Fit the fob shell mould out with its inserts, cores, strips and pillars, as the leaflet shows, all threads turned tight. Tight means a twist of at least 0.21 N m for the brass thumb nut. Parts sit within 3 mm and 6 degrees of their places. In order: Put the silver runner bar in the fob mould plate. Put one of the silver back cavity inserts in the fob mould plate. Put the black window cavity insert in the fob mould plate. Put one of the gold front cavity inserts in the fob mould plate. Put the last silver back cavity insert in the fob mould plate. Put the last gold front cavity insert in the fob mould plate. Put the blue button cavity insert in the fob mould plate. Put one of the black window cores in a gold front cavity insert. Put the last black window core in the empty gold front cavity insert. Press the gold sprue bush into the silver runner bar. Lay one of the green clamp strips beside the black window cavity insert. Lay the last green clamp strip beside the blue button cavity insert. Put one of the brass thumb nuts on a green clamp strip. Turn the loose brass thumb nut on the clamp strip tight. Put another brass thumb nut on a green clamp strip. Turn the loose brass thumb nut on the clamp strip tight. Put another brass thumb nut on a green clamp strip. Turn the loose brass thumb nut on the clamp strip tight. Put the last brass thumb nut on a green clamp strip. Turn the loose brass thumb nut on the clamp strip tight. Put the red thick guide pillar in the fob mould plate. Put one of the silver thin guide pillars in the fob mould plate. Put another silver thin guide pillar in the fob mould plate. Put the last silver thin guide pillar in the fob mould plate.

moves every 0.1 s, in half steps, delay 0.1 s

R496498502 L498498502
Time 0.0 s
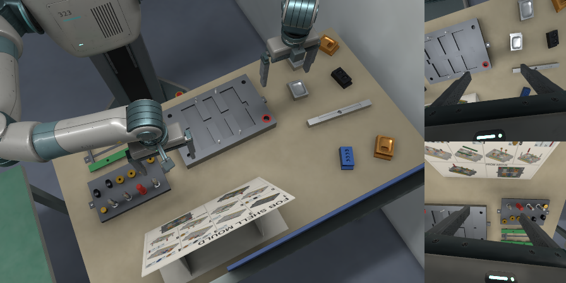C567 R457722330500600500405500467128e373665328 L543723398500600500595500532128e558668481

B500504506
B499515520
B497530538
L506502508 B495542553
B494547560
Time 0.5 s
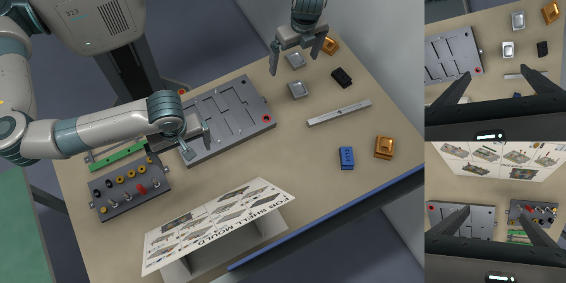C567 R473722338501600501408501461128e386665329 L554722412501600501592499539128e562669493

B494546560
B495540552
B497528537
B498512517
hold
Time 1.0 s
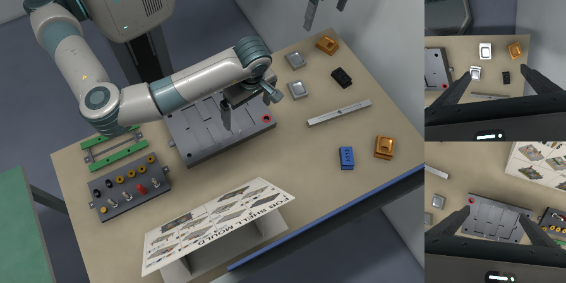C567 R514722367499600499417499445128e430665342 L580723454499600499583501555128e572668535

R492500492
hold
hold
hold
hold
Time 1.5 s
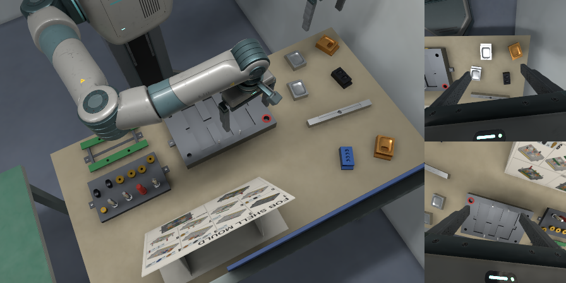C567 R513722366500600500417500445128e431665342 L579723453500600500583500555128e572668537

hold
hold
L496496498
hold
hold
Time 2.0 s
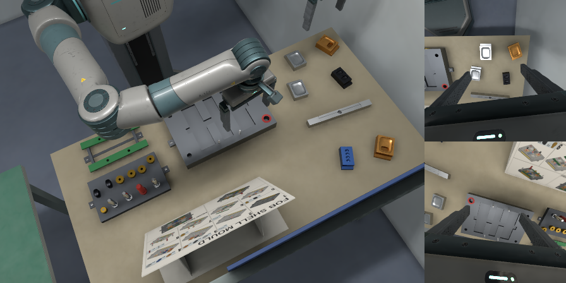C567 R513722365500600500417500445128e432665342 L579723453500600500583500555128e572668537

hold
R484500495 L499504490500510500460
R467502490500502500500 L505512474500522500460
R437508477500506500500 L513530447500546500460
R410514467500508500500 L520546421500568498460
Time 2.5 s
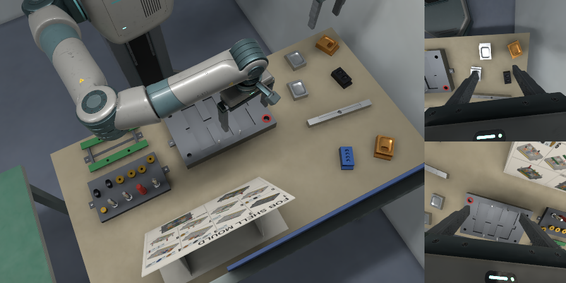C567 R511722365500600500416500445128e430665341 L580724451499600500587500549074e572668535

R381520455500512500500 L526562400500588498471
R363522450500512500500 L532572386500600498500e525482382
R353524448500514500500 L533578380498606500500e523488373
R351526448500514500500 L535582378498608500500e519496367
R349528446502514502500e352520462 L537586378498608498500e514510363
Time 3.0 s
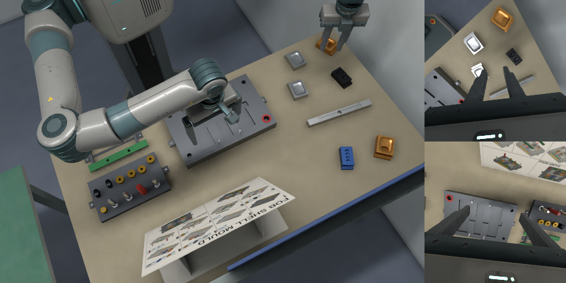C567 R487727355501600499412500452128e409669330 L586738430499600501599501489042e577664517

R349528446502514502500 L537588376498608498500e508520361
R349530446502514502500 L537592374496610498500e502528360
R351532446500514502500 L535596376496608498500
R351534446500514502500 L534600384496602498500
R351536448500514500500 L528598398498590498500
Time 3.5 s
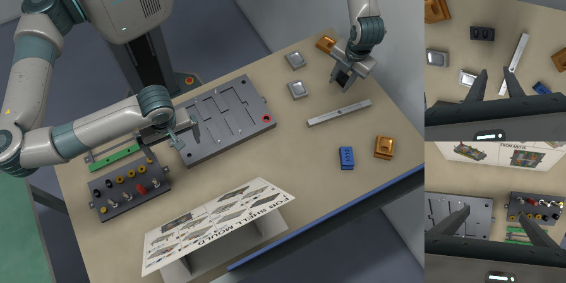C567 R457733343500600500408500461128e378673324 L594757405499600501565501424042e579668489

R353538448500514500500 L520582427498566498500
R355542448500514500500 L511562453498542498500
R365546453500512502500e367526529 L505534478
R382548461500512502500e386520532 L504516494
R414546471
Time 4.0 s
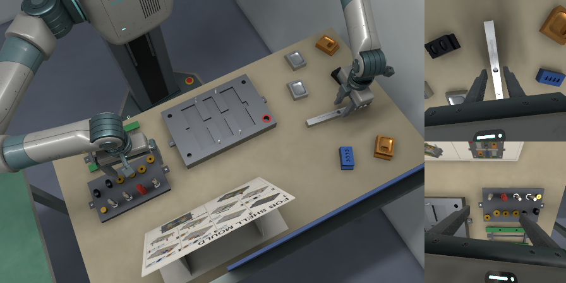C567 R429742332501600500405501470128e346679327 L598771393500600501532501405042e577677472

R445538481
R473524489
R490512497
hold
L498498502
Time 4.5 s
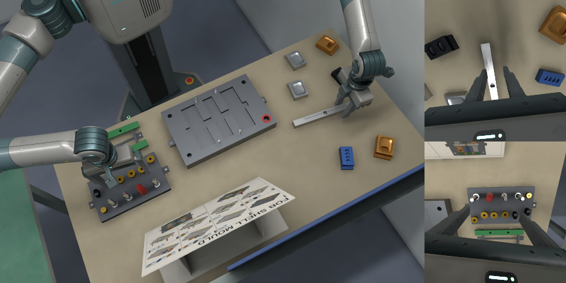C567 R420748329500600500404500472128e334682331 L598771393500600500532500405042e577678472

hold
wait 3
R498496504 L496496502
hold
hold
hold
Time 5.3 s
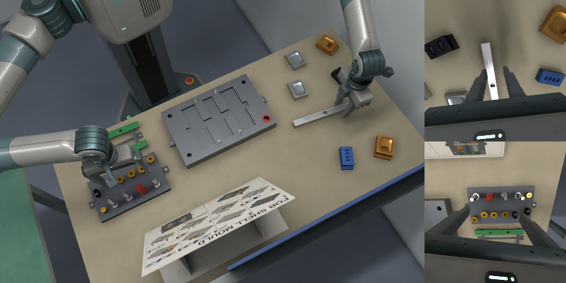C567 R420748329500600500404500473128e334682331 L598771393500600500532500405042e577678472

hold
L490490503
L478482501
L452482501e500484500
L432488500e500486498
L432502502e498488496
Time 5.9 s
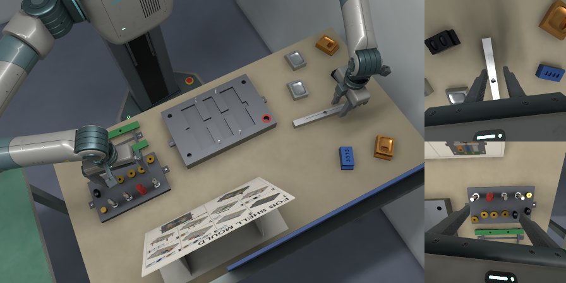C567 R420748329500600500404500472128e334682331 L594769393500600500532500405042e577676473

L448514503e498500496
L470514502500502500500e498504494
L486506501e500508492
hold
hold
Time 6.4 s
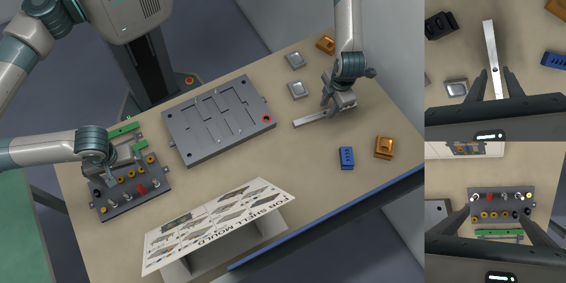C567 R420748329500600500404500472128e334682331 L585771393500600500531500405042e577675473

hold
hold
L500508500
L500520502
L500534502
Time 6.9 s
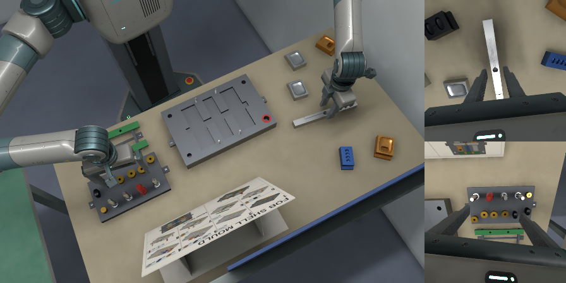C567 R420748329500600500404500472128e334681331 L585772393500600500531500405042e578675473

L500542502
L498536502
L498526500500498500486
hold
hold
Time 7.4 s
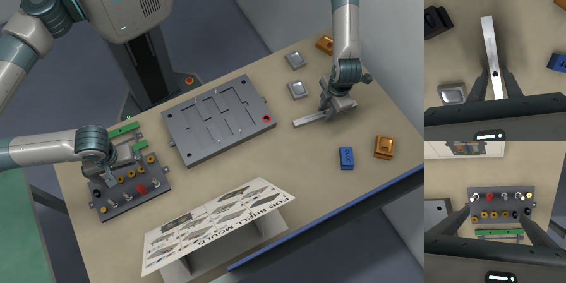C567 R420748329500600500404500472128e334681331 L585779393500600500531500405027e577679472

hold
L498498502500500500472
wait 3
L498496502
L498484502
L492468502
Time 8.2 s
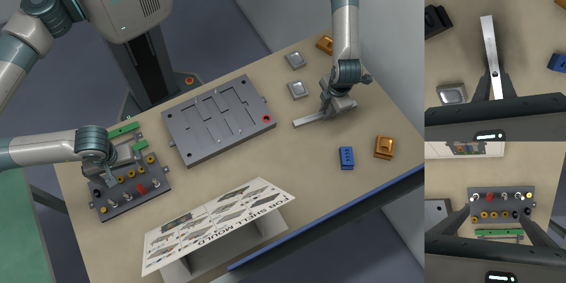C567 R420748329500600500404500472128e334681331 L585779393500600500531500405022e577680472

L472438502e500468508
L446410499496498498500e500448508
L408398497496498498500
L378406499496496498500
L354426498496496500500
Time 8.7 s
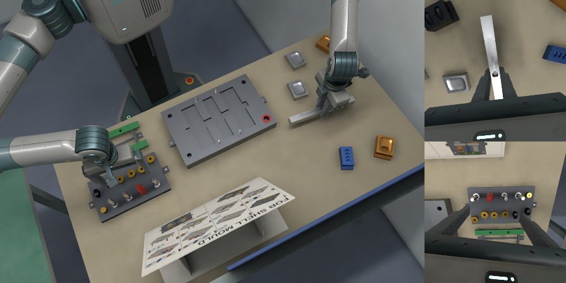C567 R420748329500600500404500472128e334682331 L579769392501600499533499405022e578673474

L344446499496494500500e491468476
L338462497496494500500e488476463
L336472497496494500500e483474449
L334480497494494500500e478484435
L334488499494494500500e472482423
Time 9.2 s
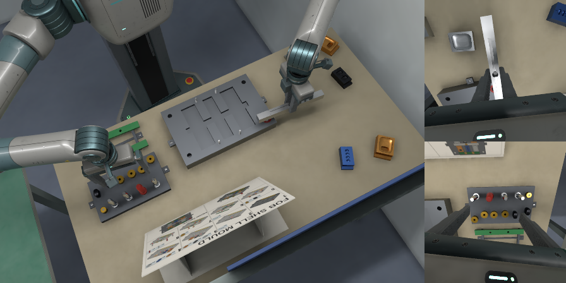C567 R420748329500600500404500472128e334682331 L549759391502600496537496407022e576666470

L332496499494494500500e465492410
L334502499e458496400
L334508499496496500500e452504393
L338514499496496500500e444514385
L348524500494494500500e438520387
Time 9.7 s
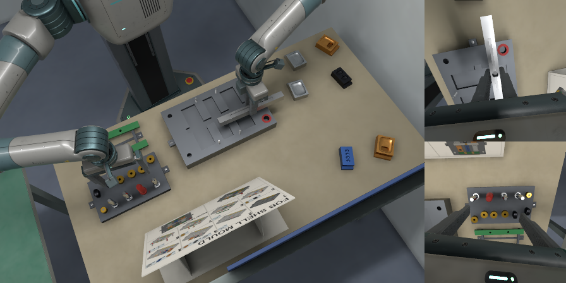C567 R420748329500600500404500472128e334682331 L516759390503600493540492409022e569664453

L366530499e436528395
L400532502496496502500e454530424
L438528501e469528452
L470518504e485522477
Le496510492
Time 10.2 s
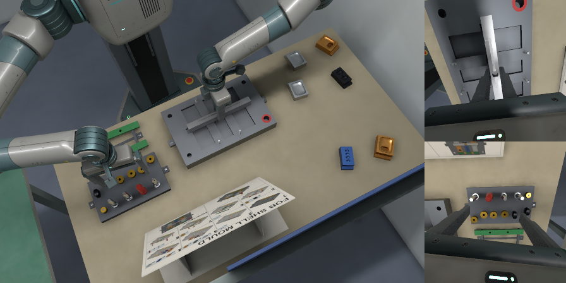C567 R419748329500600500404500472128e334682331 L491766389504599490543490411022e559669433

L496498504
hold
hold
hold
hold
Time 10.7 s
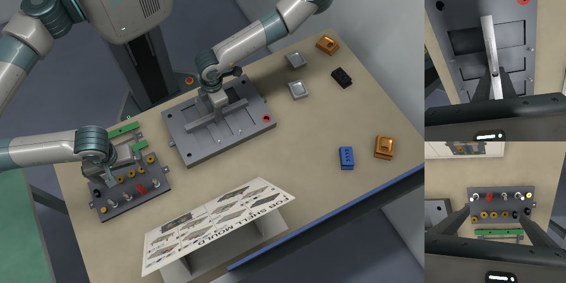C567 R419748329500600500404500472128e334682331 L489768389503599490544490411022e558671432

hold
L502492504
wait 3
L500494504
L500498504
L500502504
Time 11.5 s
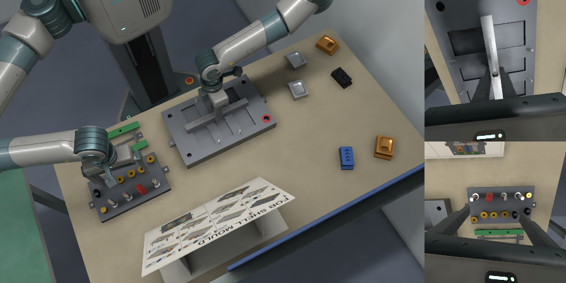C567 R419748329500600500404500472128e334682331 L489768389503599490544490411022e558671432

L500502504
L502500504
L504496506500500498500
L506496506
L506498508500500498500
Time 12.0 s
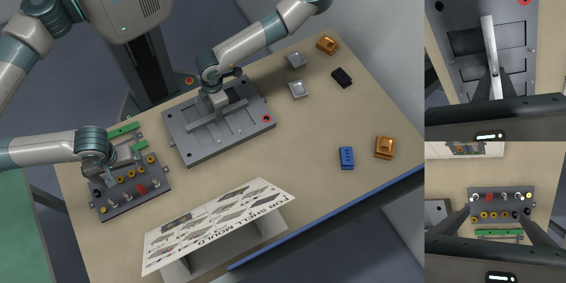C567 R419748329500600500404500472128e334682331 L490769389504599490543490411022e558672432

L502496506500500498500
L500496508
L499496510
L499498510506500502500
L500498506512500505500
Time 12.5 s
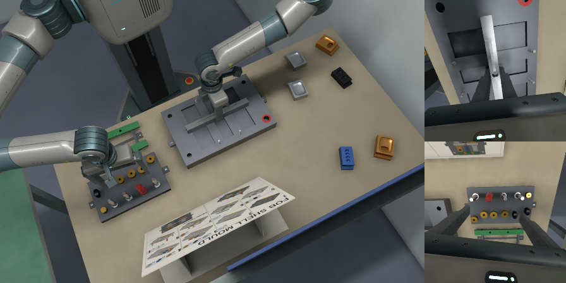C567 R419748329500600500404500472128e334682331 L490770390505599490543489410022e558672432

L500500504516500507500
L500502502514500507500
L500504502510500505500
L500506502e494502494
Le496500496
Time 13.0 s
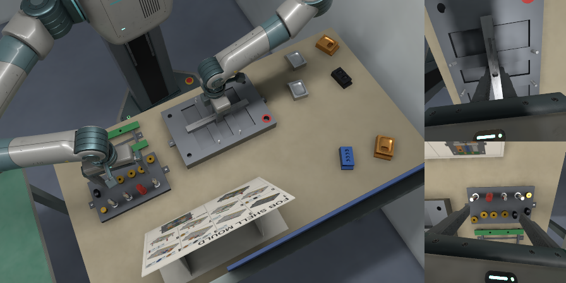C567 R419748329500600500404500472128e334682331 L490771390500600499543499410022e558673431

hold
hold
R500498502
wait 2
L500502502500500498510
L500500502500500498509
L500498502
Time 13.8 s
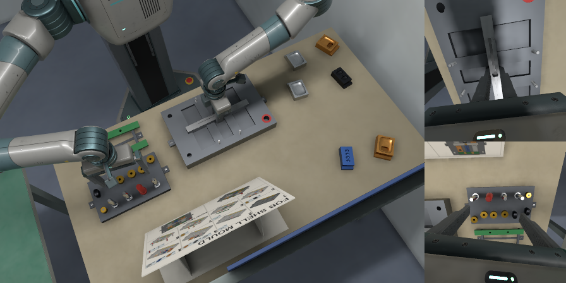C567 R419748329500600500404500472128e334682331 L490772390500600500543500410032e557673431

L502492504
L502478504
L502462504
L506450508500496500500
L515446515500490500500
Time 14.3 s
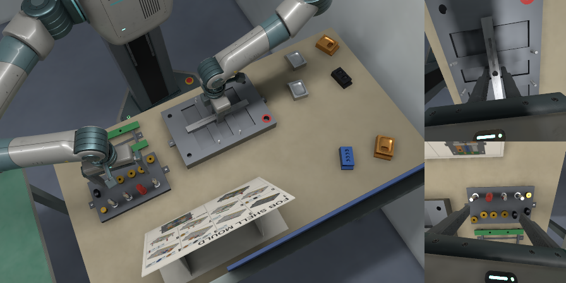C567 R419748329500600500404500472128e334682331 L490769390501600500543500410031e557671431

L540450534500476500500
L567458556500462500540
L594470577500446502540e571480616
L611480592500436502540e574488638
L618490598500432500510e575496654
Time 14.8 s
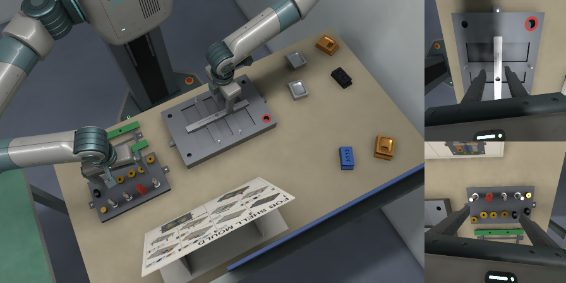C567 R419748329500600500404500472128e334682331 L499760397501600500559500419064e565665443

L620496601500430500500e563506661
L622500599500430500500e556510671
L622504599500428500500
L622508601500428500500
L622510599502428498500
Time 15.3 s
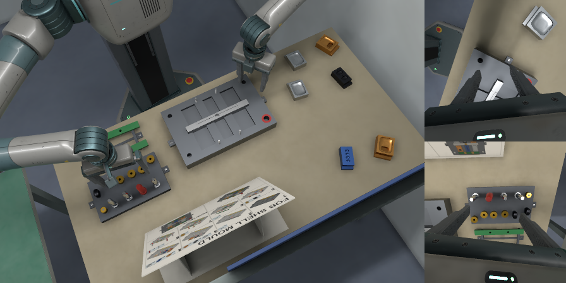C567 R419748329500600500404500472128e334682331 L523759417500600499590500456074e577666477

L620514599502430498500
L620518599502430500500e497532664
L620522599500430500500e487530659
L618526598500432500500
L607532590500436498500
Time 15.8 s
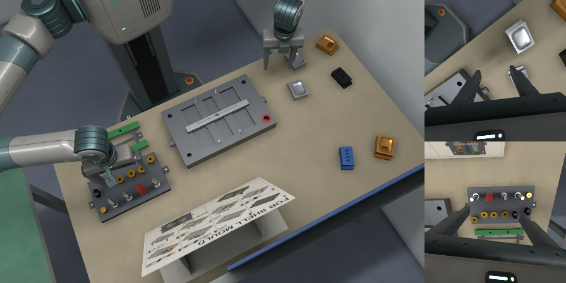C567 R420748329500600500404500472128e334682331 L547762437499600499600501505074e579672513

L595538581502444498500
L569538558502458498500
L544534536502474498500
L521522519
hold
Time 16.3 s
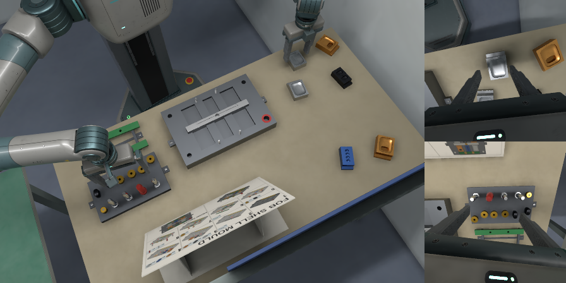C567 R420748329500600500404500472128e334681331 L565770451500600500592500540074e574678533

hold
hold
L498498500
hold
hold
hold
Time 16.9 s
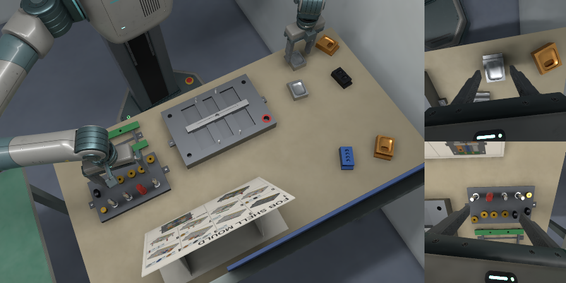C567 R420748329500600500404500472128e334681331 L566771452500600500591500542074e574678533

L496498498
hold
hold
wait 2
L498506500
L498516500
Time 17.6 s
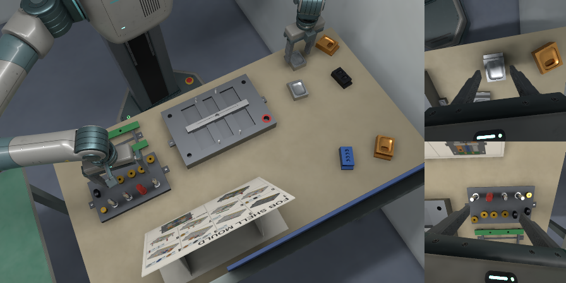C567 R420748329500600500404500472128e334681331 L566771452500600500591500542074e574678533

L498526502
L498532502
L498526502
L498518502498500500486
hold
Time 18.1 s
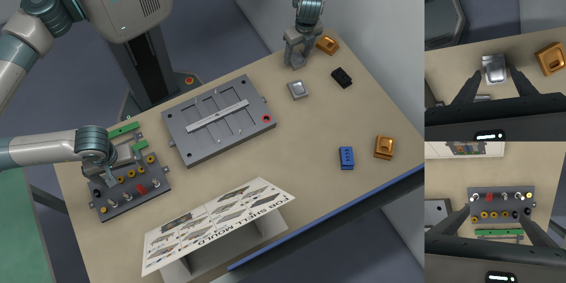C567 R420748329500600500404500472128e334681331 L566776452500600500591500542074e575679531

hold
L498500500500500500500
L498498500500500500460
L498498500500500500460
L498498500500500500490
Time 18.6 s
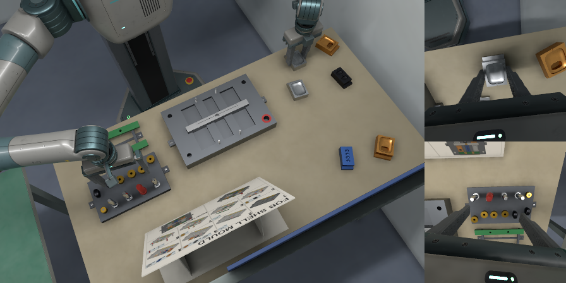C567 R420748329500600500404500472128e334681331 L566778452500600500591500542053e575680531

L498498500500500500490
L498496500500500500490
L498486498500502500500
L494470494500508500500
L481448479500530500500
L466432462500554498500
L451426445502576498500e516466435
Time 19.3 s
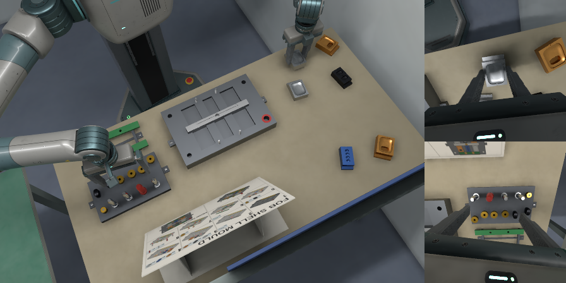C567 R420748329500600500404500472128e334681331 L565773450500600500594500534054e575679531

L442432435502592498500e520458419
L438444429502598498500
L436452427502602498500
L436462427502602500500
L436466427502604500500e508468391
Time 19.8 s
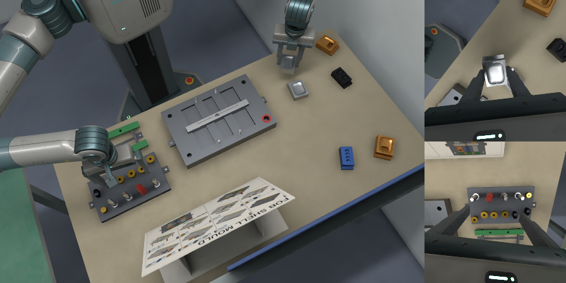C567 R420748329500600500404500472128e334682331 L554762437502600501596499471054e578672516

L436470427502604500500e504470392
L436474427500604500500e498466392
L436476427502602500500
L436480427502602500500
L436482429502602500500
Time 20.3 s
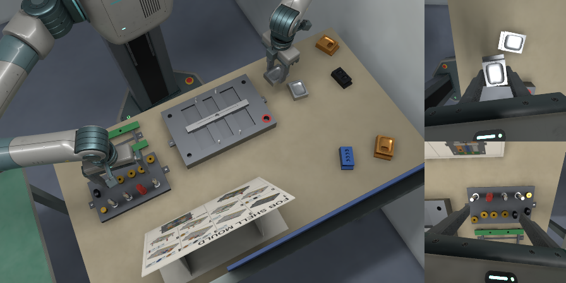C567 R420748329500600500404500472128e334682331 L541758422502600501552500414054e579666494

L436486429502604500500e480484389
L436488429502604500500e476484391
L438490427502604500500e472488391
L438494427502602500500e468492394
L438500427504602500500e464498392
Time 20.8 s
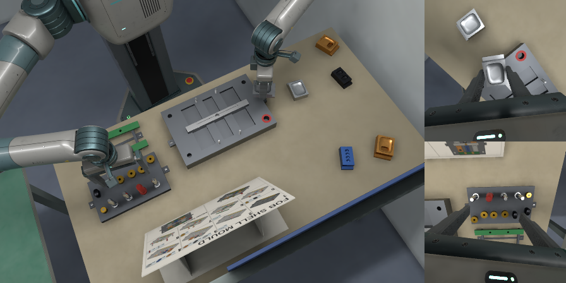C567 R420748329500600500404500472128e334682331 L529756407503600502482502402054e576663472

L436506429504604500500e462502396
L436512429504602500500e460508400
L440522433502596502500e457516404
L449532441502584502500e461524418
L464538458502562502500e470530438
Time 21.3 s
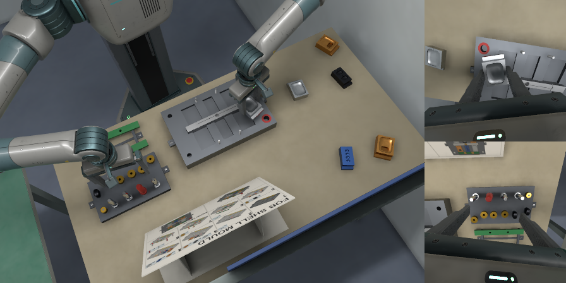C567 R419748329500600500404500472128e334682331 L517759392504600502423505437054e569663451

L479536475500540500500e482526461
L489524491
hold
L498500502500502500500
hold
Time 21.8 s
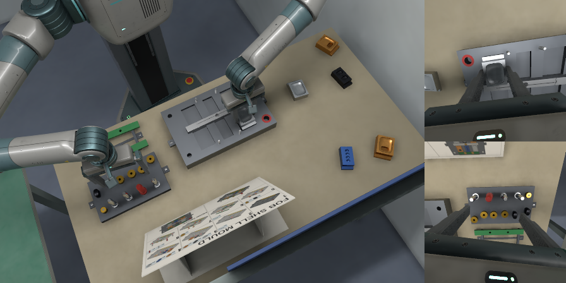C567 R419748329500600500404500472128e334682331 L513765387504600502410505457054e565667443

hold
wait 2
L500494504
L500494506
hold
hold
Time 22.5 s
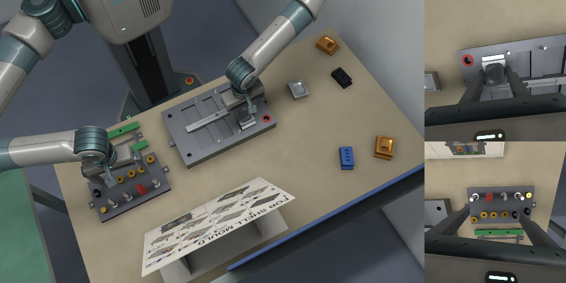C567 R419748329500600500404500472128e334682331 L513766387504600502410505457054e565667443

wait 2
L498498506
L498500508
L497504510
L498508508
L498508506
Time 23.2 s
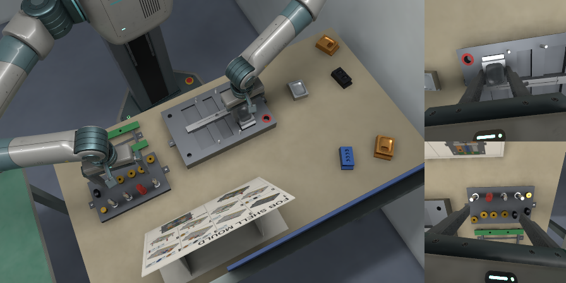C567 R419748329500600500404500472128e334682331 L513766388504600502410505457054e565668443

L498506504
L496500502
L496496502500500502500
L494498502
L496498502498500506500
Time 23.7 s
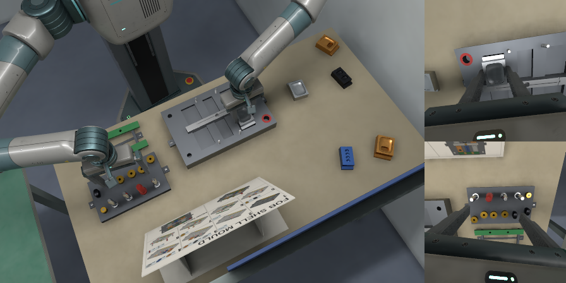C567 R419748329500600500404500472128e334682331 L512768388505600502410505457054e565669443

L498500502496500506500
L500502502496500508500
L502504502
L502506502
L502506502
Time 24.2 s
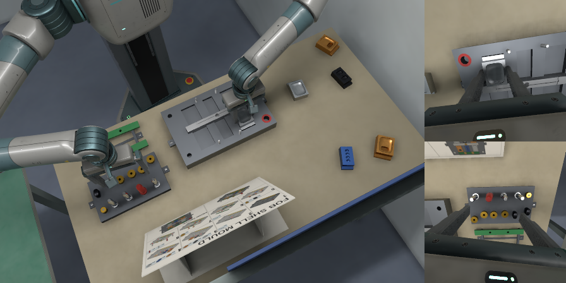C567 R419748329500600500404500472128e334682331 L512769388500600500410500457054e567671445

hold
hold
L500498502500500500510
L500500504500500500509
hold
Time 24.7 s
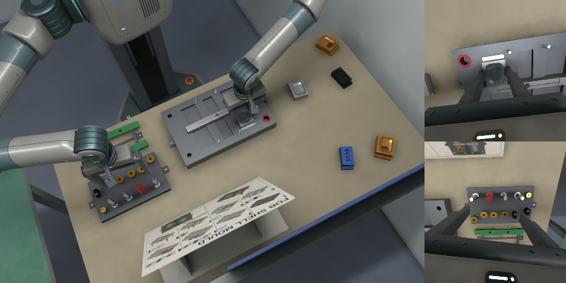C567 R419748329500600500404500472128e334682331 L512770388500600500410500457055e567672446

L500496504
L500492502
L500476502
L502464504500498500500
L510454507500488500500
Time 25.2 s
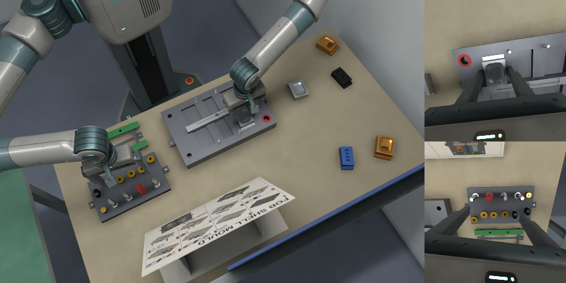C567 R419748329500600500404500472128e334682331 L512769388500600501410500457063e567671446

L525452513500474500500
L549458523500452500500e521470549
L572468534500430500495
L589478543500414500500
L597484547500404500500
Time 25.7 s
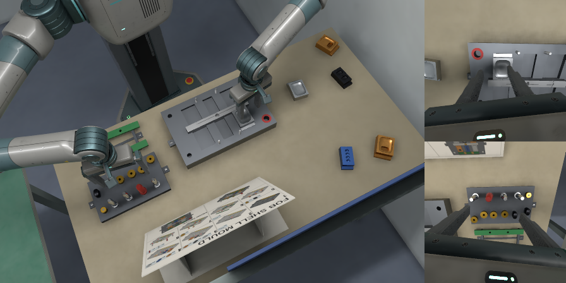C567 R419748329500600500404500472128e334682331 L519761391500600500422500438058e570666453

L603490548500400498500
L605492548500398498500e529500591
L603496548500396498500e525500589
L603498548500396500500e521500587
L603502548500396500500
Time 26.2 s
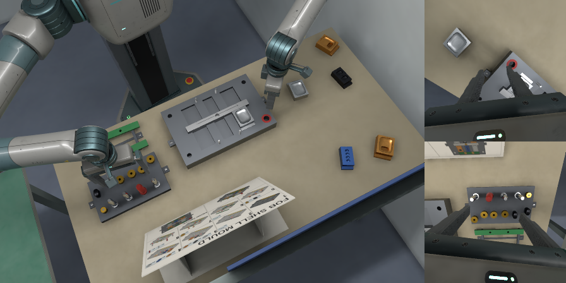C567 R419748329500600500404500472128e334682331 L539759400500600500479500402058e576665473

L603502548500398500500
L603504546500398500500
L603506548500398498500
L603506548502398498500e505508560
L603508548502398498500
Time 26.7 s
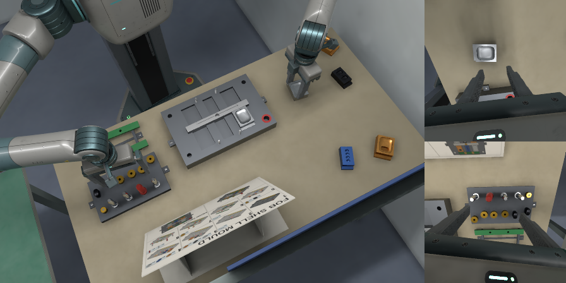C567 R420748329500600500404500472128e334682331 L560760410499600499550500413058e579668490

L603508548500398500500
L603512548500398500500
L603514548500398500500e500510544
L603516548500398498500
L603518546500396498500
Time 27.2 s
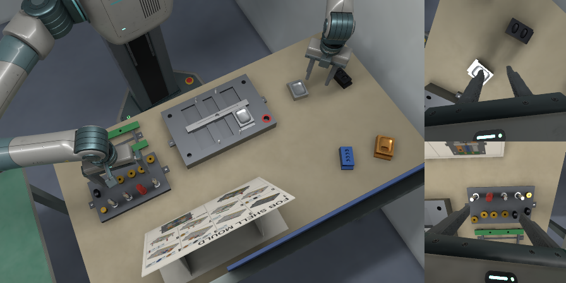C567 R420748329500600500404500472128e334682331 L581762419499600500594501467058e580670502

L601522546500398498500
L595526545500404500500
L586530541500414500500
L566532530500434498500e502512496
L543530522500456498500
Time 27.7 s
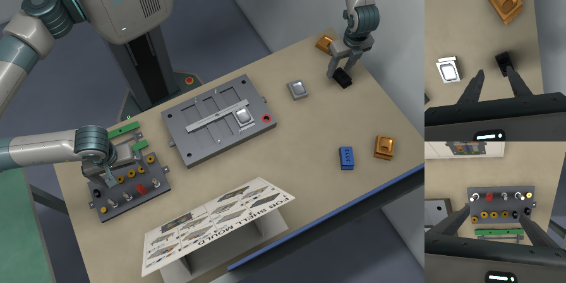C567 R420748329500600500404500472128e334682331 L601767429499600500594501535058e580674508

L521520511500476498500
hold
hold
hold
hold
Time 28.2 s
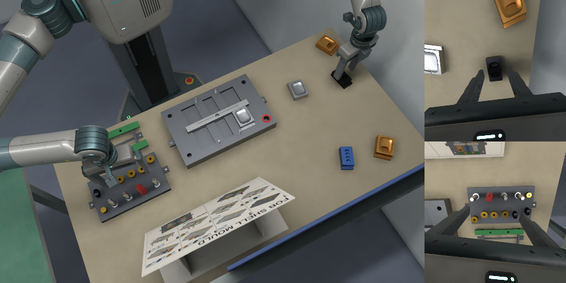C567 R420748329500600500404500472128e334682331 L606771431500600500585500553058e580675508

hold
hold
L496498500
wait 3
L498506500
L496514498
L496524500
L498530500
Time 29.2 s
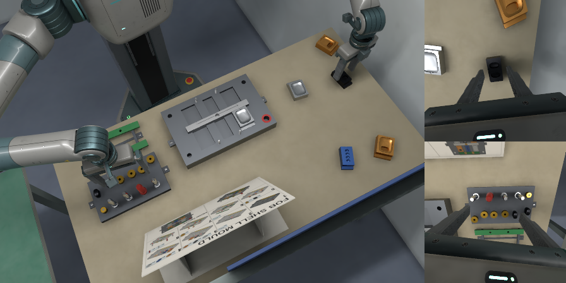C567 R420748329500600500404500472128e334682331 L606772431500600500585500553058e580675507

L498526500
L498518500500500500486
hold
hold
hold
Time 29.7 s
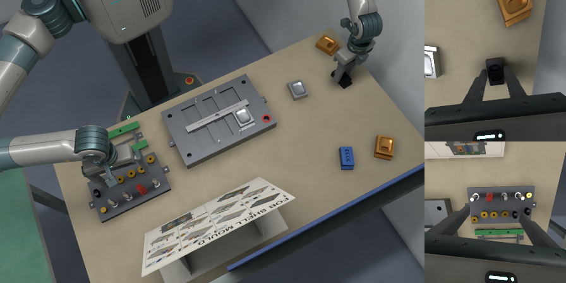C567 R420748329500600500404500472128e334682331 L606777431500600500585500553044e580677506

L498498502500500500460
L500498502500500500460
L498498502500500500490
L498498502500500500490
L498496500500500500490
L494486498
L484472495
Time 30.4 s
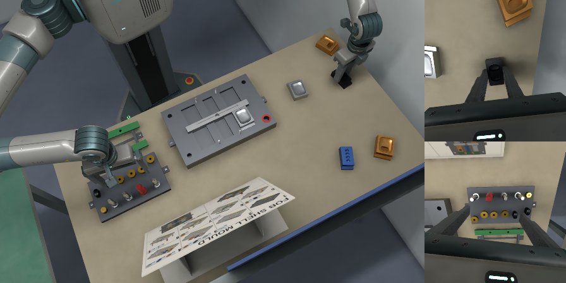C567 R420748329500600500404500472128e334682331 L606777431500600500585500553038e580677506

L457454482500502498500
L426440468e499472488
L393434454502504498500e499464476
L373434443502504498500e500466458
L362440438e499466446
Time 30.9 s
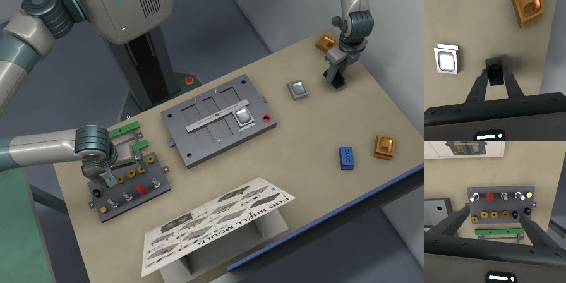C567 R420748329500600500404500472128e334682331 L594769425501600500585499552038e580673506

L358446436500504498500e498470436
L354452436500504500500e496468422
L352456438500506500500e491468408
L352460436e486468397
L352464436502504498500e482468387
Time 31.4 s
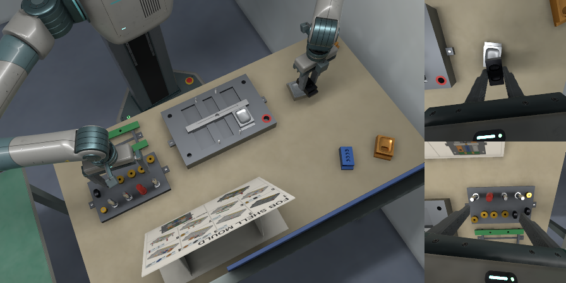C567 R420748329500600500404500472128e334682331 L566759412503600501587497550038e579667493

L352468436502504498500e475472377
L352470436502504498500e469472374
L352476436500504500500e461476370
L350478434500504500500e450478363
L350486436500506498500e442484359
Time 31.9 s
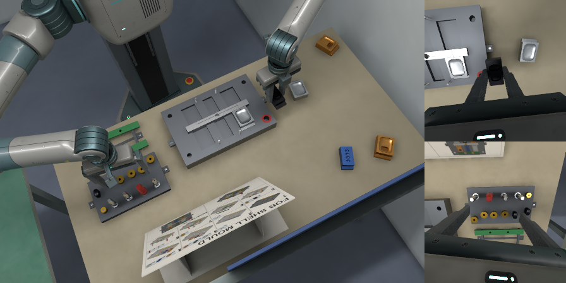C567 R420748329500600500404500472128e334682331 L537754398504600502588495547038e575660470

L350492434e434486359
L352504436500504498500e424498358
L356516438500504500500e418506364
L371536445500504500500
L391552454500504500500
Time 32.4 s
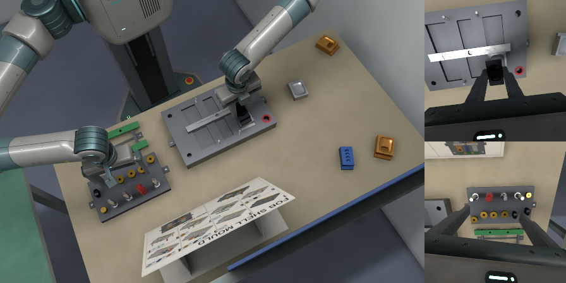C567 R419748329500600500404500472128e334682331 L507755384506600503589493545038e562658441

L426556470
L459548484
L486530495
hold
L500502504
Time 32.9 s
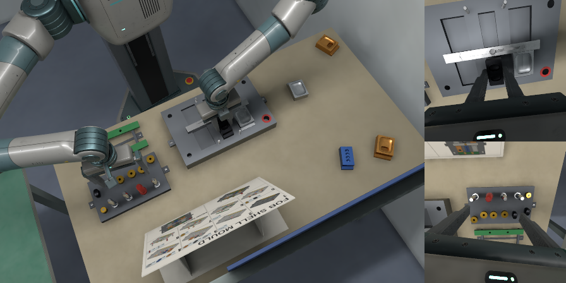C567 R419748329500600500404500472128e334682331 L495765378506600503590493543038e552665426

hold
hold
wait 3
L502496504
L504496504
hold
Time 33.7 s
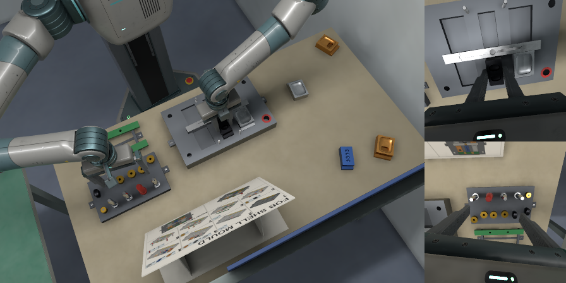C567 R419748329500600500404500473128e334682331 L495765379506600503590493543038e552665426

hold
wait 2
L498496504
L496500508
L497504510
L497508510
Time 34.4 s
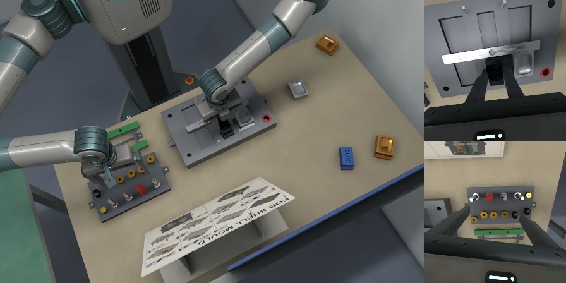C567 R419748329500600500404500472128e334682331 L495766379506600503590493543038e552665427

L498508506
L498506504
L498502502
L496500500
L496498500500500502500
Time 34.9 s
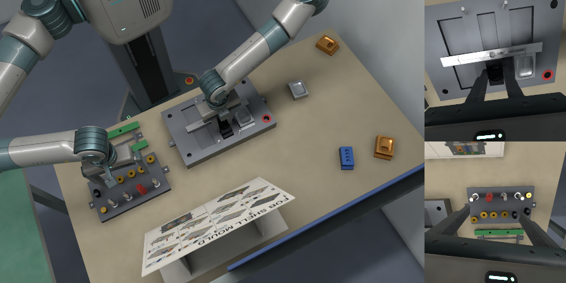C567 R419748329500600500404500472128e334682331 L495768380506600503590493543038e552667426

L496498500498500506500
L500500502496500508500
L500502502495500510500
L502504502494500508500
L502504502
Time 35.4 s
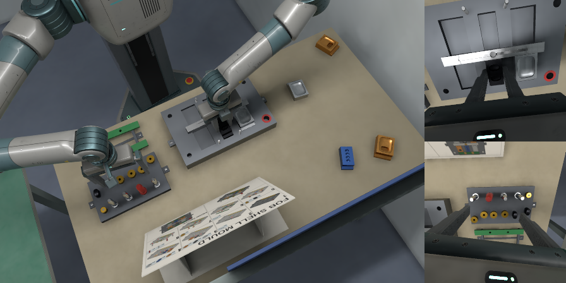C567 R419748329500600500404500472128e334682331 L494769380502600501590497544038e554668428

L502506502
hold
hold
hold
L500500504500500500510
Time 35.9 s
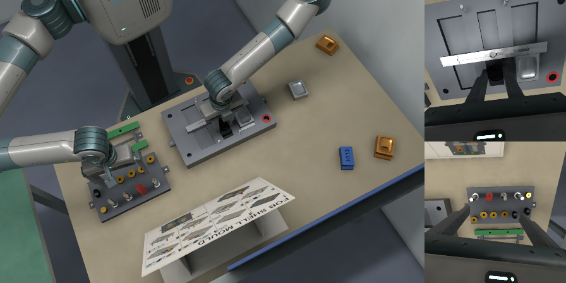C567 R419748329500600500404500472128e334682331 L495770379500600500590500544038e555670429

L500498504500500500509
L500496504
L500492502
L502478502e500484502
L504464504e500470506
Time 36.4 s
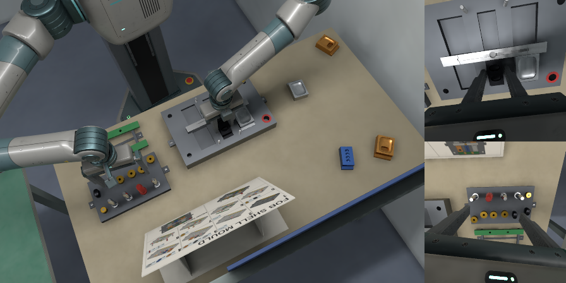C567 R419748329500600500404500472128e334682331 L495770379500600500590500544047e555670429

L513454513e511466519
L528452527500498500500
L557458553500494500500
L586466575500490500527
L610476596500488500500e577488628
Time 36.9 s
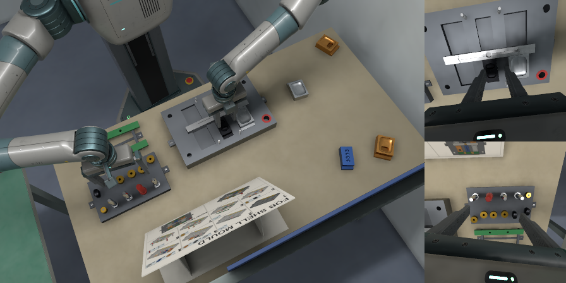C567 R419748329500600500404500472128e334682331 L498762383500600500590500545047e559664435

L622484605500486500500e576492644
L624490609500486500500e571494656
L624494609500486500500
L624498609502488500500
L626500609502488500500
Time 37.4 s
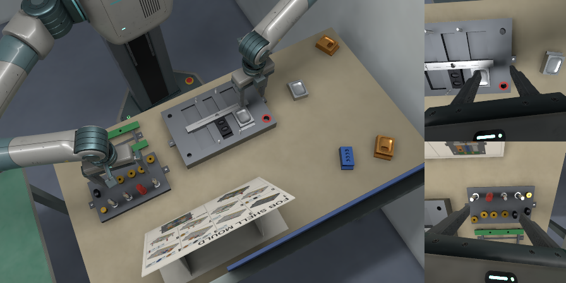C567 R419748329500600500404500472128e334682331 L522759403500600499585500552074e573662464

L626502609502486500500e532520671
L626504611500486500500e517520669
L624508611502486498500
L624508609500486498500
L624510609502486498500
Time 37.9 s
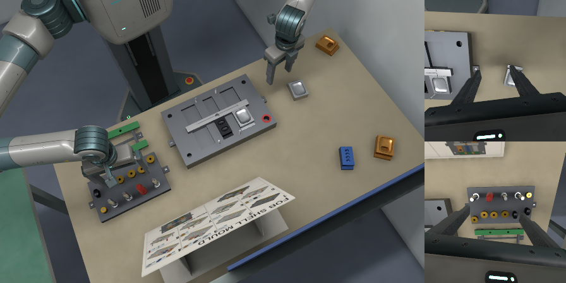C567 R420748329500600500404500472128e334682331 L547759425499600499580501560074e579666500

L626512609502486498500
L624514609502486498500
L624518609500486498500
L624520607500486500500
L622524607500488500500
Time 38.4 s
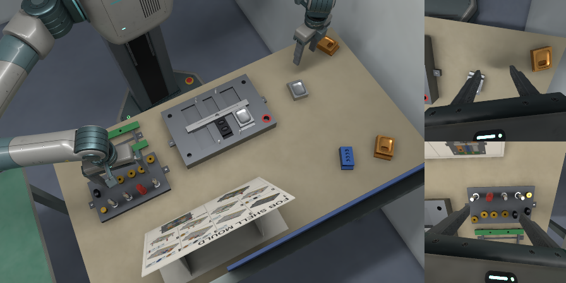C567 R420748329500600500404500472128e334682331 L572762447500600500574501568074e575675530

L616528602502488498500
L603532590502490498500
L578534568502492498500
L550530543500494498500
L525520523
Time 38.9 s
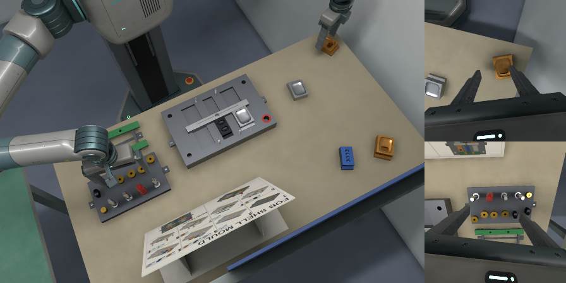C567 R420748329500600500404500472128e334682331 L595768466499600500568501573074e569681545

hold
hold
hold
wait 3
L496498498
hold
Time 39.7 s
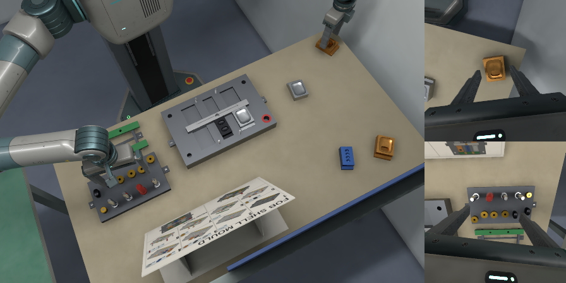C567 R420748329500600500404500472128e335682331 L598771469500600500567500574074e568682546

L496498498
hold
hold
L496506500
L496514502
L498526502
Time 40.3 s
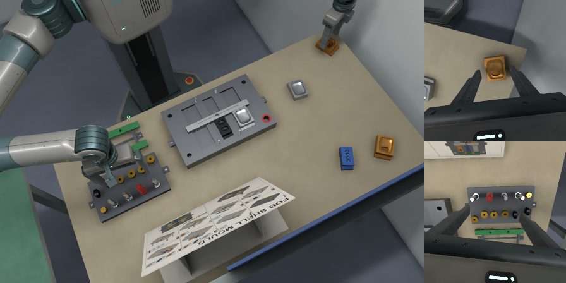C567 R420748329500600500404500472128e335682331 L598771469500600500567500574074e569682546

L498530502
L498526500
L498518500500500500486
hold
hold
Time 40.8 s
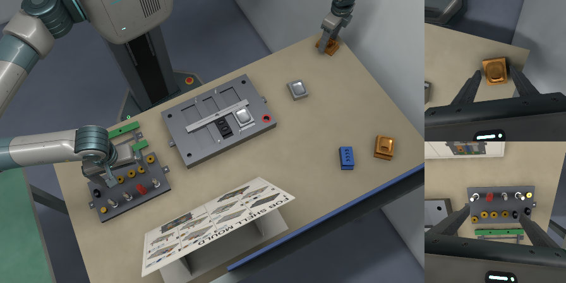C567 R420748329500600500404500472128e335682331 L598777469500600500567500574062e569682545

hold
L498498500500500498460
L498498500500500498460
L498498500500500500490
L498498500500500500490
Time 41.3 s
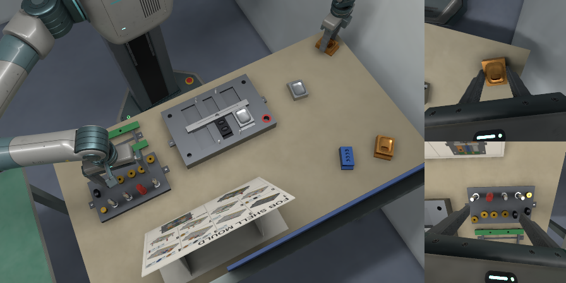C567 R420748329500600500404500472128e335682331 L598777469500600500567500574054e569682544

L498496500500500500490
L494486496
L485474491
L462454472500504498500
L437440451500506498500
L410432431500508498500
L393432416500510500500e523472441
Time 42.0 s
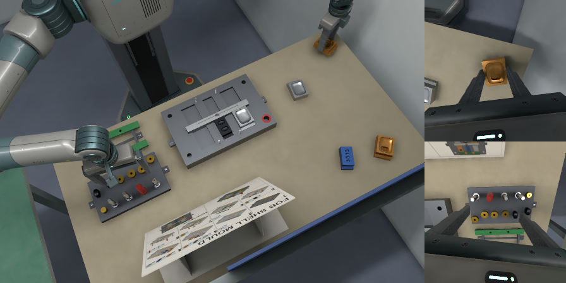C567 R420748329500600500404500472128e334682331 L593773465500600500568500573054e570681544

L383438410500510500500e528466424
L381442407500510500500e531460410
L379448407500510500500e530458398
L377450407500512500500
L376452405500512500500
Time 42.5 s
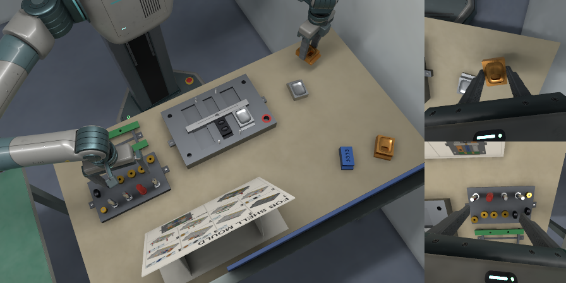C567 R420748329500600500404500472128e334682331 L572762447501600501573499569054e575675530

L375456405500512500500
L374460403500512500500e511454345
L374462403500512500500e503454340
L374464403500512500500e493452334
L374466403500510498500e483456331
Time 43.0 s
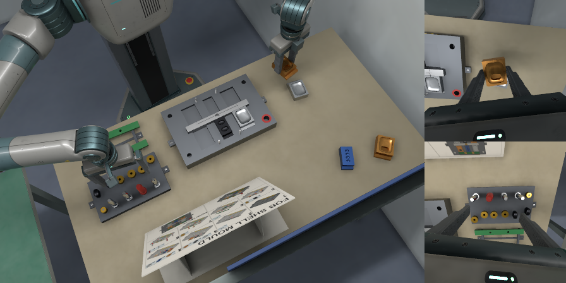C567 R420748329500600500404500472128e334682331 L547754427502600501578498562054e579666502

L372470403500510500500e470464327
L372474403500512500500e460468330
L372478403500512500500e448474331
L374480403500512500500e437480333
L374486401500512498500e429484338
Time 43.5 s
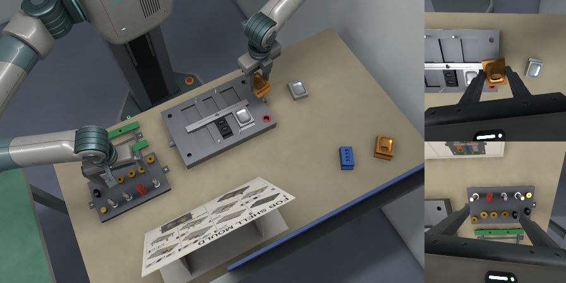C567 R420748329500600500404500472128e334682331 L522749407503600502583497556054e574659468

L372492403500512500500e419490344
L372500403500512500500e412498351
L375508405500512500500e404506359
L378522405498510500500e400522367
L385538408498510500500e401534379
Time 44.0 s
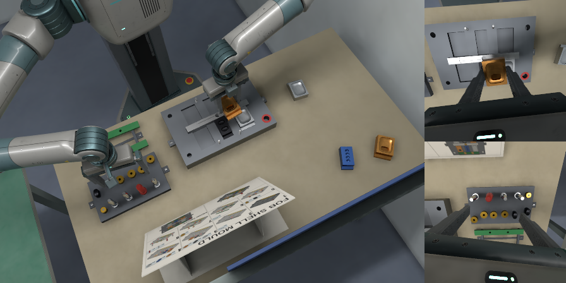C567 R419748329500600500404500472128e334682331 L497748386504600503587495549054e558657436

L402562423498508500500e410548397
L425576442498508500500
L454572467
L477556483
L494532494
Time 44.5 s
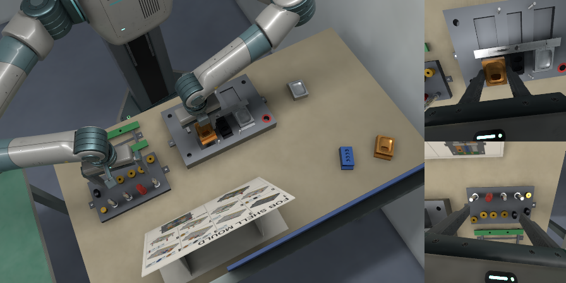C567 R419748329500600500404500473128e334682331 L478761371504600502590495544054e541665416

hold
hold
hold
hold
hold
hold
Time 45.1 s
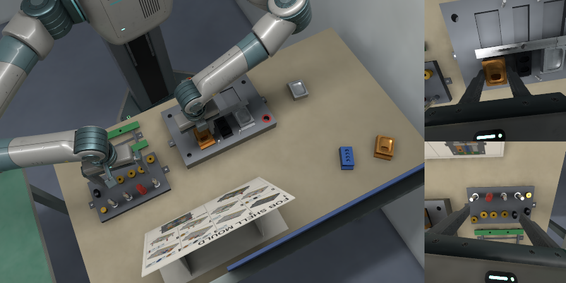C567 R419748329500600500404500472128e334682331 L477765370504600502590495543054e540669414

hold
L502494506
hold
L502496506
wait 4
L500496506
L498500508
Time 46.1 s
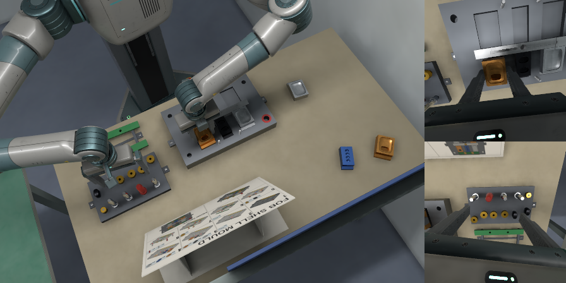C567 R419748329500600500404500472128e334682331 L478766370504600502590495543054e541669415

L497504510502500500500
L498508508
L498508506
L498504504
L496500502
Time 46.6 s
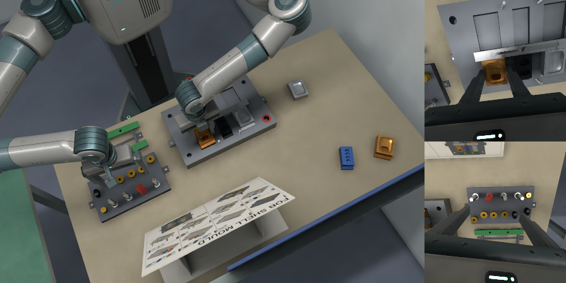C567 R419748329500600500404500472128e334682331 L477768371504600503590495543054e541670414

hold
L496496500498500502500
L498498502496500506500
L498498502496500508500
L500502502496500508500
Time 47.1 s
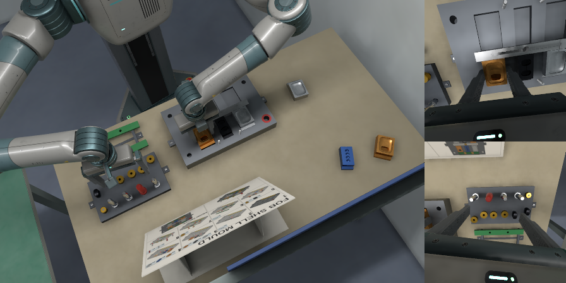C567 R419748329500600500404500472128e334682331 L477768371503600502590497543054e541671414

L502504502
L502506502
L502506502
hold
hold
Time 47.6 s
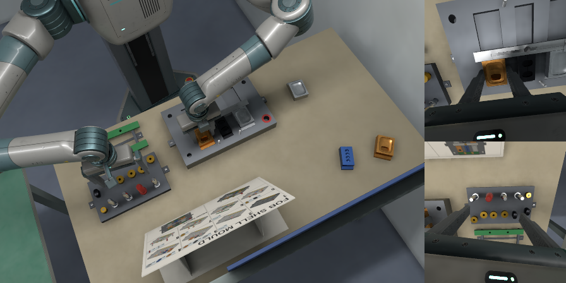C567 R419748329500600500404500472128e334682331 L477770371500600501590500543054e543673416

L502500502500500500510
L502500502500500500509
L500496504
L500492504
L500476504
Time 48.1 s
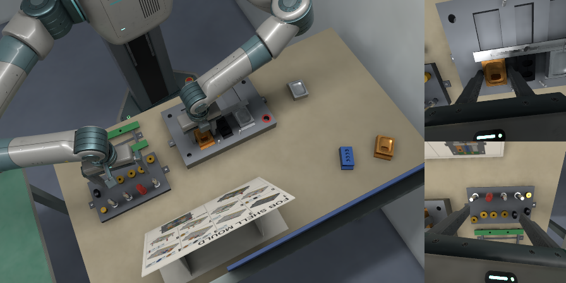C567 R419748329500600500404500472128e334682331 L477770371500600501590500543063e543673416

L504460504
L517450511
L537448524500502500500e530462532
L574456542500504500500e557462561
L608466560500506500511
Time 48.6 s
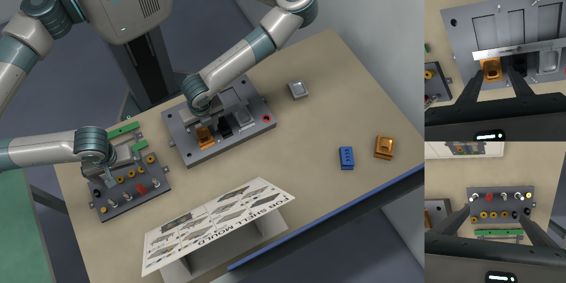C567 R419748329500600500404500472128e334682331 L480762373500600500590500543063e545669419

L634478573500506500500
L645488580500506500500
L649494584500508500500e592498635
L649500584500508500500e584502642
L649504584500508498500e574506644
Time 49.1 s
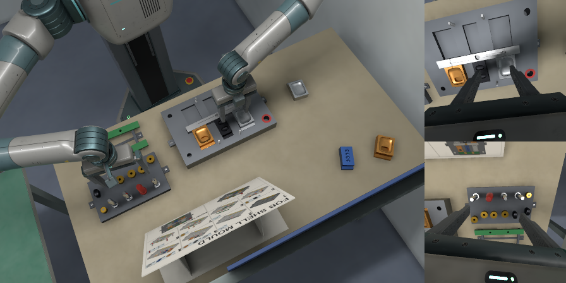C567 R420748329500600500404500472128e334682331 L507759387499600500592501539074e563665441

L649510584500508498500e564514645
L649514584500508498500e554516645
L649516582e544518642
L649522582500506500500e534522636
L647526580502508498500e527524631
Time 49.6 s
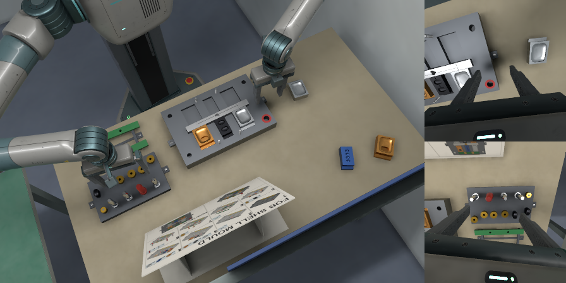C567 R419748329500600500404500472128e334682331 L537761404500600499594501534074e576667472

L638534576502508498500e518528615
L624540569500506498500e511530598
L593542553500504498500e506524564
L560536535
L529524518
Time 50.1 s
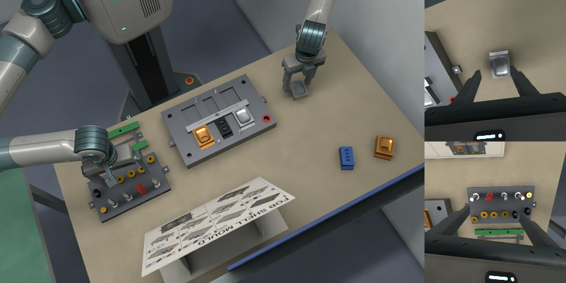C567 R420748329500600500404500472128e334682331 L562769418500600500596501529074e580672495

hold
hold
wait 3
L498498500
L496498498
hold
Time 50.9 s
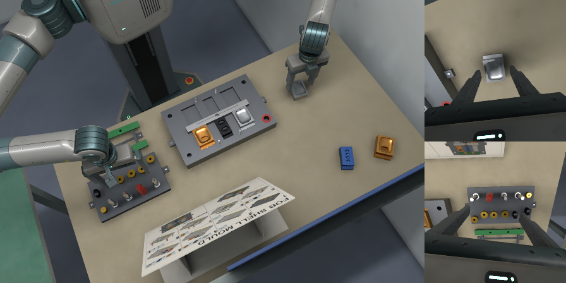C567 R420748329500600500404500472128e334682331 L565771419500600500596500529074e580673498

hold
hold
hold
L498506500
L498514500
L498526500
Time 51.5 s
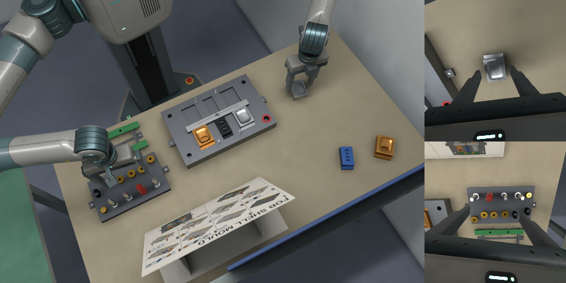C567 R420748329500600500404500472128e334682331 L564772419500600500596500529074e580673497

L498530500
L498528502
L498520502500502500486
hold
hold
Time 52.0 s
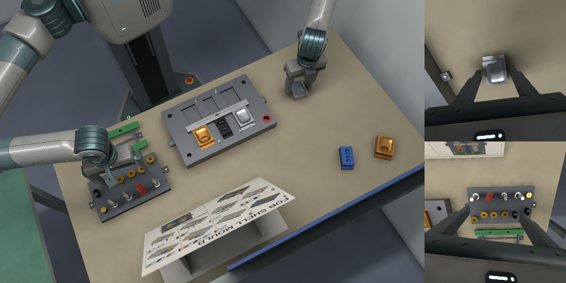C567 R420748329500600500404500472128e334682331 L564777419500600500596500529060e580676496

hold
L500498502500500500460
L500498502500500500460
L500498500500500500490
L500498500500500500490
L498496500500500500490
L494486500
L486470497500498500500
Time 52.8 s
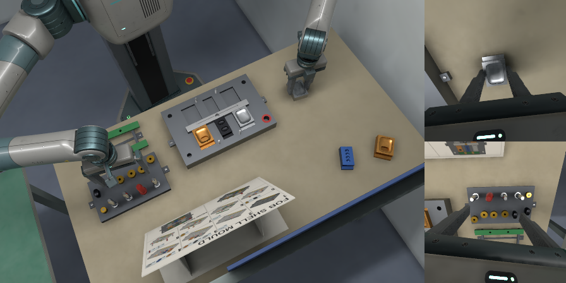C567 R419748329500600500404500472128e334682331 L564778419500600500596500528054e580676495

L459448490
L429430484498496500500
L396418476498496502500e493460454
L376416471500494502500e493458438
L364420466500494502500e487454419
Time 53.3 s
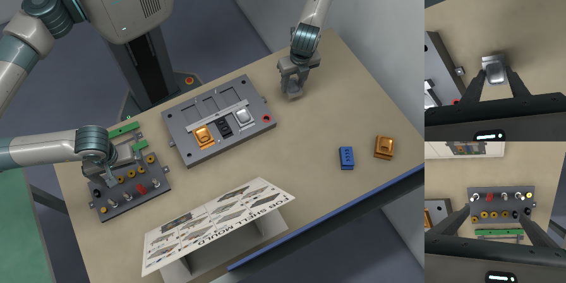C567 R420748329500600500404500472128e334682331 L555769416500600500595500530054e580673493

L358428464500494502500e483460405
L352436464498494504500e476460397
L350440464498494504500e468460386
L348446464498494504500e461462380
L348452464500494502500e453462370
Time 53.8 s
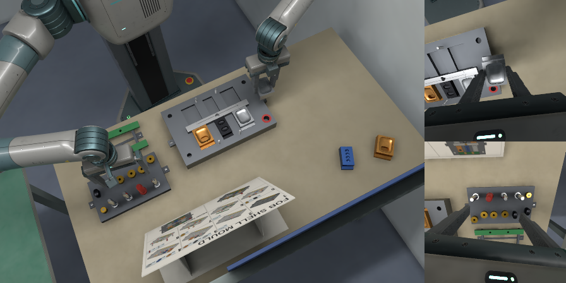C567 R420748329500600500404500472128e334682331 L527755408499600499594501534054e577664475

L346460463500492502500e442464365
L344466463498492502500e432470362
L342478463498492504500e420480360
L342492463498494504500e412490361
L346514465498494504500e406508363
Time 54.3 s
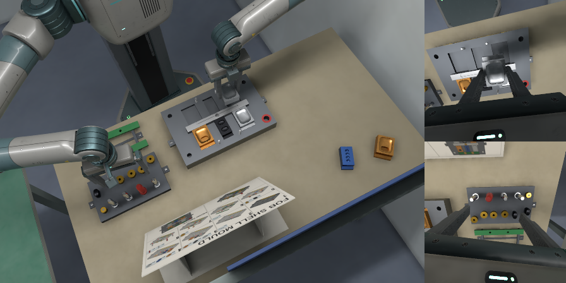C567 R419748329500600500404500472128e334682331 L496748400498600499592502539054e565657447

L356538466498494504500e405528371
L382564473e416552391
L413582481500496504500e433568416
L449578491e461562448
L478562497
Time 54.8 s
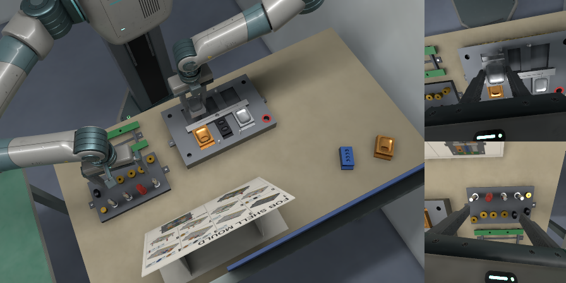C567 R419748329500600500404500473128e334682331 L469757393496600498590504543054e547662422

L492536500
L498516502498500500500
L500502502
hold
hold
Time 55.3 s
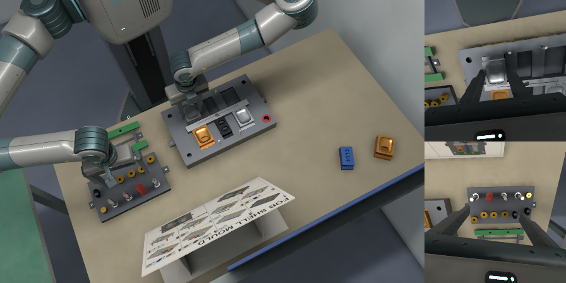C567 R419748329500600500404500472128e334682331 L466765392496600498590505543054e545668418

hold
hold
hold
L502494504
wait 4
L502498502
L504500498
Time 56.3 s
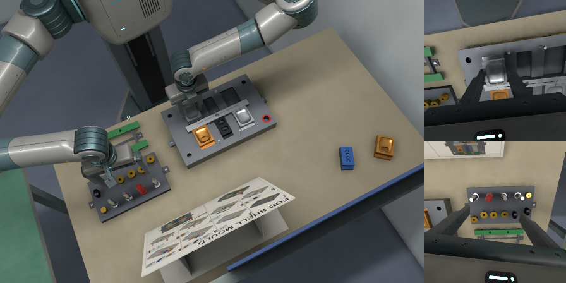C567 R419748329500600500404500472128e334682331 L467765392496600498590505543054e545668418

L506504496
L504506496
L502508498
L502508502
hold
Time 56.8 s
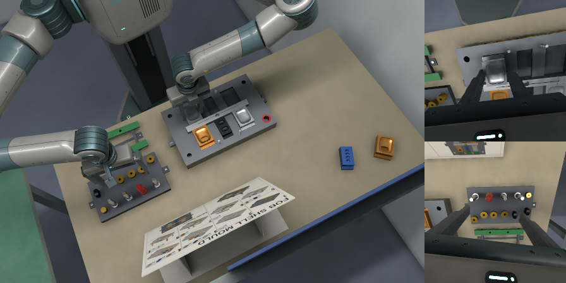C567 R419748329500600500404500472128e334682331 L467767391496600498590505543054e545670418

L504500504
L504496504500500498500
L504496504502500496500
L502498504502500494500
L502500504504500492500
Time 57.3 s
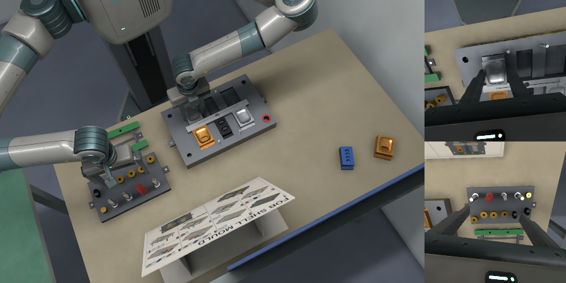C567 R419748329500600500404500472128e334682331 L468768392496600498590504543054e545670418

L500504504
L500506504
L500506504
L500504504
hold
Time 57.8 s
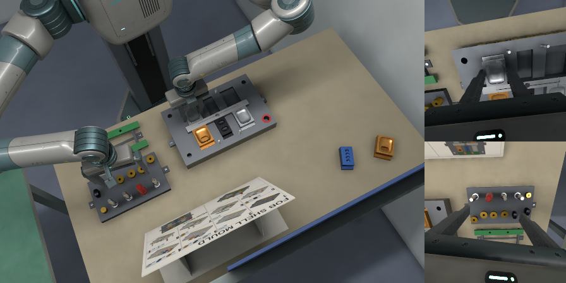C567 R419748329500600500404500472128e334682331 L467770392500600500590501543054e543671416

hold
L500502504500500500510
L500500504500500500509
L500498504
L500490502
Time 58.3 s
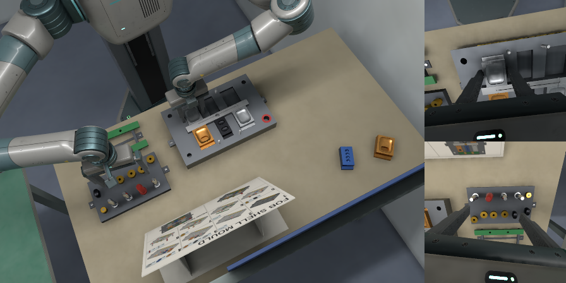C567 R419748329500600500404500472128e334682331 L467770392500600500590500543063e542671416

L498476502
L502462502
L516454505
L537454508500502500500
L573458514500504500500e555466559
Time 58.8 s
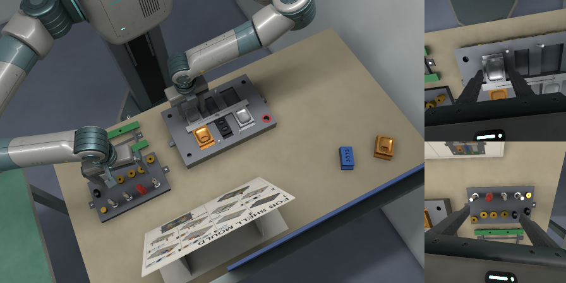C567 R419748329500600500404500472128e334682331 L468765392500600500590500543063e543668417

L609464520500506500511e579468588
L640472524500508500500e594474613
L656478527500508500500e597482629
L662484529500510500500
L662488529500510498500
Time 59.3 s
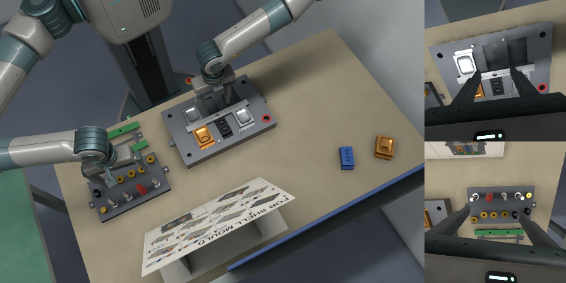C567 R419748329500600500404500472128e334682331 L492759396500600500592501539074e558662435

L662490529500510498500
L664492529500510498500e559502631
L666494529500508498500
L664496529500508498500
L664498529500508498500
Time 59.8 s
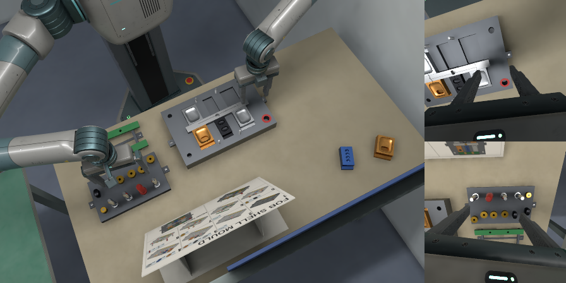C567 R419748329500600500404500472128e334682331 L525757401500600500595500532074e573662463

L664500527500510498500
L664500527500510498500e519514589
L664502527500510500500e514514577
L664502527500510498500e510512564
L664502529500510498500e507516552
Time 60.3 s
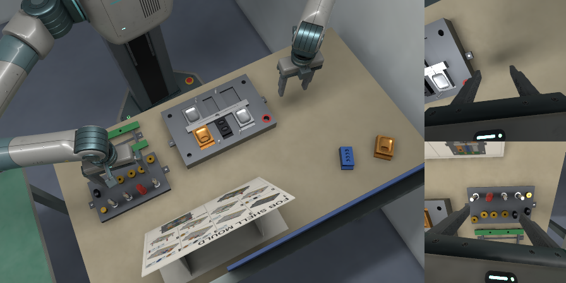C567 R420748329500600500404500472128e334682331 L558757407499600500597501526074e579665485

L664504529500510498500e504514540
L664504527500510498500
L662508527500508498500
L662510527500508498500
L662514527500508498500
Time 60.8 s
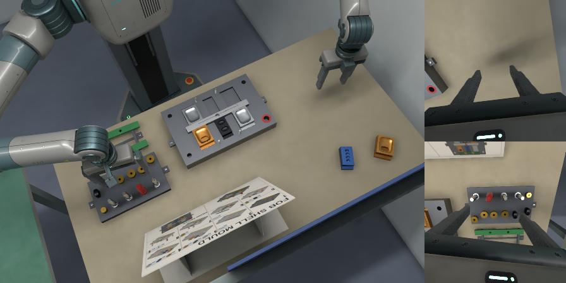C567 R420748329500600500404500472128e334682331 L591759412499600500598501520074e580668494

L662516525500510498500e500524470
L652522526500510496500e501526454
L635526520500508496500e497528450
L601528516500506496500e497528452
L567526510
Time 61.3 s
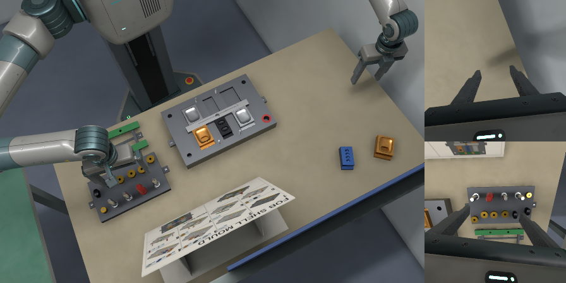C567 R420748329500600500404500472128e334682331 L622763418499600500599501514074e580673490

L532518502
hold
L502500498
hold
L498498500
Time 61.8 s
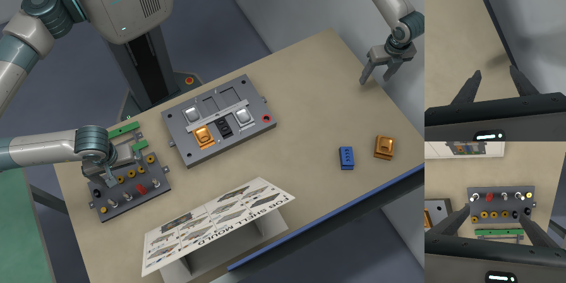C567 R420748329500600500404500472128e334682331 L629766419500600500599500513074e580676486

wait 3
L494496500
hold
hold
L498498500
L498498500
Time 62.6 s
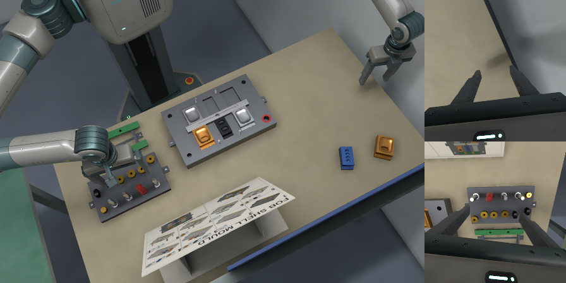C567 R420748329500600500404500472128e334682331 L628766418500600500599500513074e580676486

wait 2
B500503496
B499513485
B498528468
B498542453
B498552441
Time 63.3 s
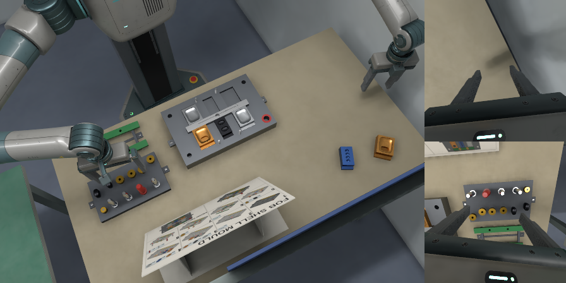C567 R415748333500600500402500479128e332682338 L629766409501600500600499506074e584676482

B498559433
B499562429
B499561430
B499556436
B498547445
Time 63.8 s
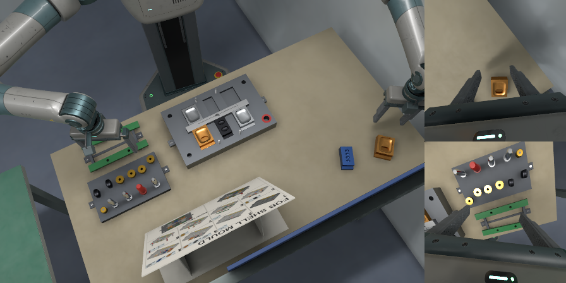C567 R408748353500600500400500503128e327682377 L633767375500600500598500482074e605677457

B499535458
B499522474
hold
hold
hold
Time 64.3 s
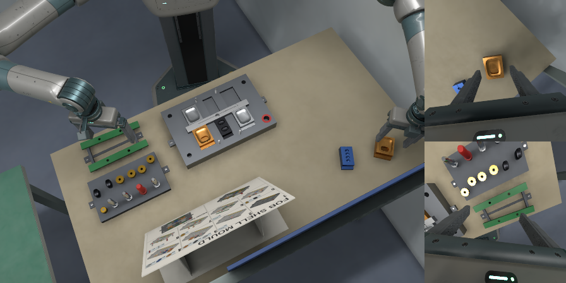C567 R405748362500600500401500513128e327682399 L632767360500600500596500472074e614676441

hold
hold
hold
hold
hold
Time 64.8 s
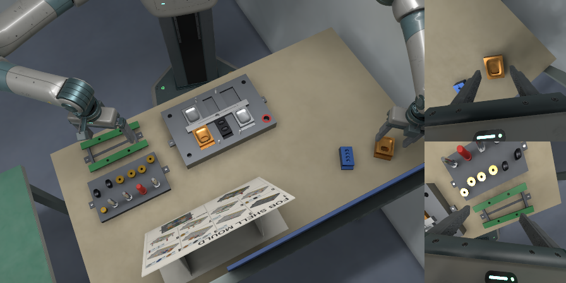C567 R405748362500600500401500513128e327682398 L632767360500600500596500472074e614676441

hold
R494502492500496500460 L496510502
R489506479500492500460 L494526502
R477512453500484500460 L494548500
R466520430500476500460 L494558500
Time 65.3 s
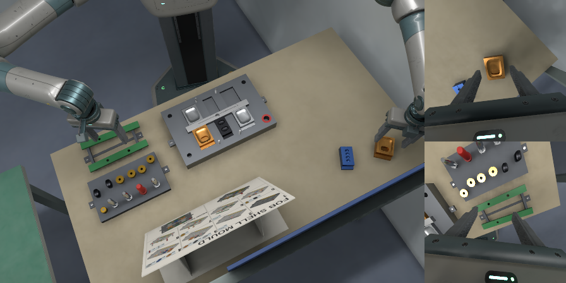C567 R404748360500600500401500511087e328682398 L631769360500600500596500472074e614677441

R455530404500468500460 L496552500
R448538389498462500483 L498536502500500500486
R443544381498458500500
R443548381498458500500 L500504502500500500460
R448552389498462500500e536516468 L498498502500500500460
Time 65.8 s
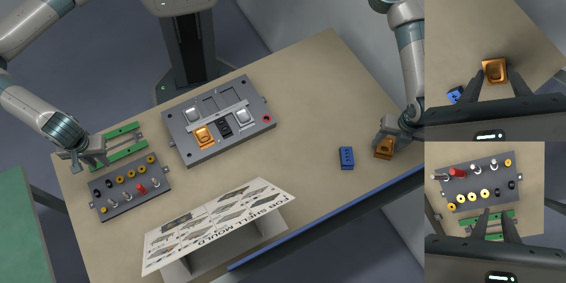C567 R395755340500600501401500487030e330685396 L631777360500600500596500472053e613682439

R455554404498468500500 L498496502500500500490
R468548432496476500500 L492486504500502500490
R478538459 L482474509498508500490
R489522483 L453456521498524500500e513466525
R494508494498498500500 L422440532498542500500
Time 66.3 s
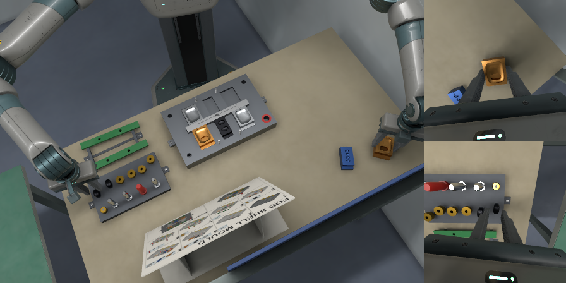C567 R388765324500600501405500469030e335688391 L630776360500600500595500469054e614682440

L386432546500558500500
L367436554500570502500
R498500502 L355442558500576502500
L351450560500578502500e512474529
L349454561500580502500e505474516
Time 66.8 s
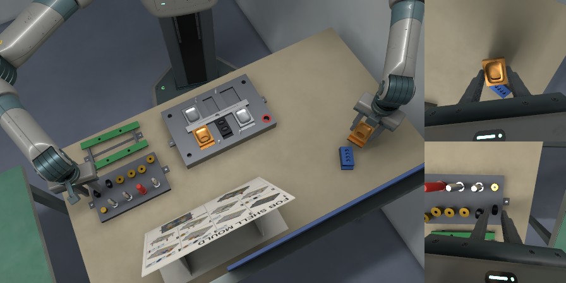C567 R388766323500600500405500468030e336689391 L607765369500600499574499433054e619674450

L347456563500580502500e500476506
L347460563500582502500e496482494
L345462563498582502500e491484484
L345466561498582502500e487480475
L345468561498582502500e478480459
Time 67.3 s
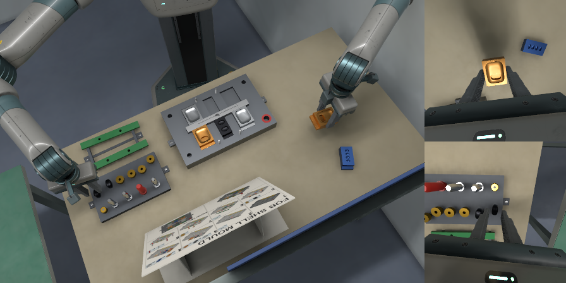C567 R388766323500600500405500468030e336689391 L576758381499600498527499404054e620669453

L345474563500582502500e471480448
L345476563498582502500e462482436
L345480563498582502500e456482426
L345484563498582502500e445484415
L343490563498584502500e430484402
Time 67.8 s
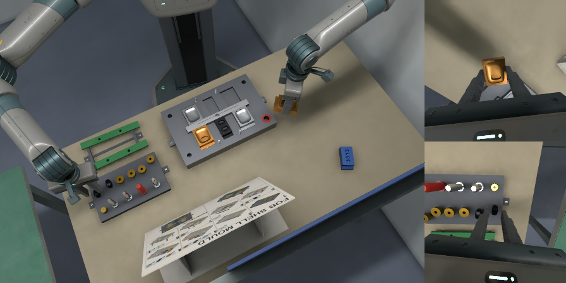C567 R388766323500600500405500468030e336689391 L545754392498600498471497404054e615665444

L343496563498584500500e420484392
L345506563498582500500e407494385
L349518563498580500500e395504382
L363536558498572502500e392522390
L385552549498562502500e398536404
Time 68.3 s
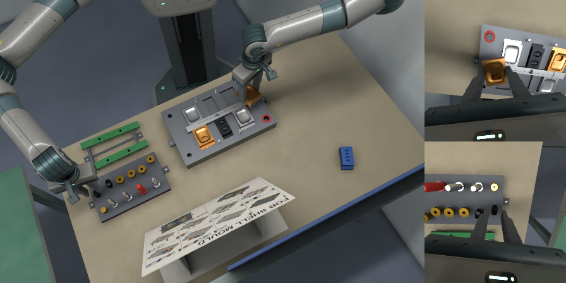C567 R388766323500600500405500468030e336689391 L515755404497600498423496436054e599663422

L422554534498542502500e422544432
L455548521498524502500e456542460
L481530511e481528483
L494514506500504502500
hold
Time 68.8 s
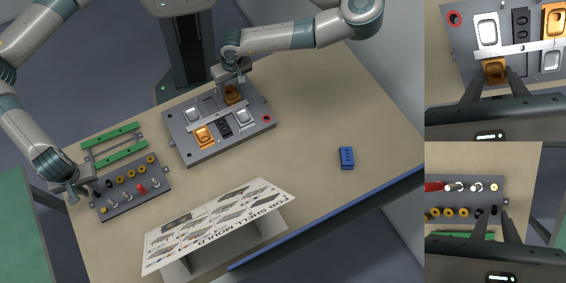C567 R388766323500600500405500468030e336689391 L501765409496600498410495456054e584670408

hold
hold
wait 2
L504496502
R504496504
hold
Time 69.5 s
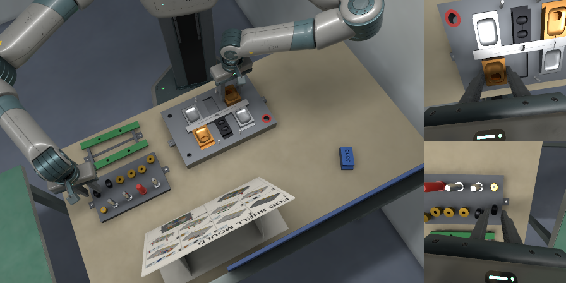C567 R388766323500600500405500468030e336689391 L501766409496600498410495456054e584670408

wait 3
L502496502
L504500500
L506504500
L506508500
L504508502
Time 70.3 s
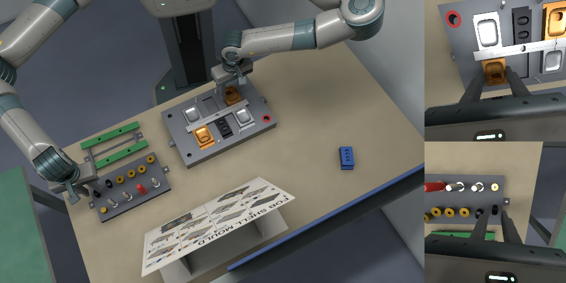C567 R388766323500600500405500468030e336689391 L502766409496600498410495456054e585671409

hold
L504500504498500498500
hold
L504496504500500496500
L502498504502500494500
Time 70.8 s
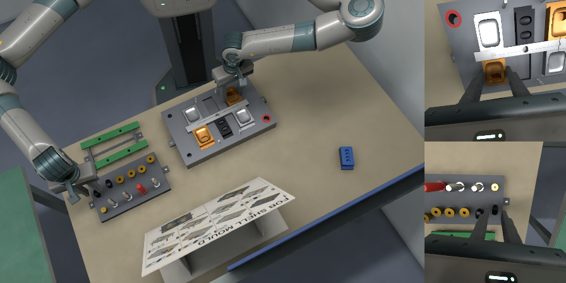C567 R388766323500600500405500468030e336689391 L503768409496600497410495456054e585672409

L502500504504500494500
L500504504504500494500
L500506504
L500506504
L500506502
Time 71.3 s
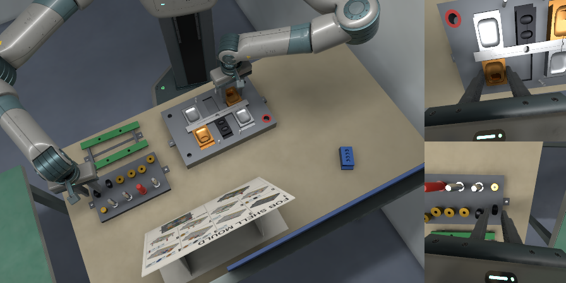C567 R388766323500600500405500468030e336689391 L502769409500600499410499457054e582672407

hold
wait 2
L502502502500500500510
L502500502500500500509
L502498502
L502494502
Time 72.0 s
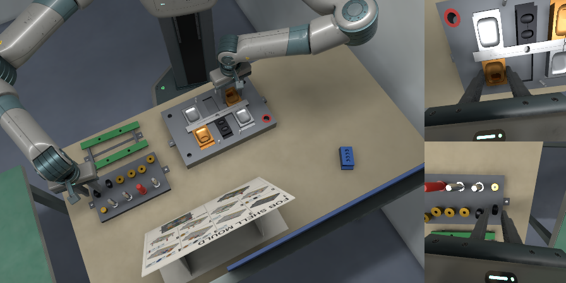C567 R388766324500600500405500468030e336689391 L502770409500600500410500457054e582673406

L500480502
L502464502500498500500
L514452495500490500500
L529450486500478500500
L560458467500454500500
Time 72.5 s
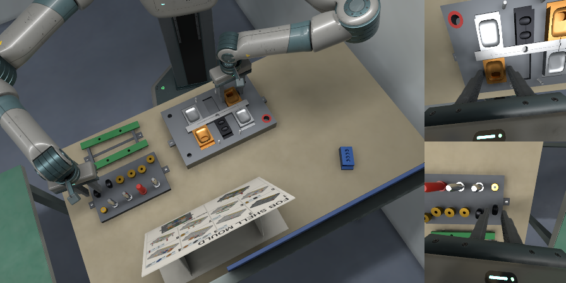C567 R388766323500600500405500468030e336689391 L503766409500600500411500455063e582670407

L587466449500430500495
L610476434500412500500e591488579
L624484427498404500500e587494583
L628492425498400500500e577500580
L630496425498398500500e568506576
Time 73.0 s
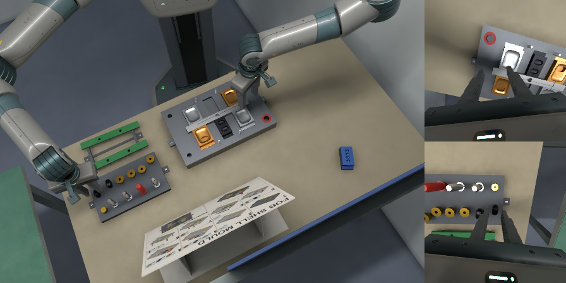C567 R388766323500600500405500468030e336689391 L519759398500600500440500420058e597665420

L630498425500396500500e556508567
L630502425500396500500e547514557
L630504425500398500500e537510548
L630506425498398498500
L630510423498398498500
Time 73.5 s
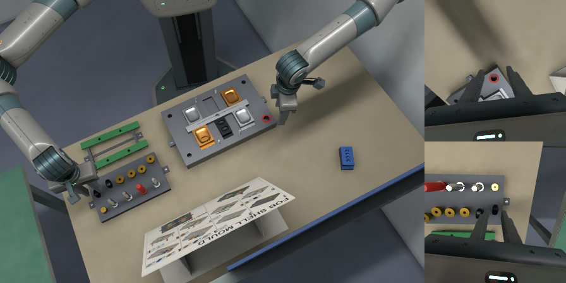C567 R388766323500600500405500468030e336689391 L546759383499600500508500400058e609667434

L630510423498398498500
L630514423500398500500
L630516423500398498500e500518496
L628520423500398498500e491518482
L626524425498398498500e487520475
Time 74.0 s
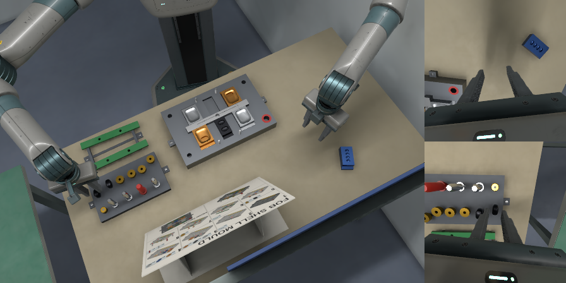C567 R388766324500600500405500468030e336689391 L572762367499600501572501430058e612670439

L618530427498404498500e480522467
L607536436498414498500
L579536451498436498500
L550532469498458498500
L525522485
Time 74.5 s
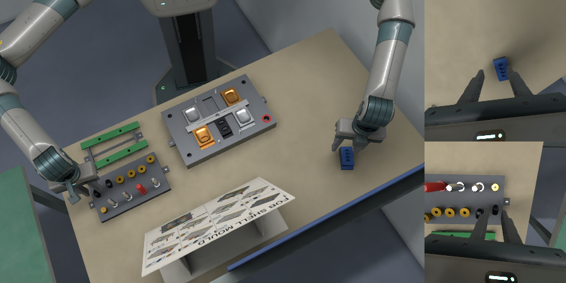C567 R388766323500600500405500468030e336689391 L595768354499600501599501487058e610675434

hold
hold
hold
hold
hold
hold
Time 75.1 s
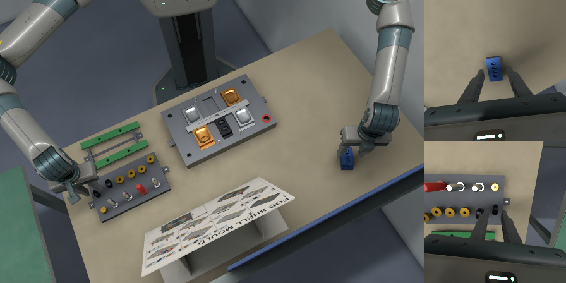C567 R388766324500600500405500468030e336689391 L599771351500600500600500496058e609677432

L496496502
hold
hold
L498498502
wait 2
L498506502
L498516502
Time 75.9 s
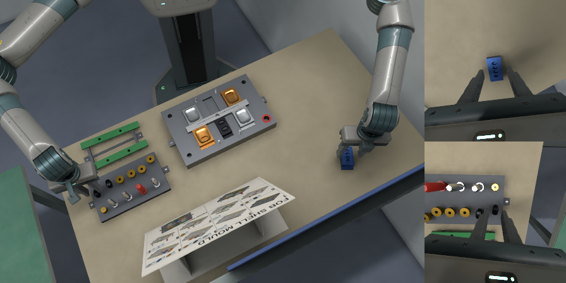C567 R388766324500600500405500468030e336689391 L598771351500600500600500496058e609677432

L500526502
L500532502
L500528502
L500520502500500500486
hold
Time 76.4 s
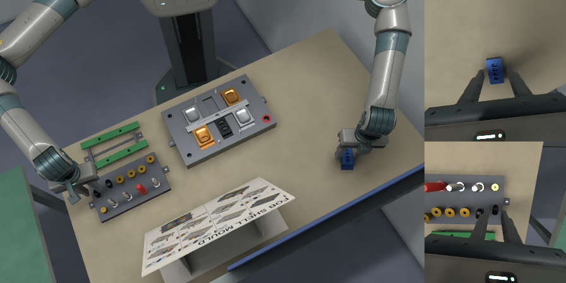C567 R388766323500600500405500468030e336689391 L598776351500600500600500496058e608679432

hold
hold
L498498502500500500460
L498498502500500500460
L498498502500500500490
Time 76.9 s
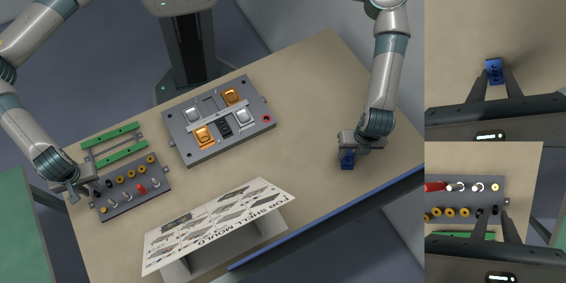C567 R388766324500600500405500468030e336689391 L598778351500600500600500496037e608680431

L498498502500500500490
L498496504500500500490
L494486504500502500500
L484472509500510500500
L457454520498528500500e507472510
L426440534498550500500e509462514
L393434550498570502500e509460514
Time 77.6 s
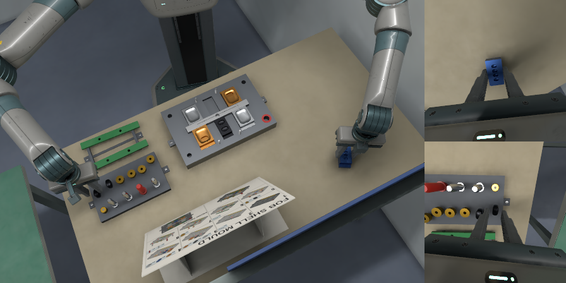C567 R388766323500600500405500468030e336689391 L595774353500600500599500488038e609678432

R498498502 L373434559500584502500e507464514
L361440564500592502500e502468508
L355448566498596502500e496472498
L354452568498598502500e489476489
L352456568498600502500e481476477
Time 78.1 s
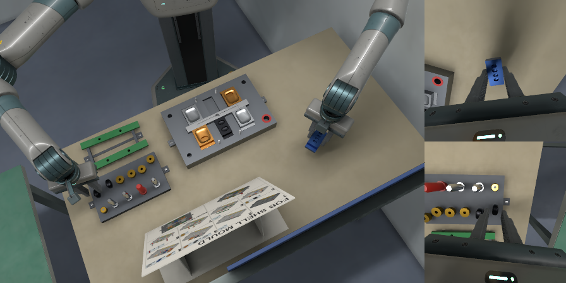C567 R388766323500600500405500468030e336689391 L569763364499600499575500434038e611671436

L352460568498600502500e474480467
L350464568498600502500e466478458
L350468568498600502500e459480450
L350470570498600502500e451482443
L350476570496602502500e440484435
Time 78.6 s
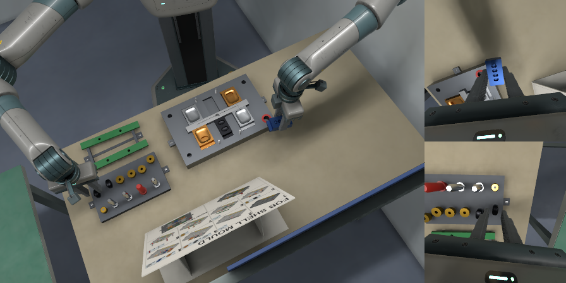C567 R388766323500600500405500468030e336689391 L539756377498600498516498401038e606666430

L350480570496602502500e432486430
L348486571496602502500e415486421
L348492571494600500500
L350504570494600500500
L354518570494598500500
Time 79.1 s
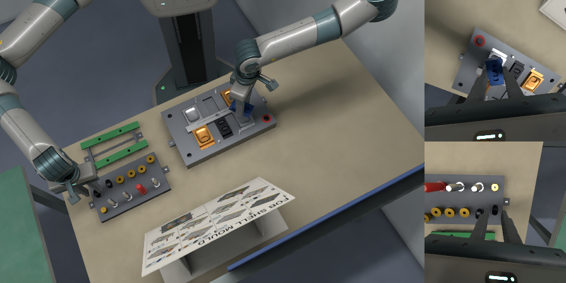C567 R388766323500600500405500468030e336689391 L508753390496600497448495415038e592662416

L369538561496588502500
L391552552496574502500
L426556536498550502500e427542454
L459548522498528502500e452534473
L485530511
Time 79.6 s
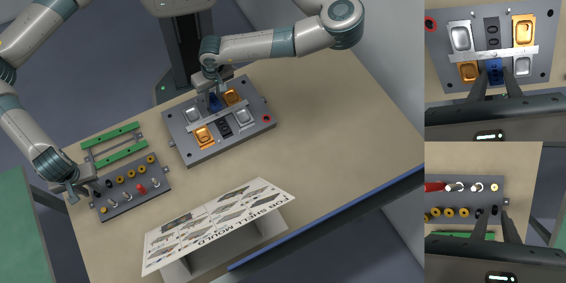C567 R388766323500600500405500468030e336689391 L485762400494600497412494454038e571668400

hold
L500502504500502500500
hold
hold
hold
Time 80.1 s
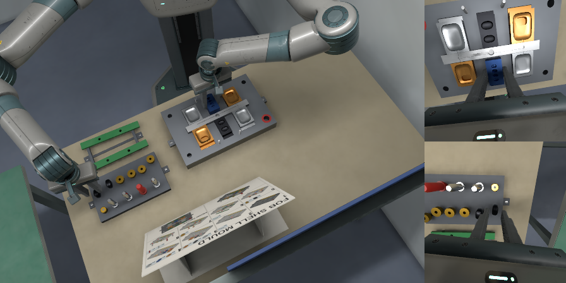C567 R388766323500600500405500468030e336689391 L484765401494600497410493457038e568670398

hold
hold
L504496504
hold
L504496504
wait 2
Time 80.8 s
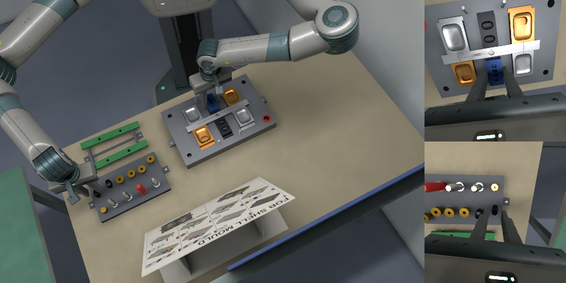C567 R388766323500600500405500468030e336689391 L484765401494600497410493457038e568670399

hold
L502498500
L504502498
L506504496498500500500
L504508496
L504508498
L502508502
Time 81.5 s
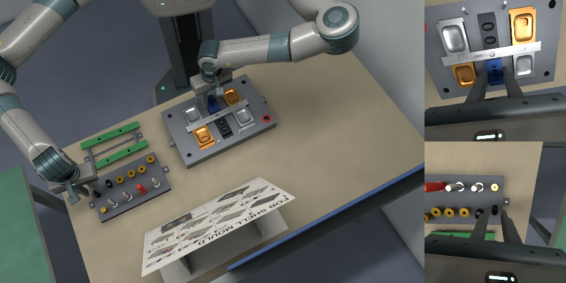C567 R388766323500600500405500468030e336689391 L485767400494600497410493457038e569671399

L504502504
L506500504
L506498504502500498500
L504498504502500494500
L502500504503500490500
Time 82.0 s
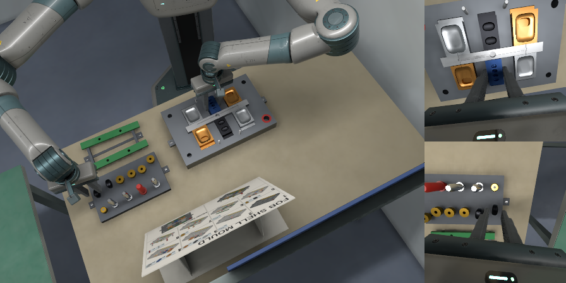C567 R388766323500600500405500468030e336689391 L485768400494600497410493457038e569672399

L502502504503500490500
L500506504504500492500
L500506504
L500508504502500498500
hold
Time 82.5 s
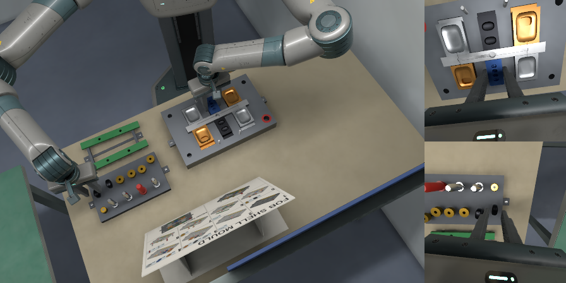C567 R388766323500600500405500468030e336689391 L485769400500600499410499457038e565672397

hold
hold
R502506502 L502502502500500500510
R504516502 L502500502500500500509
R504526502 L502498502
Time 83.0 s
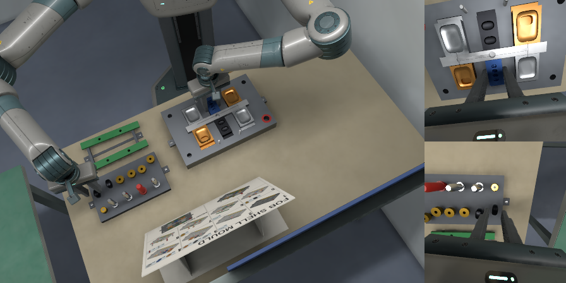C567 R388766323500600500405500468030e336689391 L485770400500600500410500457039e564672396

R502530502 L500490502
R502526502 L500476502
R500518502498500500492 L502462502
L516452495500494500500
R500502502500500500478 L535448488500486500500
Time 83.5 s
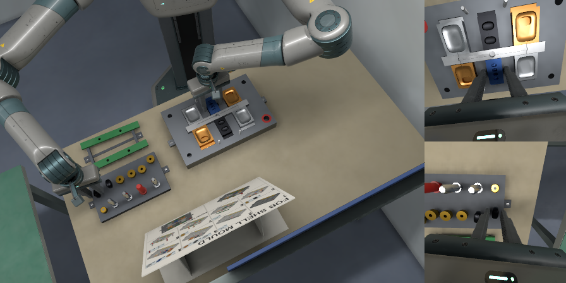C567 R388772323500600500405500468022e337692391 L485768400500600500410500457047e564671397

R502498502 L568450470500474500500
R502496502 L602454454500462500500
R504484502 L627462441500452500500e612472572
R506468506 L639468436500446500500
R521442517498492502500 L645472434500442500500
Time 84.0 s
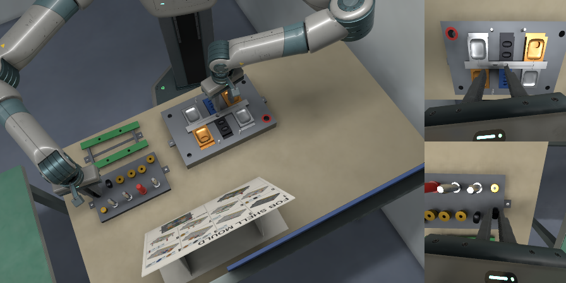C567 R388772323500600500405500468015e337692391 L499758394500600500419500441047e579664405

R538424532498484502500 L646474432500442500500
R569418554500470502500 L648476432500442500500
R592426571500460502500e515468485 L650480432500442500500e572498572
R611442586500452502500e525476479 L650482432498442498500
R617454594500450504500e534480472 L648484432498442498500
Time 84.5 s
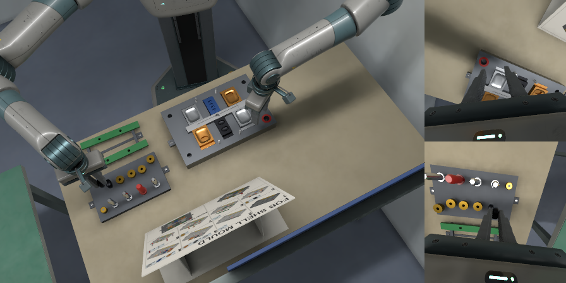C567 R397759330499600499410499456015e336687390 L528753380499600500449500414047e599663422

R622466597502448504500e544484465 L646484432498442498500
R624474597502448504500 L646486432500442498500
R624480597502446504500 L648486432500442498500
R626484597502446502500 L648486430500442498500
R624488599502446502500 L648486432498442498500e508508508
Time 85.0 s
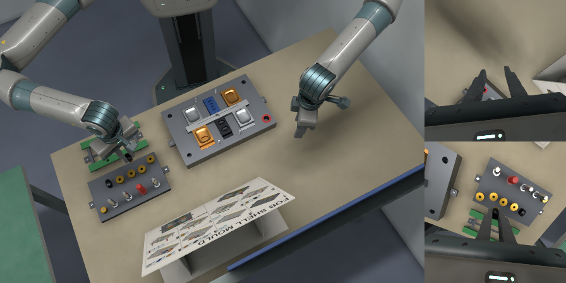C567 R421752349497600498431496427015e345683384 L558751366500600500488500401047e607663433

R624492599502446502500 L646488432498444498500e502508500
R624496599502446504500 L639488436498446498500e493504488
R624500599502446504500 L625492441498452498500
R624502599502446504500 L598492452498462498500
R624504599502446504500 L566494466500472498500
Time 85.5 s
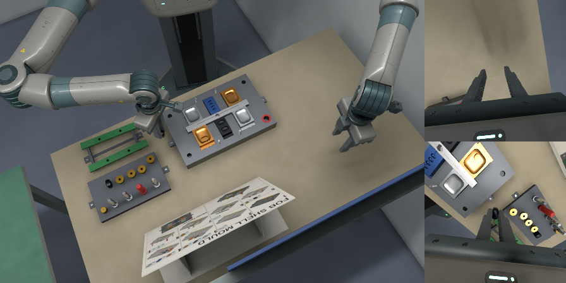C567 R446751369495600497463496407015e365683374 L587748352499600500526500404047e608665434

R622506599502446504500 L535494482
R622508599502446502500
R622512597504448502500e653504481
R622514597504448504500e660510491
R622518595504448504500e662510501
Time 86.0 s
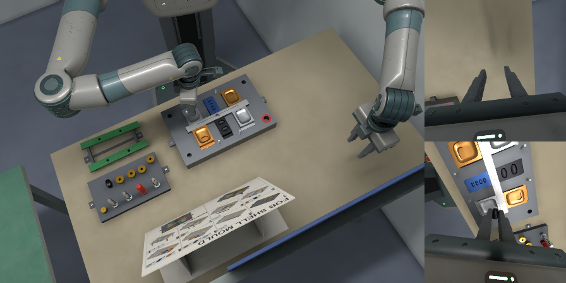C567 R471753388493600496501497400015e395684367 L596748348500600500538500408047e607666432

R620522595502448504500
R611528590502450502500
R599532581502456502500
R571532560502468502500
R546530539502480500500
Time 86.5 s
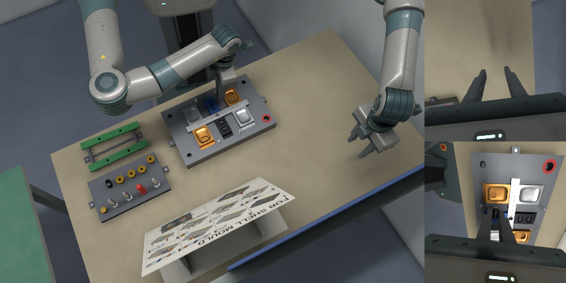C567 R495758407491599496535499406015e427687369 L596748348500600500538500408047e607666432

R521520521
R509508510500496498500
hold
R498498502
hold
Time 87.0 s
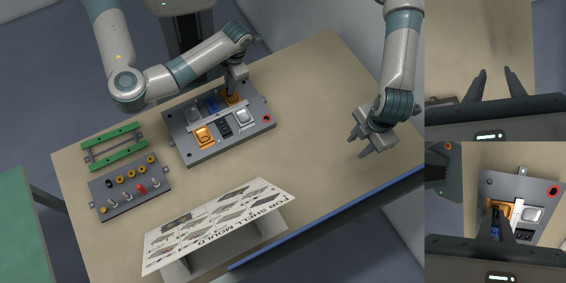C567 R501762412491599496544500410015e434690372 L596748348500600500538500407047e607666432

hold
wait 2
R494498500 L494496502
hold
R494498500
hold
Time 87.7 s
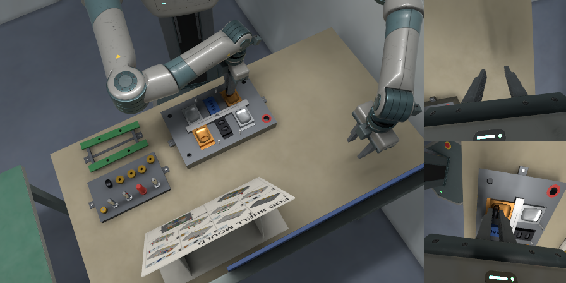C567 R501762412491599495544500410015e434690372 L596748348500600500538500408047e607666432

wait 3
R500498500
R500500498
R500504498
R500508500
R498512502
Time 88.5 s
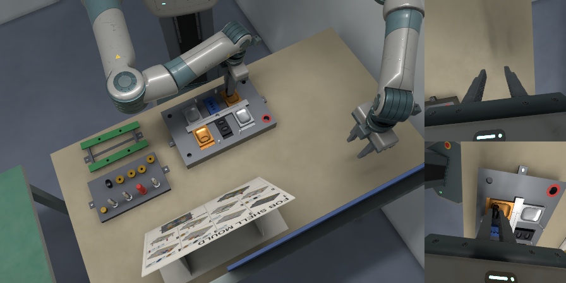C567 R501762411491599495544500410015e434690372 L596748348500600500538500407047e607666432

R498512502
R498510502
R500506502
R502502504500500498500
R502502504502500494500
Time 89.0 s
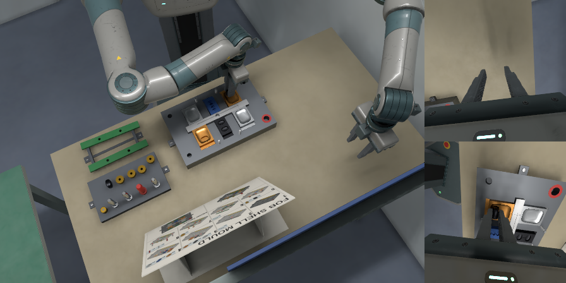C567 R501765411491599496544500410015e434692372 L596748348500600500538500407047e607666432

R500502502505500490500
R496504500507500486500
R494506500507500486500
R494510500505500490500
R496510502
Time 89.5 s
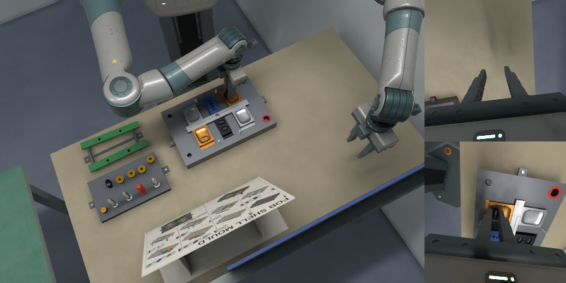C567 R501766411498600499544500410015e429694371 L596748348500600500538500407047e607666432

hold
hold
R498500502500500500510
hold
R498496500
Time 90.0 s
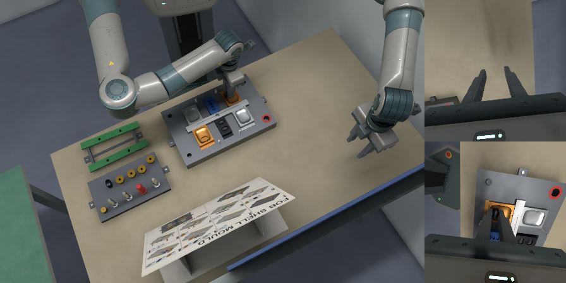C567 R501767411500600500544500410026e427696370 L596748348500600500538500407047e607666432

R498490502
R498476502
R496464500
R485456491
R467456480500502500500
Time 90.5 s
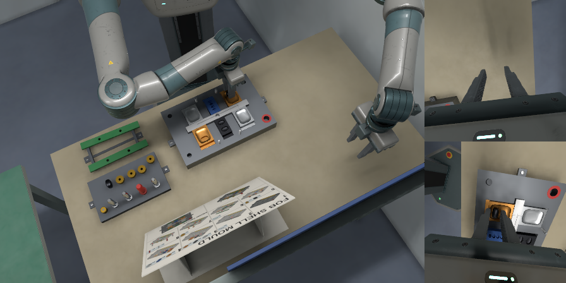C567 R501764411500600500544500410025e427694370 L596748348500600500538500407047e607666432

R438460457
R410466437500504500514
R389474420500504500500
R377482411500504500500
R373486407500504500500
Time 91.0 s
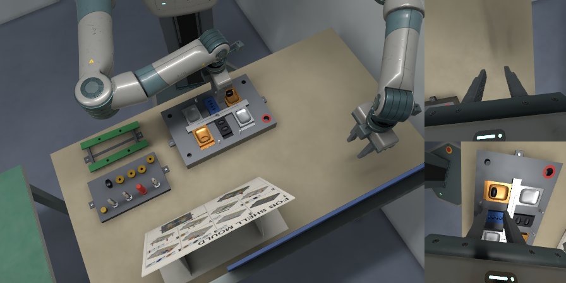C567 R489757402500600500542500409039e411689367 L596748348500600500538500407047e607666432

R371490407500506500500
R371494407
R369496407498506500500
R369500407e362490538
R369502405498506502500e372488541
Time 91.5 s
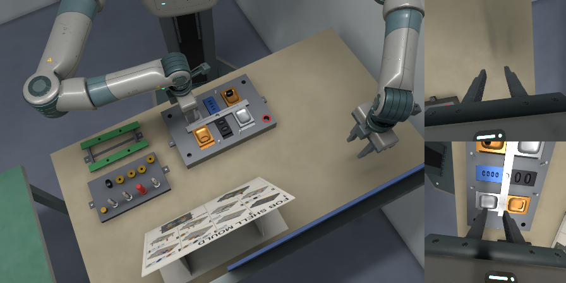C567 R464755382501600500539500408039e379687370 L596748348500600500538500407047e607666432

R371504405
R371506405500506502500
R371506405
R371508407500504500500
R371510407498504500500
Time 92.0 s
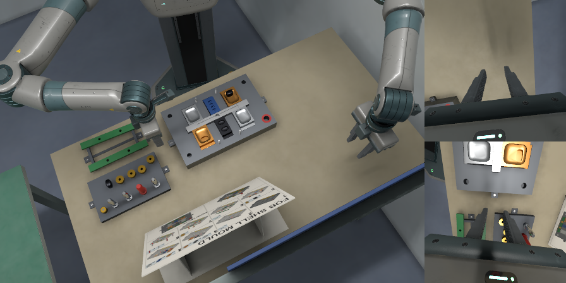C567 R438756363500600501536501407039e354685378 L596748348500600500538500407047e607666432

R371514407498506500500e432502544
R371518407e440500541
R373522409498506500500
R381526414
R394530424498504500500
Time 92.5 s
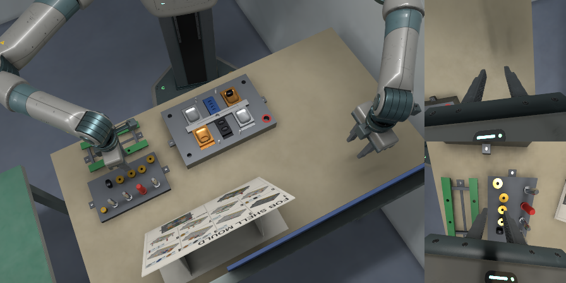C567 R412760343500600501533500406039e340686388 L596748348500600500538500407047e607665432

R421530444
R450530465498502502500
R475520481
L500498502
hold
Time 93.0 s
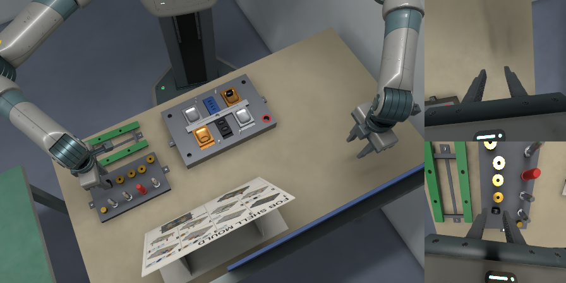C567 R397766332500600500531500405039e336688391 L596748348500600500538500407047e607665432

hold
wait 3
R502498504
hold
hold
R502498502
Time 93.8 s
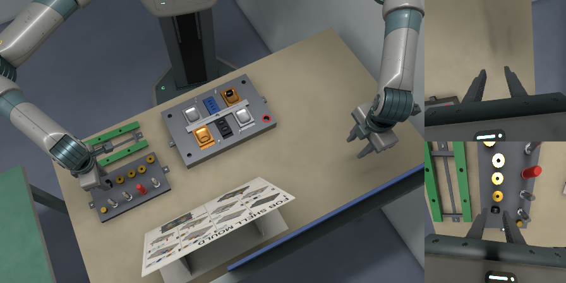C567 R397766331500600500531500405039e336688391 L596748348500600500538500407047e607665432

hold
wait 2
R500506502500496500500
R500514502500494500500
R500526502
R500530502
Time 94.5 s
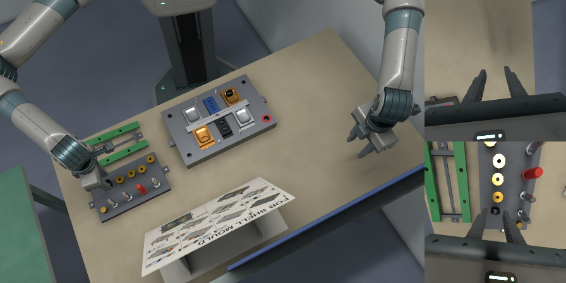C567 R397768331500600500533500406039e336689390 L596748348500600500538500407047e607665432

R500526502
R500518502500498500492
hold
hold
hold
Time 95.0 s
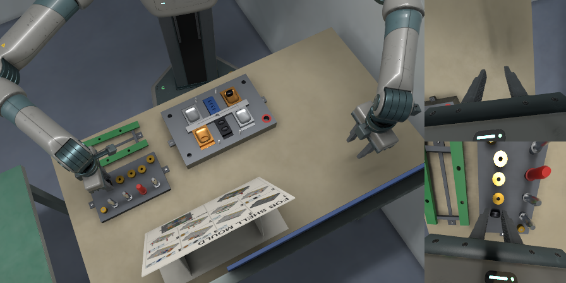C567 R397772331500600500534500406031e337691390 L596748348500600500538500407047e607665432

R500498502500500500469
hold
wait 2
R500496502
R500486502
R502470502498502498500
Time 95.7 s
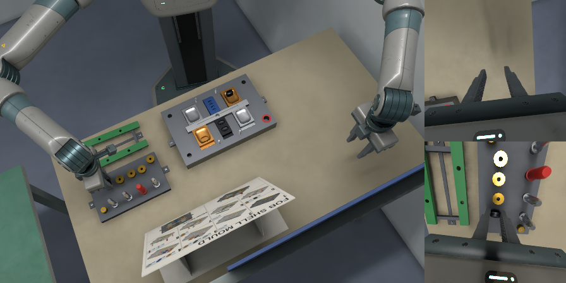C567 R397772331500600500534501406025e337691390 L596748348500600500538500407047e607665432

R515442509498508498500e500472496
R533420518500518498500
R566410532502534498500
R597414545504550498500
R619432555504562498500
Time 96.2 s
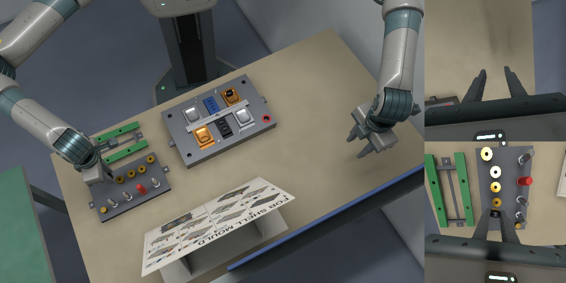C567 R404760334501600500523500403025e337686390 L596748348500600500538500407047e607666432

R632450561504568498500e564482454
R638468564506572496500e573492452
R642478564506574496500e577494452
R642490566506574496500e585502451
R642498568506574496500e595506451
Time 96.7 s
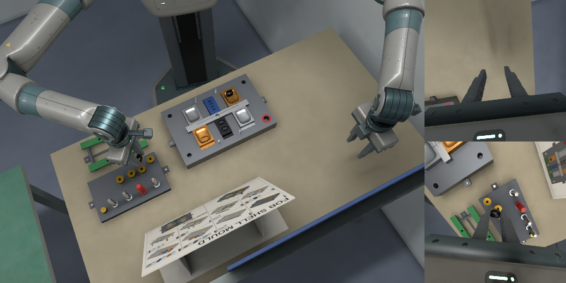C567 R431751346503600502475502403025e349683381 L596748348500600500538500407047e607665432

R642502566506574496500
R642508566506574496500
R642516566508574496500
R638526566508574496500
R628534561508568498500
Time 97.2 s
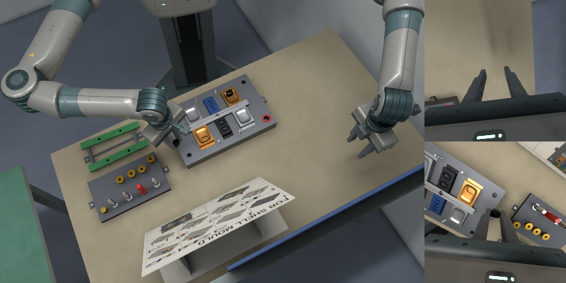C567 R459753360506600503431507428025e369685372 L596748348500600500538500407047e607666432

R611540552506560498500
R580540538504542498500e569532488
R547534525502526498500e544522494
R521522513
R506512508500506498500
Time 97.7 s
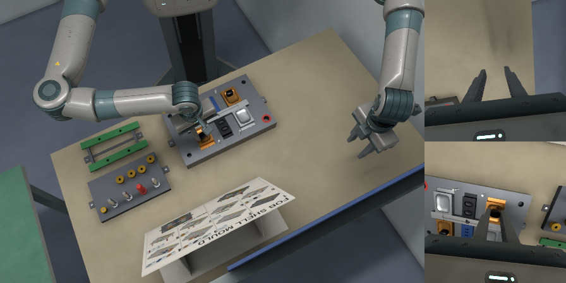C567 R478761368508600504411509455025e387691368 L596748348500600500538500407047e607666432

hold
hold
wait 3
R496498500
hold
R496498500
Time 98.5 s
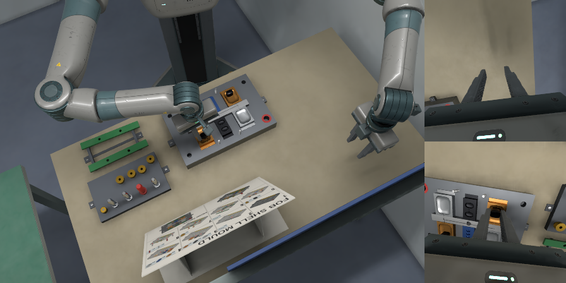C567 R478762369509600504410510457025e387692368 L596748348500600500538500407047e607666432

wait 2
R498500502
R498504502
R498510500
R498512500
R498512500
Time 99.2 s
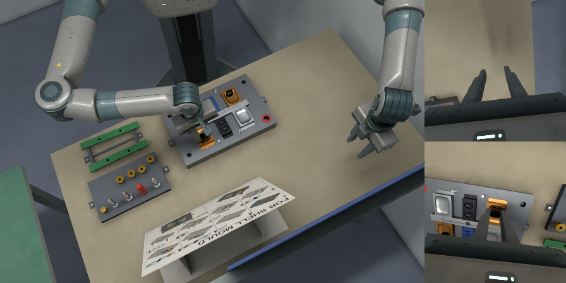C567 R478763369509600504410510457025e387692368 L596748348500600500538500407047e607666432

R496508500
R494504500
R494502500498500504500
R496502502496500508500
R498504502495500512500
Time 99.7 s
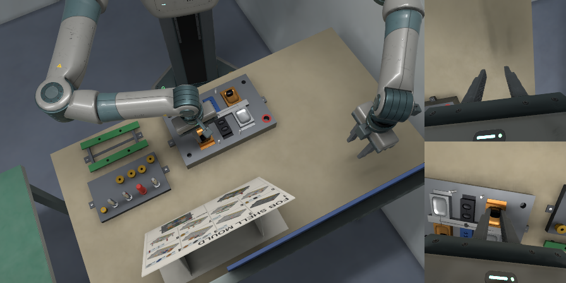C567 R478765368509600504410510457025e387693369 L596748348500600500538500407047e607666432

R498506502493500516500
R498508502
R498510502496500508500
R498508502
hold
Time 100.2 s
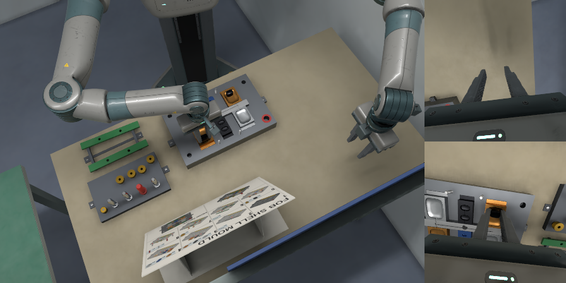C567 R478766368500600500410501456025e393692368 L596748348500600500538500408047e607666432

hold
hold
R498500502500500500510
hold
R498496502
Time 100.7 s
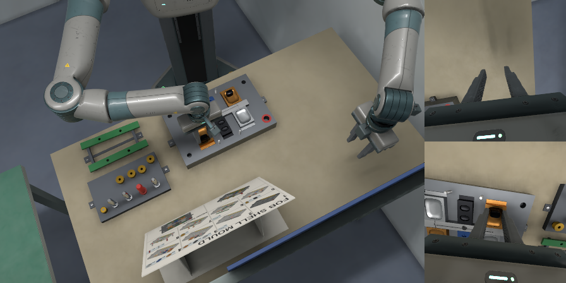C567 R478767368500600500410500456035e393692368 L596748348500600500538500407047e607666432

R498490502
R498476502
R494460502
R480444501500496500500
R458432500500490500500
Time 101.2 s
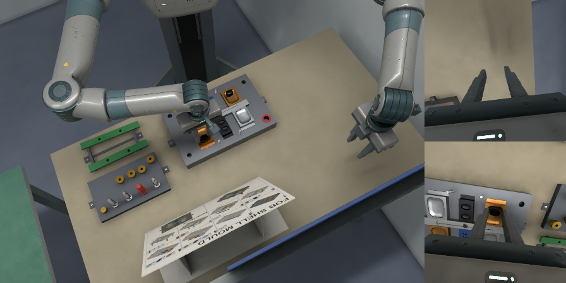C567 R478763368500600500410500456035e393691368 L596748348500600500538500407047e607666432

R422420498500480500500
R391412492500472500500e397444518
R369410487500466500500e377444529
R359414480500464500500e374446537
R356420470500460500500
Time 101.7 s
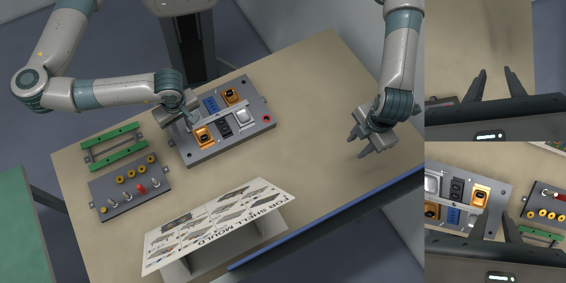C567 R460747366500600500418500442035e378681370 L596748348500600500538500407047e607666432

R358424460500458502500
R357430448500456502500
R358436438500456502500
R362446424500454502500
R365456411500454500500
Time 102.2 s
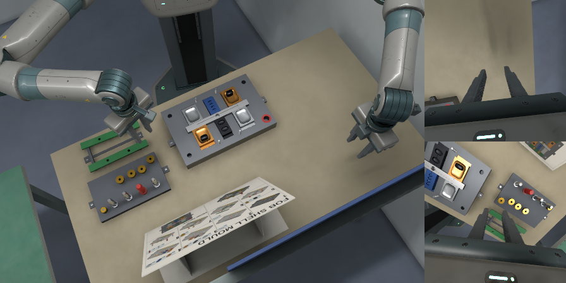C567 R432733356500600500439500421035e352674380 L596748348500600500538500407047e607666432

R374470397500452500500e448494535
R379486387500452502500e469496522
R391510378498452502500
R403534373498454502500
R419564376498460502500
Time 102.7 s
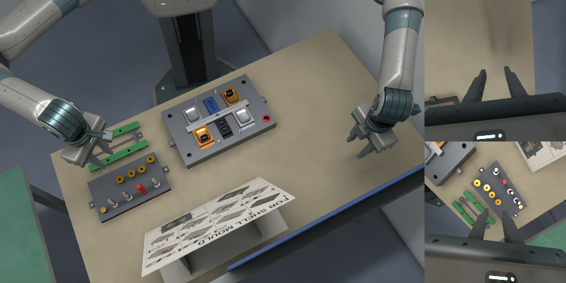C567 R408729334501600501468501405035e341673387 L596748348500600500538500407047e607666432

R433590384498464502500
R448618403496470502500
R462636422496476500500e535560478
R475644445496484500500e531566482
R486638465e529560484
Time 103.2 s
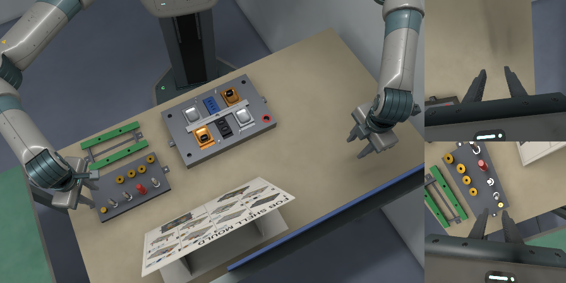C567 R396749313501600501489501401035e346681383 L596748348500600500538500407047e607666432

R493614482
R500580492
R502544498
R502520500498498500500
hold
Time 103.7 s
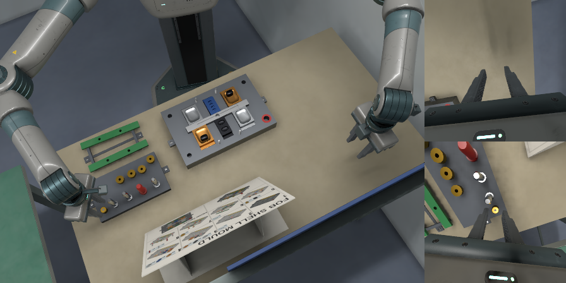C567 R395768309501600500492500400035e349690382 L596748348500600500538500407047e607666432

R500502502
hold
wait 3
R502498504
hold
hold
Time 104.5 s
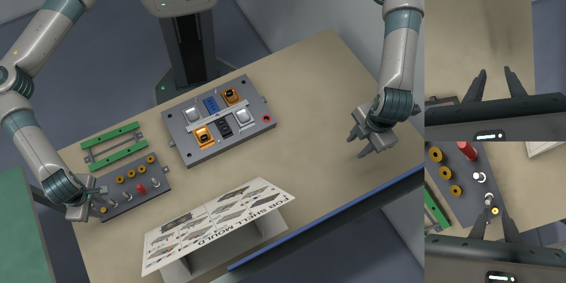C567 R395769309500600500493500400035e349691382 L596748348500600500538500407047e607666432

hold
hold
R500506502
R500514502
R500526502
R500532502
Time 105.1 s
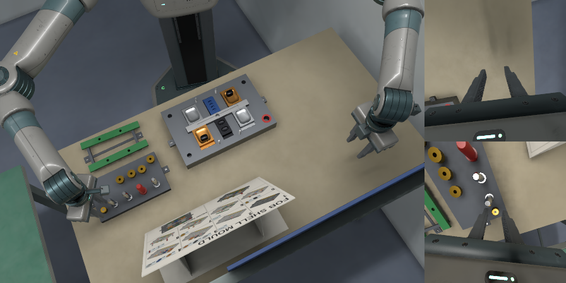C567 R395770310500600500493500400035e350692382 L596748348500600500538500407047e607666432

R500528502
R500518502500500500492
hold
R500502502
hold
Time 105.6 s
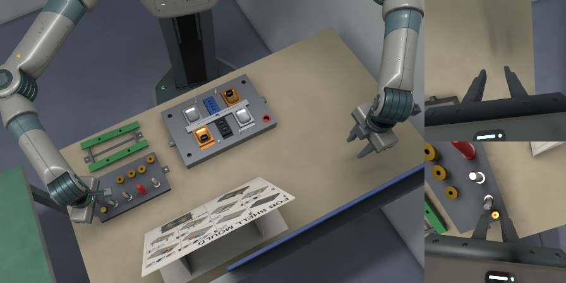C567 R395775310500600500493500400027e350694381 L596748348500600500538500407047e607666432

R500500502498500500473
hold
hold
hold
R498496502
R498484502
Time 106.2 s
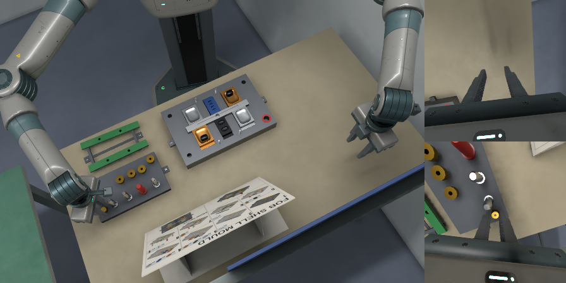C567 R395775310500600500493500400020e350694382 L596748348500600500538500407047e607666432

R500464502
R502428504
R504396508
R513366513e498436496
R525350525
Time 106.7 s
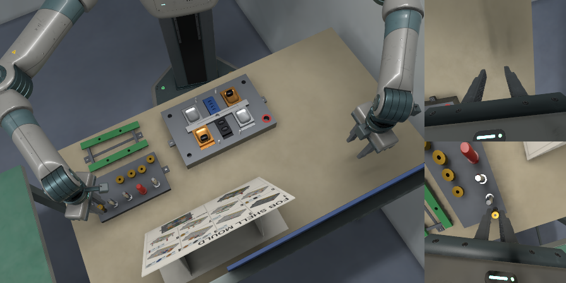C567 R396764310500600499493499400020e349691382 L596748348500600500538500407047e607666432

R544350540502500500500
R561360555
R580380570
R597400583e521454489
R611426594e529464484
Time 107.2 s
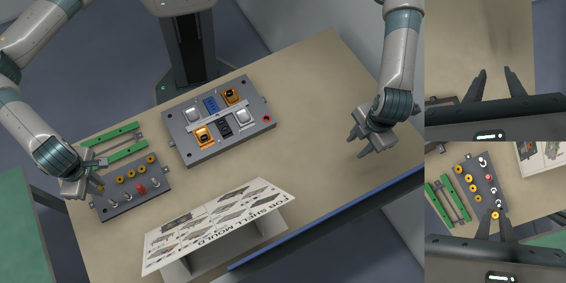C567 R406736319500600499493499400020e348678382 L596748348500600500538500407047e607666432

R620450603e537474480
R624474607502500500500e547482475
R626492609
R628508609
R628518609
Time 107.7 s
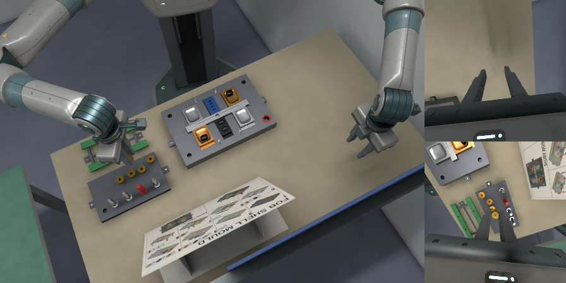C567 R430728339500600499493499400020e354672379 L596748348500600500538500407047e607666432

R626530609
R624538607
R622546605e594520465
R620552603
R618558604
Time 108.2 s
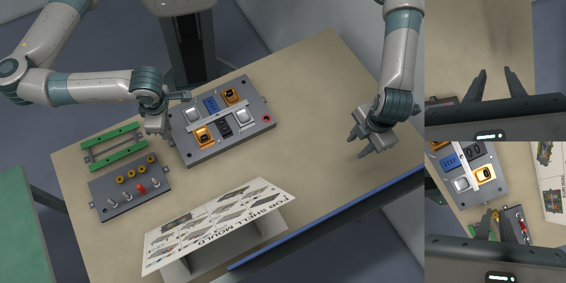C567 R456735360500600500492499400020e369674372 L596748348500600500538500407047e607666432

R616562602
R614568600
R610574596
R601578589
R589578579
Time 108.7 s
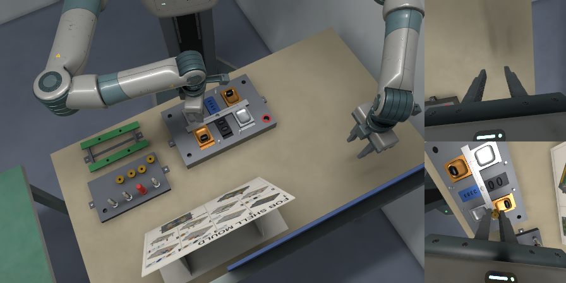C567 R479749380500600500493500400020e393681367 L596748348500600500538500407047e607666432

R565566558
R540550538e552532503
R519530519
hold
hold
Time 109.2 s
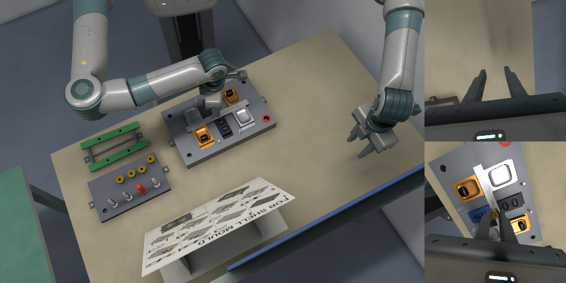C567 R490761390500600500493500400020e408689367 L596748348500600500538500407047e607666432

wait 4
R496498500
hold
hold
R496498502
hold
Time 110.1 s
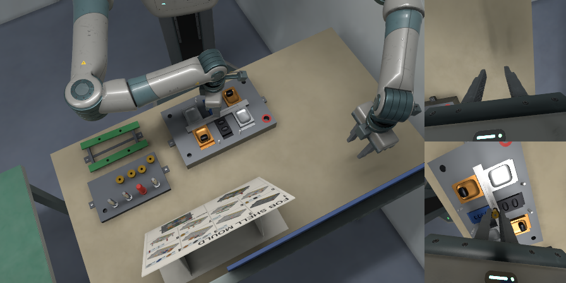C567 R490761390500600500493500400020e408690367 L596748348500600500538500407047e607666432

hold
R498500502
R498504502
R500510502
R500512502
R498514502
R498514500
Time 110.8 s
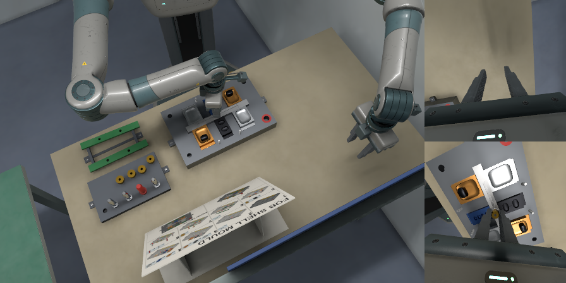C567 R490763390500600500493500400020e408691367 L596748348500600500538500407047e607666432

hold
R496508502
hold
hold
hold
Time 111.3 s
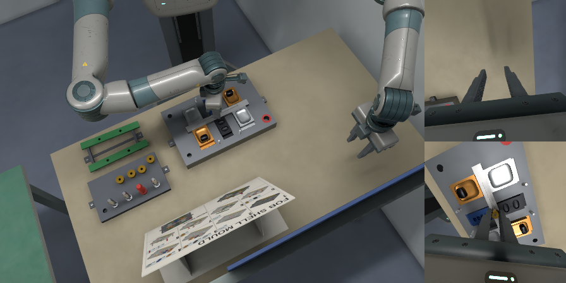C567 R490764390500600500493500400020e408692367 L596748348500600500538500407047e607666432

R496504502500500500510
R496502502
R496500502
R498486500
R498472500
R498466502
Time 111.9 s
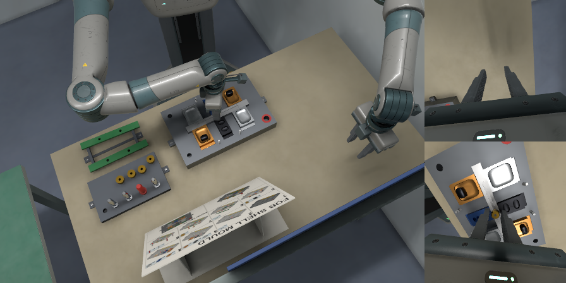C567 R490764390500600500493500400030e408692367 L596748348500600500538500407047e607666432

R498464502
R498474502
hold
R498492502
hold
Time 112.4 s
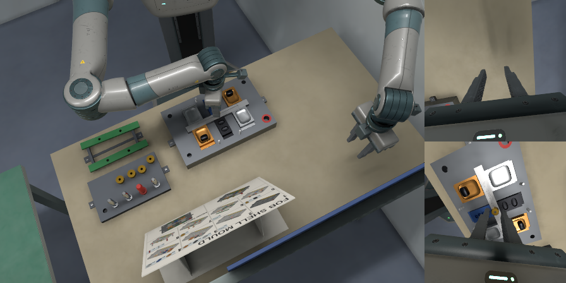C567 R490759390500600500493500400030e408688367 L596748348500600500538500407047e607666432

R498496502500500500470
hold
hold
hold
R498500502
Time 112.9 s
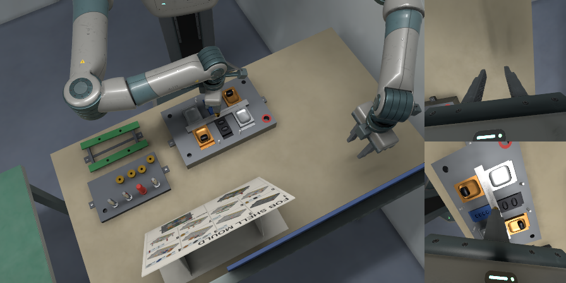C567 R490758390500600500493500400000e408688367 L596748348500600500538500407047e607666432

R498508502
R498516502
R498520502
R498520500
R498518500
R498518502
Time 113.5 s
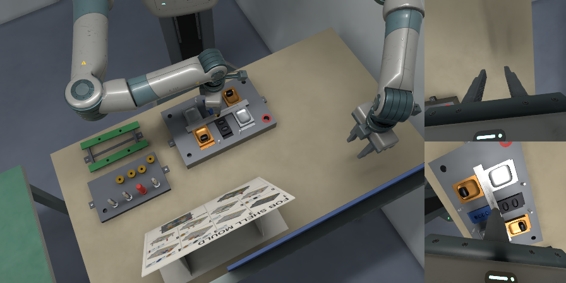C567 R490761390500600500493500400000e408690367 L596748348500600500538500407047e607666432

R498524502
R498528502
R498528502
R496528502
R496530502
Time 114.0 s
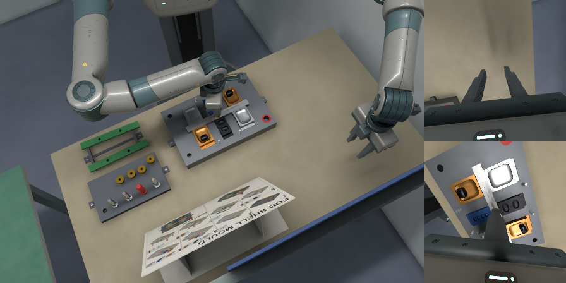C567 R490764390500600500493500400000e408692367 L596748348500600500538500407047e607666432

R496534502
R496536502
hold
hold
R496522502
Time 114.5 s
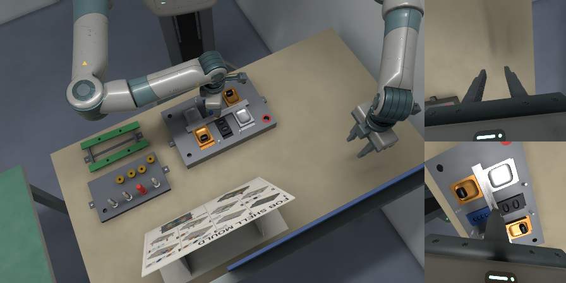C567 R490764390501600499493499400000e408692367 L596748348500600500538500407047e607666431

R496508502
R494486500
R486466499500498500500
R459452490500492500500
R427450480500486500540
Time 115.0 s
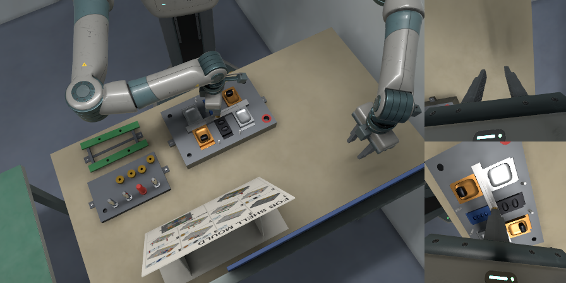C567 R489762389500600500493500400000e408691367 L596748348500600500538500408047e607666431

R390468468500480500540e386474504
R365484457500476500532e356478512
R351496452500474500500
R347506452500472500500
R347510452500472500500
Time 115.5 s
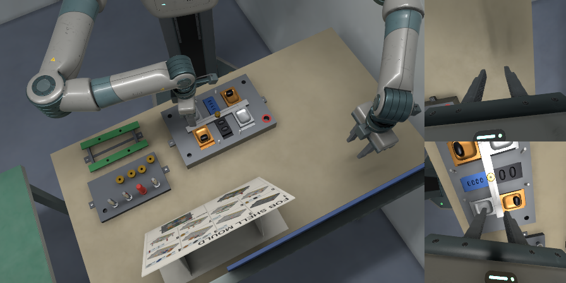C567 R466757381500600500508500400044e385686368 L596748348500600500538500407047e607666432

R345516453500472502500
R345522453500472502500
R347526452500472502500e364502568
R349532452500472500500
R351536452498472500500
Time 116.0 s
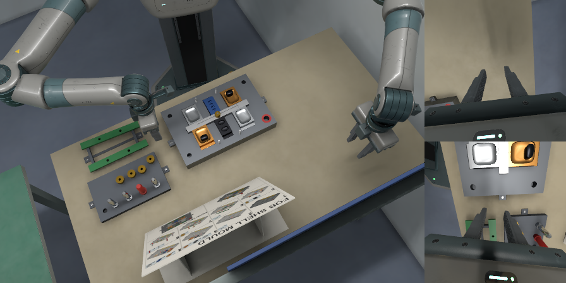C567 R436760371500600500527500404044e354687379 L596748348500600500538500407047e607666432

R361544458498474500500
R378548463498478502500
R410546473500484502500
R445540483
R473526491
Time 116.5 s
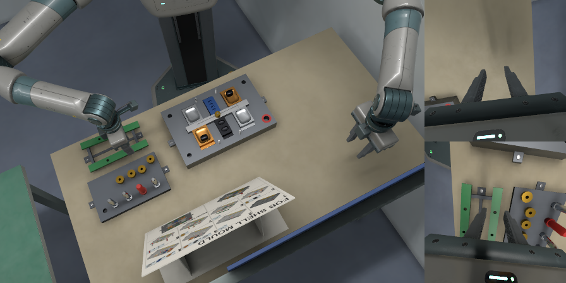C567 R411769363500600500542500409044e333689393 L596748348500600500538500407047e607666432

R490514499498498500500
hold
hold
hold
hold
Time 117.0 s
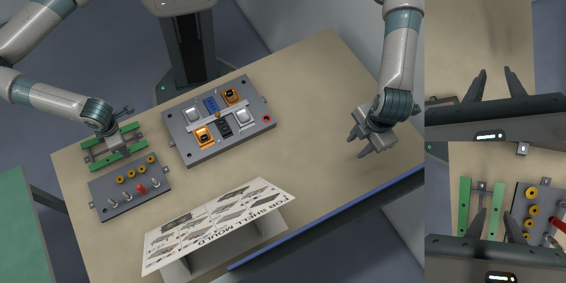C567 R409772362500600500543500410044e331690395 L596748348500600500538500407047e607666432

hold
hold
R502498502
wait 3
R500512502
R500524500
R500530500
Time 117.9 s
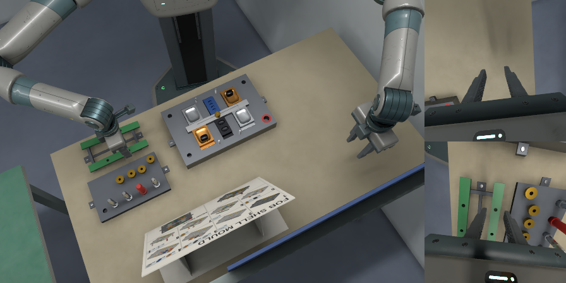C567 R409772362500600500543500410044e332691395 L596748348500600500538500407047e607666432

R498526502500500500488
R498516502
hold
hold
R500500502500500500468
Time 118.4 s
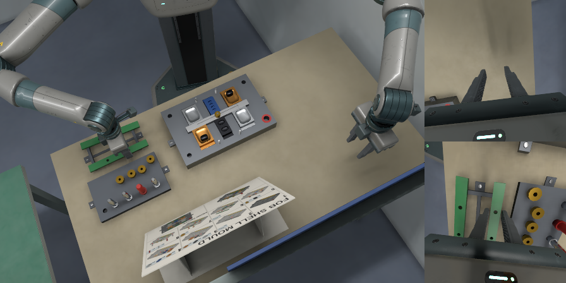C567 R409777362500600500543500410032e332693394 L596748348500600500538500407047e607666432

hold
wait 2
R500496502
R500484502e506486494
R506468504
R530444504
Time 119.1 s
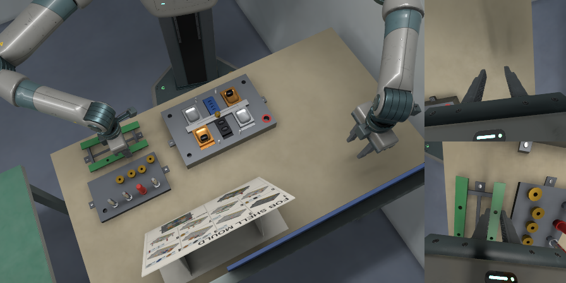C567 R409777362500600500543500410026e332693394 L596748348500600500538500407047e607666432

R561428509
R599422511
R629430513
R647442516
R657454517e640482416
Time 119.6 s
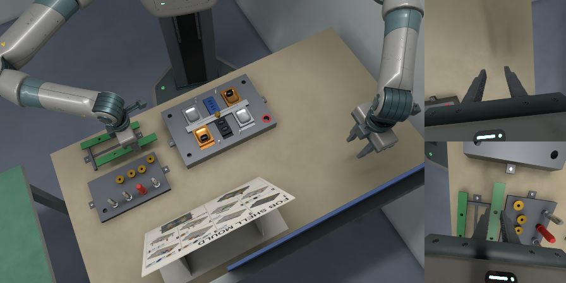C567 R422765363500600500543500410026e341688387 L596748348500600500538500408047e607666432

R659464519
R659470519
R659476519
R661480519
R661486519
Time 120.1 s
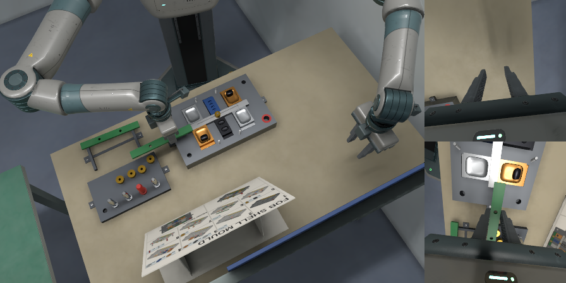C567 R454758367500600500543500410026e370685372 L596748348500600500538500407047e607666432

R661490519e667502473
R661496519e663502483
R659502517e662502493
R649512518
R633520515
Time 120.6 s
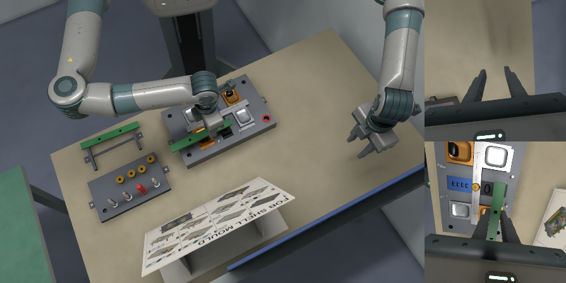C567 R488757370500600500543501410026e403685367 L596748348500600500538500407047e607666432

R599524511
R562526507
R528518504
R508510502
hold
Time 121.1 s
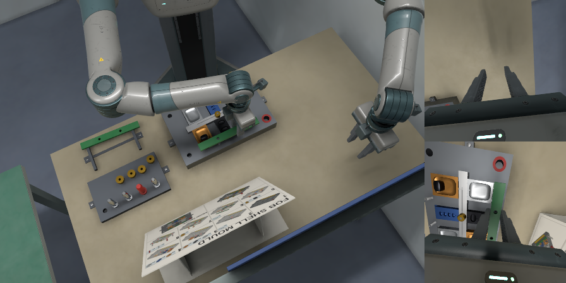C567 R507762373500600500543500410026e422689369 L596748348500600500538500408047e607666432

hold
hold
hold
R498496502500500502500
R498498502
R498502502498500502500
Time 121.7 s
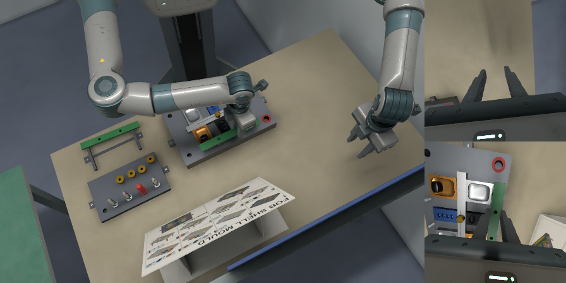C567 R508763373500600500543500410026e423689369 L596748348500600500538500407047e607666432

R498506502
R498510502496500504500
R498510502
R498512502
R498512502
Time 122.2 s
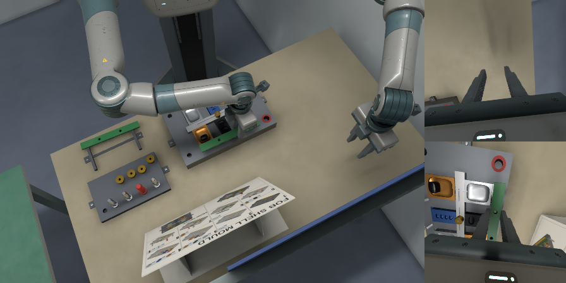C567 R508765373498600499543500410026e424690369 L596748348500600500538500407047e607666432

R498512502
R498512502500500498500
R498512502
R498512502
R498510502502500498500
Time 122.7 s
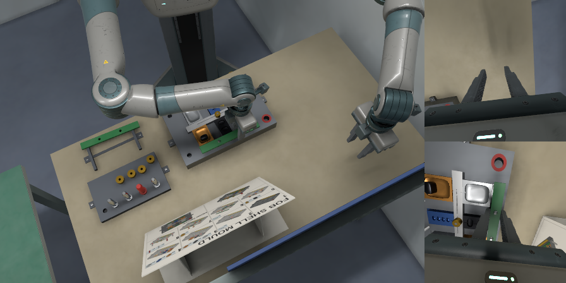C567 R508768373499600499543499410026e424692369 L596748348500600500538500407047e607666432

R498510502
R498506502
hold
hold
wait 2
R498496502500500500510
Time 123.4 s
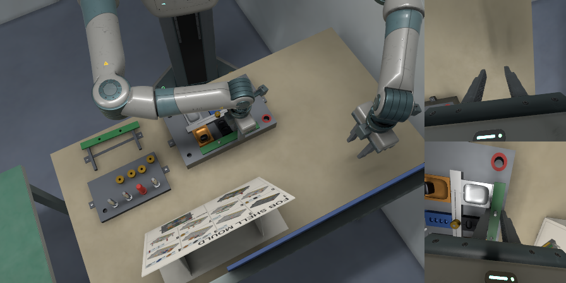C567 R508770373500600500543500410026e423694369 L596748348500600500538500407047e607666432

R498496502500500498509
R498494502
R496492502
R498478502
R494462502
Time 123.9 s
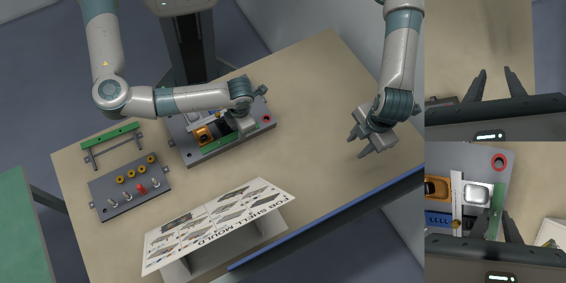C567 R508770373500600500543500410035e423694369 L596748348500600500538500407047e607666432

R480452503e490468495
R458452502
R420458502
R382468505500502500509
R354476506
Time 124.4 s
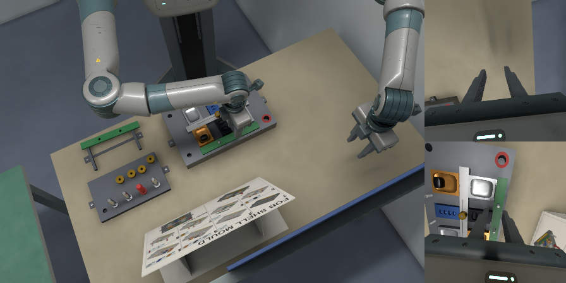C567 R503762373500600500543499410035e417688368 L596748348500600500538500407047e607666432

R338484507
R332492507502502502500e342490511
R330498507502502502500
R330502507
R330504507500502502500
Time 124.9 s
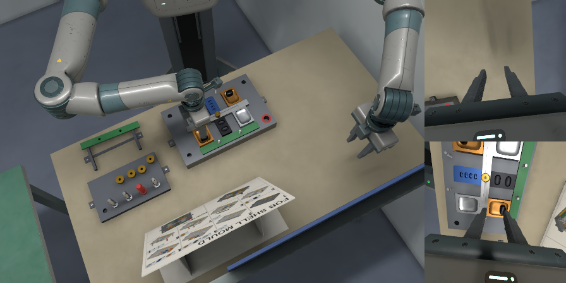C567 R472759373501600499542499409044e387686368 L596748348500600500538500407047e607666432

R330506507
R330508509500502502500
R330510509502504502500e340500579
R330514507e349496589
R332516507
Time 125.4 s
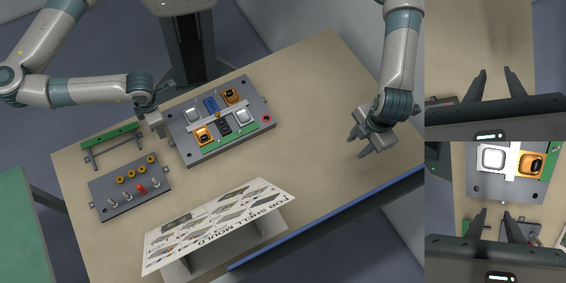C567 R438760374500600499541499409044e353686379 L596748348500600500538500407047e607666432

R332518507500502500500
R334520507500502500500
R334526509
R344532507500502502500
R360536506e420496605
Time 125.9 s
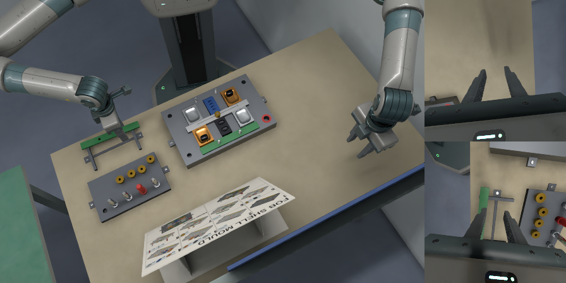C567 R404764374501600500539500408044e324686402 L596748348500600500538500407047e607666432

R396536506500502502500e448502575
R432532504e471504546
R466522502e489504519
hold
hold
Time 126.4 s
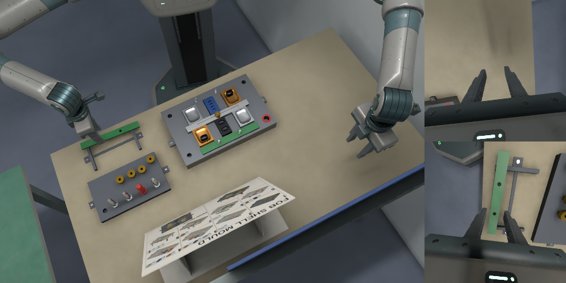C567 R384771375500600500538500408044e312687417 L596748348500600500538500407047e607666432

R500500502
hold
hold
R500512502
R500524502
R500530502
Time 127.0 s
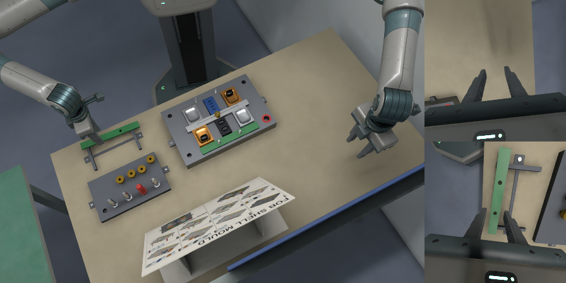C567 R384773375500600500538500408044e312687417 L596748348500600500538500407047e607666431

R500526502500500500488
hold
hold
hold
R500500502498500500468
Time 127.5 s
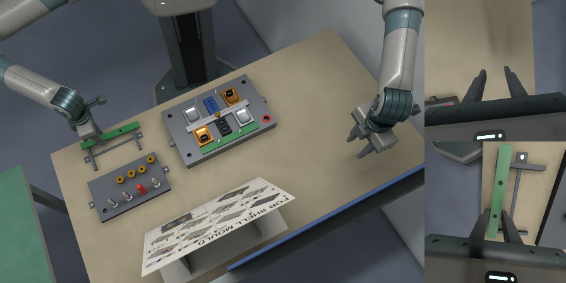C567 R384777375500600500538500408032e313688417 L596748348500600500538500407047e607666431

hold
hold
R500500502500500500500
R500498502
R500488502
R506474504
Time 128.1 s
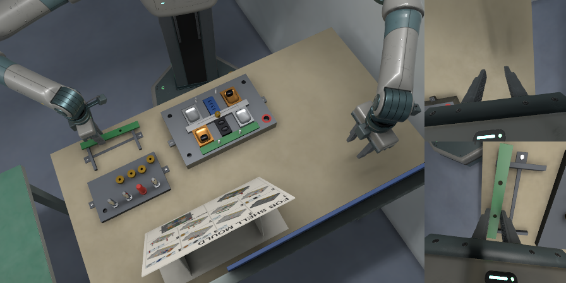C567 R384777375500600500538500408026e313688417 L596748348500600500538500407047e607666431

R527458511
R553446519
R588440531
R615444542500498498500e558492421
R635450549e581492399
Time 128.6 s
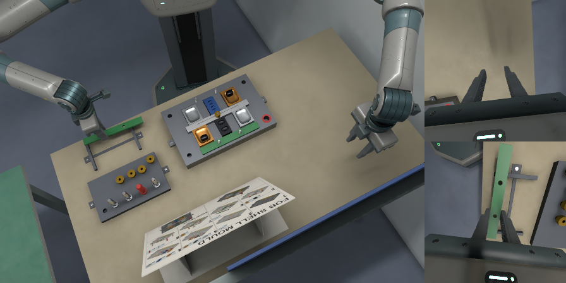C567 R390770377500600499538500408026e315687413 L595748348500600500538500407047e607666431

R641458552502496500500
R645462554502496500500
R645468554
R647472556500496498500
R647476556
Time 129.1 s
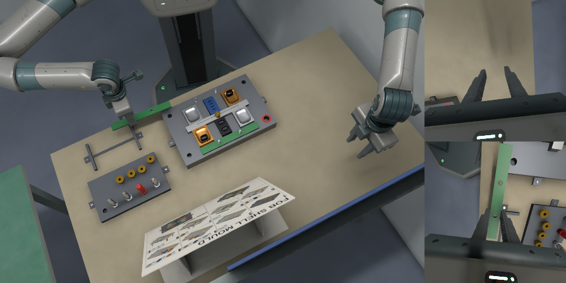C567 R418762387499600499540500408026e334687392 L596748348500600500538500407047e607666432

R647478556e659498405
R647482556502496498500
R647488556
R645494556
R637502552500498498500
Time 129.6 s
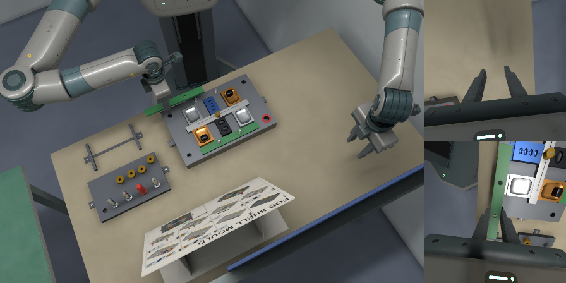C567 R448758398499600500542500409026e368687373 L596748348500600500538500407047e607666432

R621510545500498498500
R588518535
R555522523
R525516513
R508508506
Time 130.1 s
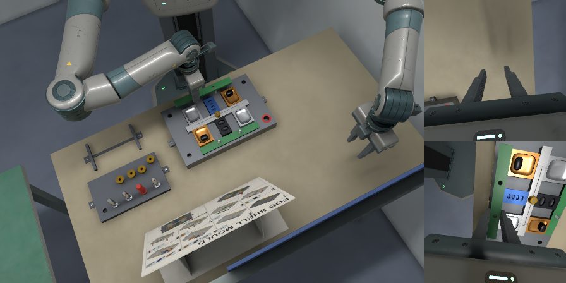C567 R471761406499600500543500410026e396691367 L596748348500600500538500408047e607666432

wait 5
R496496502
hold
R496496502
hold
hold
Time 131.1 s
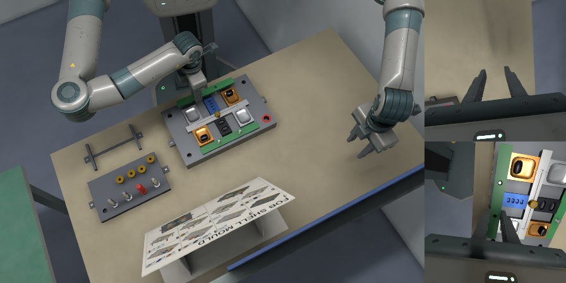C567 R472763407499600500543500410026e398692367 L596748348500600500538500407047e607666432

R498498502500498498500
R498504502
R498508502
R498512502502500496500
R498512502
R498512502
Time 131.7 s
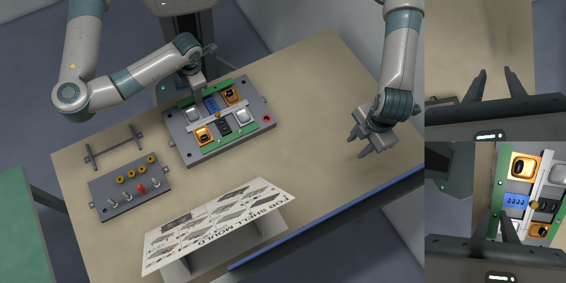C567 R472764407500600500544500410026e397693368 L596748348500600500538500407047e607666432

R498512502
R498512502
R498512502500500500500
R498512502
R498512502
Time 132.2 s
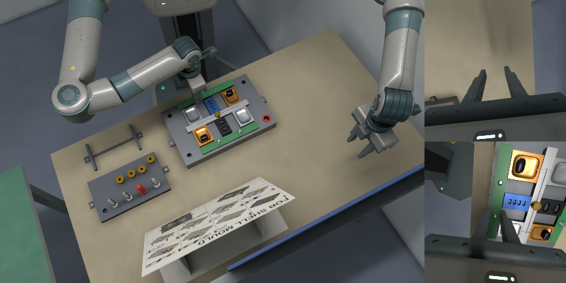C567 R472767407501600500544500410026e396696368 L596748348500600500538500407047e607666432

R498512502
R498510502500500500500
R498508502
hold
hold
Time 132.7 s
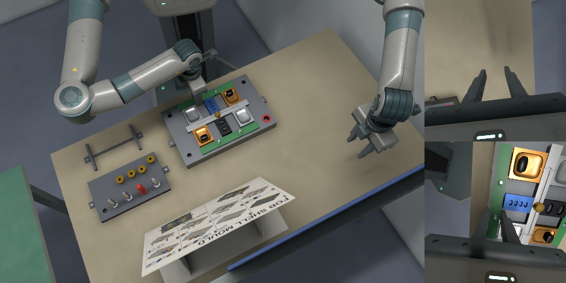C567 R472770407500600500544500410026e396698368 L596748348500600500538500407047e607666432

R498498502498500500510
R498498502498500500509
R498496502
R498492500
R498478500
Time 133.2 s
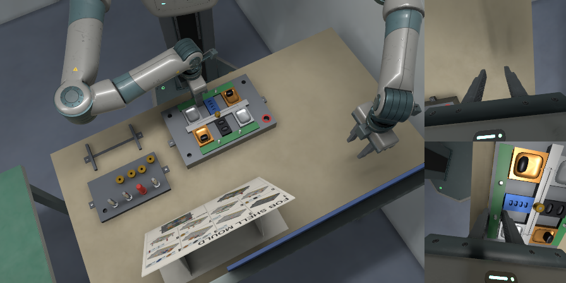C567 R472770407500600499544499410035e397698368 L596748348500600500538500407047e607666432

R498462498
R489450491500498500500
R476446473
R453452445500494500500
R431460416500490500504
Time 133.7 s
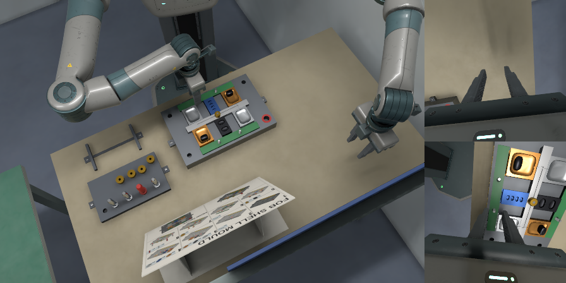C567 R470762404500600499544499410035e395692368 L596748348500600500538500407047e607666432

R414472393500486500500
R405480381500486500500
R403488375500486500500
R401496373500486500500
R401502373500486500500e400488540
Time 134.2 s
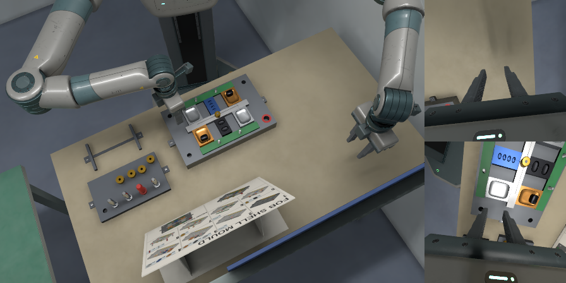C567 R453758382500600500552500415039e371686372 L596748348500600500538500407047e607666432

R401508373498484500500
R401514373498484500500
R403522377498484500500
R407528385498486500500
R418534398498488500500
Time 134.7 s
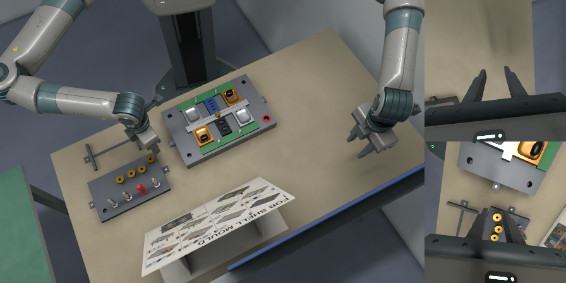C567 R434760356501600501561500421039e353685379 L596748348500600500538500408047e607665432

R440536425
R463534454
R483524479498498502500
R494512492
hold
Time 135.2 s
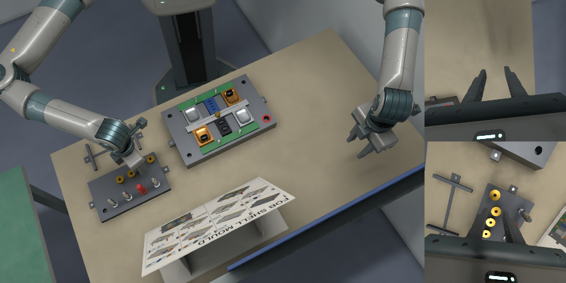C567 R424767343500600501564500424039e349688382 L596748348500600500538500407047e607665432

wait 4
R500498502
hold
hold
R500506502
R502516502
R500528502
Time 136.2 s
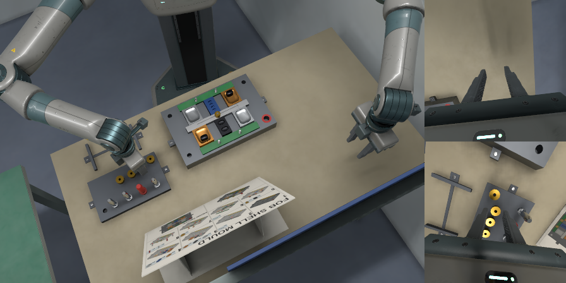C567 R425767343500600500565500424039e349688382 L596748348500600500538500407047e607665432

R500534502
R498530502
R498520502498500500494
hold
hold
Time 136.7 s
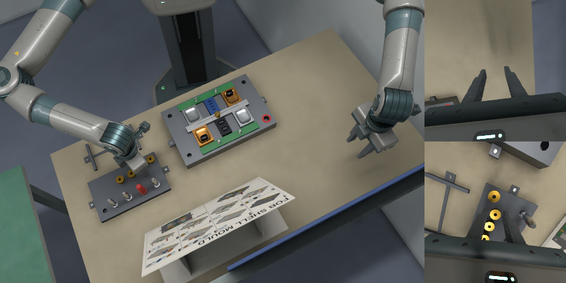C567 R425773343500600500565500424034e350691382 L596748348500600500538500407047e607665432

R500500502
R500500502500500498467
hold
hold
hold
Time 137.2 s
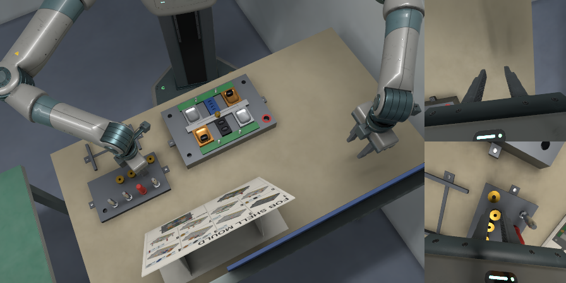C567 R425774343500600499565499424025e350692382 L596748348500600500538500407047e607665432

R498496502
R498486502
R504468504500496500500
R527444511500478500500
R555428521500456500500
R590426533500430502500
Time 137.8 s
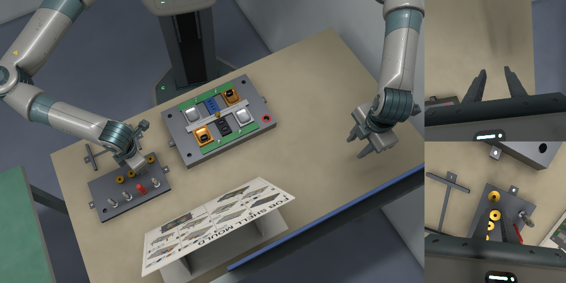C567 R426770344501600500567499426025e350690382 L596748348500600500538500407047e607665432

R616436542500412502500e588464453
R631448547500402502500
R635460549500398500500
R635468551500396500500
R635476551500396498500
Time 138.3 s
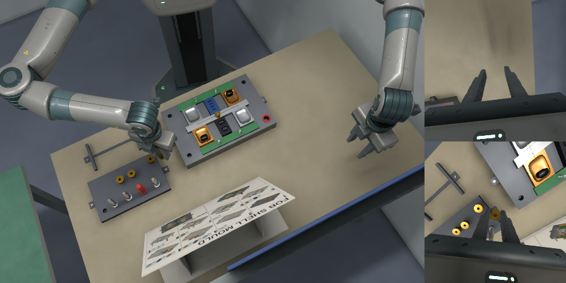C567 R448758351499600500597501474025e366684373 L596748348500600500538500407047e607665432

R635482551500396498500
R635486549500396500500e627494475
R635492549500396500500e631494481 Le496504494
R635496551500396500500e635498486
R633504551500396500500e634504493
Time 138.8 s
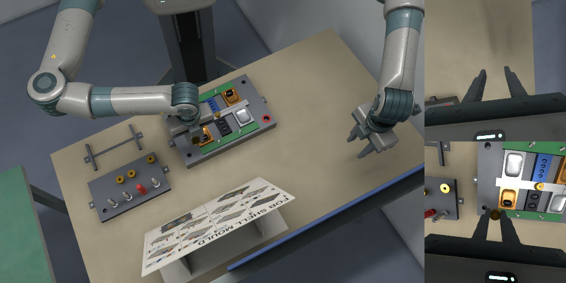C567 R475754361499600500589501546025e391682367 L596748348500600500538500407047e607664431

R633506549500396498500e632506501 Le496506496
R625514547500400498500
R615520542500410498500
R584528533500432498500
R555530521500456498500
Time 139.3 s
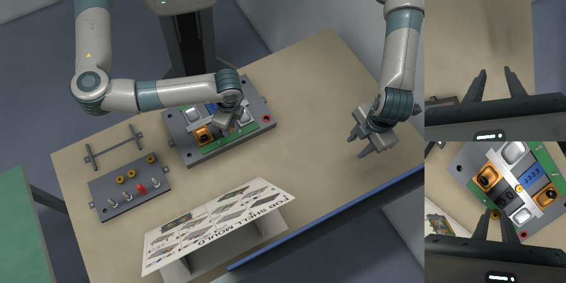C567 R502757371499600500538500593025e417683368 L596748348500600500538500407047e607665432

R527522511
hold
hold
hold
hold
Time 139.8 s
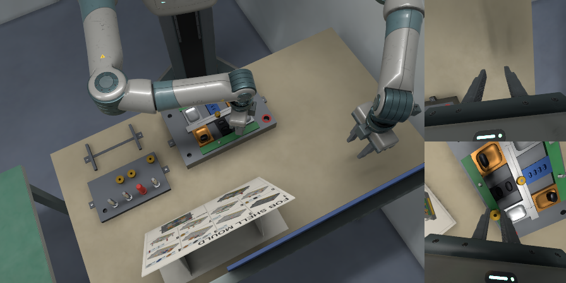C567 R509761373500600500519500598025e424686369 L596748348500600500538500407047e607665432

R496500502500498500500
R496504502500494500500
R496508502500492500500
R496512502
R496512502
R498514502
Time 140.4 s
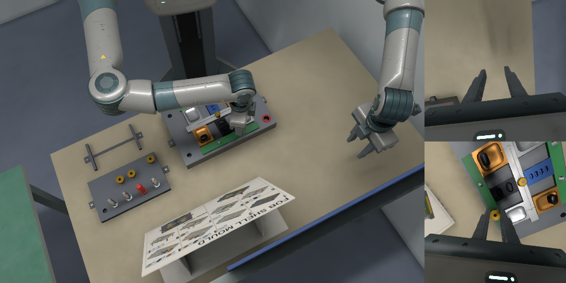C567 R509762373500600500516500599025e424687369 L596748348500600500538500407047e607665432

R498512502
R498510502
hold
hold
R498502504500542500500
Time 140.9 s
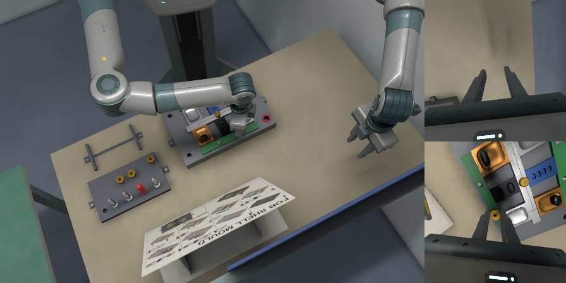C567 R509765373500600500516500599025e424688369 L596748348500600500538500407047e607665432

R498502504500584500500
R498502504500624500500e504510502
R498502504500642500500
R498502504500650500500
R498502504500652500500
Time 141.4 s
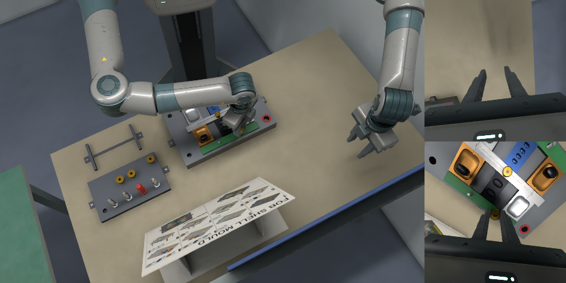C567 R509765373500600500565500576025e424689369 L596748348500600500538500407047e607665432

R498502504500654500500
R498502504500654500500e500514502
R500502504500654500500
R500502504500654500500
R500502504500654500500
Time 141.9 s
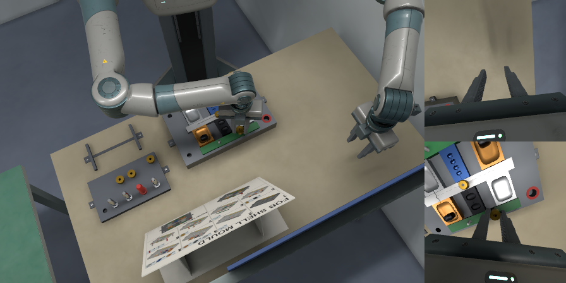C567 R509765373500600500598500481025e424692370 L596748348500600500538500407047e607665432

R500502502500654498500
R500502502500654498500
R500502502500654498500e502522504
R500502502500654498500
R498502502500654498500
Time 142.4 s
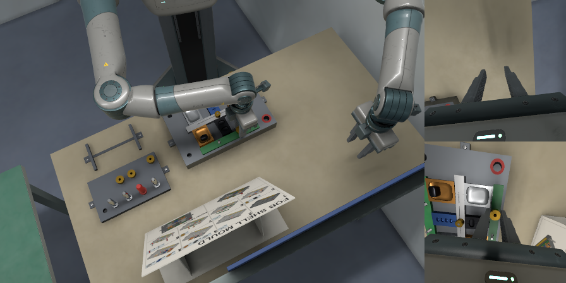C567 R509765373500600500531500405025e424696370 L596748348500600500538500407047e607665432

R498502502500654498500
R498502502500654498500e502528506
R498502502500654498500
R498502502500654498500
R498502502500654498500e502526506
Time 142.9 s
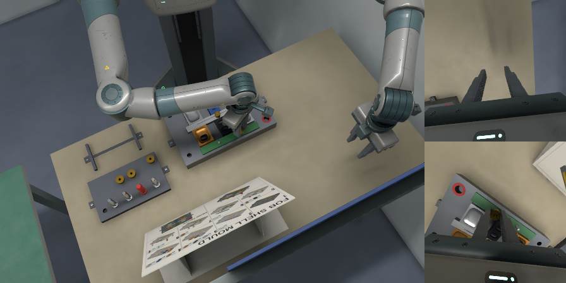C567 R509765373500600500432500426025e424700371 L596748348500600500538500407047e607665432

R498502502500654498500
R498502502500654498500
R496502502500654498500
R496502502500654498500
R496502502500650498500e505538512
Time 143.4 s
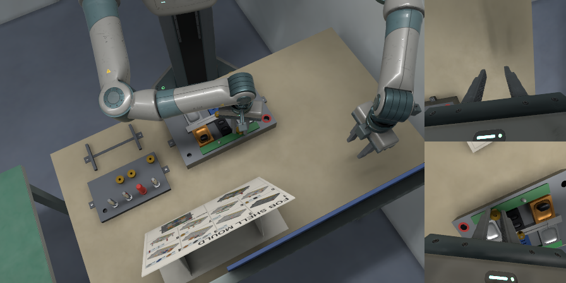C567 R509765373500600500403500523025e424706372 L596748348500600500538500407047e607665432

R496502502500636498500
R498502502500566500500
R498502502500480500512e498488496
R500502502500408500500e495440482
R498500502500368498500e493426478
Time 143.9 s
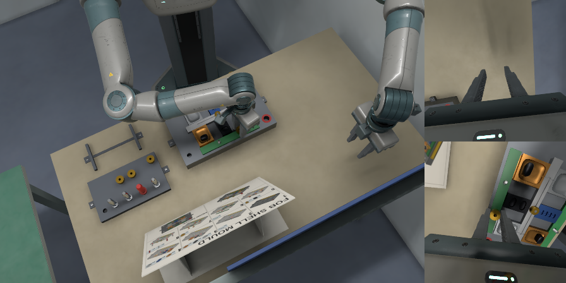C567 R509765373499600500439500579036e425710374 L596748348500600500538500408047e607665432

R498496500500354498500
R496498502500350500500
R498498502500348500500
R498498504500346500500e504474496
R500498502500346500500
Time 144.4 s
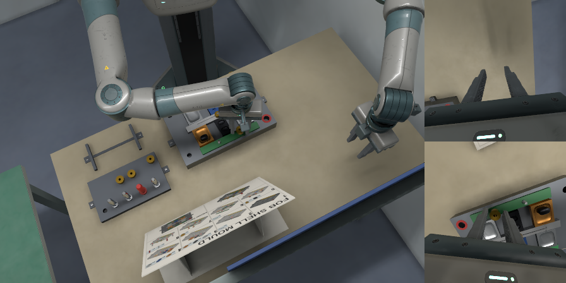C567 R509766373500600500400500494037e424700371 L596748348500600500538500407047e607665432

R498498502500346500500
R498498502500348500500
R498496502500348500500
R498498502500346500500e506478498
R496498502498346500500
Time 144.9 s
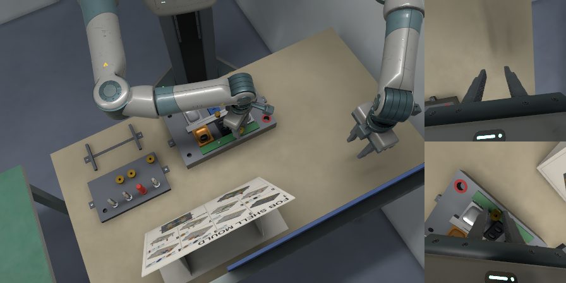C567 R509766373500600500457500410037e424695370 L596748348500600500538500407047e607665432

R498498502498346500500
R498498500498346500500
R498498502500346500500
R498498502500346500500
R498498502500348500500e506486500
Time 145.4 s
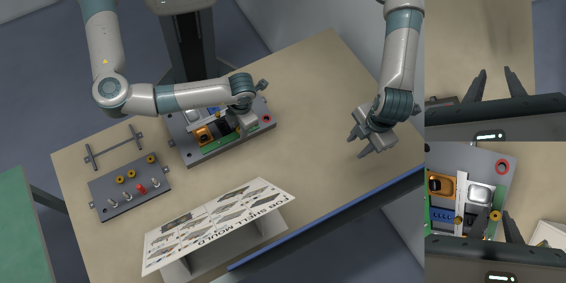C567 R509766373500600500559500419037e424692369 L596748348500600500538500407047e607665432

R498498502500348500500
R498498500500348500500
R498498500500346500500
R498498500500346500500e506488500
R498498502500346500500
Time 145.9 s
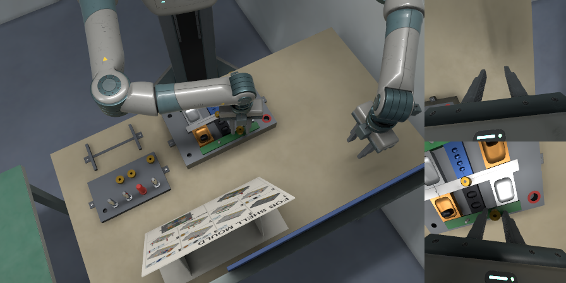C567 R509766373500600500599500512037e424689369 L596748348500600500538500407047e607665432

R496498502500348500500
R496498502500352500500
R498496502500362498500e504492500
R498498502500428498500
R498498502500512498463
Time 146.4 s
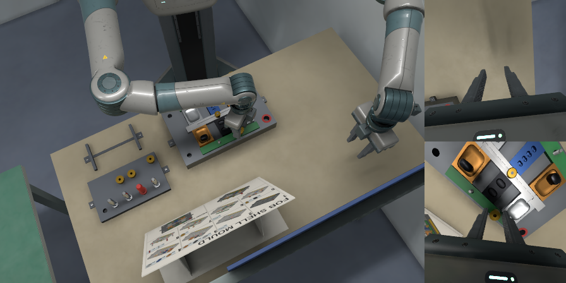C567 R509766373500600500539500592037e425687369 L596748348500600500538500407047e607665432

R498498502500588500500
R498498502500630500500
R498498502500646500500e506510502
R498498502500652500500
R498498502500654500500
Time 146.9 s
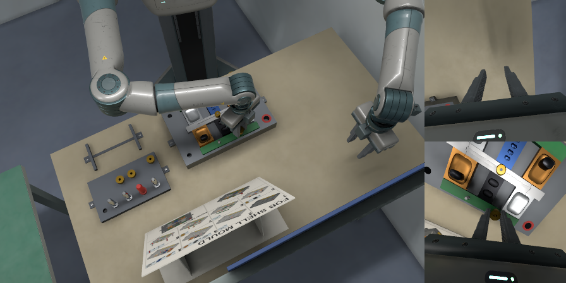C567 R509766373500600500575500566025e424688369 L596748348500600500538500407047e607665432

R498498502500654500500
R498498502500654500500e504512502
R498498502500654500500
R498498502500654500500
R498498502500654498500
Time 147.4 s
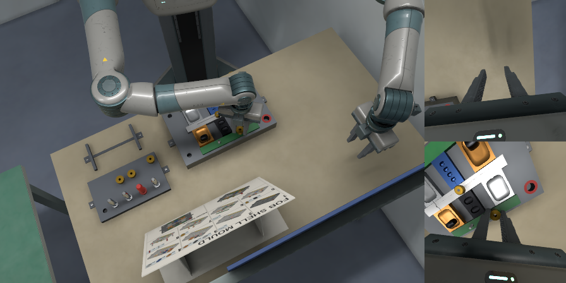C567 R509766373500600500594500466025e424690369 L596748348500600500538500407047e607665432

R498498502500654498500e502516502
R498498502500654500500
R498498502500652500500
R498498502500652500500
R498498502500654498500e500516502
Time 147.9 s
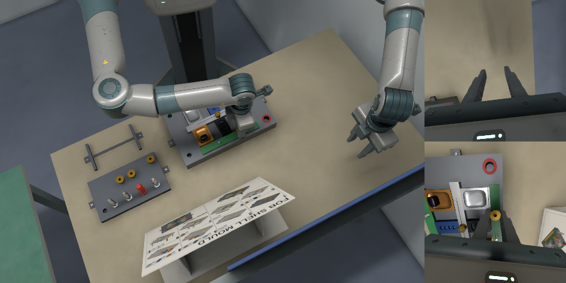C567 R509766373500600500515500401025e424693370 L596748348500600500538500407047e607665432

R498498502500654498500
R498498502500654500500
R498498502500654500500
R498498502500654500500
R498498502500654500500e500520504
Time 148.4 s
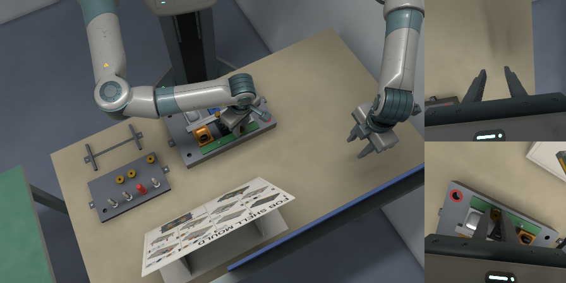C567 R509766373500600500421500439025e424697370 L596748348500600500538500407047e607665432

R498498502500654500500
R498498502500654500500
R498498502500652500500
R498498502500648500500
R498498502500642500500e504526508
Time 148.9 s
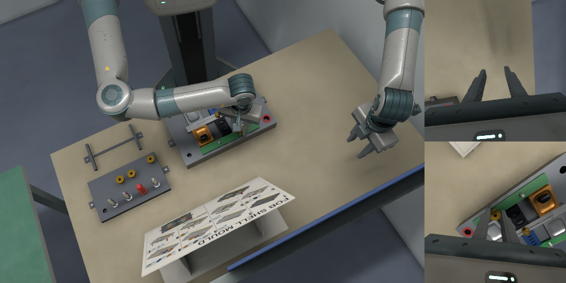C567 R509766373500600500408500540025e424701371 L596748348500600500538500407047e607665432

R498498502500610500500
R498498502500568500500
hold
hold
hold
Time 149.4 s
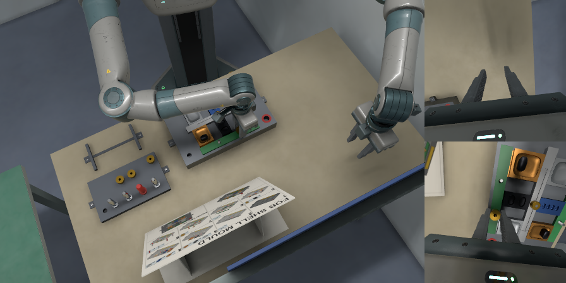C567 R509766373500600500455500589025e424705372 L596748348500600500538500407047e607665432

hold
R498498502500458500512
R498498502500414500500
R498498502500376500500e502476494
R498498502500358500500
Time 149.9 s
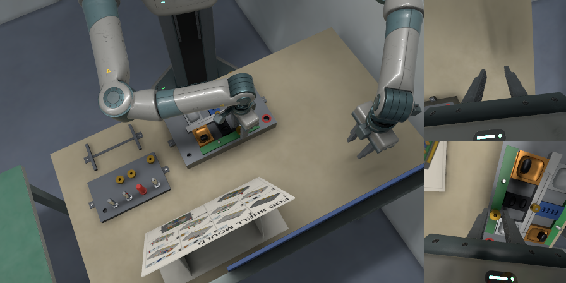C567 R509766373500600500441500581037e424704372 L596748348500600500538500407047e607665432

R498498502500350500500
R498498502500348500500
R498498502500348500500e502476496
R496498502500348500500
R498498500500346500500
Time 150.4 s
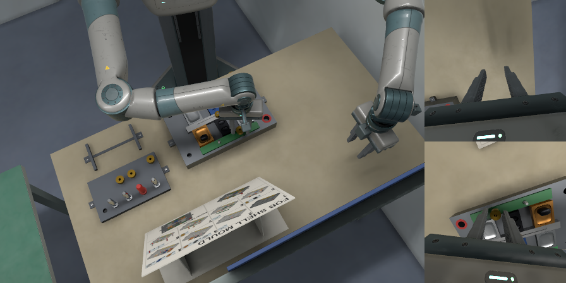C567 R509766374500600500400500492037e424699371 L596748348500600500538500407047e607665432

R496498502500346500500e500476496
R498498502500346500500
R498496502500346500500
R498498502500346500500
R498498502500346500500
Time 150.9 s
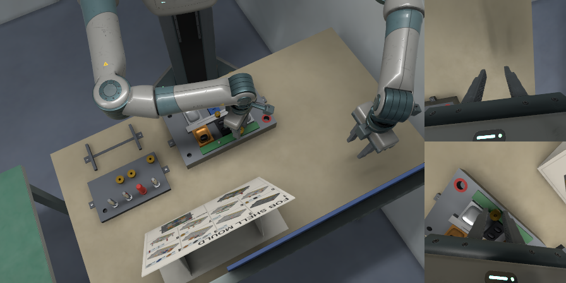C567 R509766373500600500459500409037e424695370 L596748348500600500538500407047e607665432

R498498500500348500500e502480498
R498498500498348500500
R498498502498348500500
R498498504500346500500
R496498502500346500500
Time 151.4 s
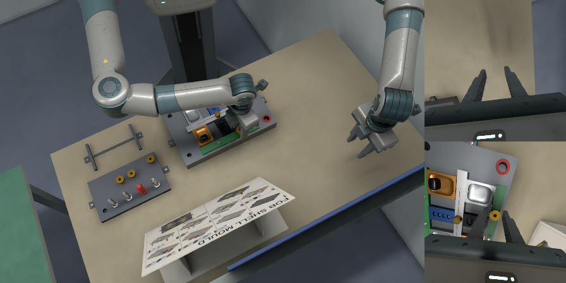C567 R509766373500600500560500420037e424691369 L596748348500600500538500407047e607665432

R496498500500346500500e504490500
R498498500500346500500
R498498502500346500500
R498498502500346500500e506488500
R498498502500346500500
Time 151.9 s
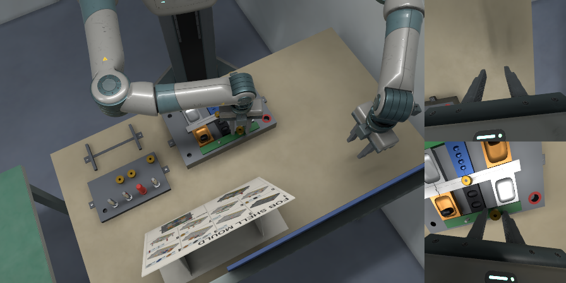C567 R509766373500600500599500515037e424689369 L596748348500600500538500407047e607665432

R498498502500348500500
R498496502500352500500
R498496502500366500500e502492500
R498498502500436500500
R498498502500522500463
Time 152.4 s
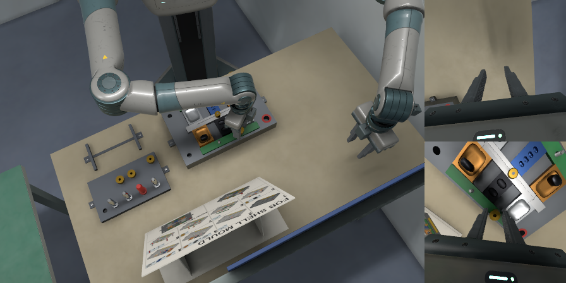C567 R509766373500600500538500593037e425687369 L596748348500600500538500407047e607665432

R498500502500594498500
R498498504500632498500e502512502
R498498504500648498500
R498498504500654498500e504512502
R498498504500654498500
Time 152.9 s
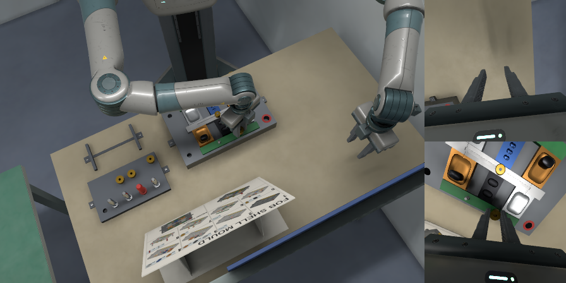C567 R509766373500600499576501565025e425687369 L596748348500600500538500407047e607665432

R498498504500654498500e500510500
R498498504500654498500
R498498504500654498500
R498498504500654498500
R498498504500654498500e498516502
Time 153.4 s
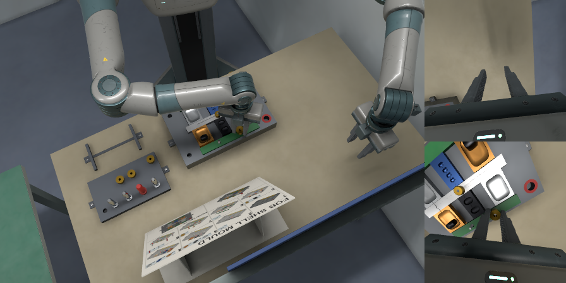C567 R509766373500600499593500464025e424689369 L596748348500600500538500407047e607665432

R498498504500654498500
R498498504500654498500
R498498502500654498500
R498498502500654498500e498518502
R498498502500654498500
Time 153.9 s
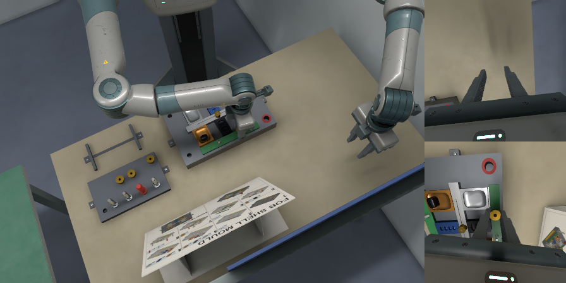C567 R509766373499600500514500401025e424693370 L596748348500600500538500407047e607665432

R498500502500654498500
R498500502500654498500
R498500502498654498500e500522504
R498500502498654498500
R498500502500654500500
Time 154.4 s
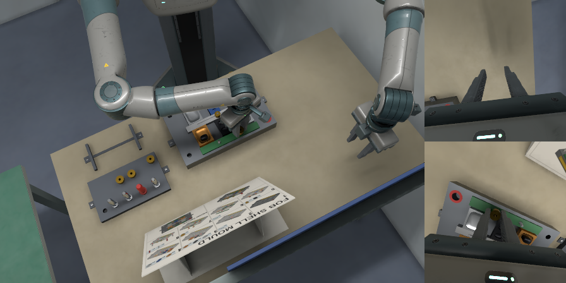C567 R509766373500600500420500441025e424697370 L596748348500600500538500407047e607665432

R498500502500654500500
R498500502500654500500e502524506
R498500502500654500500
R498500502500650500500
R498500502500638500500
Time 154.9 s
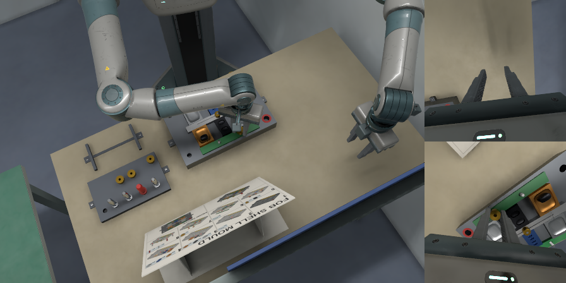C567 R509766373500600500409500542025e424701371 L596748348500600500538500407047e607665432

R498500502500572500500
R498498502500486500512e502498500
R498498502500412500500
R498498502500370500500e502474494
R498498502500354500500
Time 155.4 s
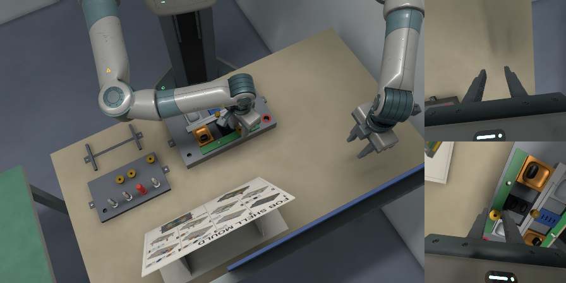C567 R509766373500600500429500571037e424703372 L596748348500600500538500407047e607665432

R498498502500348500500
R498498502500348500500e502476496
R496498502500346500500
R498496500500346500500
R496498502500346500500e502476496
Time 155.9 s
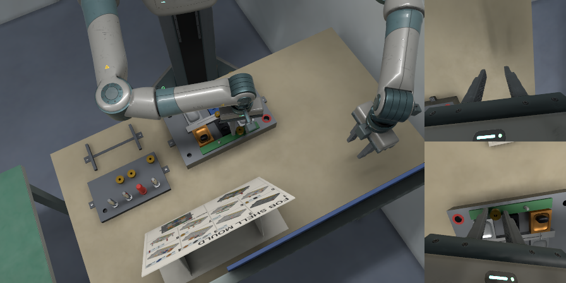C567 R509766373500600500403500475037e424698371 L596748348500600500538500407047e607665432

R498498502500346500500
R498498502500348500500
R498498502500348500500
R498498502500346500500
R498498502500346500500e502480498
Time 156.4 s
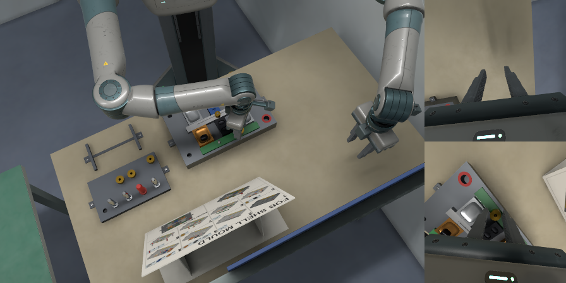C567 R509766373500600500475500403037e424694370 L596748348500600500538500407047e607665432

R498498500500346500500
R498498500500346500500
R498498502500346500500
R498498502500348500500
R498498502498348500500e506488500
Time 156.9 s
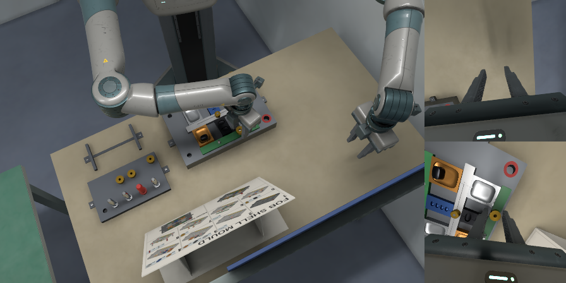C567 R509766373500600500573500432037e424691369 L596748348500600500538500407047e607665432

R498496502500348500500
R498496502500346498500
R498498502500346500500e504490500
R496500500500346500500
R496498500500346500500
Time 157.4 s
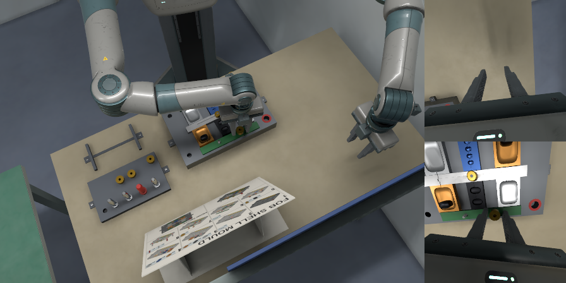C567 R509766373500600500595500531037e425689369 L596748348500600500538500407047e607665432

R498498502500350500500e502490500
R498496502500358500500
R498498502500390500500
R498498502500434500500
hold
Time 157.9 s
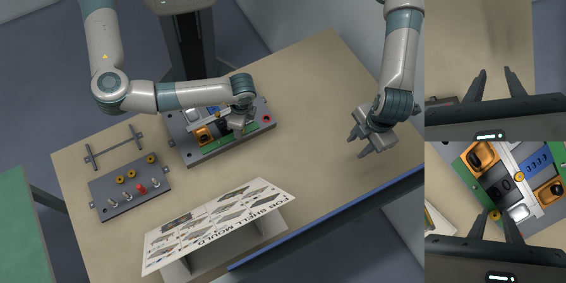C567 R509766373500600500525500597037e425686369 L596748348500600500538500407047e607665432

hold
hold
hold
R498498502500542500463
R498498502500586500500
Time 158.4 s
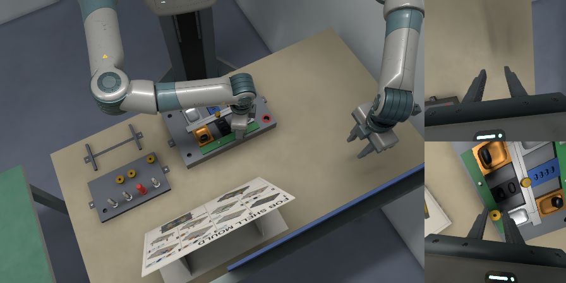C567 R509766373500600500513500599037e425686369 L596748348500600500538500407047e607665432

R498498504500624498500e498506500
R498498504500642498500
R498498504500650498500
R498498504500652498500
R498498504500654498500e502516502
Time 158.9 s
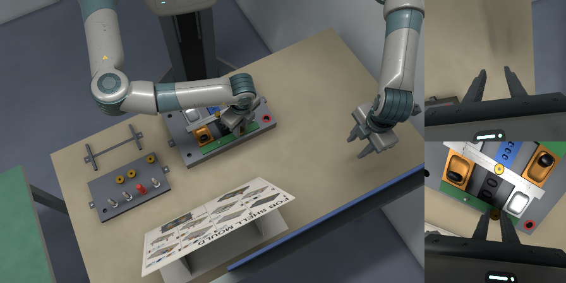C567 R509766373500600500578500563025e425687369 L596748348500600500538500407047e607665432

R498498504500654498500
R498498504500654498500e502514502
R498498504500654498500
R498498504500654498500e502516502
R498498504500654498500
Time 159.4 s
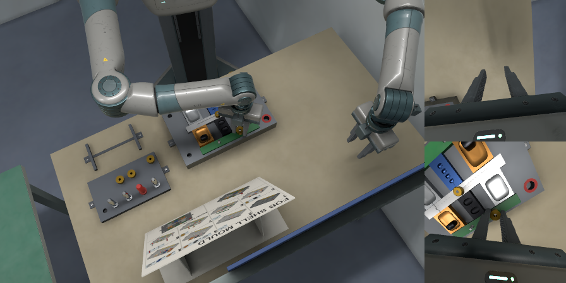C567 R509766373500600500593500462025e424690369 L596748348500600500538500407047e607665432

R498498504500654498500e502516502
R498498504500654498500
R498498504500654498500
R498498504500656498500e500518502
R498498502500654498500
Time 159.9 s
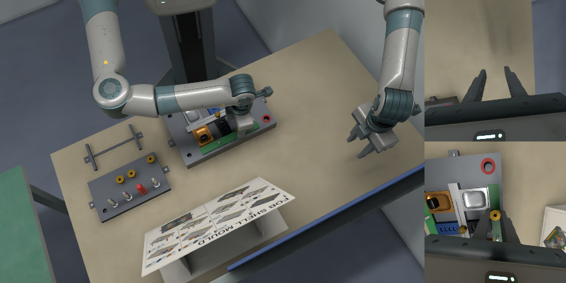C567 R509766373500600500512500401025e424693370 L596748348500600500538500407047e607665432

R498498502500654498500
R498498502498654500500
R498498502498654500500e502518504
R498498502498654500500
R498498502498654500500
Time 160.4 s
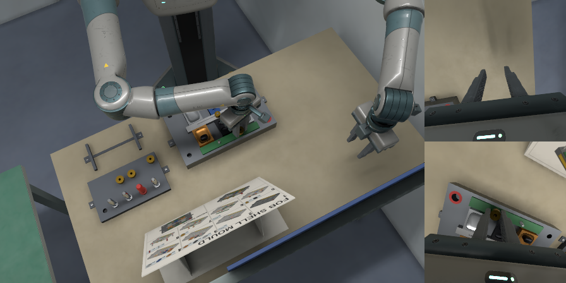C567 R509766373500600500418500442025e424697370 L596748348500600500538500407047e607665432

R498498502500654500500
R498498502500654500500e504524506
R498498502500652500500
R498498502500648500500
R498498502500634500500
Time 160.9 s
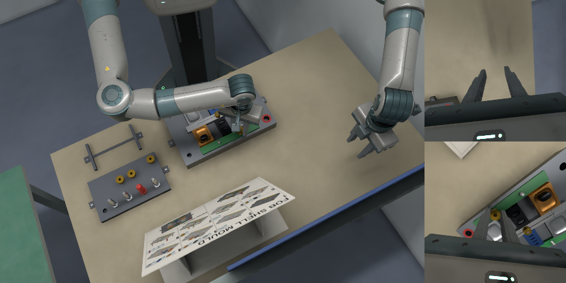C567 R509767373500600500410500544025e424701371 L596748348500600500538500407047e607665432

R498498502500564500500
R498498502500480500512e504496500
R498498502500408500500
R498498502500372500500
R496498502498360500500e502472494
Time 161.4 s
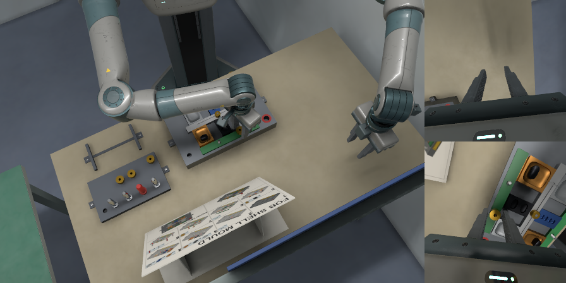C567 R509767373500600500428500570037e424703372 L596748348500600500538500407047e607665432

R498498500500356500500
R498498502500356500500
R498498502500354500500
R498498502500354500500e500476496
R496498502500354500500
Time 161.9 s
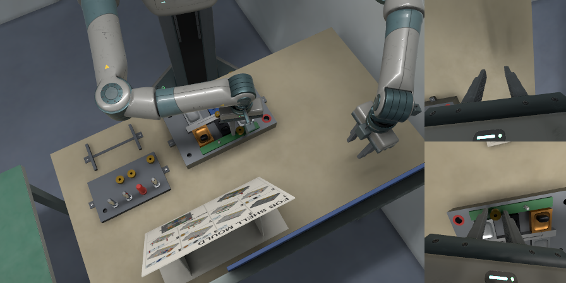C567 R509767373500600500402500478037e424698371 L596748348500600500538500407047e607665432

R498498502500356500500
R498498500500356500500
R498498502500356500500
R498498502500354500500e502480498
R498498502498354500500
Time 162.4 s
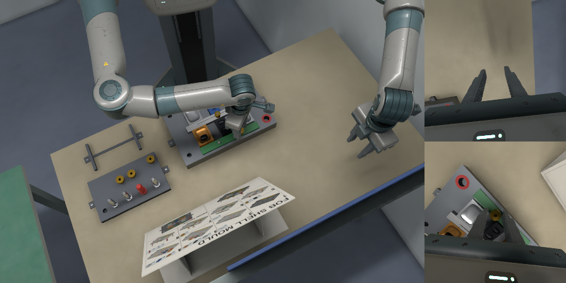C567 R509767373500600500467500406037e424695370 L596748348500600500538500407047e607665432

R498498500498354500500
R498498502500354500500
R498498502500354500500
R496498502500356500500
R498498502500356500500e506488500
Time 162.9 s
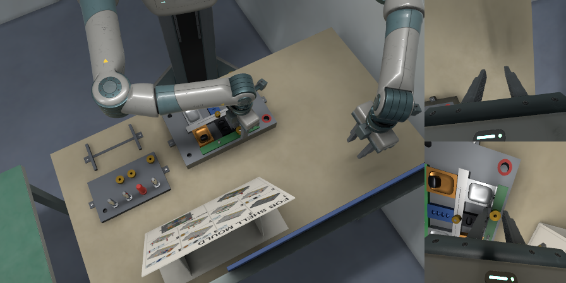C567 R509767373500600500563500422037e424691370 L596748348500600500538500407047e607665432

R498498502500356500500
R498496500500354500500
R498498500500356500500
R496498502500368500500e504490500
R498498502500438500500
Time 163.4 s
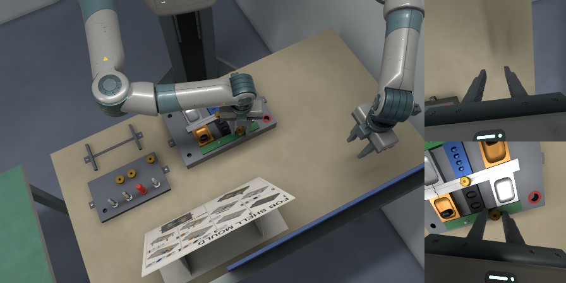C567 R509767373500600500599500512037e425689369 L596748348500600500538500407047e607665432

R498498502500522498463
R498498502500592498500
R498498502500626498500e498510500
R498498502500638500500
R498498502500640500500
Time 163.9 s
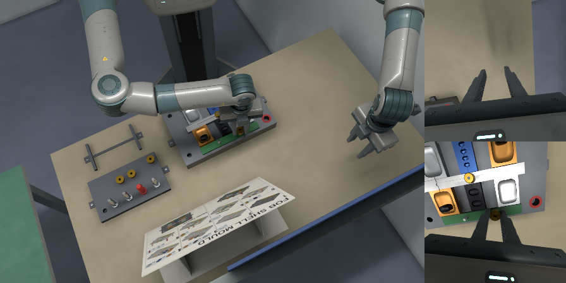C567 R509767373500600500600500503027e424689369 L596748348500600500538500407047e607665432

R498498502500640500500
R498498502500640500500
R498498502500640500500e500512502
R498498502500640500500
R498498502500642500500
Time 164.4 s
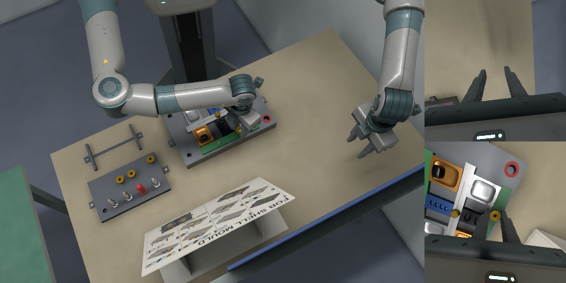C567 R509767373500600500559500419027e424692369 L596748348500600500538500407047e607665432

R498498502500642500500
R498498502500642500500
R498498502500640500500e500514502
R496498502500638500500
R498498504500634500500
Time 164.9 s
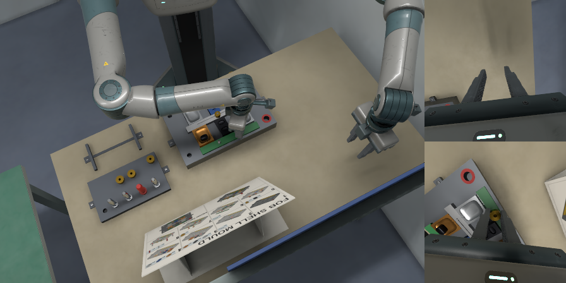C567 R509767373500600500465500406027e424695370 L596748348500600500538500407047e607665432

R498498504500612500500
R498498504500582500500
R498498504500560500500
R498498504500548500500
R498498504500544500500
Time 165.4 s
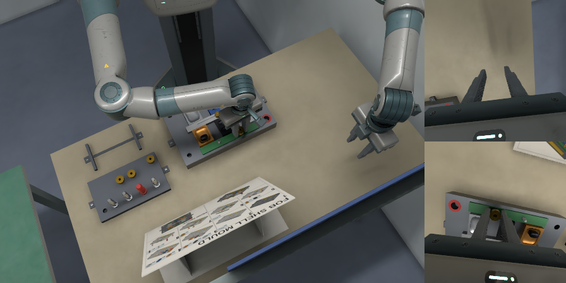C567 R509767373500600500412500453027e424697370 L596748348500600500538500407047e607665432

R498498504500542500500
R498498504500542500500
R498498504500542500500
R498498504500536500500
R498498502500492500500
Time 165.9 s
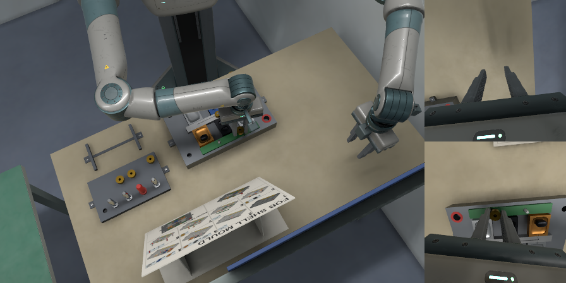C567 R509767373500600500402500481027e424699370 L596748348500600500538500407047e607665432

hold
hold
hold
hold
R498498500500524500500
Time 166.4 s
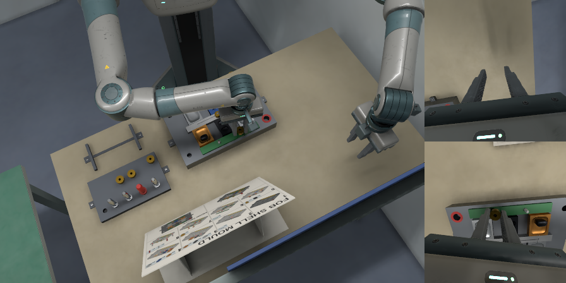C567 R509767373500600500402500478027e424699371 L596748348500600500538500407047e607665432

R498498500500550500500
R498498500500564500500
R498498502500560498500
R498498502500540498500
hold
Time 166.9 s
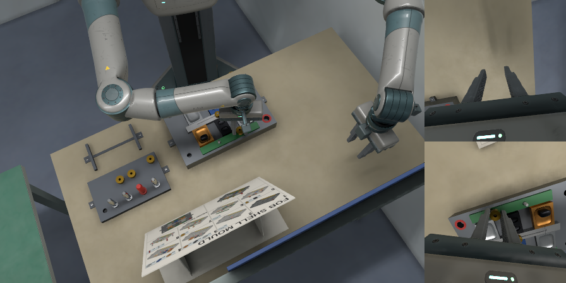C567 R509767373500600500400500505027e424701371 L596748348500600500538500407047e607665432

hold
hold
hold
R498498502500514500500
R498498502500526500500e504496500
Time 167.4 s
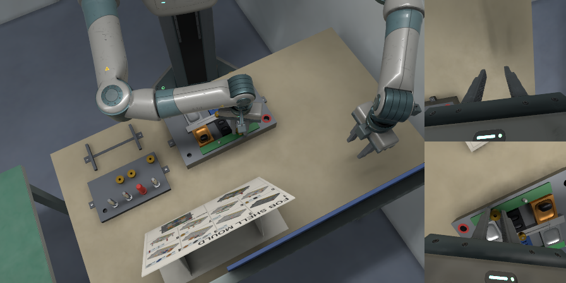C567 R509767373500600500401500515026e424701371 L596748348500600500538500407047e607665432

R498498502500538500500
R498498502500540500500
R498498502500542500500
R498498500500542500500
R498498502500492500500
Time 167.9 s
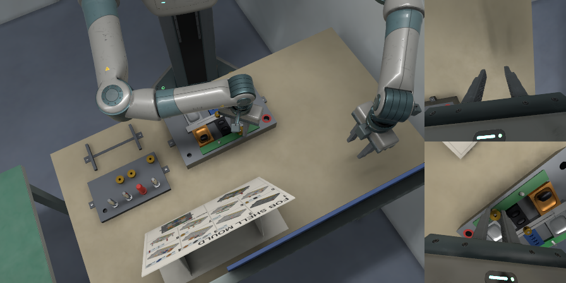C567 R509767373500600500407500538025e424701371 L596748348500600500538500407047e607665432

hold
hold
hold
hold
R498498502500504500500
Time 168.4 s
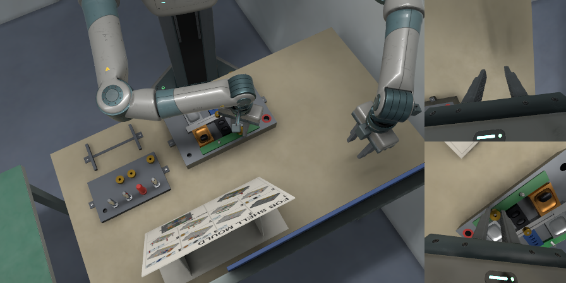C567 R509767373500600500406500533025e424701371 L596748348500600500538500407047e607665432

R498498502500510500500
R498498502500512500500
hold
hold
hold
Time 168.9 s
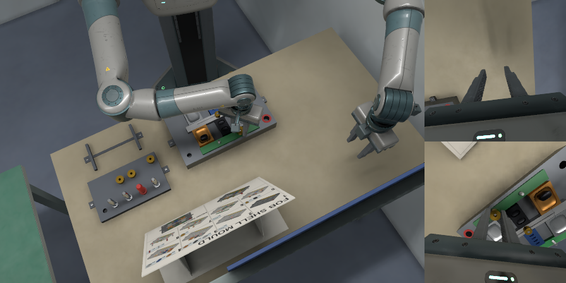C567 R509767373500600500407500536025e424702371 L596748348500600500538500407047e607665432

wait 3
R496498500
hold
hold
R496496500500504500511
hold
R498492502
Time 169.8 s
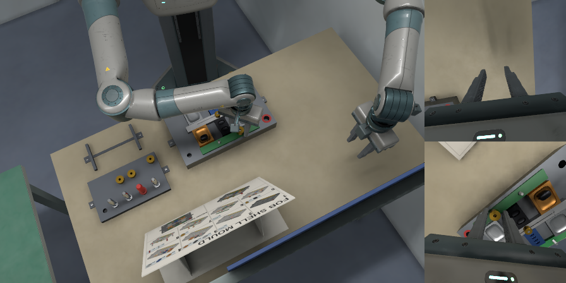C567 R509767373500600500407500538036e424702371 L596748348500600500538500408047e607665432

R498488502
R498476502
R496462502500498498500
R484454497500488498500
R465450490500476500500
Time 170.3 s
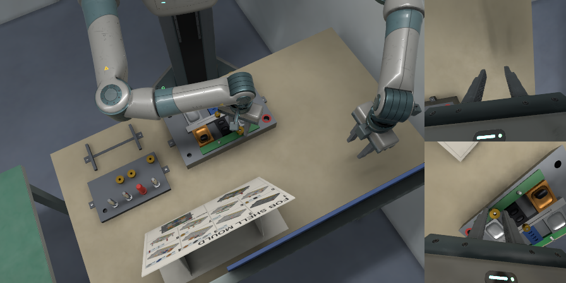C567 R509763373500600500408500538036e424700371 L596748348500600500538500407047e607665432

R433458478500452500500e439464485
R404466467500430500503
R379476457500412500500
R367484453500402500500
R361490452500398500500
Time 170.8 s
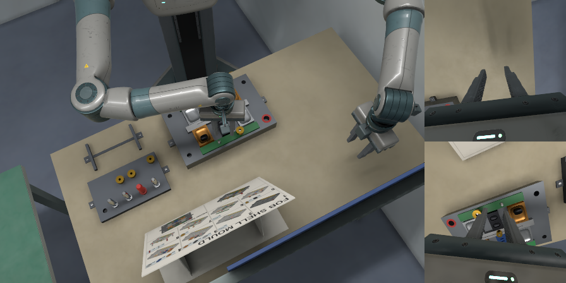C567 R493756367500600500400500498039e410694368 L596748348500600500538500407047e607665432

R361494452500396500500
R361498450500396500500
R361502450498396500500
R361504450498396500500e383486525
R361506450498396502500
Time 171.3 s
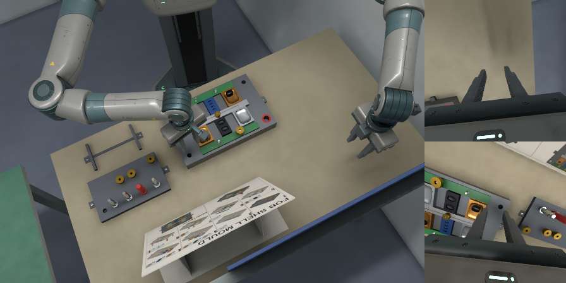C567 R466755356501600500426501432039e383692369 L596748348500600500538500407047e607665432

R361508450500396502500
R361512452500396502500
R361514452500396500500
R361516452498396500500
R361520450498396500500e412494545
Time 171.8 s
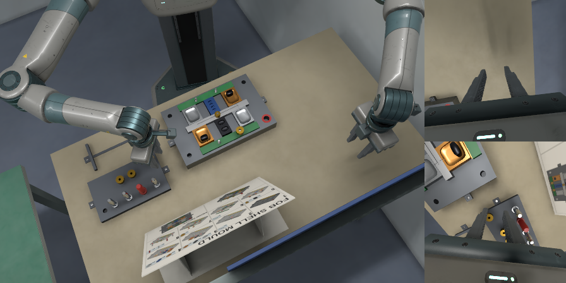C567 R438758345500600501489501401039e360690376 L596748348500600500538500407047e607665432

R363524452498396500500
R369530453498402500500
R382536459498412500500
R410536469498434500500
R443532481498456500500
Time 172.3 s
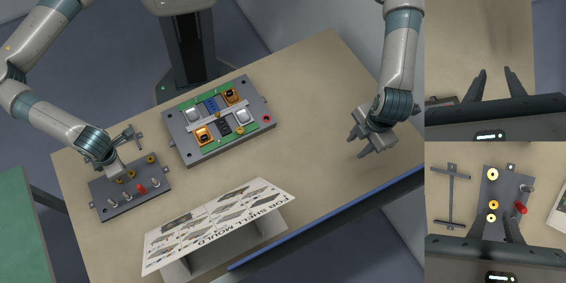C567 R412764335501600500554500416039e344690385 L596748348500600500538500407047e607665432

R471522492500476502500
hold
hold
hold
hold
hold
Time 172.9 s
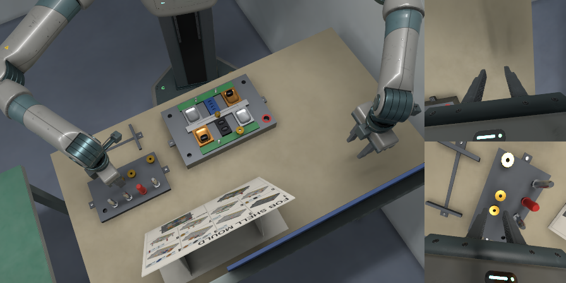C567 R407768333500600500566500425039e341691387 L596748348500600500538500407047e607665432

hold
hold
R502498502
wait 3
R498506506
R498514508498502500500
R496526508
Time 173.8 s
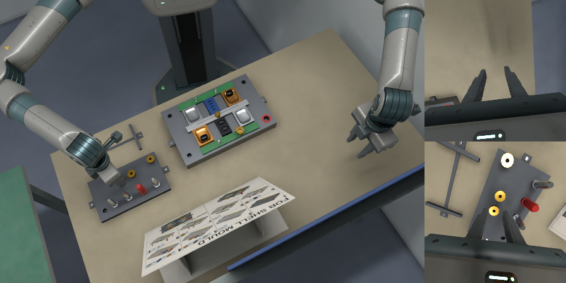C567 R407768334500600500566500425039e341691387 L596748348500600500538500407047e607665432

R498532506
R498528504
R500520504500500500494
R500510502
R500504502500500498467
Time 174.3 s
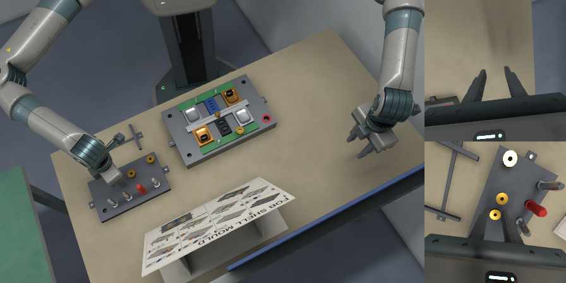C567 R407773334500600500565500424033e341694388 L596748348500600500538500407047e607665432

hold
hold
R498498502500500500500
R498496502
R498486502
R502470504500498500500
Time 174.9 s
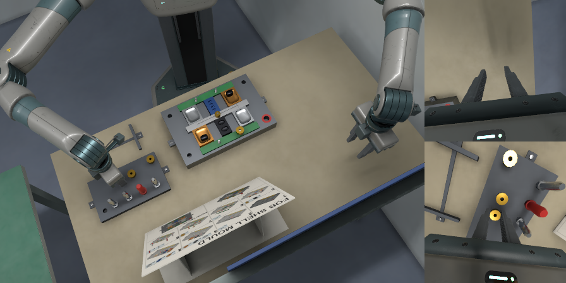C567 R407774335500600500565500424025e341694388 L596748348500600500538500407047e607666432

R513442515500486500500e500470496
R526418531500468500500
R547412555500444500500
R566418574500422500500
R577434588500408502500
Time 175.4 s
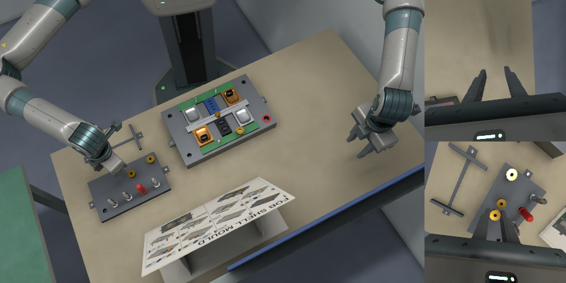C567 R411761340501600500578499438025e340689388 L596748348500600500538500407047e607665432

R583450593500402500500
R583464595500400500500e537482474
R584474597502398500500
R584480597502398500500
R584486597502400500500
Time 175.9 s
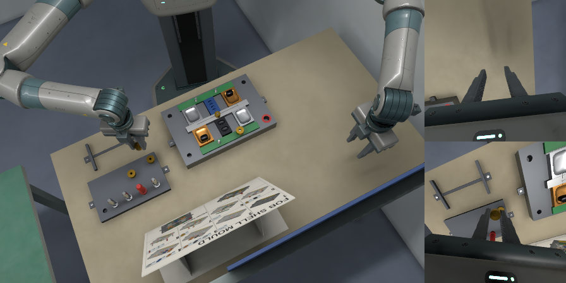C567 R428753358500600499600500502025e345684384 L596748348500600500538500407047e607665432

R583492595500400500500
R583496595500400500500
R583500595500400500500
R584502597502400500500e590504461
R584506597502400500500e592502461
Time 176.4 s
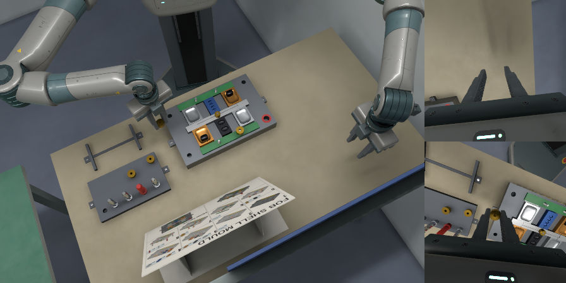C567 R445752377500600499574501567025e358684377 L596748348500600500538500407047e607665432

R583510595502398500500
R581514596500400500500
R581518594500400500500
R577526590500406500500
R569532582502416500500
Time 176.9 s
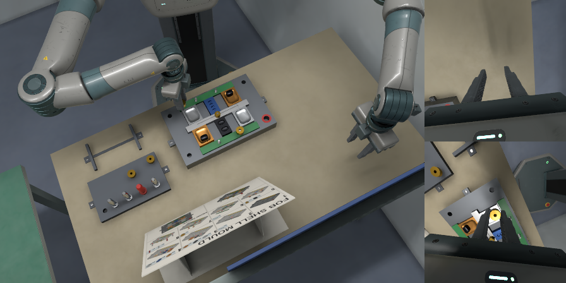C567 R462754396500600499513501599025e380685369 L596748348500600500538500407047e607666432

R551534561502438498500
R532532540502460498500
R515522521500480498500
hold
hold
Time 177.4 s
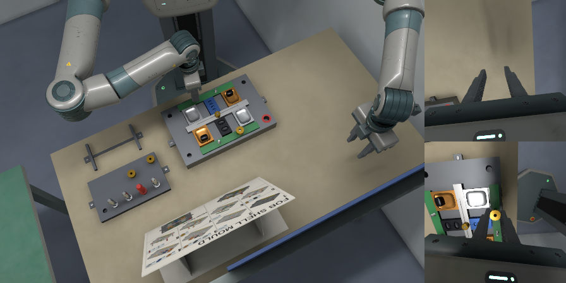C567 R471761406500600500477500597025e395691367 L596748348500600500538500407047e607666432

R498500502
hold
R498498500500500500500
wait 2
R498500502500496500500
R498506502500490500500
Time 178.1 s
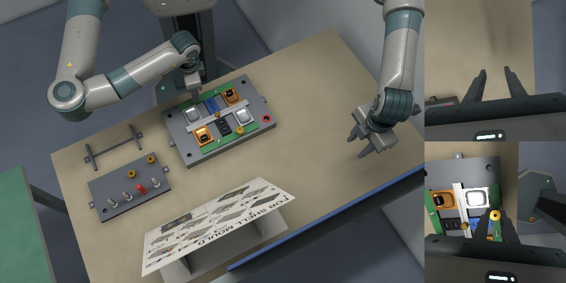C567 R471761407500600500477500597025e396691367 L596748348500600500538500407047e607666432

R496510500500486500500
R496514500
R496514500
R498514502
R498512502
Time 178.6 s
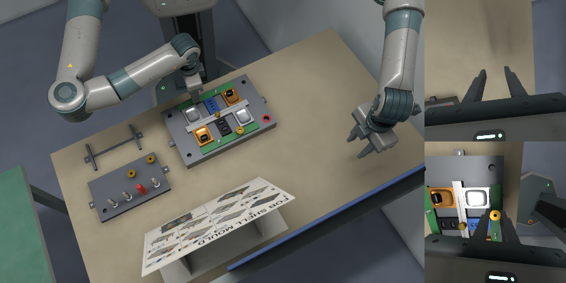C567 R470764406500600500471500596025e395692368 L596748348500600500538500407047e607666432

R498510502
hold
R498502502
hold
hold
R498502502500542500500
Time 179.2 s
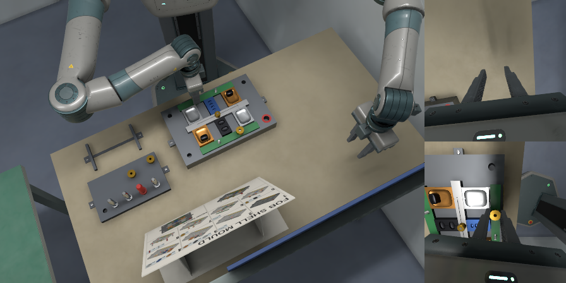C567 R471765406500600500471500596025e395694368 L596748348500600500538500407047e607666432

R498502502500584500500
R498502502500624500500
R498502502500642498500
R498502502500650498500
R498502502500654500500
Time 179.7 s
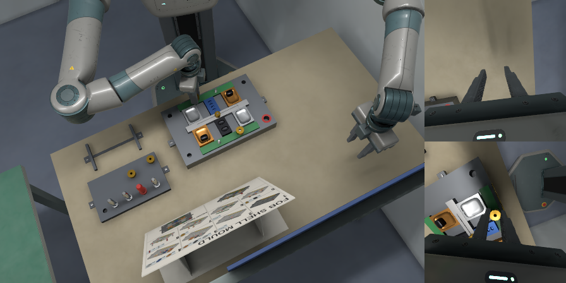C567 R471765406500600500525500597025e395697368 L596748348500600500538500407047e607666432

R498502502500656500500
R498502502500656500500
R498502502500656500500
R498502502500654500500
R498502502500654500500e497544510
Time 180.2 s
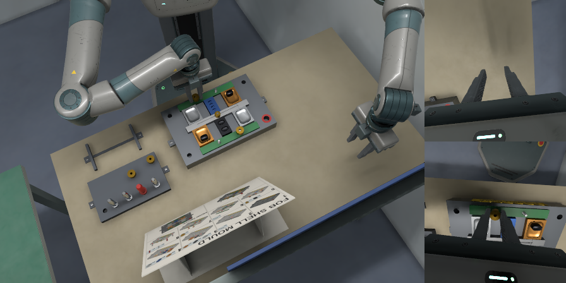C567 R471765407500600500597500525025e395703369 L596748348500600500538500407047e607666432

R498502502500654500500
R498502502500656500500
R498502502500656500500
R498502502500656500500
R498502502500654500500
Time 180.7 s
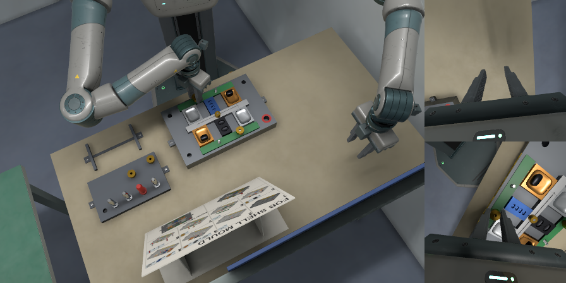C567 R471765406500600500569500428025e395710371 L596748348500600500538500407047e607666432

R498502502500654498500
R498502502500656498500
R498502502500656498500
R498502502500656500500
R498502502500654500500
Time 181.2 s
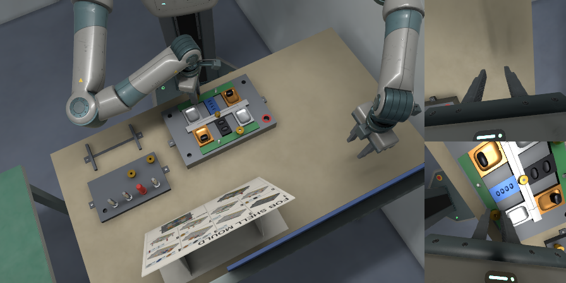C567 R471765406500600500469500405025e396718374 L596748348500600500538500407047e607666432

R498502502500654498500
R498502502500656498500e505556524
R496502502500656498500
R496502502500654498500e505546522
R498502502500650498500e494498500
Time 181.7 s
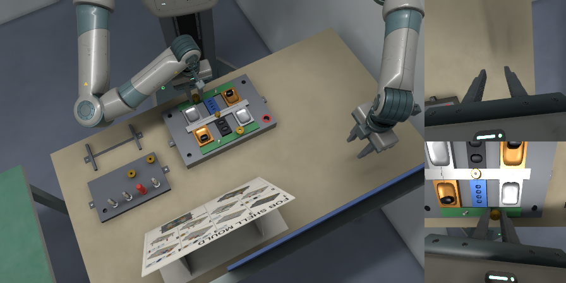C567 R471765406500600500402500481025e397727377 L596748348500600500538500407047e607666432

R498502502500636498500e483440475
R498502502500564498500e477374451
R498502502500480500512e481362449
R498502502500408500500
R498500502500370500500
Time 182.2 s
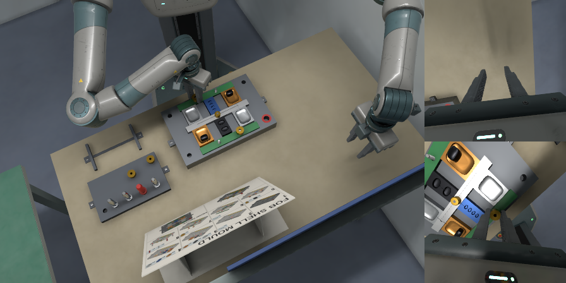C567 R471766406500600500411500546036e395715373 L596748348500600500538500407047e607666432

R498496502500354500500e497452488
R496498502500348500500
R496498502500346500500
R498498502500346500500
R498498502500346500500
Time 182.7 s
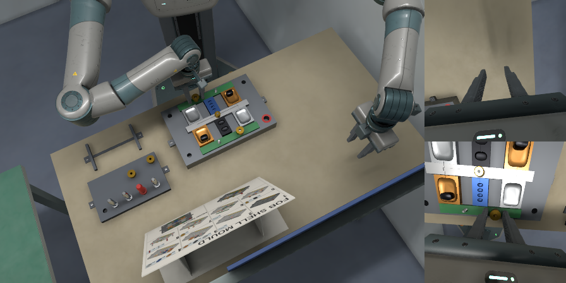C567 R471766407500600500412500453037e395704369 L596748348500600500538500407047e607666432

R498498502500348500500
R498498502500348500500e502462494
R498498502500348500500
R498498500500346500500
R498498502500346500500
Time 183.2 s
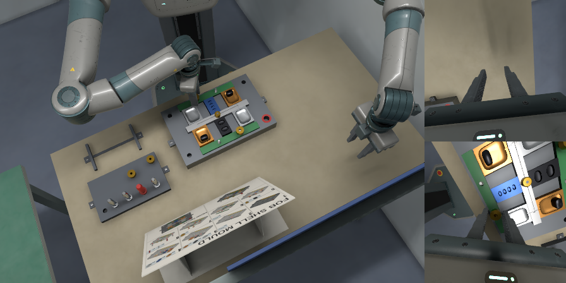C567 R471766407500600500498500400037e395697368 L596748348500600500538500407047e607666432

R498498500498346500500
R498498502498346500500
R498500502500346500500
R498498502500346500500
R498500502500348500500
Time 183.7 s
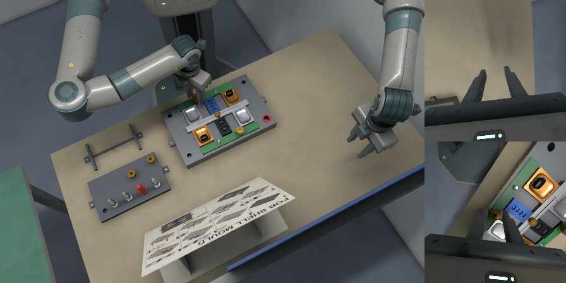C567 R471766406500600500587500451037e396691367 L596748348500600500538500407047e607666432

R498498500500348498500
R498498502500346500500
R498498502500346500500
R498498502500346500500
R498498502500346500500
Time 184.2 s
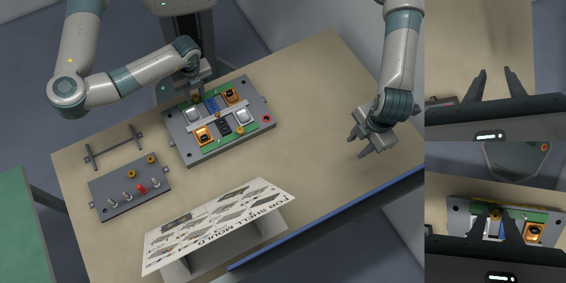C567 R471766407500600500585500553037e397685367 L596748348500600500538500407047e607666432

R498498500500348500500
R498498500500352500500
R498500502500362500500e506470500
R498500502500428500500
R498498502500514500463
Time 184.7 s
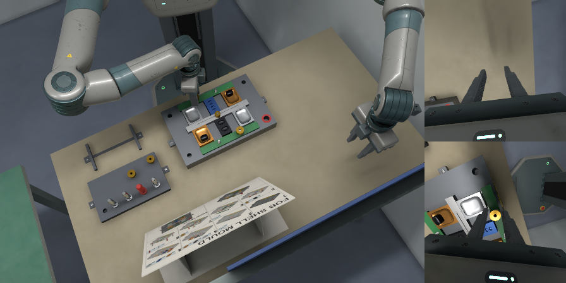C567 R471766406500600500497500600037e398680367 L596748348500600500538500407047e607666432

R498498502500588498500
R498498502500630498500
R498498502500646498500
R498498502500652500500
R498498502500654500500
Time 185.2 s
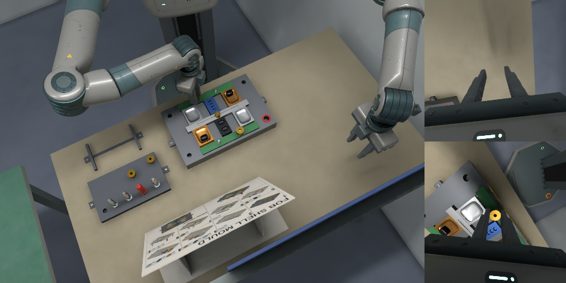C567 R471766406500600500541500591026e398681367 L596748348500600500538500407047e607666432

R498498502500654500500
R498498502500654498500
R498498502500654498500
R498498502500654498500
R498498502500652498500
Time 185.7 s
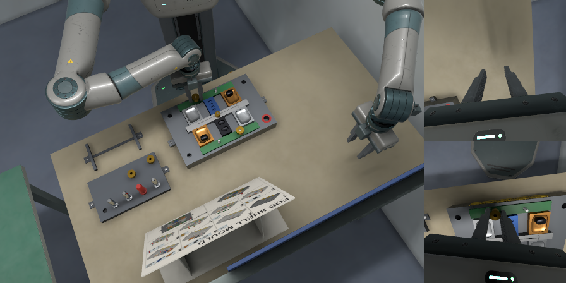C567 R471766406500600500600500508026e397687367 L596748348500600500538500407047e607666432

R498498502500652498500
R498498502500654498500
R498498502500654500500
R498498502500654500500
R498498502500654500500
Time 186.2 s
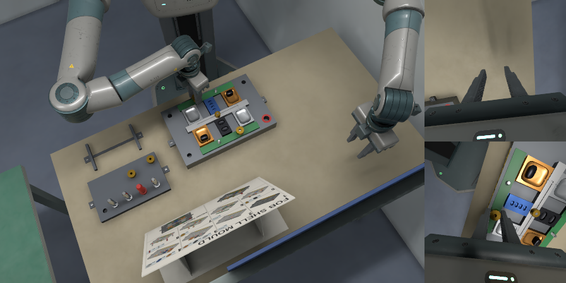C567 R471766406500600500555500416026e396694368 L596748348500600500538500407047e607666432

R498498502500654498500
R498498502500654498500
R498498502500654498500
R498498502502654498500
R498498502502654500500e492530506
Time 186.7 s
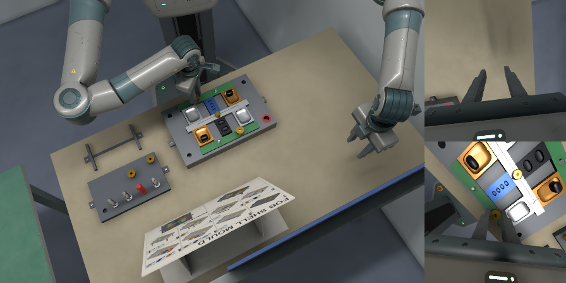C567 R471766406500600499453499412026e395700369 L596748348500600500538500407047e607666432

R498500502502652500500
R498500502500652500500
R498500502500652500500
R498500502500650500500
R498500502500644498500
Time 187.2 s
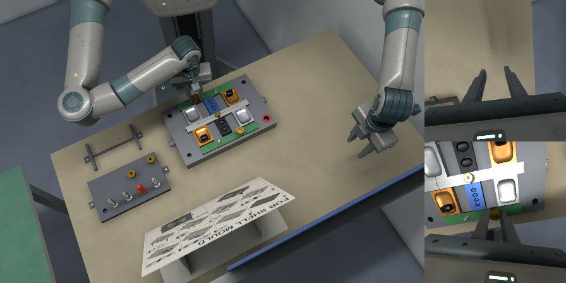C567 R471766406500600500400500498026e395707370 L596748348500600500538500407047e607666432

R498500502500610498500
R498500502500566498500
hold
R498498502500510500500
hold
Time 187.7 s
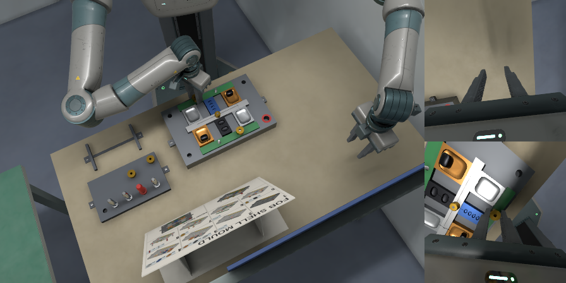C567 R471766406500600500422500562026e395712372 L596748348500600500538500407047e607666432

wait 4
R496500502
hold
hold
R496500502500458500511
R496500502500414500500
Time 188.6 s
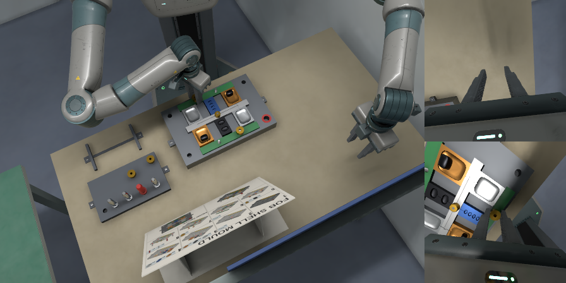C567 R471766406500600500423500563026e395712372 L596748348500600500538500407047e607666432

R496498502500376500500e497464490
R498498502498358500500
R498496500498352500500
R498498502500348500500
R498498502500348500500
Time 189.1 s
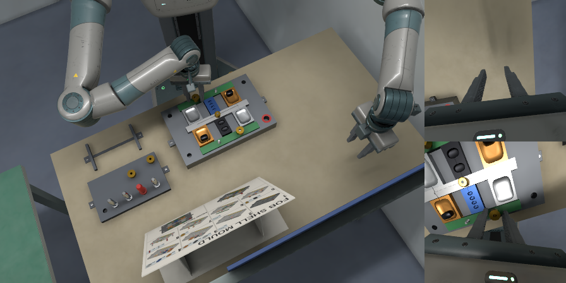C567 R470766406500600499400500492037e395707370 L596748348500600500538500407047e607666432

R498498502500346500500
R498498502500346500500
R498498502500346500500
R498498500498346500500
R498500502498346500500e502464494
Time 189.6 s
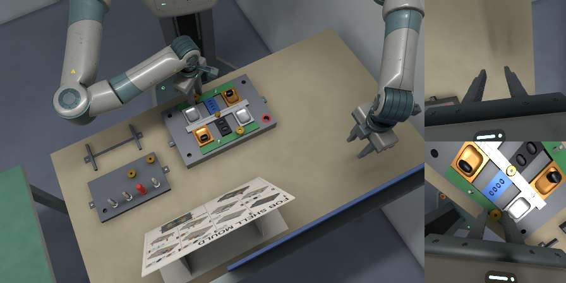C567 R471766407500600500459500409037e395700369 L596748348500600500538500407047e607666432

R498498502498346500500
R498498502500348500500
R498498502500348500500
R498498502500348500500
R498498500500346500500
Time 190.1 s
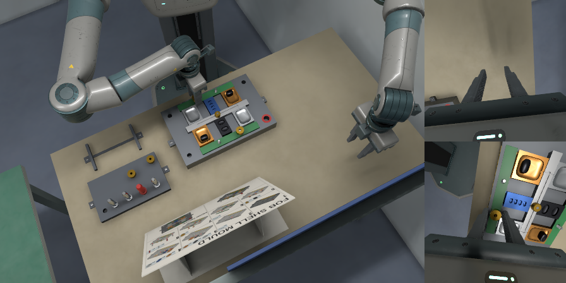C567 R471766407500600500560500420037e395693368 L596748348500600500538500407047e607666432

R498498500500346500500
R498498502498346500500
R498498502498346500500
R498498502500346500500
R498498502500346500500
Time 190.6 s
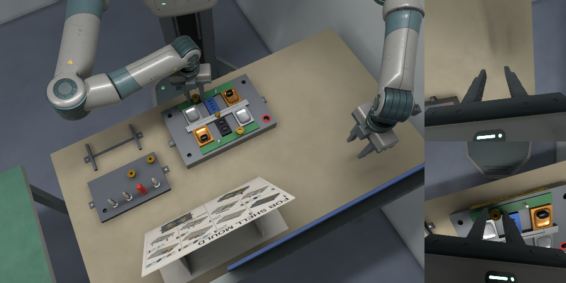C567 R471766407500600500599500515037e397687367 L596748348500600500538500407047e607666432

R498498500500348500500
R496500502500348500500
R498498502500348500500
R498498502500352500500e506468500
R498498502500366500500
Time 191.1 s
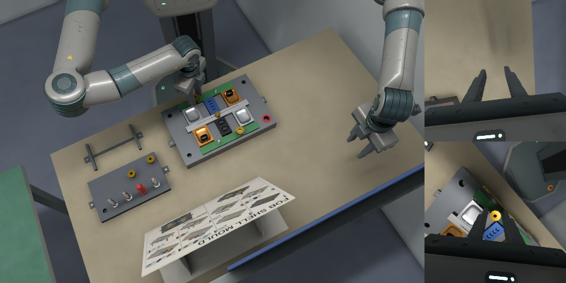C567 R470766407500600500535500594037e398682367 L596748348500600500538500407047e607666432

R498498502500436500500
R498500502500520500463
R498500502500594498500
R498500500500632498500
R498500502500648498500
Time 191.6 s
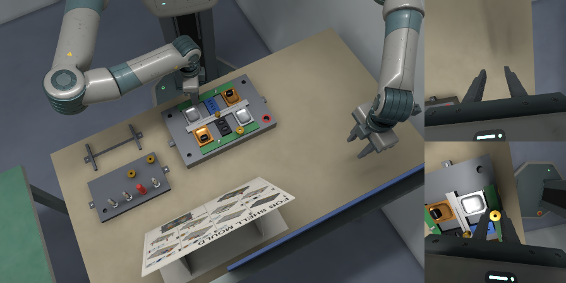C567 R471766406500600500504501600025e398680367 L596748348500600500538500407047e607666432

R498500502502652500500
R498500502502654498500
R498500502500654498500
R498500502500654498500
R496500500500654500500
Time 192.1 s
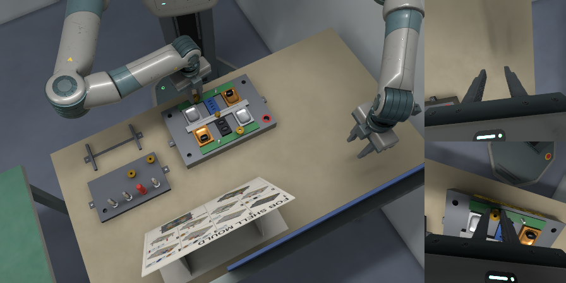C567 R471766407500600500588500547025e397686367 L596748348500600500538500407047e607666432

R496500500500654500500
R496500500500654498500e494526504
R496500500500654500500
R496500500500654500500
R496500500500654500500
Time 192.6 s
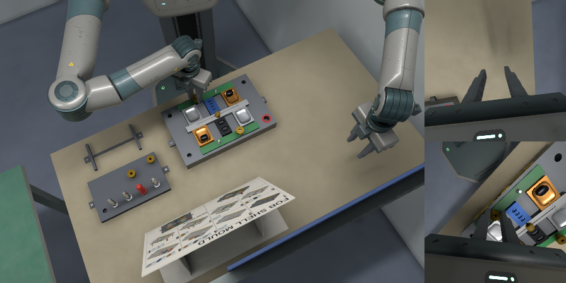C567 R471766407500600500583500445025e396691367 L596748348500600500538500408047e607666432

R496500502500654500500
R494500502500652500500
R494500502500652500500
R494500502500654500500
R494500502500654500500
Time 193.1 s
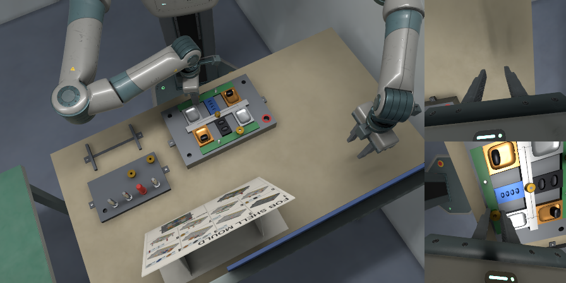C567 R471766406500600500492500400025e395698368 L596748348500600500538500407047e607666432

R494500502500654500500
R494500502500654500500
R494500504500654500500
R496500504500654500500
R496500504500652500500e498532508
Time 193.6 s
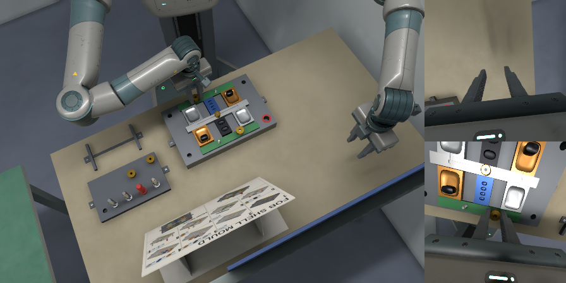C567 R471766406500600500409500459025e395705370 L596748348500600500538500407047e607666432

R496500504500648498500
R496500504500638498500
R496500504500572498500
R496500504500486498512
R496500504500410500500
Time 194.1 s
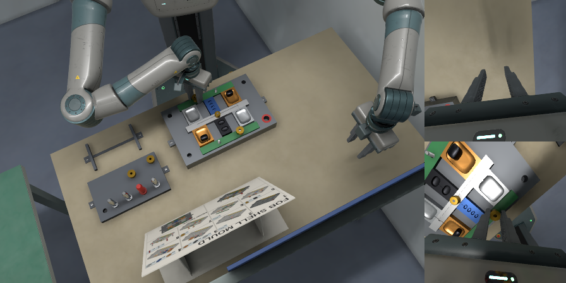C567 R471766406500600500414500551025e395711371 L596748348500600500538500407047e607666432

R498498502500370500500
R500498500500354500500
R500498500500348500500
R498498502500348500500
R496498502500346500500e500460492
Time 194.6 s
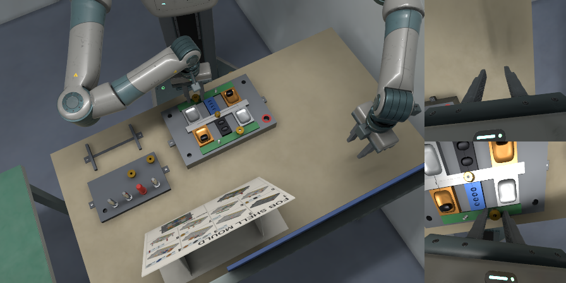C567 R471766406500600500403500475037e395706370 L596748348500600500538500407047e607666432

R498498502500346500500
R498498502500346500500
R498498502500348500500
R498498502500348500500
R498498500500346500500
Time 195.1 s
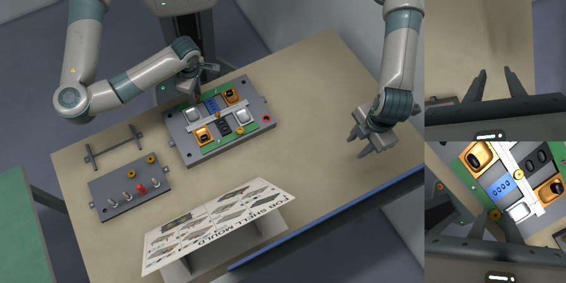C567 R470766407500600500475500403037e395699369 L596748348500600500538500407047e607666432

R498498502500346500500
R498498502500346500500
R498498502500346500500
R498498502500346498500e504466498
R498498502500346498500
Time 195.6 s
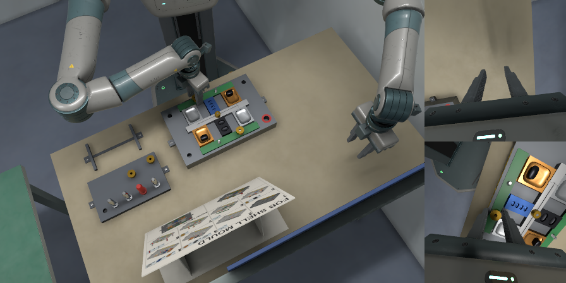C567 R470766407500600500573500432037e396693368 L596748348500600500538500407047e607666432

R498498502500348498500
R498498502500348500500
R498498500498348500500
R498498500498346500500
R498498500500346500500
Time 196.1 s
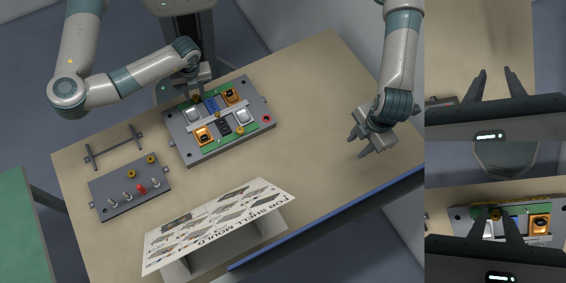C567 R470766407500600500595500531037e397686367 L596748348500600500538500407047e607666432

R498500502500346500500
R498498502500346500500
R498500502500350500500
R498498502500358500500
R498498502500390500500
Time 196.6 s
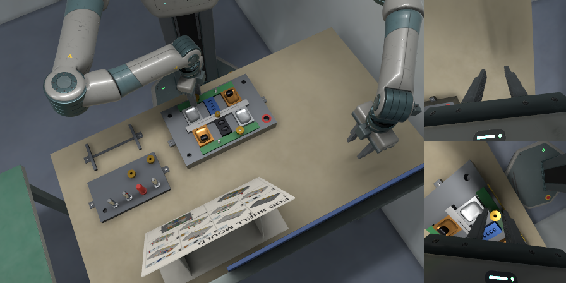C567 R471766406500600500518500598037e398681367 L596748348500600500538500407047e607666432

R496498502500434500500
hold
hold
hold
hold
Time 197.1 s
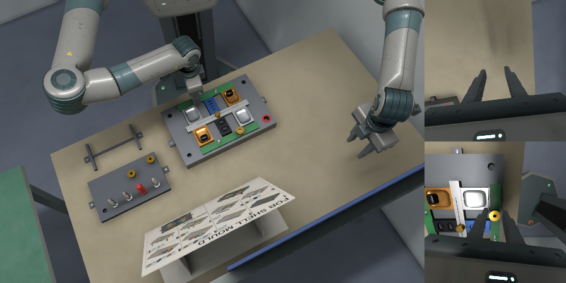C567 R470766407500600500470500595037e399679367 L596748348500600500538500407047e607666432

R498498502500542500463
R498498500500586500500e496510500
R498498504500624500500
R498500502500642498500
R498500502500650498500
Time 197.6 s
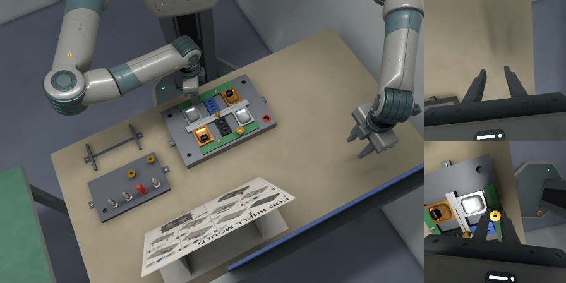C567 R470766406500600500505500600025e398680367 L596748348500600500538500407047e607666432

R498500502500652498500
R498500502500654498500
R498500500500654498500
R498500500500654498500
R498500500500654498500
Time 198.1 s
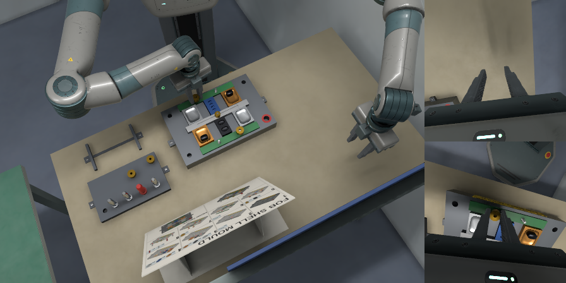C567 R471766407500600500589500545025e397686367 L596748348500600500538500407047e607666432

R496500500500654498500e488526503
R496500500500654498500
R496500500500654498500
R496500500500654500500
R496500500500654500500
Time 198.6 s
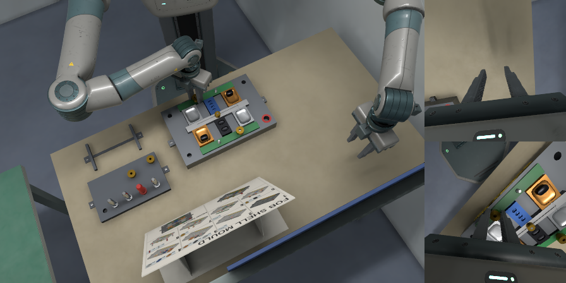C567 R471767407500600500582500443025e396691367 L596748348500600500538500408047e607666432

R494500500500652500500
R494500502500652500500
R494500502500654500500
R494500502500654500500
R494500502500654500500
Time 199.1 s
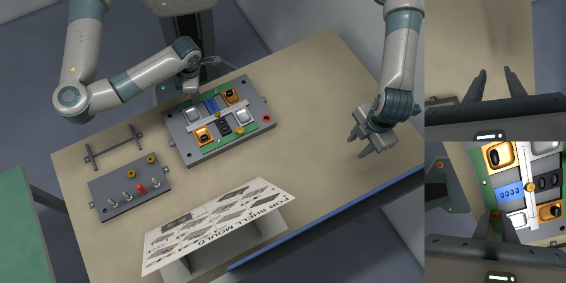C567 R471767406500600500490500401025e395698368 L596748348500600500538500407047e607666432

R494500502500654500500
R494500504500654500500e494532506
R494500504500654500500
R494500504500652500500
R494500504500652500500
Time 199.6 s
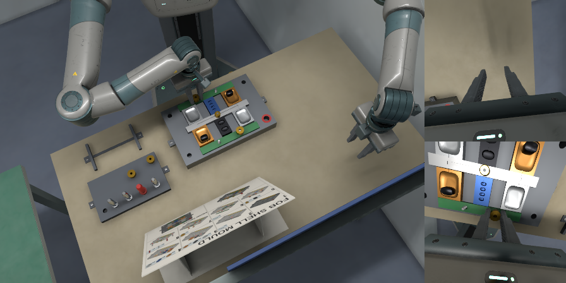C567 R471767406500600500408500461025e395705370 L596748348500600500538500407047e607666432

R496500504500648500500
R496500504500634500500
R496500504500564500500
R496500504500478500512
R496500504500406500500
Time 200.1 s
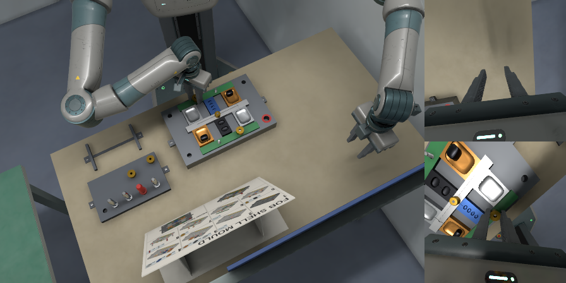C567 R471767406500600500414500551025e395712372 L596748348500600500538500407047e607666432

R498498504500366500500
R500498502500352498500e497458490
R500498502500346500500
R498498500500346500500
R498498502500346500500
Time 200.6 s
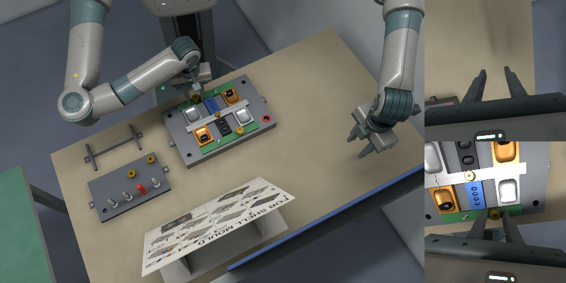C567 R471767407500600500404500473037e394706370 L596748348500600500538500407047e607666432

R496498502500346500500
R498498502500346500500
R498498500500344500500
R498498502500344500500
R498498502500344500500
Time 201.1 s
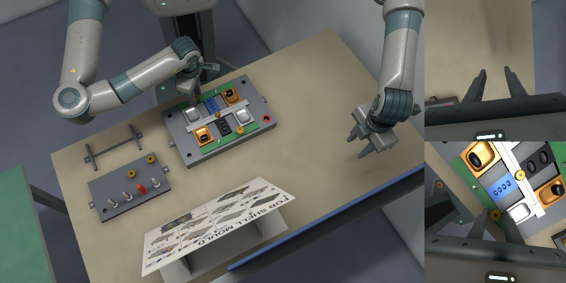C567 R470767407500600500478500402037e395699369 L596748348500600500538500407047e607666432

R498498502500346500500
R498498502498346500500e502466494
R498498500500346500500
R498498502500346500500
R498498502500346500500
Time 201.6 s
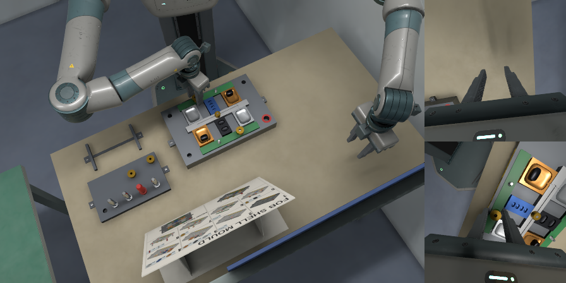C567 R470767406500600500576500435037e396692368 L596748348500600500538500407047e607666432

R498498502500346498500
R498498502500344498500
R498498502500344500500
R498498502500346500500e506464498
R498498500500350500500
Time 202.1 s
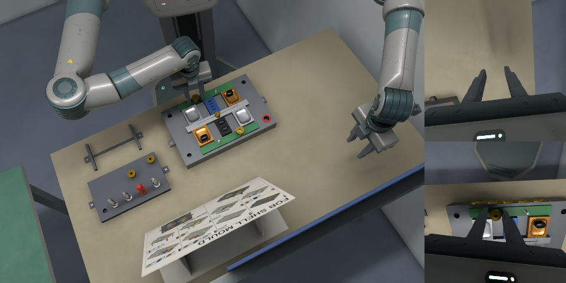C567 R470767407500600500593500536037e397686367 L596748348500600500538500407047e607666432

R498498500500366500500
R498500500500438500500
R498500502500522498463
R498500502500596498500
R498498502500634498500
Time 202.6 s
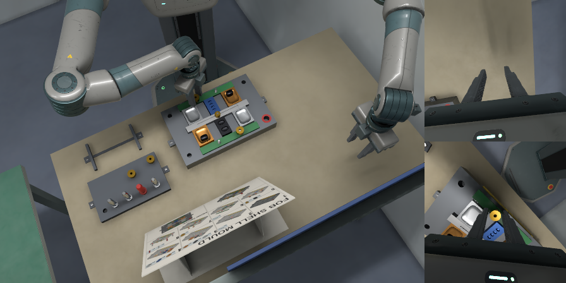C567 R471767406500600500550500587037e398682367 L596748348500600500538500407047e607666432

R496498502500650500500
R496498502500654500500
R496498502500656500500
R496498502500656500500
R496498500500656500500
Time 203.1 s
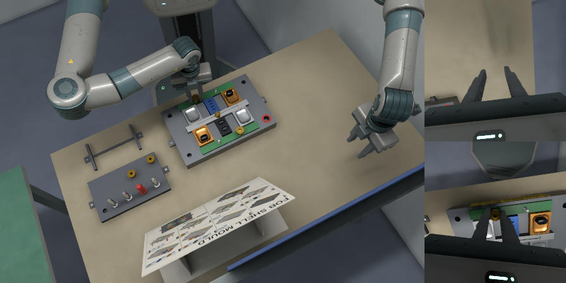C567 R471767407500600500600500506025e397688367 L596748348500600500538500407047e607666432

R496498500500656500500
R496498502500656500500
R496498502500656500500
R496498502500656500500e492526502
R496498502500656498500
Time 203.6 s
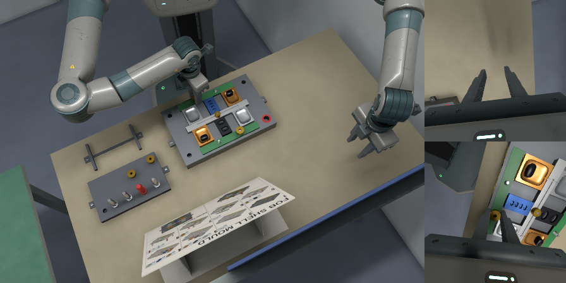C567 R471767406500600500552500414025e396695368 L596748348500600500538500407047e607666432

R494498502500650498500
R494498502500642498500
R494498502500614500500
R494498502500584500500
R494498502502560500500
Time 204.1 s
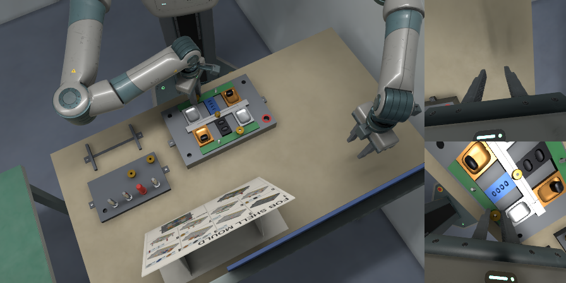C567 R471767406500600499455500411025e395700369 L596748348500600500538500407047e607666432

R494498502502548500500
R498498502500498500500
hold
hold
hold
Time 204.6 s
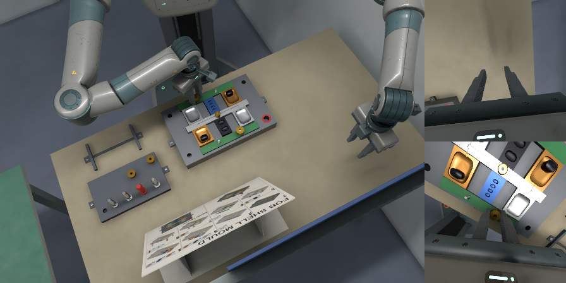C567 R471767406500600500437500423025e395702369 L596748348500600500538500407047e607666432

hold
R498498502500506500500
R498498502500514500500
hold
R498498502500512500500
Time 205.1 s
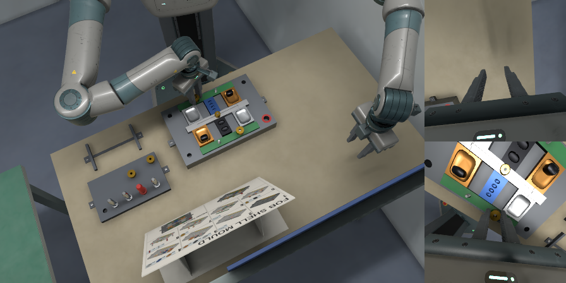C567 R471767406500600500438500421025e395702369 L596748348500600500538500407047e607666432

hold
hold
hold
R498496502500504500511
hold
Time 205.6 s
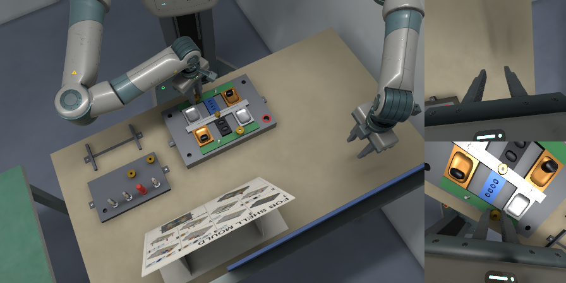C567 R471767406500600500435500424025e395702369 L596748348500600500538500407047e607666432

R498492502
R498490500
R498474500
R496460498498498500500
R489446489498488500500
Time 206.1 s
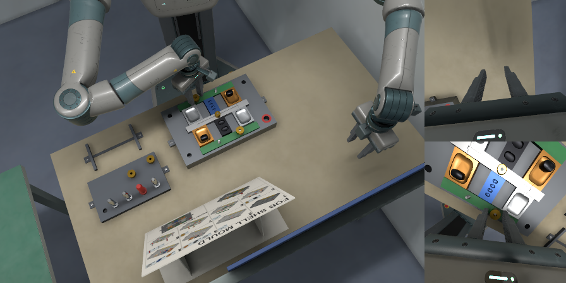C567 R471765406500600500434500425036e395701369 L596748348500600500538500407047e607666432

R477446475500470500500
R459452450500446500500
R442464427500422500503
R431478412500406500500
R427490404500398500500
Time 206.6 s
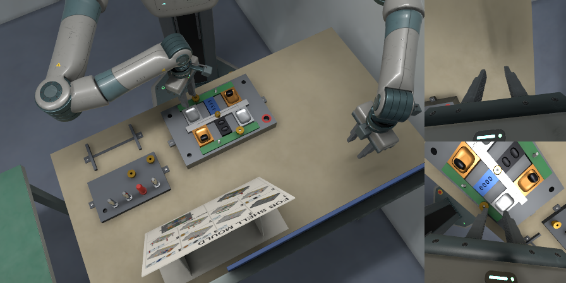C567 R465755398500600499461499408039e387693369 L596748348500600500538500407047e607666432

R424498402500396500500
R424502402498396502500
R424508402498394500500
R424512400498394500500
R422518400498394500500
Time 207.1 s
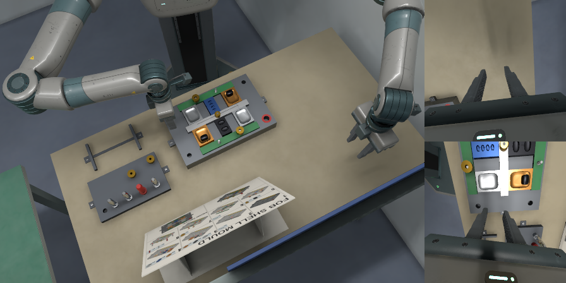C567 R450756377500600500531500405039e367689373 L596748348500600500538500407047e607666432

R422522400498394502500e439498527
R425530404498398502500e453498523
R429538408498402500500e457504522
R442544425498418500500
R457544448498442500500
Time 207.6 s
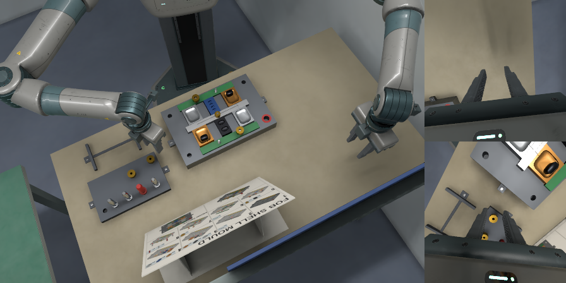C567 R436762357500600500586500448039e354689379 L596748348500600500538500407047e607666432

R474534471498466500500
hold
hold
hold
hold
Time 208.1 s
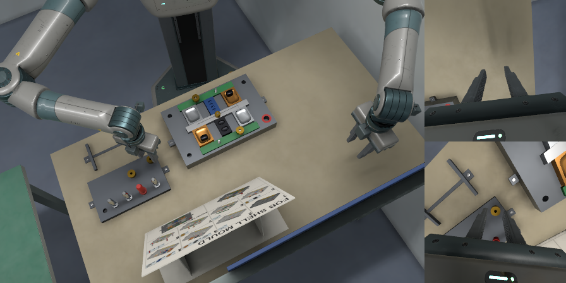C567 R432767352500600500594500467039e351691381 L596748348500600500538500407047e607666432

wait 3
R500498502
hold
hold
R500500500
R500508500
R500518502
R500530502
R500534502
R500530500
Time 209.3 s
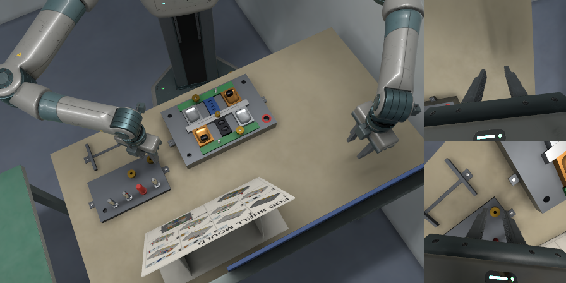C567 R432769352500600500594500467039e352693381 L596748348500600500538500407047e607666432

R498522502500500500494
hold
hold
hold
R500498502500500500467
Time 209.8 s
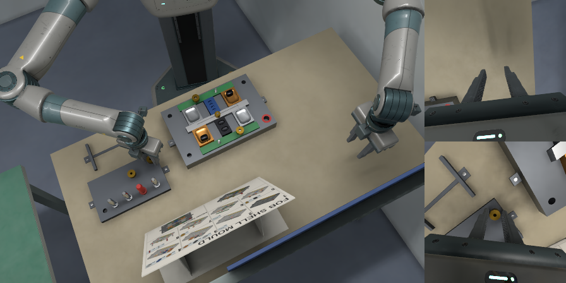C567 R432774352500600500594500467033e352695381 L596748348500600500538500407047e607666432

hold
hold
hold
R498496502
R498486502
R502472506500494500500
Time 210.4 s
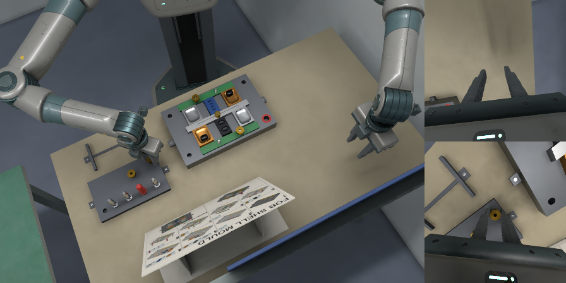C567 R432774352500600500594500467027e352695381 L596748348500600500538500407047e607666432

R519456523500476500500
R539446546500454500500
R562446571500430500500e539470476
R577450588500414500500
R588458597500402500500
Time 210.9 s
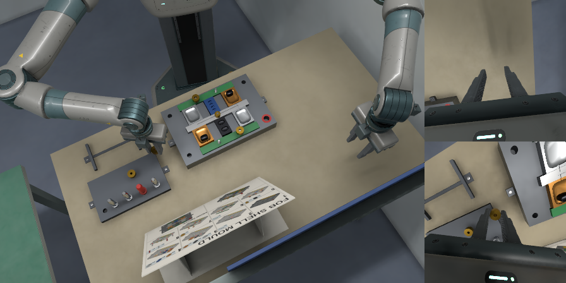C567 R439765359500600499600500493027e355691379 L596748348500600500538500407047e607666432

R590464601500398500500
R592470603502396500500
R590474603502396500500
R590478603502396500500
R590482603500396500500
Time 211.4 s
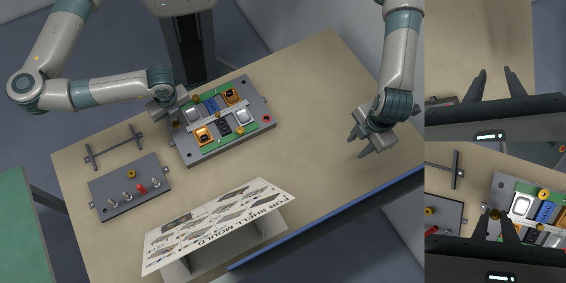C567 R457759379500600499580501560027e370687372 L596748348500600500538500407047e607666432

R592486603500396500500e621486473
R592488603500396500500e629488479
R592492603502396500500
R590498603502396500500
R584506597502402500500
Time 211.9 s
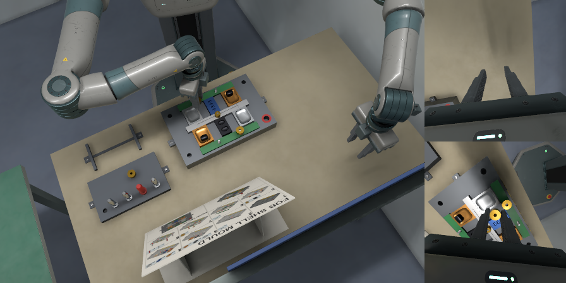C567 R475757400499600499519501598027e395685367 L596748348500600500538500407047e607666432

R575514588502410500500
R556522567500432498500
R537526546500456498500
R517520525500478498500
hold
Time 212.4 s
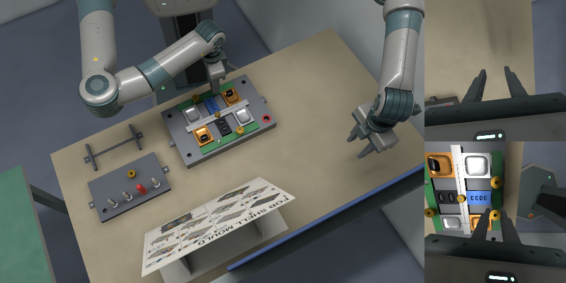C567 R488760415500600499468500595027e418687368 L596748348500600500538500408047e607666432

R500502504
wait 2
R498500502
R498506500
R498510500
R498512502
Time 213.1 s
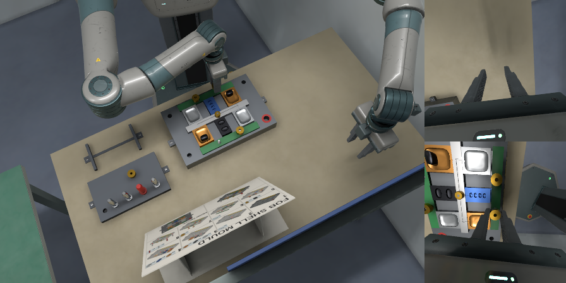C567 R489762415500600500466500594027e419689368 L596748348500600500538500407047e607666432

R498512502
R498512502
R498514502
hold
R498506502
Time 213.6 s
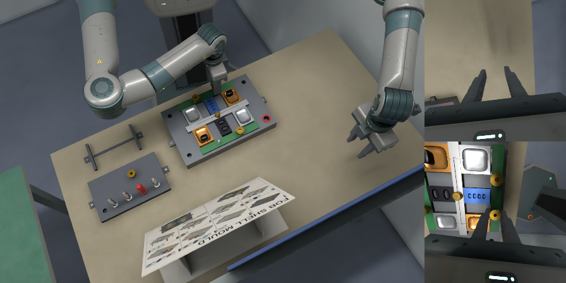C567 R489765415500600500466500594027e419691368 L596748348500600500538500407047e607666432

hold
hold
R498502502500542500500
R498502502500584498500
R498502502500624498500
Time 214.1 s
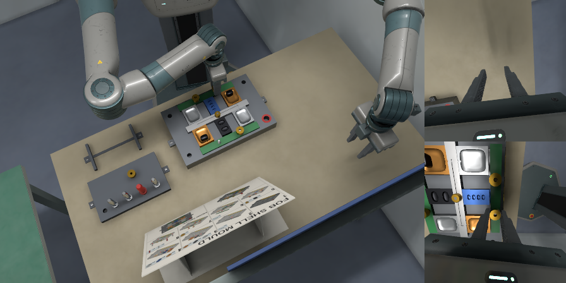C567 R489765415500600499475500597027e419691368 L596748348500600500538500407047e607666432

R498502502500640498500
R498502502500648498500
R498502502500652498500
R498502502500654498500
R498502502500654500500
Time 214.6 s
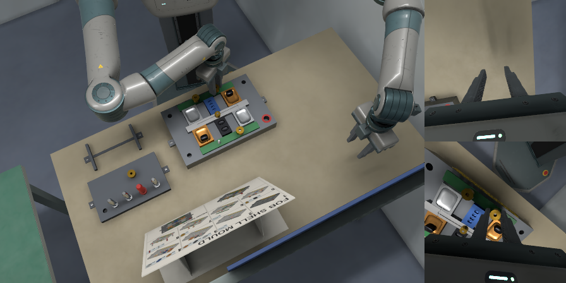C567 R489765415500600500566500575027e418696369 L596748348500600500538500407047e607666432

R498502502500652500500
R498502502500652500500
R498502502500652498500
R498502502500654498500
R498502502500654498500
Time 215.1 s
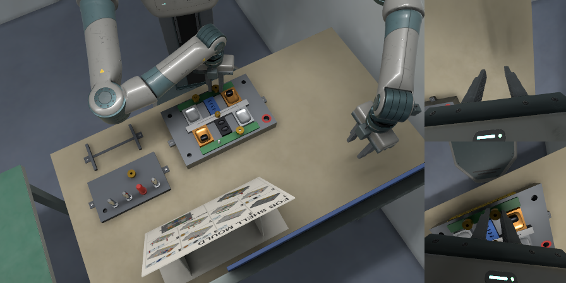C567 R489765415500600500598500480027e418703370 L596748348500600500538500407047e607666432

R498502502500654498500
R498502502500652498500e497550514
R498502502500652500500
R498502502500654500500
R498502502500656500500
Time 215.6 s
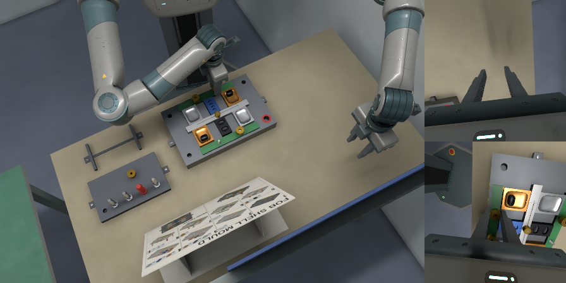C567 R489765415500600500531500405027e417711372 L596748348500600500538500407047e607666432

R498502502500658498500
R498502502500660498500
R498502502500660500500
R500502502500660500500
R500502502500660500500
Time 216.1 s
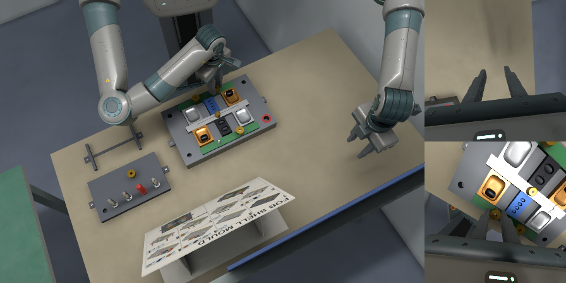C567 R489765415500600500430500429027e418720375 L596748348500600500538500407047e607666432

R500502502500660500500
R500502502500658500500e503542520
R500502502500652500500e496490494
R500502502500614500500e488422465
R500502502500532500500e485362443
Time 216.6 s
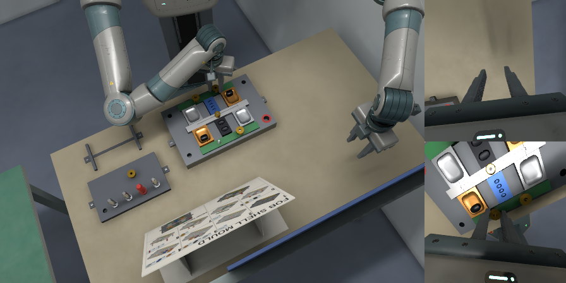C567 R489765415500600500404500528027e419728379 L596748348500600500538500407047e607666432

R498502502500450500510e489366451
R498502502500390500500
R498500500500362500500
R496496500500350500500
R496496500500348498500
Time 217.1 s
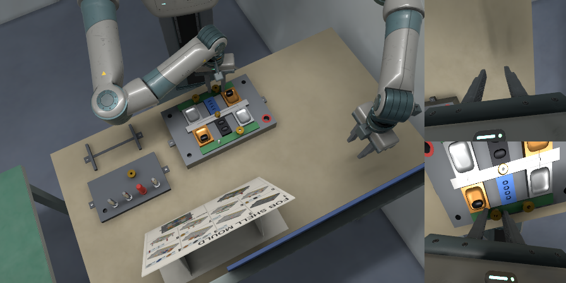C567 R489766415500600500401500485037e418707371 L596748348500600500538500408047e607666432

R496498500500346498500
R498498502500346500500
R498498502500346500500
R498498502500346500500e504460494
R498498502500348500500
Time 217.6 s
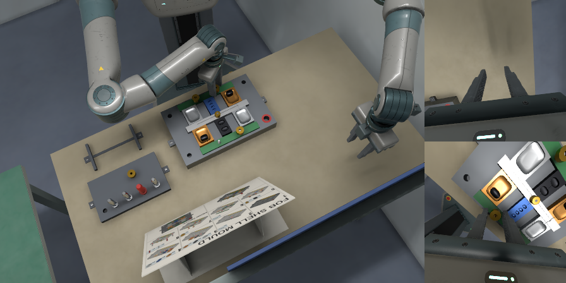C567 R489766415500600500466500406037e418699369 L596748348500600500538500407047e607666432

R498498500500348500500
R498498502500346500500
R498500502500346500500
R498500502500346498500
R498498502500346498500
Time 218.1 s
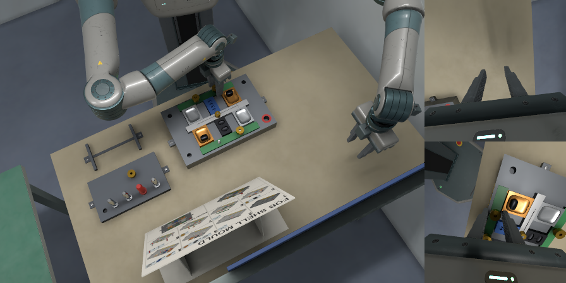C567 R489766415500600500566500425037e419692368 L596748348500600500538500407047e607666432

R498498502500346500500
R498498500500348500500
R498498502500348500500
R498498502500348500500
R498498502500346498500
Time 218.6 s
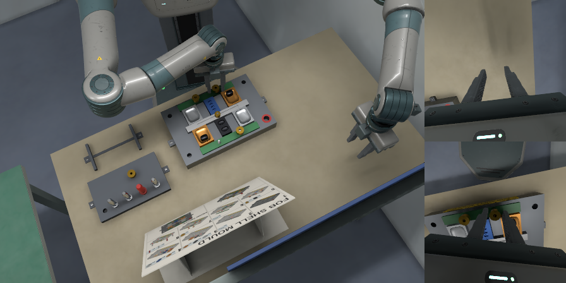C567 R489766415499600500598501521037e420687368 L596748348500600500538500407047e607666432

R498498502500346498500
R498500502500346500500
R498498500500346500500e504472500
R498498500500348500500
R498498500500354500500
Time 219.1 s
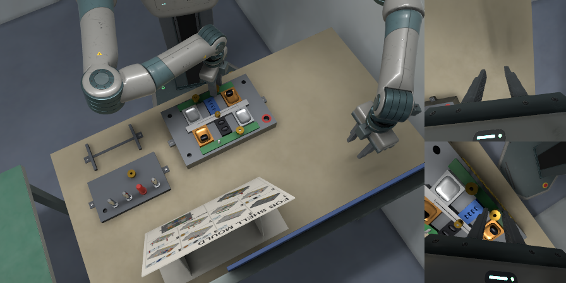C567 R489766415500600500528500596037e421682368 L596748348500600500538500407047e607666432

R496500502500384500500
R498498502500462500500
R498498502500546500463
R498498502500608498500
R498498502500638498500
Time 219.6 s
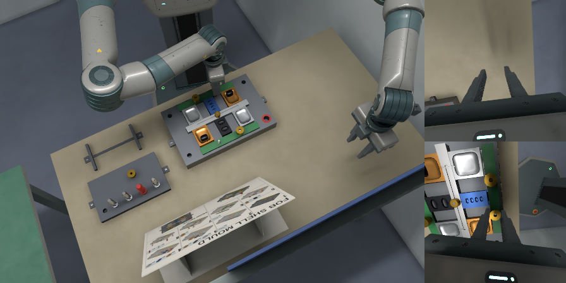C567 R489766415500600500489500599026e421679368 L596748348500600500538500407047e607666432

R498498502500648498500
R498500502500652500500
R498500502500654500500
R498500502500654500500
R498500504500654500500e496522500
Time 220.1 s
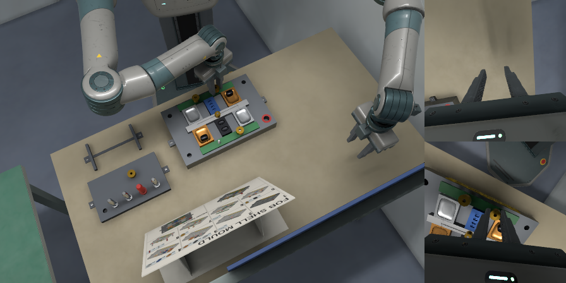C567 R489766415500600500580500560025e420684368 L596748348500600500538500407047e607666432

R498500504500654500500
R498500504500654500500
R498500504500654500500
R498500504500654500500
R498500504500652500500
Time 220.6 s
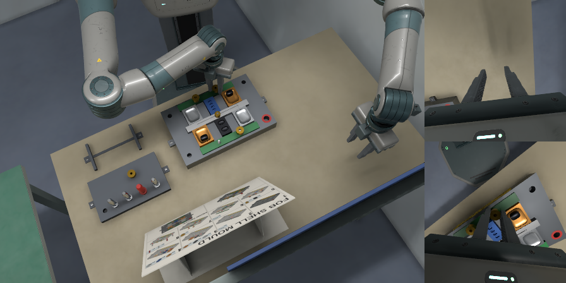C567 R489766415500600500591500459025e419689368 L596748348500600500538500407047e607666432

R500500504500652500500
R500500504500654500500
R500500502500654500500
R500500502500654500500
R500500502500654500500
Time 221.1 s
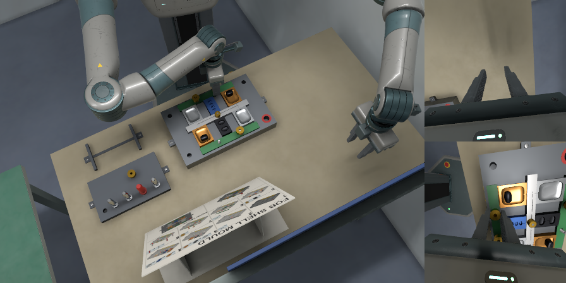C567 R489766415500600500508500400025e418695369 L596748348500600500538500407047e607666432

R500500502500654500500
R500500502500654500500
R500500502500654500500
R500500502500654500500
R500500502500654500500
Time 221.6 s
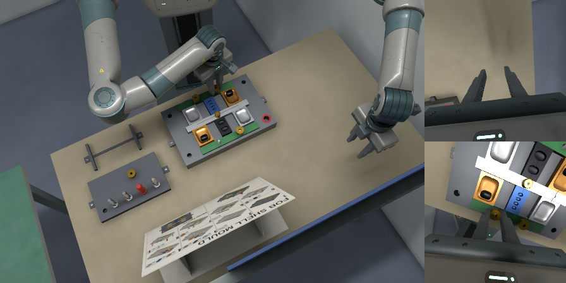C567 R489766415500600500416500445025e417702370 L596748348500600500538500407047e607666432

R500500500500652500500
R500500500500648500500
R498500500500632500500
R498500500500592500500e498520506
R498500500500550500500
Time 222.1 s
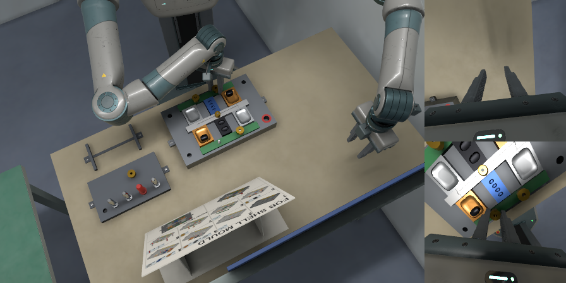C567 R489766415500600500409500542025e417710372 L596748348500600500538500407047e607666432

hold
hold
hold
R498500500500494500512
R498500500500458500500
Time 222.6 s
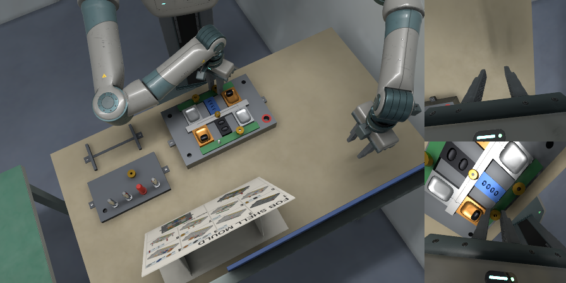C567 R489766415500600500416500554025e417711372 L596748348500600500538500407047e607666432

R498500502500416500500
R498498502500378500500
R498496504500360500500
R498496502500352500500
R498498502500348500500
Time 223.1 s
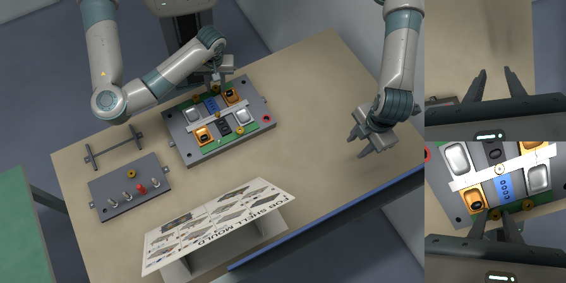C567 R489766415500600500400500491037e417707371 L596748348500600500538500407047e607666432

R498498502500346500500
R498498502500346500500
R498498502500346500500
R498498502500346500500
R498498502500348500500e502462494
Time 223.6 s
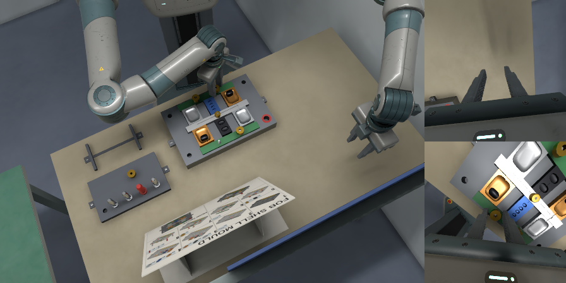C567 R489766415500600500460500408037e418700369 L596748348500600500538500407047e607666432

R498498500500348500500
R498498500500348500500
R498498500500346500500
R498498502500346500500
R498498502500346498500
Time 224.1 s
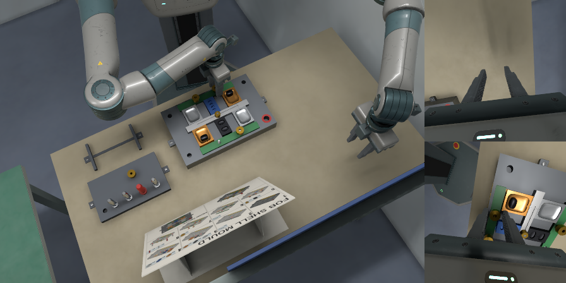C567 R489766415500600500561500421037e419693368 L596748348500600500538500407047e607666432

R498500502500346498500
R496500502500346500500
R498498502500346500500
R498498502500346500500
R498498502500348500500
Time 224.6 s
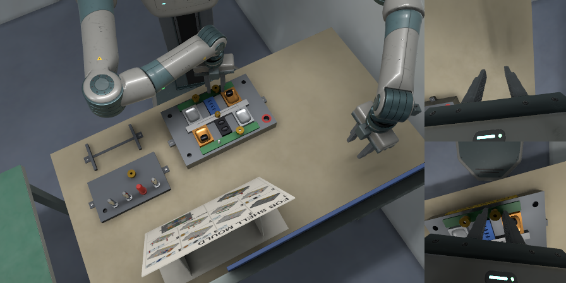C567 R489766415500600500599500516037e420687368 L596748348500600500538500407047e607666432

R498498502500348498500
R496498502500346500500
R498498502500346500500
R498498500500346500500
R498498500500352500500
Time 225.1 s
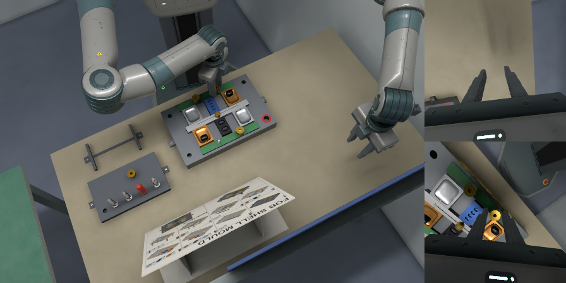C567 R489766415500600500534500594037e421682368 L596748348500600500538500407047e607666432

R498498502500366500500
R498498502500438500500
R498498502500522500463e496500498
R498500502500594498500
R498500502500632498500
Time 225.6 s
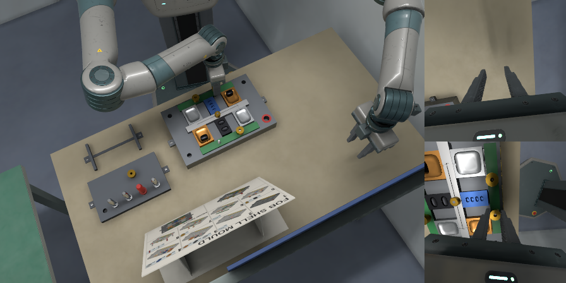C567 R489766415500600500485500599025e422679368 L596748348500600500538500407047e607666432

R498500502500648498500
R498500502500652500500
R498500502500654498500
R498500502500654498500
R498500502500654498500
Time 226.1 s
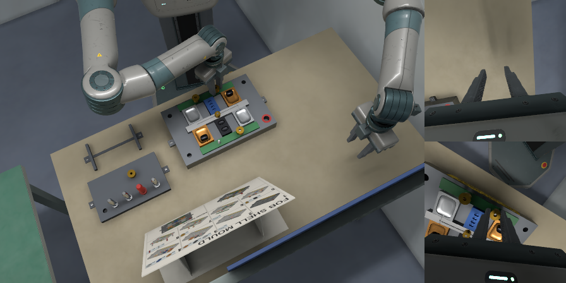C567 R489766415500600500576500565025e420683368 L596748348500600500538500407047e607666432

R498500504500654500500
R498500504500652500500e494524500
R498500504500652500500
R498500504500652500500
R498500504500654500500
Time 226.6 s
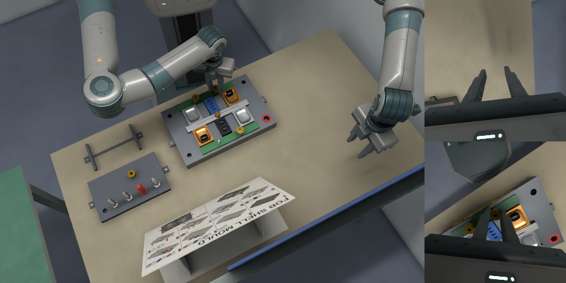C567 R489766415500600500594500465025e419688368 L596748348500600500538500407047e607666432

R500500504500654500500
R500500504500654500500
R500500502500654500500
R500500502500654500500
R500500502500654500500
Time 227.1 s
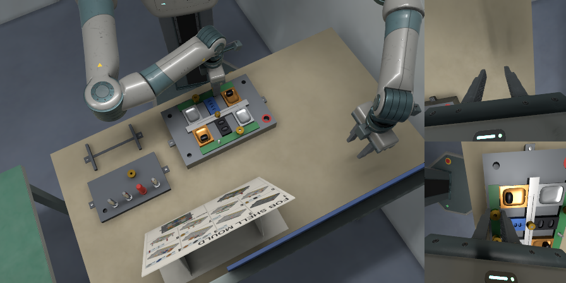C567 R489766415500600500514500401025e418695369 L596748348500600500538500407047e607666432

R500500502500654500500
R500500502500654500500
R500500502500654500500
R500500502500654500500
R500500502500652500500
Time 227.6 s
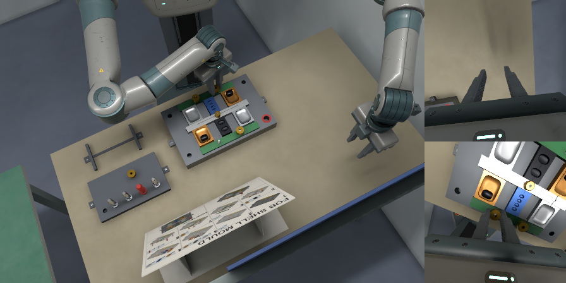C567 R489766415500600500420500440025e417702370 L596748348500600500538500407047e607666432

R500500502500652500500e498534508
R500500500500648500500
R498500500500640500500
R498500500500572500500
R498500500500488500512
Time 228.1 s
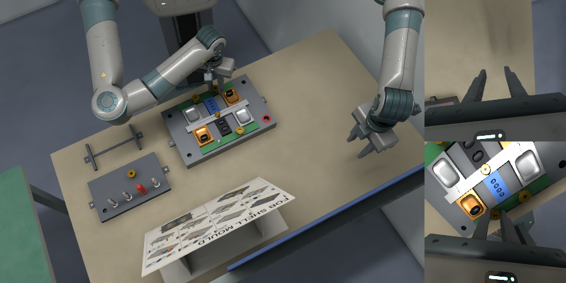C567 R489766415500600500407500537025e417709371 L596748348500600500538500407047e607666432

R498500502500412500500
R498500502500370500500
R498498502500354500500
R498496502500348500500
R498498502500348500500
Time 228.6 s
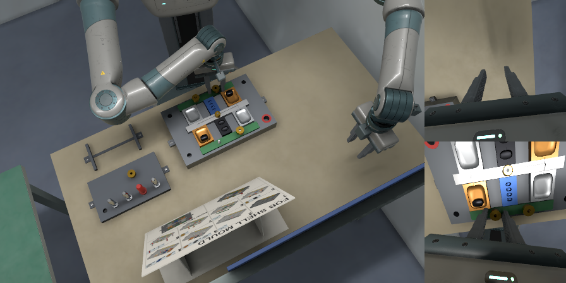C567 R489767415500600500403500474037e417706371 L596748348500600500538500407047e607666432

R498498502500346500500
R498498502500346500500
R498498500498346500500
R498498502500346500500
R498498502500346500500
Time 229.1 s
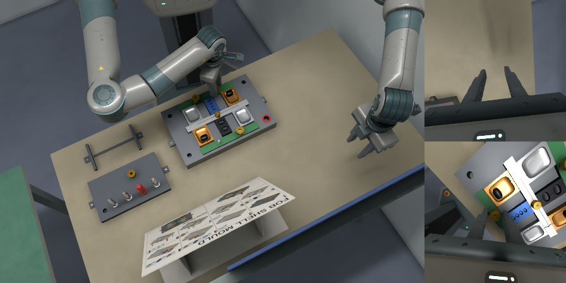C567 R489767415500600500476500403037e418699369 L596748348500600500538500407047e607666432

R498498502500348500500
R498498500500348500500
R498498500500348500500
R498498502500346500500e504464496
R498498502500346500500
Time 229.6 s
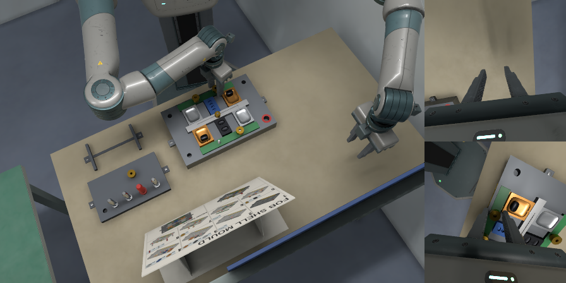C567 R489766415500600500573500432037e419692368 L596748348500600500538500407047e607666432

R498498502500346498500
R498498502500346498500
R496498502500346498500
R498498502500346500500
R498498502500346500500
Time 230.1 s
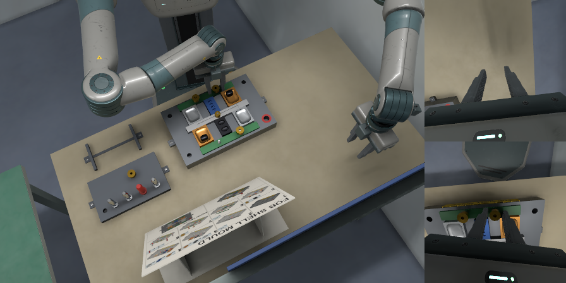C567 R489766415500600500595500532037e420686368 L596748348500600500538500407047e607666432

R498500502500348500500
R498498500500348500500
R498498500500348500500
R498498502500350500500
R498498502500356500500
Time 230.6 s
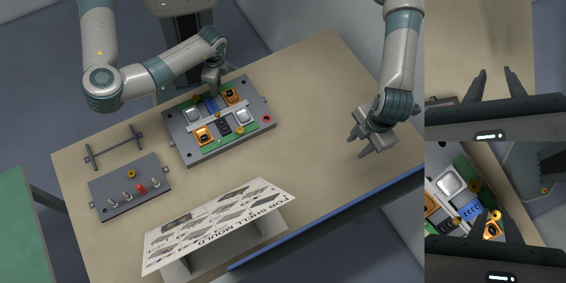C567 R489766415500600500518500598037e421681368 L596748348500600500538500407047e607666432

R498498502500390498500e500480500
R498498502500434498500
hold
hold
R498498500500498500500
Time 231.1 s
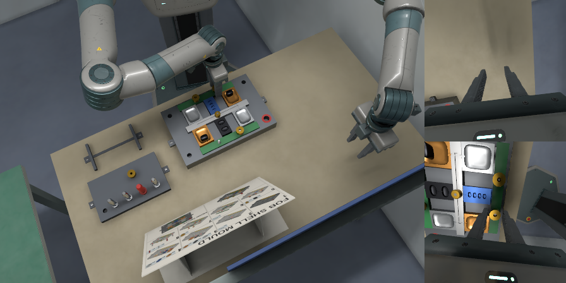C567 R489766415500600500460500592037e422678368 L596748348500600500538500407047e607666432

hold
hold
R498498502500542500463
R498500502500586500500
R498500502500624500500
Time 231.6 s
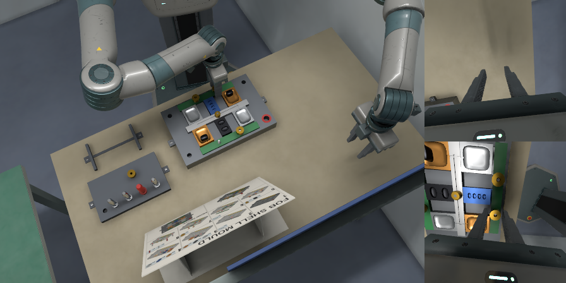C567 R489766415500600500469500595026e422678368 L596748348500600500538500407047e607666432

R498500502500642500500
R498500502500650500500
R498500502500652500500
R498500502500654500500
R498500502500654500500
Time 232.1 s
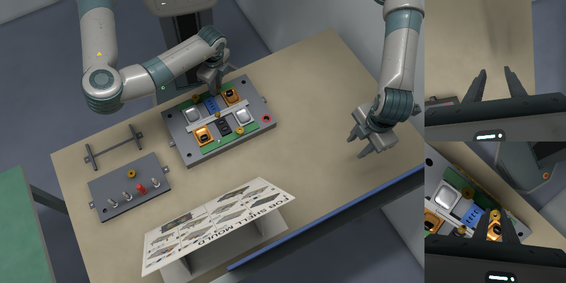C567 R489766415500600500562500578025e421682368 L596748348500600500538500407047e607666432

R498500504500654500500
R498500504500654500500
R498500504500652500500e496522500
R498500504500652500500
R498500504500654500500
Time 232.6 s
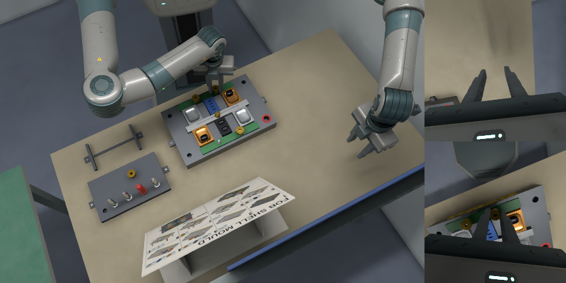C567 R489766415500600500599500483025e419688368 L596748348500600500538500407047e607666432

R498500504500654500500
R500500504500654500500
R500500504500654500500
R500500504500654500500
R500500502500654500500
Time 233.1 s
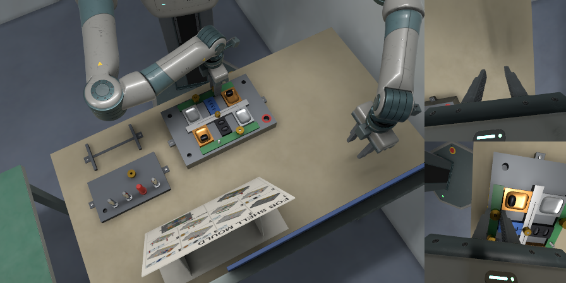C567 R489766415500600500533500405025e419693368 L596748348500600500538500407047e607666432

R500500502500652500500
R500500502500652500500
R500500502500654500500
R500500502500654500500
R500500502500654500500
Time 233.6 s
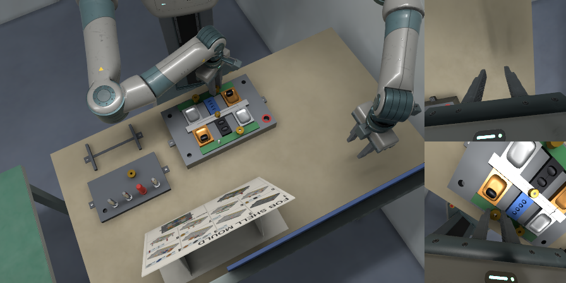C567 R489767415500600500433500426025e418700369 L596748348500600500538500407047e607666432

R500500502500654500500
R500500500500654500500
R500500500500648500500
R498500500500634500500
R498500500500564500500
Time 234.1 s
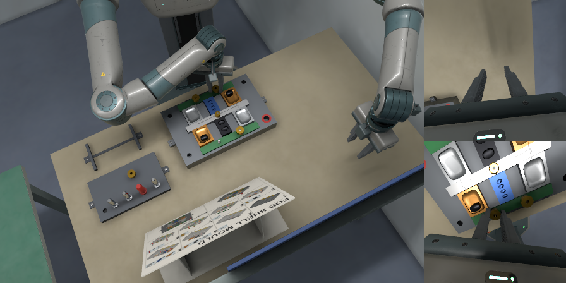C567 R489767415500600500402500522025e417708371 L596748348500600500538500407047e607666432

R498500500500478500512
R498500500500406500500
R498500500500368500500
R498498502500354500500
R498498502500348500500
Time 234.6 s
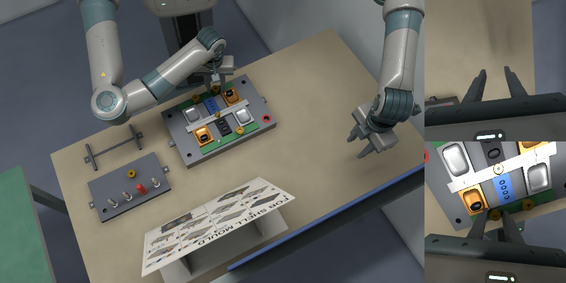C567 R489767415500600500400500493037e417708371 L596748348500600500538500407047e607666432

R498498504500346500500e504458492
R498498502500346500500
R498498502500346500500
R498498500500348500500
R498498502500348500500
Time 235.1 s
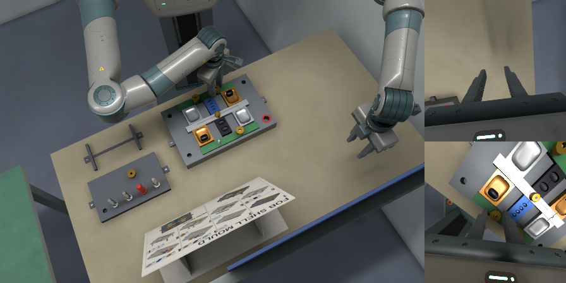C567 R489767415500600500458500409037e418700369 L596748348500600500538500407047e607666432

R498498502500348500500
R498498502500346498500
R498498502500346498500
R498498502500346498500
R498498500500346500500
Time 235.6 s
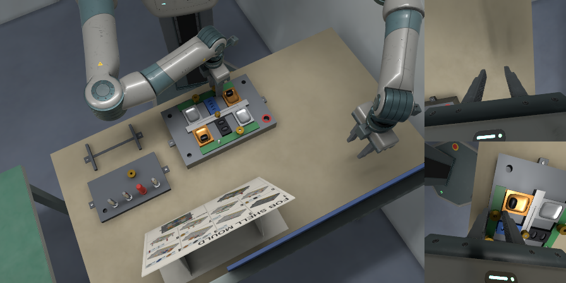C567 R489767415500600500559500419037e418693369 L596748348500600500538500407047e607666432

R498498500498346500500
R498498502500348500500
R498498502500348500500e504468498
R496498502500348500500
R498498502500352500500
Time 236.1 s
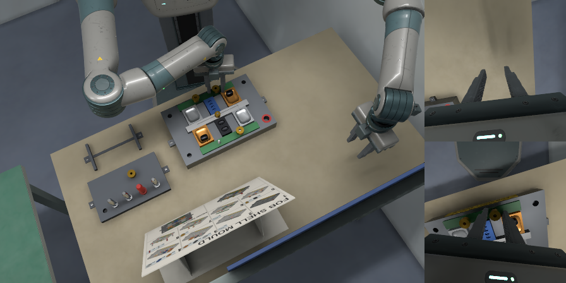C567 R489767415500600500599500513037e420687368 L596748348500600500538500407047e607666432

R498498502500366500500
R498500502500436500500
R498498500500522498463
R498498500500594498500
R498498502500632498500
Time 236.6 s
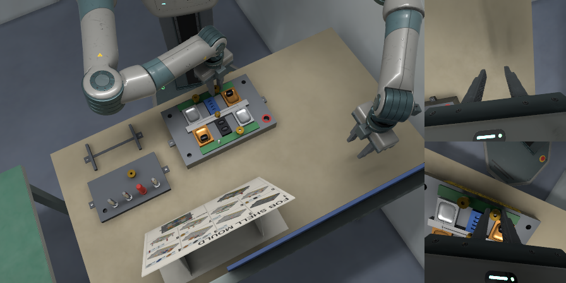C567 R489767415500600500581500559027e421684368 L596748348500600500538500407047e607666432

R498498502500648500500
R498498502500652500500
R498498502500654500500
R498498502500654500500
R498498502500654500500e496524502
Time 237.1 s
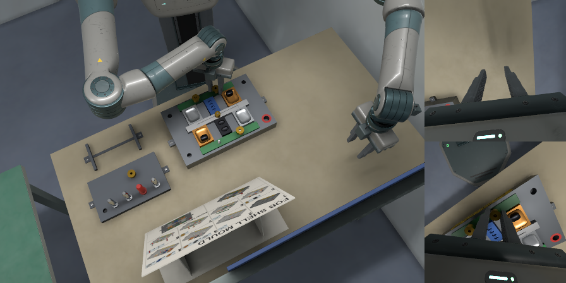C567 R489767415500600500593500462027e419689368 L596748348500600500538500407047e607666432

R498498502500654500500
R498498502500654500500
R498498502500654500500
R498498502500648500500
R498498502500640500500
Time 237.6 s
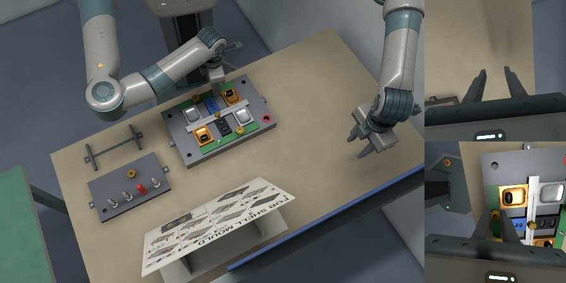C567 R489767415500600500511500401027e418695369 L596748348500600500538500407047e607666432

R498498502500614500500
R498498502500584500500
R498498502500560500500
R498498502500548500500
R498498502500544500500
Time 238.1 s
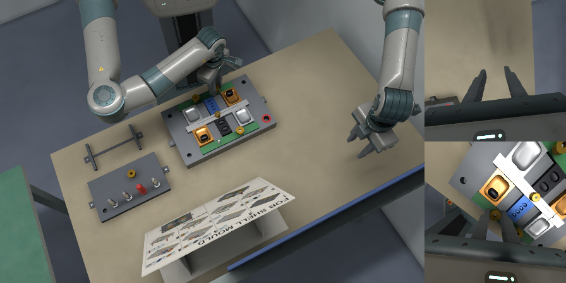C567 R489767415500600500446500416027e418700369 L596748348500600500538500407047e607666432

R498498502500542500500
R498498502500542500500
R498498502500542500500
R498498502500542500500
R498498502500542500500
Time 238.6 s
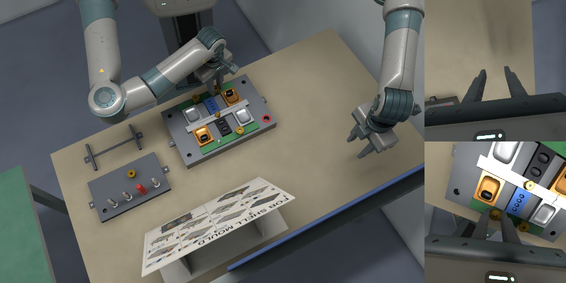C567 R489767415500600500423500436027e417702370 L596748348500600500538500407047e607666432

R498498502500542500500
R498498502500544500500
R498498502500544500500
R498498502500544500500
R498498502500542500500
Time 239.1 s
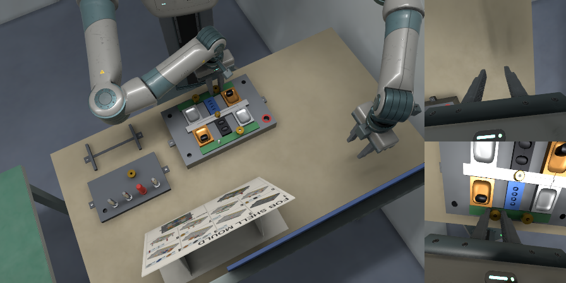C567 R489767415500600500408500462027e417704370 L596748348500600500538500407047e607666432

R498498502500542500500
R498498502500542500500
R498498502500542500500
R498498502500532500500
hold
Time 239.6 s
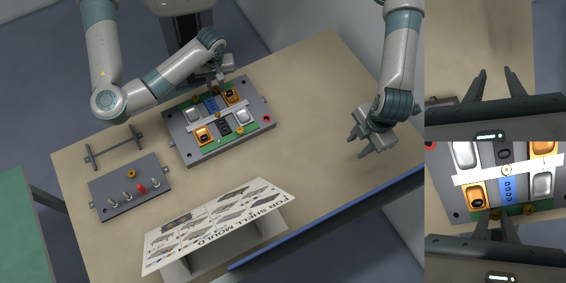C567 R489767415500600500400500490026e417706371 L596748348500600500538500407047e607666432

hold
hold
hold
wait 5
R496498502500512500500
R498498502500526500500
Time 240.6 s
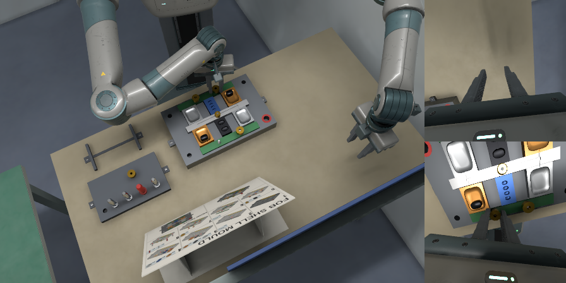C567 R489767415500600500400500496026e417707371 L596748348500600500538500407047e607666432

R498498502500536500500
R498498500498540500500
R498498500498544500500
R498498500500544500500
R498498502500490500500
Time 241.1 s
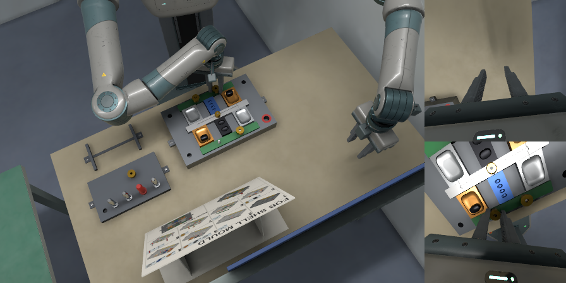C567 R489767415500600500402500520025e417709371 L596748348500600500538500407047e607666432

hold
hold
hold
hold
R498498502500512500500
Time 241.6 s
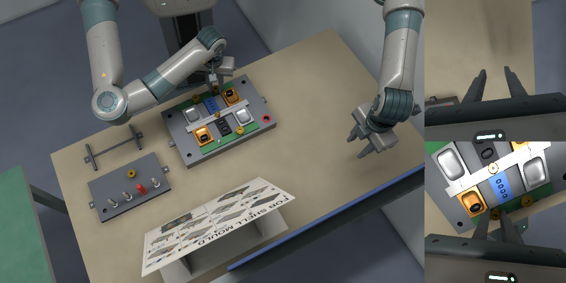C567 R489767415500600500401500514025e417709371 L596748348500600500538500407047e607666432

R498498502500524500500
R498498502500526500500
hold
hold
hold
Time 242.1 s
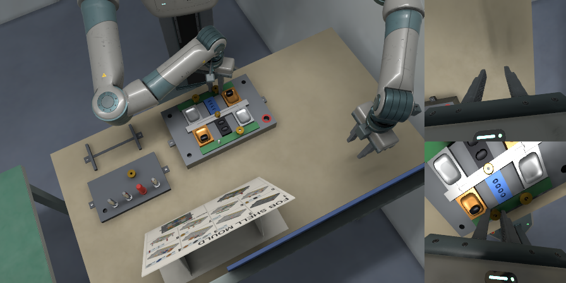C567 R489767415500600500403500523025e417710372 L596748348500600500538500407047e607666432

hold
R498496502500504500511
hold
R498494502
R498490502
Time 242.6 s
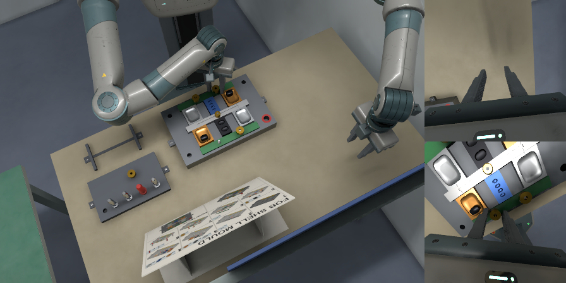C567 R489767415500600500403500525036e417710372 L596748348500600500538500407047e607666432

R498476502
R496462500
R487450491500492500500e487444485
R475448477500478500500e469422480
R449454451500454500500e427420478
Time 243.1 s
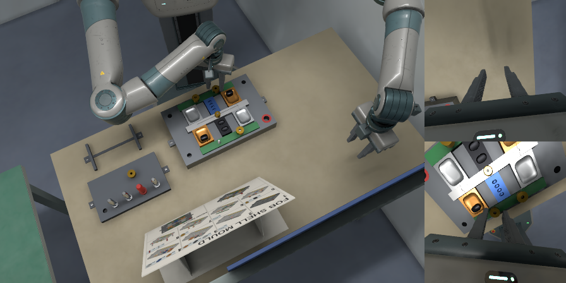C567 R488761415500600500403500523036e418706371 L596748348500600500538500407047e607666432

R424464426500430500503e389438484
R403476405500412500500e355456492
R392484394500402500500
R390492392500398500500
R392496392500398500500
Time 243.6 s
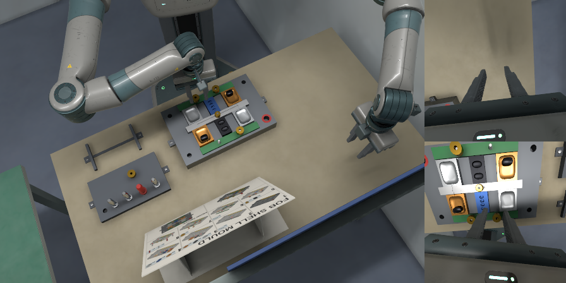C567 R472755398500600500404500472039e396693368 L596748348500600500538500407047e607666432

R394500392500398500500
R392504392498398500500
R392506392498398500500
R390510394498398500500
R392512392498398500500
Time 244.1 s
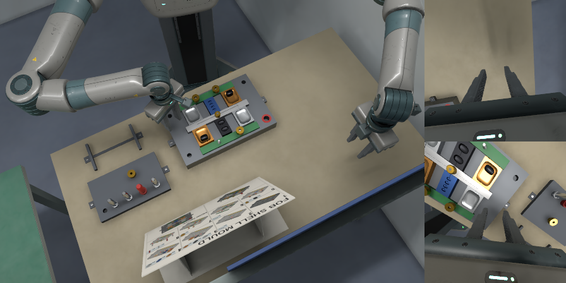C567 R451756375500600501446501416039e368690373 L596748348500600500538500407047e607666432

R392516392498398500500
R392518392498398500500e430492536
R392522394498398500500
R396528396498402500500
R400536401498408500500
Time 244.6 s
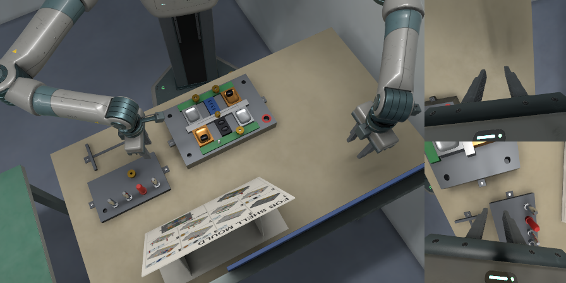C567 R430759353500600501513501401039e351689381 L596748348500600500538500407047e607666432

R417540418498422500500
R443538443498444500500
R468530470498468500500
hold
R494506496498494500500
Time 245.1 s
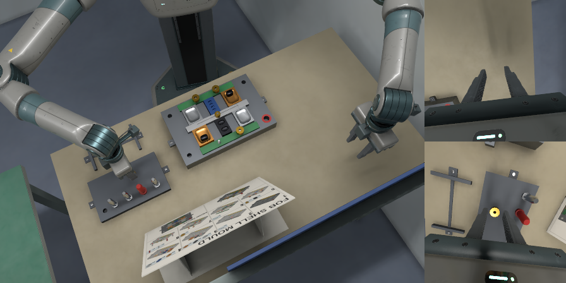C567 R417767339500600501554501416039e345691384 L596748348500600500538500407047e607666432

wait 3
R500498502
hold
R502498502
hold
R502498502
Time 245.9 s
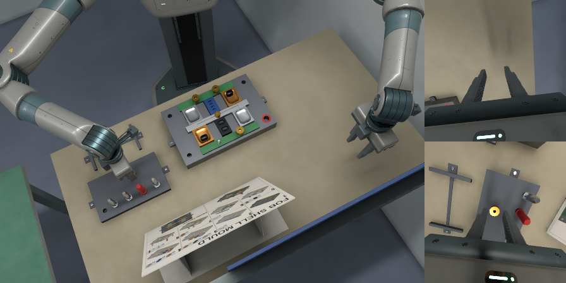C567 R417768339500600500555500416039e345692385 L596748348500600500538500407047e607666432

hold
hold
R498506504
R496514506498502500500
R496526506
R498532504
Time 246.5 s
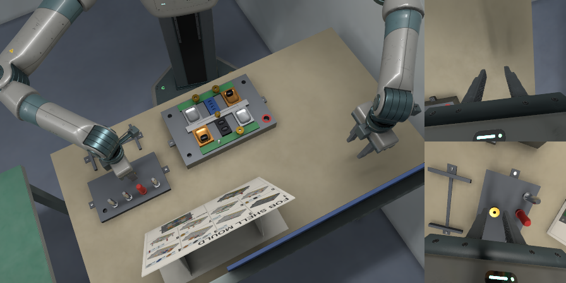C567 R417769339500600500555500416039e345692385 L596748348500600500538500407047e607666432

R498528504
R498520502500500500494
hold
hold
R500500502
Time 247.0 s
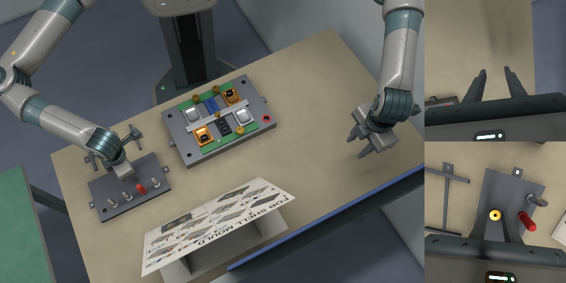C567 R416774339500600500554500416033e345695385 L596748348500600500538500407047e607666432

R500500502500500500467
hold
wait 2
R500496502
R500486502
R506472504500494500500e506482494
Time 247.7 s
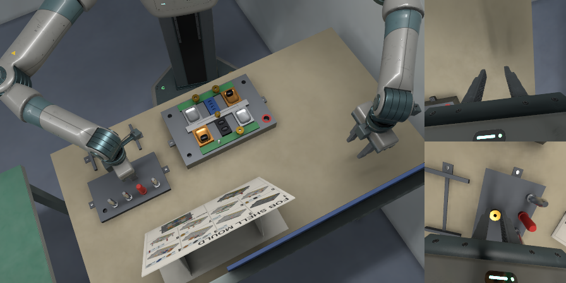C567 R417774340500600500554500416025e345695385 L596748348500600500538500407047e607666432

R527454511500476500500
R553444519500452500500
R582444529500428500500
R602450534500410500500
R614458540500400500500
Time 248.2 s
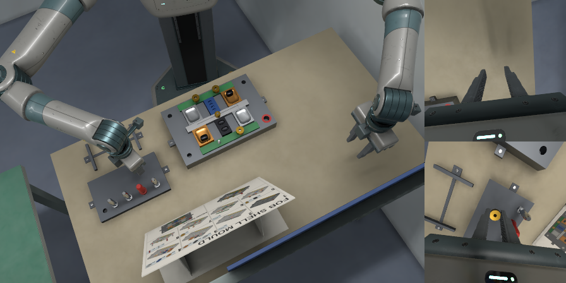C567 R425765342500600500575500434025e348691382 L596748348500600500538500407047e607666432

R618464541500396500500e586482455
R618470541500394500500e592484457
R616474542500394500500e598482458
R618478541500394500500
R618480541500394500500
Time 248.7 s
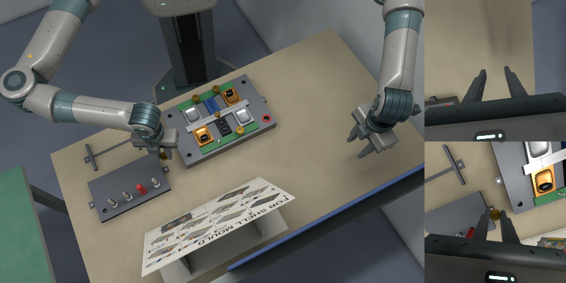C567 R449759350500600500600500501025e365687374 L596748348500600500538500407047e607666432

R618484541500394498500
R618488541500394498500
R618492539500396498500
R616498540500396500500
R610506538500400500500e610504490
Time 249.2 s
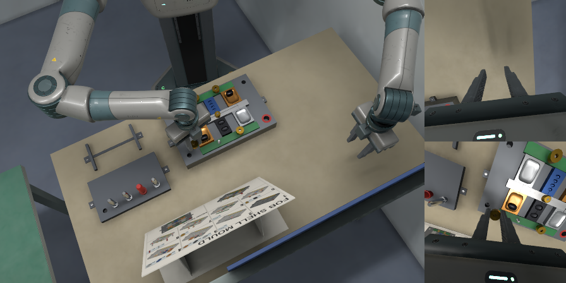C567 R473756359500600500573500568025e387686368 L596748348500600500538500407047e607666432

R600514534500410498500e600506494 Le496502494
R576520528500432498500
R549526519500454498500
R525518511
R508510506
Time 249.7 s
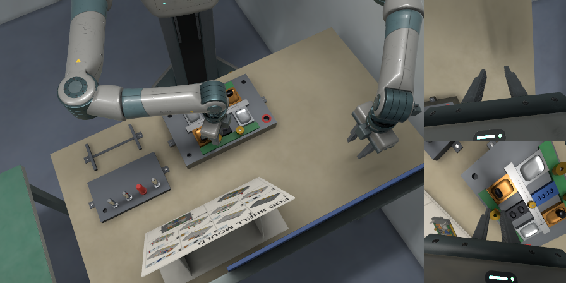C567 R490760364500600500530500596025e405687367 L596748348500600500538500407047e607666432

R500502504500496498500
hold
R498498502
hold
R498500502500496500500
R496504502500488500500
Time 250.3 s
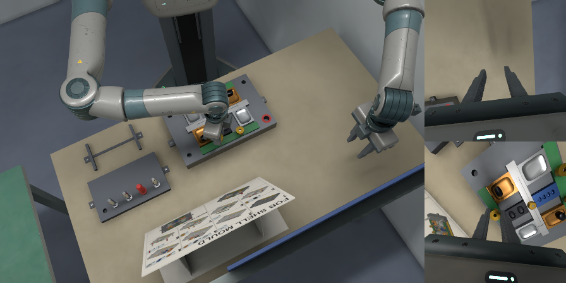C567 R491761365500600500527500596025e406688367 L596748348500600500538500407047e607666432

R496510502500482500500
R496512502
R496514500
R498514502500496500500
R498514502
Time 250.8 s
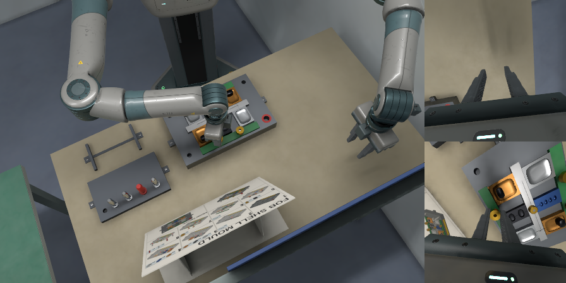C567 R491764365500600500519500598025e406689367 L596748348500600500538500407047e607666432

R498510502
hold
hold
hold
R498502502500542500500
R500502504500586500500
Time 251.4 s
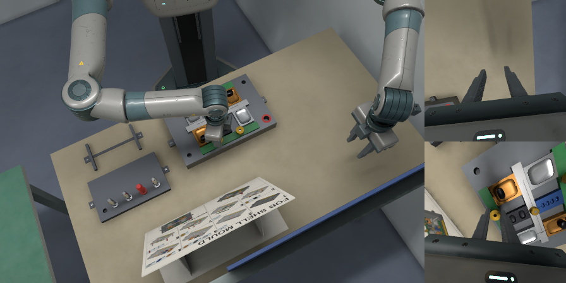C567 R491765365500600500518500598025e406690367 L596748348500600500538500407047e607666432

R500502504500624500500
R500502504500642500500e506514502
R500502504500650500500
R500502504500654500500
R500502504500654500500
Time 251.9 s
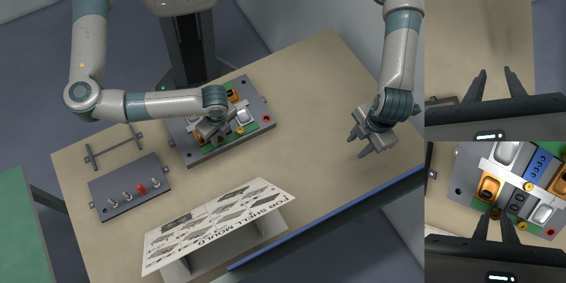C567 R491765365500600500581500559025e406692367 L596748348500600500538500407047e607666432

R500502504500656500500e504516502
R500502502500656500500
R500502502500656500500
R500502502500654500500
R500502502500654500500
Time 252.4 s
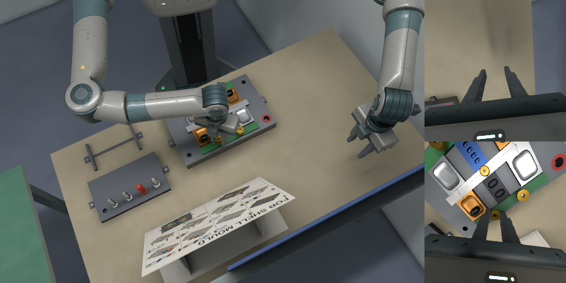C567 R491765365500600500590500457025e406695368 L596748348500600500538500407047e607666432

R500502502500654500500e506524504
R500502502500656500500
R500502502500656500500
R500502502500656500500e504522504
R500502502500654500500
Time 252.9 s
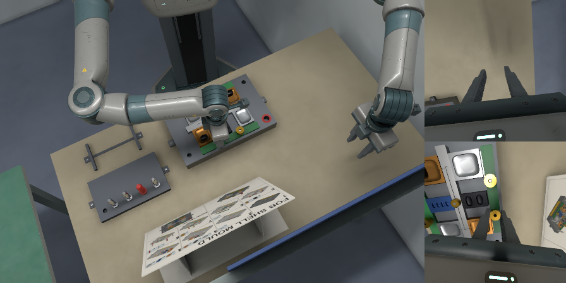C567 R491765365500600500506500400025e406699368 L596748348500600500538500407047e607666432

R500502502500654500500
R500502502500654498500
R498502502500656498500e502528506
R498502502500656498500
R498502502500656498500
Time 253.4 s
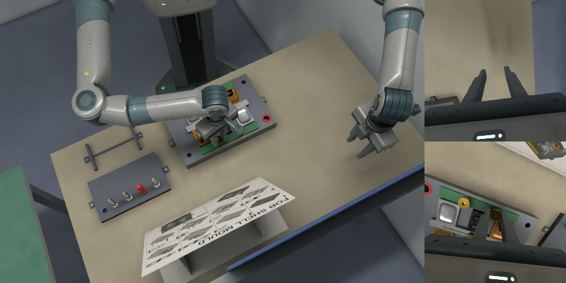C567 R491765364500600500416500446025e406704369 L596748348500600500538500407047e607666432

R498502502500654498500
R498502502500654500500e507534510
R498502502500654500500
R498502502500652500500
R498502502500636500500e507530510
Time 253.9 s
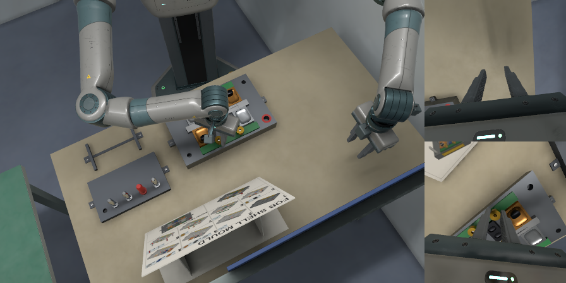C567 R491765364500600500412500548025e407710371 L596748348500600500538500407047e607666432

R498502502500566500500
R500502502498480500512e500488496
R500502502500408500500e493436482
R500502500500368500500e491416478
R498498500500354500500
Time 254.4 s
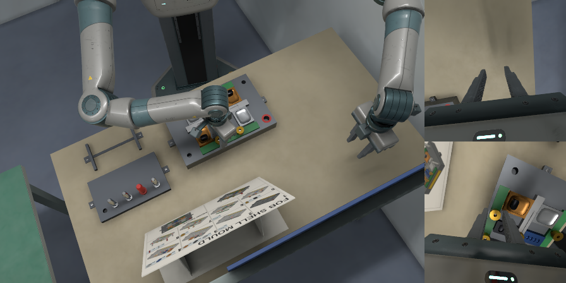C567 R491766365500600500432500573037e407710371 L596748348500600500538500407047e607666432

R496498502500350500500e497452490
R496498504500348500500
R498498502500346500500
R498498504502346500500e502478496
R498498502502346500500
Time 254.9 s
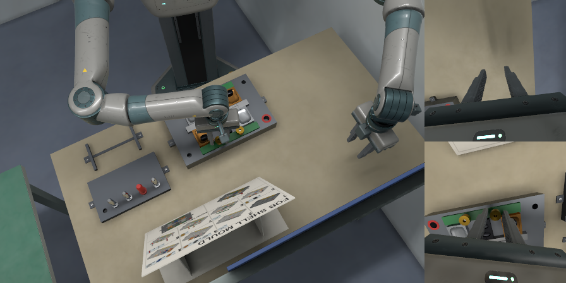C567 R491766364500600499402500479037e406699368 L596748348500600500538500407047e607666432

R498496502500350500500
R498496502500354500500e504498500
R498498502500356500500
R498498502500354500500
R498500502500350500500
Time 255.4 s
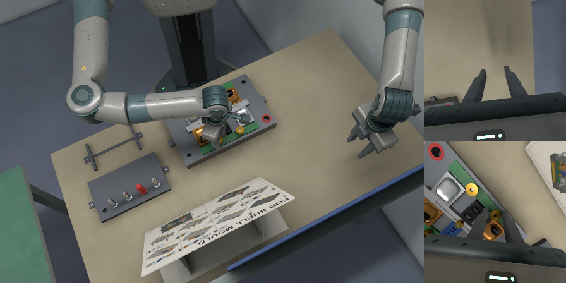C567 R491766365500600500469500405037e406696368 L596748348500600500538500407047e607666432

R498498502500348500500
R498498502500346500500e504482498
R498498500500346500500
R498498500500346500500
R498498502500346498500
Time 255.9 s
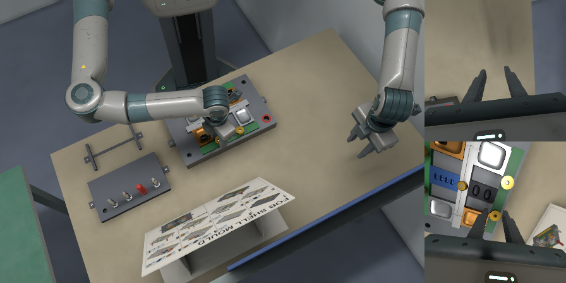C567 R491766365499600500568500426037e406694367 L596748348500600500538500407047e607666432

R498498502500348498500
R498498502500348500500e500484498
R498498502500346500500
R498498502500346500500
R498498502500346500500
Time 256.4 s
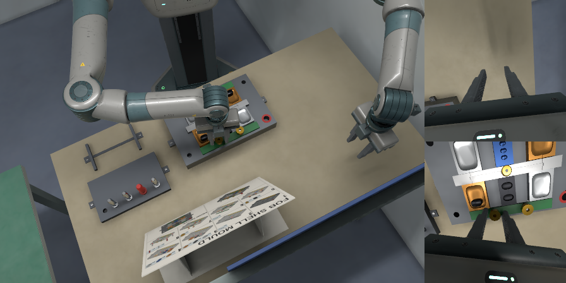C567 R491766365500600500597500524037e406691367 L596748348500600500538500407047e607667432

R498498502500350500500e502490500
R498498500500356500500
R498496502500412500500
R498498502500498498463
R498498502500576498500
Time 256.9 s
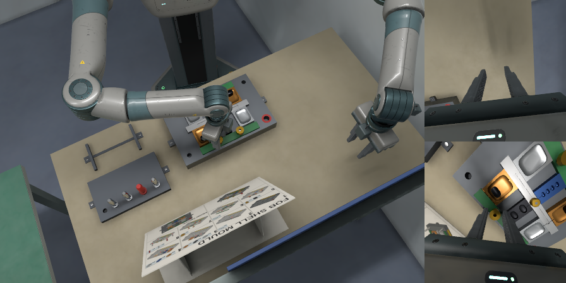C567 R491766365499600500534500594037e407689367 L596748348500600500538500407047e607666432

R498498504500624498500e498508500
R498498504500644500500
R498498504500652500500
R498498504500654498500
R498498504500654498500
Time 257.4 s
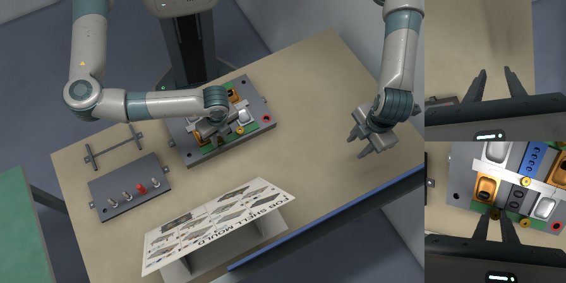C567 R491766364499600500588501548025e406690367 L596748348500600500538500407047e607667432

R500498504500654498500e502514502
R500498504500654498500
R500498504500654498500
R500498504500654500500
R500498504500654500500
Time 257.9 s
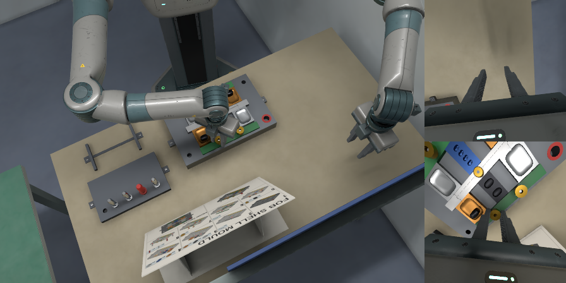C567 R491766364500600500584500446025e406693367 L596748348500600500538500407047e607666432

R500498504498654500500e500514502
R500498504498654500500
R500498502498654500500
R500498502498654500500
R502498502500654498500
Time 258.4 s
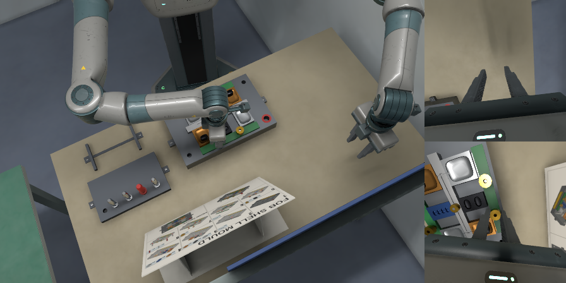C567 R491766365499600500493500400025e406696368 L596748348500600500538500407047e607666432

R502498502498654498500e504522504
R502498502498654498500
R500498502498654500500
R500498502498654500500e504520504
R500498502498654500500
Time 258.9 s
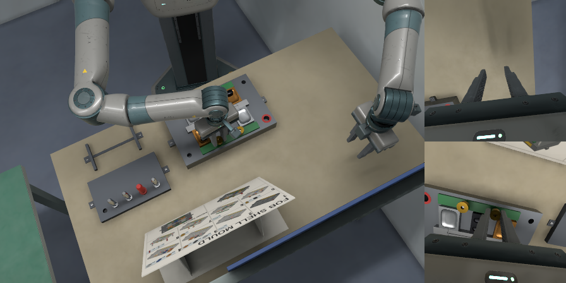C567 R491766365500600500409500458025e406701369 L596748348500600500538500407047e607666432

R500498502498652500500
R500500502500652500500
R500500502500650500500
R500500502500646500500e504524506
R498498502500620500500
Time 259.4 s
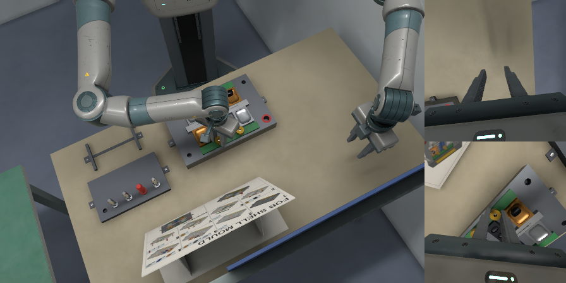C567 R491766365500600500419500559025e407706370 L596748348500600500538500407047e607666432

R498498502500576500500
hold
hold
hold
hold
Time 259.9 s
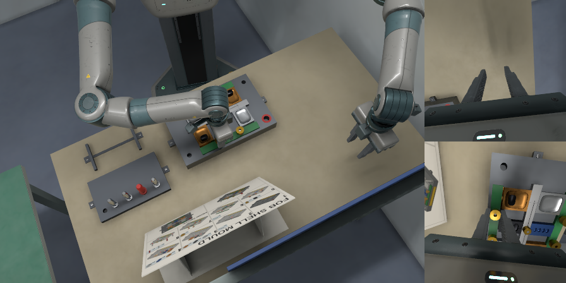C567 R491766365500600500460500592025e407708370 L596748348500600500538500407047e607666432

R498498502500458500512
R498498502500416500500e500480496
R498498502500376500500e497448488
R498498500500358500500
R498498500500352500500
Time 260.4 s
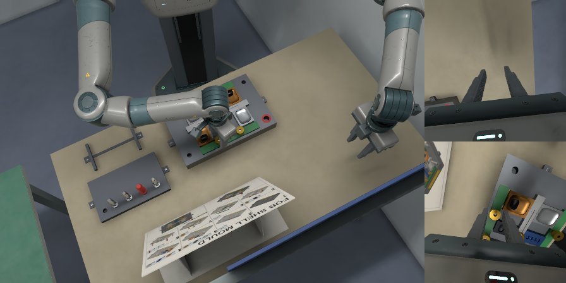C567 R491766365500600500431500572037e407705369 L596748348500600500538500407047e607666432

R498498500500348500500e502474496
R498498502500348500500
R498498502500346500500
R498498502500350500500e502478496
R498498500500354500500e502490498
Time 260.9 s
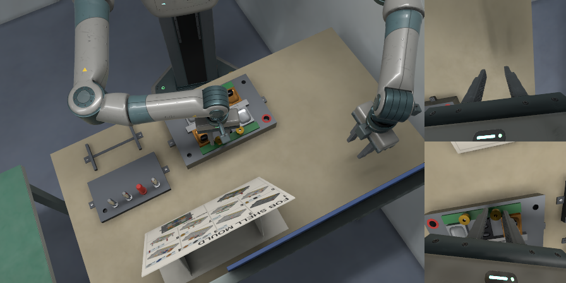C567 R491766365500600500403500476037e406698368 L596748348500600500538500407047e607666432

R498498502500356500500
R498498502500354500500
R498498502500350500500
R496498502500348500500
R498498502500346500500
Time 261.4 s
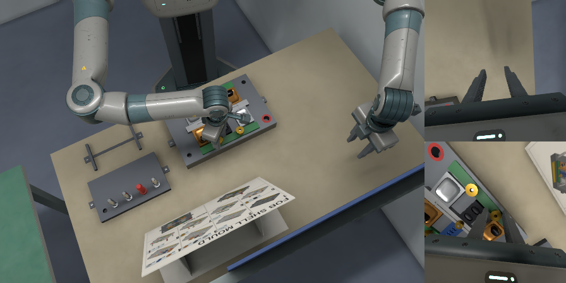C567 R491766365500600500470500405037e406696368 L596748348500600500538500407047e607666432

R498498502500346500500
R498498502500346500500e502482498
R498498502500346500500
R498498502500346500500
R498498502500346500500
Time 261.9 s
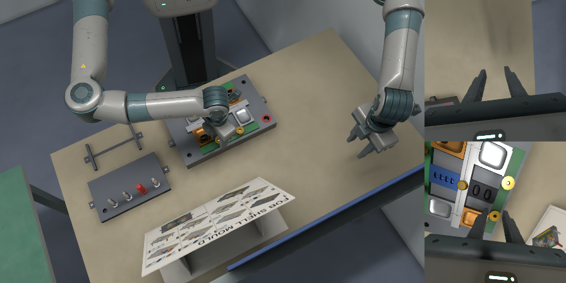C567 R491766365500600500569500428037e406693367 L596748348500600500538500407047e607666432

R498498500500348500500
R498498500500348500500e504488500
R498498500500348500500
R498498502500346500500
R498498502500346500500
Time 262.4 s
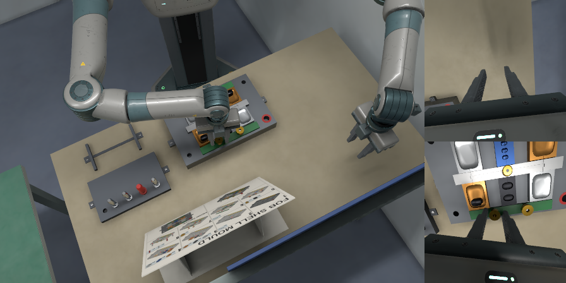C567 R491766365499600500597501526037e407690367 L596748348500600500538500407047e607666432

R498498502500350498500e500488498
R498498502500358498500
R496498502500420500500
R496496502500506500463
R498498502500582500500
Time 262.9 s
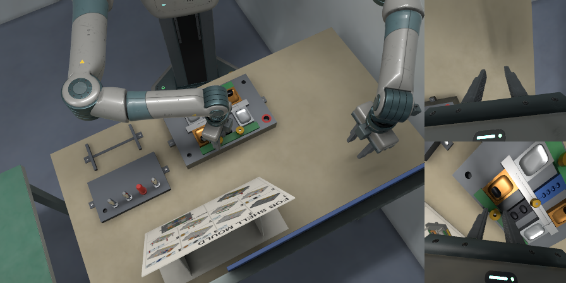C567 R491766365500600500533500594037e407688367 L596748348500600500538500407047e607667432

R498498502500628498500
R498498504500646500500e504514502
R498498504500652498500
R498498504500652498500
R500498504500652498500e504514502
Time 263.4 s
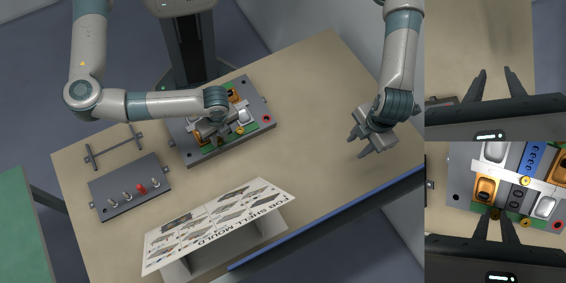C567 R491766364500600500589501546025e406690367 L596748348500600500538500407047e607666432

R500498504500654500500
R500498504500654498500
R500498504500654498500e504516502
R500498504500654498500
R500498504500654498500
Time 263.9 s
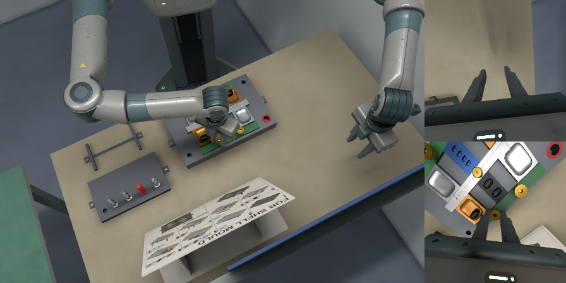C567 R491766364500600500583500444025e406693367 L596748348500600500538500407047e607666432

R500498504500654498500e502516502
R500498502500654498500
R500498502500652500500
R500498502500652500500
R500498502498654500500e504516502
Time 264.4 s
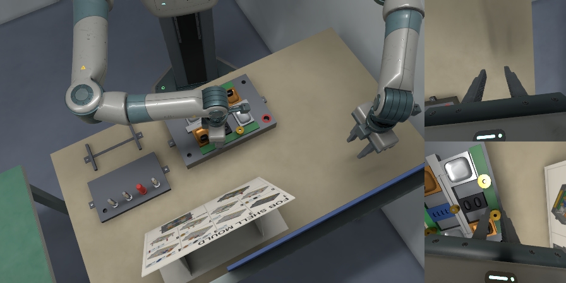C567 R491766365500600500491500400025e406696368 L596748348500600500538500407047e607666432

R500498502498654500500
R500498502498654500500
R500498502498654500500
R500498502498654500500
R500498502498654500500e504520504
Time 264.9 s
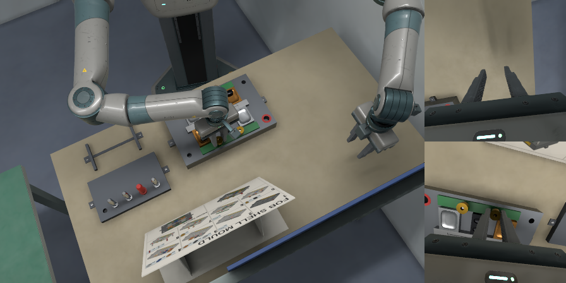C567 R491766365500600500408500460025e406700368 L596748348500600500538500407047e607666432

R500498502498654500500
R500498502500652500500
R500498502500650500500
R500498502500644500500
R500498502500588500500
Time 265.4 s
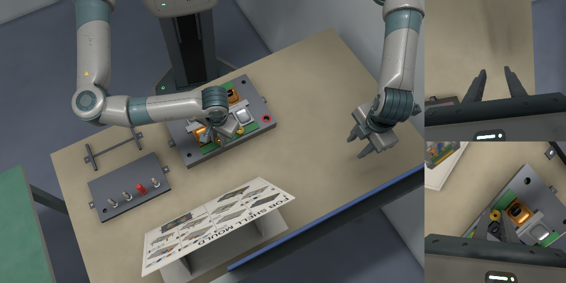C567 R491766365500600500421500561025e406704369 L596748348500600500538500407047e607667432

R500498502500504500512e502496500
R498498502500424500500e500470494
R498498502500376500500
R496498500500356500500e500462492
R496498500500348500500
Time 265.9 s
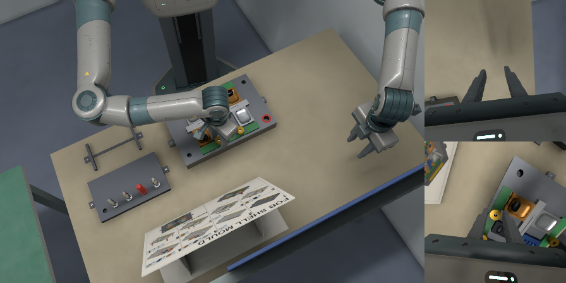C567 R491766365500600500423500564037e406703369 L596748348500600500538500407047e607666432

R498498500500348500500
R498498502500346500500
R498498502500346500500e502478496
R498498502500346500500
R498498502500346500500
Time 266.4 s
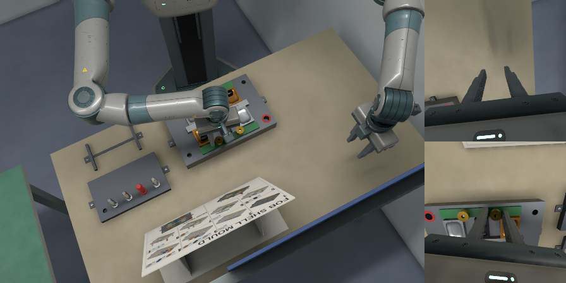C567 R491767365500600500407500464037e406698368 L596748348500600500538500407047e607666432

R498498502500348500500
R498498502500348500500e502482498
R498498502500348500500
R498498502500346500500
R498498502500346500500
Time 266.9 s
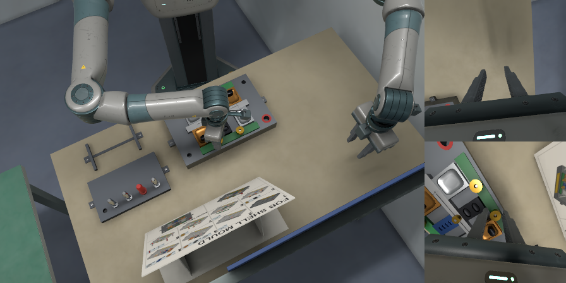C567 R491766365500600500486500401037e406694367 L596748348500600500538500407047e607667432

R498498502500346500500
R498498500500346500500e506486500
R498498500500346500500
R498496500500346500500
R498498502500346500500
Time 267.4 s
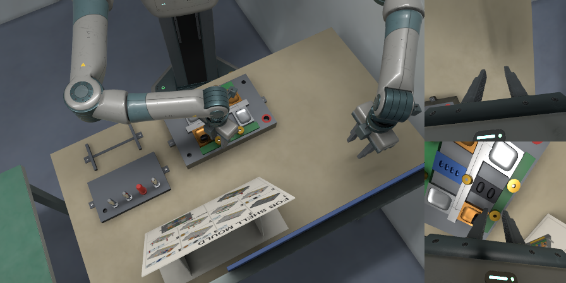C567 R491766365500600500581500441037e407691367 L596748348500600500538500407047e607666432

R498498502500348500500e500486498
R498498502500348498500
R498498502500348498500
R498496502500346500500
R496498502500348500500e504492500
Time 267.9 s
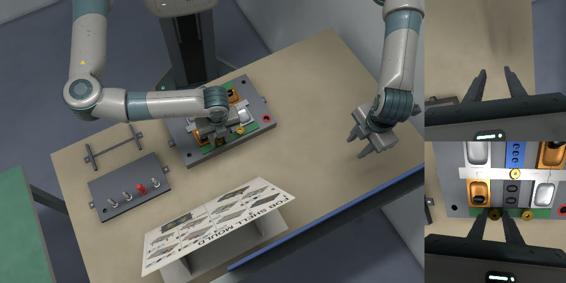C567 R491766365500600500591500542037e407689367 L596748348500600500538500407047e607667432

R498500502500354500500
R498498502500382500500
R498498502500426500500
hold
hold
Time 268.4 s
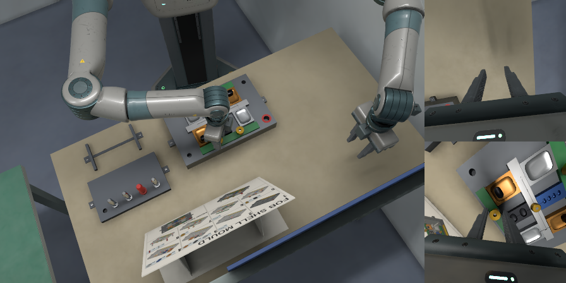C567 R491766365500600500523500597037e407687367 L596748348500600500538500407047e607666432

hold
hold
R498498502500542498463
R498498502500584498500e500502500
R498500502500624500500
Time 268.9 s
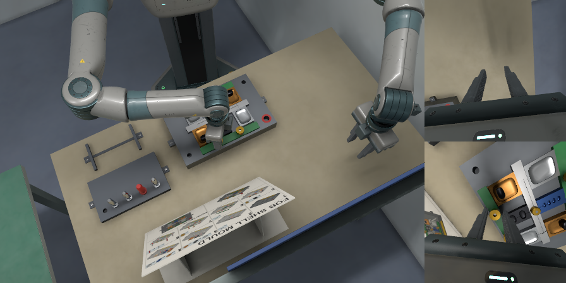C567 R491766365500600500522500598026e407687367 L596748348500600500538500407047e607666432

R498500504500642500500
R498500504500650500500
R498500504500652500500
R498500504500654500500e504516502
R498500504500654500500
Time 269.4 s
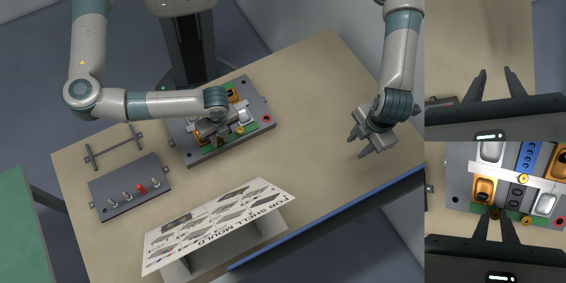C567 R491766364500600500592500540025e407689367 L596748348500600500538500407047e607666432

R500500504500654500500
R500500504500654500500e502514502
R500500504500654500500
R500500504500654500500
R500500504500654500500e502516502
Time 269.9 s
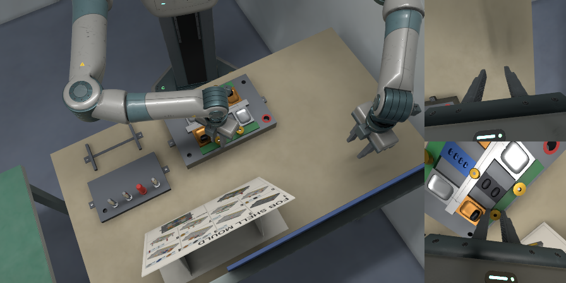C567 R491766364500600500579500439025e406691367 L596748348500600500538500407047e607666432

R500500504500654500500
R500500504500654500500
R502500504500654500500
R502500502500654500500e504516502
R502500502500654500500
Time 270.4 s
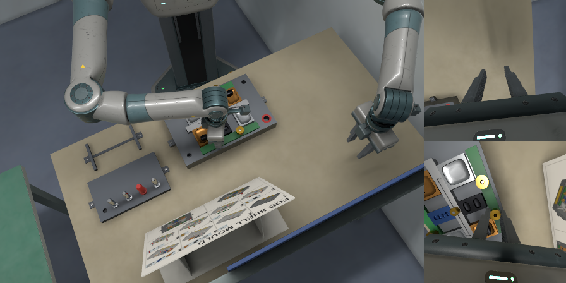C567 R491767365500600500484500401025e406695368 L596748348500600500538500407047e607666432

R502500502500654500500
R502500502500654500500
R500500502500654500500
R500500502498654500500e504522504
R500500500498654500500
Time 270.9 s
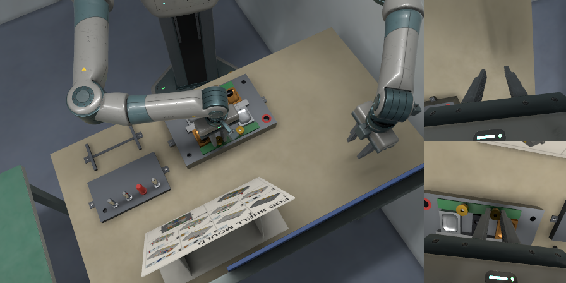C567 R491767365500600500406500466025e406698368 L596748348500600500538500407047e607666432

R500500500500654500500
R500500500500652500500e504520504
R500500500500648500500
R500500500500634500500
R498500502500564500500
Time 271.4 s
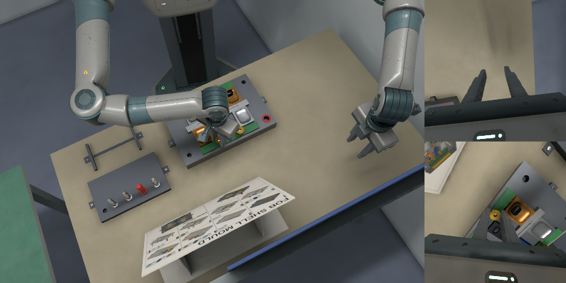C567 R491767365500600500424500566025e406702369 L596748348500600500538500407047e607666432

R498500502500480500512
R498500502500408500500
R498498502500370500500e502478496
R498496502500356500500
R498498502500352500500
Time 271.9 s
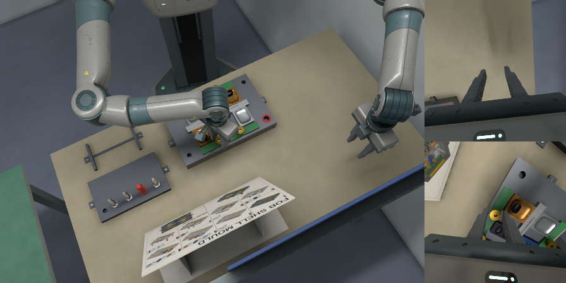C567 R491767365500600500419500559037e406703369 L596748348500600500538500407047e607666432

R498498500500350500500
R498498500500350500500e502478496
R498498502500350500500
R498498502500350500500
R498498502500348500500
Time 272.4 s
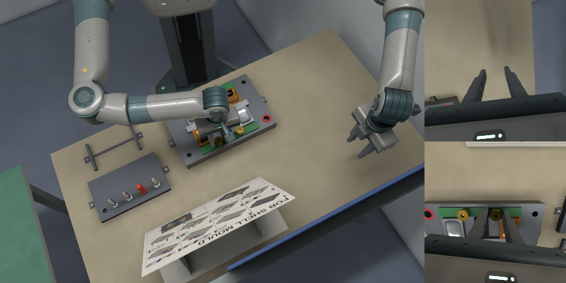C567 R491767365500600500408500461037e406698368 L596748348500600500538500407047e607666432

R498498502500348500500e502482498
R498498502500350500500
R498498500500350500500
R498498502500350500500
R498498502500350500500e502484498
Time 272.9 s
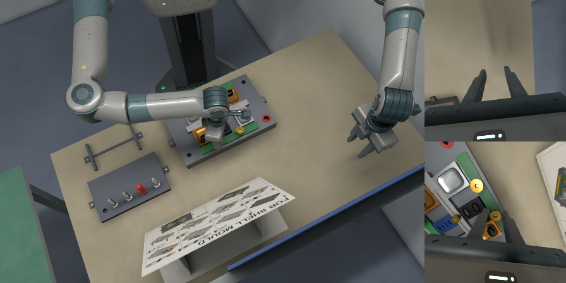C567 R491767365500600500488500401037e406694368 L596748348500600500538500407047e607666432

R496498502500350500500
R498498502500350500500
R498496500500350500500
R498498500500350500500e504490500
R498498502500354500500
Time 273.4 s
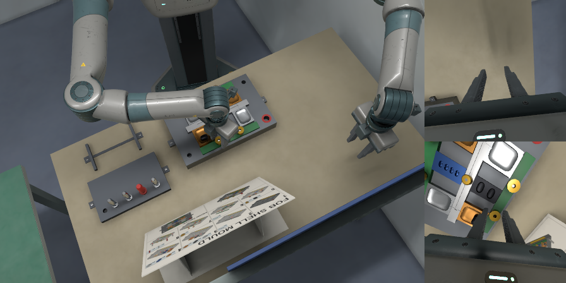C567 R491767365500600500580500440037e407691367 L596748348500600500538500407047e607666432

R498498502500366500500
R498498502500436498500
R498498502500522498463e502504500
R498498502500594498500
R500498502500630498500
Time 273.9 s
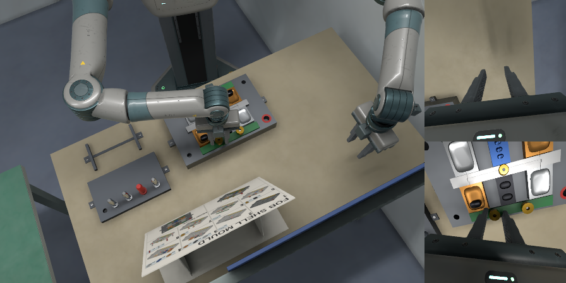C567 R491767365499600500600501503027e406690367 L596748348500600500538500407047e607666432

R500498502500644498500e500508500
R500498502500648500500
R500498502500648500500
R500498502500648500500
R500498502500648500500
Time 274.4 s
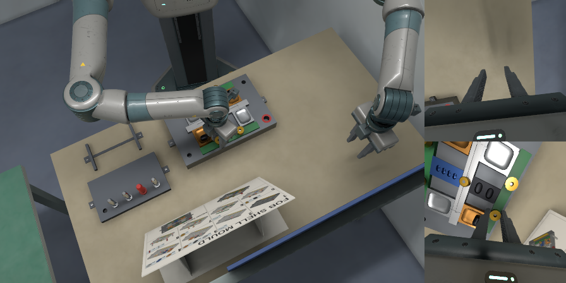C567 R491767365500600500560500420027e406692367 L596748348500600500538500407047e607667432

R500498502500650500500
R500498502498650500500e498514502
R500498502498650498500
R500500502498646498500
R500498502500638498500
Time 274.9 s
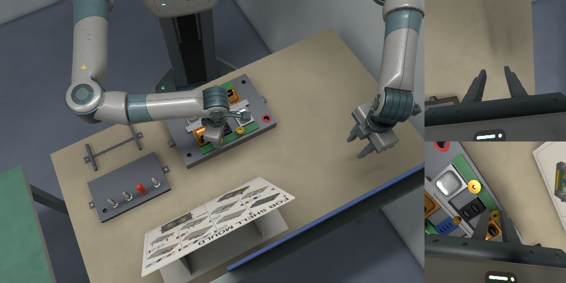C567 R491767365499600500462500407027e406695368 L596748348500600500538500407047e607666432

R500498502500612500500
R500498502500582500500
R500498502500560500500
R500498502500548500500e502506502
R500498502500544500500
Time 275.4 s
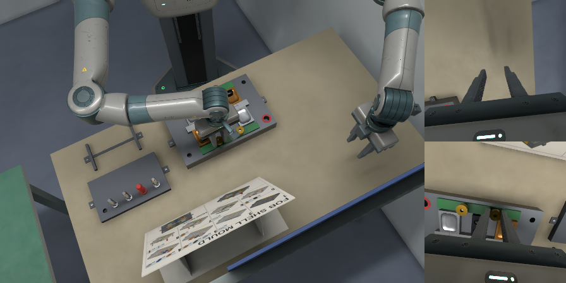C567 R491767364500600500409500458027e406698368 L596748348500600500538500407047e607666432

R500498502500542500500
R500498502500542500500
R500498502500542498500
R500498502500542498500
R500498502498544500500
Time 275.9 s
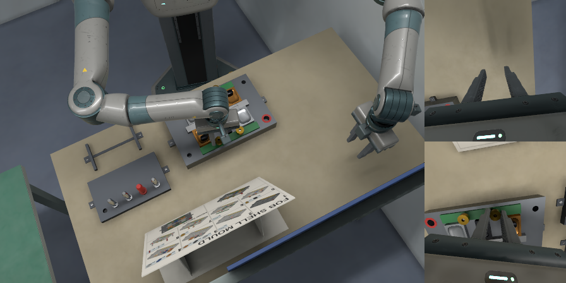C567 R491767364500600500401500487027e406699368 L596748348500600500538500407047e607666432

R500498504500544500500e502502500
R500498504500544500500
R500498504500542498500
R500498502500542498500
R500498502500542498500
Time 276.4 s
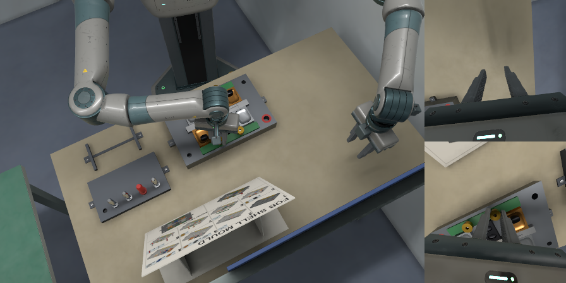C567 R491767365499600500402499517025e406700368 L596748348500600500538500407047e607666432

R500498502500542500500
R498498502500500500500
hold
hold
hold
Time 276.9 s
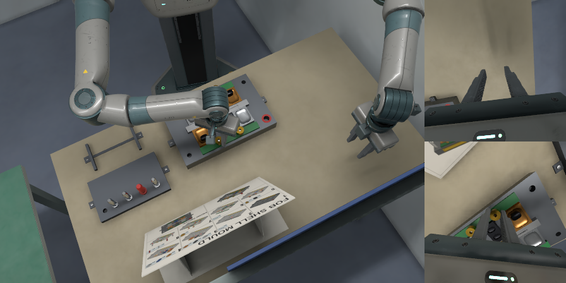C567 R491767365500600500405500532025e406701369 L596748348500600500538500407047e607666432

hold
R498498502500498500500
R498498502500510500500
R498498502500520500500
hold
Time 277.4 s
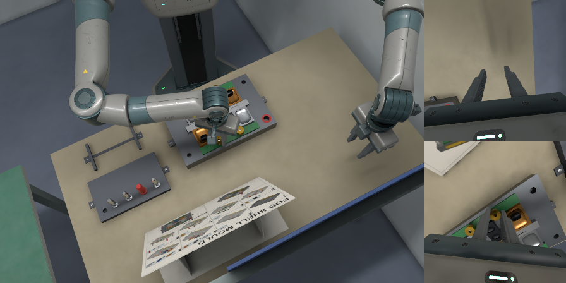C567 R491767365500600500405500531025e406701368 L596748348500600500538500407047e607666432

R498498502500514500500
hold
hold
hold
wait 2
R496498500
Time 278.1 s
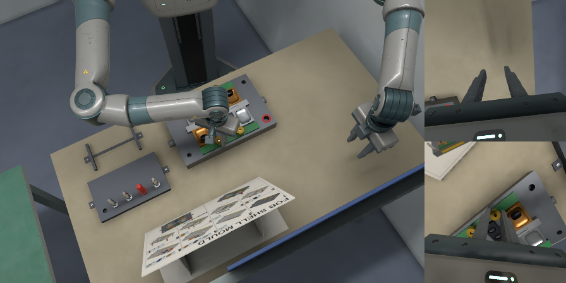C567 R491767365500600500407500537025e406701369 L596748348500600500538500407047e607666432

R494498500
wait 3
R496496500500504500511
hold
R496492502
R498490502
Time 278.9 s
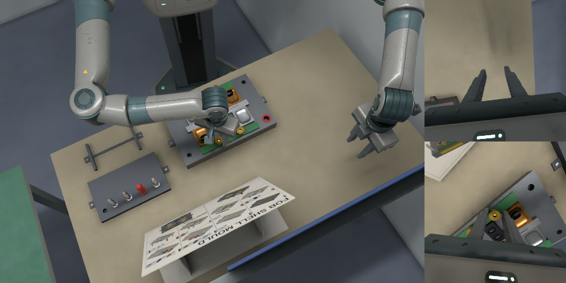C567 R491767364500600500408500538036e406701369 L596748348500600500538500407047e607666432

R498476502
R496464500
R486452495
R471446486500498500500
R442446467e450466497
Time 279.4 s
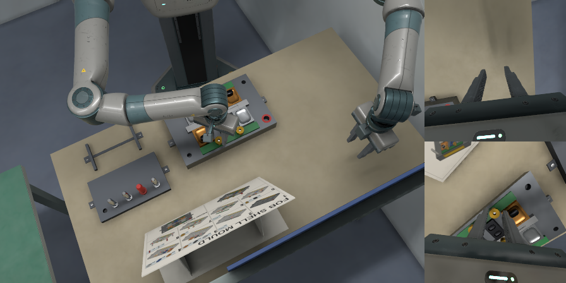C567 R490762364500600500408500539036e405699368 L596748348500600500538500407047e607666432

R413450451500498500497e426462498
R388458436500498500500
R374466427500496500497
R370472423
R367478421500496500500
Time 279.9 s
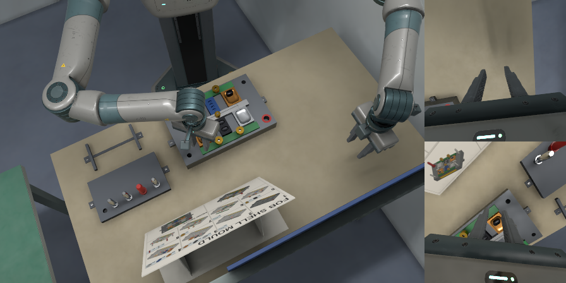C567 R474753354500600500407500537033e390692368 L596748348500600500538500407047e607667432

R365484421
R365488421500496500500
R365494421498496500500e413488527
R366502423498496500500
R376510427
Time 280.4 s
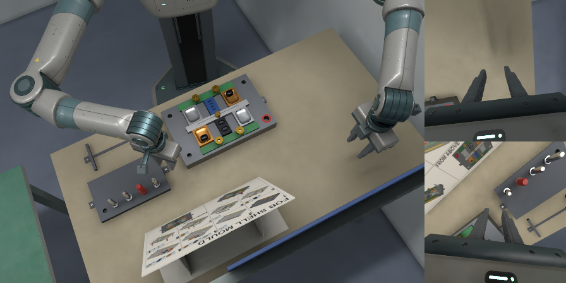C567 R448750338500600501406500534033e370690372 L596748348500600500538500407047e607667432

R390518436500498500500
R419524454
R446526471
R473520487
hold
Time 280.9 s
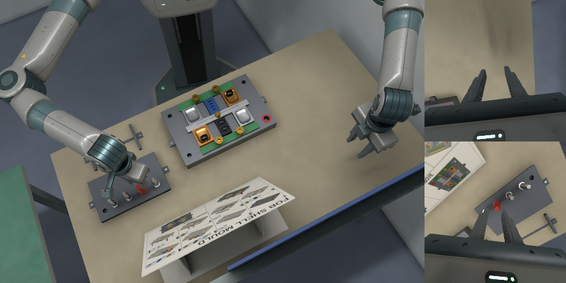C567 R428753325501600501406500533033e359690376 L596748348500600500538500407047e607667432

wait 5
R500498502
hold
hold
R502508502
R504522504
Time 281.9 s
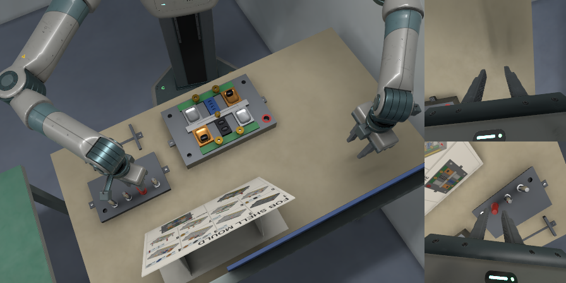C567 R426755324500600500406500533033e359691377 L596748348500600500538500407047e607667432

R502546504
R500566504498498500500
R500572502
R500566502e508532502
R500546502e508518500
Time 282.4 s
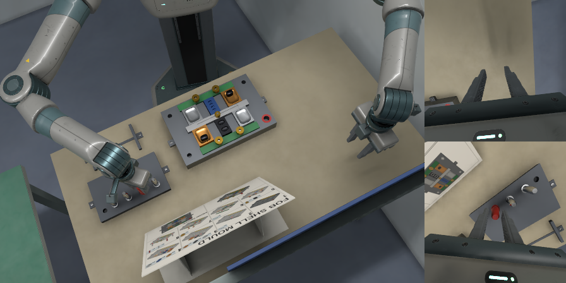C567 R427766325500600500405500532033e359696377 L596748348500600500538500407047e607667432

R500528502500500500493
hold
hold
R498500502
R498498502500500500474
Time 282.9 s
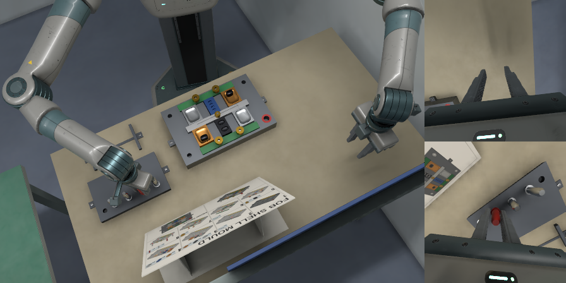C567 R427771325500600500405500532026e360698377 L596748348500600500538500407047e607666432

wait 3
R498496502
R498484502
R500468502
R502434504
R507404510
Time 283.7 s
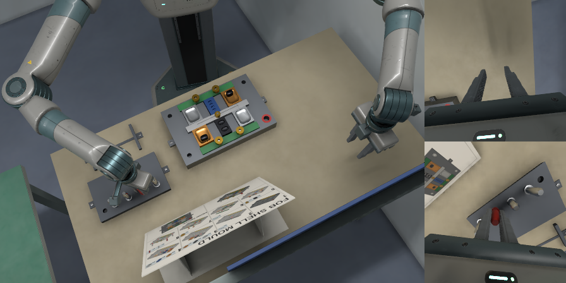C567 R427770325500600500405500532019e360698377 L596748348500600500538500407047e607666432

R519376521
R534366536
R557372555e523440485
R576388572e539446480
R595410583e551456477
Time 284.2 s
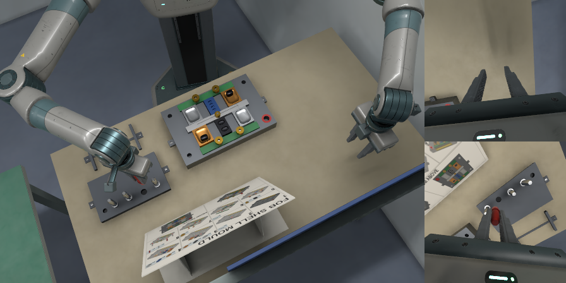C567 R432747329500600500405500532019e360688376 L596748348500600500538500407047e607666432

R607430590e565464472
R616450596
R622466595
R625480595
R629492591
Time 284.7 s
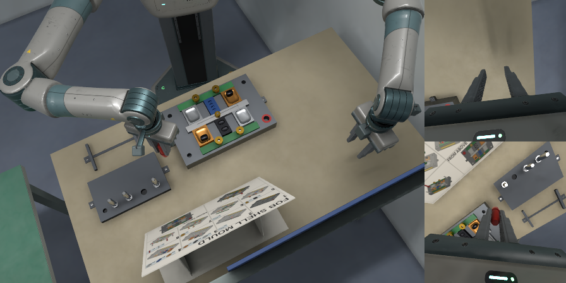C567 R453734347500600500405500532019e373680371 L596748348500600500538500407047e607667432

R631502589
R633510585
R633518581
R634524577
R634530573e636516500
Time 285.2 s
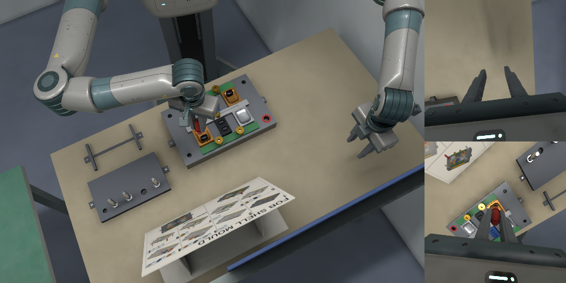C567 R480734364499600500405500532019e396681367 L596748348500600500538500407047e607666432

R636534569e635514507
R636540565 Le496504494
R636548561
R635552557
R631564553
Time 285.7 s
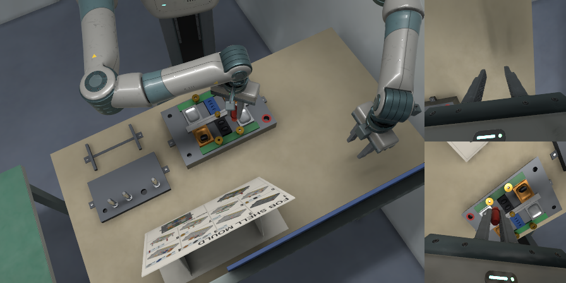C567 R507742378499600500405499532019e424683369 L596748348500600500538500407047e607667432

R617570544
R600572534
R567564522
R539550514
R516530505
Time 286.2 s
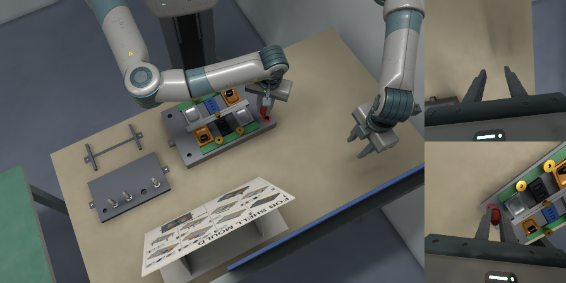C567 R531756387499600500405499532019e446691376 L596748348500600500538500408047e607666432

hold
hold
R498498502
hold
hold
hold
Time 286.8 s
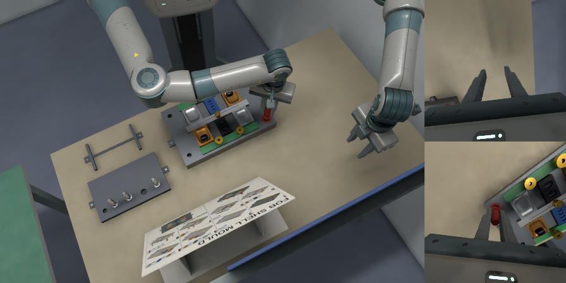C567 R533760387500600500405500532019e448694377 L596748348500600500538500407047e607666432

hold
R496496502
hold
hold
R496496500
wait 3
R498500502
R498504502
R498510502
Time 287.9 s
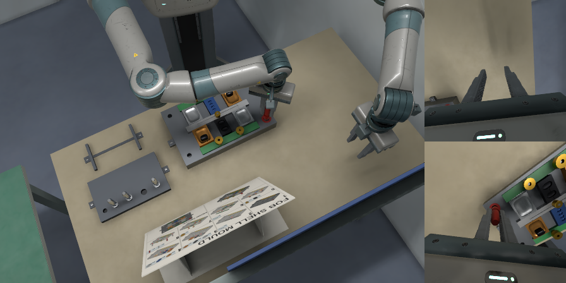C567 R533760387500600500405500532019e448694377 L596748348500600500538500407047e607666432

R498512500
R498512500
R498512500
R498512502
R498512502
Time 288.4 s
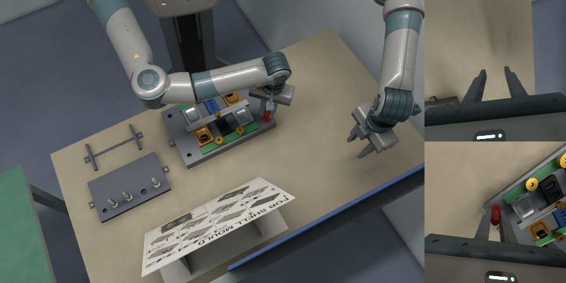C567 R533763387500600500405500532019e448696378 L596748348500600500538500407047e607666432

R498512502
R498512502
R496512502
R498512502
R498510502
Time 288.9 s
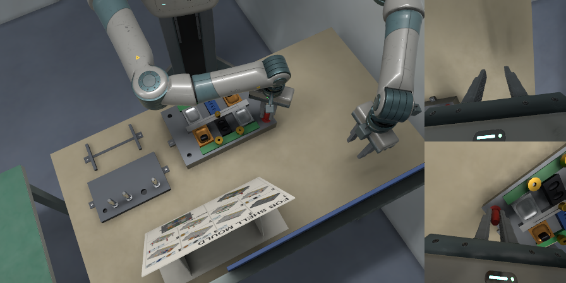C567 R533767387500600500405500532019e448698378 L596748348500600500538500407047e607666432

R498510502
hold
hold
R498500502500502500510
hold
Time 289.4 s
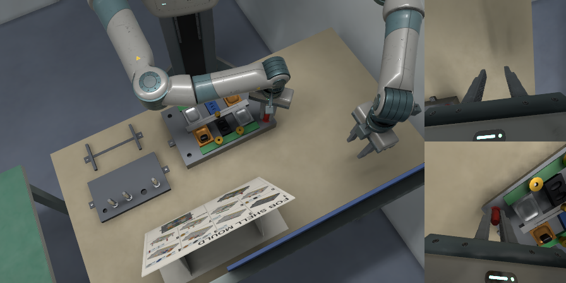C567 R533768387500600500405500532019e448699378 L596748348500600500538500407047e607666432

hold
R496494500
R496490502
R496474502
R498456502
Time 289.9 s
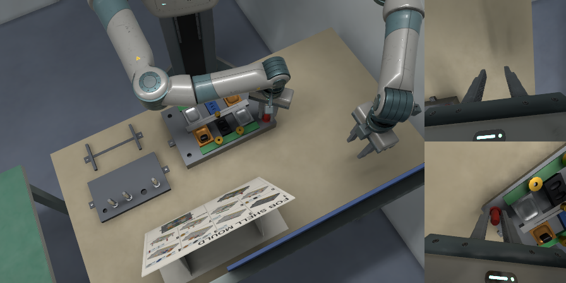C567 R533768387500600500406500533029e448699378 L596748348500600500538500407047e607666432

R498430500
R496412500e504444494
R486416497500498500500e491450490
R469428486e477456485
R436448468500496500500
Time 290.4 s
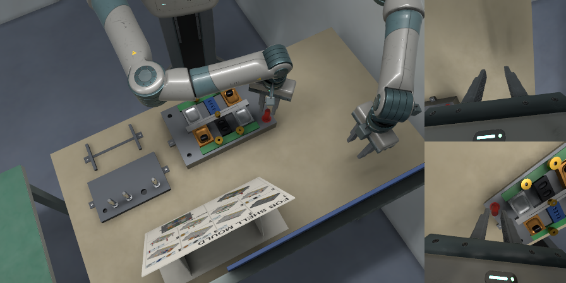C567 R532754387500600500406500533029e448691377 L596748348500600500538500407047e607666432

R405460447500494500500
R378468435500492500500
R362476426500490500500
R356482424500490500500
R353486422500492500500e359490478
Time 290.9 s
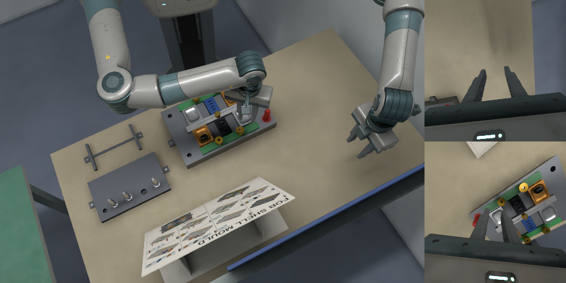C567 R512747375500600499404501528029e430687370 L596748348500600500538500407047e607667432

R353490422500492502500
R353494422500492502500
R353496422500490502500
R353498422500490500500
R353500420500490500500
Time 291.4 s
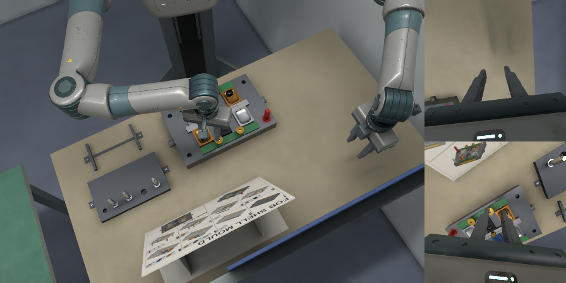C567 R483746358500600499402501522029e401686367 L596748348500600500538500407047e607666432

R353502420500492500500
R353504420500492502500e391500522
R353504422500492502500e397498526
R353506422500490502500e401498530
R353510422500490500500e408498531
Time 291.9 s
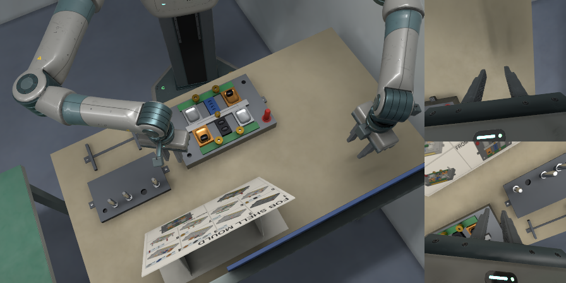C567 R454746341500600500401500516029e376686370 L596748348500600500538500407047e607666432

R353514420500492500500e420504531
R353518422498492500500e428506530
R364524425498492502500
R376528435498492502500
R407530451
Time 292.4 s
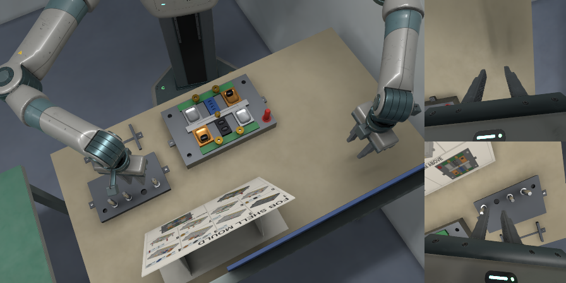C567 R425750325501600500400501509029e358687377 L596748348500600500538500407047e607667432

R440528469
R469520486
R488510495
hold
hold
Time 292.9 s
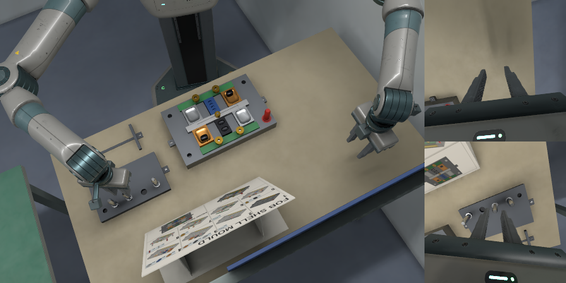C567 R415755319500600500400500508029e354689379 L596748348500600500538500407047e607667432

hold
hold
hold
R502498504
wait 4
R500510502
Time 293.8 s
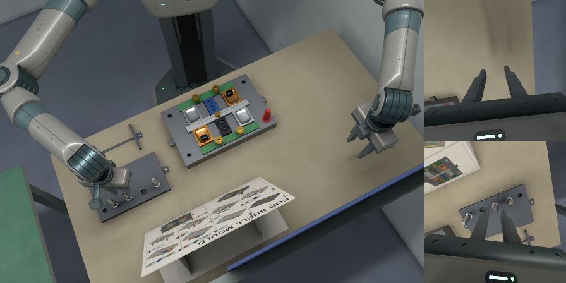C567 R416755319500600500400500508029e354689379 L596748348500600500538500407047e607667432

R500524502
R500548502
R498566502
R498574502
R498566500e510532499
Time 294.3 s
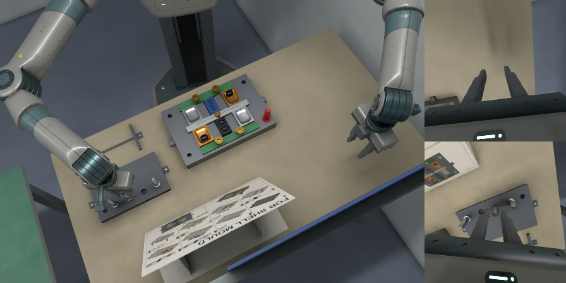C567 R416763319500600500400500508029e354692379 L596748348500600500538500407047e607667432

R498546502e510520497
R500528502500498498493
hold
hold
R498500500
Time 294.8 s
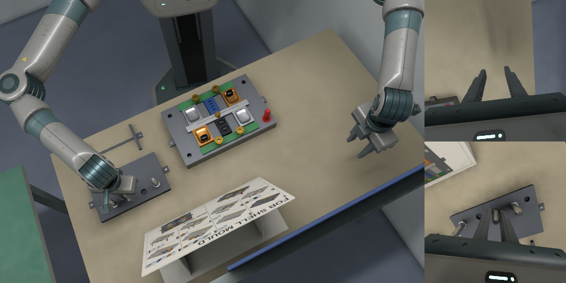C567 R416771319500600500400500507022e355697379 L596748348500600500538500407047e607666432

R498498500498500500478
hold
hold
hold
R498496502
R498484502
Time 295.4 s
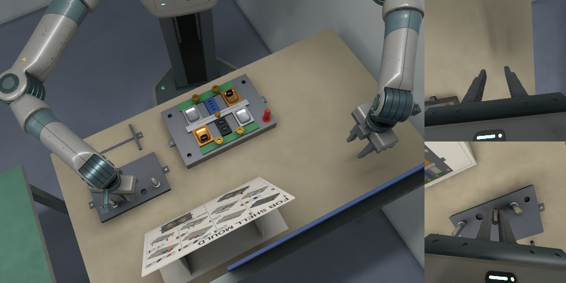C567 R416771319500600500400500507015e355697379 L596748348500600500538500407047e607667432

R500466504
R509436512
R519414523
R545406550
R570410576e511458489
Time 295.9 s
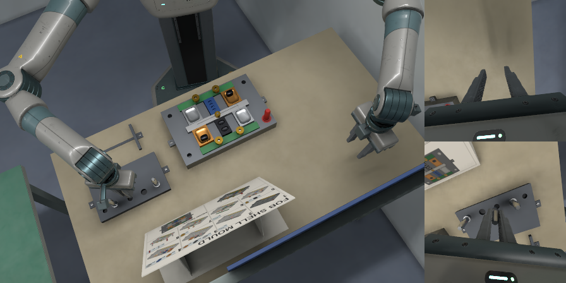C567 R417762321500600499400501507015e354694379 L596748348500600500538500407047e607666432

R592426599502500500500
R602440610
R609456618
R611466622
R613474624502500500500
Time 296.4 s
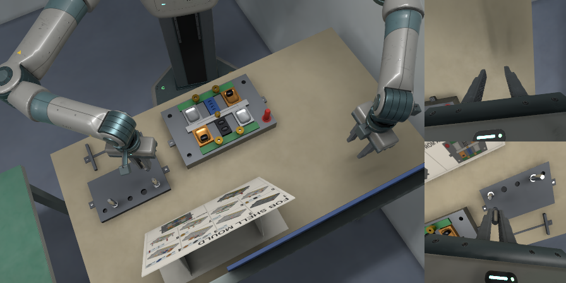C567 R436748341500600499400500507015e357687377 L596748348500600500538500407047e607667432

R613480624
R613484622e588494467
R613488622
R613492624
R613496624
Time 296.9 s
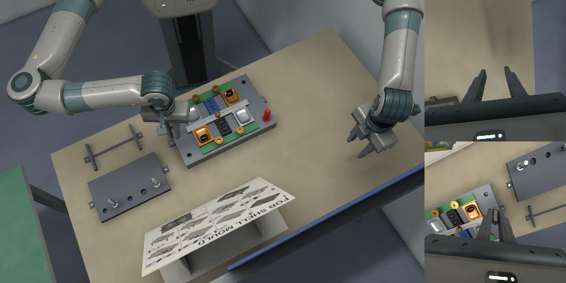C567 R459745365500600499400500507015e372686371 L596748348500600500538500407047e607667432

R611500624
R611504622
R611508622
R611510622
R611514622
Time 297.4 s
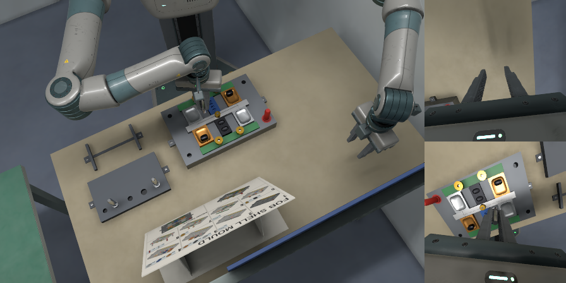C567 R482746390500600499400500507015e398687367 L596748348500600500538500407047e607667432

R611518622
R609526620
R607532618
R598542611
R588548597
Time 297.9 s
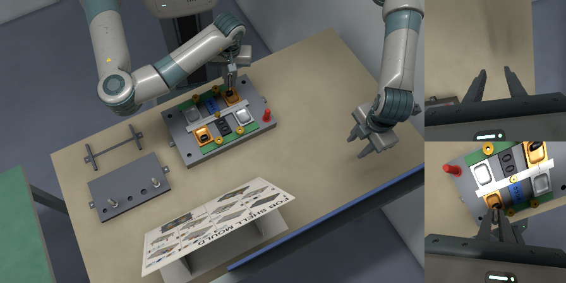C567 R504751414499600500400499507015e429690370 L596748348500600500538500407047e607667432

R562550571
R536542542
R515528521
hold
hold
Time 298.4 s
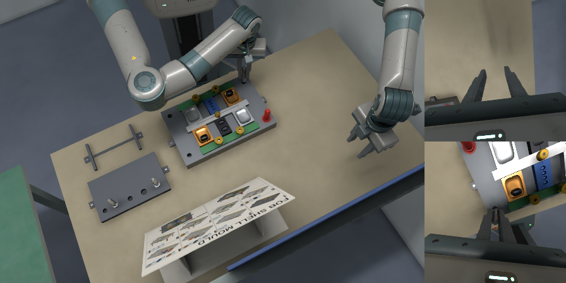C567 R514760425500600500400500507015e445697376 L596748348500600500538500407047e607667432

hold
hold
R498500502
R498504500
R498510500
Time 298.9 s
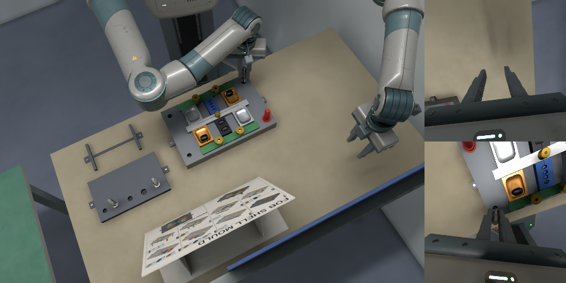C567 R514761426500600500400500507015e446697376 L596748348500600500538500407047e607667432

R498512500
R498514502
R498512502
R498512502
R498512502
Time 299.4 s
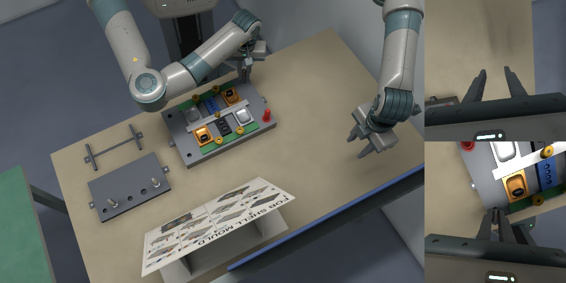C567 R514763425500600500400500507015e445699377 L596748348500600500538500407047e607667432

R498514502
R498514502
R498514502
R498512502
R498512502
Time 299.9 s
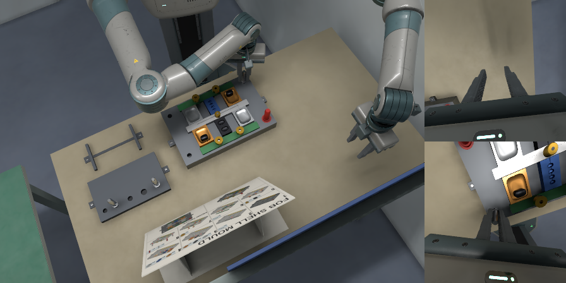C567 R514767425500600500400500507015e445701377 L596748348500600500538500407047e607667432

R498512502
hold
hold
hold
R498500502500500500510
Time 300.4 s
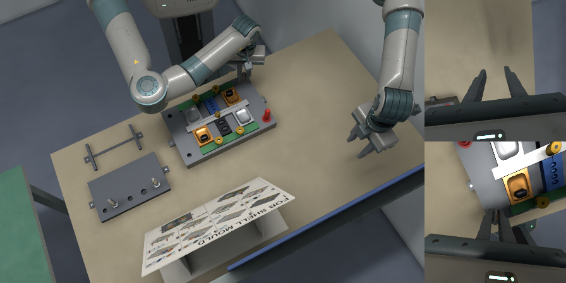C567 R514768425500600500400500507015e445702377 L596748348500600500538500407047e607667432

R498498502
R498496502
R498490502
R498474502
R498456502
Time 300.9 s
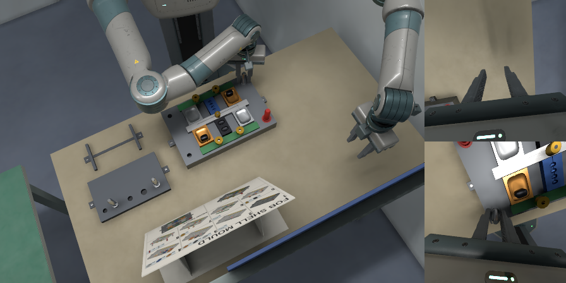C567 R514768425500600500400500507025e445702377 L596748348500600500538500407047e607667432

R498430502
R496414498
R489416491
R477430475
R453446447500498500500
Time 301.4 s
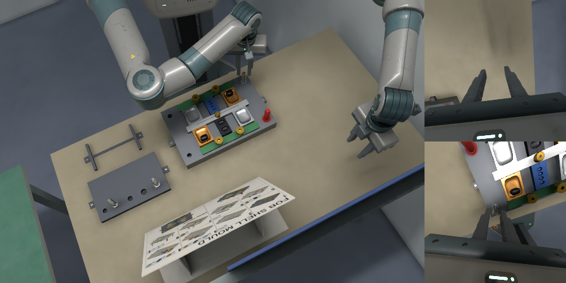C567 R514754425500600500400500507025e445694376 L596748348500600500538500407047e607667432

R429458418500496500505
R408468395500494500500
R397476382500494500500
R393484378500494500500
R393488376
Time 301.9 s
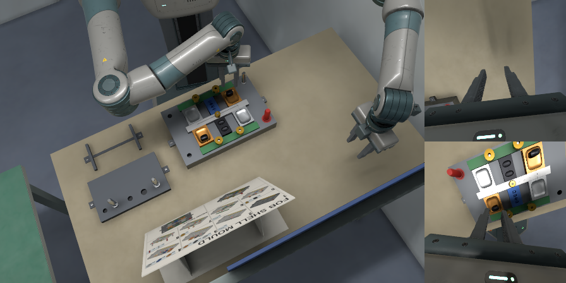C567 R499747406501600500400501504030e426689369 L596748348500600500538500407047e607667432

R393492374500496500500
R393494374498494502500
R393498374
R393500374498494500500
R393502374498494500500
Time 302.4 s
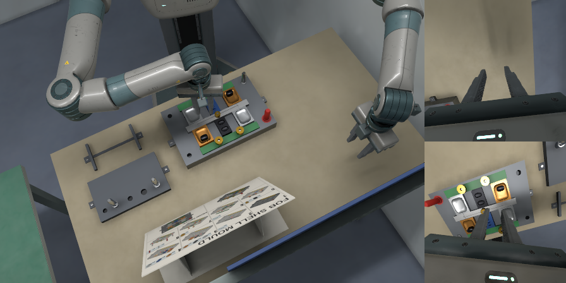C567 R478746380500600500400500500030e397688367 L596748348500600500538500407047e607667432

R393504374
R393506374500494500500e405496521
R393510374
R391514374498494500500
R393520376498494502500
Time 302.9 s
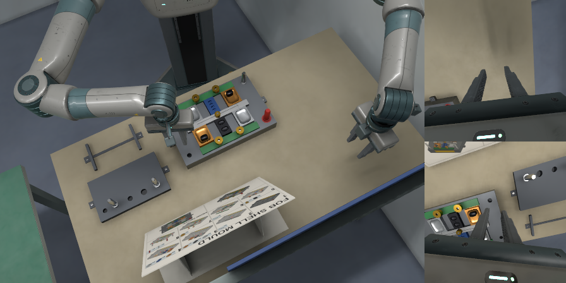C567 R458747354501600501400501497030e376688370 L596748348500600500538500407047e607667432

R399524383
R410530395498496500500
R432532424
R455530450498498500500
R477520475
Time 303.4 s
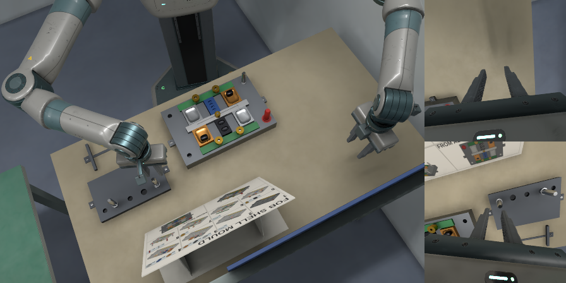C567 R440753332501600501400501494030e365690374 L596748348500600500538500407047e607666432

hold
hold
hold
hold
R500510502
R500522502
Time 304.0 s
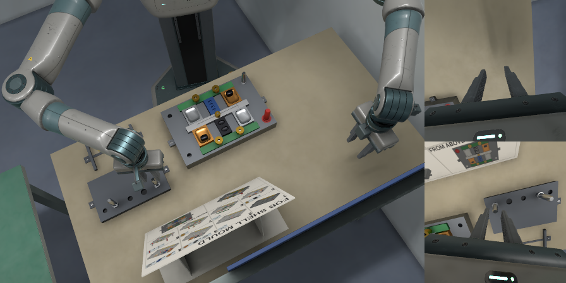C567 R438755330500600500400500493030e365691374 L596748348500600500538500407047e607666432

R500548502
R500566502
R498572502
R498566502
R498546500
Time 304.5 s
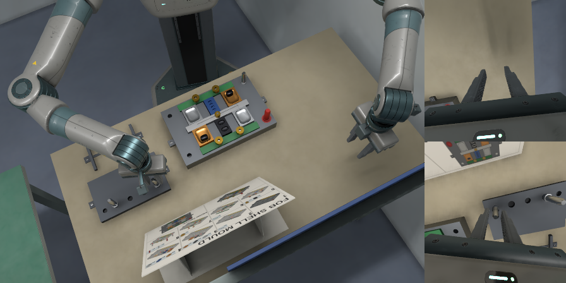C567 R438766330500600500400500493030e365696375 L596748348500600500538500407047e607666432

R500528502498500500492
R500512502
hold
R498500502
R498498502500500500478
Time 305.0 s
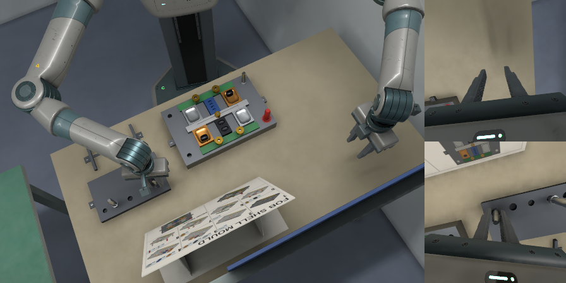C567 R438771330500600500400500493022e366700375 L596748348500600500538500407047e607666432

hold
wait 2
R498496502
R498486502
R500472502
R504456506
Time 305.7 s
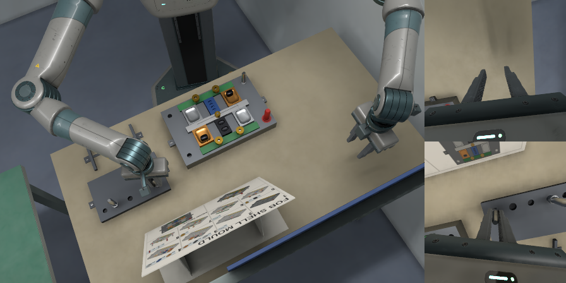C567 R438770330500600500400500493015e366700375 L596748348500600500538500407047e607666432

R513446513500498500500
R536444536500494498500e515470489
R561446559500492498500e531476484
R587456581500488500500e547486481
R603466592500488500500e563496478
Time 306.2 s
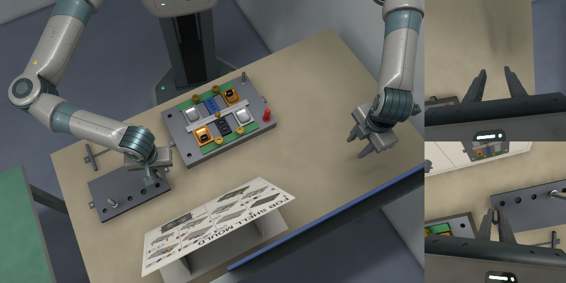C567 R445761336500600499400500490015e367695374 L596748348500600500538500407047e607666432

R605482594502486500500e571500478
R597496587502488500500
R572508566502490500500
R547514545
R521514525
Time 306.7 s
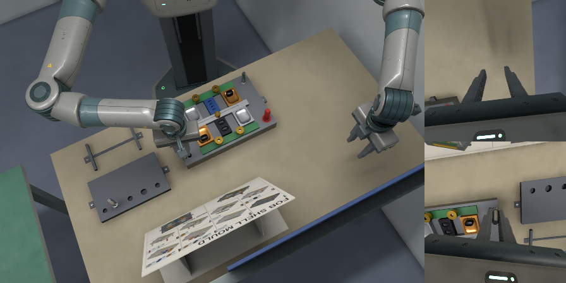C567 R463759352500600500402500482015e379695370 L596748348500600500538500407047e607667432

hold
hold
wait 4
R496496500
hold
hold
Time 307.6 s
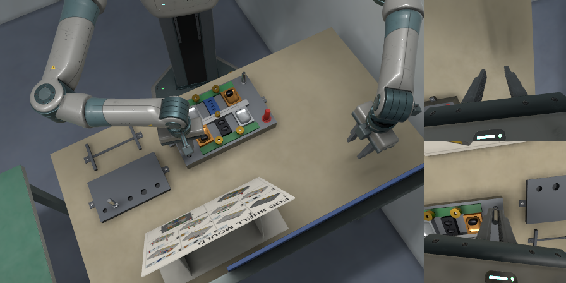C567 R465760354500600500402500481015e382696370 L596748348500600500538500407047e607667432

hold
R498498502
R498502502
R498508502
R498512502
R498512502
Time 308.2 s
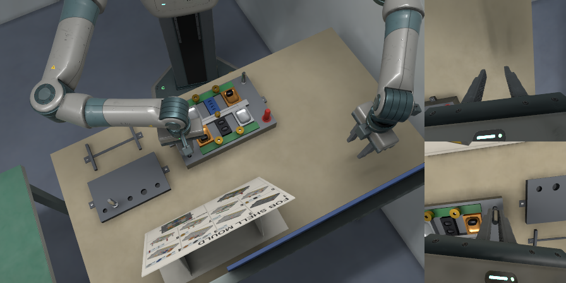C567 R465761354500600500402500481015e381697370 L596748348500600500538500407047e607667432

R498512502
R498512502498500500500
R498514502
R498514502
R498514502
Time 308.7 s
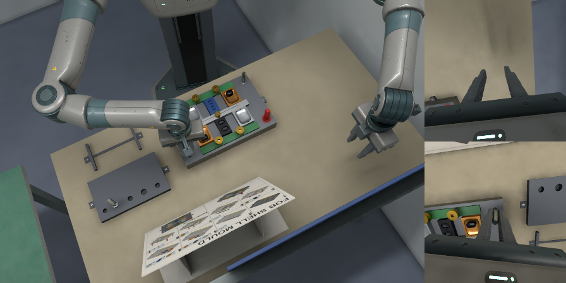C567 R465764354500600499402500481015e382698370 L596748348500600500538500407047e607667432

R498514500
R498512500
R498512502
R498512502
R498510502
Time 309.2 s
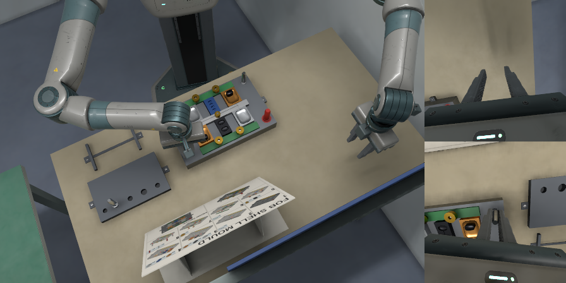C567 R465767354500600499402500482015e382700371 L596748348500600500538500407047e607667432

R498506502
hold
hold
R498500502500500500510
hold
R498496502
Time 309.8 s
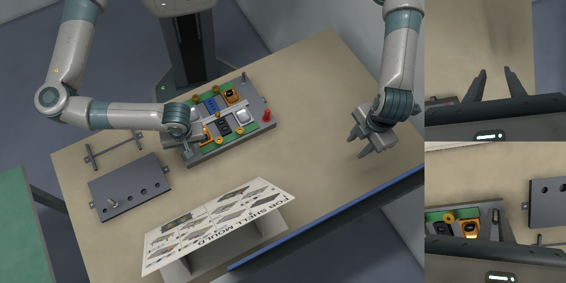C567 R465768354500600499402500481017e382701371 L596748348500600500538500407047e607667432

R498490502
R498476502
R498460502
R498436500
R496416500
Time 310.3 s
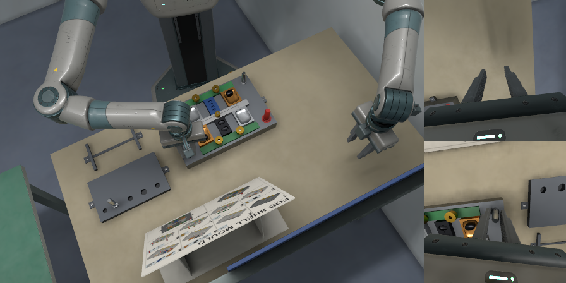C567 R465766354500600499402500481025e382700371 L596748348500600500538500407047e607667432

R490416497
R479426491e484456499
R450444473e466460504
R421454452500500498505
R394470436
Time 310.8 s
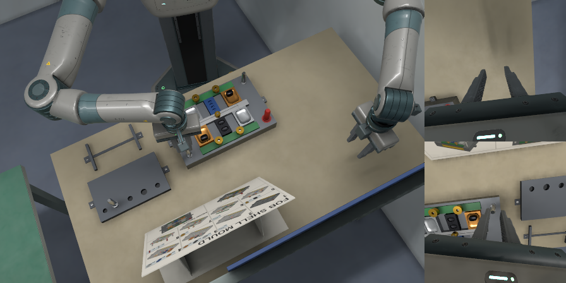C567 R463751352500600499402500481025e379691370 L596748348500600500538500407047e607666432

R380478425
R371488421
R369494419
R367500419500500502500
R367504417e445494525
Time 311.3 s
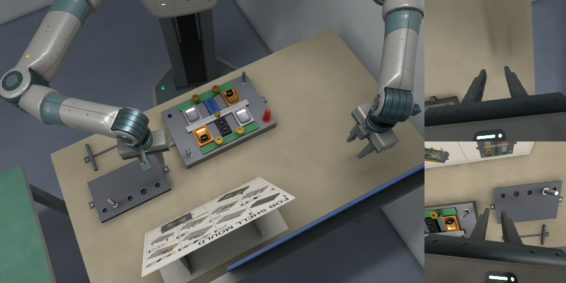C567 R440747337501600500402501481030e363688375 L596748348500600500538500407047e607667432

R367510419e453496523
R371516419e461498520
R382524426
R394530436
R421532454
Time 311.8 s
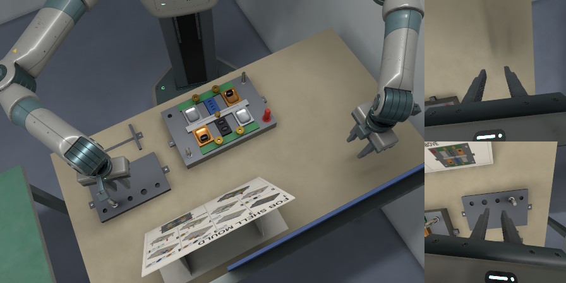C567 R415749320501600500402501481030e353688380 L596748348500600500538500407047e607667432

R450530471
R477520487
hold
hold
hold
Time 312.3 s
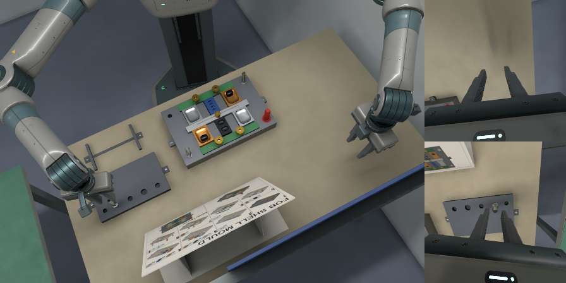C567 R404755314500600500402500481030e351690381 L596748348500600500538500407047e607666432

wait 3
R500498502
hold
hold
R502510502
R502522502
R502548502
R500566502
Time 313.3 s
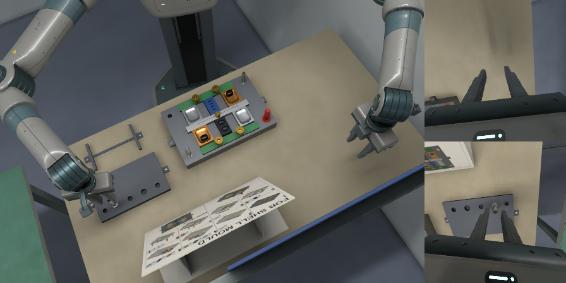C567 R404756314500600500402500481030e351691381 L596748348500600500538500407047e607666432

R500572502
R500566502
R500546502
R498528502500500500492
R498512502
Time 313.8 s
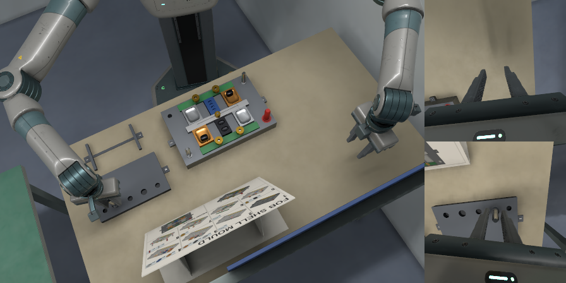C567 R405769314500600500402500481030e352697381 L596748348500600500538500407047e607666432

hold
hold
R500498502500500500478
hold
R500498502
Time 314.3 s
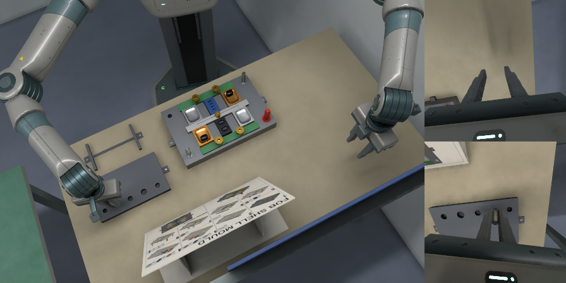C567 R404771314500600500402500481015e352698381 L596748348500600500538500407047e607666432

hold
R500496502
R498484502e502488498
R500470504
R503452510
R509442522
R527438551
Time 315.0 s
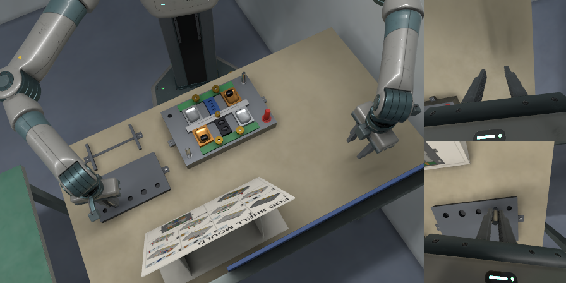C567 R404768314500600500402500482015e351696381 L596748348500600500538500407047e607666432

R545444582
R560452611
R569462630e481492511
R574470640e484492509
R576476644
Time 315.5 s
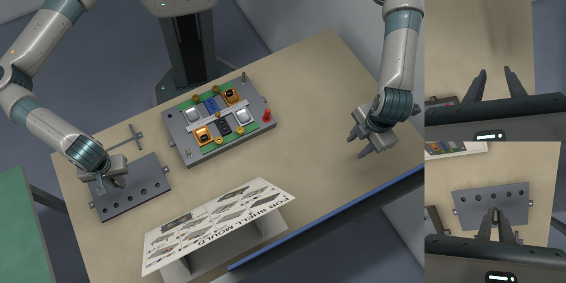C567 R413758329500600499402499481015e347692384 L596748348500600500538500407047e607666432

R576482644
R578488644
R578492646
R578496646
R576502646e547514473
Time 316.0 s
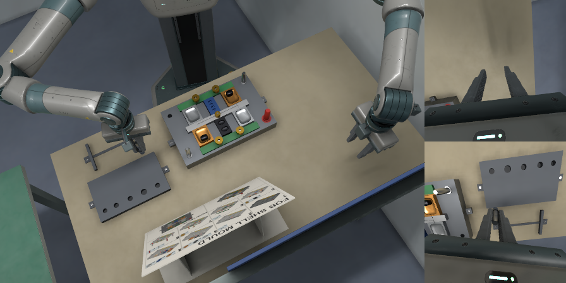C567 R428754358500600499402499481015e347692383 L596748348500600500538500407047e607666432

R576506644e560518469
R572516634e570520466
R565524621
R549530589
R531528558
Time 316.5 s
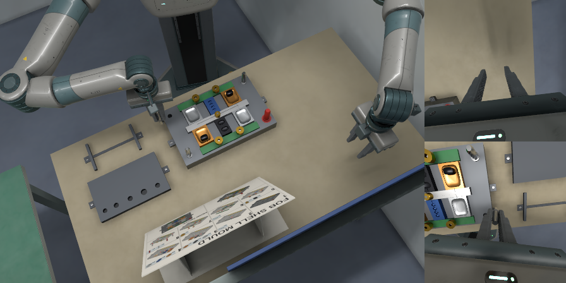C567 R443756385500600499402499482015e359696377 L596748348500600500538500407047e607667432

R514520531
R505510516
hold
hold
hold
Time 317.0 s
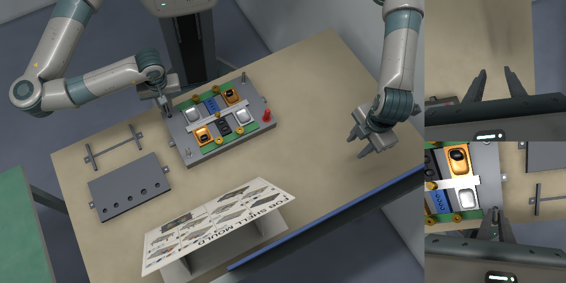C567 R447760393500600500402500482015e364699376 L596748348500600500538500407047e607667432

hold
R498502500
R498508500
R498512500
R498514502
R498514502
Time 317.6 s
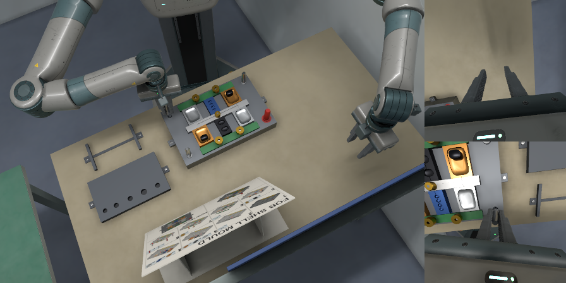C567 R447762392500600500402500481015e364700376 L596748348500600500538500407047e607667432

R498514502
R498512502
R498512502
R498512502
R498514502
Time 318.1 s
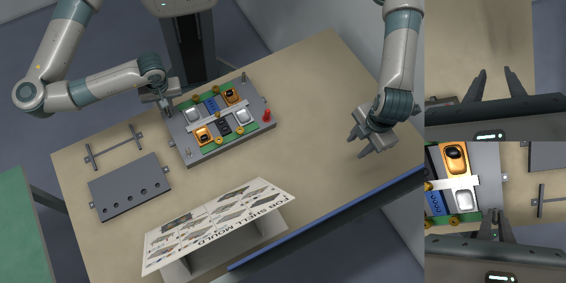C567 R447765392500600500402500481015e364702376 L596748348500600500538500407047e607667432

R498514502
R498514502
R500512502
R500510502
hold
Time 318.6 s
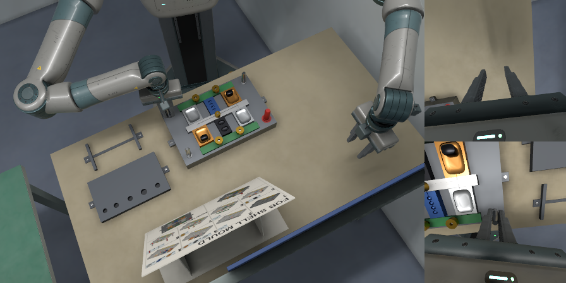C567 R447768393500600500402500482015e364704377 L596748348500600500538500407047e607667432

R498502502
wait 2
R498502502500500500510
R498500502
R498498502
R498490500
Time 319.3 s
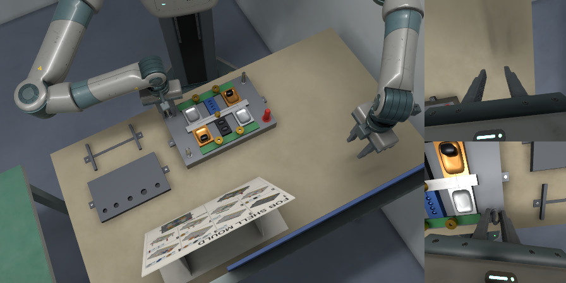C567 R447769393500600500402500481025e364705377 L596748348500600500538500407047e607667432

R498474500
R498454502
R498430502
R498412502
R484414497
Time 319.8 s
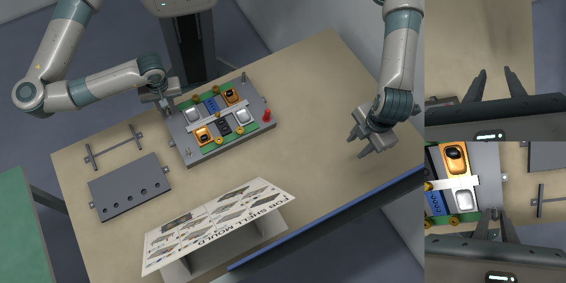C567 R447763392500600500402500481025e364701376 L596748348500600500538500407047e607667432

R463426490
R425442478
R390452468500500500540
R362462460500500500540
R347472456500500500540
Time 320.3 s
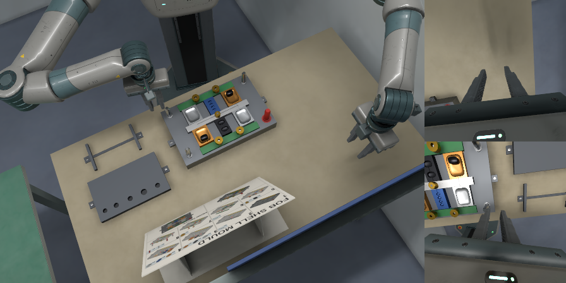C567 R438748389500600500402500481027e354692379 L596748348500600500538500407047e607667432

R349486456500500500512e360482606
R361500458e380488603
R394512468e412494581
R429518478
R461516490
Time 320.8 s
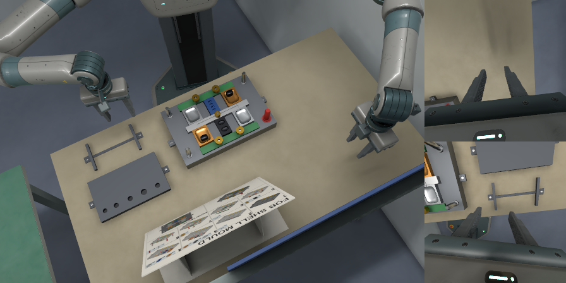C567 R410746380501600500402501481070e327688399 L596748348500600500538500407047e607666432

hold
hold
hold
hold
hold
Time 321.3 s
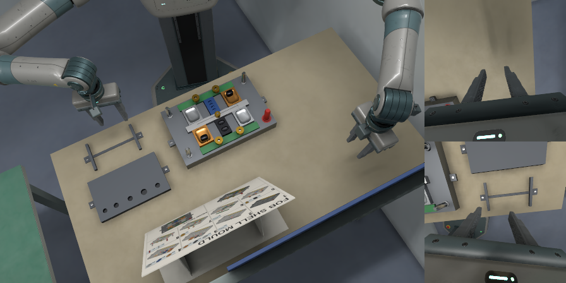C567 R405748379500600500402500481070e323688402 L596748348500600500538500407047e607667432

hold
hold
hold
hold
hold
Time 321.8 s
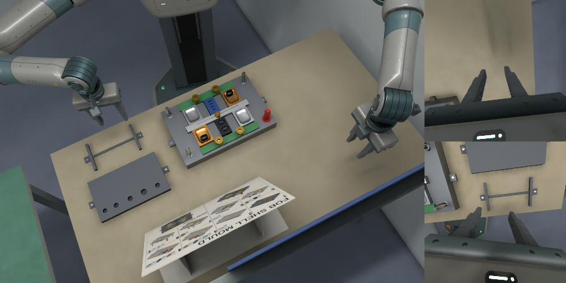C567 R405748379500600500402500481070e324688402 L596748348500600500538500407047e607667432

done
